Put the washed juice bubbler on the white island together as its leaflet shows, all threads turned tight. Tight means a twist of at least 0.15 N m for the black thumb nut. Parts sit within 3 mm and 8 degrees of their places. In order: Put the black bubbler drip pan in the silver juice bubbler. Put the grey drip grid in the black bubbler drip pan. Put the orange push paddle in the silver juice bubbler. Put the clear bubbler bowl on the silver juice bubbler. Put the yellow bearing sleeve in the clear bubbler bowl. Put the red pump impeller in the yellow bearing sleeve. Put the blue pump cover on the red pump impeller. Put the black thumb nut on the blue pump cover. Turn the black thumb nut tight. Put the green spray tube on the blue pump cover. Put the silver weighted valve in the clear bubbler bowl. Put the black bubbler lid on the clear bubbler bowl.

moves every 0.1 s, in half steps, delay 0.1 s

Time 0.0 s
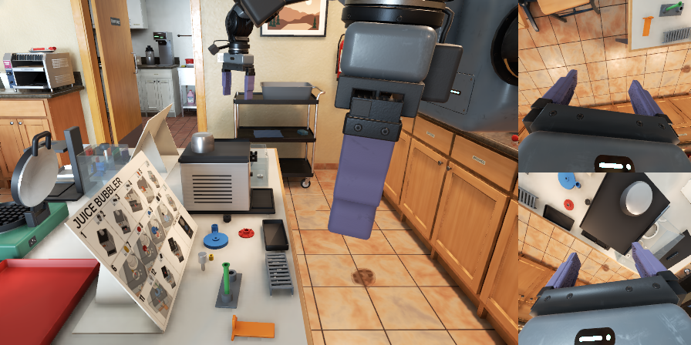C522 R482543521495600499429497570094e556456540 L519532311494600505530497595094e596451293

hold
B504502494
B516507480
B530513463
B541517449
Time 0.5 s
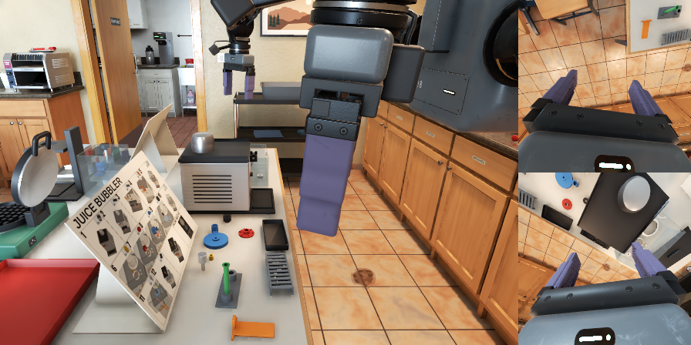C522 R482543524495600499432497573094e557456540 L511532313494600505534497594094e590451292

B546519443
B545519444
B539517451
B527512465
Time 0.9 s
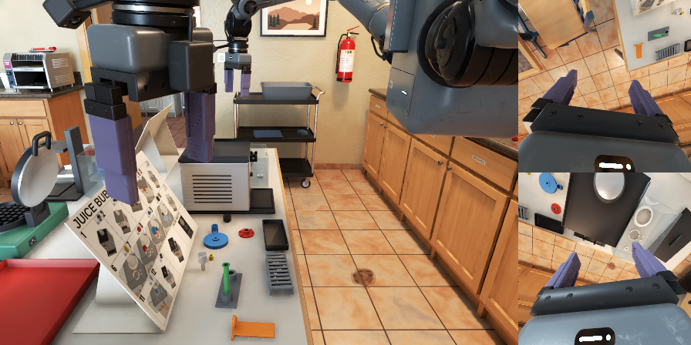C522 R481543537495600500445497584094e557456540 L473532325495600506549497587094e550451291

B512505484
hold
hold
hold
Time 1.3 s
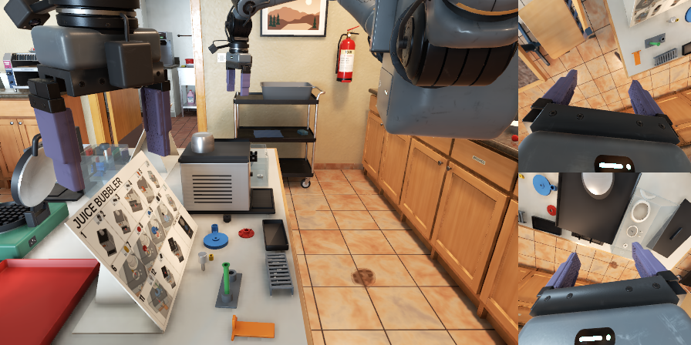C522 R481543541495600500449497586094e558456541 L464532329496600506553497585094e533451292

hold
hold
R506516491499502503500
R514532481497504507500
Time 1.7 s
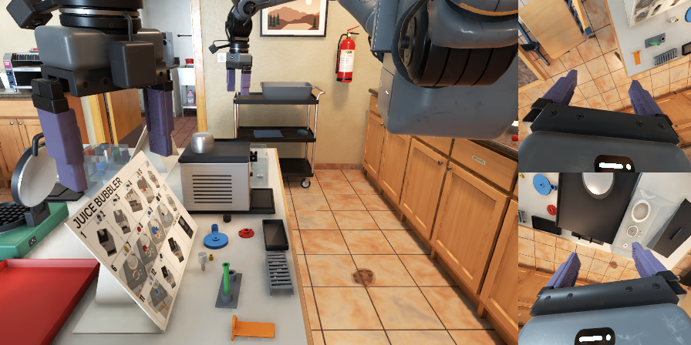C522 R481543541495600501449497586094e558456541 L464532329496600507553497585094e534451292

R524550475496504509500
R532562475495504515500
R545574481494506520500
R555582489492508524500
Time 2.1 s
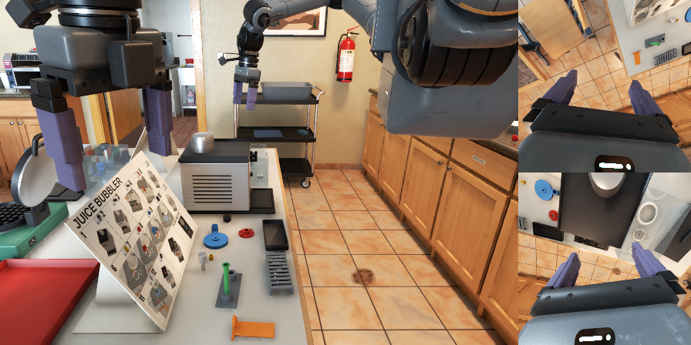C522 R487556536485599498453495588094e566462547 L464532329496600507553497585094e534451292

R556586495489510524500e602598553
R556588498488510522500
R553590495488512522500
R549590488488512522500
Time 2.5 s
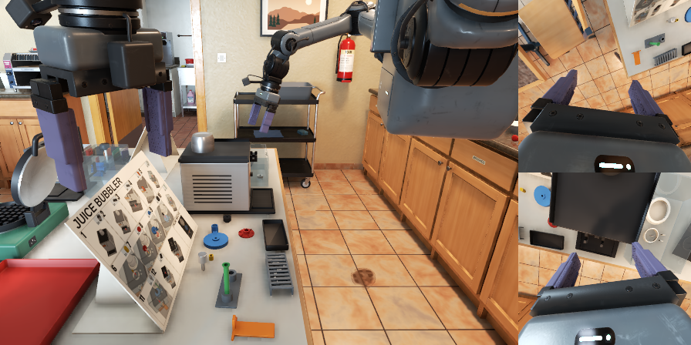C522 R500575535468594492460495592094e587482559 L464532329496600507553497585094e534451292

R545590474490514521500
R540590463490514521460
R533584448490514521460e572584476
R529580437491514520460e550556478
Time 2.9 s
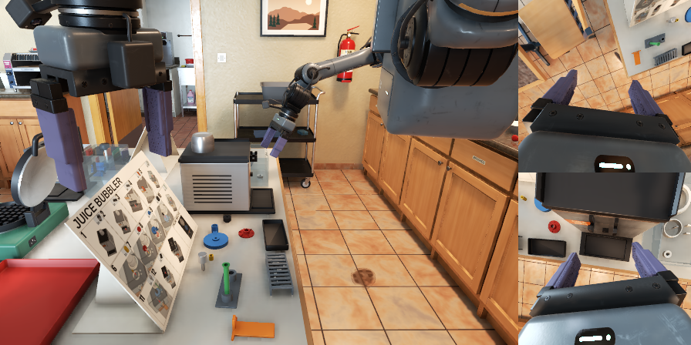C522 R509595528452587488471497596094e609509558 L464532329496600507553497585094e534451292

R522572429493514519460e537552479
R516566421494514520460e544580465
R510560415497512521500e556610443
R510558411497512518500e561622421
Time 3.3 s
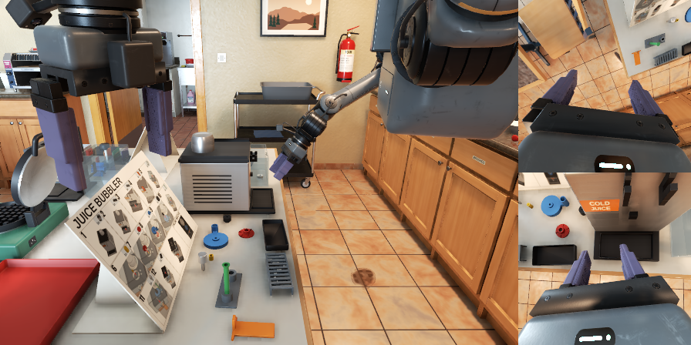C522 R514611512439578490482499598054e619523552 L464532329496600507553497585094e534451292

R506550413497510518500
R505542421497510518500
R503534437498510515500
R502526451499508513500
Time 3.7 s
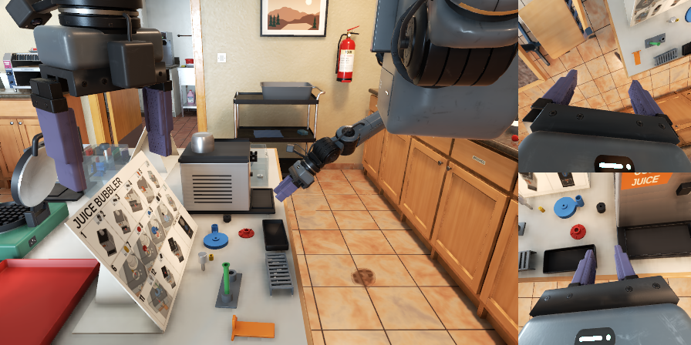C522 R516621493428570494491499600036e631547534 L464532329496600506553497585094e534451292

R500516469498504511500
R501508483498502508500
hold
hold
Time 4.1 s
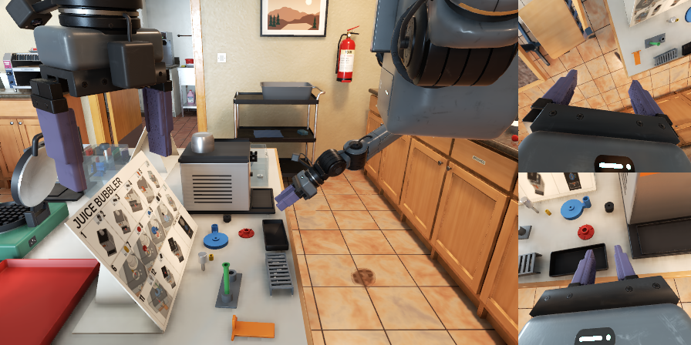C522 R516624487424564495494500600036e635555523 L464532329496600507553497585094e534451292

hold
hold
hold
R493514497
R486528497500502500500
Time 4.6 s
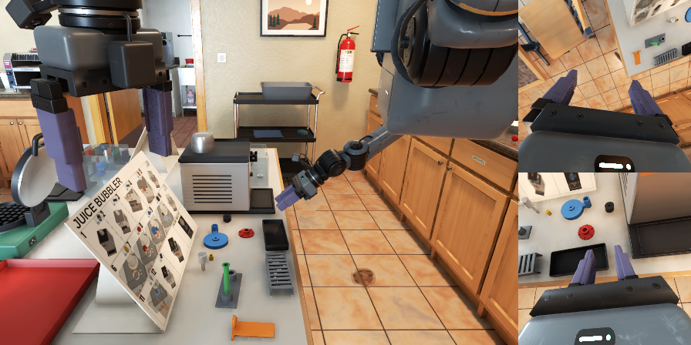C522 R516625487423564495494500600036e635555523 L464532329496600507553497585094e534451292

R481538496
R479542497
R480540498
R484534501
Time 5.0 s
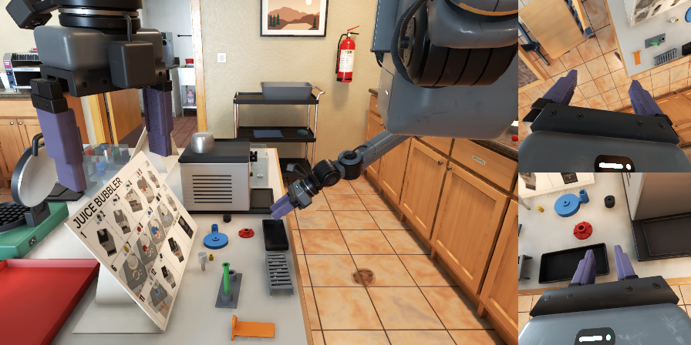C522 R511633486423564496495500600036e631561519 L464532329496600506553497585094e534451292

R488526500
R493518500
R497510499
hold
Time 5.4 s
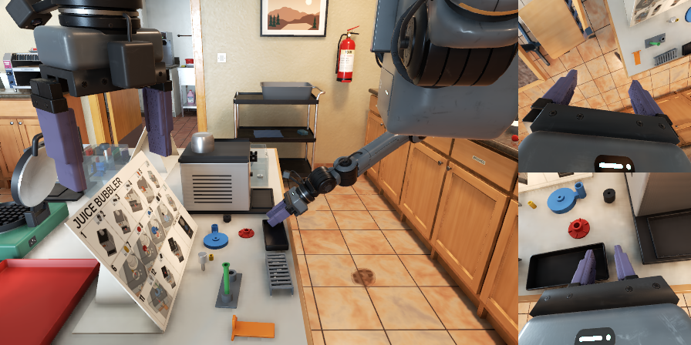C522 R509638486423564496495500600036e628565516 L464532329496600506553497585094e534451292

hold
hold
R500500500500500500464
hold
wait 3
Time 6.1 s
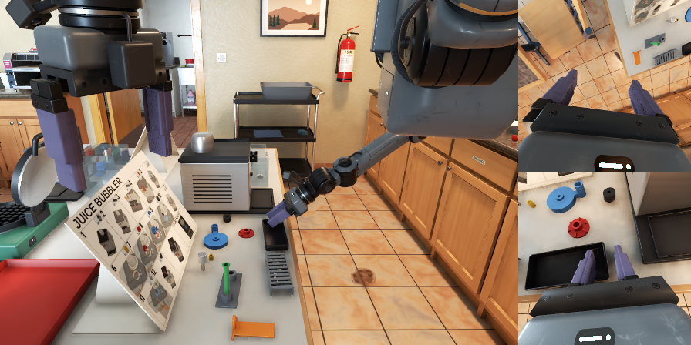C522 R509639486423564496495500600034e628565516 L464532329496600507553497585094e534451292

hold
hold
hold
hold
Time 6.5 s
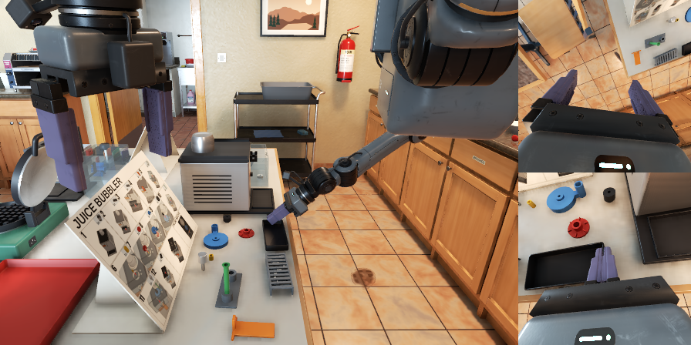C522 R509639486423564496495500600002e628565516 L464532329496600507553497585094e534451292

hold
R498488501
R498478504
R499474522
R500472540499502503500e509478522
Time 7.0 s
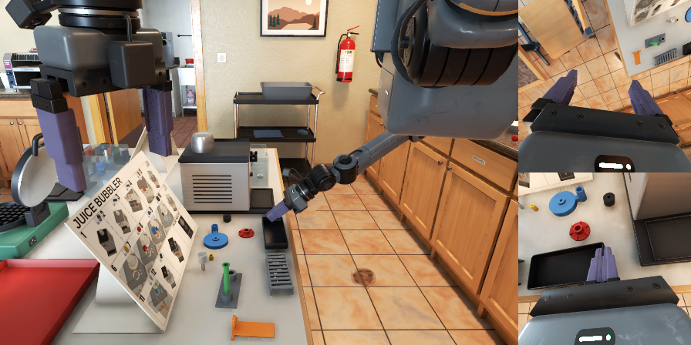C522 R509636487423564496495500600004e628564517 L464532329496600507553497585094e534451292

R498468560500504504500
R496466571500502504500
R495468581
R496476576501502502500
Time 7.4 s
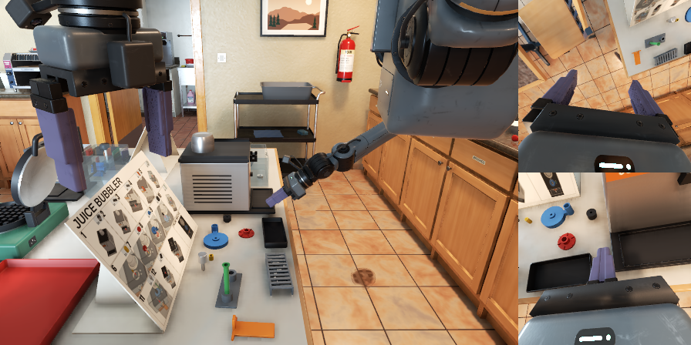C522 R508628501422562497496499600000e630557525 L464532329496600507553497585094e534451292

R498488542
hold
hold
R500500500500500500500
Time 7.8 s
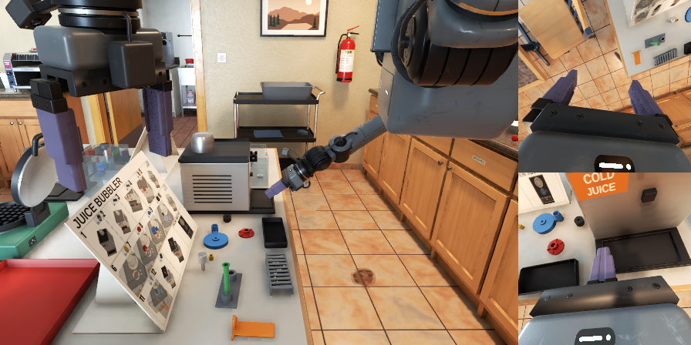C522 R507626509421562498497499600000e629552531 L464532329496600507553497585094e534451292

hold
hold
R508498483
R515496464497498499536
R521496444497496499500
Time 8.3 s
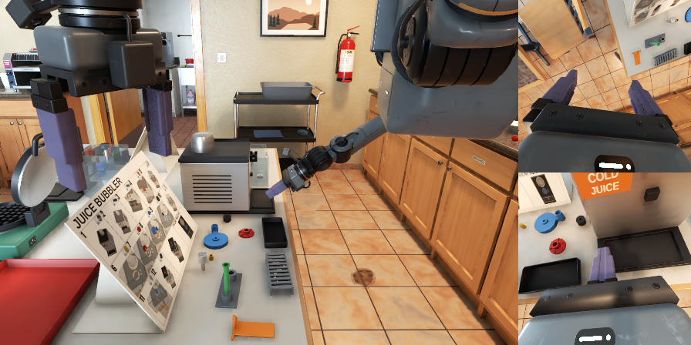C522 R509626507421562498497499600000e630552531 L464532329496600507553497585094e534451292

R525496435501494497500
R525496439
R519494452501502497500
R514496465
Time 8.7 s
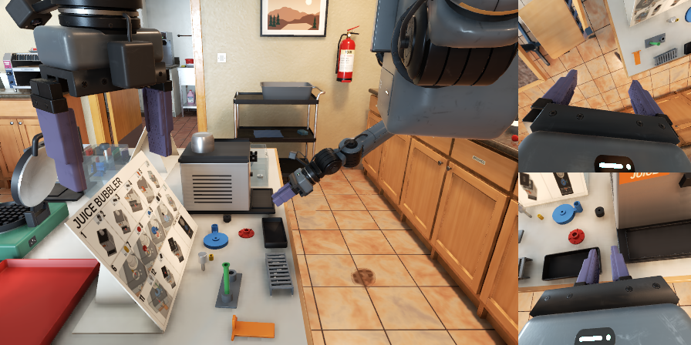C522 R514625494423563496494500600032e633553527 L464532329496600507553497585094e534451292

R508498476
R504500491499500498500
hold
R498498501
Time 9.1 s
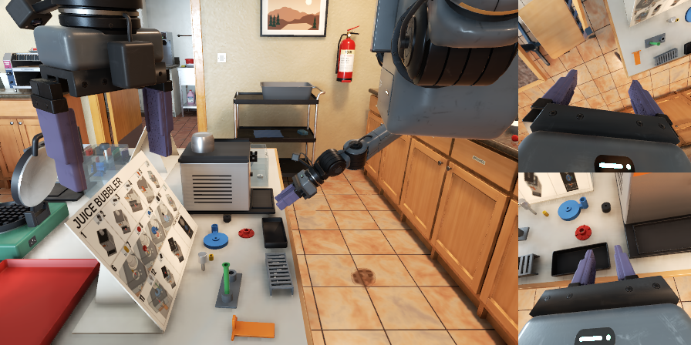C522 R516624489424564496495500600036e635555523 L464532329496600507553497585094e534451292

hold
hold
R494512502
R486526504503500501500
R481538503
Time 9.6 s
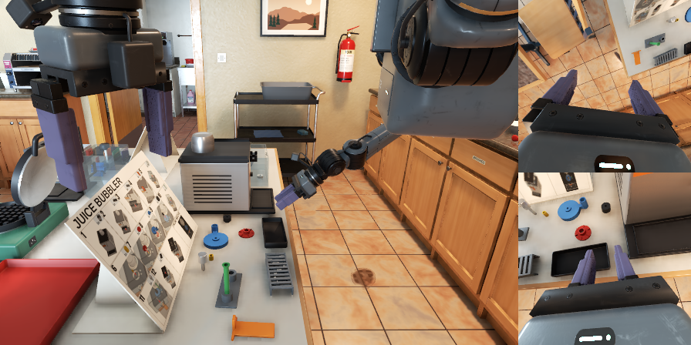C522 R515625490424564496495500600036e634555523 L464532329496600507553497585094e534451292

R478544499
R481542500
R484534501
R488526500
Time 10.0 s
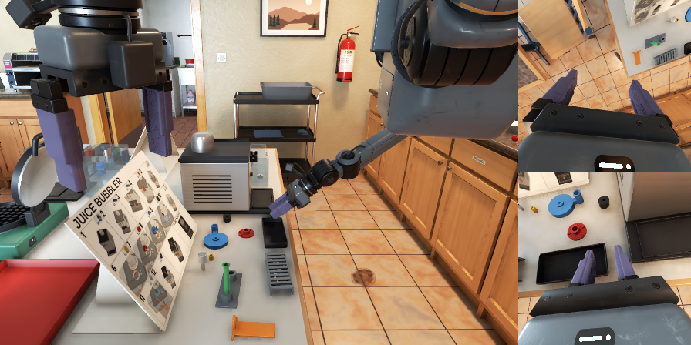C522 R510634490423564497495499600036e630561520 L464532329496600506553497585094e534451292

R493518500
R497510499
hold
hold
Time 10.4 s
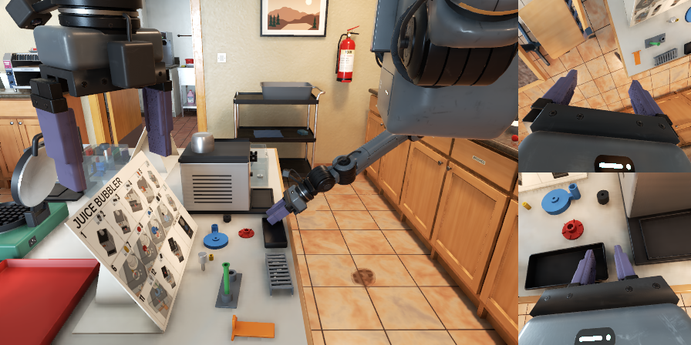C522 R509638490423564497495499600036e628564518 L464532329496600506553497585094e534451292

hold
R500500500500500500464
hold
hold
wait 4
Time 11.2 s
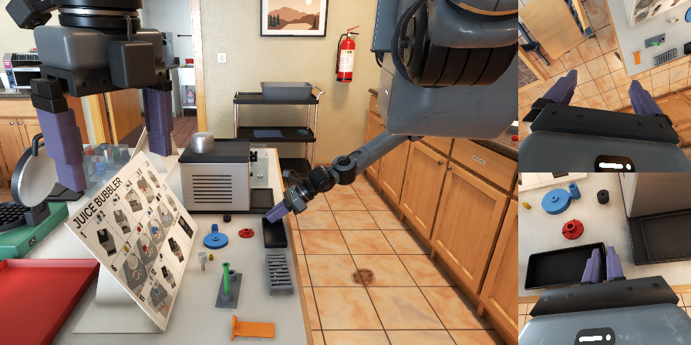C522 R509638490423564497495499600007e628564518 L464532329496600507553497585094e534451292

hold
hold
hold
R500488500
R499474506e508492505
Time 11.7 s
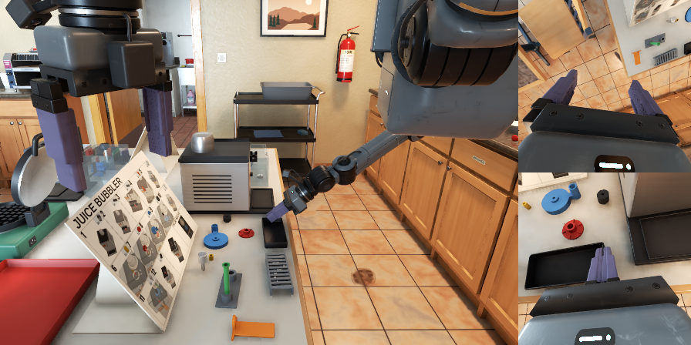C522 R509638490423564497495499600002e628564518 L464532329496600507553497585094e534451292

R497468525500502500500
R497466547501502497500
R493460568502500496500
R493456583502500496500
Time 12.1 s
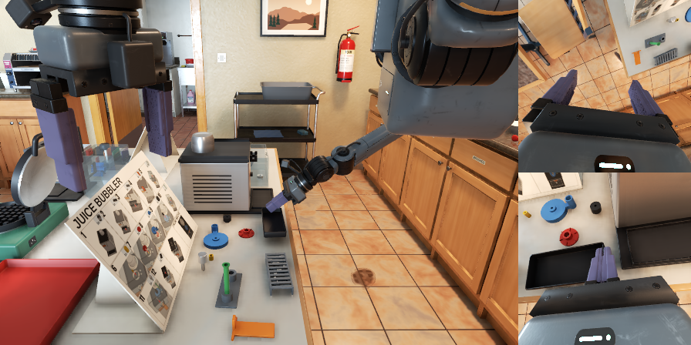C522 R508631497424565498496498600002e629560522 L464532329496600507553497585094e534451292

R495464593
R494476599499500498500
R491494602e485458543
R487506603e482474528
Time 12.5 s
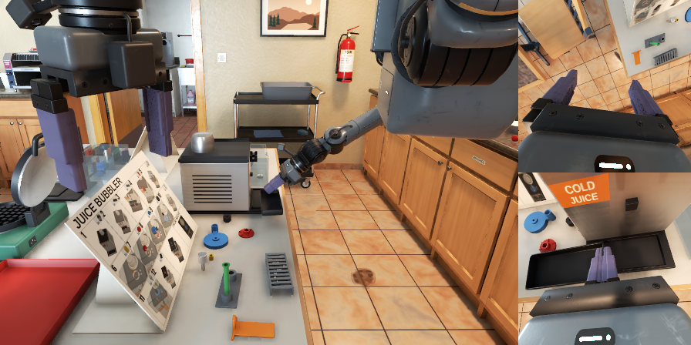C522 R506624518425566498496498600002e627548536 L464532329496600507553497585094e534451292

R484512595497502502500e483488518
R484512586498504504500
R487512570499504503500
R487508554499504503500
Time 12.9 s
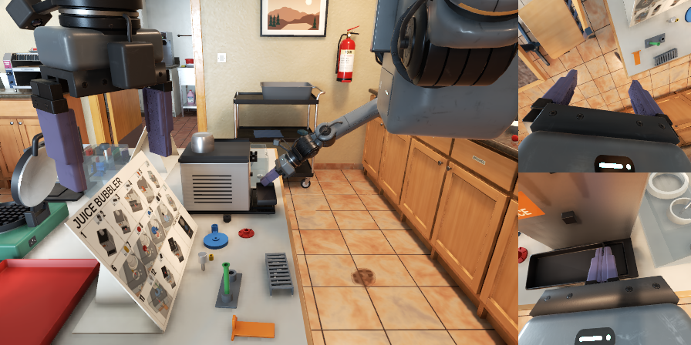C522 R503627538424565499497499600002e623544541 L464532329496600507553497585094e534451292

R492506536
R497504521500502500500
R499502510
hold
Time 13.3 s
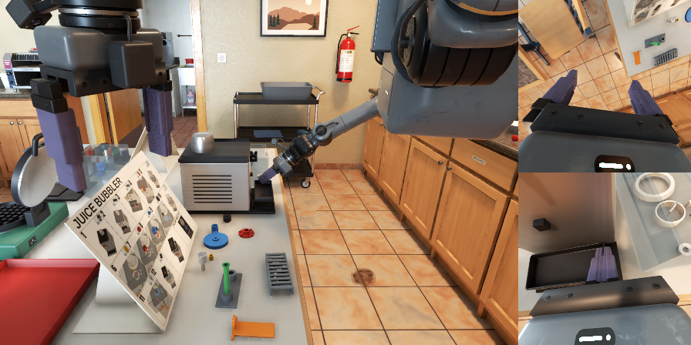C522 R502628546424565500499499600002e620545542 L464532329496600507553497585094e534451292

hold
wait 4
R498502501499500503500
R497506502498500504500
R497512499
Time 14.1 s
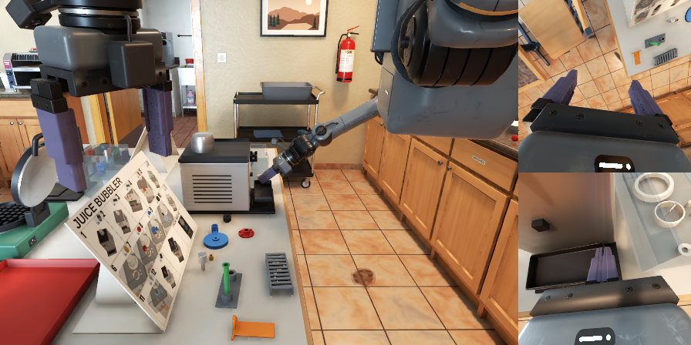C522 R501628546423564500499499600002e620545541 L464532329496600507553497585094e534451292

R497518499498500501500
R500520500
R500518500
R500516500
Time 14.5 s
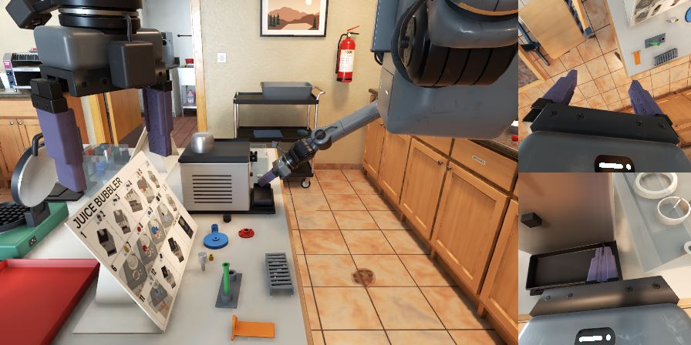C522 R501632546422563499499501600002e619548540 L464532329496600507553497585094e534451292

R500512500
hold
hold
R500502500500500500516
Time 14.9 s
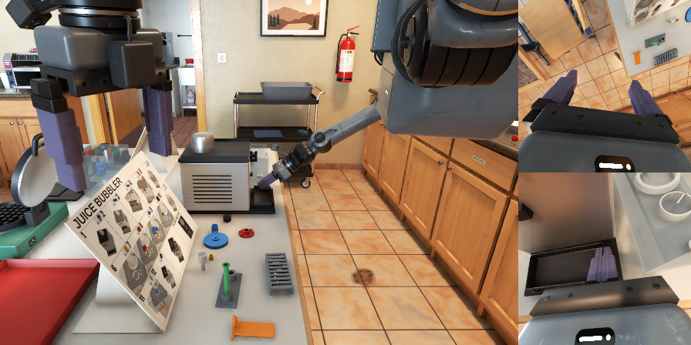C522 R501634546422563499499501600002e619550539 L464532329496600507553497585094e534451292

hold
hold
hold
hold
hold
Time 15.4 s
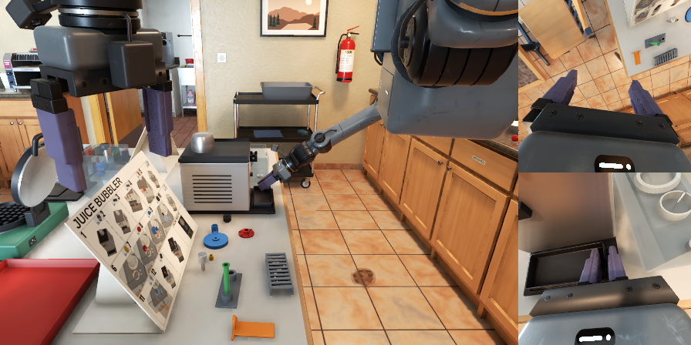C522 R501635546422563499499501600018e619550539 L464532329496600507553497585094e534451292

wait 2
R506488501 L506514510504504502500
R510476501 L512532519509508504500
R518464503 L518552522515512505500
R523450502501502502500 L520564520519514504500
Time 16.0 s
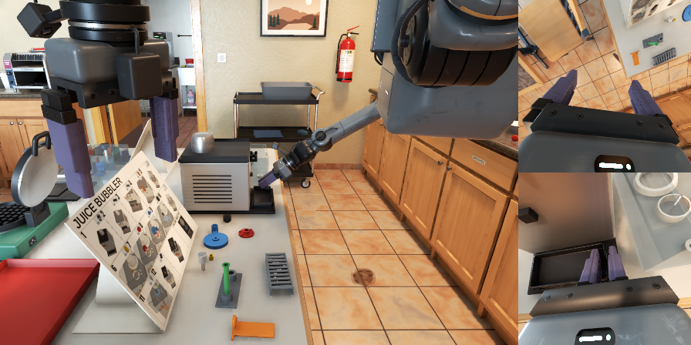C522 R502632546422563499499501600018e620547540 L465535331495599510556495583094e535454289

R524432508501504502500e533442519 L521580522525516506500
R520418513499506503500e532434520 L523592526529516505500
R510410520499506503500e524432520 L525596529529516505500e526568467
R498406523499506503500e520440516 L525592532530516507500
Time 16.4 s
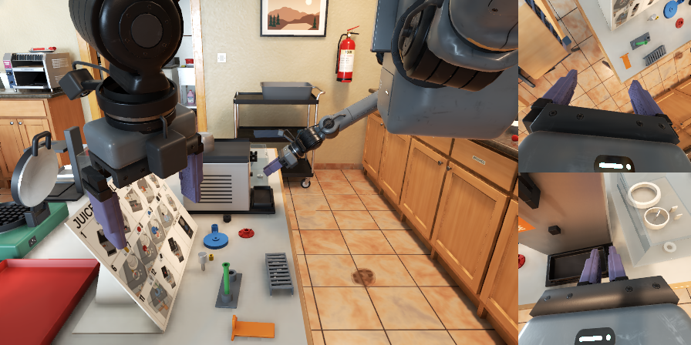C522 R507617548422562502502500600018e626535544 L470553336493595529565483574094e539474278

R485406528499506503500e520470502 L528590532531516509500
R476410534499506503500e519510485 L530588536530514510500
R465416539500506504500e502524489 L532584539529514512500
R452424540500508504500e476506511 L533582545529514512500
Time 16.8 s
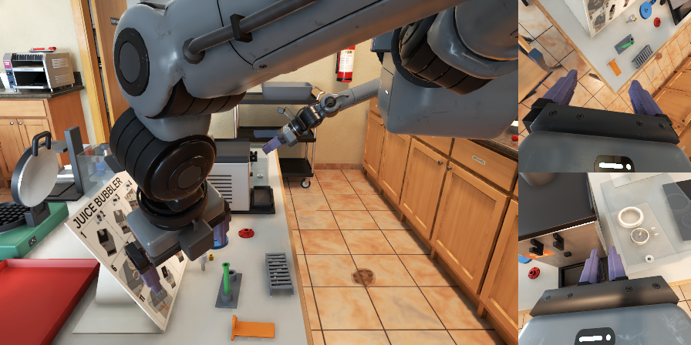C522 R505597554421560505507501600018e631528545 L476573344492586551575471559094e542480276

R433442540500508504500 L537578550526514512500
R420460541502508503500 L539574554523514514484
R424466536502508503500 L542570559520516516500
R438466532501506502500 L543564565517516515500
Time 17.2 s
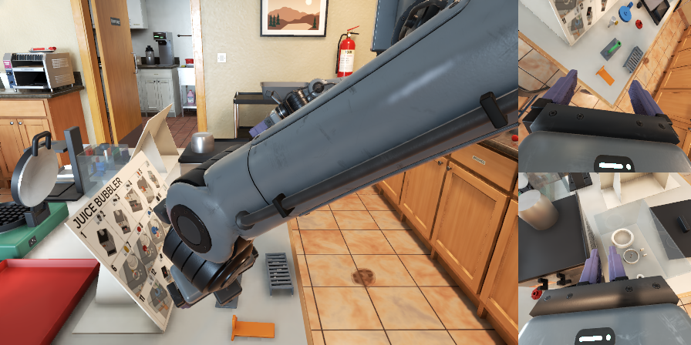C522 R490584562419558510513501599018e620526551 L484590356492573568584469544094e538490275

R455468526501504502500 L546560568515516516500
R471470521 L545556571513516518500
R488484510 L548552572511514517500
L548548576509514518500
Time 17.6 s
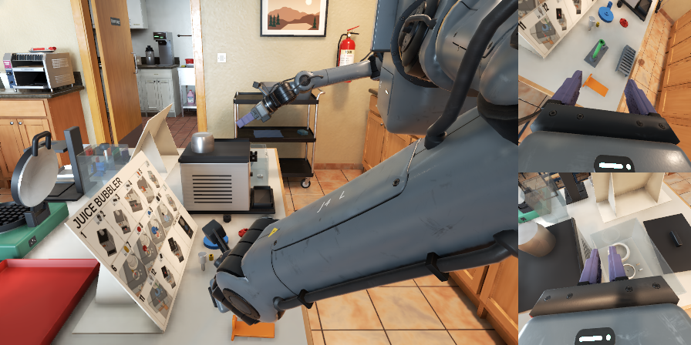C522 R480576569419557513516500599018e610520556 L494604371492563578593476529078e534506275

L549546578506516517500
L549544578505516518500
L544538574505514518500
L542534566503512517500
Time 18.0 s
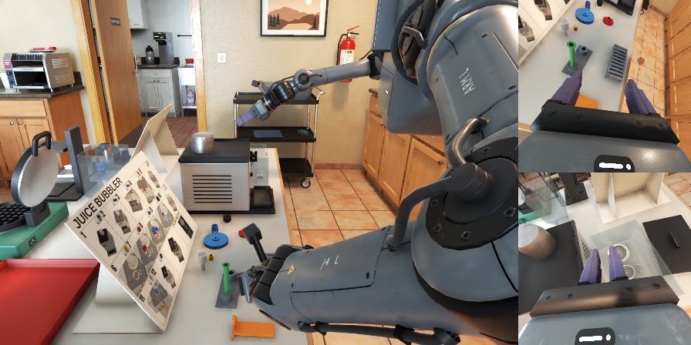C522 R479576569419557513516500599018e610519556 L505615389494557582598488516078e532524279

L534528554501510513500
L528520544502508511500
L518514529502506506500
L511508517
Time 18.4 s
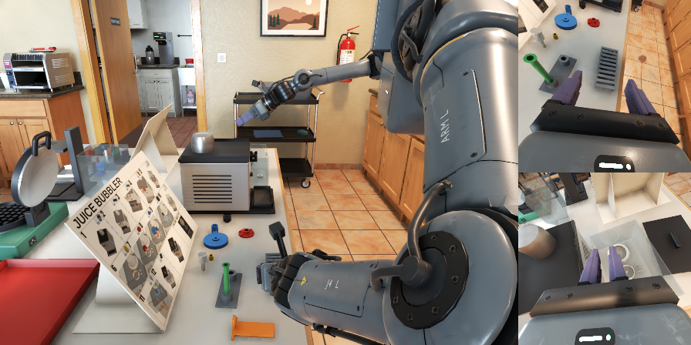C522 R479576569419557513516500599018e610519556 L513621401494555584600498508078e533537285

L504504507499500503500
hold
L501500502
L498498501
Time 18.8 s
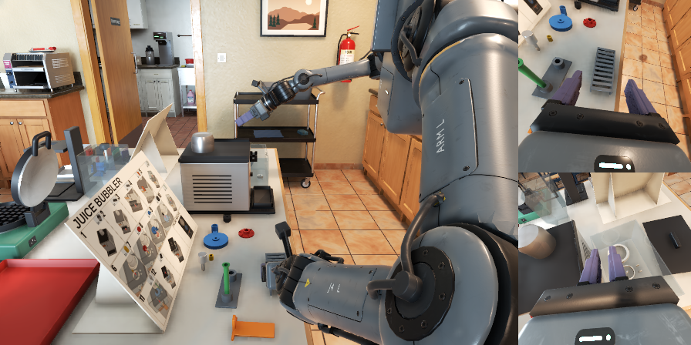C522 R479576569419557513516500599018e610519556 L514622404494555584600500507078e533539286

hold
hold
hold
L500512507
L500526514
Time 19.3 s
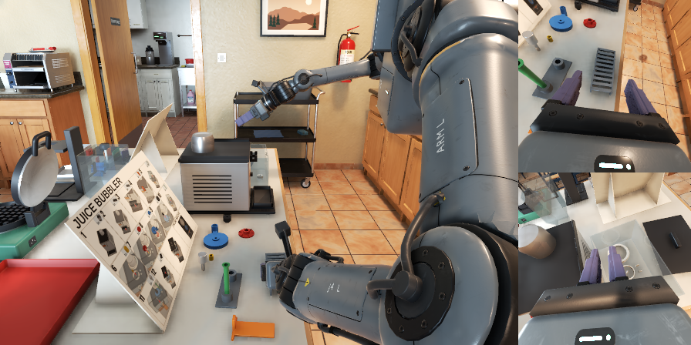C522 R479576569419557513516500599018e610519556 L514622404494555584600500507078e533539286

L499536522
L501540523
L499538522
L499534517
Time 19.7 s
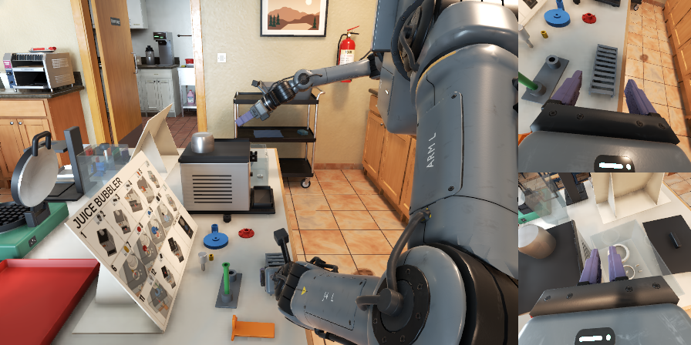C522 R479576569419557513516500599018e610519556 L514629408494554584600500507078e533546290

L499526513
L501516509
L500508504
hold
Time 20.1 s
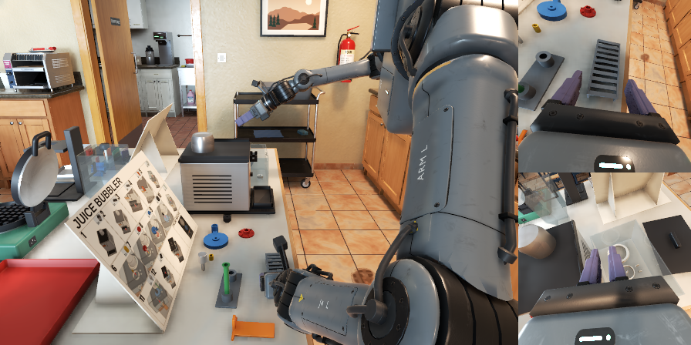C522 R479576569419557513516500599018e610519556 L514635411494554584600500507078e533551294

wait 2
L500500500500500500460
L500500500500500500460
L500500500500500500460
hold
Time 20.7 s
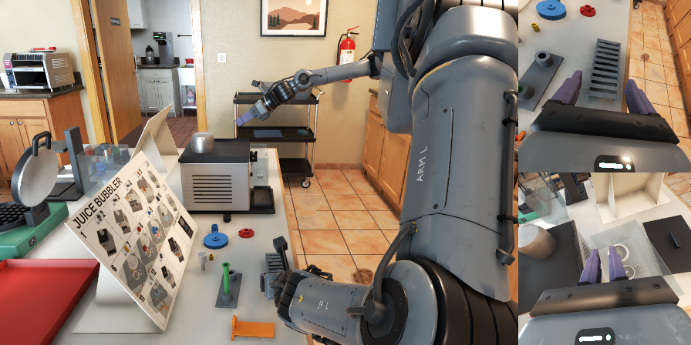C522 R479576569419557513516500599018e610519556 L514635411494554584600500507078e533552294

L500500500500500500460
L500500500500500500460
L500500500500500500490
L500500500500500500490
L500500500500500500490
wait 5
L500488500
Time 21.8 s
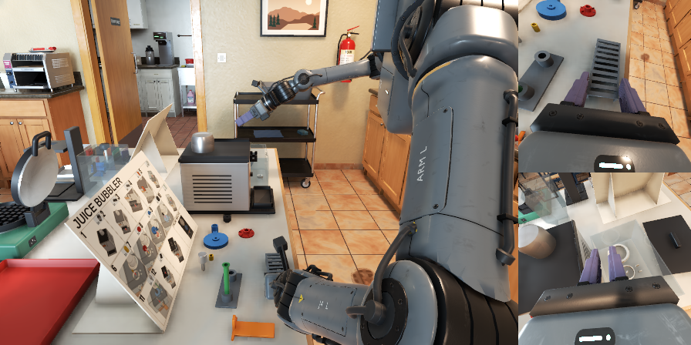C522 R479576569419557513516500599018e610519556 L514635411494554584600500507055e533552294

L500478504
L495478527501502497500
L494482554
L493480578501502497500
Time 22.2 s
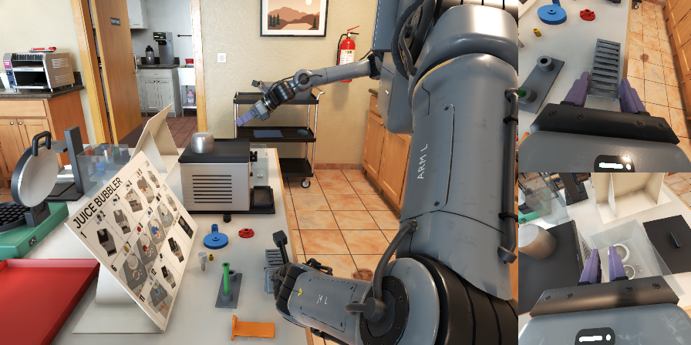C522 R479576569419557513516500599018e610519556 L514632413495555584600499506055e532551294

L494476591501502497500
L494474599501502497500
L493472601501502497500
L494470603
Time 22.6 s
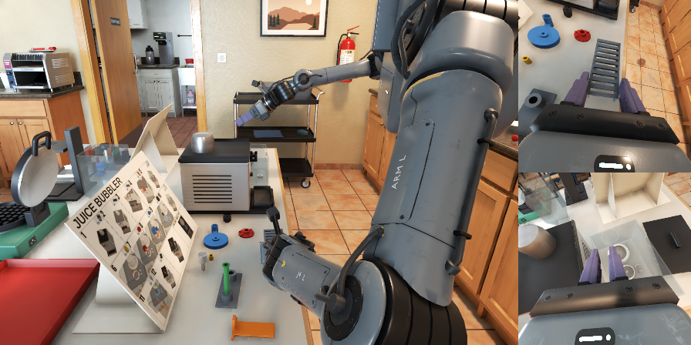C522 R479576569419557513516500599018e610519556 L512627433497554584600497505055e527560306

L497468604499502498500
L499470603
L499472603
L500480604501500502500
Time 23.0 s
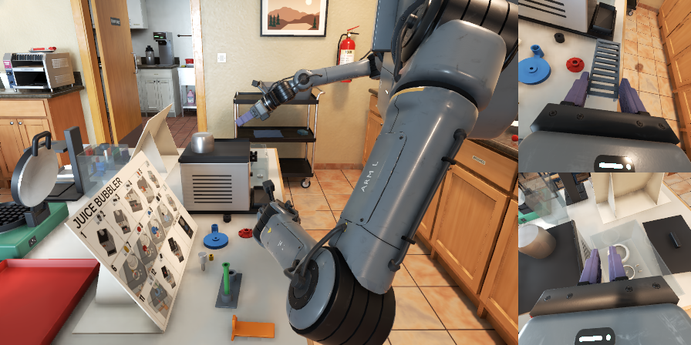C522 R479576569419557513516500599018e610519556 L511621456499555584600496504055e521569324

L496488606
L491494605501502502500
L488500605499502503500
L487508603499502503500
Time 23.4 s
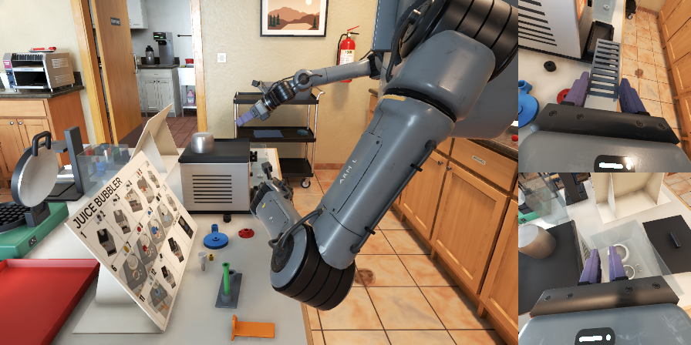C522 R479576569419557513516500599018e610519556 L510618480499554584600497503055e517573345

L487512603
L484512595499502503500
L485512585
L487512570501500502500
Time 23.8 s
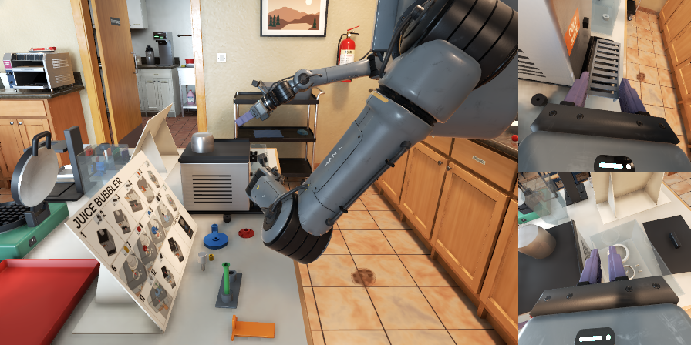C522 R479576569419557513516500599018e610519556 L507620503500555584600499501055e515571369

L491510553
L493508533
L495504518500502500500
L498502508
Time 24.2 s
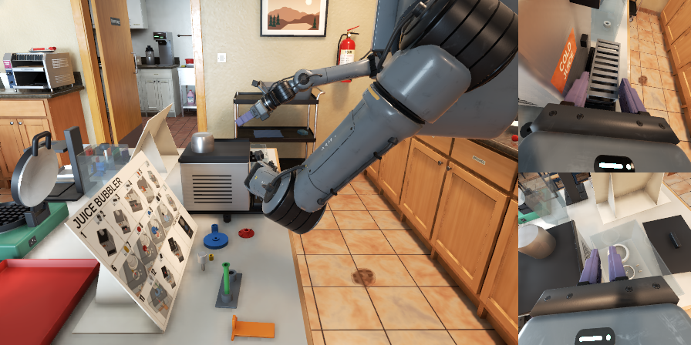C522 R479576569419557513516500599018e610519556 L504622515499554584600500501055e516568383

hold
hold
hold
hold
hold
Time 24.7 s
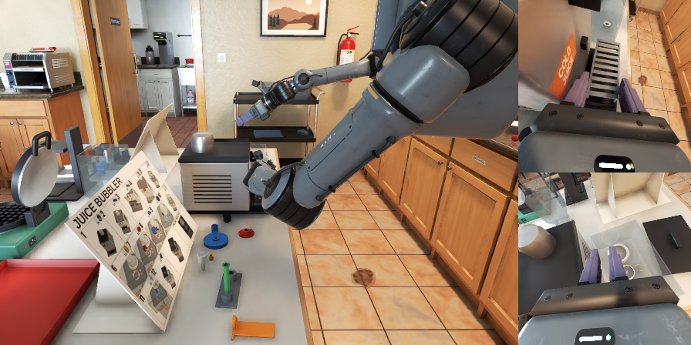C522 R479576569419557513516500599018e610519556 L504622516500554584600499500055e516567385

hold
L497506499499498503500
L497510499
L500516500
L500522500
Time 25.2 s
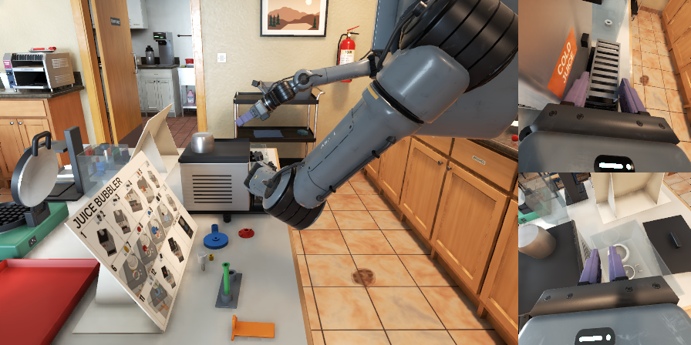C522 R479576569419557513516500599018e610519556 L504624516499555584600501501055e516567385

L501524502
L501524502
L500520500
L499514498
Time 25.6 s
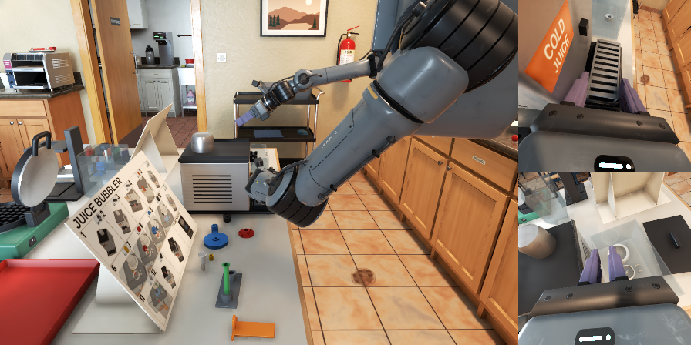C522 R479576569419557513516500599018e610519556 L504629516499555584600501501055e518567387

L500506500
hold
hold
L500502500500498500510
L500502500500498500506
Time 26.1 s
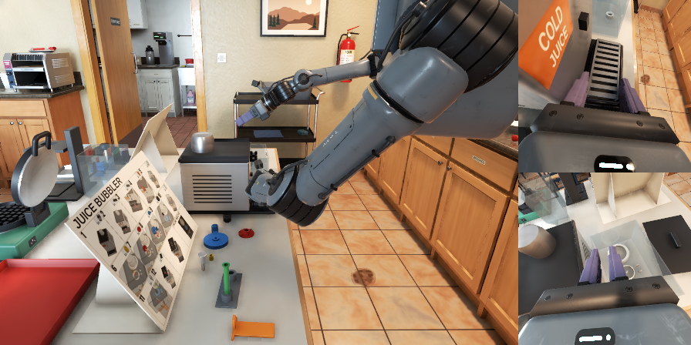C522 R479576569419557513516500599018e610519556 L504630516499554584600501501055e518567388

hold
hold
hold
hold
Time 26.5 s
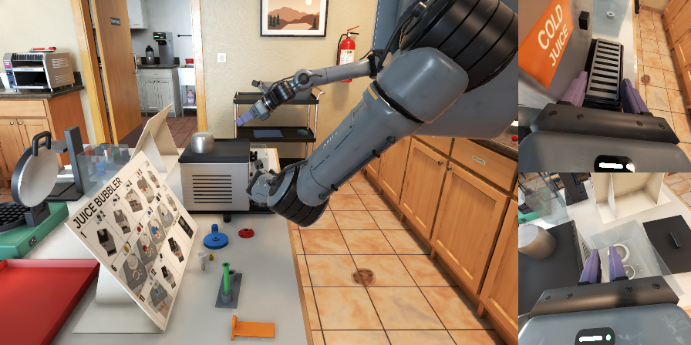C522 R479576569419557513516500599018e610519556 L504631516498554584600500502061e518567388

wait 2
L500490493e500508488
L501478487e497510476
L499468479497496499500e493510467
L500458474495490496500
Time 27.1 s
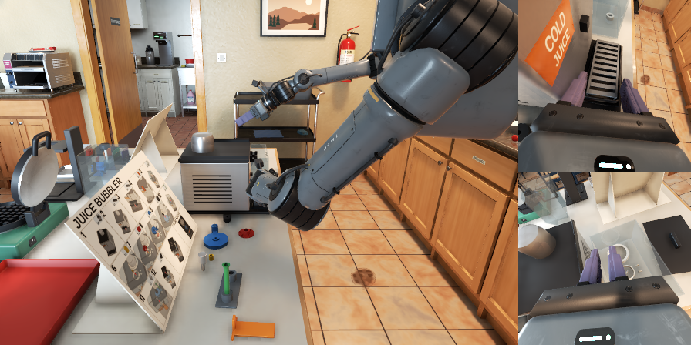C522 R479576569419557513516500599018e610519556 L504628515498555584600501502061e518569385

L507458458490482492500
L512460440486476490500
L518468424485474488500
L524476414485472488500
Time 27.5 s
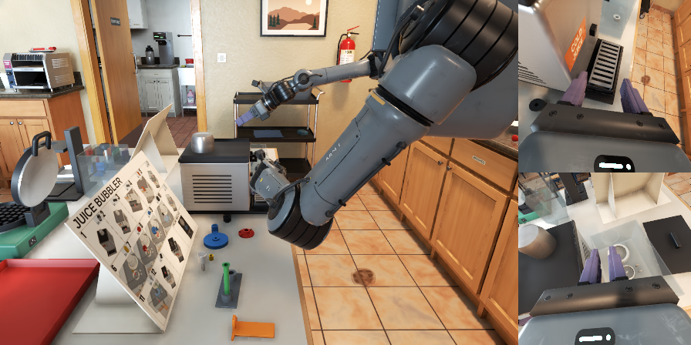C522 R479576569419557513516500599018e610519556 L505619506491561579599496515061e518572373

L527488407484470489500e529524430
L524498404484468489500e533522432
L522504401484468489500e529516434
L517510399482470490500e526508436
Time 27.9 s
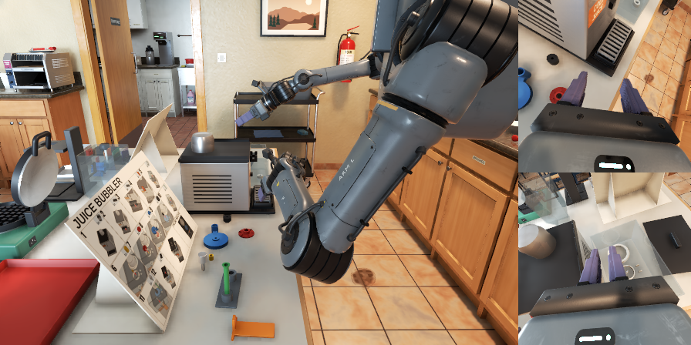C522 R479576569419557513516500599018e610519556 L511616485480571568592490537061e523577358

L510516404482470490500e522504441
L504520405482470490500e521502447
L496524408482470490500e523502450
L492524408482470490493e530502455
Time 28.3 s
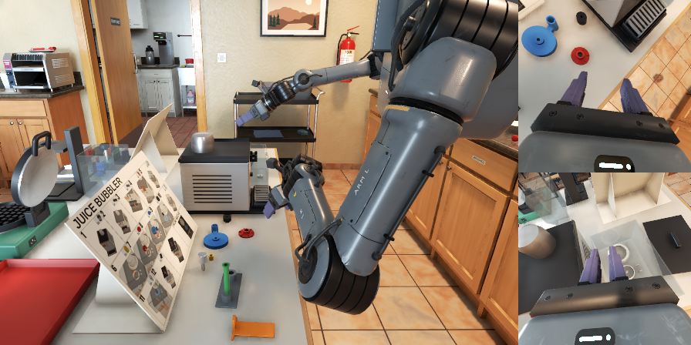C522 R479576569419557513516500599018e610519556 L513618463472580552580490559061e529578344

L487524409483472487500e543506456
L484522408483472487500e555508460
L482522407484470486500
L483520406485470484500
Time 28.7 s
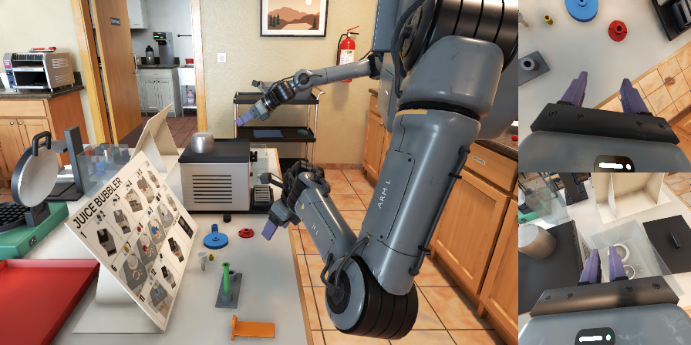C522 R479576569419557513516500599018e610519556 L510623443470589535565492576061e539580334

L482516405485472484500
L483512402486472485500
L483508402488472484500
L484508399488470481500
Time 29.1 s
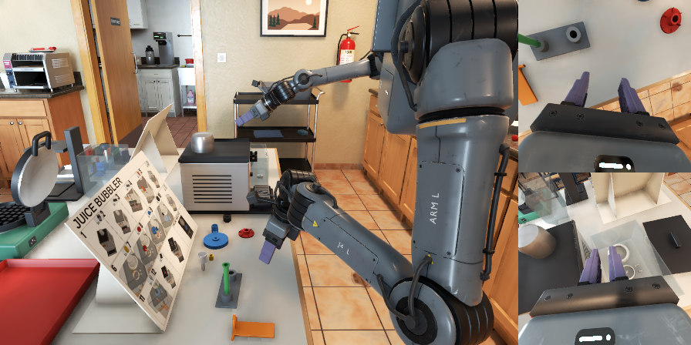C522 R479576569419557513516500599018e610519556 L507626421475595519545494589054e560581331

L487506397490470480500
L487504397490472480500e577494551
L487502401489474483500e550496549
L489498412490476485500e530498547
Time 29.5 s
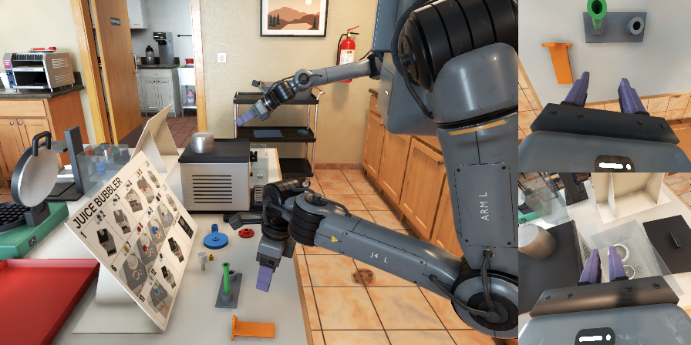C522 R479576569419557513516500599018e610519556 L504628398487599508524496597054e583581341

L490498428493480485500e515500538
L494500445495484489500e503500527
L495500463496490493500
L496498479497494495500
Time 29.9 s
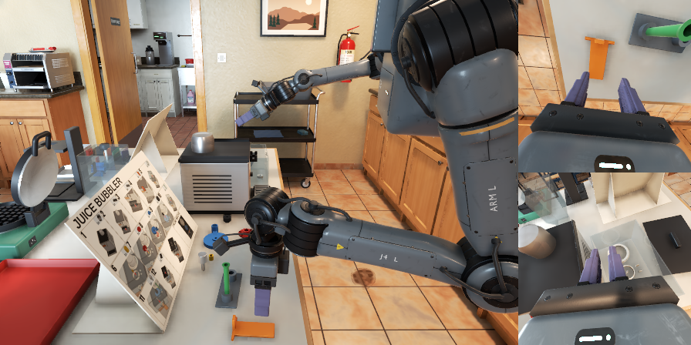C522 R479576569419557513516500599018e610519556 L502627382497600501508499600054e588580351

L497500492
L500500500
hold
L500500500
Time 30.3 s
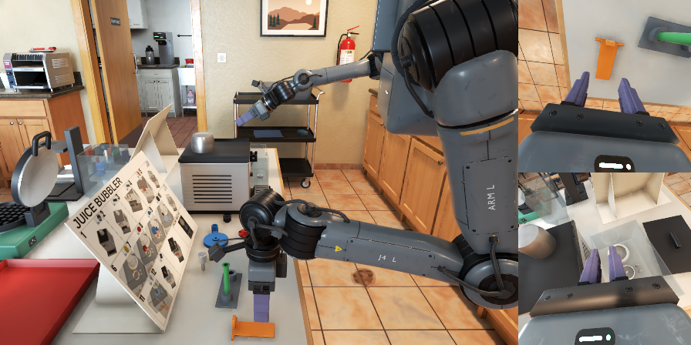C522 R479576569419557513516500599018e610519556 L502627379500600500506500600054e588580352

hold
hold
L499514498500500500495
L497528499
L499540498
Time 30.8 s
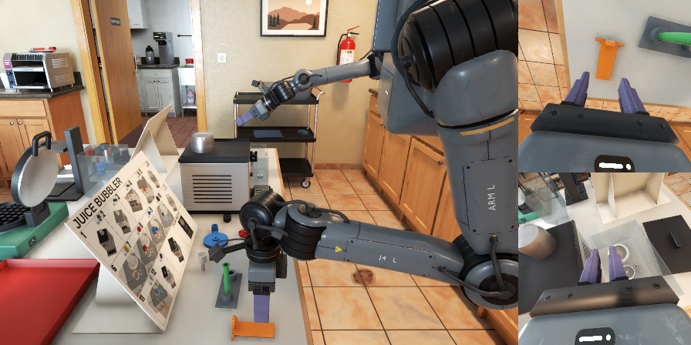C522 R479576569419557513516500599018e610519556 L502628379500600500506500600054e588580351

L499546498500502500500
L500544500
L498538501
L500528500
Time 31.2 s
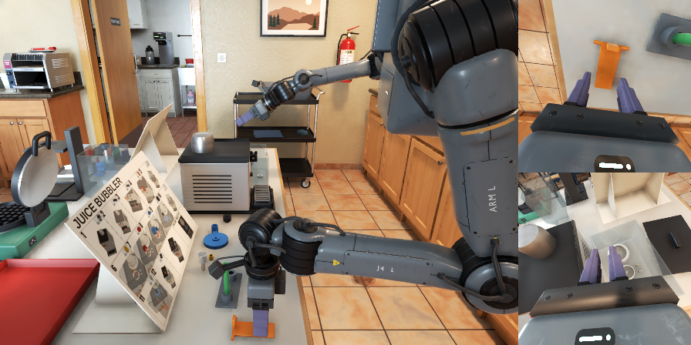C522 R479576569419557513516500599018e610519556 L502638379500600500506500600049e587581349

L500518500
L500510500
hold
hold
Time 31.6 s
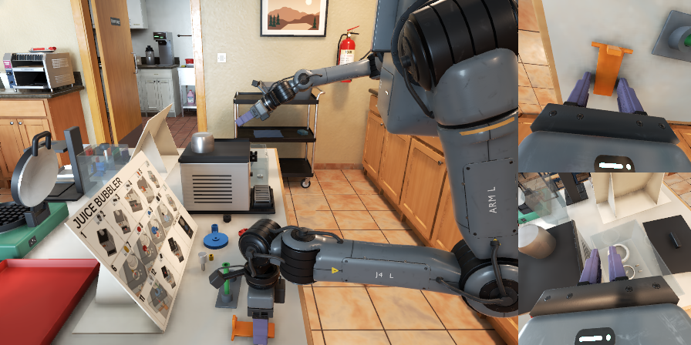C522 R479576569419557513516500599018e610519556 L502642379500600500506500600049e586581348

L500500500500500500460
L500500500500500500460
L500500500500500500460
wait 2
L500500500500500500465
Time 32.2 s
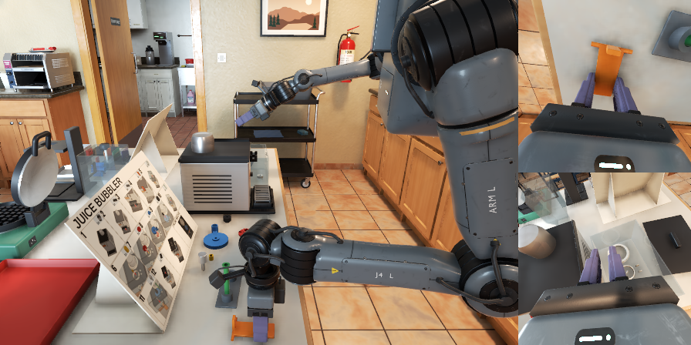C522 R479576569419557513516500599018e610519556 L502642379500600500506500600035e586581348

hold
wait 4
L500490500
L500480500
L495478496500498507500
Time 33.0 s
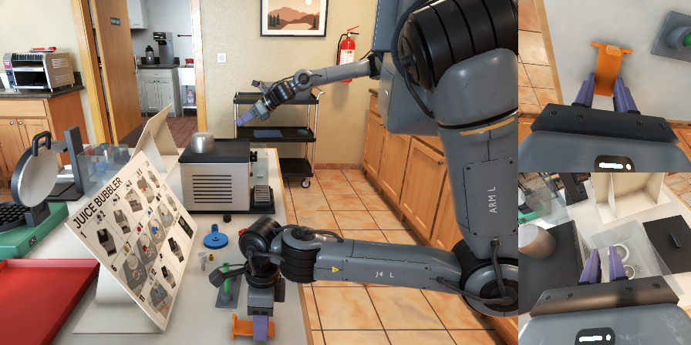C522 R479576569419557513516500599018e610519556 L502641379500600500506500600035e587581348

L490480492500498514500
L481472481498500520500
L471464473499500524500
L468464464500500526500
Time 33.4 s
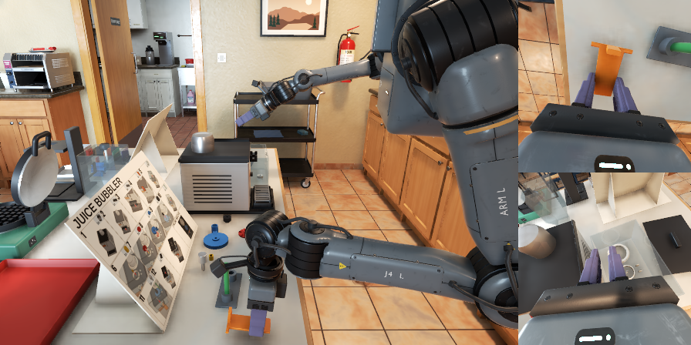C522 R479576569419557513516500599018e610519556 L498635376488599499506502600035e588579342

L469470458500502526500
L471474462502502525500
L472478468505502523500
L478482476506502517500
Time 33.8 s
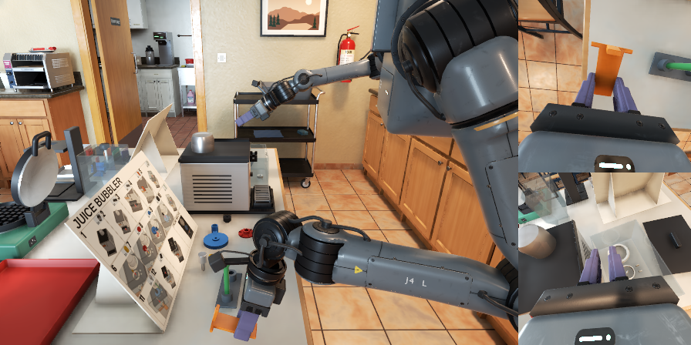C522 R479576569419557513516500599018e610519556 L492628367469595500506502600035e590575331

L485484484503500512500e511492495
L492490491e500494481
Le499498491
L500500500
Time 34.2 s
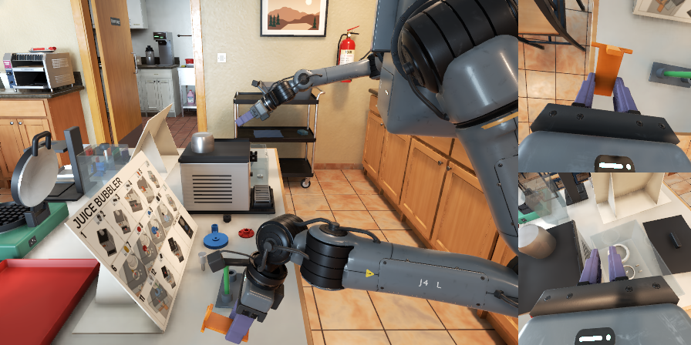C522 R479576569419557513516500599018e610519556 L489626364462592502507500600035e594574330

hold
hold
Le500498496
R500492500e498488501 L501492502e500490496
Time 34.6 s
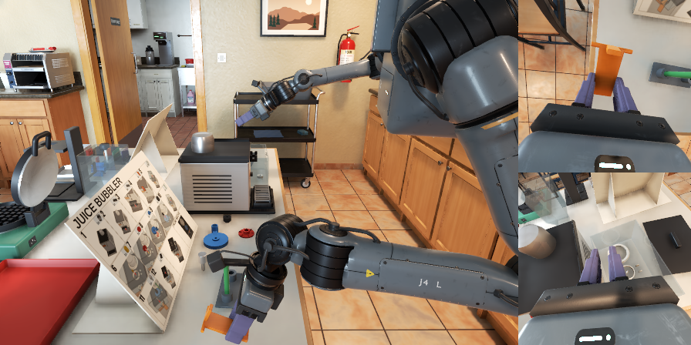C522 R479576569419557513516500599018e610519556 L489626364462592502507500600035e594574331

R500476500e498474501 L500478500e499478498
R500462500e500462500 L500464500e501466502
R500452500e500456500 L500452500e504462510
R500450500e500454500 L500450500e503462512
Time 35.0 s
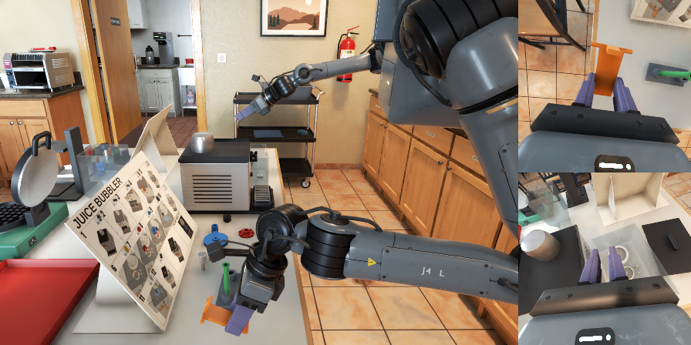C522 R479569569419557513516500599018e610514556 L489619364462592502507500600035e594570330

R500454500e500456500 L500454500e502462506
R500460500e500460500 L499460498e500460500
R500462500e500460500 L500462500e500460500
R500462500e500460500 L500462500e499460498
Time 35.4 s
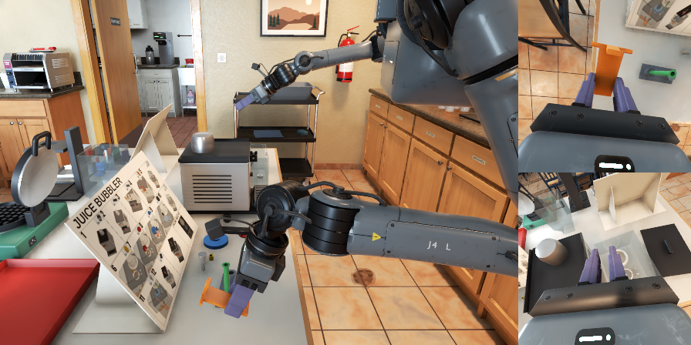C522 R479559569419557513516500599018e610504556 L489609364462592502507500600035e594561332

R500462500e500462500 L500462500e500460496
R500464500e500462500 L499464498e500460496
R500472500e499466498 L500472500e497458488
R500484500e499480498 L500484500e496470486
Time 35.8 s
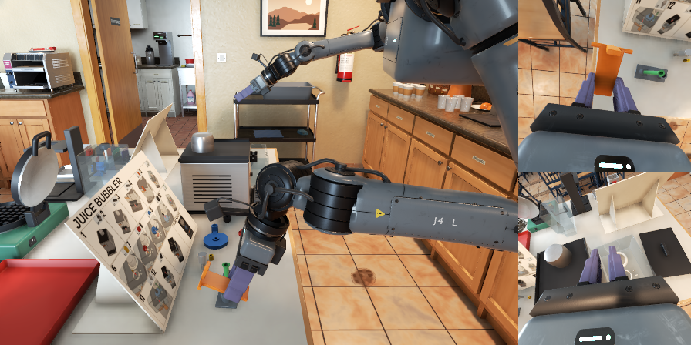C522 R479551569419557513516500599018e610496556 L489601364462592502506500600035e594552332

Le498488494
hold
hold
hold
hold
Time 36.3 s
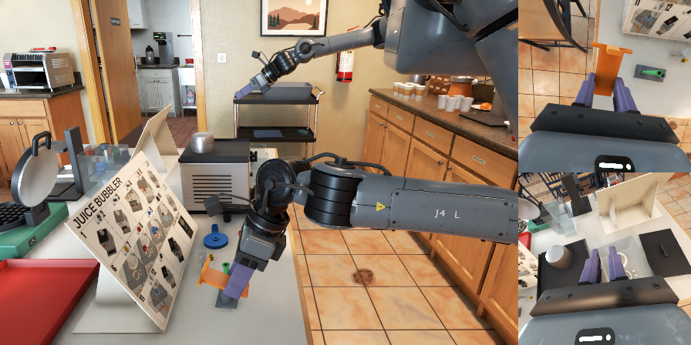C522 R479550569419557513516500599018e610493556 L489600364462592502507500600035e594548330

B500497500
R500500500 B500491501
B500484502
B501476502
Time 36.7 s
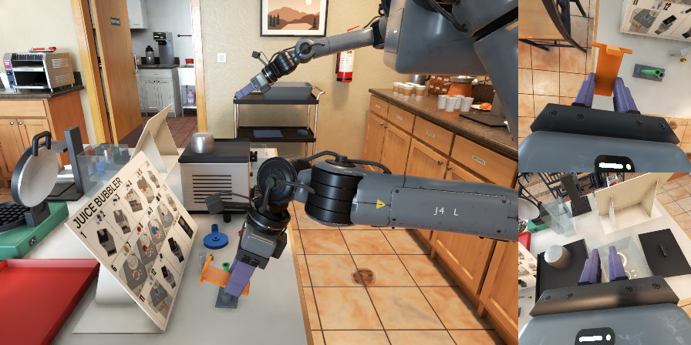C522 R480550571419557513516500599018e610493558 L489600366462592502506500600035e594548332

B501468503
B501461504
B501454504
B502449504
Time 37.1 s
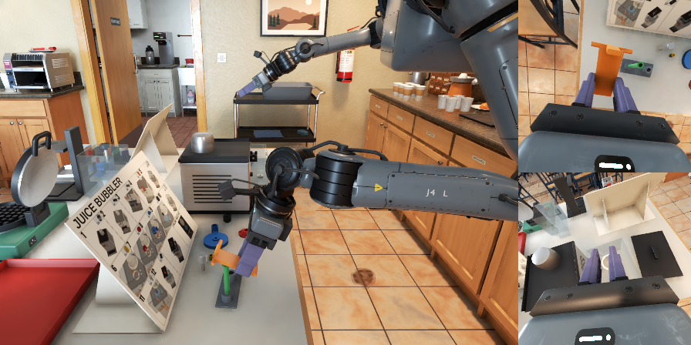C522 R481550585418557512515500599018e611493571 L493600380462592502505500600035e598548345

B502444505
B502440506
B502436506
B502433506
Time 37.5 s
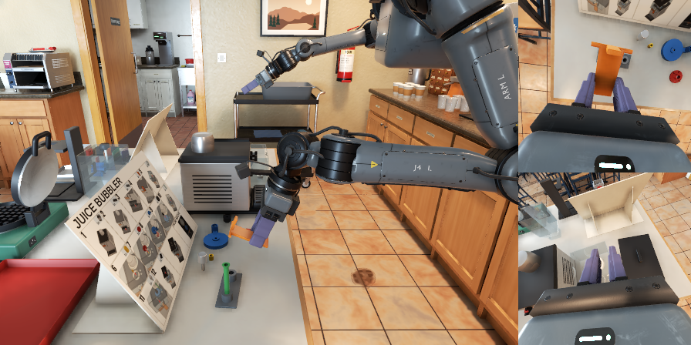C522 R484550608418557511513500599018e614493596 L499600404462592501504500600035e604548370

B502432507
B503431507
B503431507
B502432506
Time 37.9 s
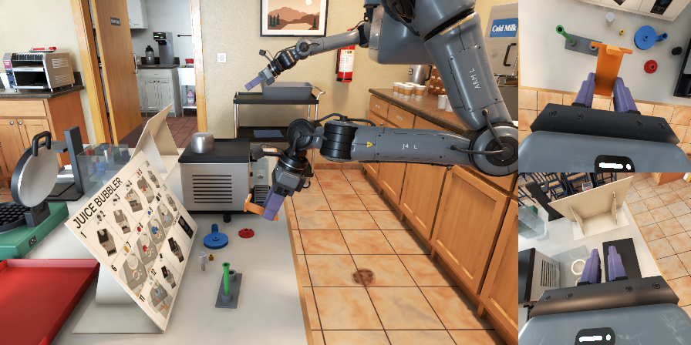C522 R486550636418557509511500599018e617493626 L506600432462592500502500600035e611548399

B502433506
B502436506
B502439506
B502444505
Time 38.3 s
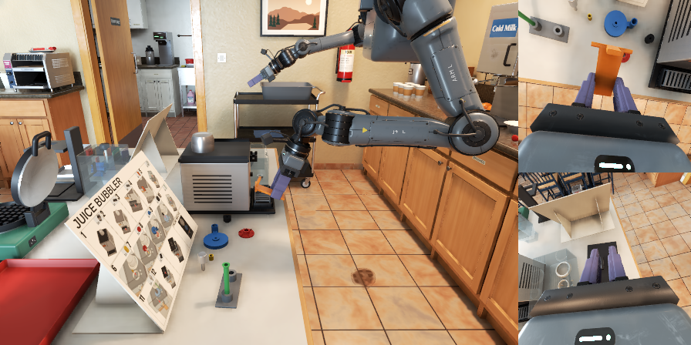C522 R488550663418557508509500600018e619493656 L512600460462592500500500600035e618548429

B502449505
B501454505
B501460504
B501468503
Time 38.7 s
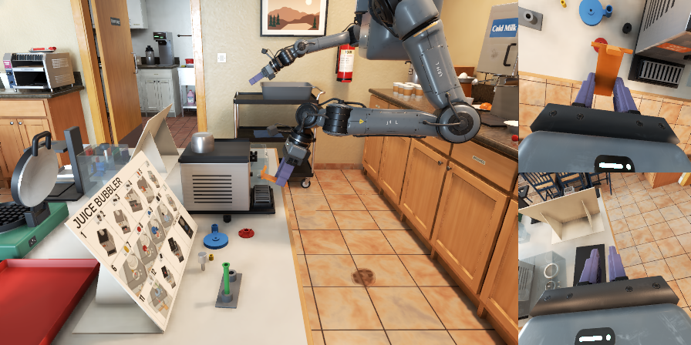C522 R489550683418557506508500600018e620493679 L516600480462592499498500600035e623548453

B501475502
B500482501
B500490501
hold
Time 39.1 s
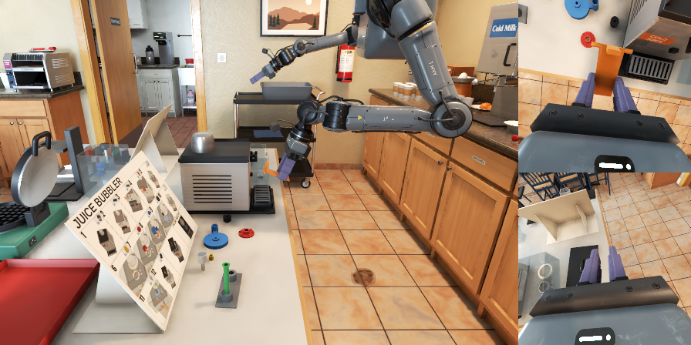C522 R490550693418557506507500600018e621493691 L518600490462592499498500600035e625548465

hold
hold
hold
hold
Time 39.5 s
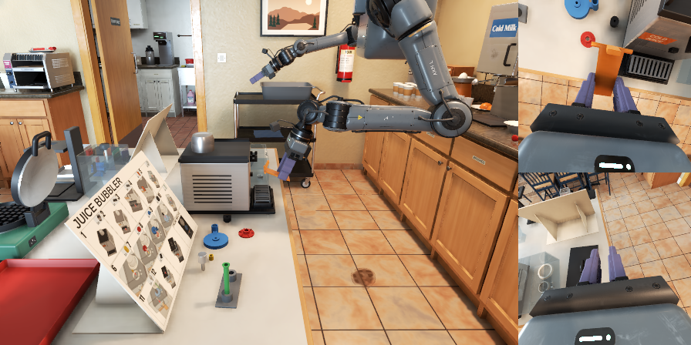C522 R490550693418557506507500600018e621493692 L518600490462592499498500600035e625548465

L493504517502500504500
L488508533504500507500
L484510535506500515500
L487510536508500520500
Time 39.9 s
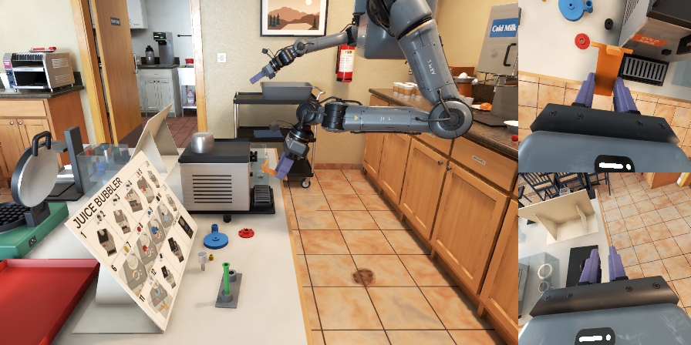C522 R490550693418557506507500600018e621493692 L516601494458591500497498600035e622547458

L490508532509500527500e475474439
L490506528512500532500e492482468
L491506522510500533500
L493504522508498534500
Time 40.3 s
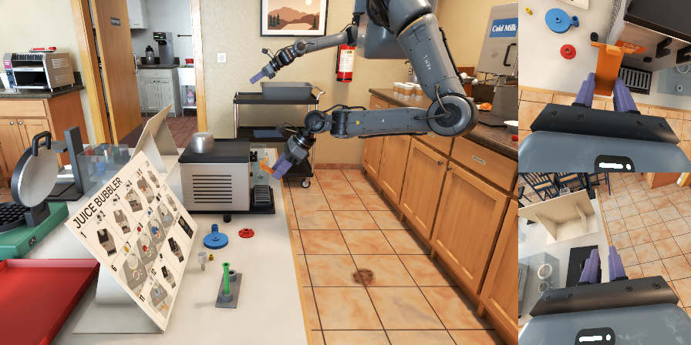C522 R490550693418557506507500600018e621493692 L513603501440580507498490600035e616542444

L493502522507498535500
L495500521506498533500
L494498519506496533500
L495498521504496534500
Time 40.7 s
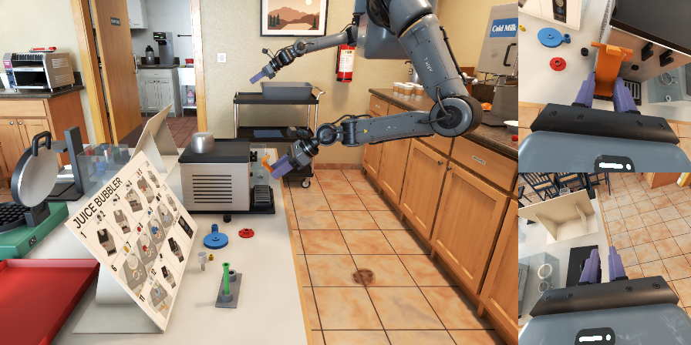C522 R490550693418557506507500600018e621493692 L512603505422561509500485599035e619542447

L497500524502496535500
L495500525502494535500
L494498528499494534500
L491498531497496533500
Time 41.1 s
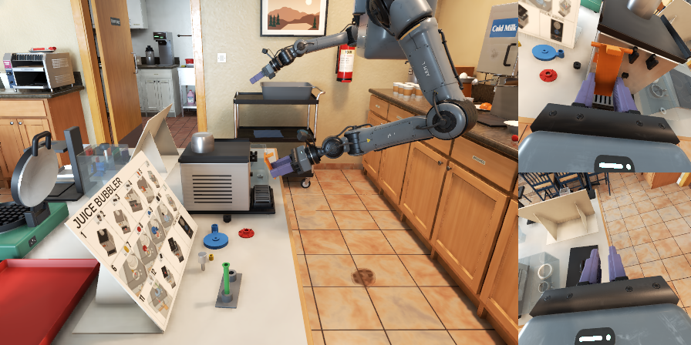C522 R490550693418557506507500600018e621493692 L511603511408538507500484599035e622546455

L488500538491496531500
L485500546489496531500
L481502550487496527500
L476504546485496523500
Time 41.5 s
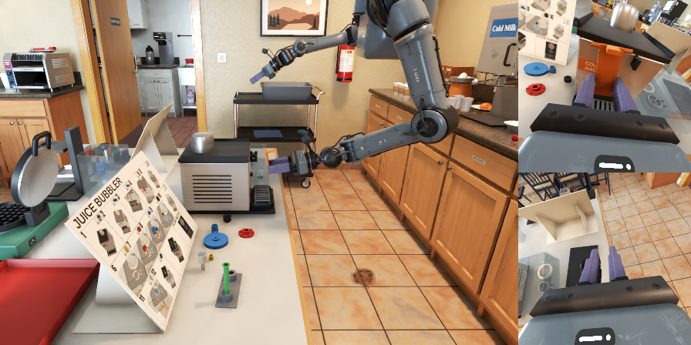C522 R490550693418557506507500600018e621493692 L508603520401516502501491600035e619551469

L472504537488498520500
L473506525491498514500
L478506514496500509500
L485504506498500505500
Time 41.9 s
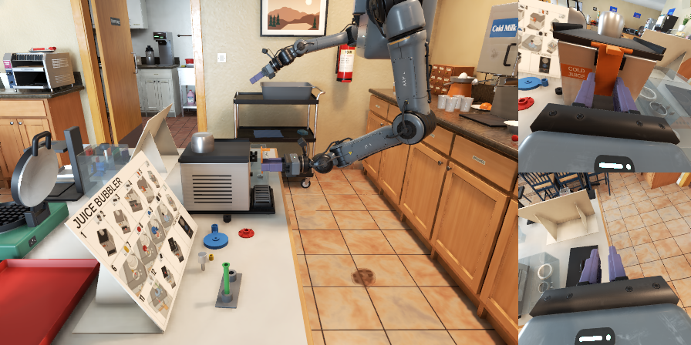C522 R490550693418557506507500600018e621493692 L502604527400502499499499600035e612556482

L493502499499500503500
hold
hold
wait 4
L496500500
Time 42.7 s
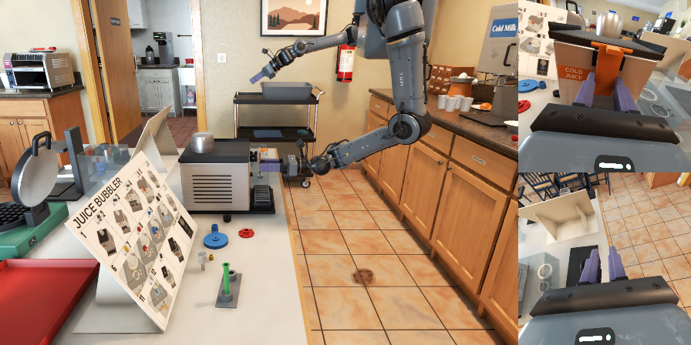C522 R490550693418557506507500600018e621493692 L500605527400500499499500600035e610557484

L488502499
L484502499
L480504501499500498500
L480510501
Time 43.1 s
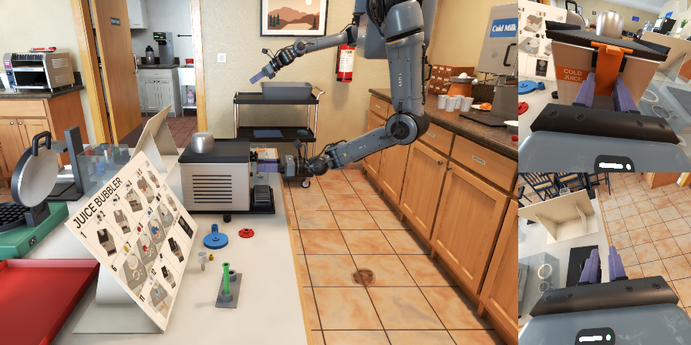C522 R490550693418557506507500600018e621493692 L498605527400500499499500600035e608557484

L481514498
L488518499
L498520501
L498518501
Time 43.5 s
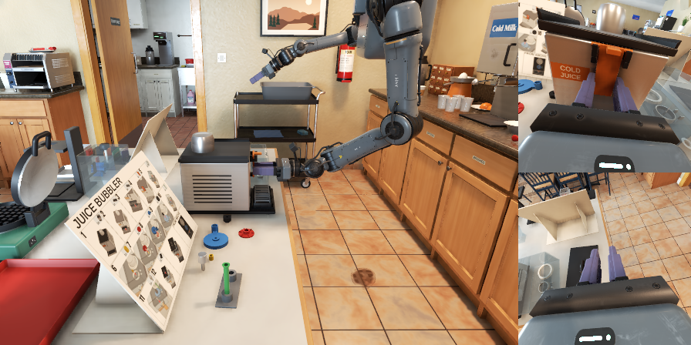C522 R490550693418557506507500600018e621493692 L495608527400500499499500600035e605558486

L497512499
L497506499501500497500
hold
hold
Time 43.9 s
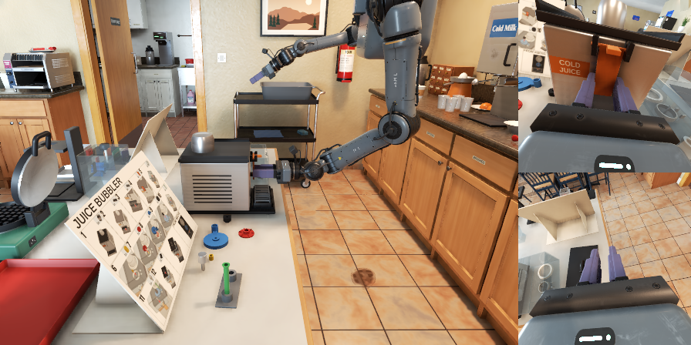C522 R490550693418557506507500600018e621493692 L495610527400500499499500600035e604558488

L497504499499500498510
L497504499499500498508
hold
hold
hold
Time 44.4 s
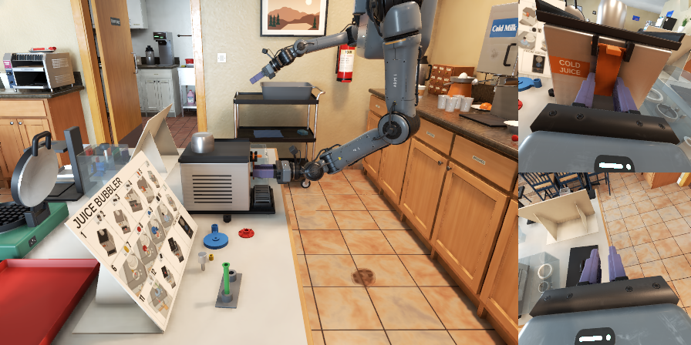C522 R490550693418557506507500600018e621493692 L495610527400500499499500600035e604558488

hold
hold
hold
R496510484 L513500500
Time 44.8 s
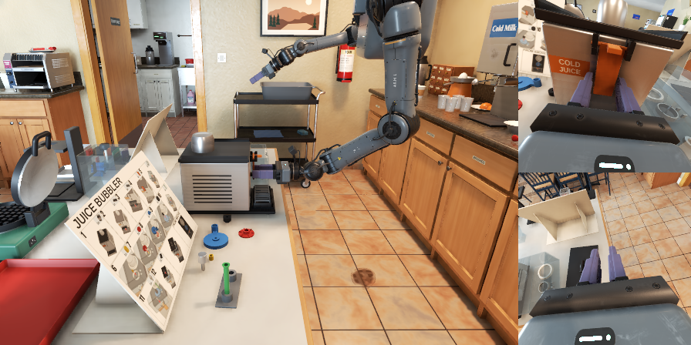C522 R490550693418557506507500600018e621493692 L494611527400501499499500600043e604558488

R492522468501500497500 L526500498
R489530452500500496500 L532500484500504496500
R482536439499498494500 L530500467500508491500
R481546424499498489500 L523500434499512485500
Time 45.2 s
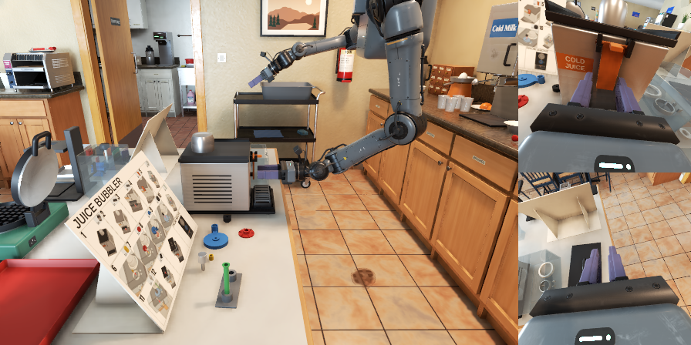C522 R488555685419559506507500600018e619497691 L500611525400504501501500600043e607557485

R481552415501498484500 L512496413500516482500
R479554407501494479500 L502492400500516482500e517460375
R479552407500492478500 L496492396500516482500
R478548410500492478500 L483486401502512481500
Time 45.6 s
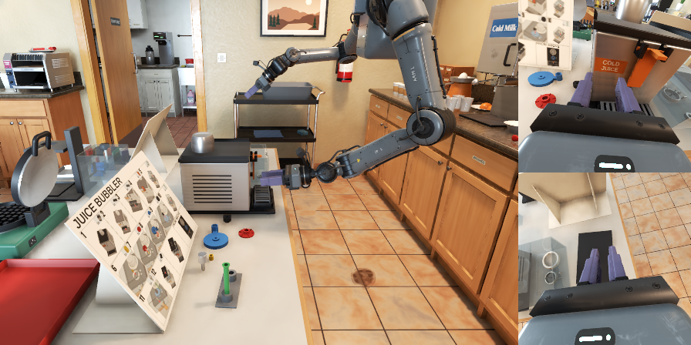C522 R483566665427569503503499600018e609513686 L502610505402517512512499599043e612551460

R480550409500492478500 L466480403501508479500
R479552412501494479500 L447476415500504478500
R480554413500494482522e434552446 L434474424498502474500
R479556414500496482500 L426474430495504473500
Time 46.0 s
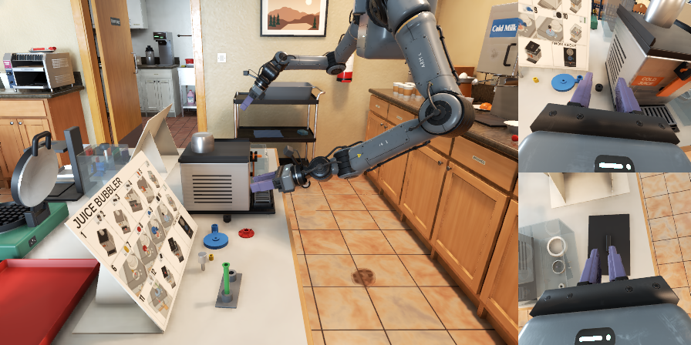C522 R479578645439579500498499600018e594525677 L494606485407533517517497598043e608540438

R479558414500498482500 L424476436491506473500
R478558417501498484500 L430478439489508474500
R479558421501498484500 L443482442491508478500
R483556423499500485500 L461488446494506485500
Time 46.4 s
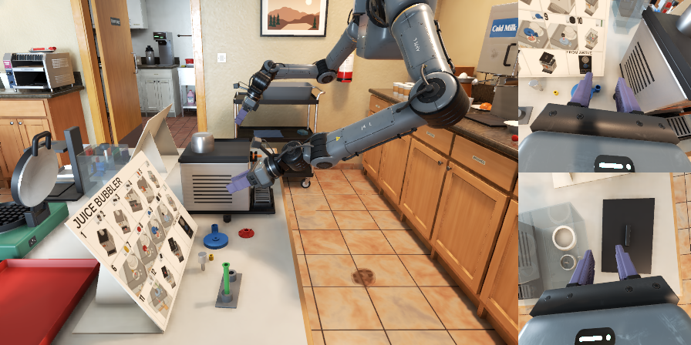C522 R474591627450587499495499600040e580534663 L478600471416552519522499598043e594529423

R485552431499500485500 L475490459497504490500
R487544444500500487500 L489496479
R489532456500500491500 L496498493
R495522473501500493500
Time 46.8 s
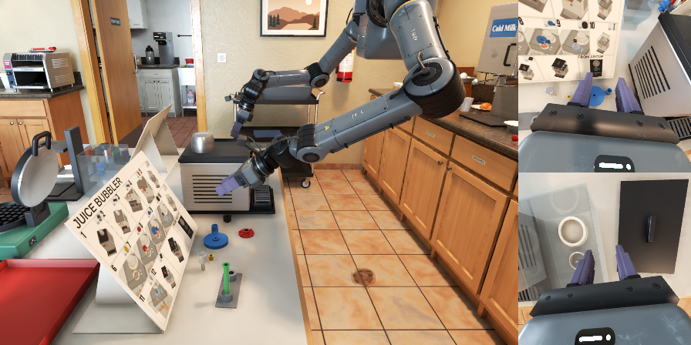C522 R471602612460591498495500600040e569538651 L473599463420557520524500597043e588523418

R498514483500500496500
hold
R499502498499500498500
Re501504493
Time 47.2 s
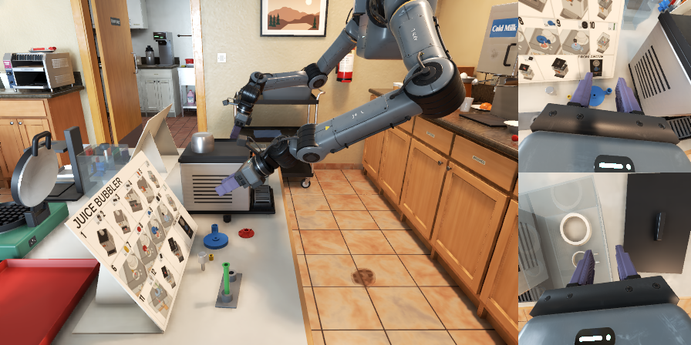C522 R470604609462593498495500600040e565538647 L473599463420557520524500597043e588522418

hold
hold
hold
R498514501
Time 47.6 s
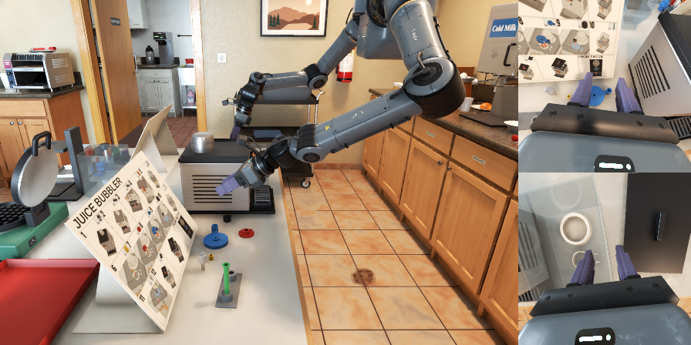C522 R470604609463593498495500600040e565538646 L473599463420557520524500597043e588522418

R496530500
R496540500503500501500
R495548498
R494552501
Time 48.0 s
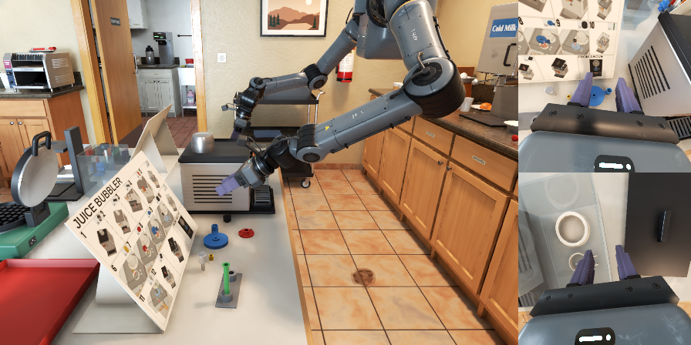C522 R469611609463593499495499600040e565539645 L473599463420557520524500597043e588522418

R494552501
R496546500
R497538499
R498528501
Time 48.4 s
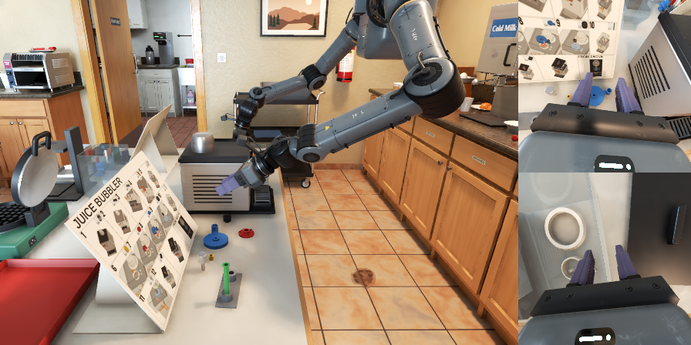C522 R468622609463593499495499600040e563539642 L473599463420557520524500597043e588522418

R498520501
hold
hold
hold
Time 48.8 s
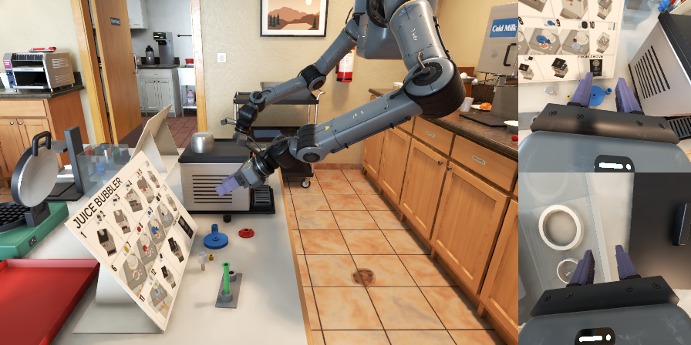C522 R468626609462593499495499600040e562539640 L473599463420557520524500597043e588522418

hold
R500500500500500500460
hold
hold
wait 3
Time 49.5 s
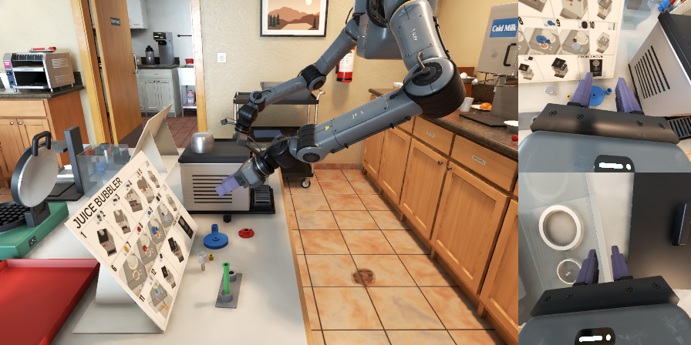C522 R468626609462593499495499600019e562539640 L473599463420557520524500597043e588522418

hold
hold
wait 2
R500488500
R501476502
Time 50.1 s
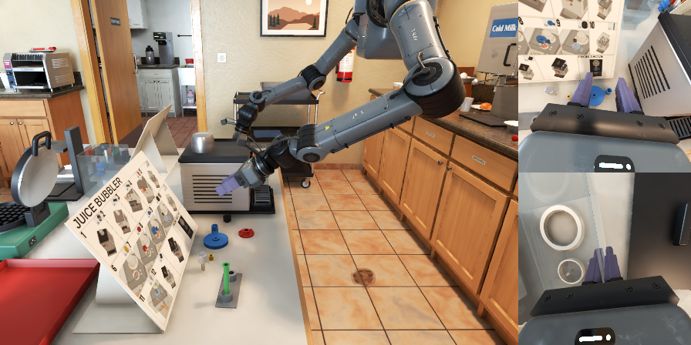C522 R468626609462593498495500600008e562539640 L473599463420557520524500597043e588522418

R505460504498500501500
R508446507492498502500
R513436511491498505500e532500535
R518422513491496505500e537500537
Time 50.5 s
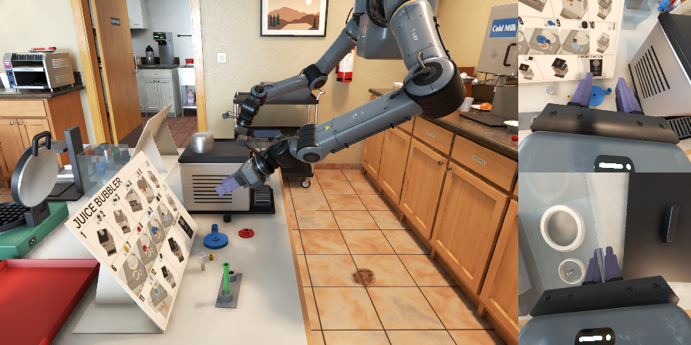C522 R470617610462592499494498600008e565539644 L473599463420557520524500597043e588522418

R522410511489496505500
R522402511488496506500
R523398506488494506500
R522394500487494505500
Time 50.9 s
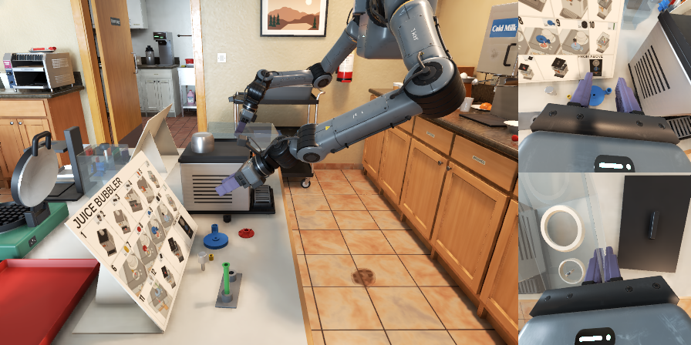C522 R476599613458591494490502599008e572538653 L473599463420557520524500597043e588522418

R520394490485494506500
R518394477484494504500e491478522
R514398461483494502500e473460530
R507402447483494502500e460444532
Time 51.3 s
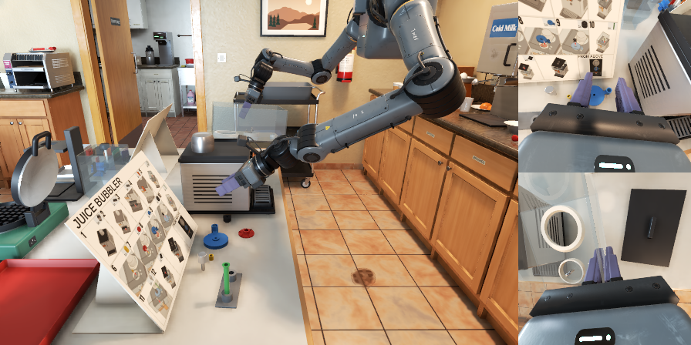C522 R481577610456589485484509598008e573534658 L473599463420557520524500597043e588522418

R502412434484496499500e449438524
R498420422483496497500e437434510
R492428414487498496500e429434494
R486434411491500496500e421428478
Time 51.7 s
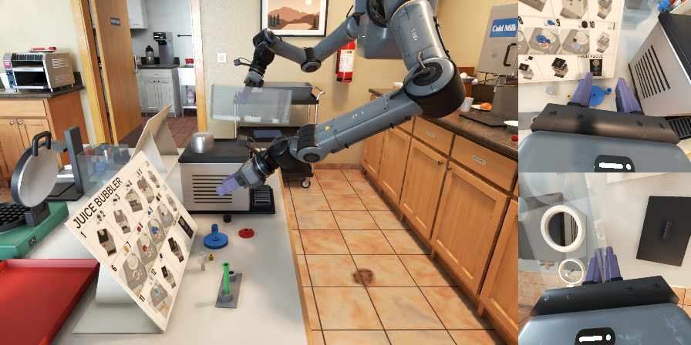C522 R481560595457587477481516597008e561521662 L473599463420557520524500597043e588522418

R479440407495504496500e416420462
R478448410499506494500e415414449
R476452409504508494500e418408432
R472458411506510495500e426404417
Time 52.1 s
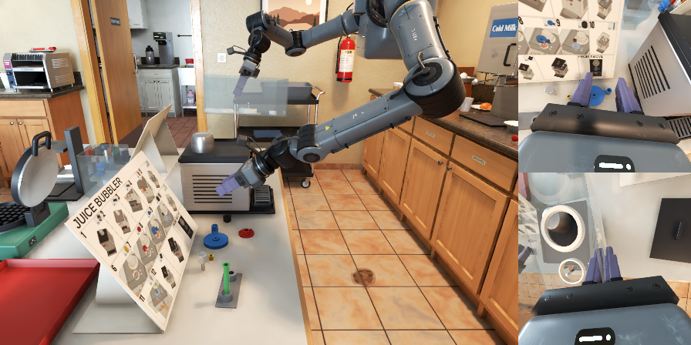C522 R477549575459590482486514598008e541503653 L473599463420557520524500597043e588522418

R470468414509510495500e439404408
R471482422509510495500e455414404
R477496433507510496500e471430414
R481512449505508497500e484448425
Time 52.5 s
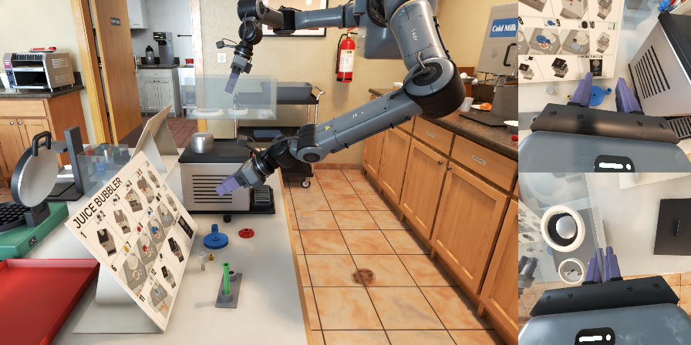C522 R471545557462592496496503600008e526482629 L473599463420557519524500597043e588522418

R487524466502504499500e491470453
R493526481498502501500e499486480
R498522492e499494498
R498514496495498498500e501500506 Le500502500
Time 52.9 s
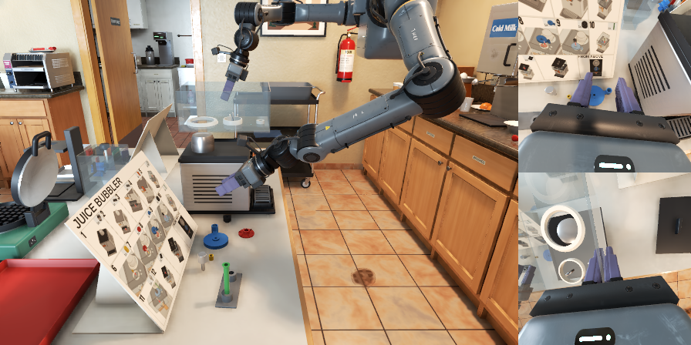C522 R468551551462592503500497600008e524473615 L473599463420557520524500597043e588522418

R499504498e501498511
R499498498
hold
R502496499493500499500
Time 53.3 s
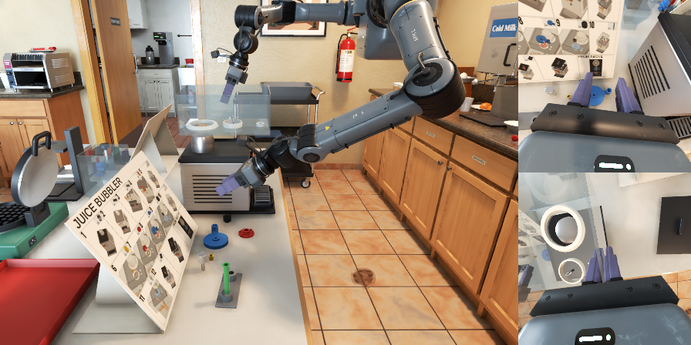C522 R468553551462593502499497600008e524473614 L473599463420557520524500597043e588523418

R499494498491500500500
R499494498
hold
R501496497493500499500
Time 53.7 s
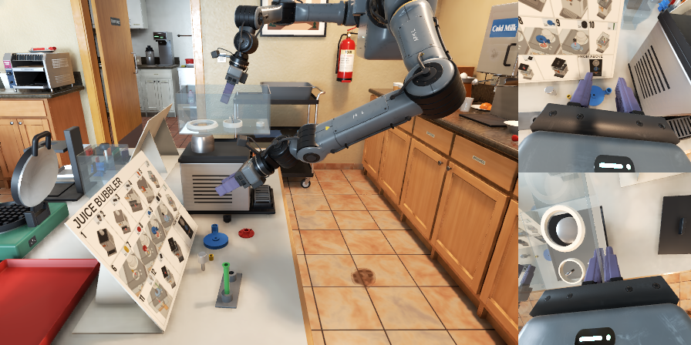C522 R468552551462593501499498600008e524473615 L473599463420557520524500597043e588523418

hold
hold
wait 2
R498494496
R497494495
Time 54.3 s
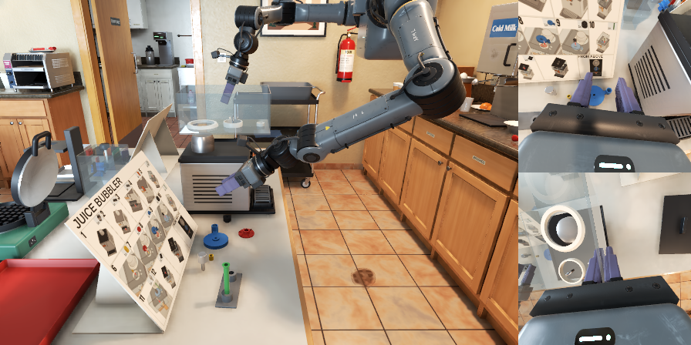C522 R468553551462593500499499600008e524473615 L473599463420557520524500597043e588523418

hold
hold
hold
R500498500493502499500
R500504500e500496500 Le501500502
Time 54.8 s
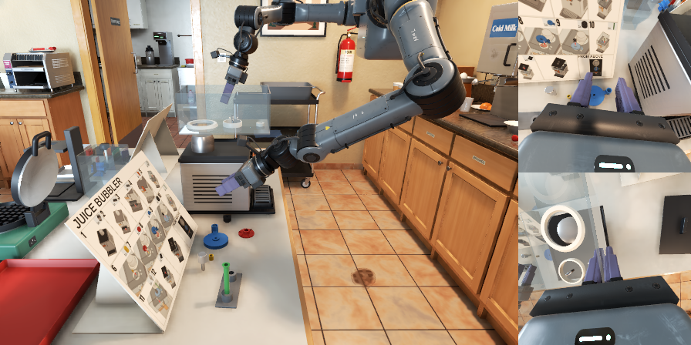C522 R468553551462593500499499600008e524473615 L473599463420557520524500597043e588523418

R500512500493502499500e499494498 Le499500503
R499516498e501500502 Le501500502
R500524500
R500528500
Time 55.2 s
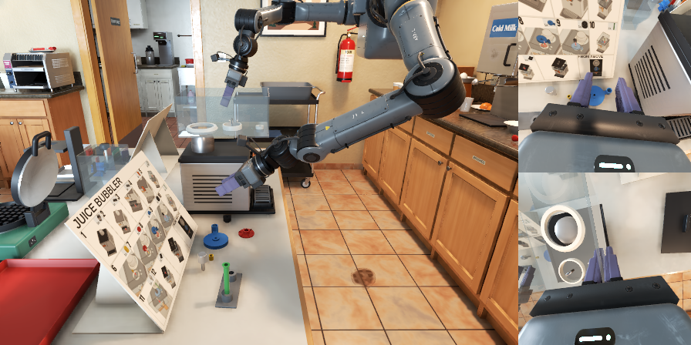C522 R468556551463593500501500600008e524473614 L473599463420557520524500597043e588523418

R500532500
R499532498
R501532497
R502530499
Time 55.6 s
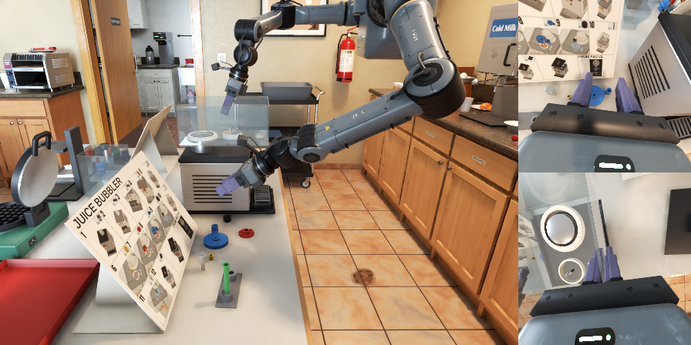C522 R468564551463593500501501600008e524477614 L473599463420557520524500597043e588523418

R499524498494500501500
R499518498
R499512498e501518502
R499508498e501516502
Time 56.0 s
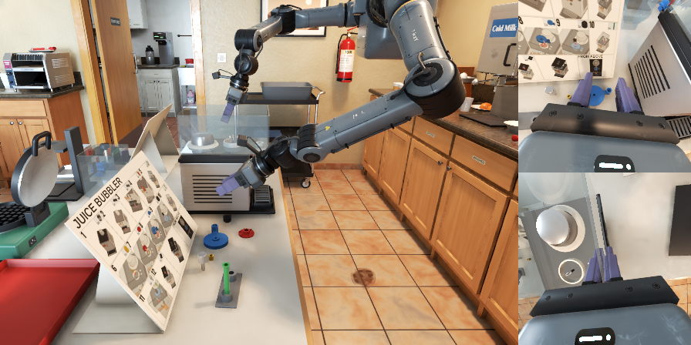C522 R468571551462593500500501600008e524481614 L473599463420557520524500597043e588523418

Re500508500
hold
hold
hold
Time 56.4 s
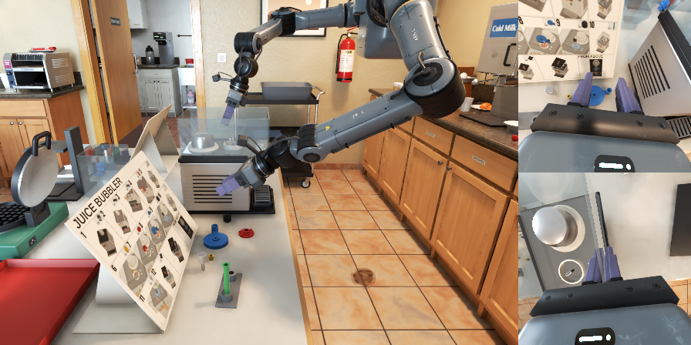C522 R468573551462593499500501600008e524483614 L473599463420557520524500597043e588523418

R499500498500502500518
hold
hold
hold
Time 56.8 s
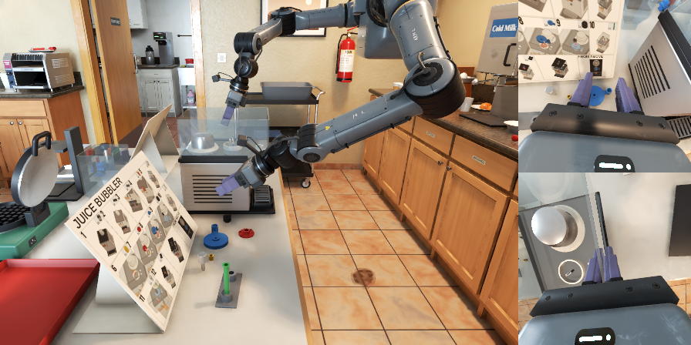C522 R468573551462593501500499600008e524483612 L473599463420557520524500597043e588523418

hold
hold
hold
hold
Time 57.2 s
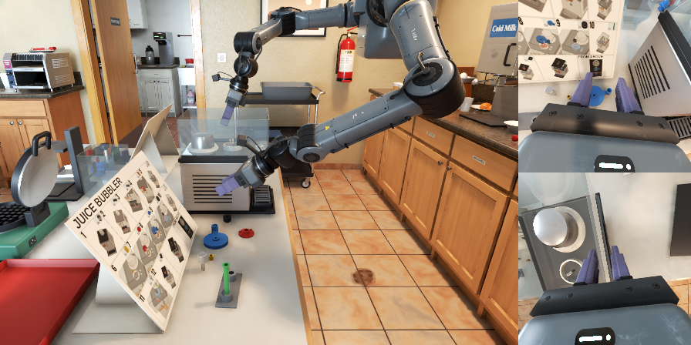C522 R468572551462593500501501600026e524483613 L473599463420557520524500597043e588523418

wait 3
R501500502
R502500504
R501500502
hold
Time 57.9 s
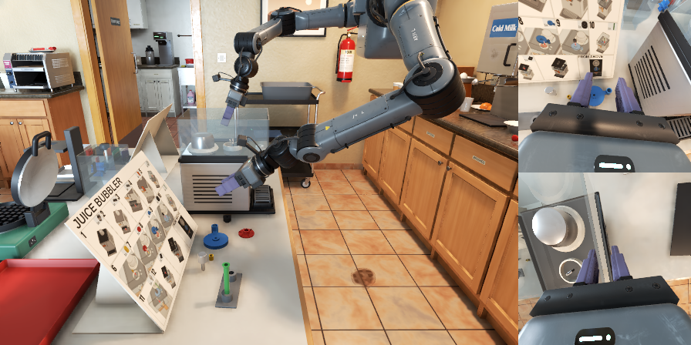C522 R468573551462593500501501600026e524483614 L473599463420557520524500597043e588523418

hold
R502488499 L497508495501496497500
R503476501 L496514488502490495500
R504460503 L495516487501484493500
R506446504 L496520484502478490500
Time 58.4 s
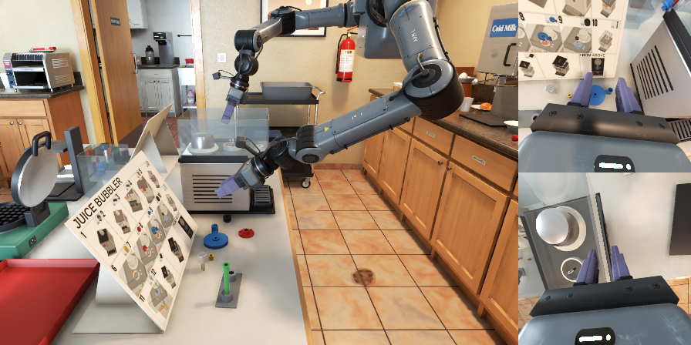C522 R468570551462593499501501600026e524482614 L473600462421559517520499598043e588524419

R506430508497498504500 L495520482503474487500
R508426520496496509500 L495518482503472485500
R512446550490492516500 L495520482505470484500
R516474575484488522500 L498520483503470485500
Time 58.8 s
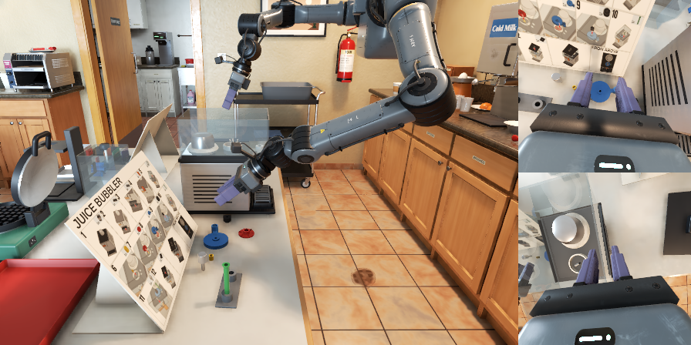C522 R470556553459591497499503600026e524474621 L472605458425566504501496600043e587528422

R518500587482486523500 L499522485503470485500
R518520587484488522500 L496524479503470485500e490532530
R516534584487492523500 L493526474502470486500e488534533
R513544581490494525500 L493530474502470486495
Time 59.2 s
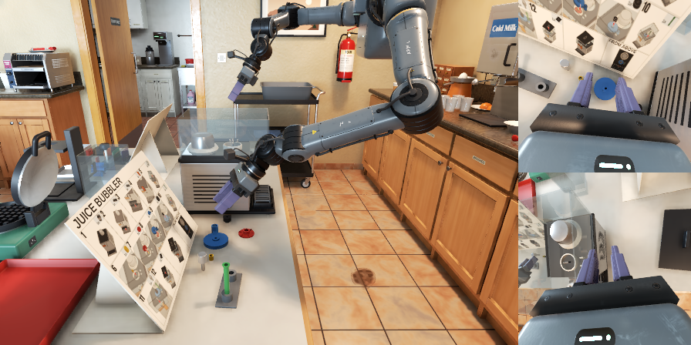C522 R473554571445582482489514598026e535477652 L471609454434574490478494597043e585534428

R508552577496500527500 L493534472504470487500
R504560574503508528500e558544556 L492536471503470487500
R504566570509514527500e537540528 L492538468502468486500
R502566566512520523500e518536509 L493536470504470487500
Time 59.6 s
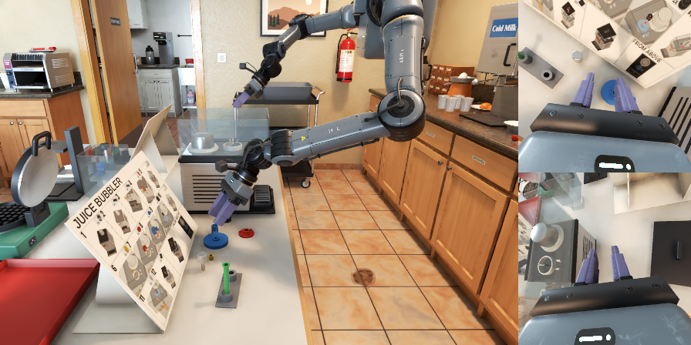C522 R475565588430569481487514598026e550486670 L469617448445581477455495589038e580541436

R502560560512522519500 L494530476503472487500
R500552552512522514500 L497524481503474487500
R499540541511518508500 L499516489502478490500
R499528530507512505500 L501508493501484493500
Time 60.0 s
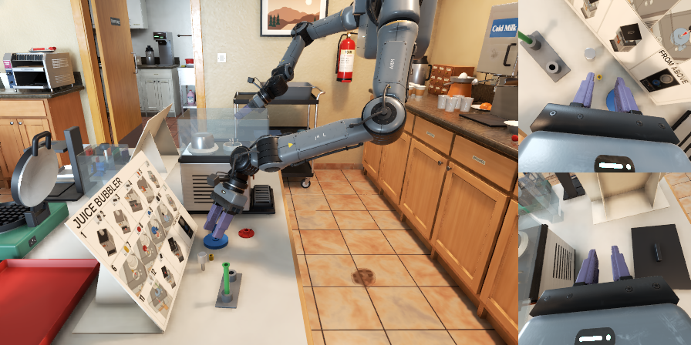C522 R476578602419559499501504600026e552494670 L468624442460586469437498577038e573545444

R500514518504508503500 L501502497502490495500
L502500499501492497500
hold
hold
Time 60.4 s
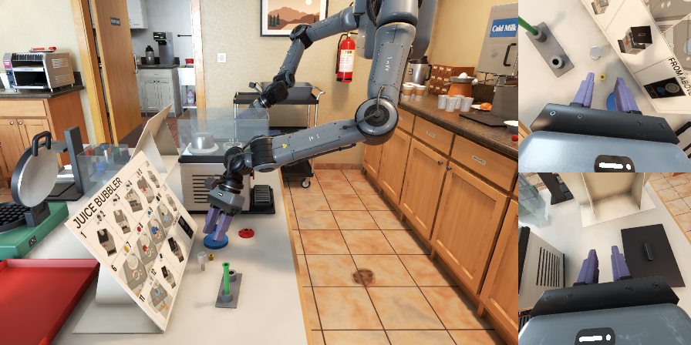C522 R476582606418558506508500600026e551496669 L468625441467588466429500571038e571546447

L500500500
hold
hold
L499514498502500499489
L497530495
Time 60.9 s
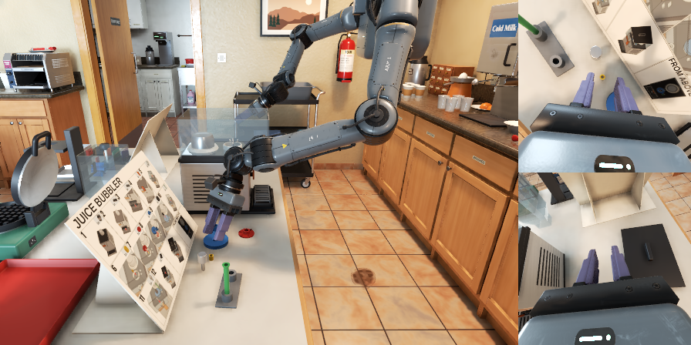C522 R476582606418558506507500600026e551496668 L468625441467588466429500571038e571546447

L496540493
L495546491
L494544492
L493536495
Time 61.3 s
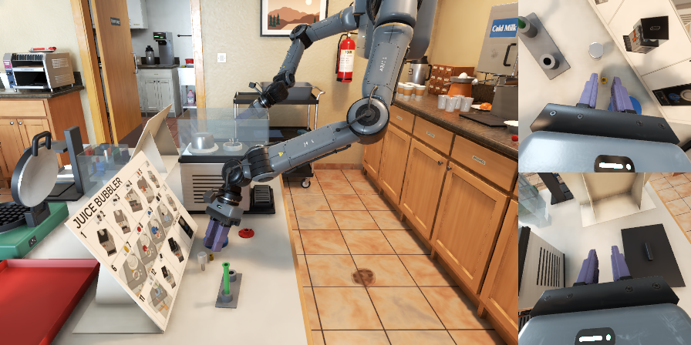C522 R476582606418558506507500600026e551496668 L468635440467589467429500571027e567546449

L495526496
L496518497
L499510498
hold
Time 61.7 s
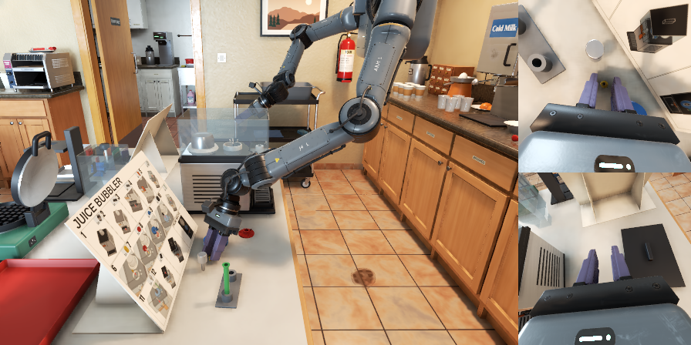C522 R476582606418558506507500600026e551496668 L466640439467588467429500571027e563546451

hold
hold
L500498500500500500492
hold
hold
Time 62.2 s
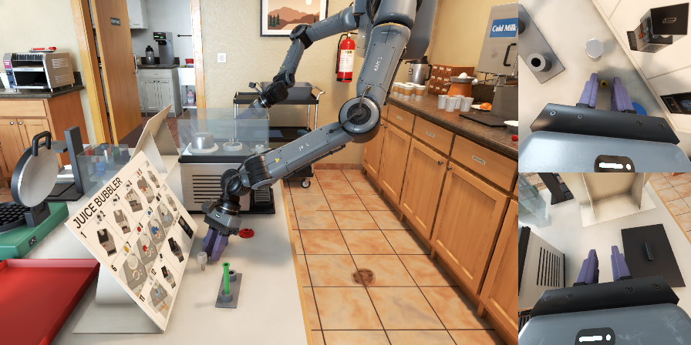C522 R476582606418558506507500600026e551496668 L466640439467588467429500571027e563546451

hold
L500502500500500500492
hold
L500500500500500500495
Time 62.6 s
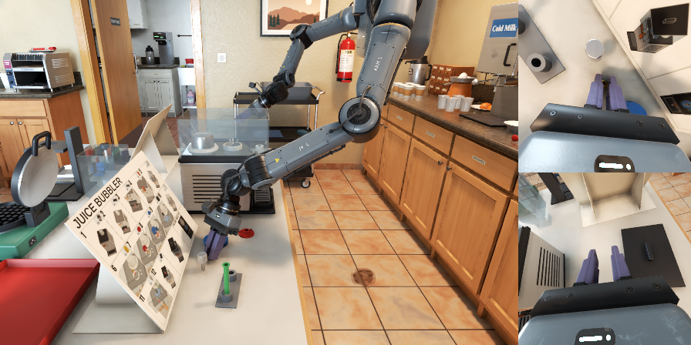C522 R476582606418558506507500600026e551496668 L466640439467588467429500571012e563546451

hold
hold
hold
L500488500
L500474500e515502494
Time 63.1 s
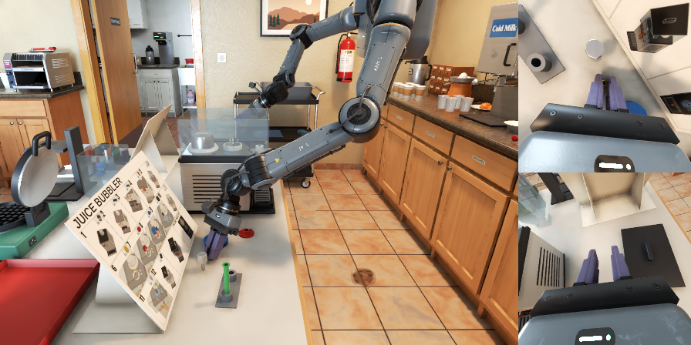C522 R476582606418558506507500600026e551496668 L466640439467588467429500571012e563546451

L500456500500504500500
L500442504500506500500
L499424507498510501500
L498410514498512501500
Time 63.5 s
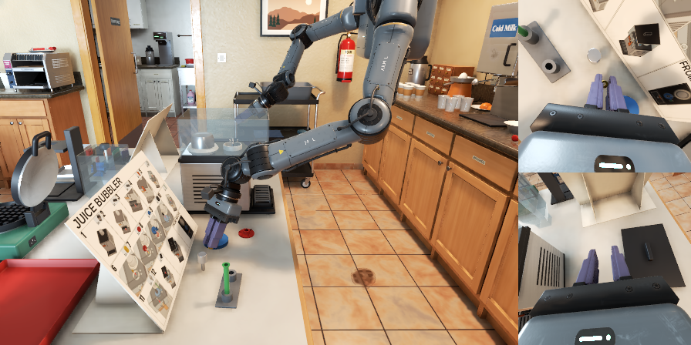C522 R476582606418558506507500600026e551496669 L466629440466588468432500573012e567546448

L498404523496514502500
L497402533496516505500e527500491
L498404544495518507500
L500410556495518507500
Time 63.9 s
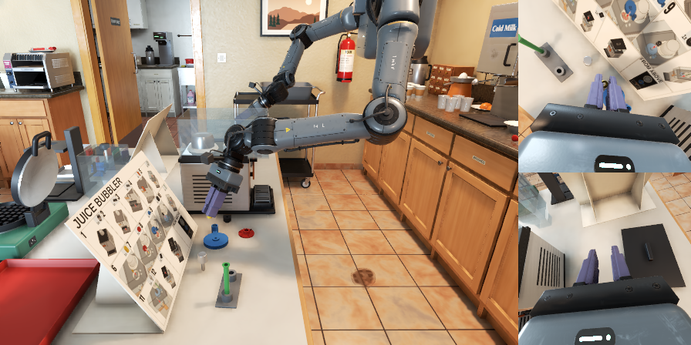C522 R476582606418558506507500600026e551496668 L466607446459586470441500580012e574545443

L496414563493518508500
L495418570491520509500
L494418571490520512500
L494418571490520512500
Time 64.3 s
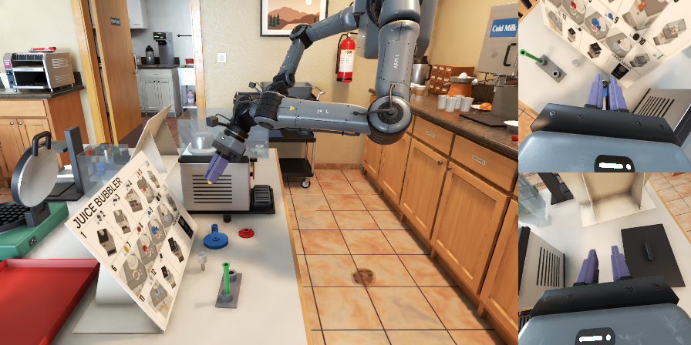C522 R476582606418558506507500600026e551496668 L466588460449581471453502588012e576544442

L492418567490520512500
L491416565491518509500
L491414565491518509500
L493414569493520508500
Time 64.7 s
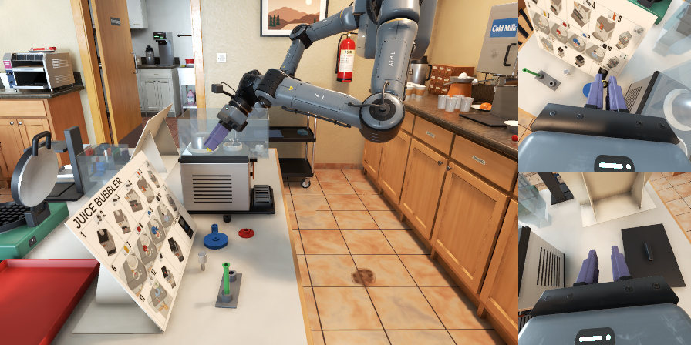C522 R476582606418558506507500600026e551496668 L464569475438574474466505594012e572543441

L495418570494520505500
L499428577496522502500
L507442588498524496500e486542604
L515462596502526490500
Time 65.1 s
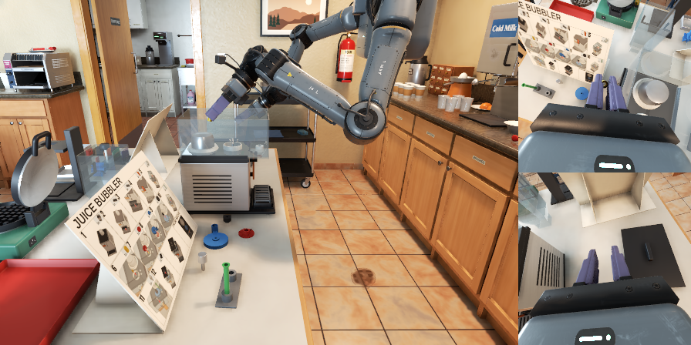C522 R476582606418558506508500600026e551496668 L463552492432571482482508598012e566549454

L526492599503528483500
L533518595505528479500
L537544589506526477500
L534560579506524477500
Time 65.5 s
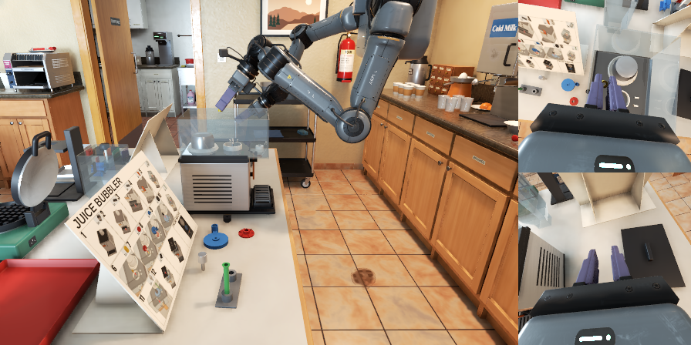C522 R476582606418558506508500600026e551496668 L469552513441580498505506600012e568557483

L528570564505522479500
L524574546505520484500
L516566528504516491500
L508552516502512495500
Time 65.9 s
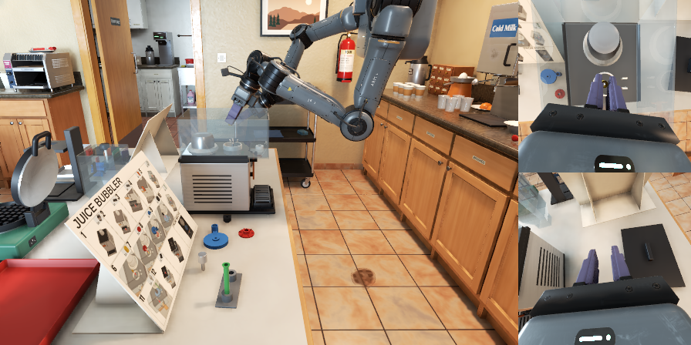C522 R476582606418558506507500600026e551496668 L475567526453588510521501598012e574558496

L504536507501508497500
L501522502
L502510499
L500502500
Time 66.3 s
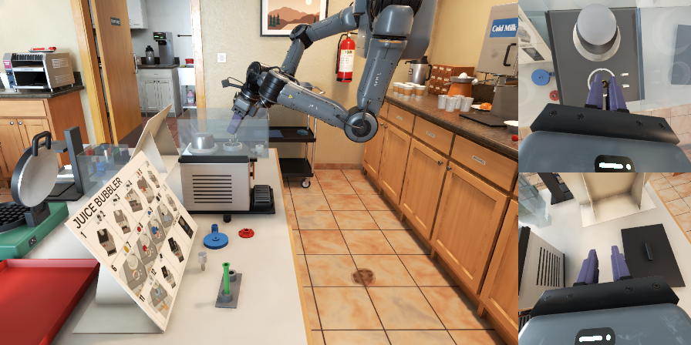C522 R476582606418558506507500600026e551496668 L476574527455588512526500597012e577558494

hold
hold
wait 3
L500502500501500502500
L500504500500500504500
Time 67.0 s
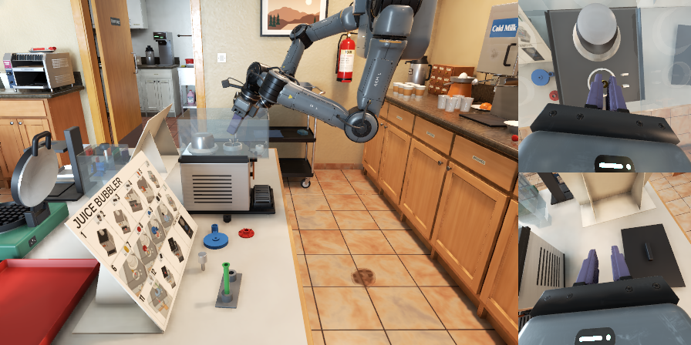C522 R476582606418558506507500600026e551496668 L476574527455588513526499597012e577558493

L499508498500500504500
L498514496502500504500
L499522498
L500528500
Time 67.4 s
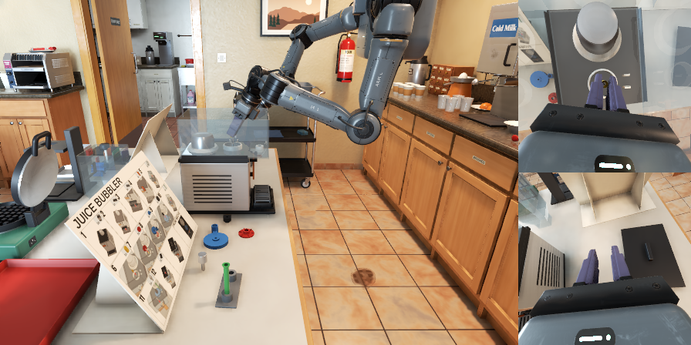C522 R476582606418558506507500600026e551496668 L476577527452587513526500597012e577559488

L500532500
L500532500
L500528500
L500522500
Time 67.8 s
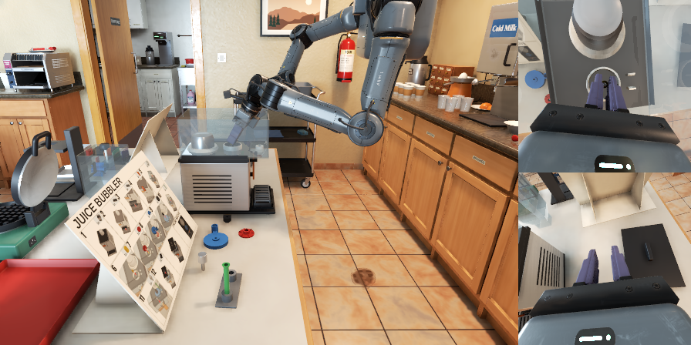C522 R476582606418558506507500600026e551496668 L476584527452587513526500597012e576558479

L500516500
L500512500
hold
L500504500
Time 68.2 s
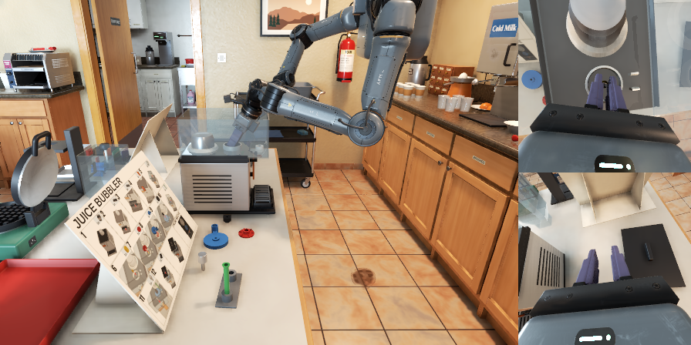C522 R476582606418558506507500600026e551496668 L476586527452587513526500597012e576557475

hold
hold
L500504500498500501510
L500504500498500501507
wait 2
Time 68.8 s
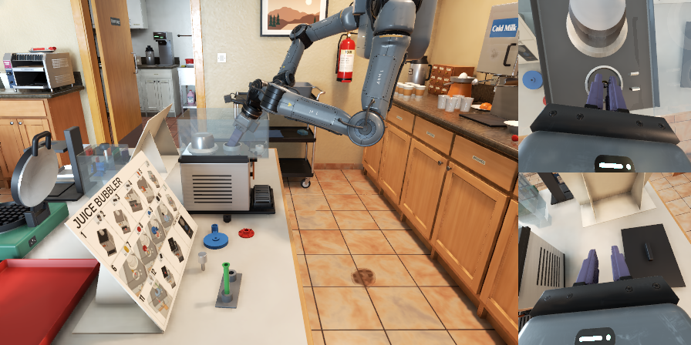C522 R476582606418558506507500600026e551496668 L476586527451586513526500597012e575557474

hold
hold
hold
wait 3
L504488498
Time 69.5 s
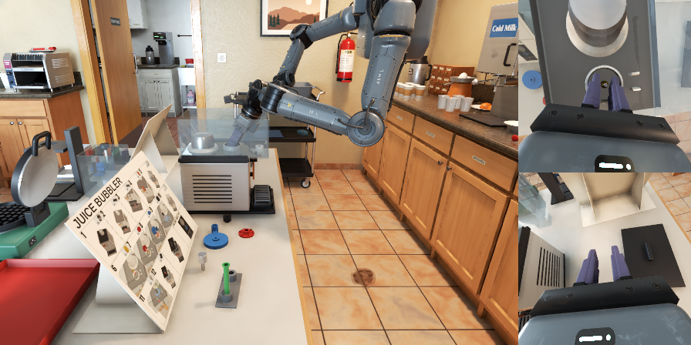C522 R476582606418558506507500600026e551496668 L476587527452587512526500597019e575557474

L506476499
L497462504
L482450505
R498500501 L460438509500498500500
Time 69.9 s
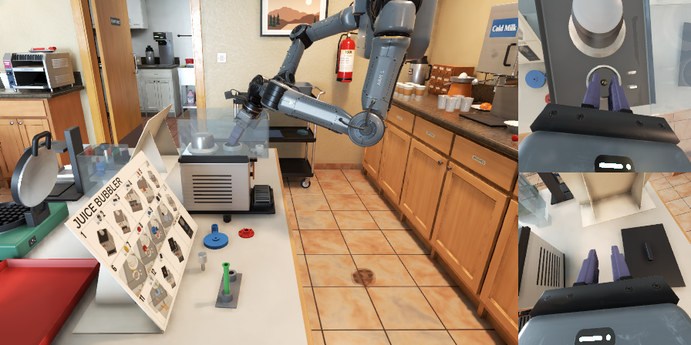C522 R476582606418558506507500600026e551496668 L476582527452587513526500597019e576558479

L442430510501498502500
L430426504501498502500
L427426497499498503500
L422430488497498504500
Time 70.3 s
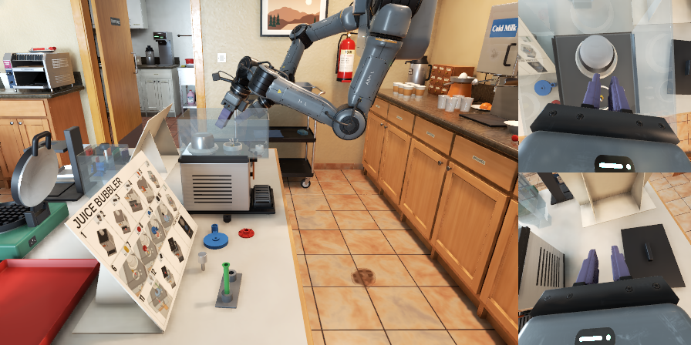C522 R476582606418558506508500600026e551496668 L464567529451586513525500597019e566556495

L418438477
L416448462497498504500
L416458451496496502500
L418472436495498503500
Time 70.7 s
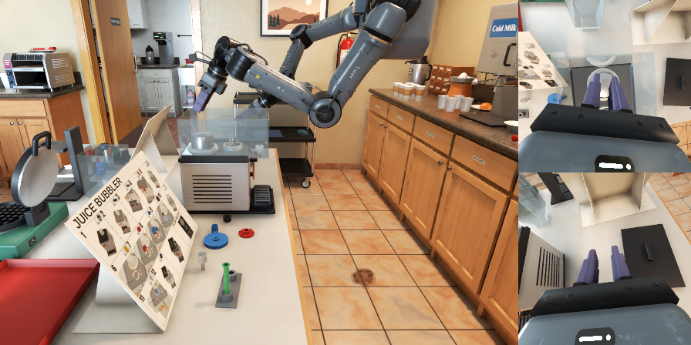C522 R476582607418558506508500600026e551496668 L446553524449585511524502597019e548548500

L423484429495498503500
L434500419495498503500
L442512413495500503500
L461532410496500500500
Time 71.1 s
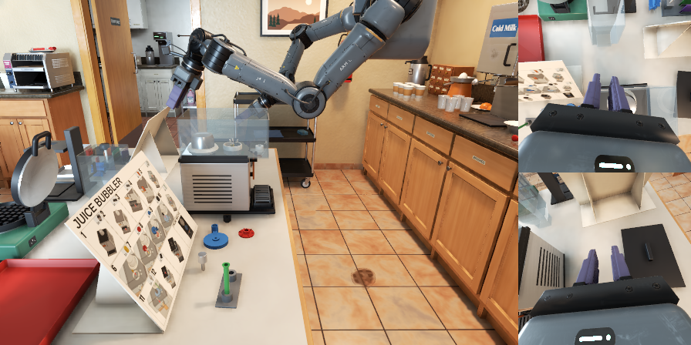C522 R476582606418558506507500600026e551496668 L429549508448585507522506597019e535540493

L479548412496500500500e497494437
L505564419
L527572430497500499527
L547576447499502498500
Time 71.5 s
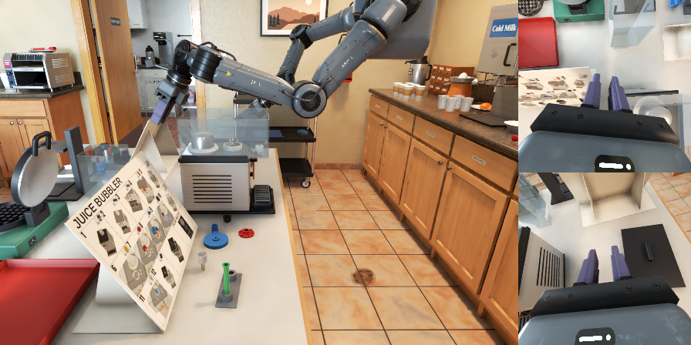C522 R476582606418558506507500600026e551496668 L424559489448585504522509597019e534539480

L559576456501502497500
L568576465
L571574472502500499500
L574574478504500498500
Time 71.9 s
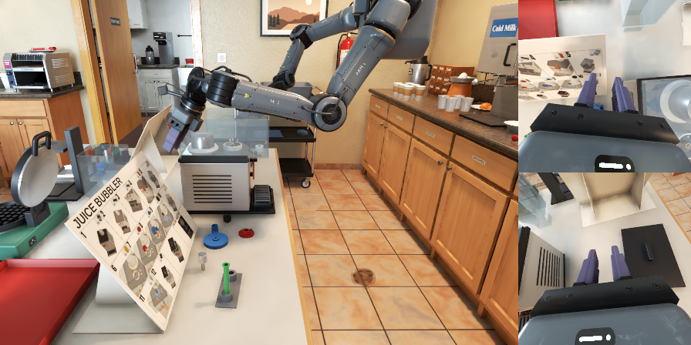C522 R476582606418558506507500600026e551496668 L437576479449586505523508597038e547547473

L576572481503502496500
L576570486503502496500e580526486
L578570489
L580572490504500498500e583508460
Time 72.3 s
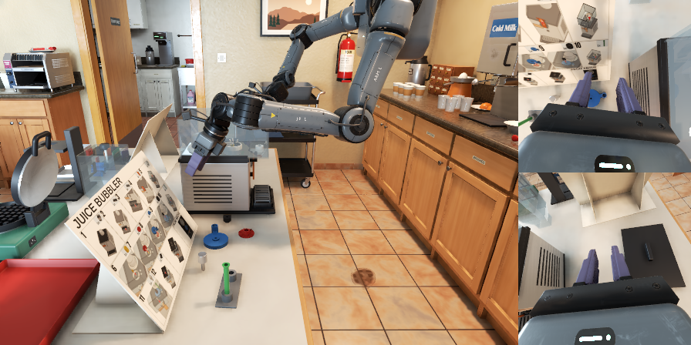C522 R476582606418558506507500600026e551496668 L454592474451587507524506597046e565553468

L580570490504502498500
L581568492503502496500
L581568496503500496500
L574562496504500498500
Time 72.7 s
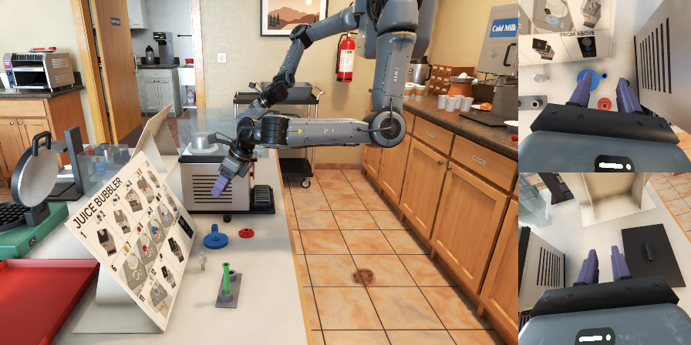C522 R476582606419558506507500600026e551496668 L472608473453588509525504597046e583555461

L570556496504502498500e560488472
L557546498e546486472
L544536498502500499500
L530526501
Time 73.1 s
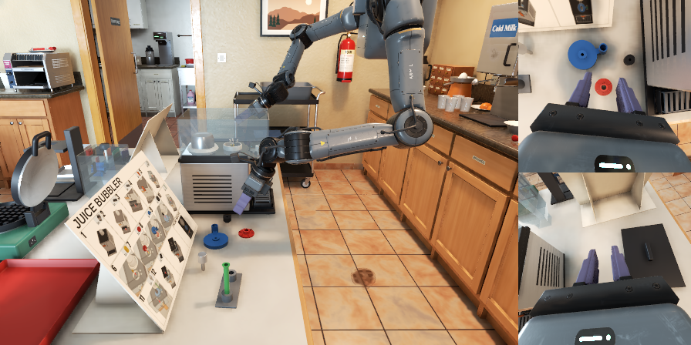C522 R476582606419558506507500600026e551496668 L487620472454588511526501597046e597552455

L521516501
L509508500
hold
hold
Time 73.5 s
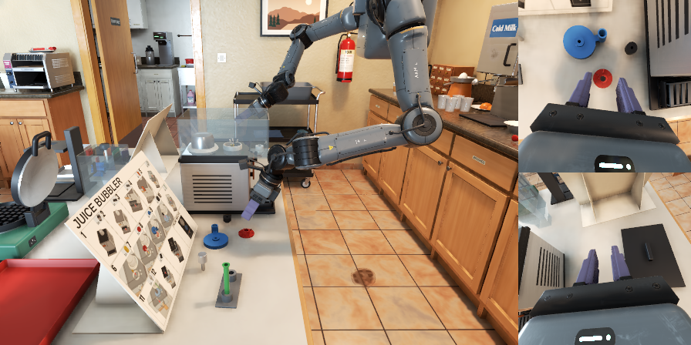C522 R476582606418558506507500600026e551496668 L492624472454588512526500597046e601552454

hold
hold
L498514501500500500492
L495528503e485500492
L493540504501500497500e477496485
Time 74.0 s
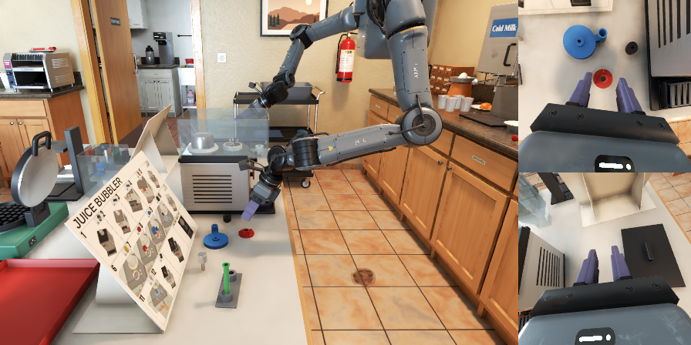C522 R476582606418558506507500600026e551496668 L492626472454588512525500597046e600552454

L489544501502500499493e473498491
L490542503500500500500e473498491
L493538504e476496488
L494528501e480498492
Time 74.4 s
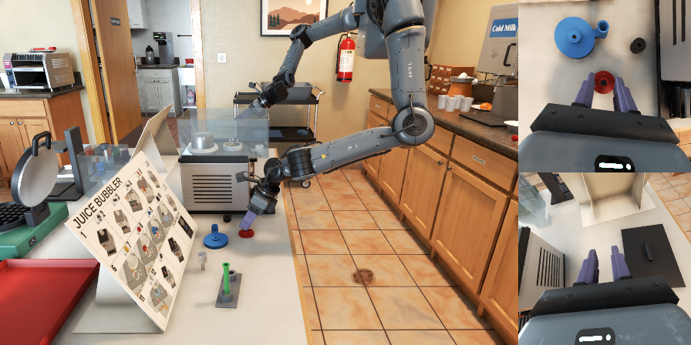C522 R476582606418558506507500600026e551496668 L490635473455589512526500597035e595551452

L496518500
hold
L501502502
hold
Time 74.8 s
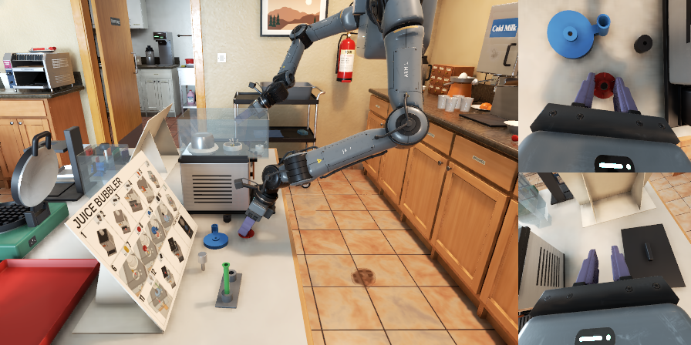C522 R476582606418558506507500600026e551496668 L489639473455589512525500597035e592551451

hold
L500500500500500500492
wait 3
L500500500500500500492
L500500500500500500492
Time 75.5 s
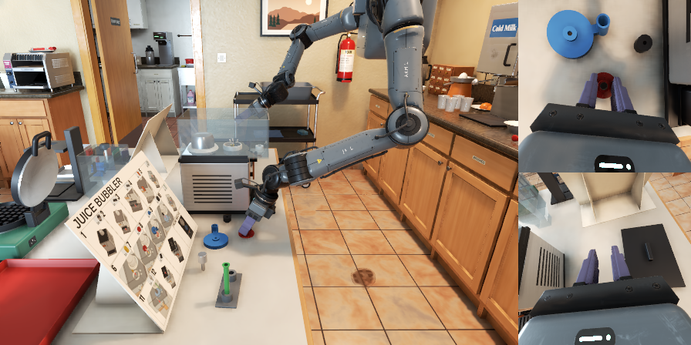C522 R476582606418558506507500600026e551496668 L489639473455589512525500597027e592551451

L500500500500500500492
L500500500500500500492
hold
hold
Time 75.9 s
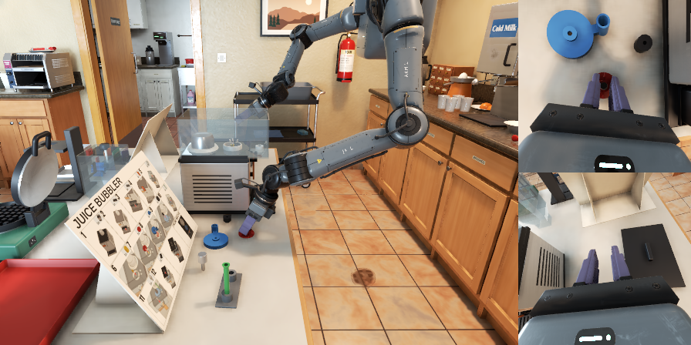C522 R476582606418558506507500600026e551496668 L489639473455589512525500597020e592551451

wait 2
L500488500
L500472500
L499454498500502500500
L497438499e514492488
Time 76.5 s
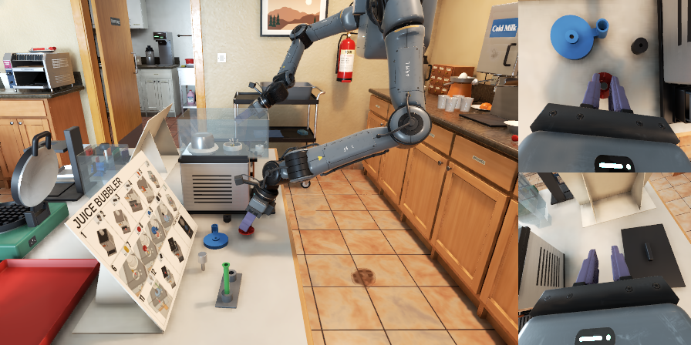C522 R476582606418558506507500600026e551496668 L489635473455589512526500597020e593550450

L498420501500502500500e514492488
L499408503502504499500e511492486
L496398502503504501500e501492484
L495392503503504501500e491492487
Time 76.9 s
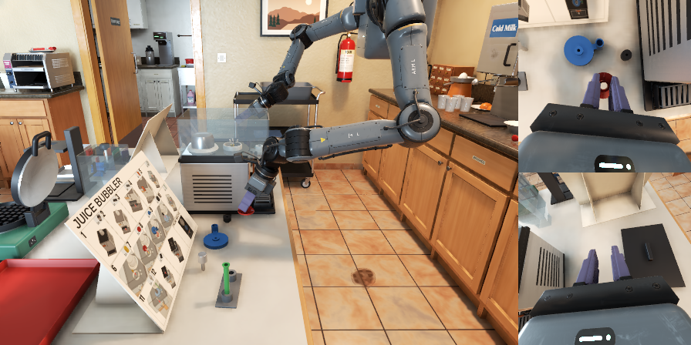C522 R476582606418558506507500600026e551496668 L488616473455588514528500596020e596549447

L492390506503506501500e476494488
L487390509503506501500e460494487
L482392514504506503500e445480468
L476394519505506504500e431454436
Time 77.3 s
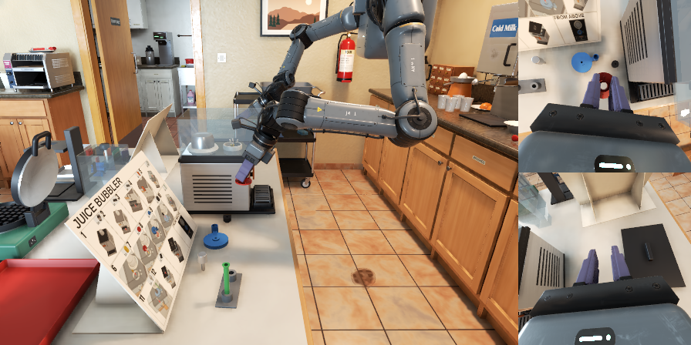C522 R476582606418558506507500600026e551496668 L487592475454587517531498595020e591547444

L469396523505506504500e419432420
L465398529506508504500e414420425
L460402536507508505500e413416439
L457404543505508506500e412416455
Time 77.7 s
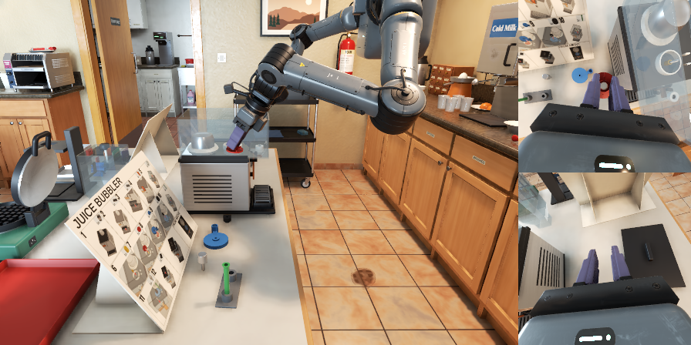C522 R476582606418558506507500600026e551496668 L480569481451584522536497593020e575534429

L457410551505508504500e410422474
L458418562505506504500e410434495
L468434577503506501500e407450516
L480454591499508498500e404462536
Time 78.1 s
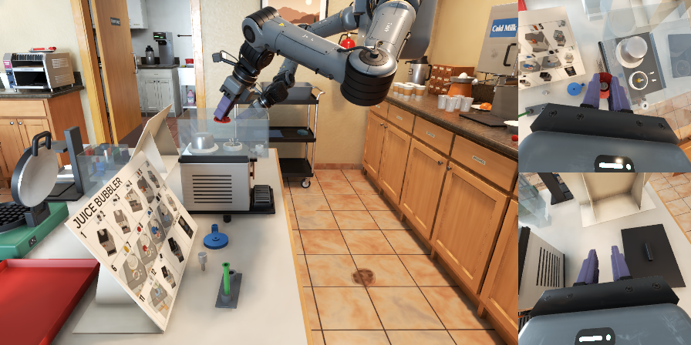C522 R476582606418558506508500600026e551496668 L470550493449582527541496591020e555517423

L495484599495510496500e412472547
L511514600492508493500e420480555
L522542592492506493500e436482551
L526564581492506493500e450484543
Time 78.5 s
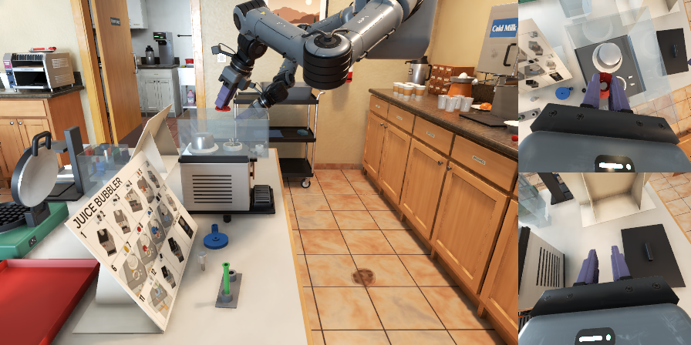C522 R476582606418558506508500600026e551496668 L470549515454585526546498589020e535511433

L522576561494506492500e466488531
L518578540495506494500e484500522
L513568520e500514513
L508556512
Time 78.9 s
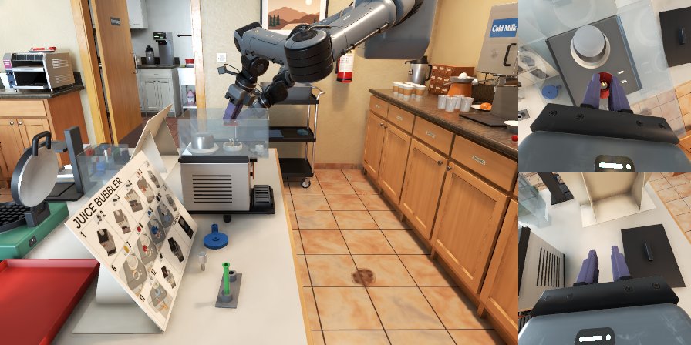C522 R476582606418558506507500600026e551496668 L475566527459588523550500587020e527509441

L503538505
L501522502500502500500
L500510500
hold
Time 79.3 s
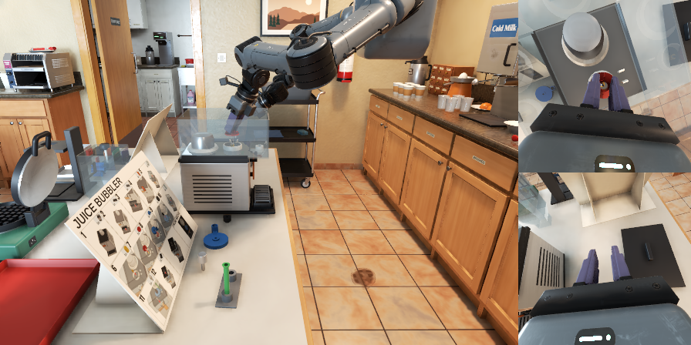C522 R476582606418558506507500600026e551496668 L475573528460588524550500586020e529512441

hold
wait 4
L500504500
L500512500
L500518500
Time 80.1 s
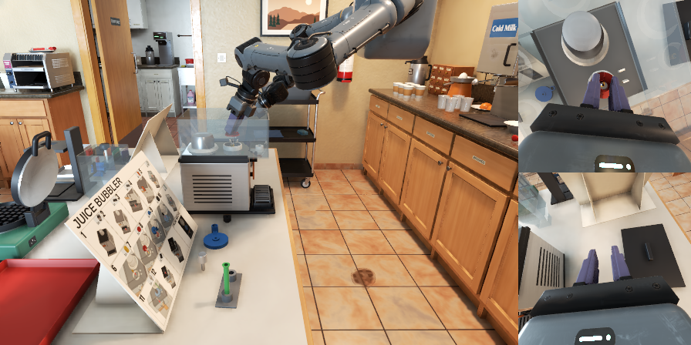C522 R476582606418558506507500600026e551496668 L475574528460588524551500586020e529512441

L499524498
L499530498
L502534499
L503532501
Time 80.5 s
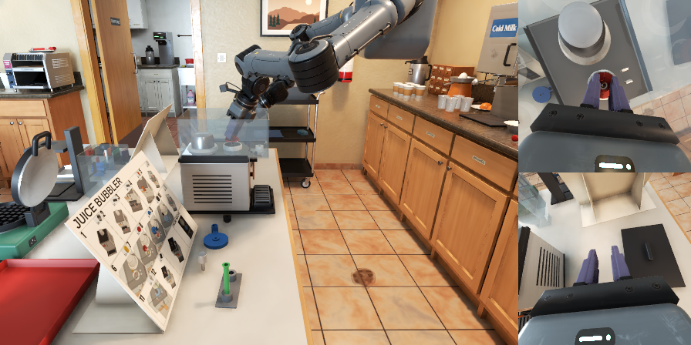C522 R476582606418558506507500600026e551496668 L475579528460588524550500586020e531514441

L500526500
L500520500
L500514500
hold
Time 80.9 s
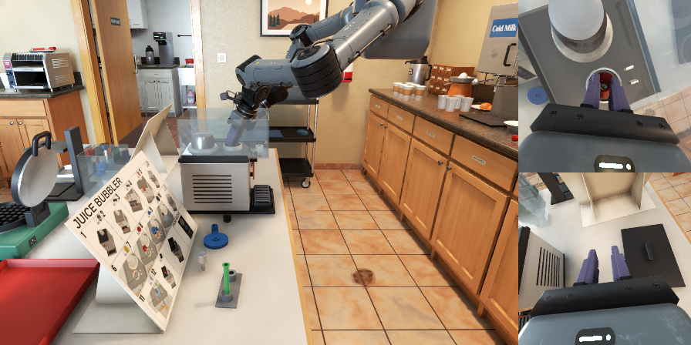C522 R476582606418558506507500600026e551496668 L475585528460588524550500586020e532517441

hold
L500502500500500500510
L500502500500500500507
hold
hold
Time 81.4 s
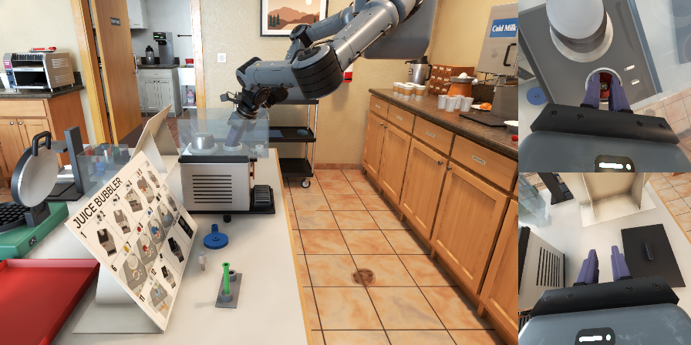C522 R476582606418558506507500600026e551496668 L475586528459588524551500586021e533517441

hold
hold
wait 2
L504488498
L505472497
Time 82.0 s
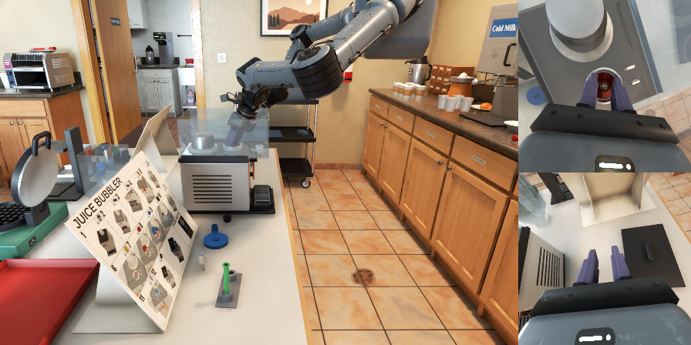C522 R476582606418558506507500600026e551496668 L475586528459588524551500586027e533517441

L508456494
L511442490
L514424484
L513410477
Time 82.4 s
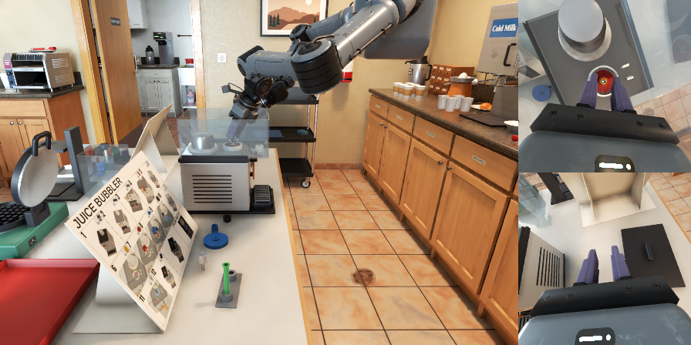C522 R476582606418558506507500600026e551496668 L477577526459588524551500586027e532513439

L509406464e487430471
L504408451501502497500e495404455
L492422432e515402443
L483440419501502497500e537426441
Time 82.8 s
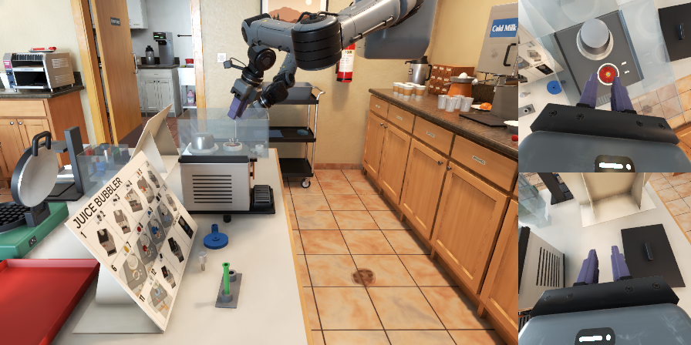C522 R476582606418558506507500600026e551496668 L479556519460588525551499586027e530499432

L475464407503502496500e556460442
L468490402503502496500e562478446
L469516399501500497500
L473534404
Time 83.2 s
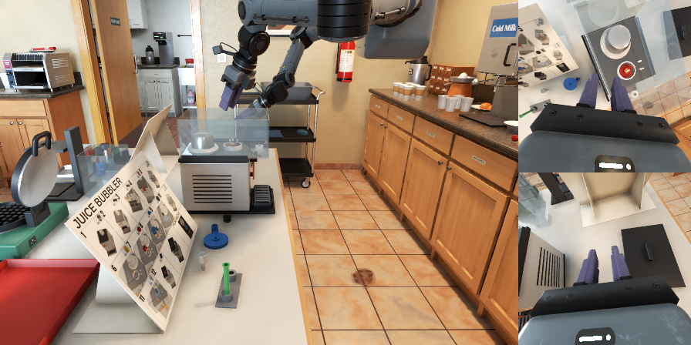C522 R476582606418558506507500600026e551496668 L474548499462589526552497585027e541488419

L484556416499498498500
L492576428496498497540
L498590438496498497540
L501596445496500497540
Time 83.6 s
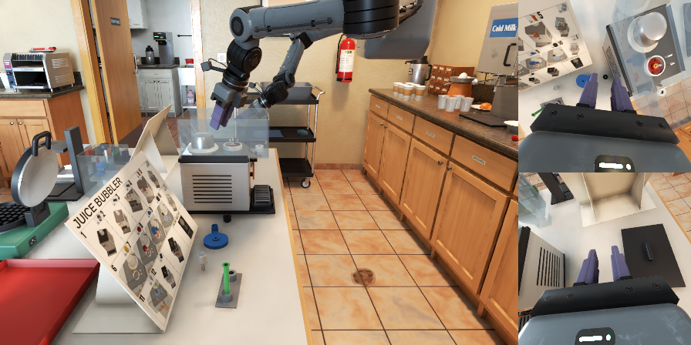C522 R476582606418558506507500600026e551496668 L470560480463590525551497586027e550487414

L504598451496502497540
L502598456497504499540
L502600461497504499540
L502602465495502498540
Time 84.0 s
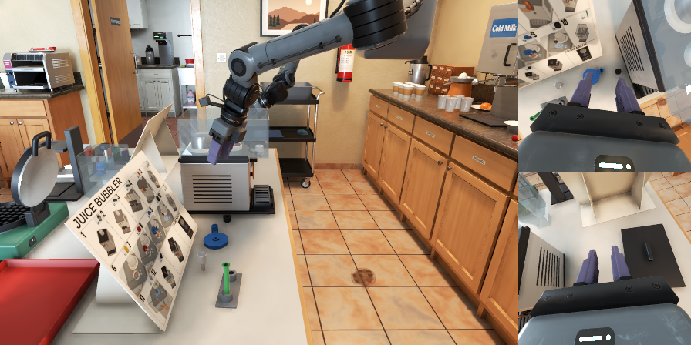C522 R476582606418558506507500600026e551496668 L471582468466591523553498585050e552491414

L501606470496502497529
L499604476497504499500
L497598481497504499500
L495590489497502499500
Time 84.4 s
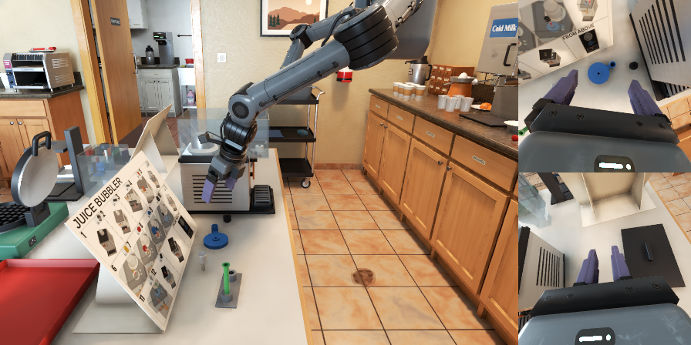C522 R476582606418558506508500600026e551496668 L471605461468592522555499584094e550501418

L494574496
L494558501
L496540500499500498500
L496522502
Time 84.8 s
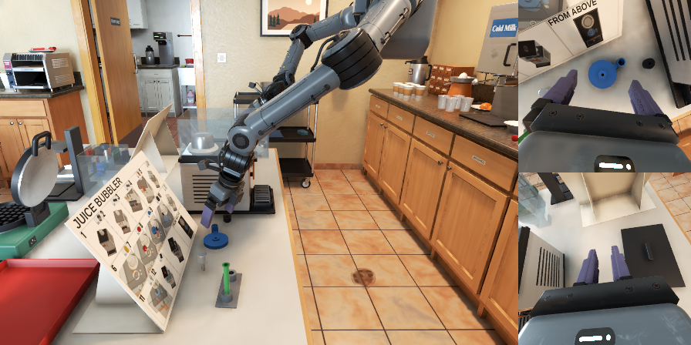C522 R476582606418558506508500600026e551496668 L469622460469593521556500583094e546510424

L498510501
hold
hold
hold
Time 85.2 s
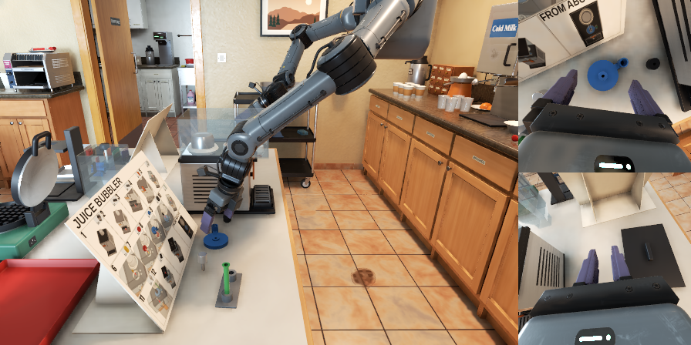C522 R476582606418558506507500600026e551496668 L469625460469593521556500583094e545512426

hold
L496514500500500500495
L494528501499500503500
L495542507
L496548505
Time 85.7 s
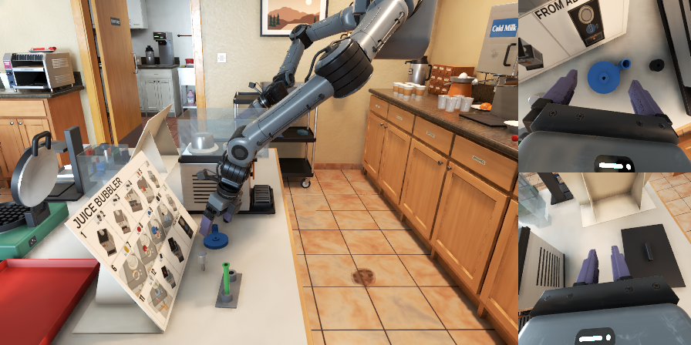C522 R476582606418558506507500600026e551496668 L468630460469593521556500583094e544514428

L494544505
L493536504
L495528503
L496520502
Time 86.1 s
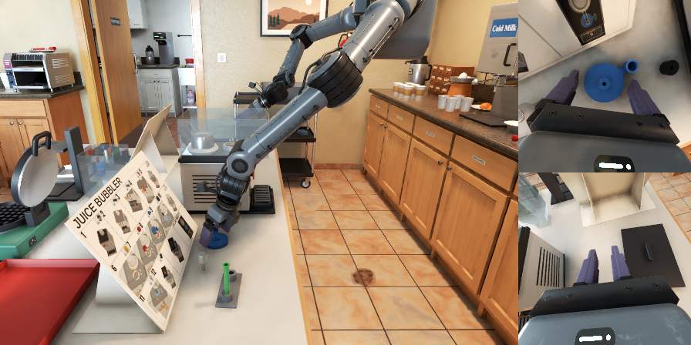C522 R476582606418558506507500600026e551496668 L467639461469593521556500583089e541520435

hold
hold
hold
hold
L500500500500500500460
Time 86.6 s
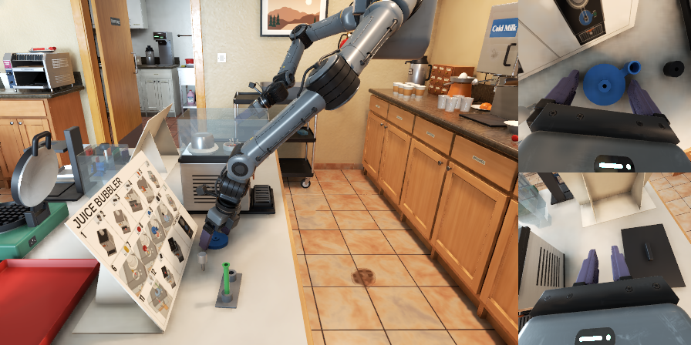C522 R476582606418558506507500600026e551496668 L467641462468593521556501583089e541522437

L500500500500500500460
L500500500500500500460
hold
L500500500500500500460
L500500500500500500460
L500500500500500500490
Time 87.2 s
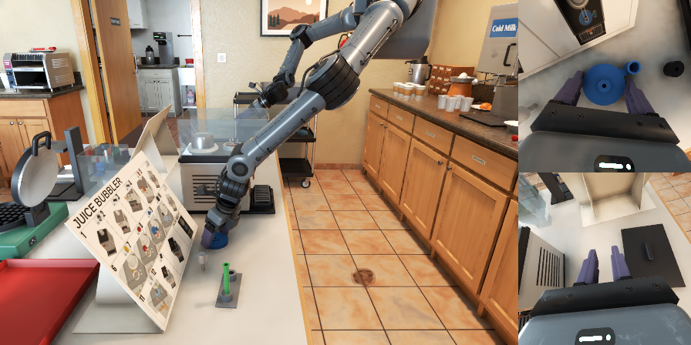C522 R476582606418558506507500600026e551496668 L467641462468593521556501583074e541522437

L500500500500500500490
L500500500500500500490
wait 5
L500488500
L500474500
L499456498
L500440500
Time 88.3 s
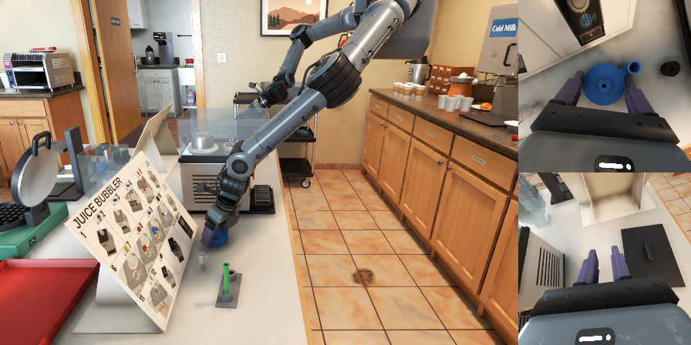C522 R476582606418558506507500600026e551496668 L467638462468593520556501583074e541520435

L501422502
L500408504502502499500
L501400506
L503396510
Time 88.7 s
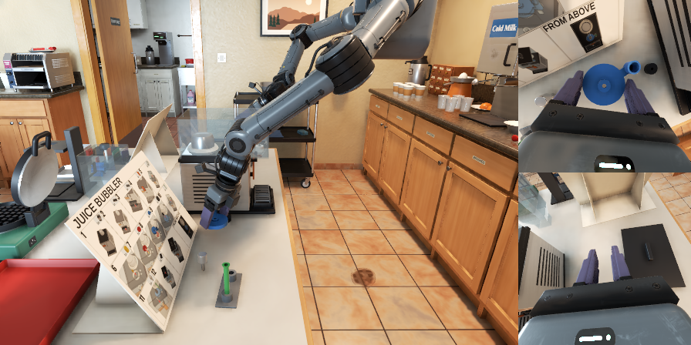C522 R476582606418558506507500600026e551496668 L467621462468592521556501583074e544511426

L505394513502502499500
L506396515502504499500
L505396518
L506396521502502499500
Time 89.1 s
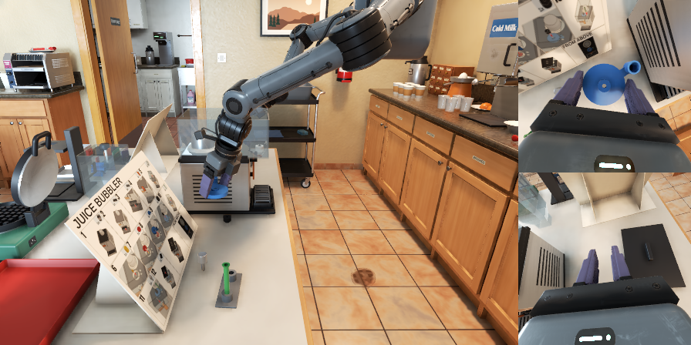C522 R476582606418558506507500600026e551496668 L468598465468592522557500582074e548499418

L505396527502502499500
L505400531502504499500
L506402538503504501500
L504402543504504503500e495468496
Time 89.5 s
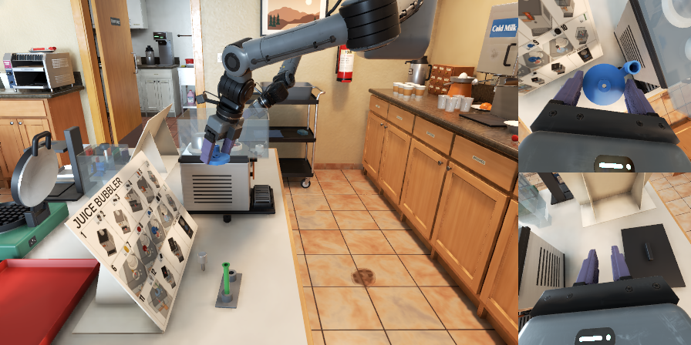C522 R476582606418558506507500600026e551496668 L469575470469592523559500581074e550491414

L503406555504504503500e486474503
L502414564505504502500e475490513
L503432580503506501500
L505448592500506500500
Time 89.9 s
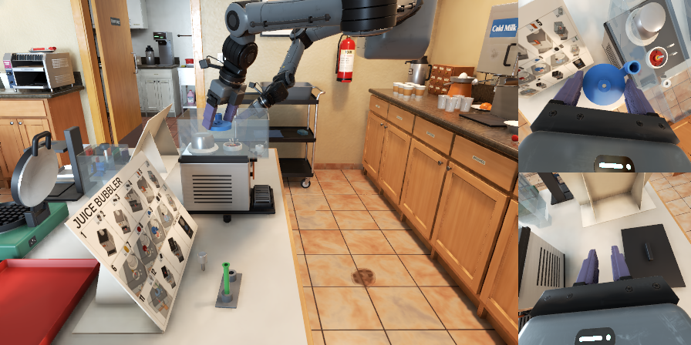C522 R476582606418558506507500600026e551496668 L470554482467591527561499579074e548486415

L508466599500506500500
L513486604499506498500e436504551
L515508604496506497500e432500560
L514524601496506497500e435496562
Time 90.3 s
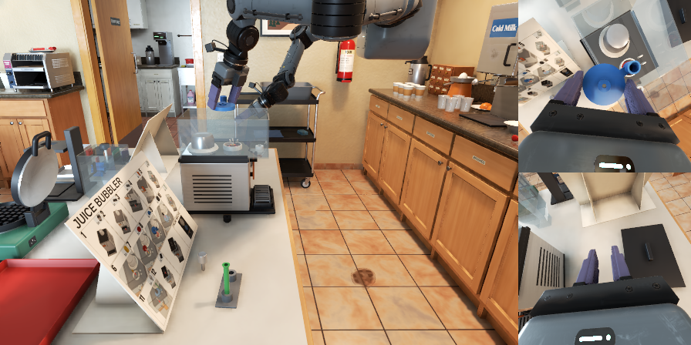C522 R476582606418558506507500600026e551496668 L472546503469591528565499576074e535487424

L515548587496506497500e447504559
L512566572496506497500e460524554
L510578554
L507578535500502500500
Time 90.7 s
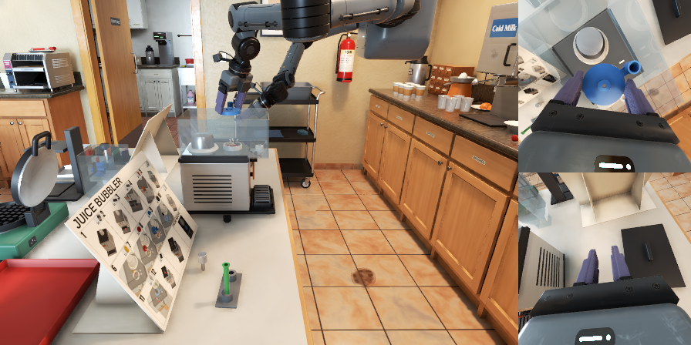C522 R476582606418558506508500600026e551496668 L475556523472592526568500573074e523489437

L504568516498502501500
L501554506
L501536502e506526504
L502522499
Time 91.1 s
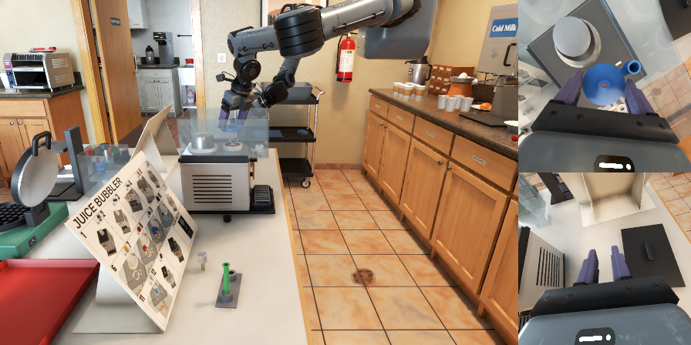C522 R476582606418558506507500600026e551496668 L476571528473593525569501572074e521497442

L500510500
L498502501
hold
hold
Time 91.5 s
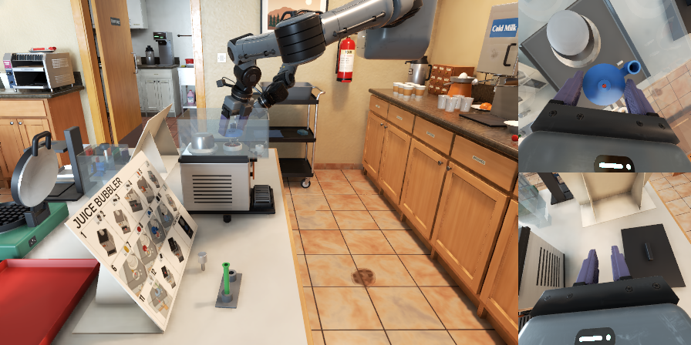C522 R476582606418558506507500600026e551496669 L476574528472593526569501572074e522500442

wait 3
L499504498
L501508497501500502500
L502516499
L500522500
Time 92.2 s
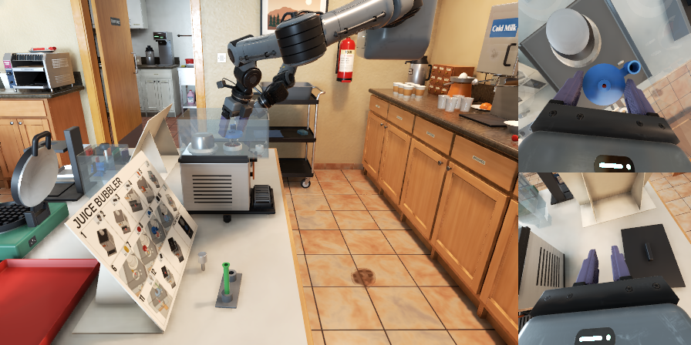C522 R476582606418558506507500600026e551496669 L476576528472592526569501572074e523500442

L501526502
L500528500
L500526500
L500522500
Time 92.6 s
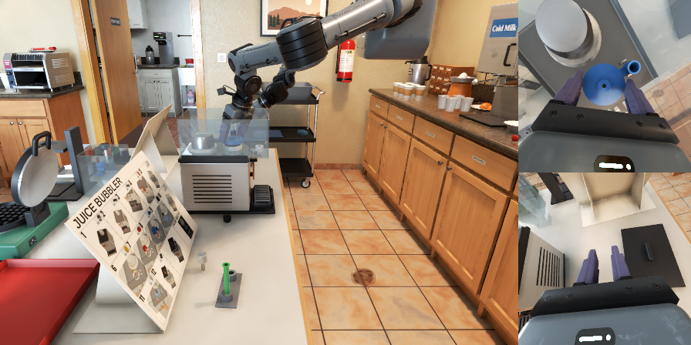C522 R476582606418558506507500600026e551496668 L476582528472592526569501572074e523503442

L500516500
L500512500
L500506500
hold
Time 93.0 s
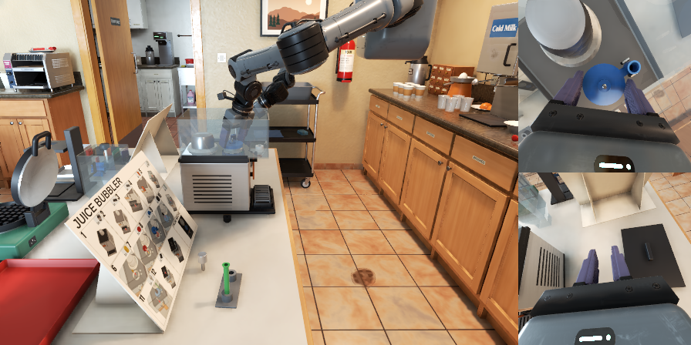C522 R476582606418558506507500600026e551496668 L476585528472592526569501572074e524504443

hold
L500502500500500500510
L500502500500500500508
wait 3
L500500500
hold
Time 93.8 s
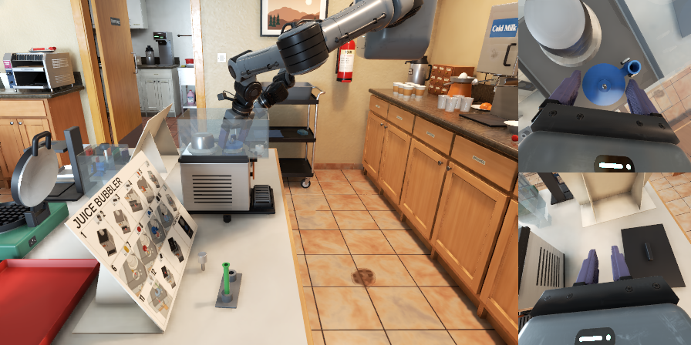C522 R476582606418558506507500600026e551496668 L476585528472592526569501572082e524504443

hold
L502488499
L504474495
L505458493500502500500
L507444492
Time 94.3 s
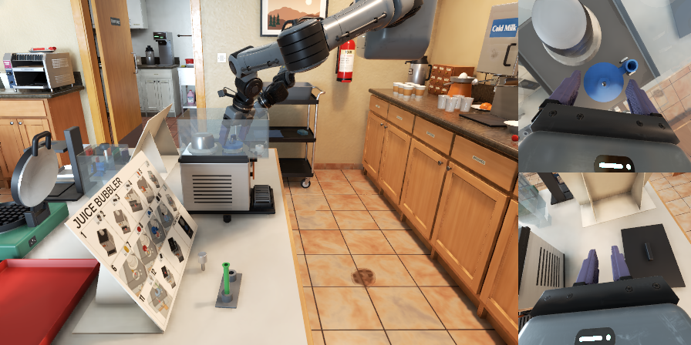C522 R476582606418558506507500600026e551496669 L477581527472592526569501572082e524503442

L510426488503504501500
L511412483503506501500
L510406475503510501500
L503408467504512503500
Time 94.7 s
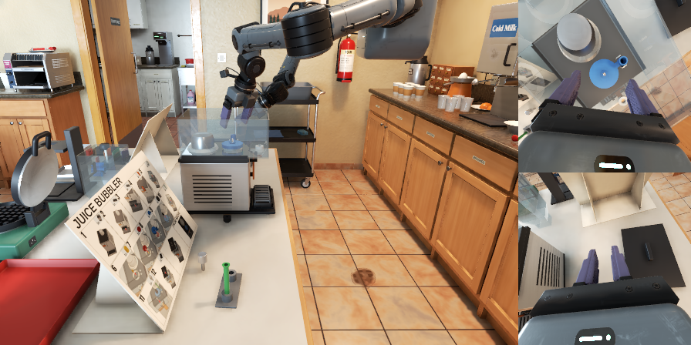C522 R476582606418558506507500600026e551496669 L479564524472592529572500569082e525496437

L495424446507518505500
L486444429510524506500
L482470413510524506500
L481492406509522504500
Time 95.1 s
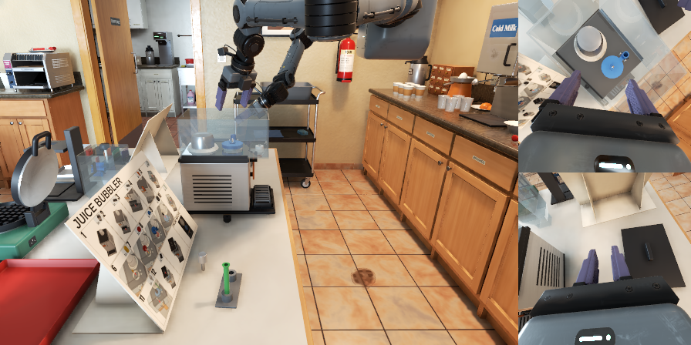C522 R476582606418558506507500600026e551496669 L477549511473588538581500558082e534488425

L490516406507518501500
L497538411506518499500
L503560422504518500500
L506578436501516502466
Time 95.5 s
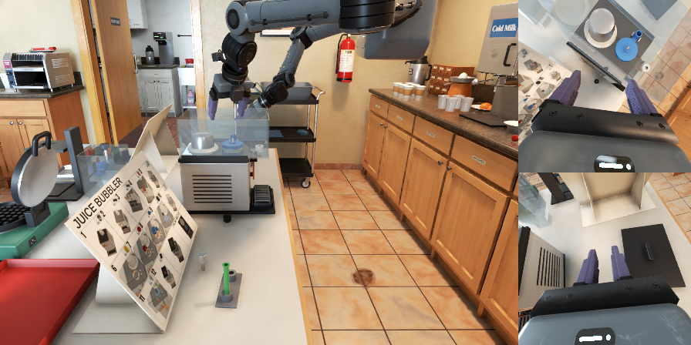C522 R476582606418558506507500600026e551496669 L475554490479586546589498545082e548485415

L506590454501514502500
L503598471501512502500e494516505
L502600486501510502500e484524513
L499600494499510503500
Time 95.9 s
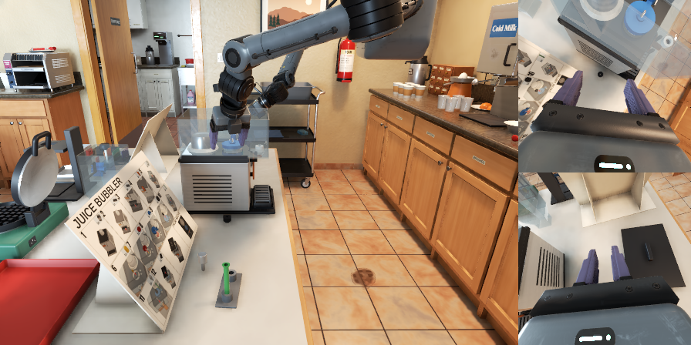C522 R476582606418558506507500600026e551496669 L476575482483585549594499535068e550488414

L499604503501508502500
L496604509501506502500
L496602513500504500500
L496598518500504500500
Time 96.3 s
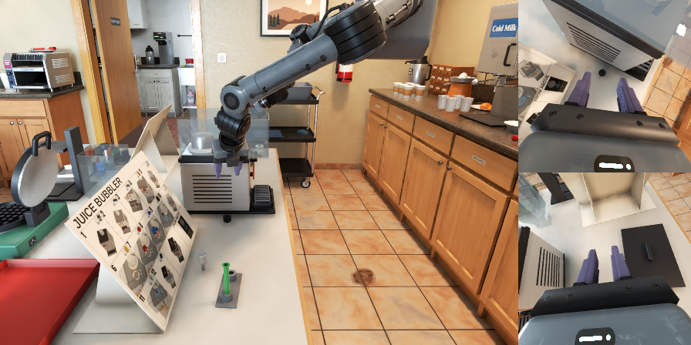C522 R476582606418558506508500600026e551496668 L476598482485585551596499529048e545497419

L496594518
L496584518499502503500
L497568517
L496554513500502500500
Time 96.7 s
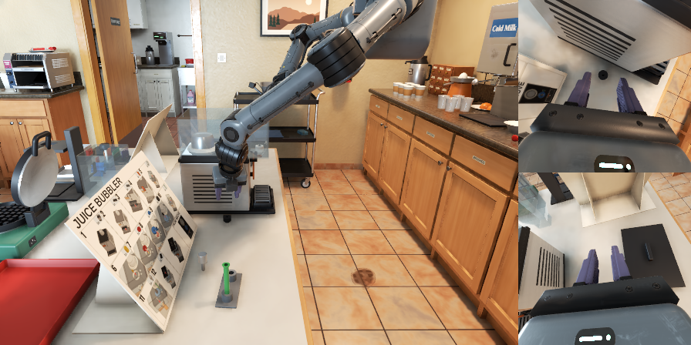C522 R476582606418558506508500600026e551496668 L475618487486585551596500527048e539509428

L496536509
L498522505
L501510502
hold
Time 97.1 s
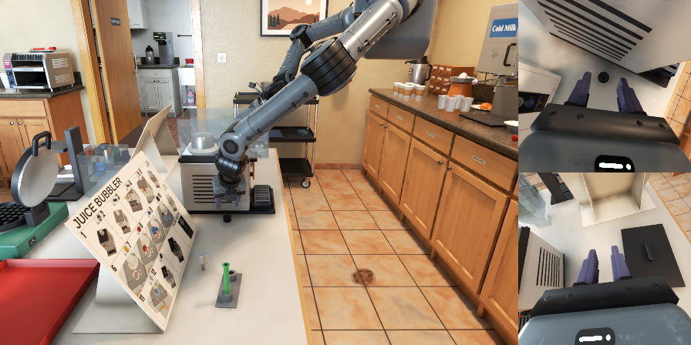C522 R476582606418558506507500600026e551496668 L474625488487585551597499526048e537514434

hold
hold
L500500500
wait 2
L499514503500500500493
L499530507
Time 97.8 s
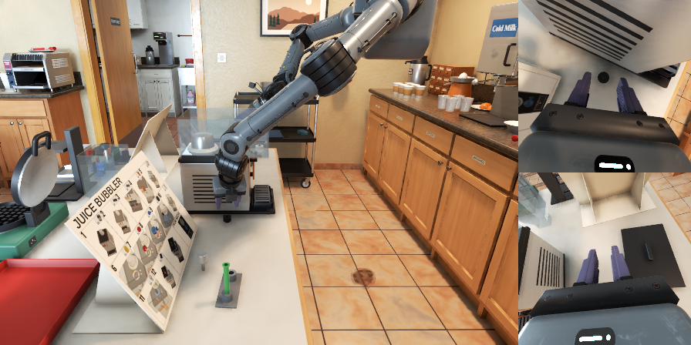C522 R476582606418558506507500600026e551496668 L474625488486585551597500526048e537514434

L499540512499500503500
L497546513
L497544513
L497536511
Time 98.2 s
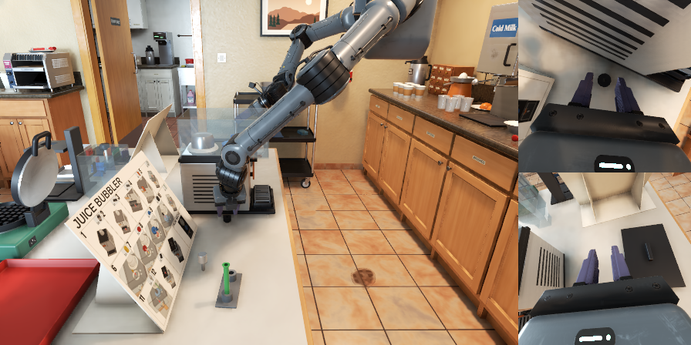C522 R476582606418558506507500600026e551496668 L474634491486585551597501526041e536520440

L496526506
L500518504
L501510502
L500504500
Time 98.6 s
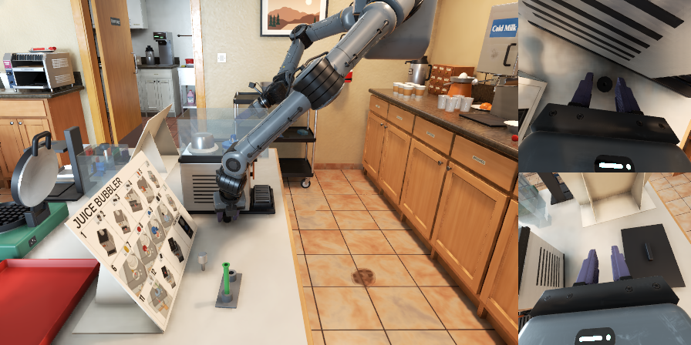C522 R476582606418558506507500600026e551496668 L473640492486585551597501526041e534524446

hold
hold
L500500500500500500460
hold
hold
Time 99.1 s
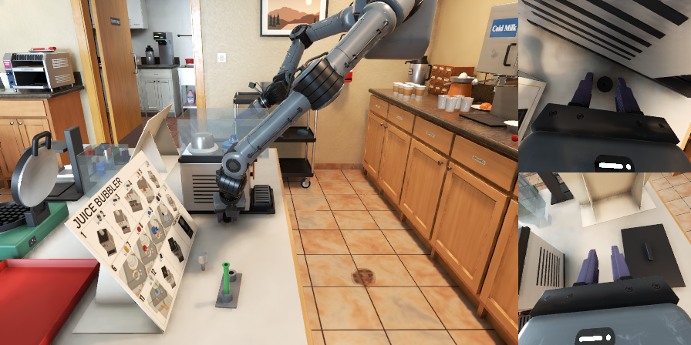C522 R476582606418558506507500600026e551496668 L473640492485585551597501526041e534524446

hold
hold
hold
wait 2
L500488500
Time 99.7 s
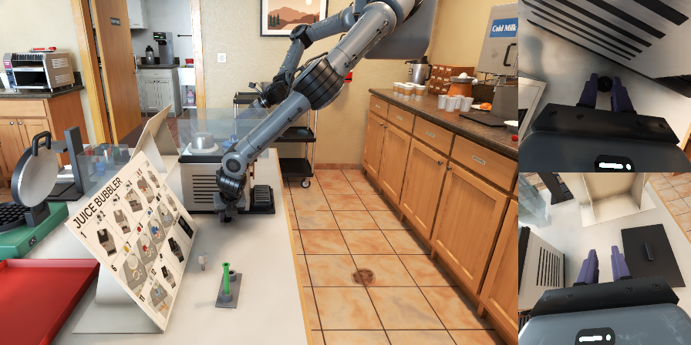C522 R476582606418558506507500600026e551496668 L473640492485585551597501526027e534524446

L500474500
L497456495
L496442493499498498500
L494424492501494497500
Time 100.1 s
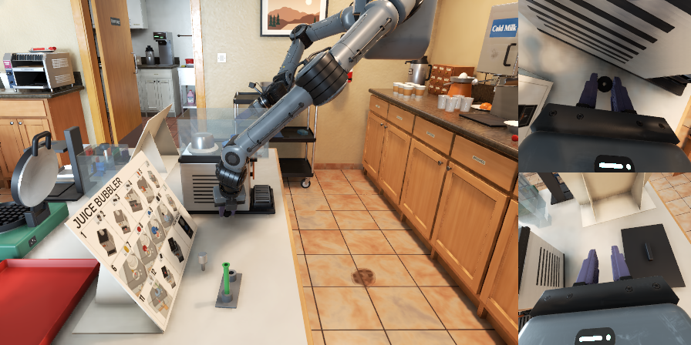C522 R476582606418558506507500600026e551496668 L473633492485585551596501527027e535521442

L495410491502494499500
L494402488500494500500
L494400488499492498500
L493398490501492497500
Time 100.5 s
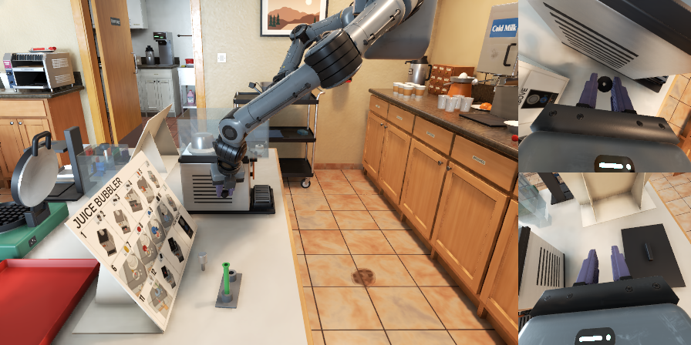C522 R476582606418558506507500600026e551496668 L472612490483585550595501532027e538510430

L495398489501492497500
L494398488499488498500
L495398489498484496500
L495398491497480495500
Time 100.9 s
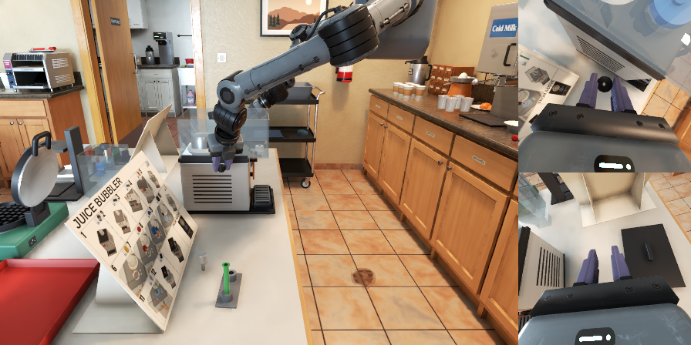C522 R476582606418558506507500600026e551496668 L471589487480586547592499540027e543498421

L496398493497478495500
L497398504499472494500
L498402517500468496500
L499408534500468500500
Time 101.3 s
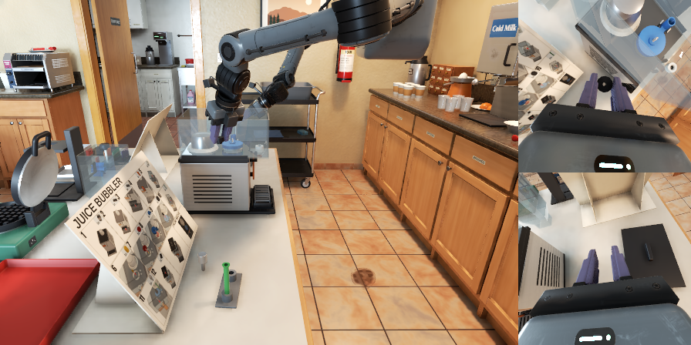C522 R476582606418558506507500600026e551496668 L470566487474587542582497557027e547490416

L501414551502468504500
L504434570502468504500
L509458583502466504500e455502530
L514486592502466504500
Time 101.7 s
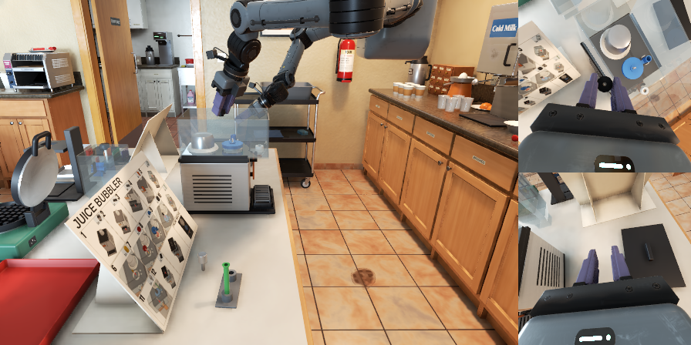C522 R476582606418558506507500600026e551496668 L471550499463586535565498576027e544487417

L516512593500466504500
L518540587500466504500
L517556577499468503500
L514568558498472501500
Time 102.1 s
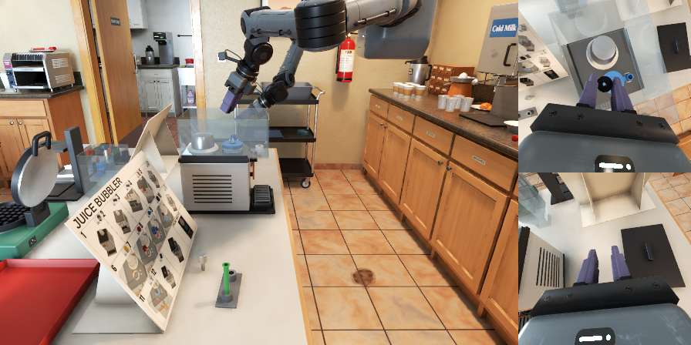C522 R476582606418558506508500600026e551496668 L474554519453585524543499590027e530492430

L509572540498476501500
L507564523498484501500
L504552512500490500500
L502536504500492500500
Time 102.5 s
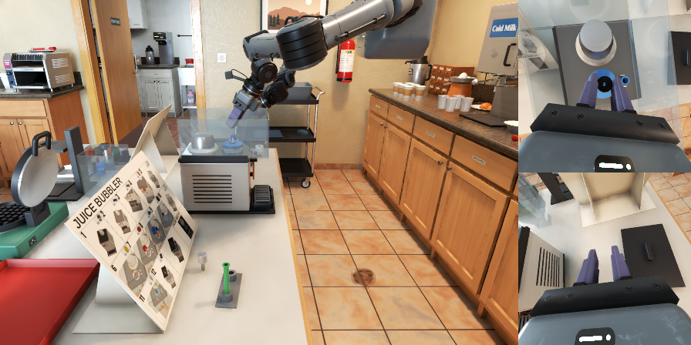C522 R476582606418558506508500600026e551496668 L476569527449585515529501596027e523502442

L500520500
L500510500
hold
hold
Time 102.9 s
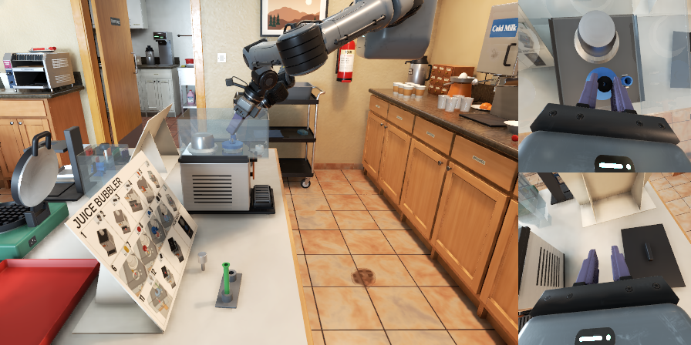C522 R476582606418558506507500600026e551496668 L476573527449585513526501596027e524505444

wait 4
L500504500
L500508500502500499500
L500514500
L500518500
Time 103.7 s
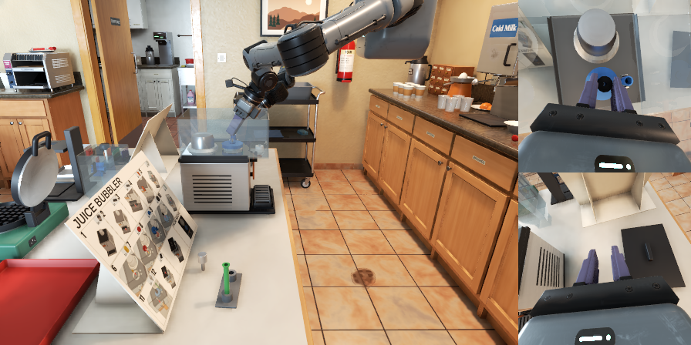C522 R476582606418558506507500600026e551496668 L476574527449585514526500596027e524505443

L500520500
L500520500
L500516500
L500510500
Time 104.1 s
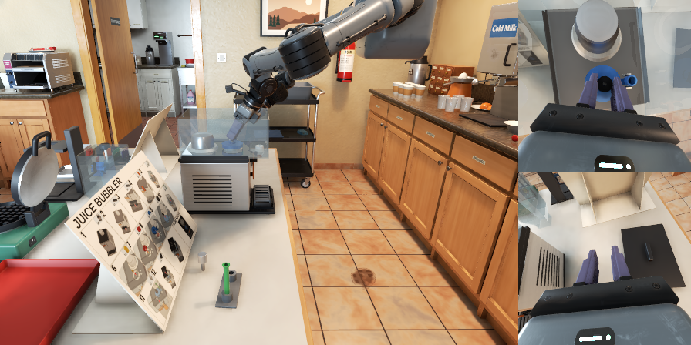C522 R476582606418558506507500600026e551496668 L476579527449585514526500596027e525507443

L500506500
hold
hold
L500504500500500500510
L500504500500500500509
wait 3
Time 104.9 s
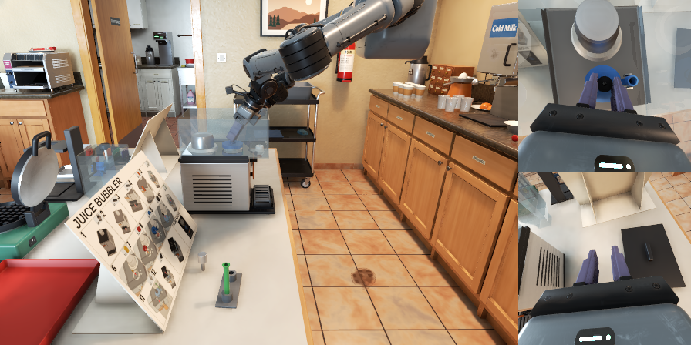C522 R476582606418558506507500600026e551496668 L476580527449585514526500596032e525508443

hold
L500500500499500494500
L500502500496500484500
L500502500494500476500
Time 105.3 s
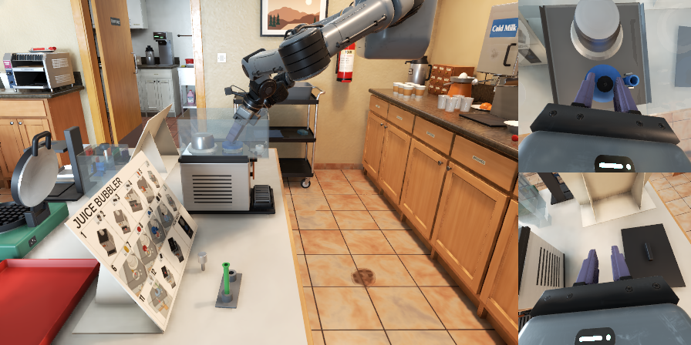C522 R476582606418558506507500600026e551496668 L476580527452587513526500596036e525508444

L500502500493500472500
L502504499492500471500e466478544
L503504501492500471500e464468543
L502502499492500471500e466466544
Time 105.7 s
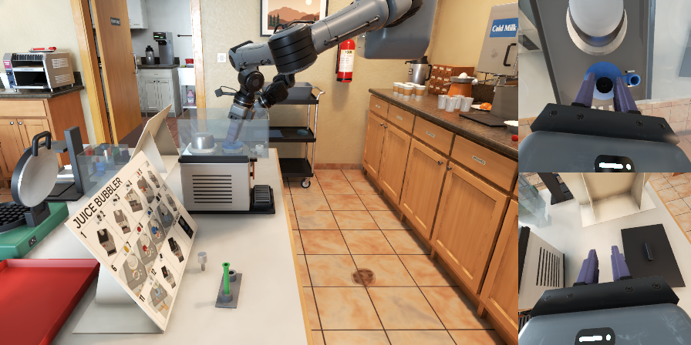C522 R476582606418558506508500600026e551496668 L476581527471595509526499596036e519505451

L504502498491500469500e469466545
L502500499492500471500e471464544
L502500499491500473500e475470544
L502500499494500480500
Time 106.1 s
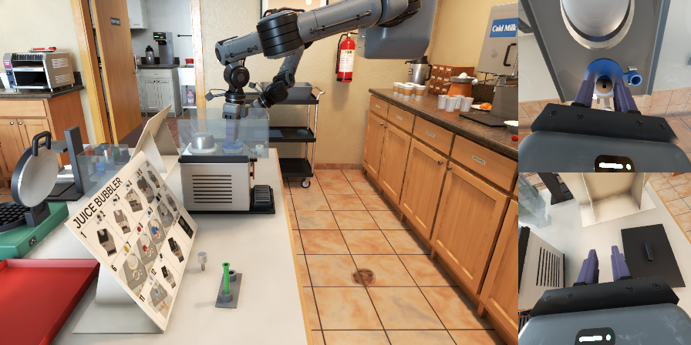C522 R476582606418558506507500600026e551496668 L477581527494600502526499597036e512497460

Le492490515
hold
hold
hold
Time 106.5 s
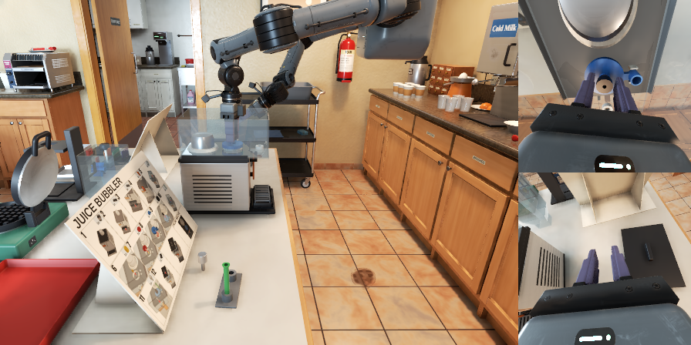C522 R476582606418558506507500600026e551496668 L477581527500600501526499597036e510495465

L500500500500460500500e493476504
L500500500500420500500e488452506
L498498501500410500500e488452511
L499500498500408500500e494468505
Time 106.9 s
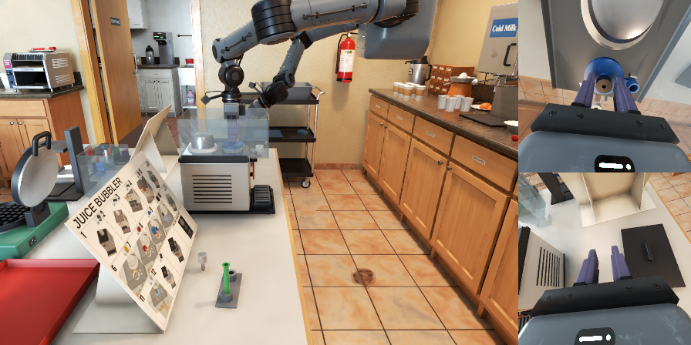C522 R476582606418558506507500600026e551496668 L477581527500600500488500599036e509489465

L500500500500408500500
L502500499502408499500e498498501
L502500499502408499500
L500498500500408500500e499504503
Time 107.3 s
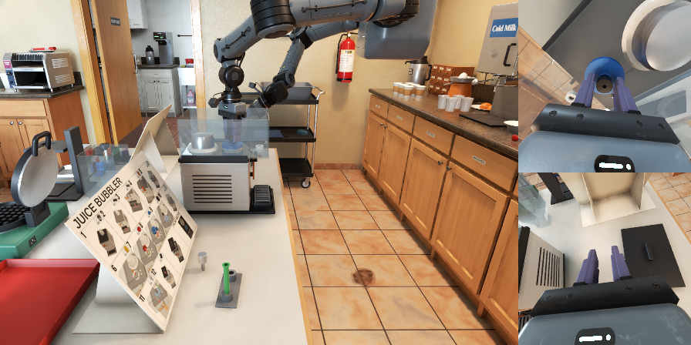C522 R476582606418558506507500600026e551496668 L477581527499600501426499567036e508486466

L500502500499408498500e498494505
L498500501500414500500
L500500500500446500500
hold
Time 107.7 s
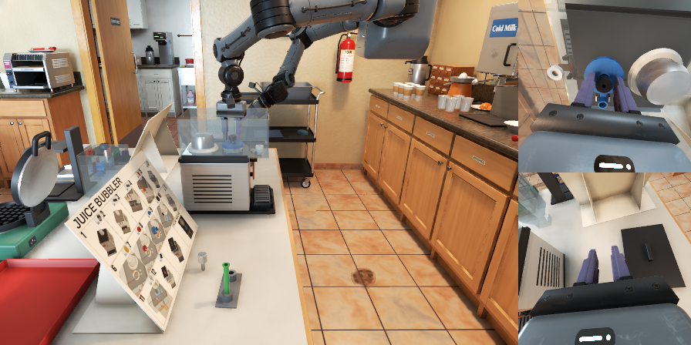C522 R476582606418558506507500600026e551496668 L477581527499600500400499508036e508486466

hold
L500498500500500500464
L500500500
hold
hold
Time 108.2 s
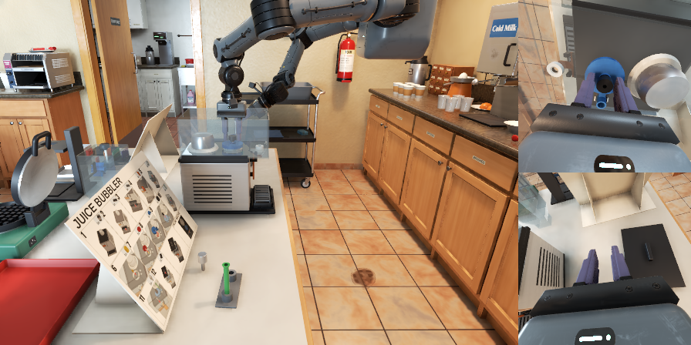C522 R476582606418558506507500600026e551496668 L477581527500600500400500505036e508487466

hold
hold
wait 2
L500502500500508500500
L500502500500542500500e498486501
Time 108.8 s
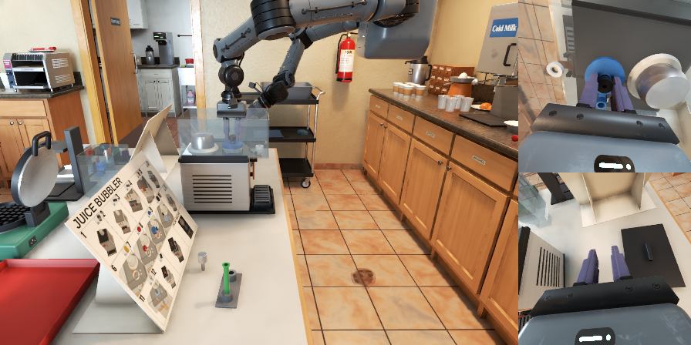C522 R476582606418558506507500600026e551496668 L477581527500600500400500505026e508487466

L500502500500578500500
L500500500500594500500
L500500500500598500500
L500500500500598500500e496474509
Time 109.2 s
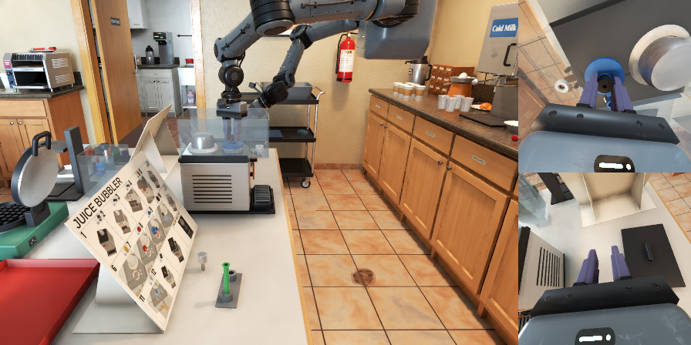C522 R476582606418558506507500600026e551496668 L477581527500600500415500553026e507483467

L500500500500598500500
L498500501500598500500
L498500501501596502500
L498500501501596502500
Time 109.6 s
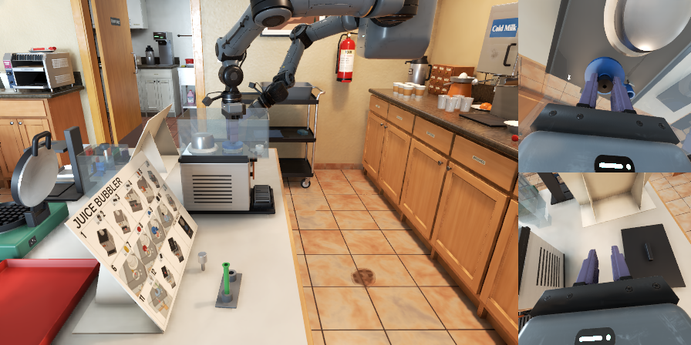C522 R476582606418558506507500600026e551496668 L477581527500600500474500597026e507478468

L498500501499598503500e495472512
L498500501501598502500
L498500501500598500500
L498500501498596501500
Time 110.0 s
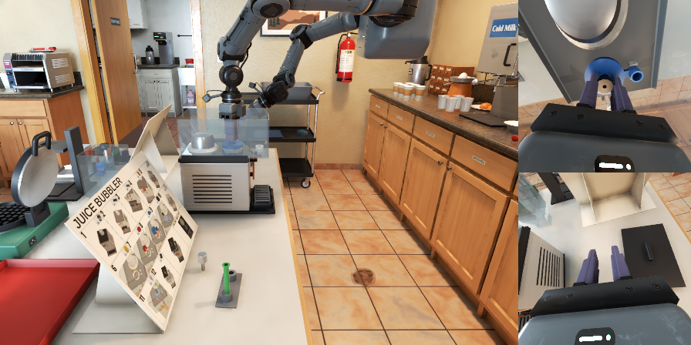C522 R476582606418558506507500600026e551496668 L477581527500600501547499588026e506473471

L498500501501596502500
L498500501501598502500
L500498500501598502500e500488509
L501498502500596500500e500504500
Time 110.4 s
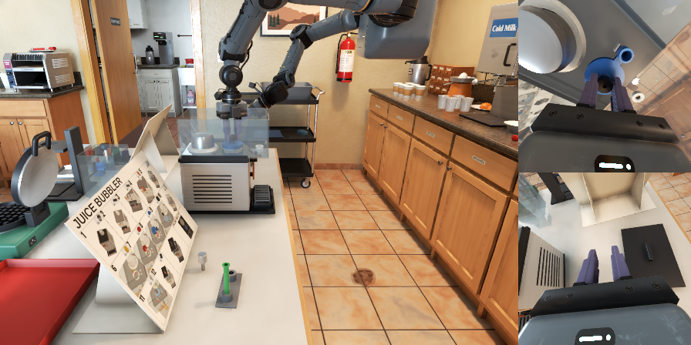C522 R476582606418558506507500600026e551496668 L477582527500600501595500533026e506468474

L501498502498596501500
L498498501501598502500e500498500
L498498501501592502500
L500498500500556500500
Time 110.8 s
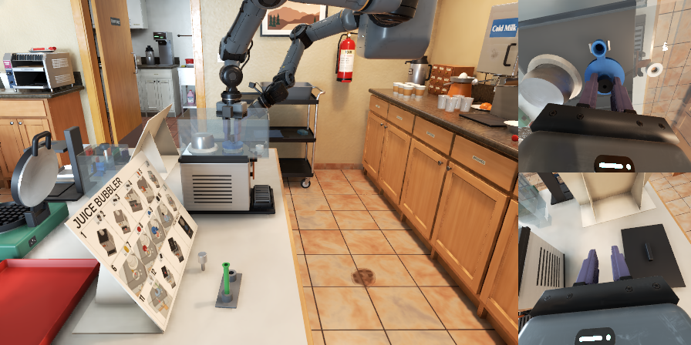C522 R476582606418558506507500600026e551495668 L477582527500600500591500459026e506468474

L500498500500518500500
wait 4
L500496500
hold
hold
L500496500500500500510
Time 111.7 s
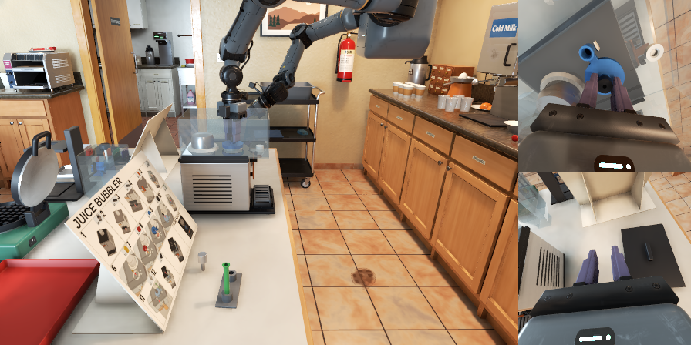C522 R476582606418558506507500600026e551495668 L477582527500600500579500438026e506467475

L500496500500500500509
hold
hold
L500502500500492500500
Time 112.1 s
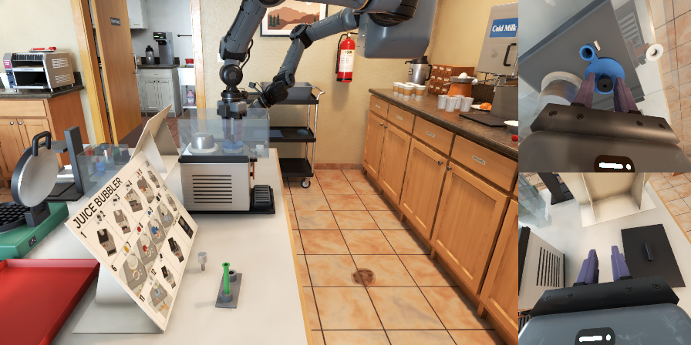C522 R476582606418558506507500600026e551495668 L477581527500600500579500438036e506466475

L500502500500454500500
L499500498500414500500
L501500497500398500500
L500500500500394500500
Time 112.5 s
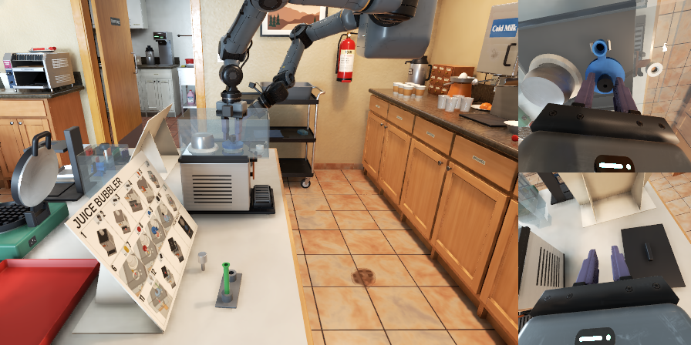C522 R476582606418558506507500600026e551495668 L477581527500600500598500478035e506469473

L500500500500394500500
L500500500500394500500
L500502500500394500500
L500502500502394499500
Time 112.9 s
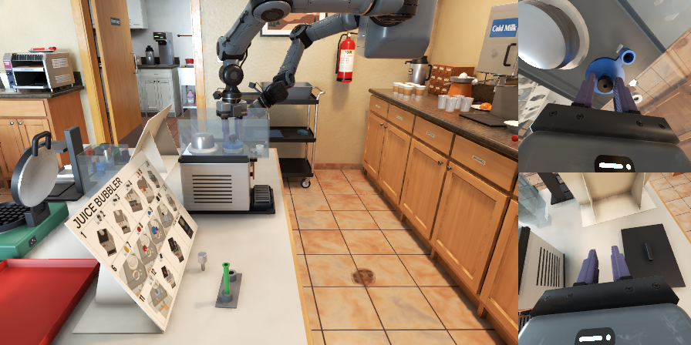C522 R476582606418558506507500600026e551495668 L477581527500600500583500557035e506476469

L500500500502394499500
L500500500500394500500
L500500500500394500500
L500500500499394498500e503514496
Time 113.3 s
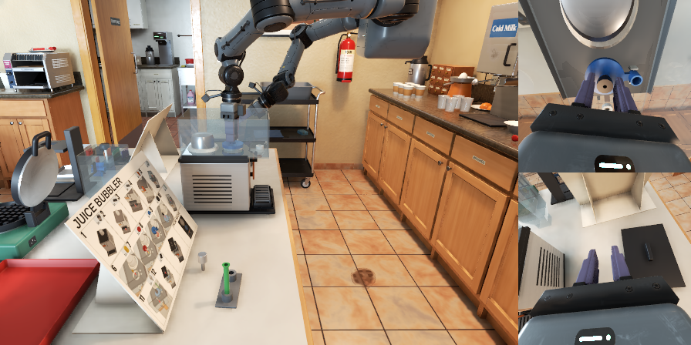C522 R476582606418558506507500600026e551495668 L477581527500600501515500599035e507482467

L500500500499394498500
L500498500500394500500
L500500500500394500500e503504496
L500502500500394500500
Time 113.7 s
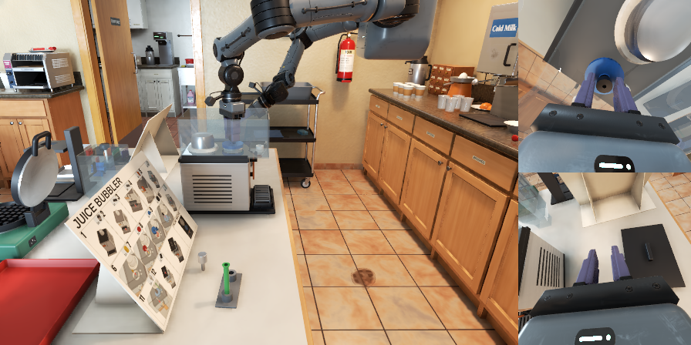C522 R476582606418558506508500600026e551496669 L477581527500600500438500578035e508486466

L498500501500394500500e500494500
L502502499502394499500
L500498500502394499500e498496501
L502500499499394498500e499496503
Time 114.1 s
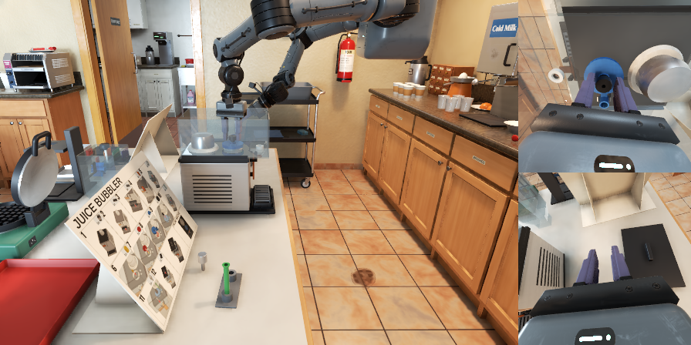C522 R476582606418558506507500600026e551496668 L477581527500600501400500508035e508486466

L498498501500394500500e496494506
L500502500500392500500e500498500
L500500500502394499500e500504500
L501500502502394499500e500500500
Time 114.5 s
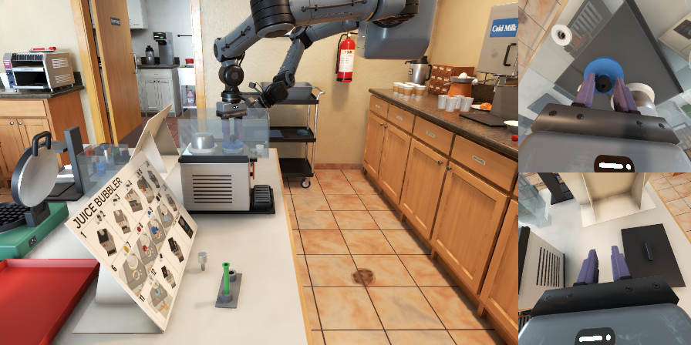C522 R476582606418558506507500600026e551496668 L477581527499600500426500433035e508485466

L500500500499394498500
L502500499499400498500e501514502
L500500500500424500500
L499500498501452502500
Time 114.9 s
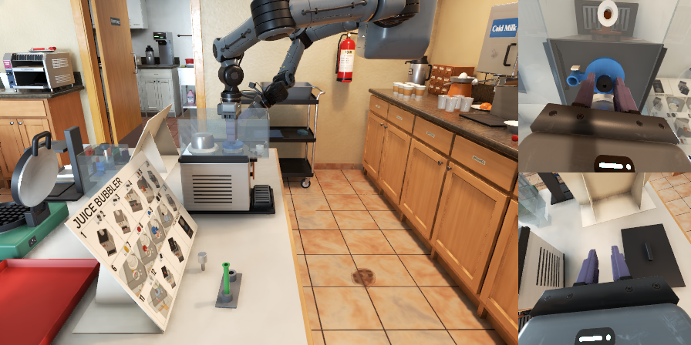C522 R476582606418558506507500600026e551496668 L477581527500600500493500400035e508487466

L500500500500464500500
L500500500500468500500
L498500501500468500500
L501500502502468499500e510546497
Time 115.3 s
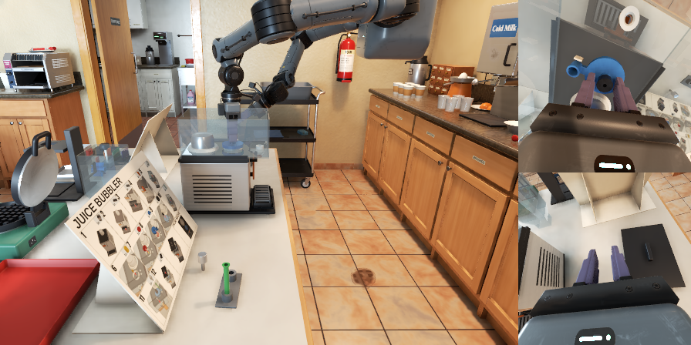C522 R476582606418558506507500600026e551496668 L477581527500600500522500402035e509489465

L500500500500476500500e517562494
L503502496500490500500
hold
L500500500500500500465
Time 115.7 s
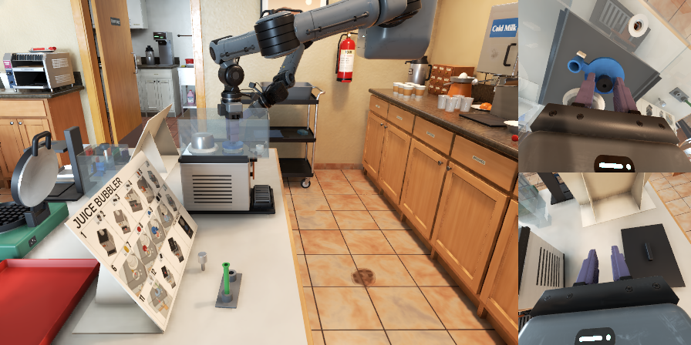C522 R476582606418558506507500600026e551496668 L477581527500600501535501406035e511497465

hold
hold
hold
hold
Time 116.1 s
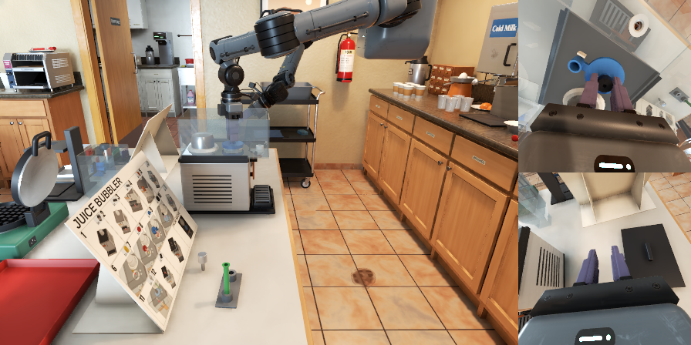C522 R476582606418558506507500600026e551496668 L477581527500600501536501407026e511497465

hold
hold
L500500500500528500500e494480501
L498500501500572500500e486442503
L500500500500600500500e484434508
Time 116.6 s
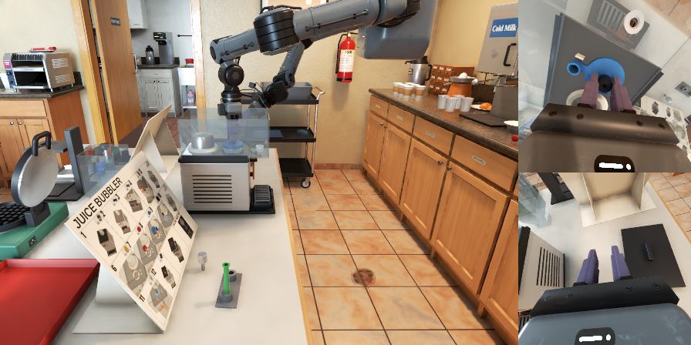C522 R476582606418558506507500600026e551496668 L477581527500600501519501402025e510495465

L500500500498606501500
L500500500498606501500
L499500498500606500500e496476505
L499500498500606500500
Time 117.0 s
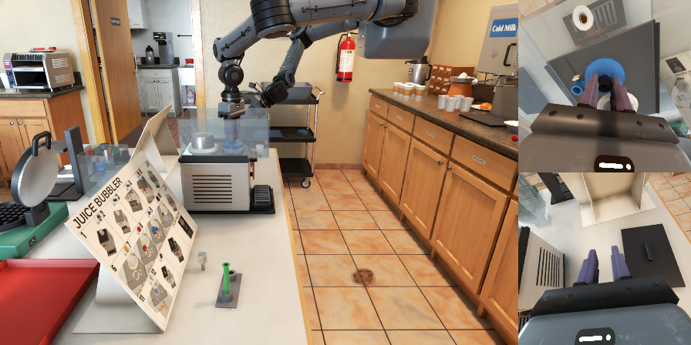C522 R476582606418558506507500600026e551496668 L477581527500600501442501418025e508486466

L499500498499606503500
L499500498499606503500e496474506
L499500498498608501500
L499500498498608501500
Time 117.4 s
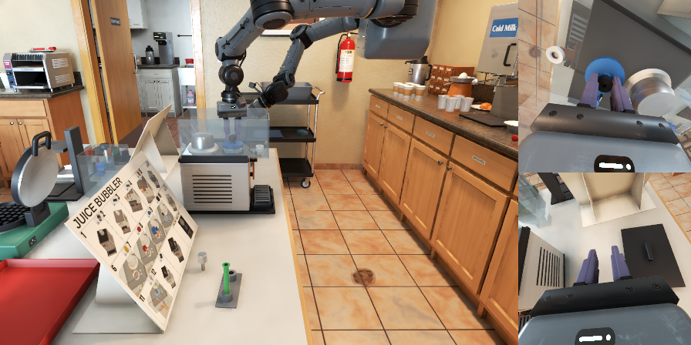C522 R476582606418558506507500600026e551496668 L477581527500600501401500486025e507480467

L499500498501606502500
L497500499499606503500
L497502499499606503500
L497502499499606503500
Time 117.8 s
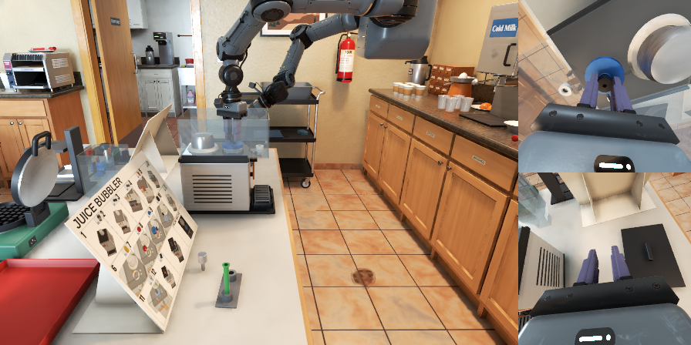C522 R476582606418558506507500600026e551496668 L477581527501600501423500563025e506476469

L497502499499606503500
L497502499501606502500e498472514
L497502499501606502500
L498502501501606502500e499486507
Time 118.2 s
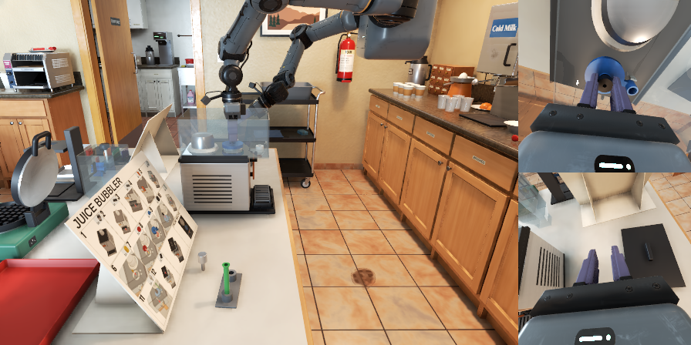C522 R476582606418558506507500600026e551496668 L477581527501600500494500600025e506470472

L498502501501606502500e499494503
L498502501501606502500e500500496
L498502501501606502500e500500500
L498502501501608502500e500500500
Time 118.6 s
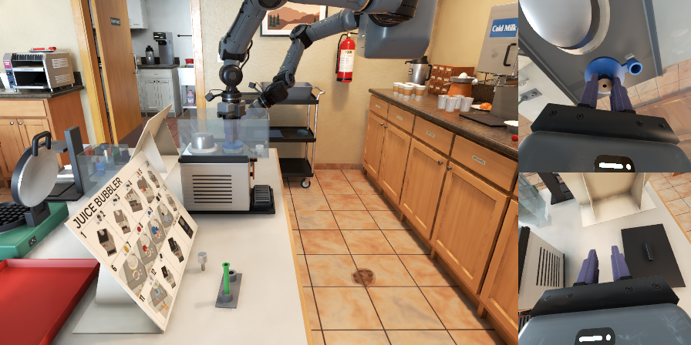C522 R476582606419558506507500600026e551496668 L477581527501600500568500573025e506468474

L498502501501608502500e500500500
L498502501501606502500e501504493
L498502501503606501500e501502497
L499502503501606502500e500502500
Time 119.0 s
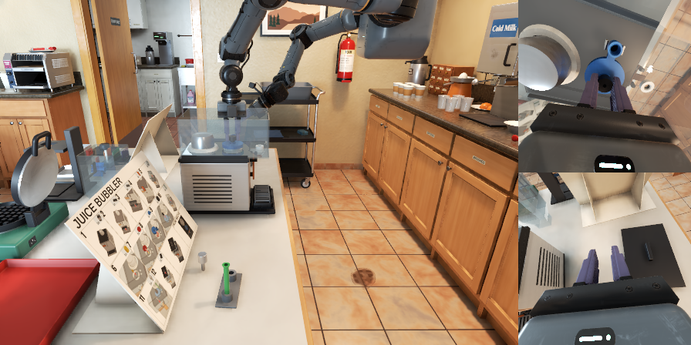C522 R476582606418558506507500600026e551496668 L477581527500600500600500500025e506468474

L499502503501606502500
L499502503500578500500
L501502502500534500500
hold
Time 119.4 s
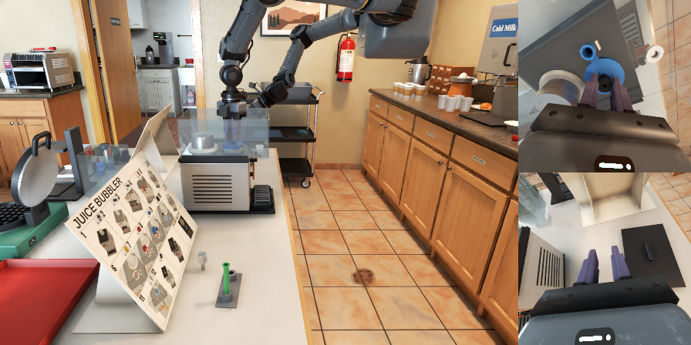C522 R476582606418558506507500600026e551495668 L477581527500600500579500439025e506466475

hold
L501502502500500500510
hold
hold
hold
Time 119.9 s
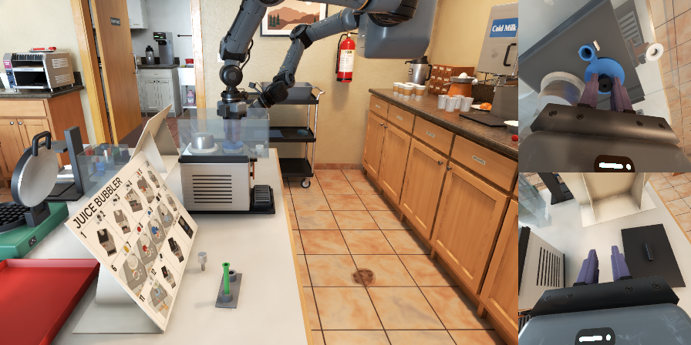C522 R476582606418558506507500600026e551495668 L477581527500600500578500438032e506466475

L500500500500488500500
L500498500500450500500
L500500500500412500500
L500500500500396500500
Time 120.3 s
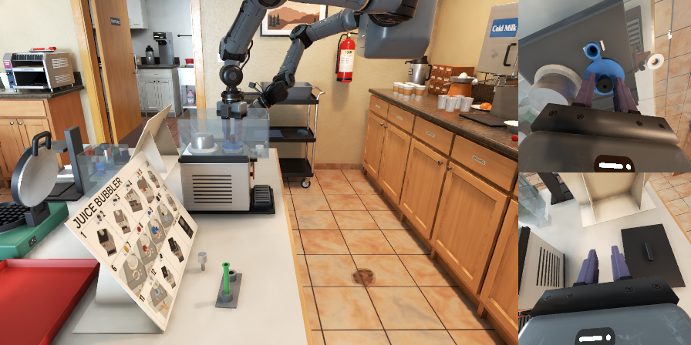C522 R476582606418558506507500600026e551495668 L477581527500600500592500460035e506467474

L500500500500394500500
L500500500500394500500
L499500498500392500500
L500500500500394500500
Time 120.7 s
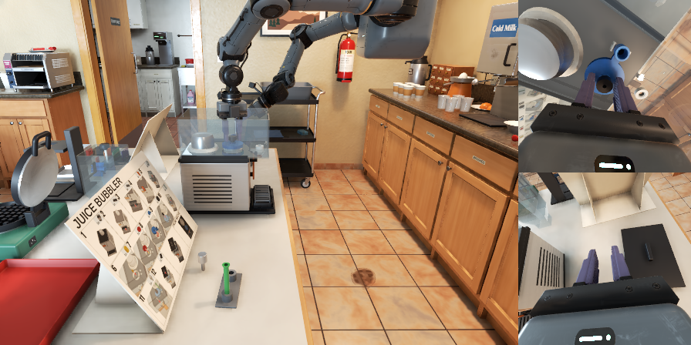C522 R476582606418558506507500600026e551495668 L477581527500600500592500540035e506474470

L500500500500394500500
L498500501500394500500e502520495
L500502500500394500500
L500502500500394500500
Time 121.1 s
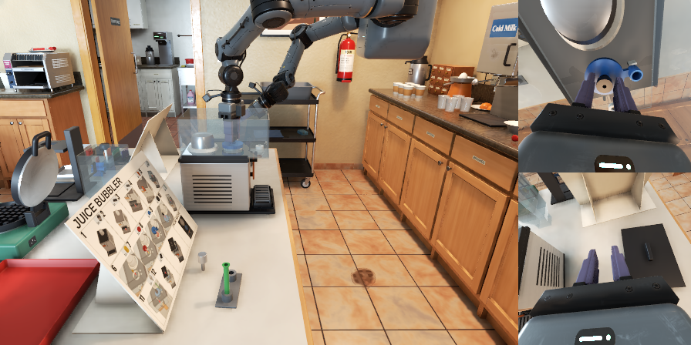C522 R476582606418558506507500600026e551496668 L477581527500600500533500594035e507480468

L500500500500394500500
L500500500500394500500
L500500500500394500500e505520493
L500500500500394500500e500500500
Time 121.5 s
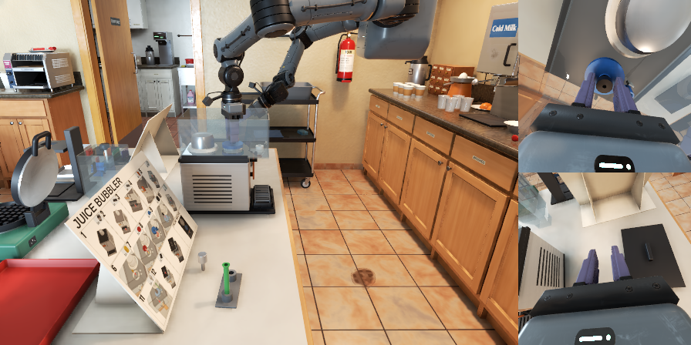C522 R476582606418558506507500600026e551496668 L477581527500600500453500588035e508485466

L500500500500394500500
L500500500500394500500e500502500
L502502499502394499500e498494501
L499498503502394499500
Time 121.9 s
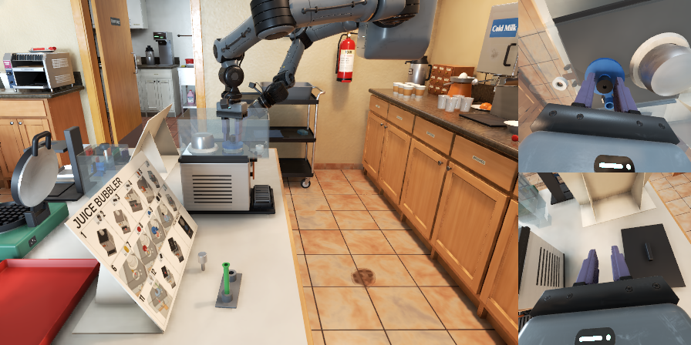C522 R476582606418558506507500600026e551496668 L477582527500600500404500526035e508486466

L500500500500394500500e499500503
L502502499499394498500
L498498501502394499500e501498497
L500500500500394500500e500498500
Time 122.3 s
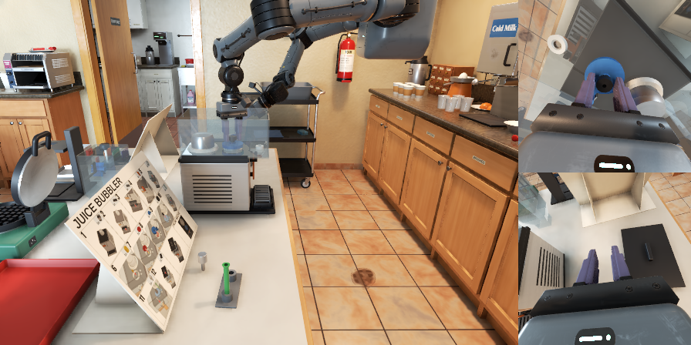C522 R476582606418558506507500600026e551496668 L477582527500600500415500448035e508487466

L500498500500394500500e500500500
L500502500502394499500e498496501
L500500500500400500500
L500498500500428500500
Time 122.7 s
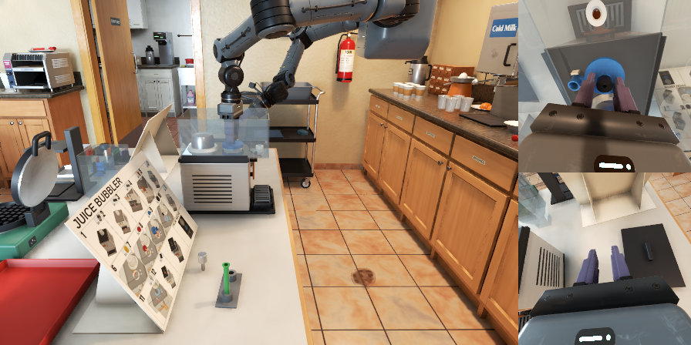C522 R476582606418558506507500600026e551496668 L477581527499600500479500402035e508486466

L500500500502456499500
L499502498500466500500
L502502499500468500500
L501500502500468500500
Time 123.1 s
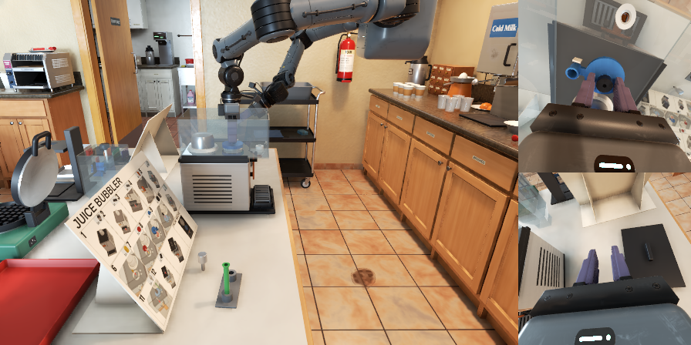C522 R476582606418558506507500600026e551496669 L477582527500600500516500401035e508488465

L499498503500468500500e510542497
L500500500500476500500e516562496
hold
L499500498500498500500
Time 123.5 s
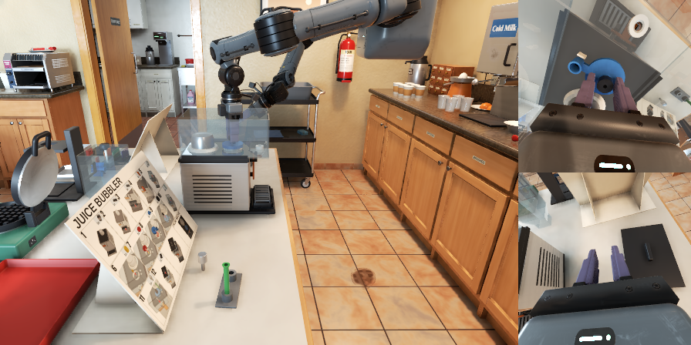C522 R476582606418558506507500600026e551496668 L477582527500600500535500406035e510496465

hold
L500500500500500500465
hold
hold
hold
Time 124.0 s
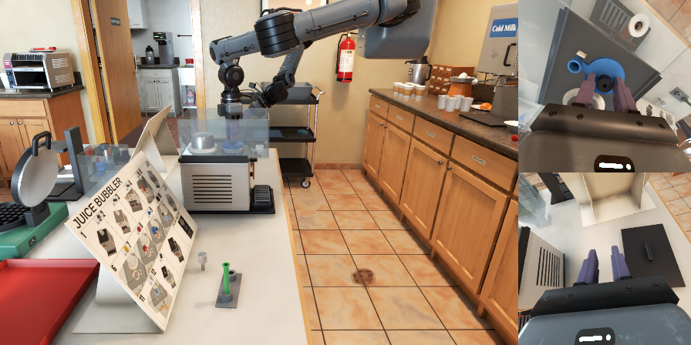C522 R476582606418558506507500600026e551496668 L477581527500600500536501407035e511497465

hold
hold
L501500502500524500500e495486503
L501500502500568500500e485448506
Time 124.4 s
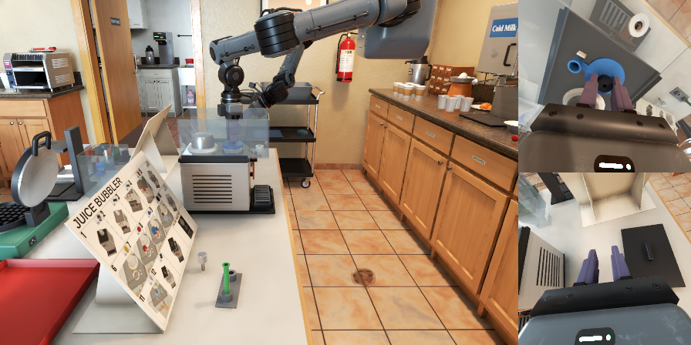C522 R476582606418558506507500600026e551496668 L477581527500600500533500406027e511497465

L501500502500598500500e485434506
L500500500500606500500
L500500500500606500500e493470508
L500500500498606501500
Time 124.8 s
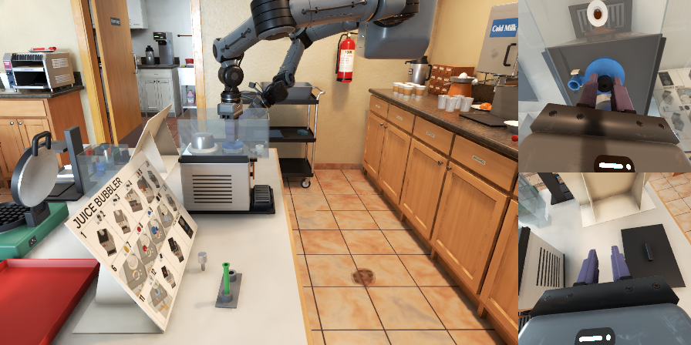C522 R476582606418558506507500600026e551496668 L477581527500600501462501408027e508487466

L500502500498606501500
L500502500500606500500
L500502500501606502500
L499502498499606503500
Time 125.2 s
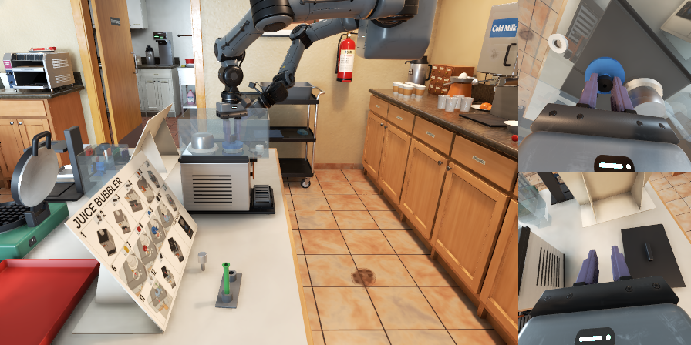C522 R476582606418558506507500600026e551496668 L477581527500600501406500465027e507482467

L499502498499606503500
L499502498498606501500
L499502498498606501500e496476513
L499502498501608502500
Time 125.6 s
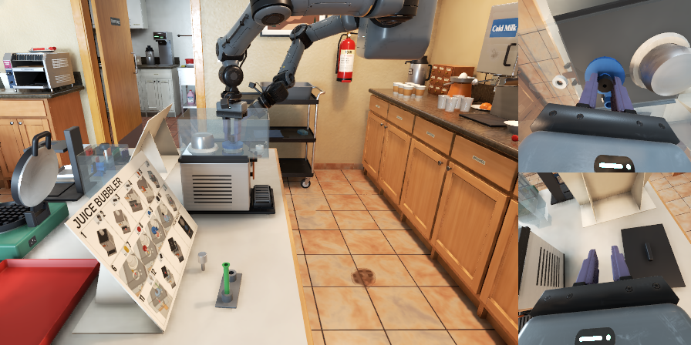C522 R476582606418558506507500600026e551496668 L477581527500600500410500544027e506478469

L497502499501606502500
L497502499499606503500e497468515
L497502499499606503500
L497502499499606503500
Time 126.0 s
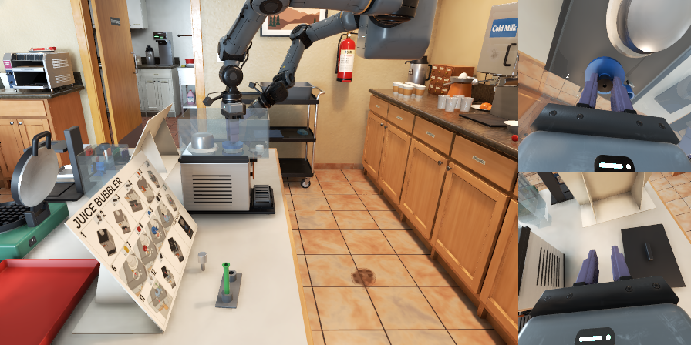C522 R476582606418558506507500600026e551496668 L477581527500600500471500596027e506472472

L498502501501606502500e499488507
L498502501501608502500e500498500
L498502501501606502500e500500500
L498502501501606502500e500498500
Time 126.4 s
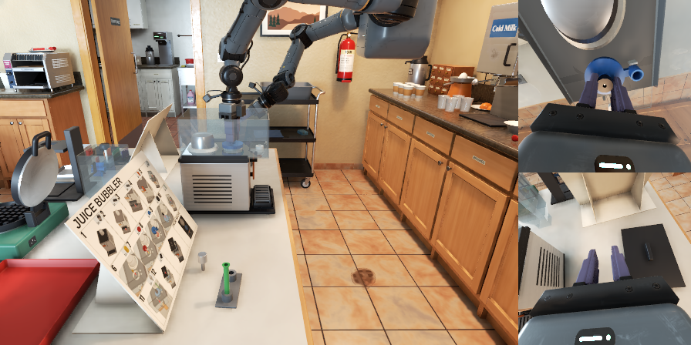C522 R476582606418558506507500600026e551495668 L477582527500600500551500586027e506468474

L498502501501606502500e501504497
L498502501501606502500e501502497
L498502501501606502500e500504500
L498502501498606501500e499504498
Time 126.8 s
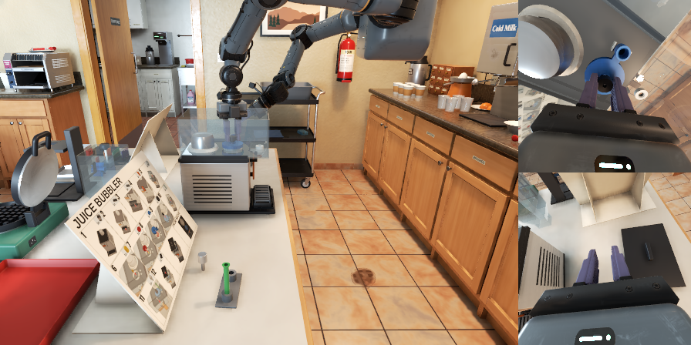C522 R476582606418558506507500600026e551496669 L477582527500600501597500522027e506468473

L499502503498606501500e499502503
L499502503501608502500
L499502503501584502500
L501502502500538500500
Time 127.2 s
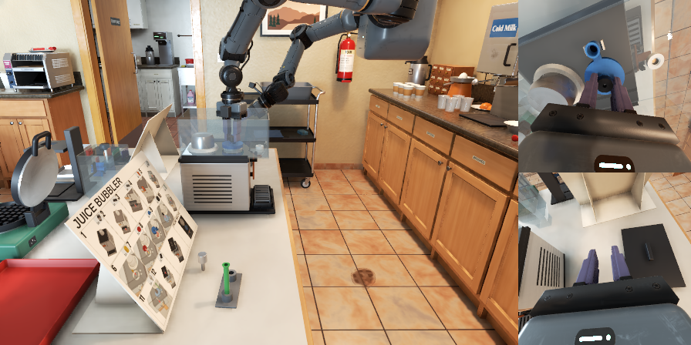C522 R476582606418558506507500600026e551496669 L477582527500600500584500446027e506467474

L501502502500508500500
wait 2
L501502502500500500510
L501502502500500500508
hold
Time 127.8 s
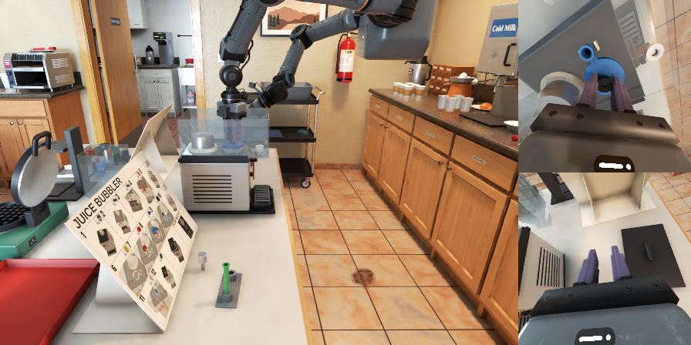C522 R476582606418558506507500600026e551496669 L477582527500600500578500438027e506466475

hold
L500500500500474500500
L500498500500430500500
L500500500500402500500
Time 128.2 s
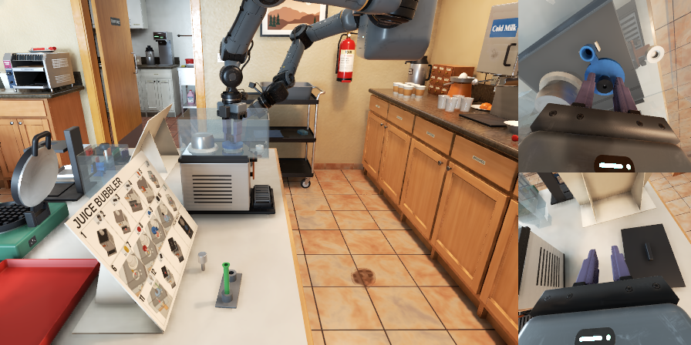C522 R476582606418558506507500600026e551496669 L477582527500600500583500444035e506467475

L500500500500396500500
L500500500500394500500
L499500498500394500500
L499500498500394500500
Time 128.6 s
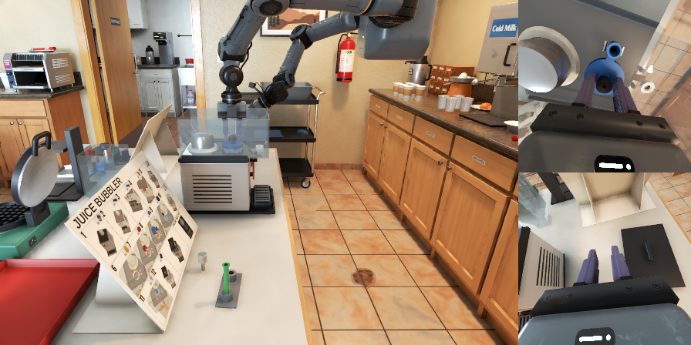C522 R476582606418558506507500600026e551496669 L477582527500600500598500519035e506473471

L500500500500394500500e501520493
L500500500500394500500
L499500503500394500500
L500502500502394499500
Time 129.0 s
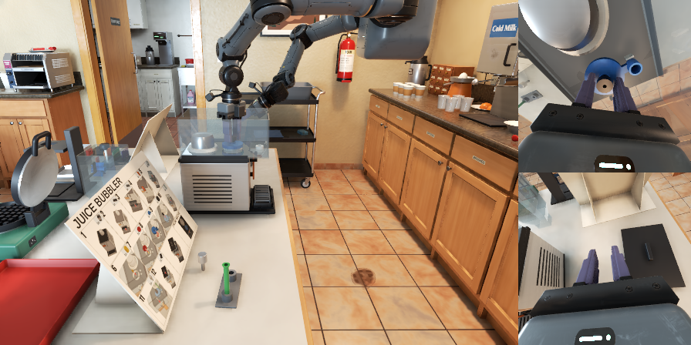C522 R476582606418558506507500600026e551496669 L477582527500600500553500585035e507478468

L500500500500394500500
L499500498500394500500
L500500500500394500500e503518496
L502502499499394498500
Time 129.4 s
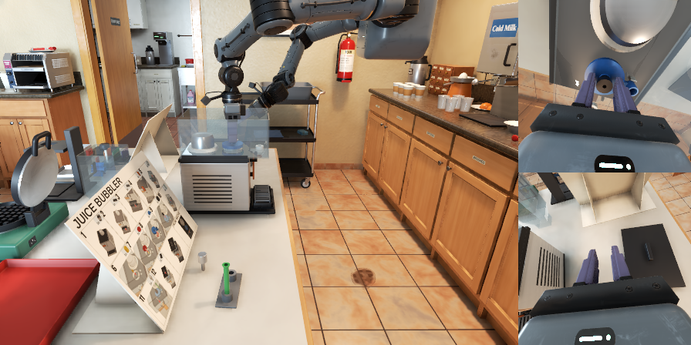C522 R476582606418558506507500600026e551496668 L477582527499600501474499597035e508484466

L501500502500394500500e502510499
L501500502500394500500e499500503
L498500501500394500500e499496503
L500500500502394499500e498494501
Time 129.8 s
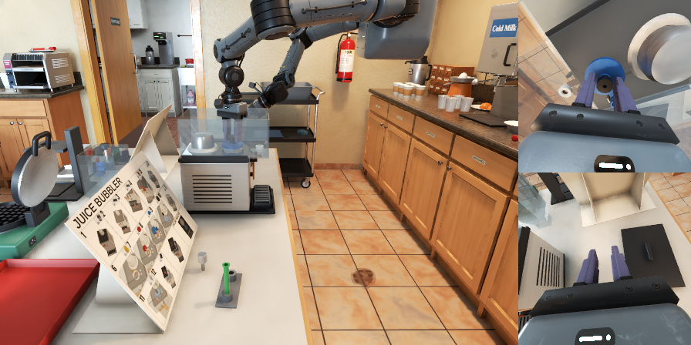C522 R476582606418558506507500600026e551496669 L477582527500600500412500547035e508486466

L502500499502394499500
L500500500500394500500e499502503
L500500500499394498500
L498498501500394500500e500496500
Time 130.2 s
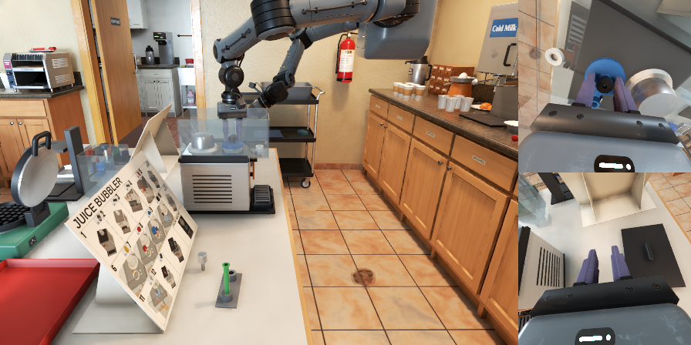C522 R476582606418558506507500600026e551496668 L477582527500600500405500468035e508486466

L501502497500394500500e501498497
L500500500502394499500
L500500500502392499500e503516496
L500500500500406500500
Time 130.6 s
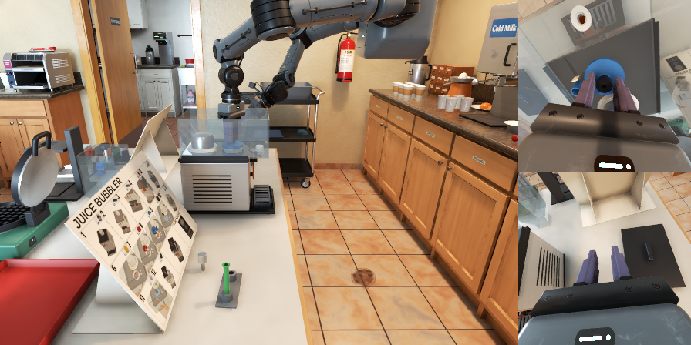C522 R476582606418558506507500600026e551496668 L477582527500600501459500409035e508488466

L500500500500432500500
L500500500500448500500
L500500500500452500500e504520500
L500500500500456500500e511544499
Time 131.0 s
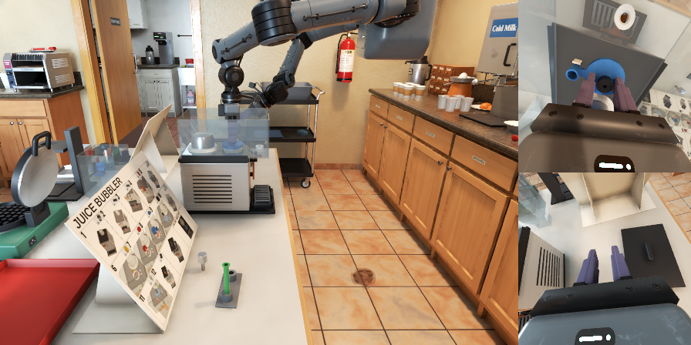C522 R476582606418558506507500600026e551496669 L477582527500600500515500401035e509490465

L499502498500474500500e512542496
hold
hold
L501500502500500500465
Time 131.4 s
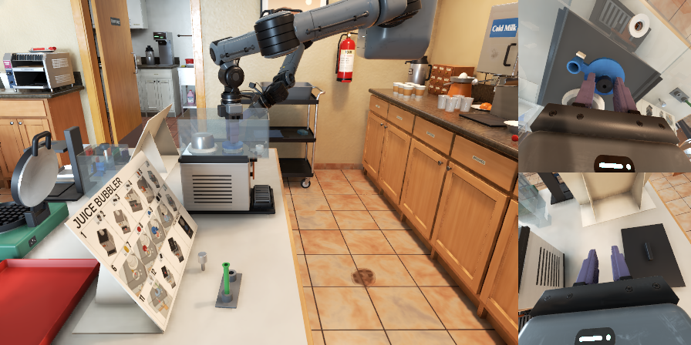C522 R476582606419558506507500600026e551496668 L477582527500600500536500407035e511497465

hold
L500500500
hold
hold
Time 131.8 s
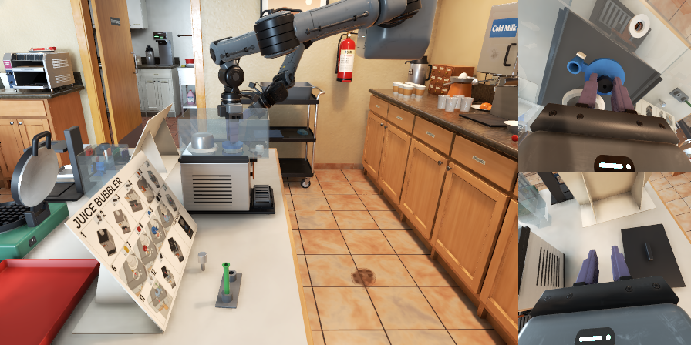C522 R476582606418558506507500600026e551496668 L477582527500600500536500407027e511497465

hold
L500500500500512500500
L500500500500550500500e488460504
L500500500500588500500e481428507
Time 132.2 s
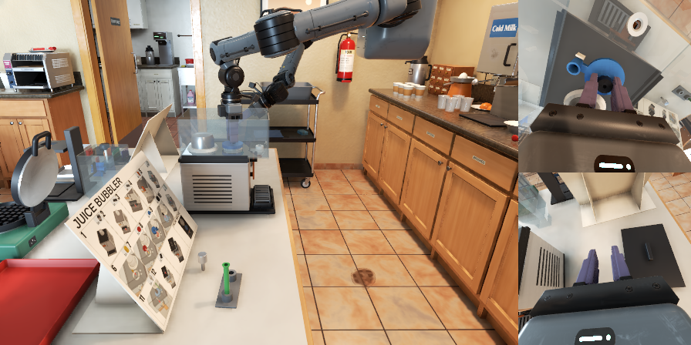C522 R476582606418558506507500600026e551496668 L477582527500600500527500404027e511497465

L500500500500604500500
L500500500500608500500e494466505
L500500500500606500500
L500500500498606501500
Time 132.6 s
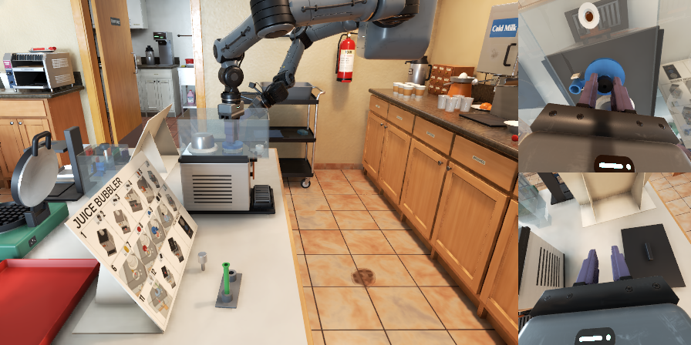C522 R476582606418558506507500600026e551496668 L477582527500600501451501413027e508486466

L500500500499606503500e494476510
L500500500501606502500
L500500500500606500500
L500500500498606501500
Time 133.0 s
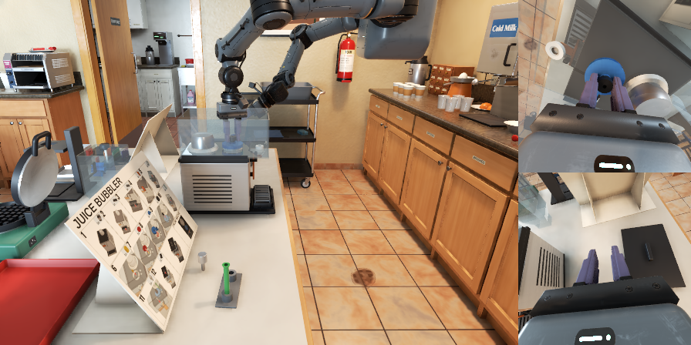C522 R476582606418558506507500600026e551496668 L477582527500600501403500476027e507480468

L500500500499608503500
L500500500499606503500
L500500500501606502500
L500500500500606500500
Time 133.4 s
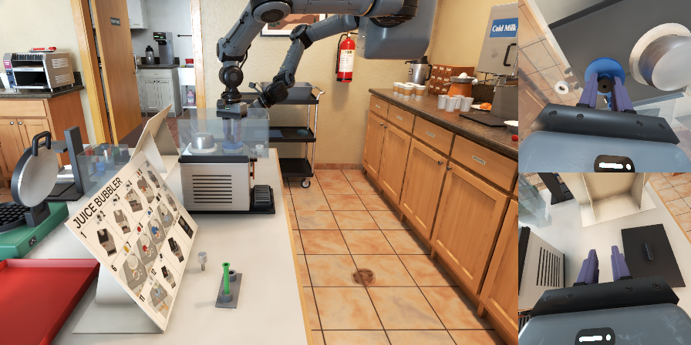C522 R476582606418558506507500600026e551496668 L477582527500600500416500555027e506476470

L500500500501606502500e498470514
L500500500501606502500
L500500500501606502500
L500500500501606502500e499486507
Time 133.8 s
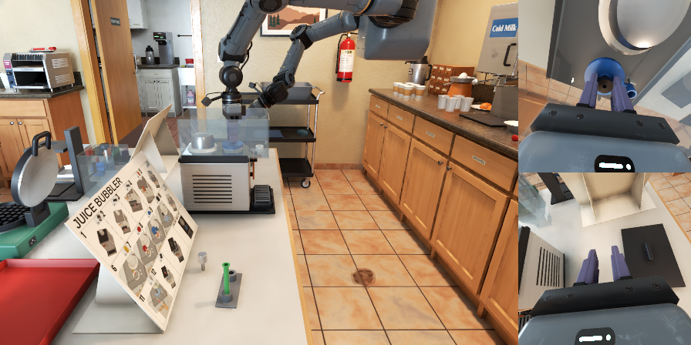C522 R476582606418558506507500600026e551496669 L477582527500600501483500599027e506470473

L500500500501606502500e500496500
L500500500500608500500e500500500
L500500500498608501500e500500500
L500500500501606502500e501506497
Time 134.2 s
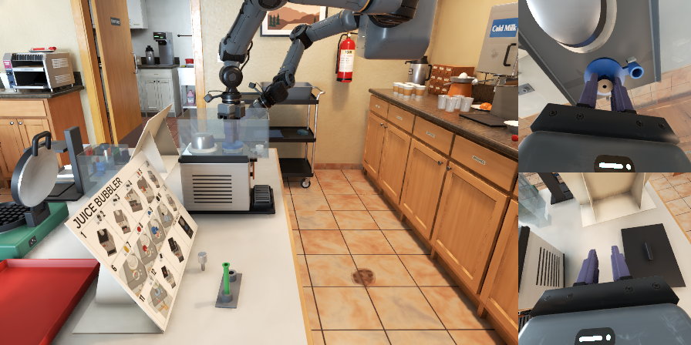C522 R476582606418558506507500600026e551496668 L477582527500600500561499579027e506468474

L500500500501606502500
L500500500500606500500e499498503
L500500500498606501500e499502498
L500500500499606503500e500500500
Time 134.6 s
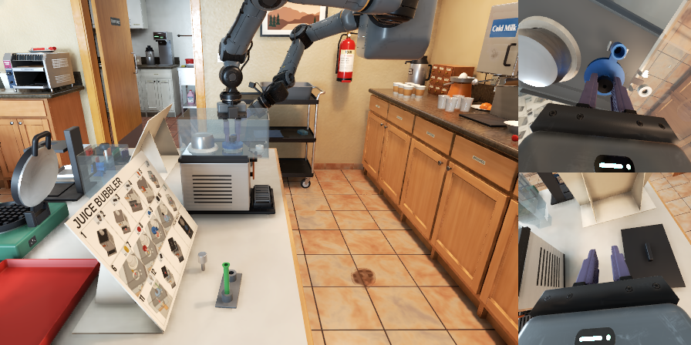C522 R476582606418558506507500600026e551496669 L477582527500600501599500510027e506468474

L500500500501606502500e501500497
L500500500500596500500e500500500
L500500500500558500500
hold
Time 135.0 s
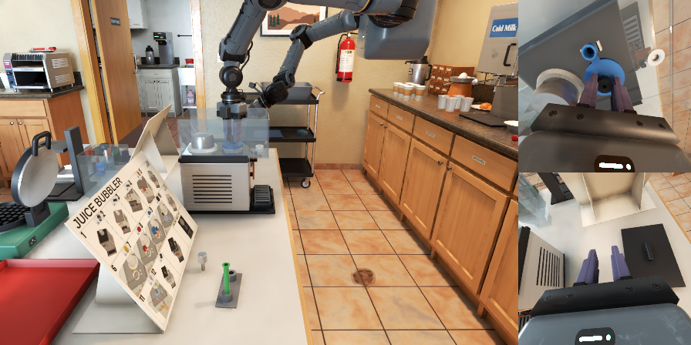C522 R476582606418558506507500600026e551496669 L477582527500600500581500441027e506468474

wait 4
L500502500
hold
hold
L500502500500500500510
L500502500500500500508
hold
hold
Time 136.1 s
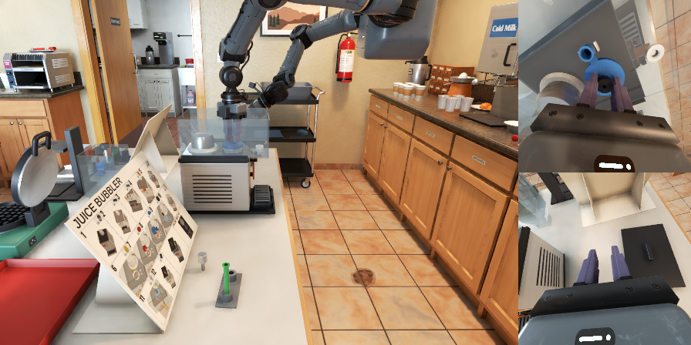C522 R476582606418558506507500600026e551496669 L477582527500600500579500438027e506468474

hold
hold
L500500500500490500500
L500500500500450500500
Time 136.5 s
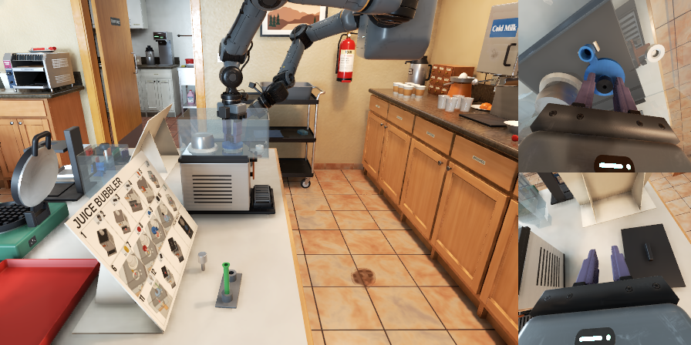C522 R476582606418558506507500600026e551496669 L477582527500600500579500439035e506468474

L500500500500412500500
L500500500500396500500
L500500500500394500500
L498500501500394500500
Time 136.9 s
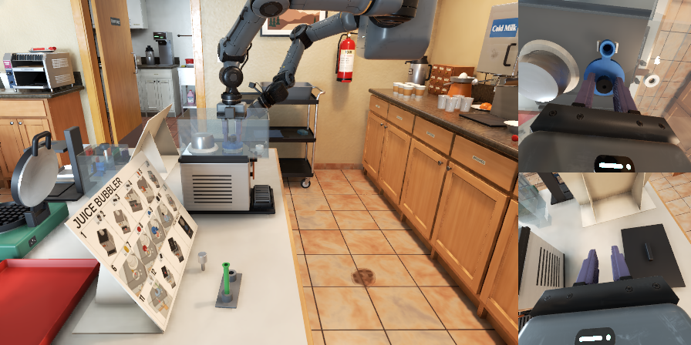C522 R476582606418558506507500600026e551496669 L477582527500600500600500501035e506473471

L498500501500394500500
L500500500500394500500
L500500500500394500500e502520495
L500500500500394500500
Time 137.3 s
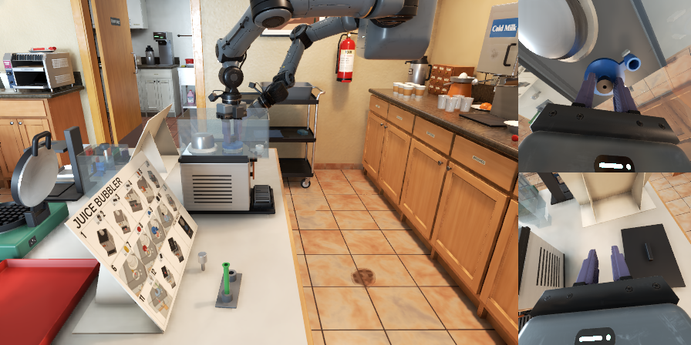C522 R476582606418558506507500600026e551496669 L477582527500600500568500573035e507479468

L500500500500394500500
L502502499500394500500
L500500500500394500500
L500500500502394499500
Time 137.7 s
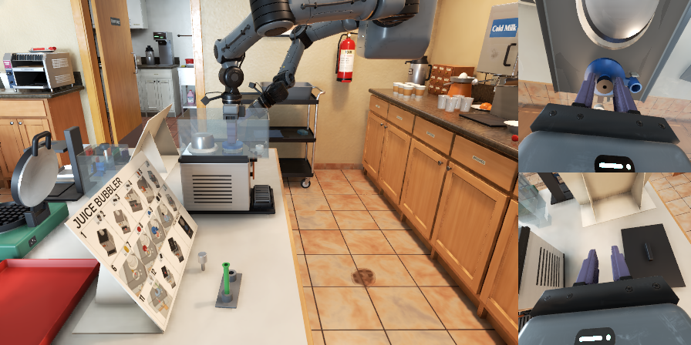C522 R476582606418558506507500600026e551496668 L477582527500600500493500600035e508484467

L500500500500394500500e503510496
L500500500500394500500e497496504
L499500503500394500500
L500500500499394498500e498498505
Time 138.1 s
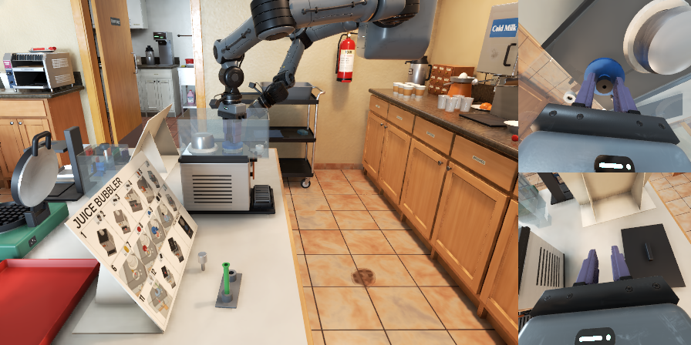C522 R476582606418558506507500600026e551496668 L477582527499600500422499563035e508487466

L500500500502394499500
L498500501500394500500e500496500
L502502499499394498500e499496503
L498498501500394500500e500500500
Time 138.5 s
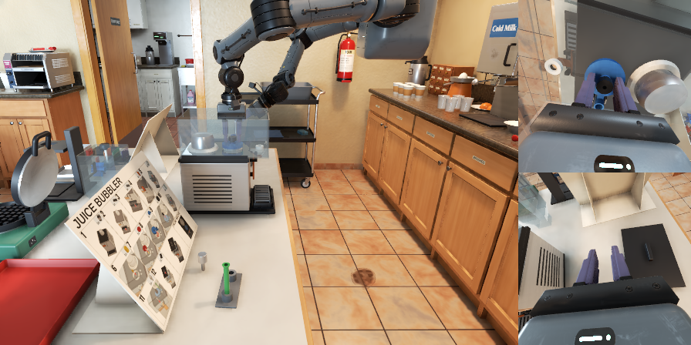C522 R476582606418558506507500600026e551496668 L477582527500600500401500486035e508487466

L500500500500392500500e500500500
L500500500500392500500
L500500500502394499500e501500497
L502502499502394499500e502496495
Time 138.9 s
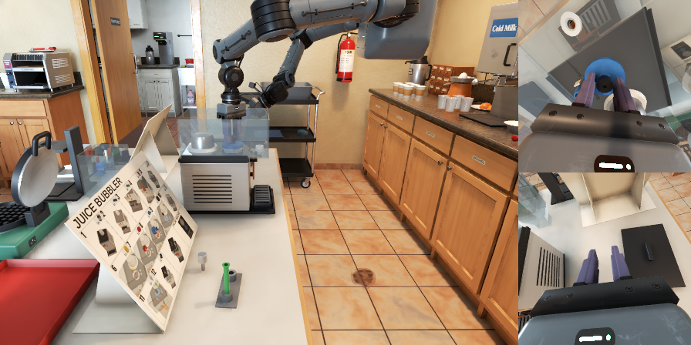C522 R476582606418558506507500600026e551496668 L477582527500600500443500418035e508488466

L500500500500400500500
L500500500500424500500
L500500500500446500500
L499500498500454500500
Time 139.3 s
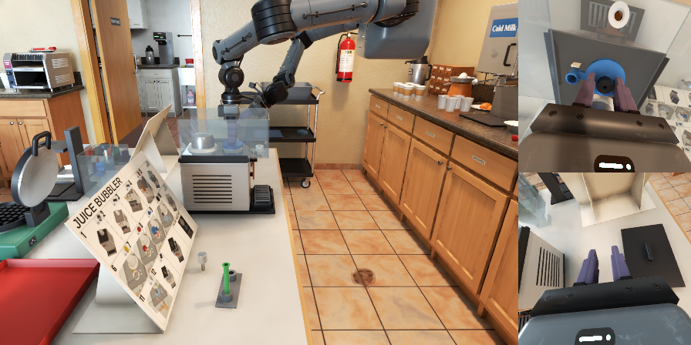C522 R476582606418558506507500600026e551496668 L477582527500600500506500400035e509489466

L501500502500456500500e505524497
L500500500500464500500e512546496
L500500500500482500500
hold
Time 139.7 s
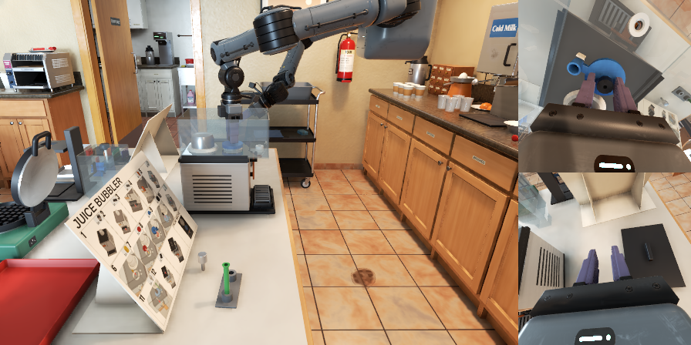C522 R476582606418558506507500600026e551496668 L477582527500600500535500406035e510495465

L497500499500500500500
L500502500500500500465
hold
hold
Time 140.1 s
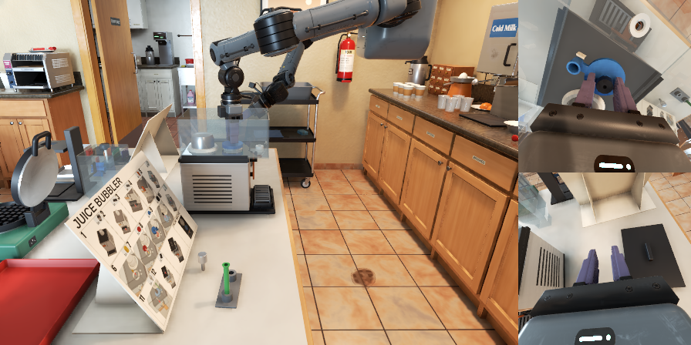C522 R476582606418558506507500600026e551496668 L477582527500600500535500406035e510496465

hold
hold
hold
L500498500
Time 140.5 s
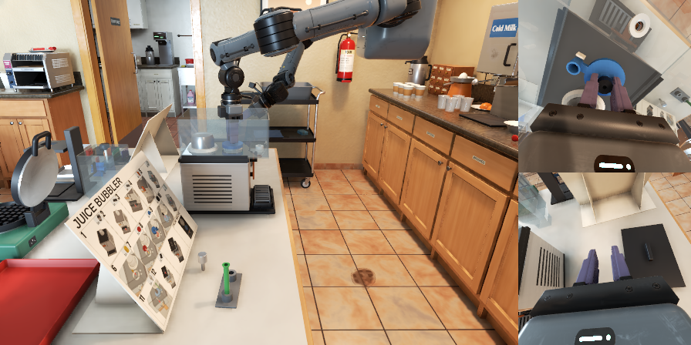C522 R476582606418558506507500600026e551496668 L477583527500600500535500406025e510496465

hold
L500498500500516500500
L500498500500558500500e490462503
L500498500500594500500e487448505
L500498500500606500500
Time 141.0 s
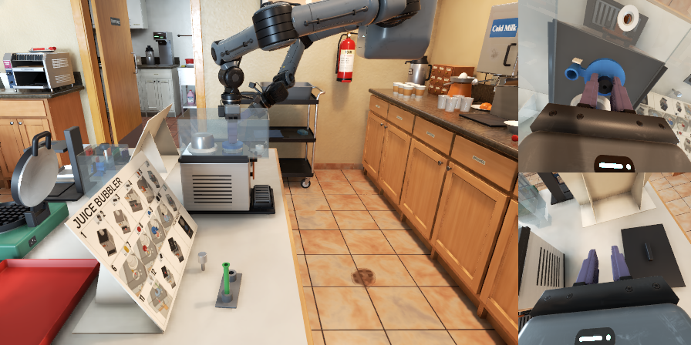C522 R476582606418558506507500600026e551496668 L477583527500600500506500400025e509493465

L500498500500606500500
L500498500500606500500e493474508
L500498500498606501500
L500498500498606501500
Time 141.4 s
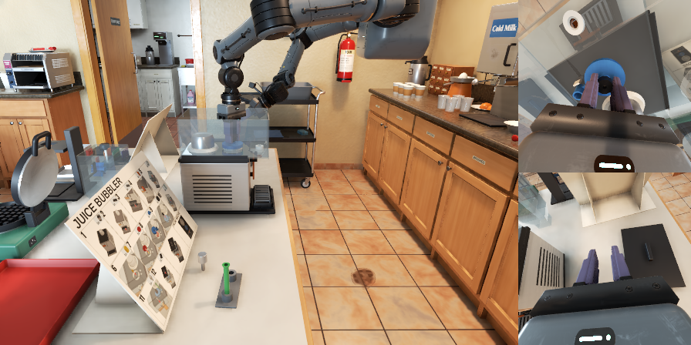C522 R476582606418558506507500600026e551496668 L477583527500600501431500428025e508486466

L500498500500606500500
L500498500501606502500e495472507
L500498500501606502500
L500498500499606503500e496484506
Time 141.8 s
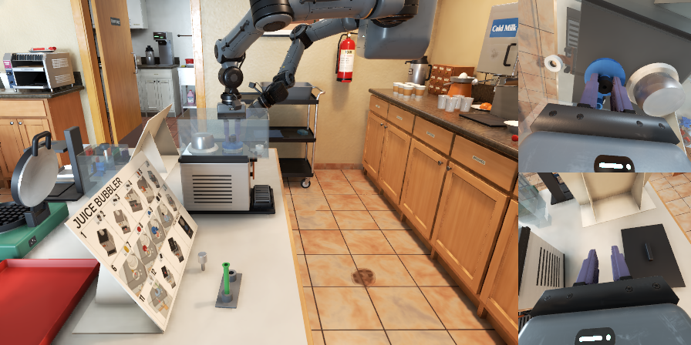C522 R476582606418558506507500600026e551496668 L477583527501600501400501501025e507481468

L500498500499606503500
L500498500501606502500
L500498500501608502500
L500498500501608502500e498470510
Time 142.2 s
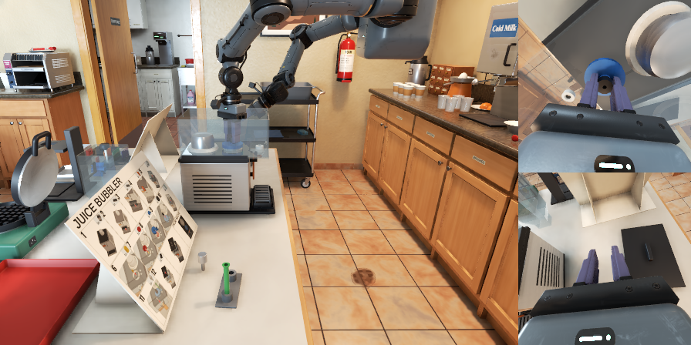C522 R476582606418558506507500600026e551496668 L477583527500600500432500574025e506478469

L500498500501606502500
L500498500501606502500
L500498500501606502500
L500498500501606502500
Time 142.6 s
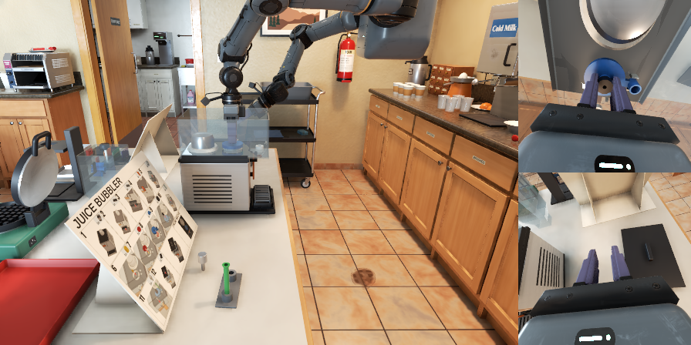C522 R476582606418558506507500600026e551496668 L477583527500600500508500600025e506472472

L500498500500606500500e499484507
L500498500500606500500e500494500
L500498500500606500500e500500496
L500498500501608502500e501498497
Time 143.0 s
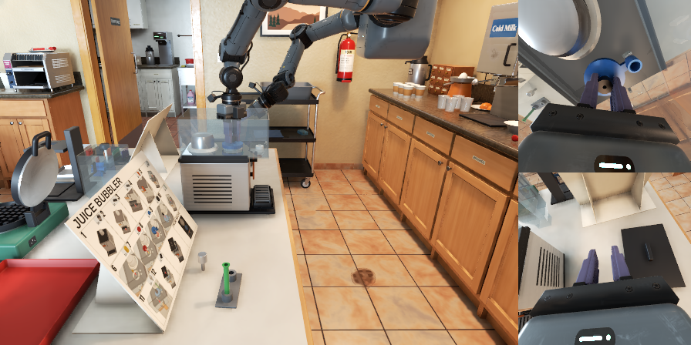C522 R476582606418558506507500600026e551496668 L477583527500600500578500563025e506469474

L500498500501608502500e501498497
L498498501500608500500e500500496
L498498501498610501500e499496503
L500498500498610501500e500498500
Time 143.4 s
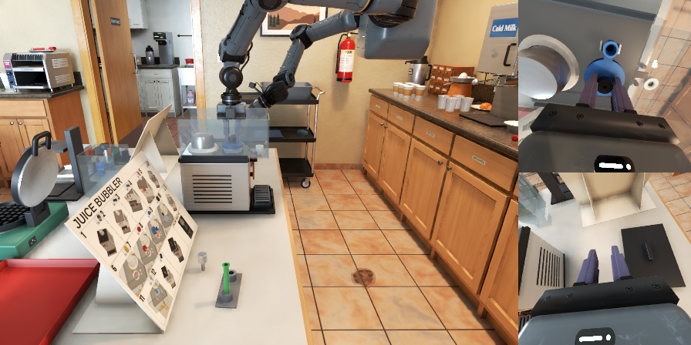C522 R476582606418558506507500600026e551496668 L477583527500600500599500487028e506469473

L500498500500592500500
L499498498500550500500
hold
hold
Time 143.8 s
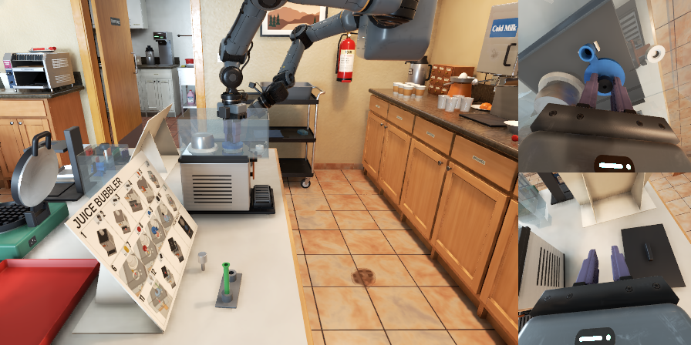C522 R476582606418558506507500600026e551496669 L477582527500600500579500439026e506468474

hold
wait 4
L500498500500516500500
L500498500500530500500
L500498500500524500500
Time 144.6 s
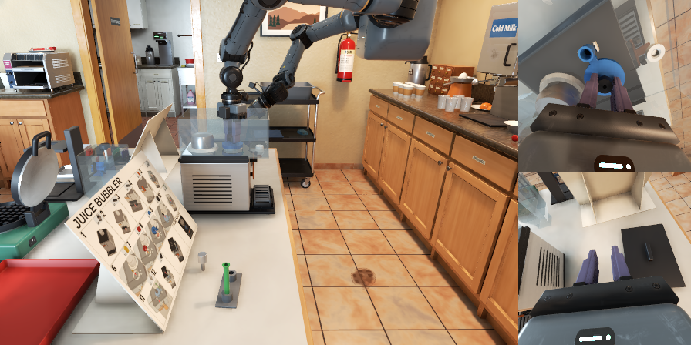C522 R476582606418558506507500600026e551496669 L477582527500600500576500435026e506468475

hold
hold
L500498500500502500510
L500498500500502500508
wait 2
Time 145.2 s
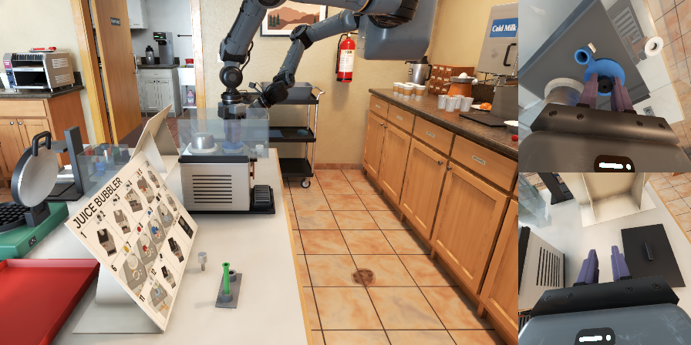C522 R476582606418558506507500600026e551496669 L477582527500600500570500428027e506467475

hold
L500500500
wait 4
L500502500
hold
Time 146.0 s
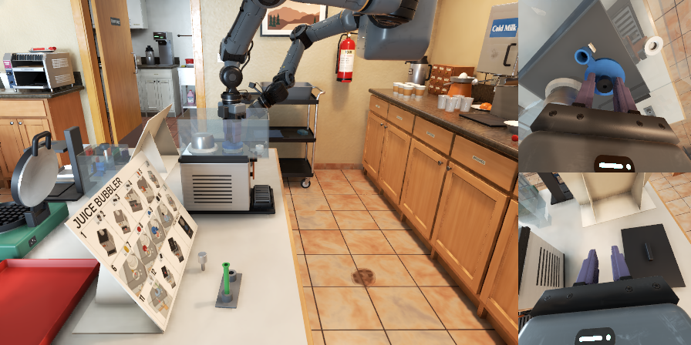C522 R476582606418558506507500600026e551496669 L477582527500600500569500428035e506467475

hold
hold
L500488500
L500474500
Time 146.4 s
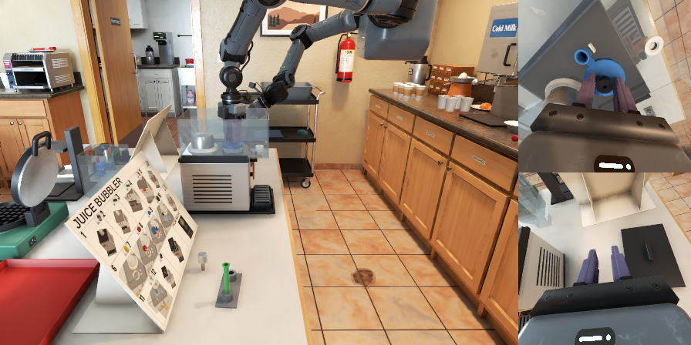C522 R476582606418558506507500600026e551496669 L477582527500600500569500428035e506467475

L499456498503494501500
L496444497508488503500
L492434488511480503500
L485428479513472503500
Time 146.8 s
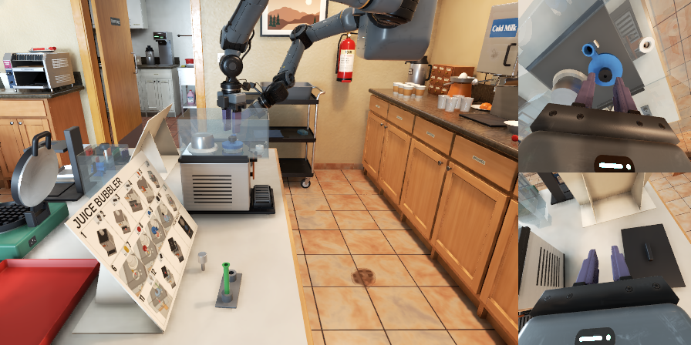C522 R476582606418558506507500600026e551496669 L476572526498600504574504432035e507462470

L478434466514470502500
L473444456516470501500
L468456442516468501500
L464464435516468501500
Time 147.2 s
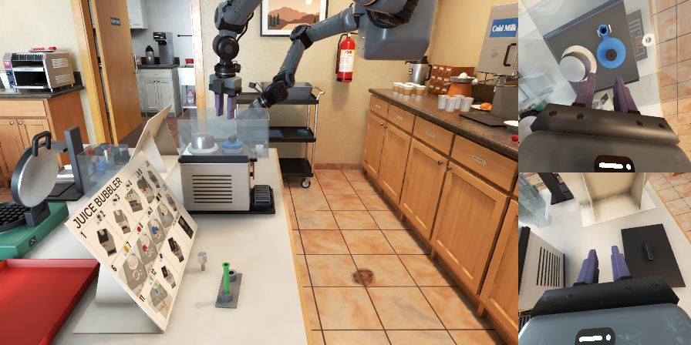C522 R476582606418558506507500600026e551496669 L471558518494599515587512452035e513457455

L463476429516468501500
L462484423516468501500
L464494417518470500500
L467500414517470502500
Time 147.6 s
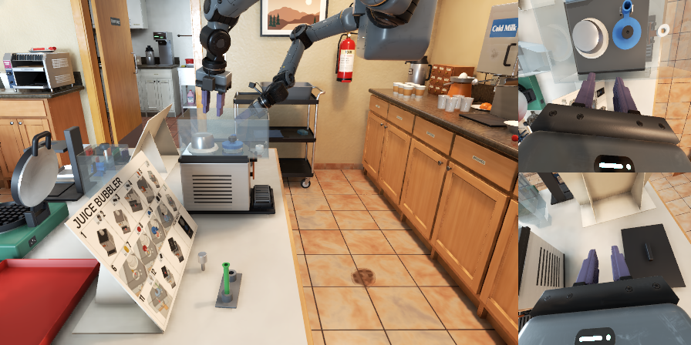C522 R476582606418558506507500600026e551496669 L463553501489596525596517477035e522458439

L472510411517468502500
L476516409517468503500e547524447
L480522409515468503500
L486528408516468505500
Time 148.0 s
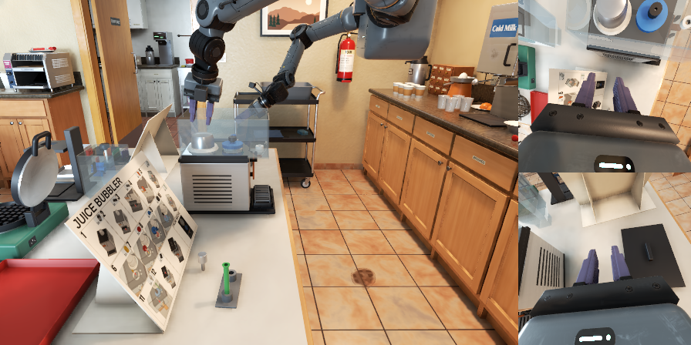C522 R476582606418558506507500600026e551496669 L457555481480592534598520503035e532464426

L495538408516468505500
L501542410514468506500
L506544411514468506500
L513548412514468506505
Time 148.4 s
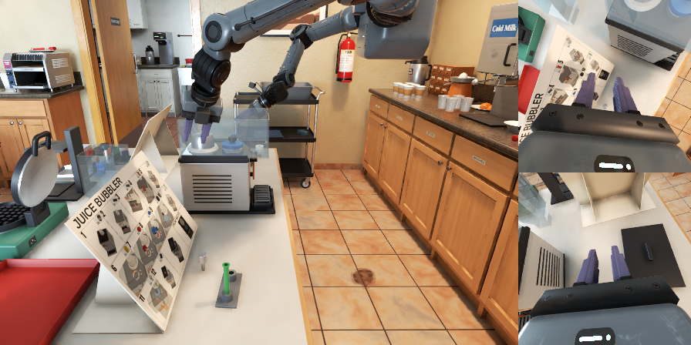C522 R476582606418558506507500600026e551496668 L456564461468587538593522530035e544471416

L519554414513468507500
L523556418513468507500
L528556423514468509500
L533558425514468509500
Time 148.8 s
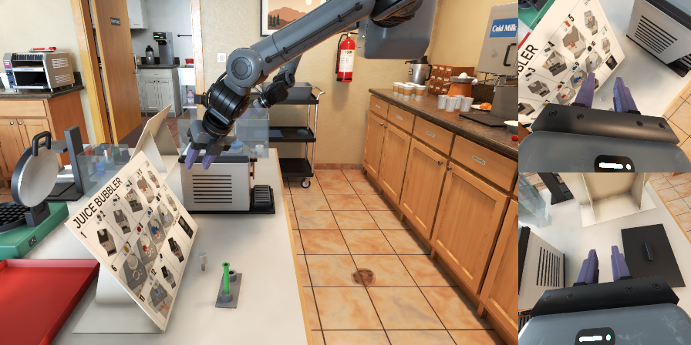C522 R476582606418558506507500600026e551496668 L461576442454581537582522554040e556477410

L538560429511466508500
L540560432511466508500
L540560434513468507500
L544558437513468507500
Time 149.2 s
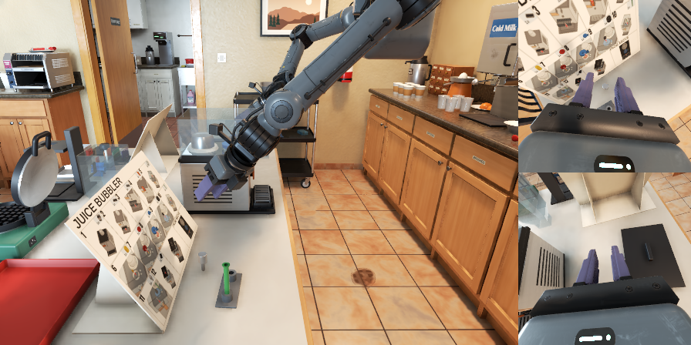C522 R476582606418558506507500600026e551496668 L470589426441575531564520574040e563481408

L544556441511466508500e504526503
L542556447511466508500e500530504
L541554449513468507500e495538507
L539548453514468509500
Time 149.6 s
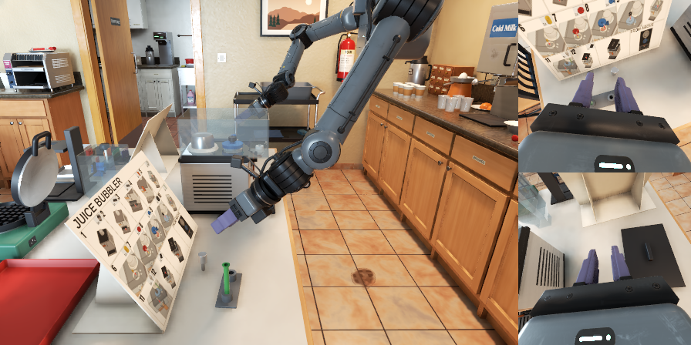C522 R476582606419558506507500600026e551496668 L479602413431569521542515590040e564486408

L539546458513466507500
L533540463513468507500
L526532468511470508500
L521526476510472506500
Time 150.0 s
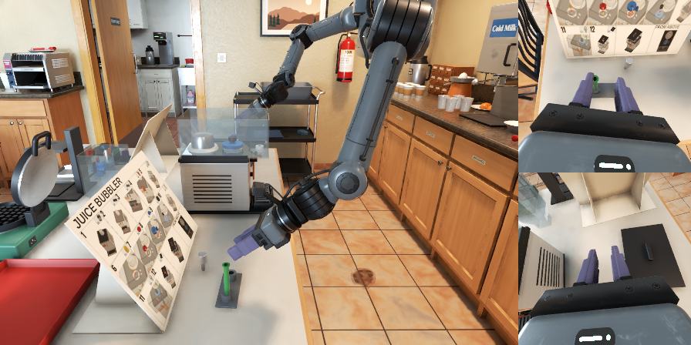C522 R476582606418558506507500600026e551496668 L487611404423563509518507598040e562495410

L512516485509476504500
L504510491508482503500
L502506495505488502500
L501502497503494501500
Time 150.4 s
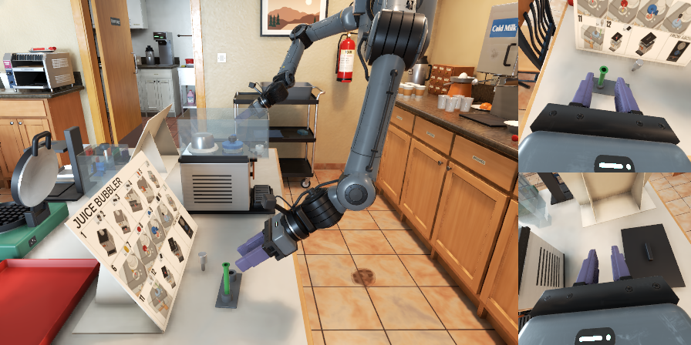C522 R476582606418558506507500600026e551496668 L490614401420561501501500600040e562500412

L500500500501496502500
hold
L501500502500500500500
L500500500
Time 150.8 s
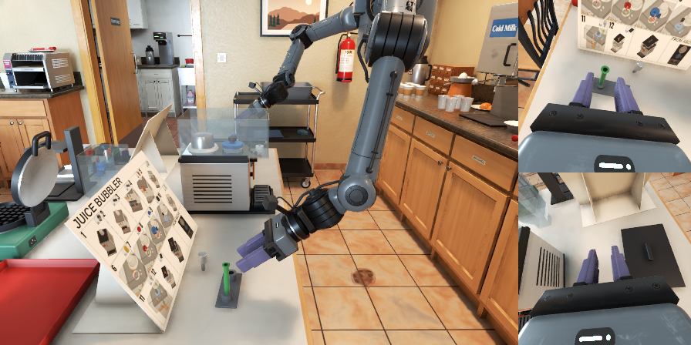C522 R476582606418558506507500600026e551496668 L490614401420560499499500600040e562501412

hold
hold
L491510500500500500486
L481522498499502498500
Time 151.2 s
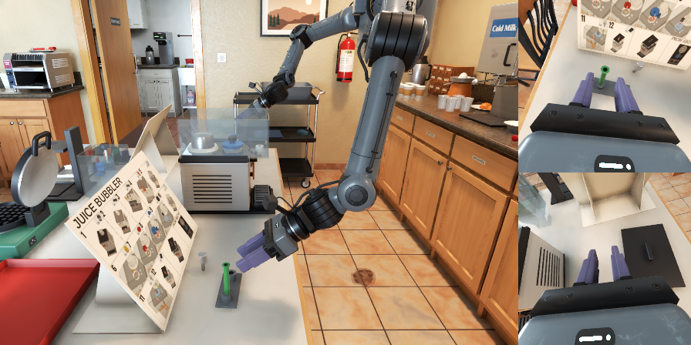C522 R476582606418558506507500600026e551496668 L490615401420560499499500600040e562501412

L473532500
L470534499
L473534500
L478530500
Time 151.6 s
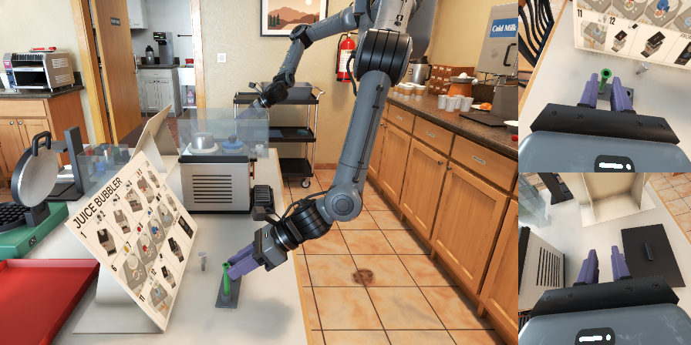C522 R476582606418558506508500600026e551496668 L483622401420560500500500600026e559508416

L484522499
L489514501
L496506500
L497502499
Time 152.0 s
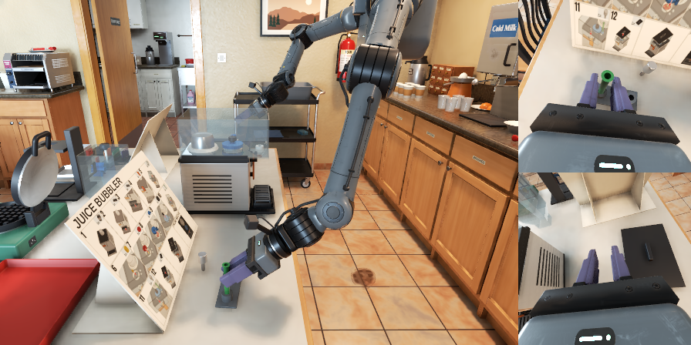C522 R476582606418558506507500600026e551496668 L480626401420560500500500600026e557515421

hold
hold
L500500500500500500492
hold
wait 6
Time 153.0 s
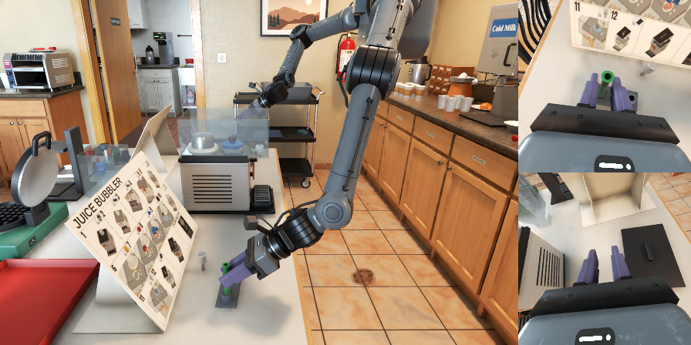C522 R476582606418558506507500600026e551496668 L480626401420560500500500600026e557515421

L500500500500500500492
L500500500500500500492
hold
L500500500500500500495
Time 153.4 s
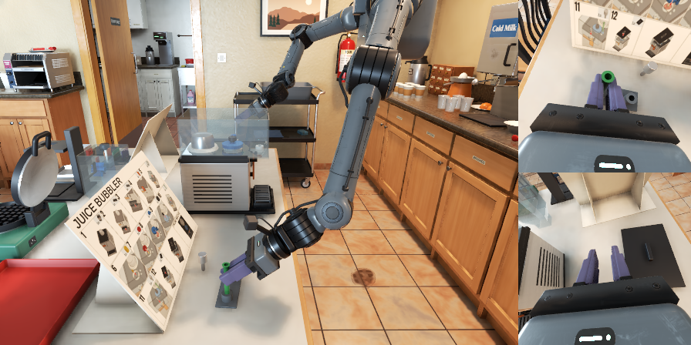C522 R476582606418558506507500600026e551496668 L480626401420560500500500600011e557515421

hold
hold
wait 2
L500488500
L500474500
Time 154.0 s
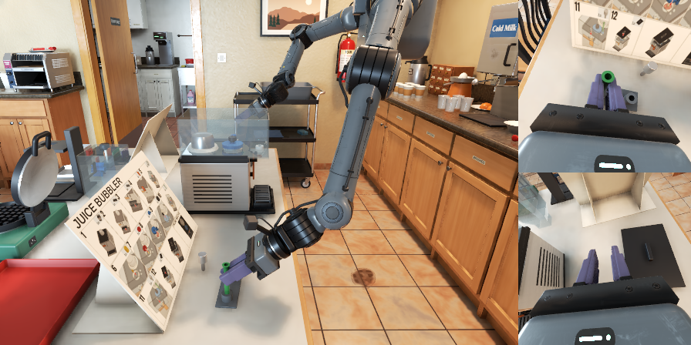C522 R476582606418558506507500600026e551496668 L480626401420561500500500600011e557515421

L499456503500504500500
L501444511502508499500
L500432531503514501500
L500426552503520501500
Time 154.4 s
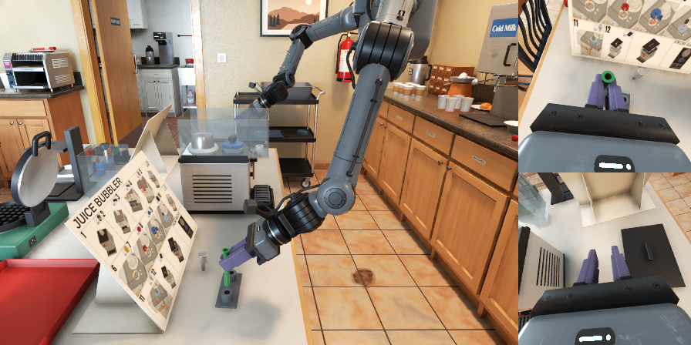C522 R476582606418558506507500600026e551496668 L480615403421561503504500600011e558505415

L498424566504520500500
L497422573506520499500
L495424579506518499500
L495424579504518500500
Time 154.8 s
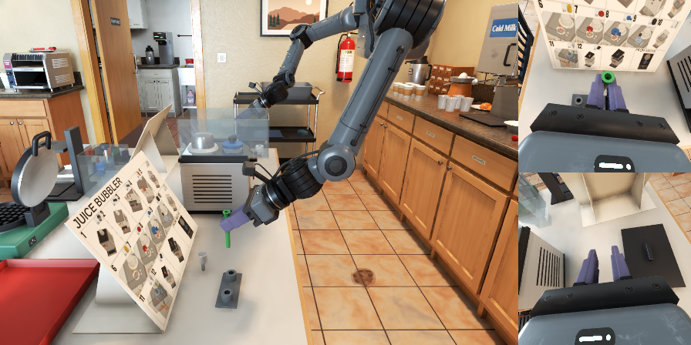C522 R476582606418558506507500600026e551496668 L480598417422560516518497598011e565489408

L494426580504518500500
L493428578504516498500
L491428579502516499500
L490426577503516501500
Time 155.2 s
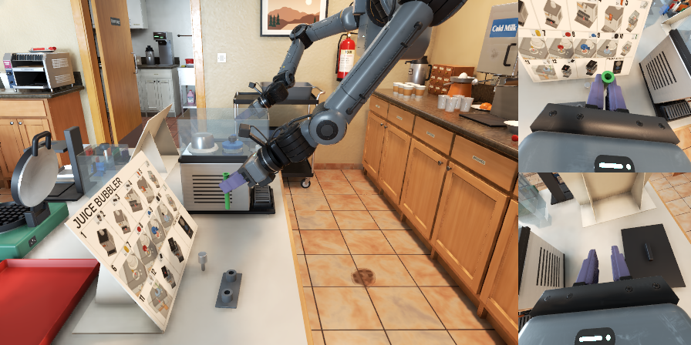C522 R476582606418558506507500600026e551496668 L478582435425560527530494595011e573480405

L487426576503516501500
L486428577502516499500e521490496
L484428578502516499500
L483426576500518500500
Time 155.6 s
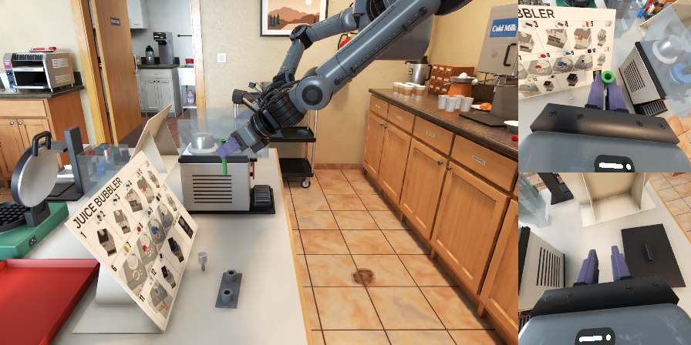C522 R476582606418558506507500600026e551496669 L476566452429560537541493591011e579475404

L481428577500518500500
L482432579500518500500
L481434582498518501500
L482438583498518501500
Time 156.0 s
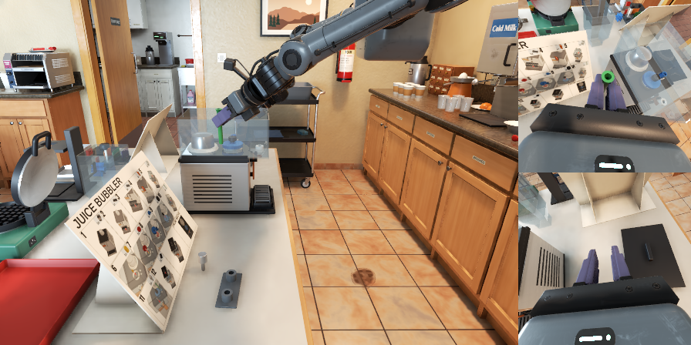C522 R476582606418558506507500600026e551496669 L472550470434560546553494584011e578475404

L482444588498518501500
L485450593498520501500
L488462599498522501500e434508516
L493474600498522501500e428504521
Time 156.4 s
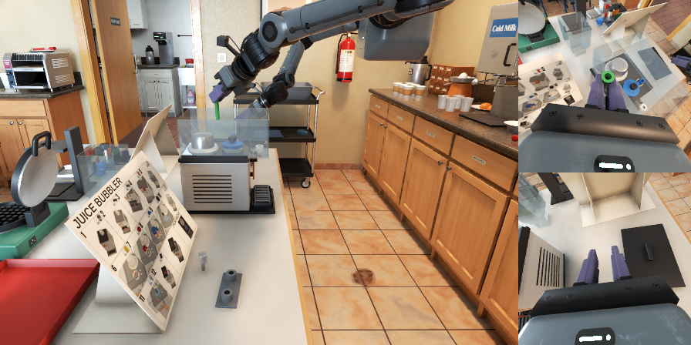C522 R476582606418558506508500600026e551496669 L468538490441560554565496576011e568478406

L499492604496520502500
L508512604496518502500
L514528601499518503500
L517540595501518502500
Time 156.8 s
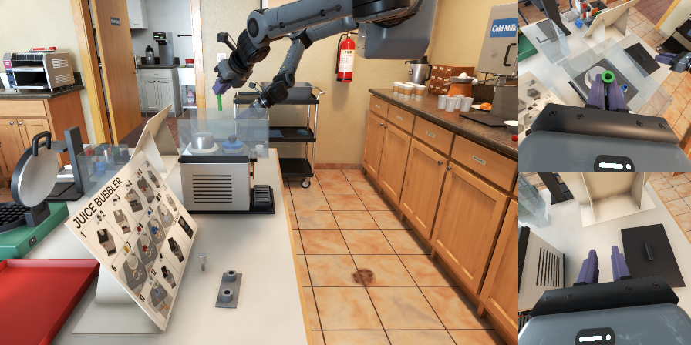C522 R476582606418558506508500600026e551496668 L468538513449561561576498565011e552480412

L522552590501516502500
L523558585498514501500e445528542
L522558574498512501500
L518556561501510502500
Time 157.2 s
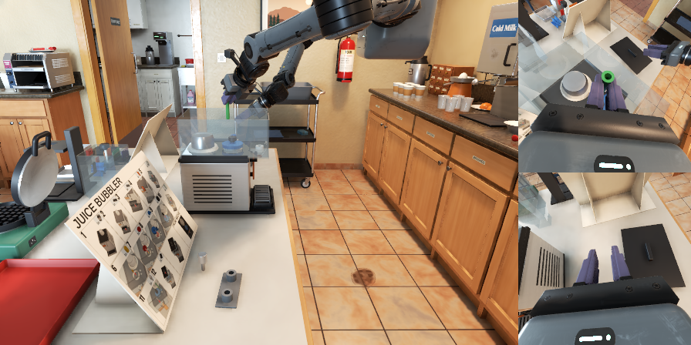C522 R476582606418558506508500600026e551496668 L473549533456560567583499555011e539486421

L518554545501508502500
L513542529500506500500
L506530517500504500500
L504520507
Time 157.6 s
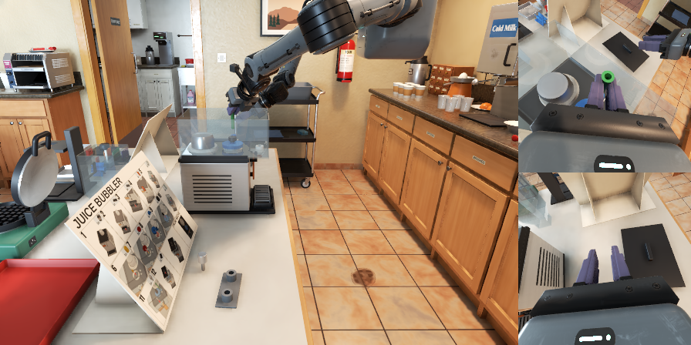C522 R476582606418558506508500600026e551496668 L476560542460560569586500550011e533493427

L501510502
hold
hold
hold
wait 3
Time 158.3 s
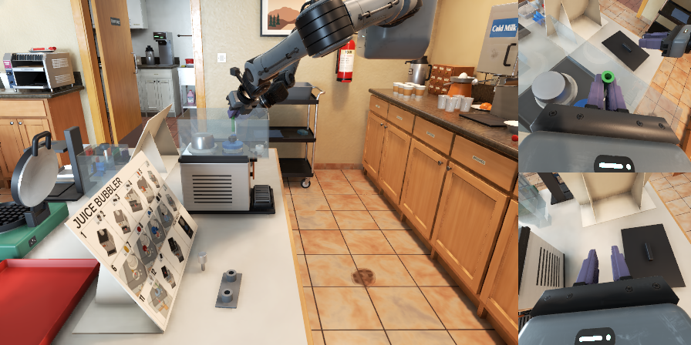C522 R476582606418558506507500600026e551496668 L476562542460560569587500550011e532494428

L502504499
L502508499
L502514499
L500518500
L500522500
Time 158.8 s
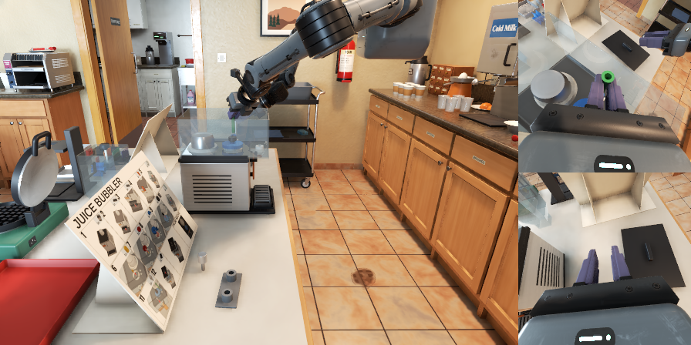C522 R476582606418558506507500600026e551496668 L476564542460560569587500550011e532495428

L500524500
L500524500
L502520499
L500514500
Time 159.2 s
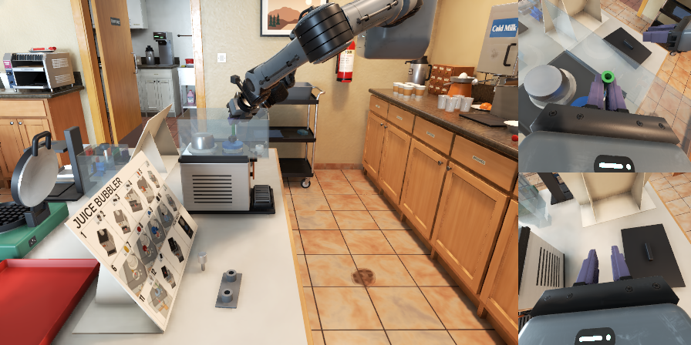C522 R476582606418558506507500600026e551496668 L476569542460560569587500550011e532498429

L500510500
hold
hold
L502502499499500498519
hold
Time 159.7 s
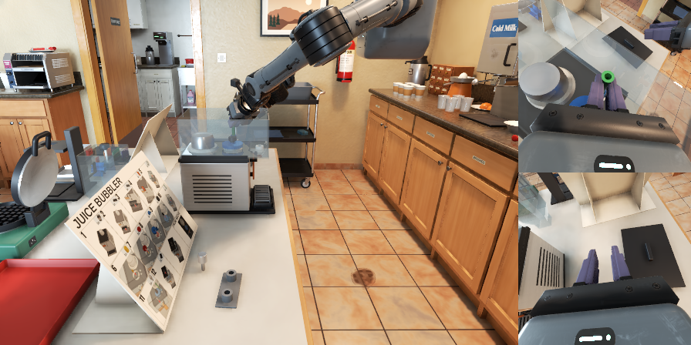C522 R476582606418558506507500600026e551496668 L476571542460560569587500550011e532499430

hold
hold
hold
L498500501
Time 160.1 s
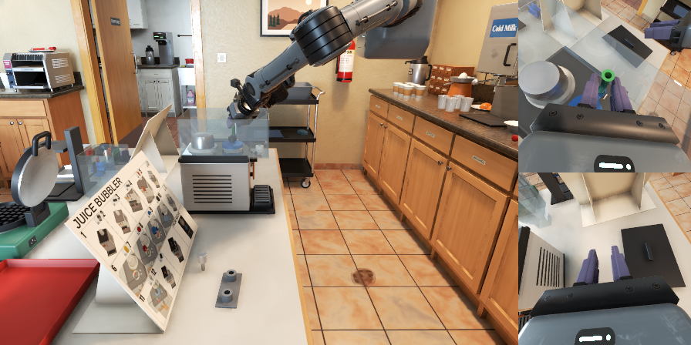C522 R476582606418558506507500600026e551496668 L477571542461560569587499550030e532499430

hold
hold
hold
L504490494
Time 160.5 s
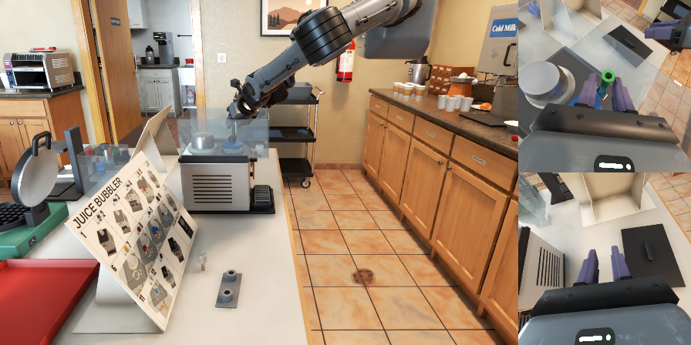C522 R476582606418558506507500600026e551496668 L476571542461560569587499550030e532499430

L508478485
L511466474502496499500
L515454468505490497500
L514442457510482493500
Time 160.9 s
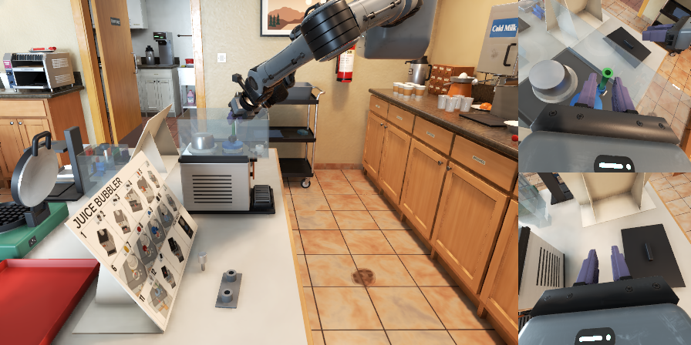C522 R476582606418558506507500600026e551496668 L478565538459560569585498552030e535496426

L510436450514476488500
L502442447515472486500
L493450447515470486500
L483460450515470486500
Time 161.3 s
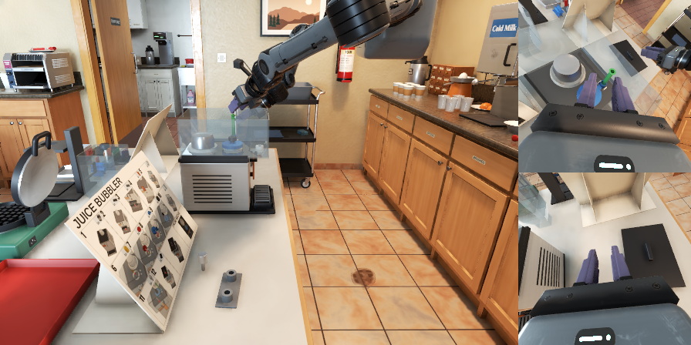C522 R476582606418558506507500600026e551496668 L480552527451557566573485567030e545489417

L478470453515472486500
L473478456515472486500
L467484458514470484500
L464492460514470484500
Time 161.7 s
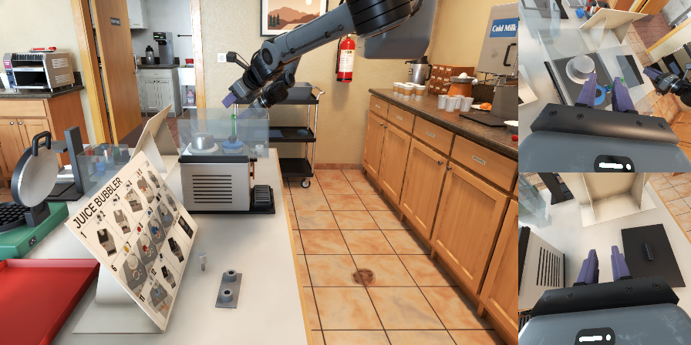C522 R476582606418558506507500600026e551496668 L475546516443556561554469578030e552485412

L462498461515470486500
L459504460514470484500
L459506460514470484500e495496503
L458510463513470486500e492494502
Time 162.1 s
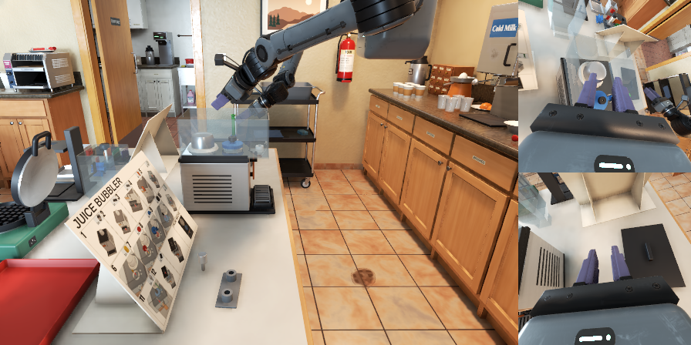C522 R476582606418558506507500600026e551496668 L466546507437557553530454584030e554484412

L458514463512470485500
L461516464514472484500
L462518466515470486500
L466520464515470486500
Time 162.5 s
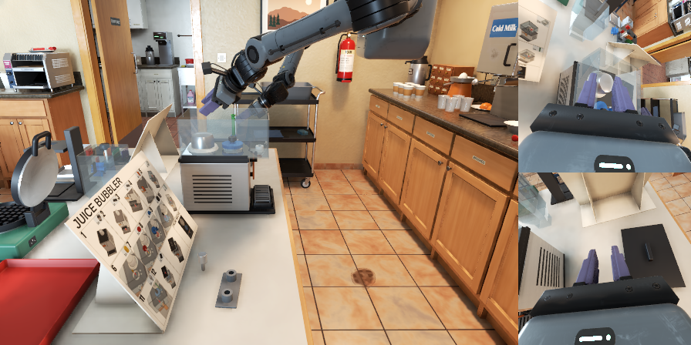C522 R476582606418558506507500600026e551496668 L457549499433559545505443582030e551484413

L467520463514470484500
L470522464512470485500
L475524465513470486500
L479524464515470486500
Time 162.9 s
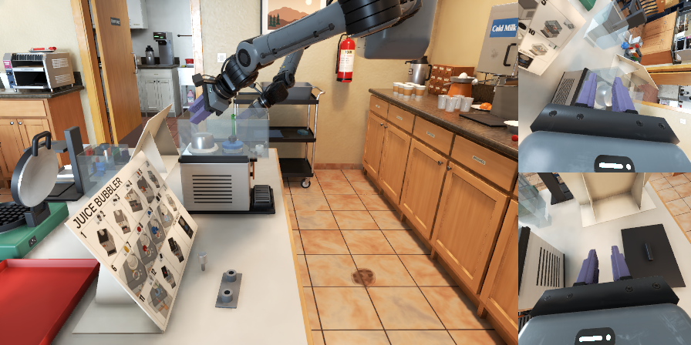C522 R476582606418558506507500600026e551496668 L450554491431563536479435573030e549485414

L481522463515470486500
L485522463513470486500
L492524462513470486500
L493524461513468486500
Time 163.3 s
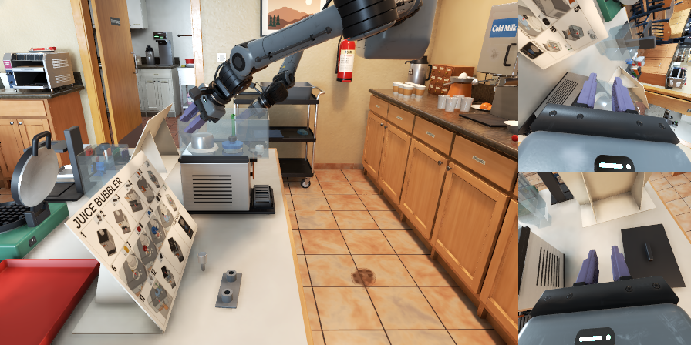C522 R476582606418558506507500600026e551496668 L446559482430567527457431558030e548487415

L495524460513468486522
L498522461513470486500
L502524461513470486500
L504526460514468488500
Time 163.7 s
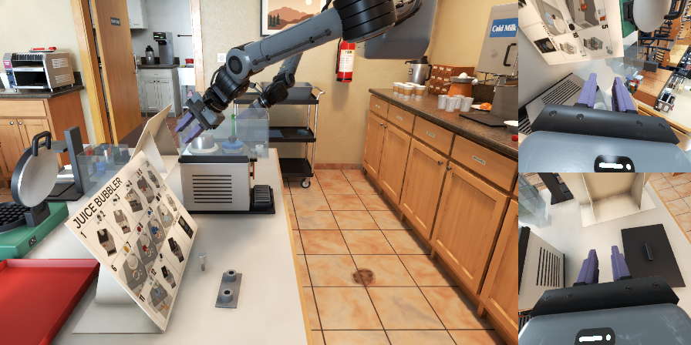C522 R476582606418558506507500600026e551496668 L446564474432571518438431538030e548488415

L505526461514468488500
L507526461513470486500
L511526461513470486500
L513528460514468488500
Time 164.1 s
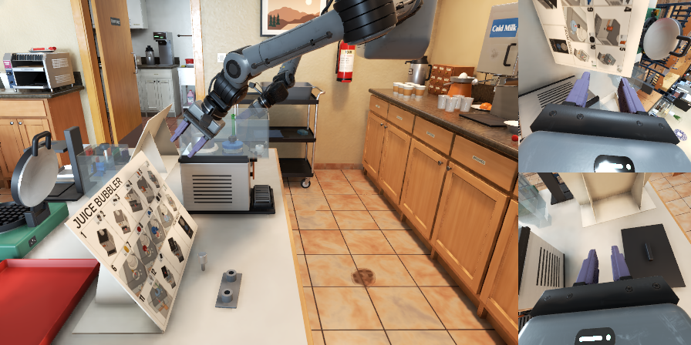C522 R476582606418558506507500600026e551496668 L447570465436576510425435514052e548488415

L515528459514468488500
L517530460514470488500
L517530460514470488500
L518530461513468486500e499494498
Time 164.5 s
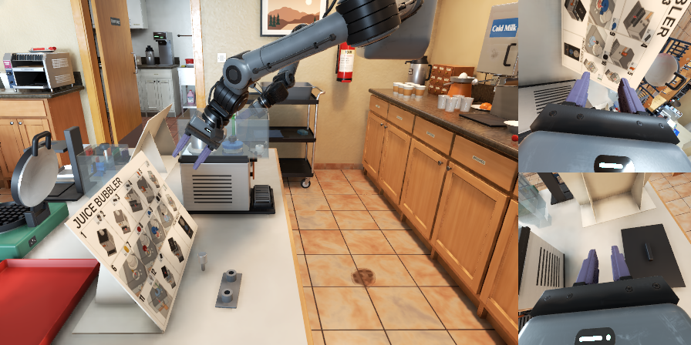C522 R476582606418558506507500600026e551496668 L451577456442581504419442488052e549489415

L520532460514468488500e500498500
L520534460514470488500
L524538459514468488500
L521538462514468488500
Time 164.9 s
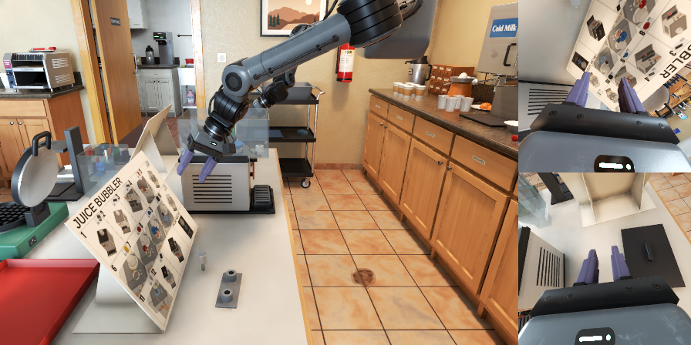C522 R476582606418558506507500600026e551496668 L455584447449586500420453462052e550489414

L523540461514468488500
L523542461514470488500
L525544460512470489500
L524546463512468489500
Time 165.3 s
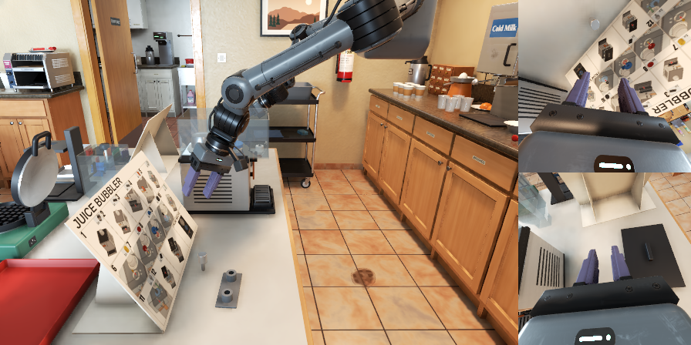C522 R476582606418558506507500600026e551496668 L460593438457590498429465439052e550491415

L521546467514468488500
L518548470514468488500
L517548471514468488500
L515548477514470488500
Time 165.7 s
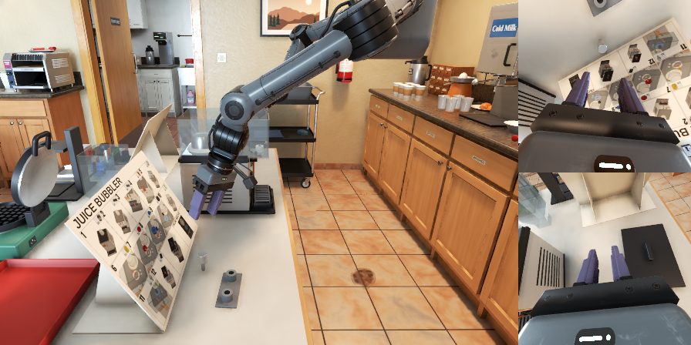C522 R476582606418558506507500600026e551496668 L465604431466594498445479420052e549495416

L511546483515470490500
L509542486515472490500
L506536490512474489500
L501528497509478491500
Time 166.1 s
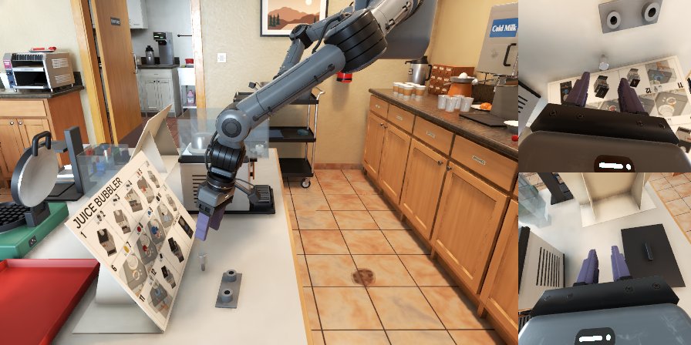C522 R476582606418558506507500600026e551496668 L468614427474596503463492407052e546501420

L498522501508484494500
L499516498506490495500
L500508500503494496500
L498502501502496499500
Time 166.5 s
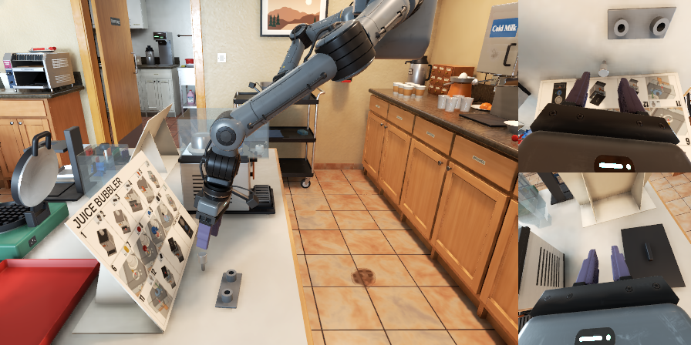C522 R476582606418558506507500600026e551496668 L468618426478597505473499404052e543505424

hold
hold
hold
hold
L500516500500500500492
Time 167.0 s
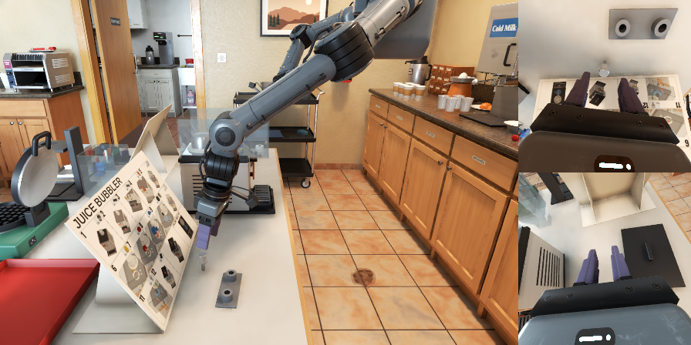C522 R476582606418558506507500600026e551496668 L467619427478597506475500403052e542506425

L496532502e485514519
L496544505
L491546505
L493546504500500500493
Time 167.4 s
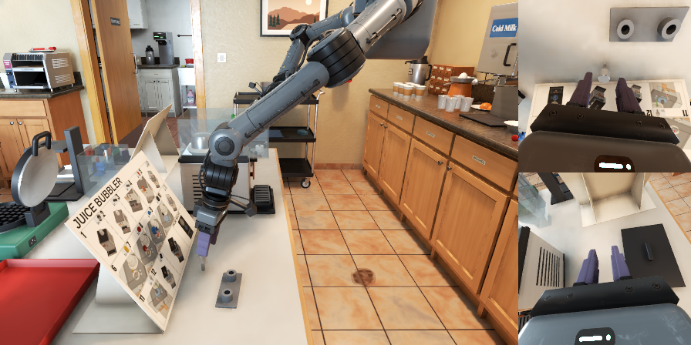C522 R476582606418558506508500600026e551496668 L466626427479597506475500403044e539509429

L490538503
L494528501
L496518500
L497510499
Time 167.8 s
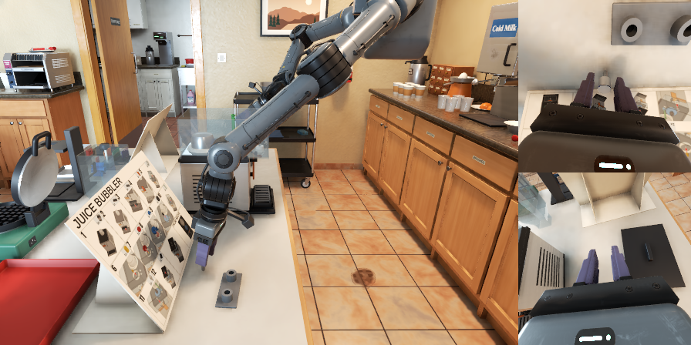C522 R476582606418558506508500600026e551496668 L465634428479597506475500403037e535516437

hold
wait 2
L500500500500500500463
hold
hold
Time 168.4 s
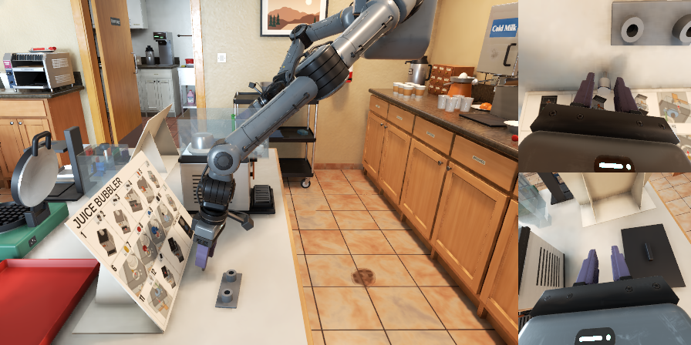C522 R476582606418558506507500600026e551496668 L465634428478597506475500403037e535517439

hold
hold
hold
hold
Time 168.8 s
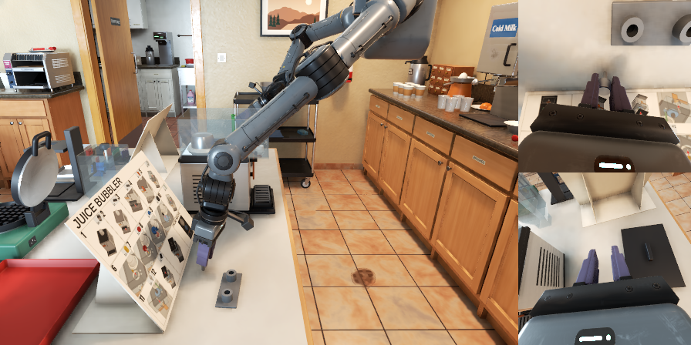C522 R476582606418558506507500600026e551496668 L465634428478597506475500403023e535517439

hold
L500488500
L500476500500502500500
L499472498500510500500
L497474504501518502500
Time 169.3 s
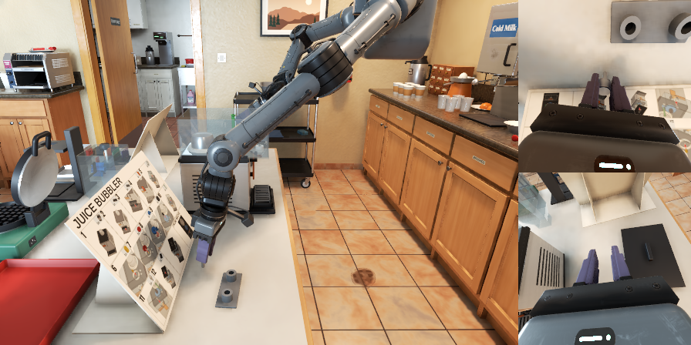C522 R476582606418558506507500600026e551496668 L465631428478597506473500404023e536515436

L496468509501526502500
L491460509500532500500
L485452514503534501500
L481448521503534501500
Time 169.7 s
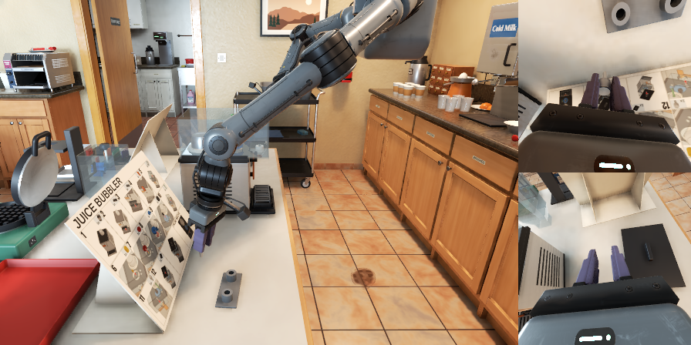C522 R476582606418558506507500600026e551496668 L463623429479597511453500412023e536510432

L479444524503536501500
L474440529504536503500
L473434534505534502500
L474432536505534502500
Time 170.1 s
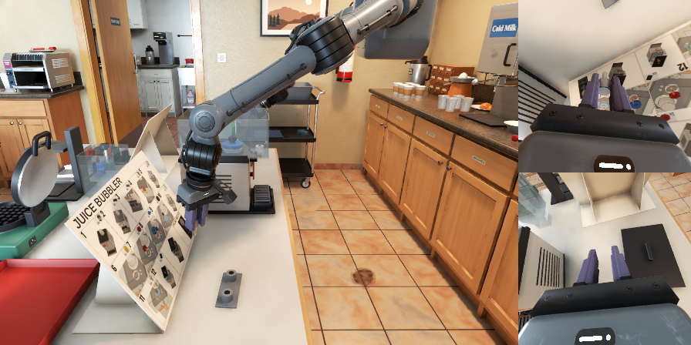C522 R476582606418558506507500600026e551496668 L458610435482597519431501428023e534503430

L472430541504536503500
L475428547504536503500e475460508
L476424550504536503500e478458509
L480422553504536503500e476460510
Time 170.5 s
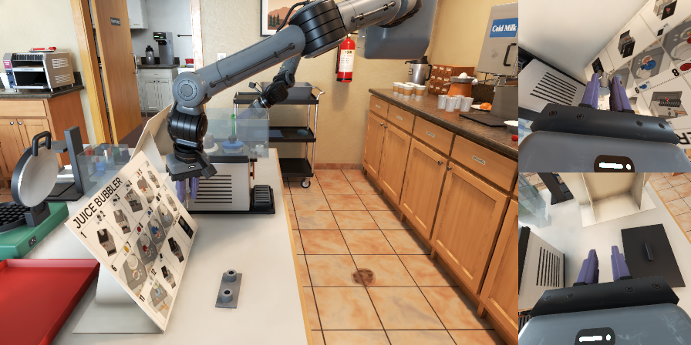C522 R476582606418558506507500600026e551496668 L452594445486596526414501449023e529495432

L485422557505534502500
L488420560505534504500
L494420562505536504500
L502420564504536503500
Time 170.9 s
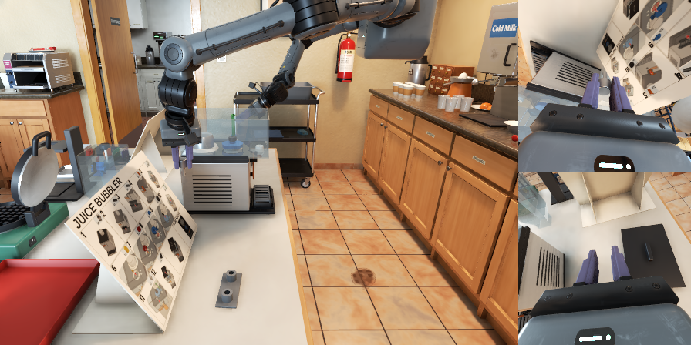C522 R476582606418558506507500600026e551496668 L449577458491594532403499474023e526486433

L509420570502536504500
L514422571503536505500
L519428571503534505500
L523434571502536504500
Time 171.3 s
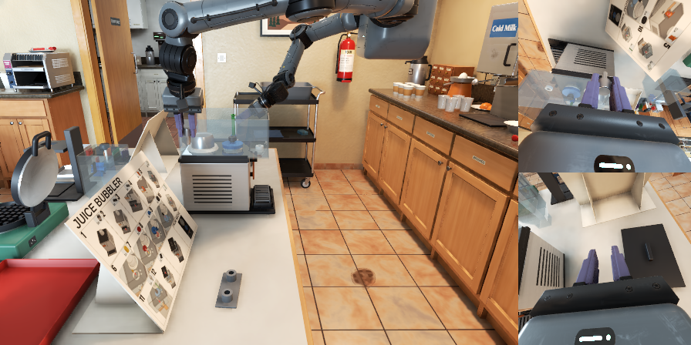C522 R476582606418558506507500600026e551496668 L451559473497594535400496502023e524478434

L530440572501536502500e489460510
L535446572499536503500e492450511
L540456569500536504500e495456512
L545466569499536503500e493466513
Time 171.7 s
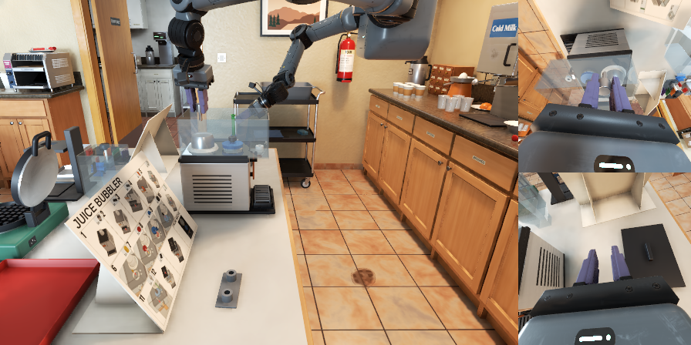C522 R476582606418558506507500600026e551496669 L458546489504594535405493529023e523470436

L547478566497534504500e493478513
L551492564496534502500e490480516
L553506560496536502500e489476522
L554520558496536502500
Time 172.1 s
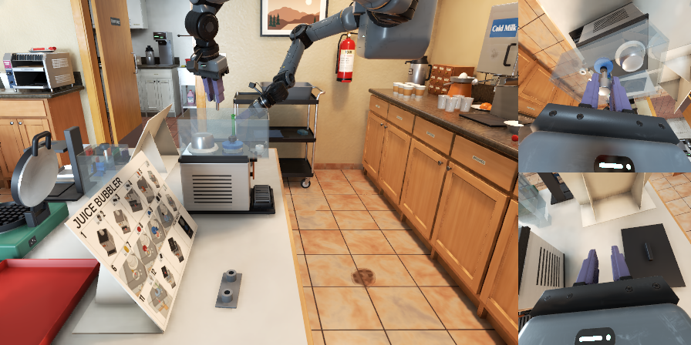C522 R476582606418558506507500600026e551496668 L469543504511595531416492554023e521464439

L558534551494534501500
L559544549494534501500
L560554546494536501500
L558560542494536501500
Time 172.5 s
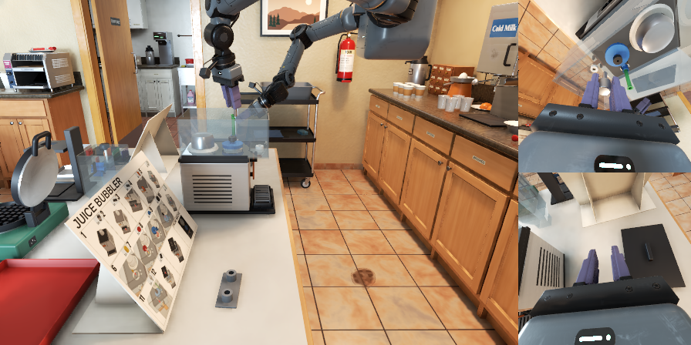C522 R476582606418558506507500600026e551496669 L482551515517596522434494575023e517463445

L558566538495534503500
L555570533495534503500
L548566527494532501500
L539556523494528501500
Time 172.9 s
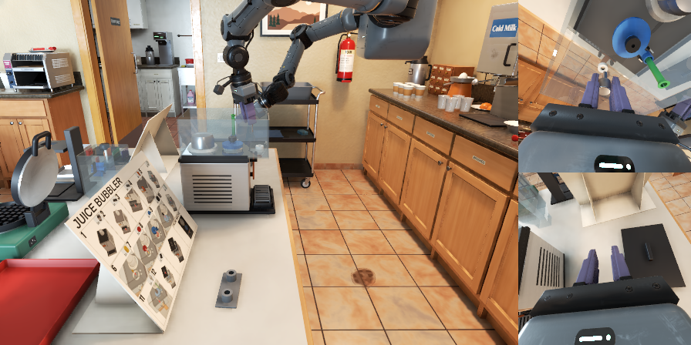C522 R476582606418558506507500600026e551496669 L494567523520597513457497590023e512469453

L528540515496524502500
L517526507498518501500
L508514503498512501500
L503506501500508500500
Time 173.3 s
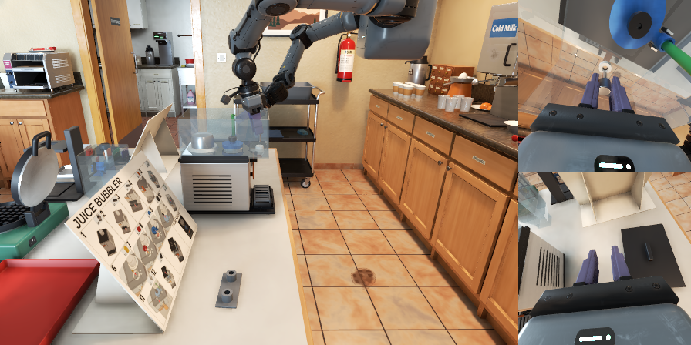C522 R476582606418558506507500600026e551496669 L500575526521598506472500596023e509473460

hold
hold
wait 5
L500500500499500498500
L500502500500500496500
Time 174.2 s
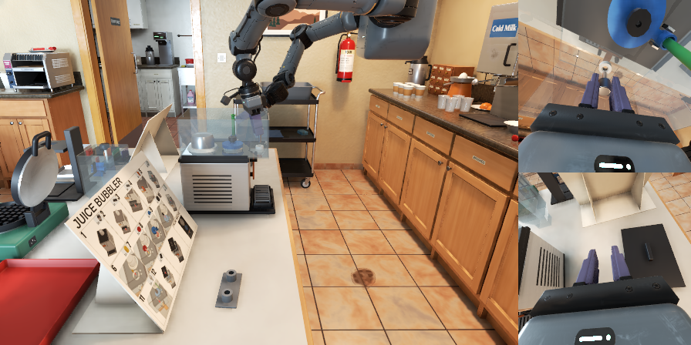C522 R476582606418558506507500600026e551496669 L500575526521597506475500597023e509473461

L500510500500500496500
L500518500500500496500
L500526500
L500532500
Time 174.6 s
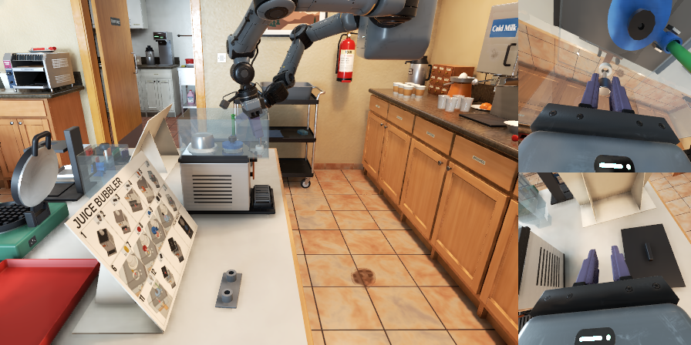C522 R476582606418558506507500600026e551496669 L500578526525597506475501597023e508475462

L500530500
L501526502
L500518500
L500512500
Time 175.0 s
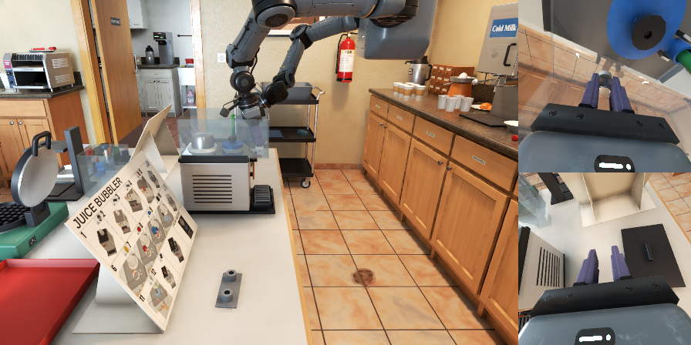C522 R476582606418558506507500600026e551496669 L500585526525597506475501597023e508479464

hold
L500502500
hold
hold
L500500500500500500510
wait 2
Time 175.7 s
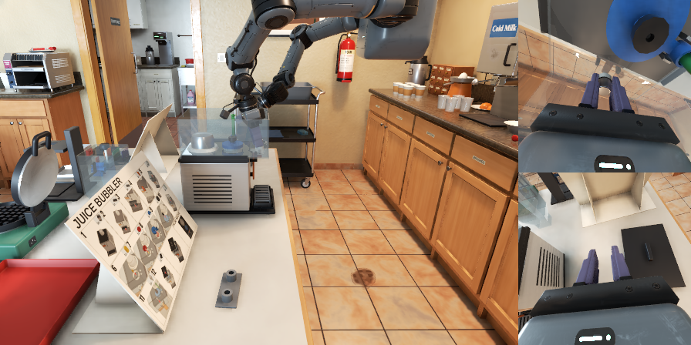C522 R476582606418558506507500600026e551496669 L500586527525597506475501597023e508480464

hold
hold
hold
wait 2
R497512511 L497490499
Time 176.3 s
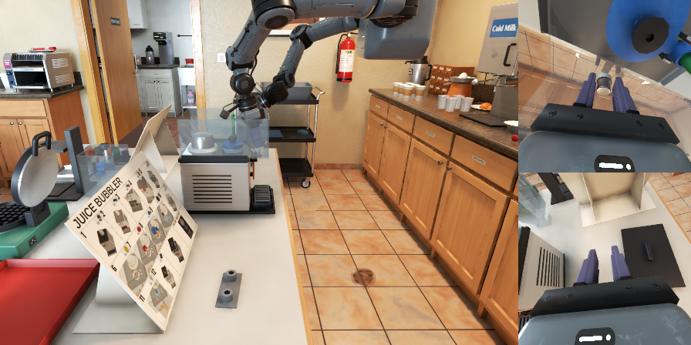C522 R476582606418558506507500600026e551496669 L500586527525597506475501597033e508480464

R494524523 L495476498
R493534535501500502500e513518504 L489460497500500504500
R491544543e522530507 L483446493500502509500
R489554553e527538509 L476432488502506513500
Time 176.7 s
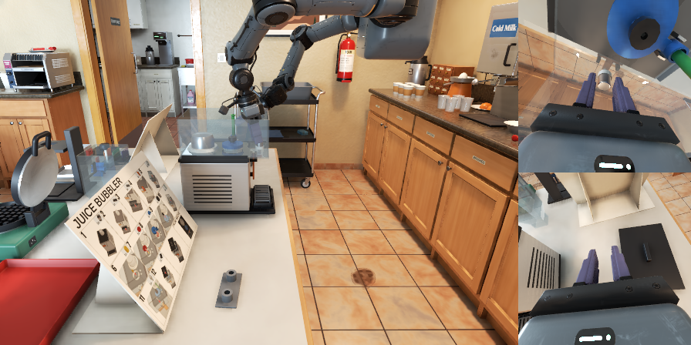C522 R474587611418557506507500600026e552498669 L499580526523597506475500597033e508477463

R486560561e523534506 L468422478503508519500
R488562565499502503500e523538502 L462420466503510523500
R489562562500502504520e522542495 L457424452503512528500
R489562562501502506500 L456436440504512529500
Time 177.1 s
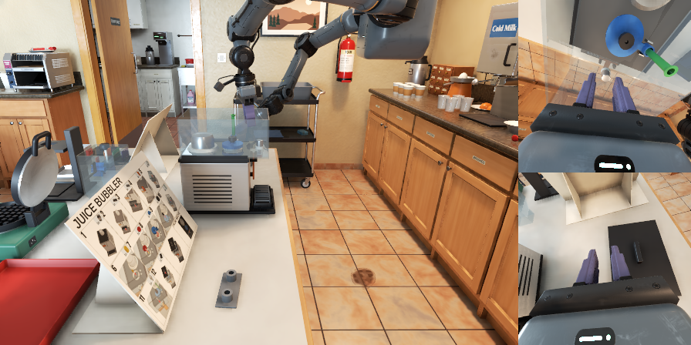C522 R471600624418556507508500600026e557506670 L492564521510599507481495598033e512466454

R486560561500502509500 L455452433507512530500
R487558558501504506500 L454472427508512532500
R489552553500506504500 L455490422506512533500
R489542544500506504500 L457512421505510531500
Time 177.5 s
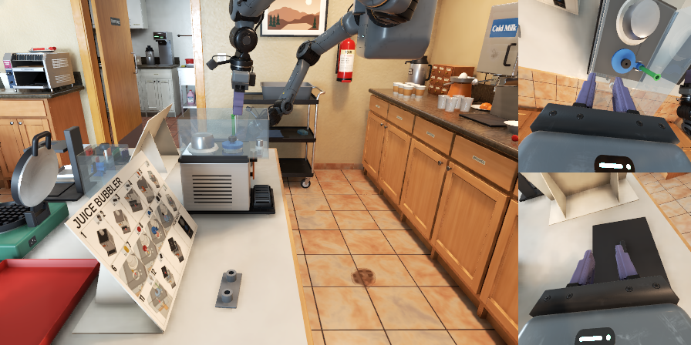C522 R469614638415553509510500599046e560515666 L482553506487598511492488599033e523461437

R493534535502504504500 L461532419505508531500e567532430
R497522524 L468546420503506532500e570540435
R497514513501502502500 L474556423503506532500e571544441
R497506508 L481562424500506531500
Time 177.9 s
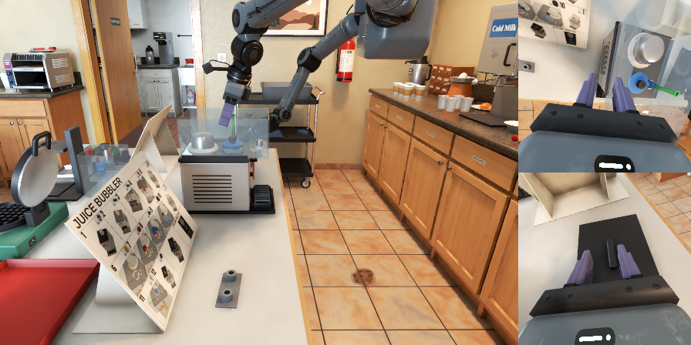C522 R467621645414550511513500599046e560521662 L473559489464592516502484599033e538468421

R499502503500502500500 L489562422499506532500
L498560422497508533500
L505558419494508532500
L506550416492508533500
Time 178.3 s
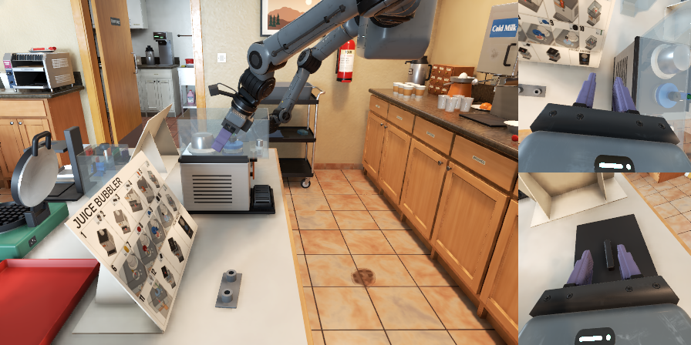C522 R466622646414550512514500599046e560522661 L470572471445581517511487599033e554477411

L504540417492508533500
L501530423496510531500
L496520430497510529500
L492510441498508521500e513512500
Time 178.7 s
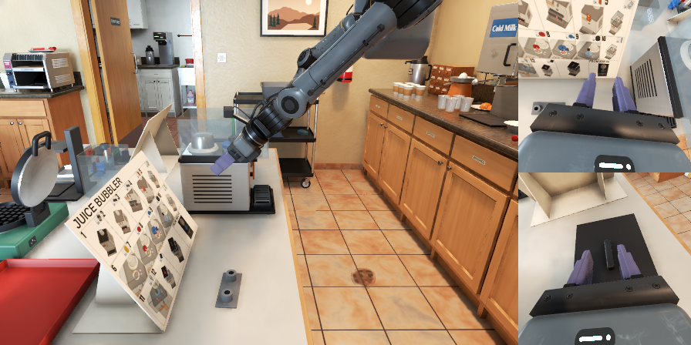C522 R467622646414550512514500599046e560522661 L471581453428567517520496598033e564481407

L491504457499506516500e509512500
L495502478500502509500
L497500495
hold
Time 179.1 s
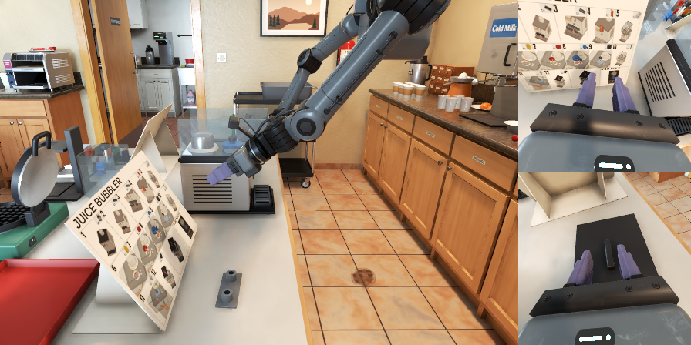C522 R467622646414550512514500599046e560522661 L470582444421558520524500597033e566483407

hold
hold
hold
R493512504
R486526507
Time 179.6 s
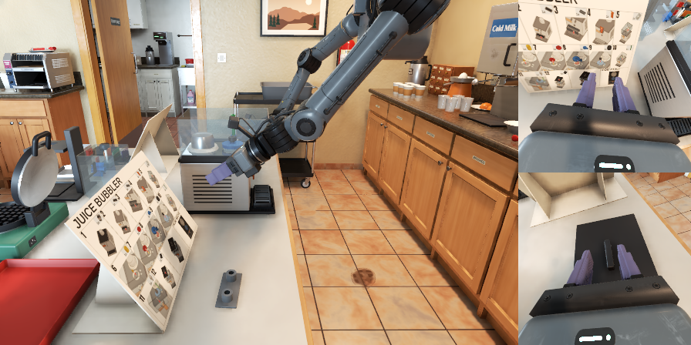C522 R466622647414550512514500599046e560522661 L470582444421558520524500597033e566483407

R480536506500498500500
R479542506
R478540505
R481534503
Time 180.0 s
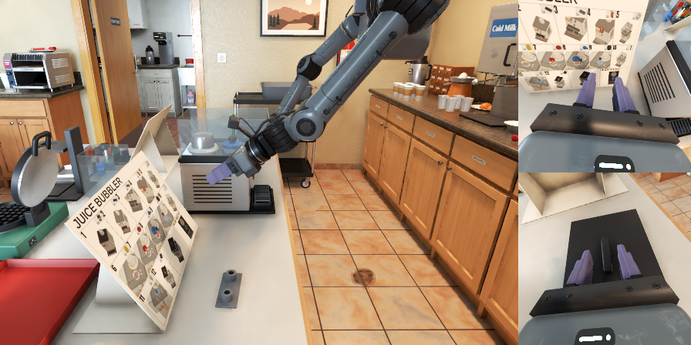C522 R462631648414550512513500599046e559529652 L470582444421558520524500597033e566483407

R487524502
R492516502
hold
R497502499
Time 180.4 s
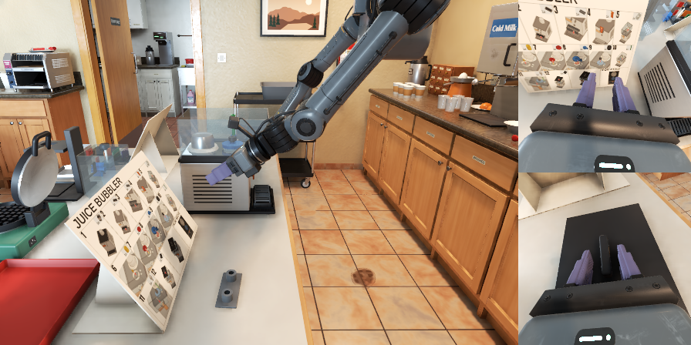C522 R459635649414550512513500599046e559536641 L470582444421558519524500597033e566483407

hold
hold
R502500499499500498460
R501500502499500498460
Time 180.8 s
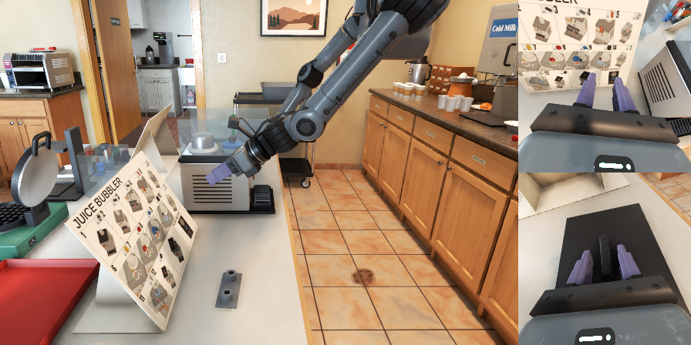C522 R459636648414550512513500599046e559537640 L470582444421558520524500597033e566483407

R499500503500500500460
R499500498500500500460
hold
hold
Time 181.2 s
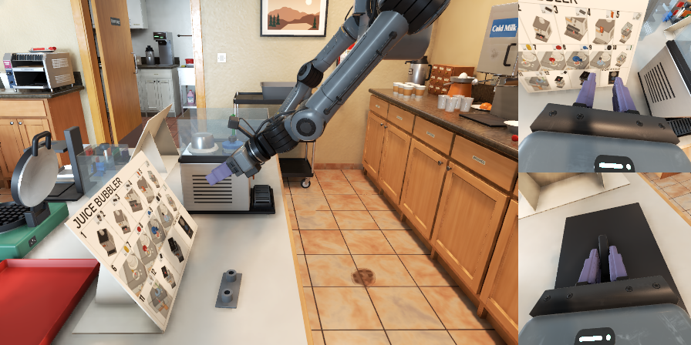C522 R459636648414550512514500599020e559536641 L470582444421558520524500597033e566483407

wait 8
R498486501
R500470500
R498452501
R501438493501498502500
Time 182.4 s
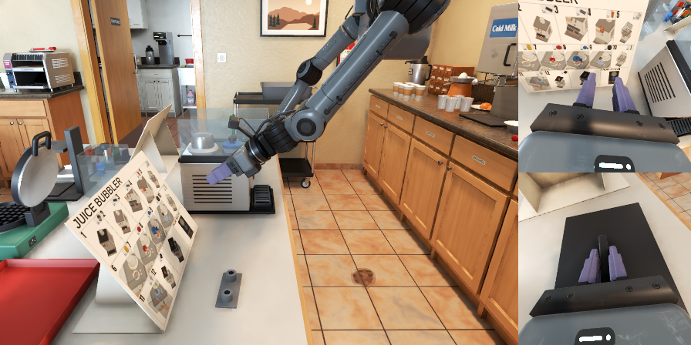C522 R459633648415550512514500599020e558533646 L470582444421558520524500597033e566483407

R502422481e492432567
R501410472500496500500
R502406461500496500500
R506406450501496502500
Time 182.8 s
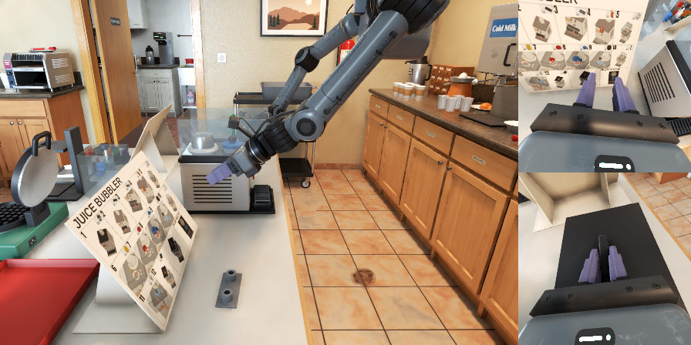C522 R459616645414550511512499599020e557518661 L470582444421558520524500597033e566483407

R506408438501494502500
R504410433501494502500
R505416430501496502500e491460514
R507420427502496504500
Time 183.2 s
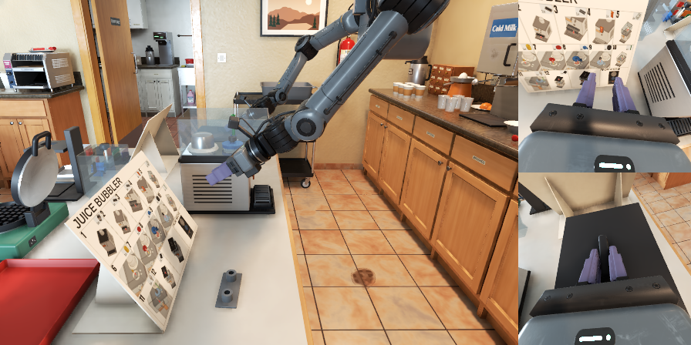C522 R461596632414550509509499600020e557506670 L470582444421558520524500597033e566483407

R508420424501494502500
R507422422501494502500
R505422423 L500500500
R505422423501496502500
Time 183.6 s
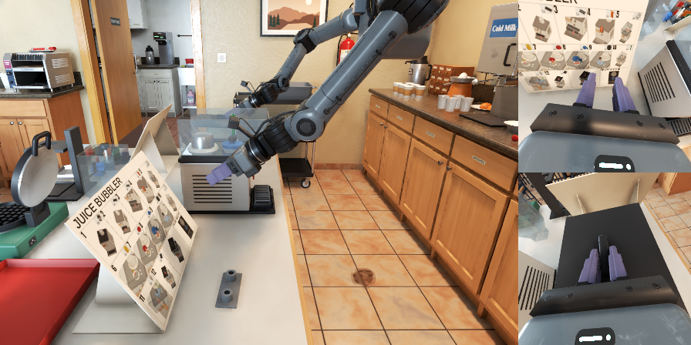C522 R463578616413549506506498600020e555500671 L470583444421558520524500597033e566483407

R505420423501494502500
R505420426
R505418426498496501500
R504420424
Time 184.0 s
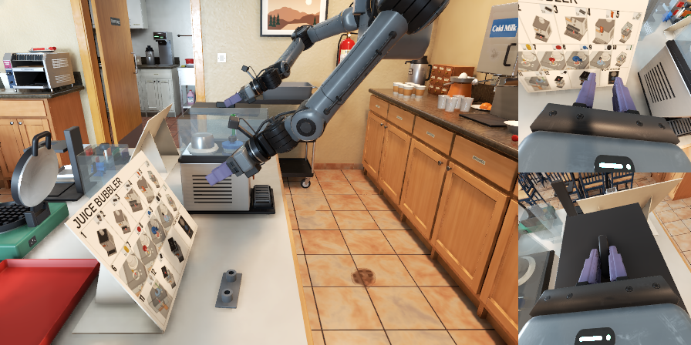C522 R465560599412548504503497600020e552497669 L470583444421558520524500597033e566483407

R504426419
R503434413497500499500
R506452407
R507470400
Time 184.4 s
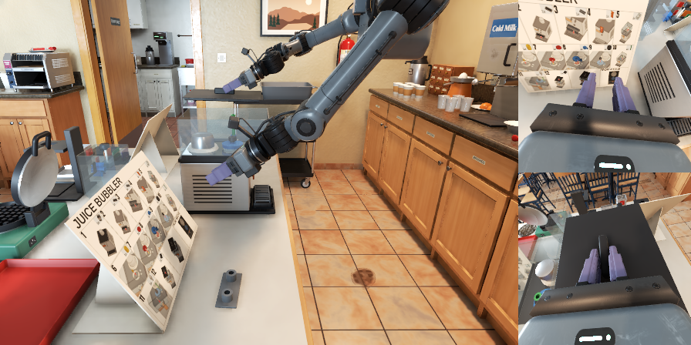C522 R466544581413548502501498600020e549506661 L470582444421558519524500597033e566483407

R508486393498500501500
R510498392497500499500
R512508393499500498500
R513512394
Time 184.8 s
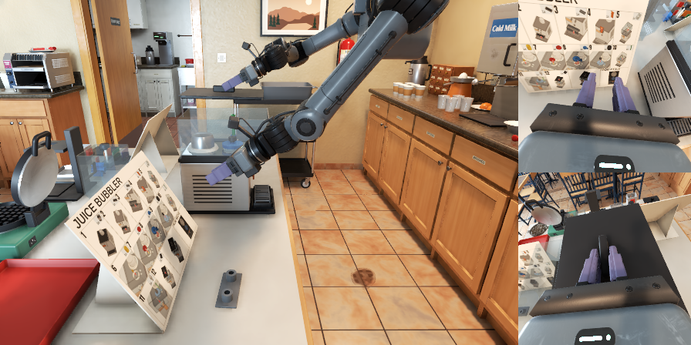C522 R468541558413549502502500600020e541515642 L470582444421558519524500597033e566483407

R511514402
R510516414
R511514429499498498500
R507510444
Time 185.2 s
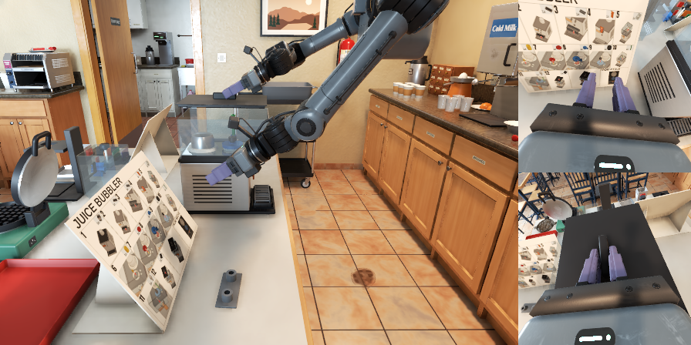C522 R470544536413549502502499600020e535515622 L470582444421558519524500597033e566483407

R504506464
R502502479500498500500
R502502490
hold
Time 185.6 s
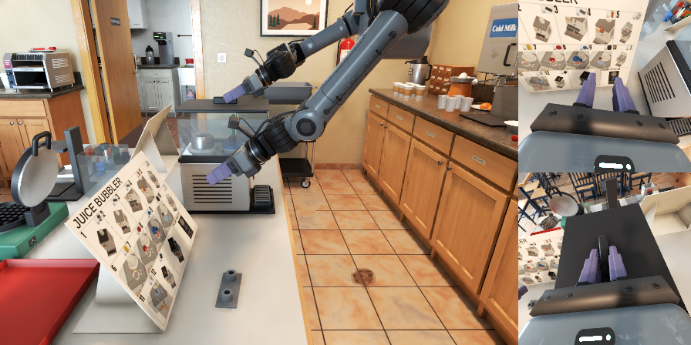C522 R472546527414550501501500600020e534516614 L470582444421558520524500597033e566483407

hold
hold
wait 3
R501502502499498503500
R501506502
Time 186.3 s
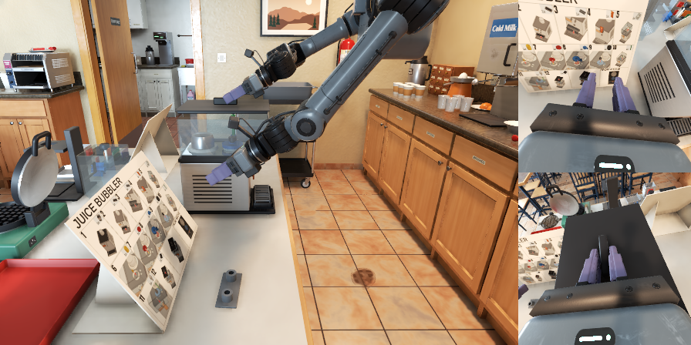C522 R472546526414550501501500600020e534516614 L470582444421558520524500597033e566483407

R499512503
R500518500
R500520500
R500518500
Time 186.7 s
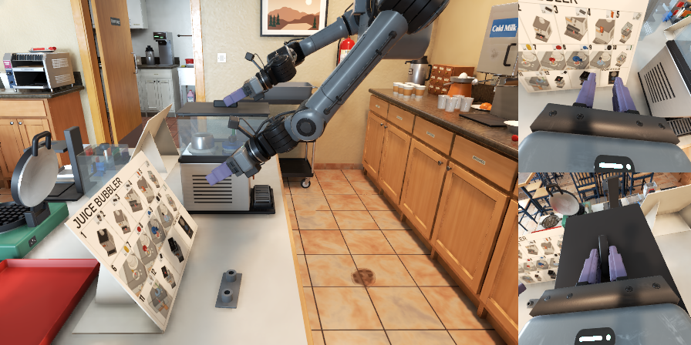C522 R472549527413550500500500600020e534514615 L470582444421558520524500597033e566483407

R501514502
R500510500
hold
hold
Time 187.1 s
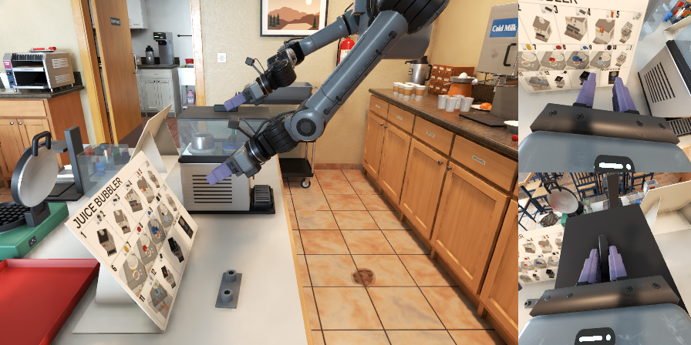C522 R472553527413550500500500600020e533514615 L470582444421558520524500597033e566483407

hold
R500500500500500500514
hold
hold
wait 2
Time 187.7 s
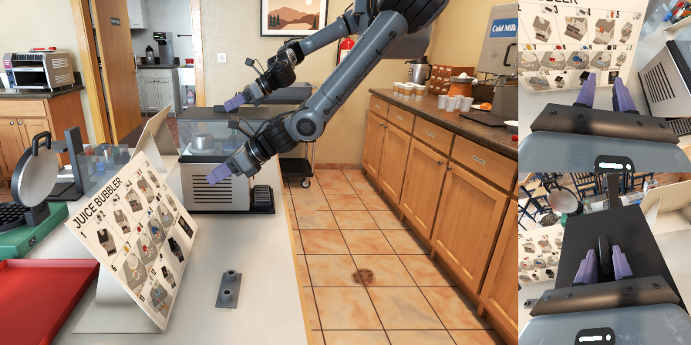C522 R472553527413550500500500600034e533514615 L470582444421558520524500597033e566483407

hold
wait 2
R504492500
R512480501
R518470500500498500500
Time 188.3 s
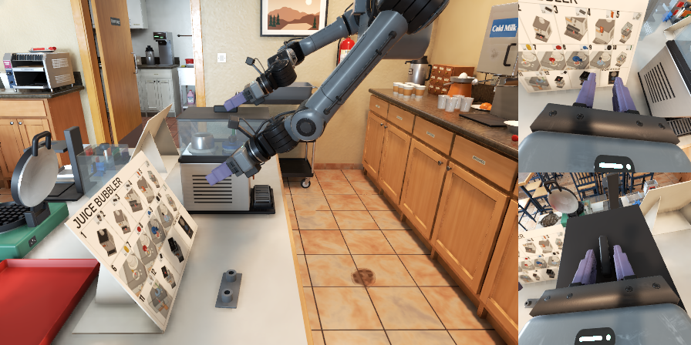C522 R473551527413550500500500600034e533514615 L470582444421558520524500597033e566483407

R522460500499498498500
R527446500496496497500
R531432500496496497500
R531426500499500494500
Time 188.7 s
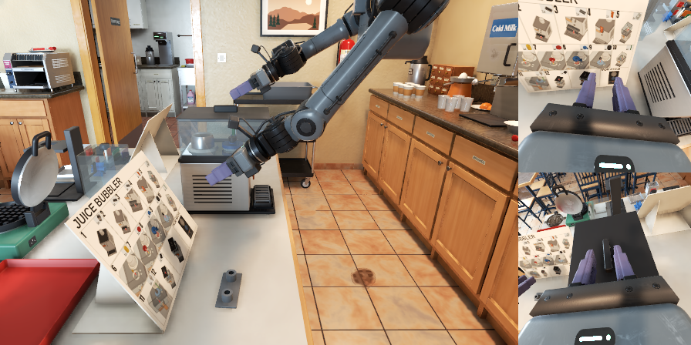C522 R478541527414551497497502600034e536518617 L470582444421558520524500597033e566483407

R530426498502502490500
R527434500503504492500
R523444502504504494500
R518456500
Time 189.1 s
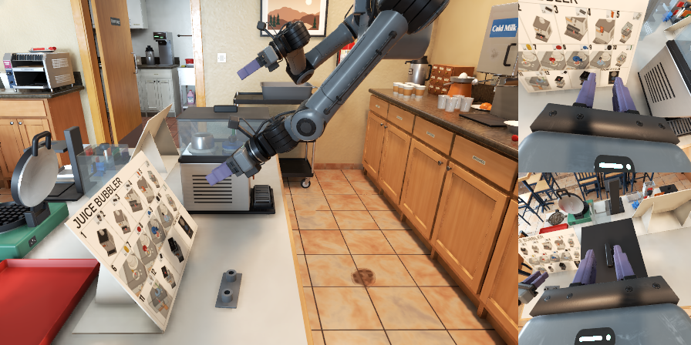C522 R485525527417556498498501600034e543528610 L470582444421558520524500597033e566483407

R513468500e501500484
R507482501e495496496
hold
hold
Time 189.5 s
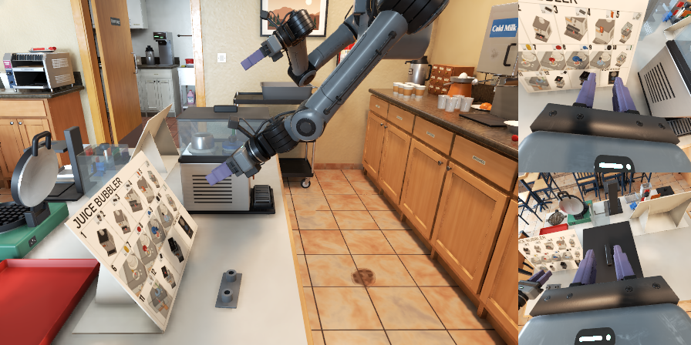C522 R487520527418557499499500600034e545530605 L470583444421558520524500597033e566483407

hold
hold
hold
hold
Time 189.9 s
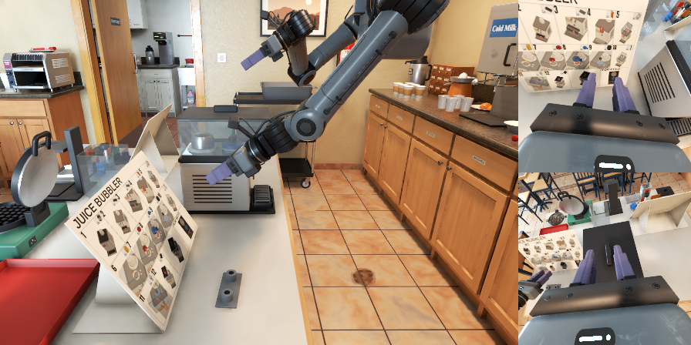C522 R487520527418557499499500600034e544530605 L470582444421558520524500597033e566483407

hold
hold
hold
hold
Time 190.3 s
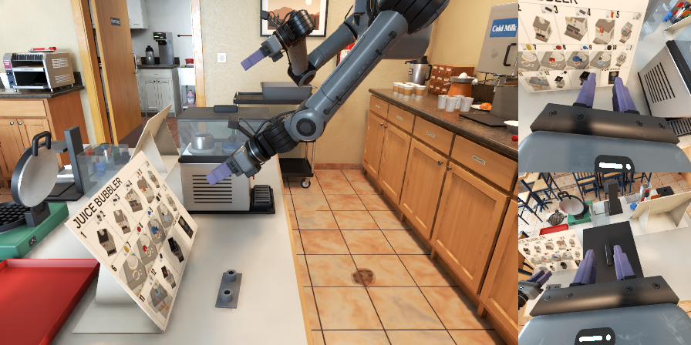C522 R487520527418557499499500600034e544530605 L470582444421558520524500597033e566483407

done
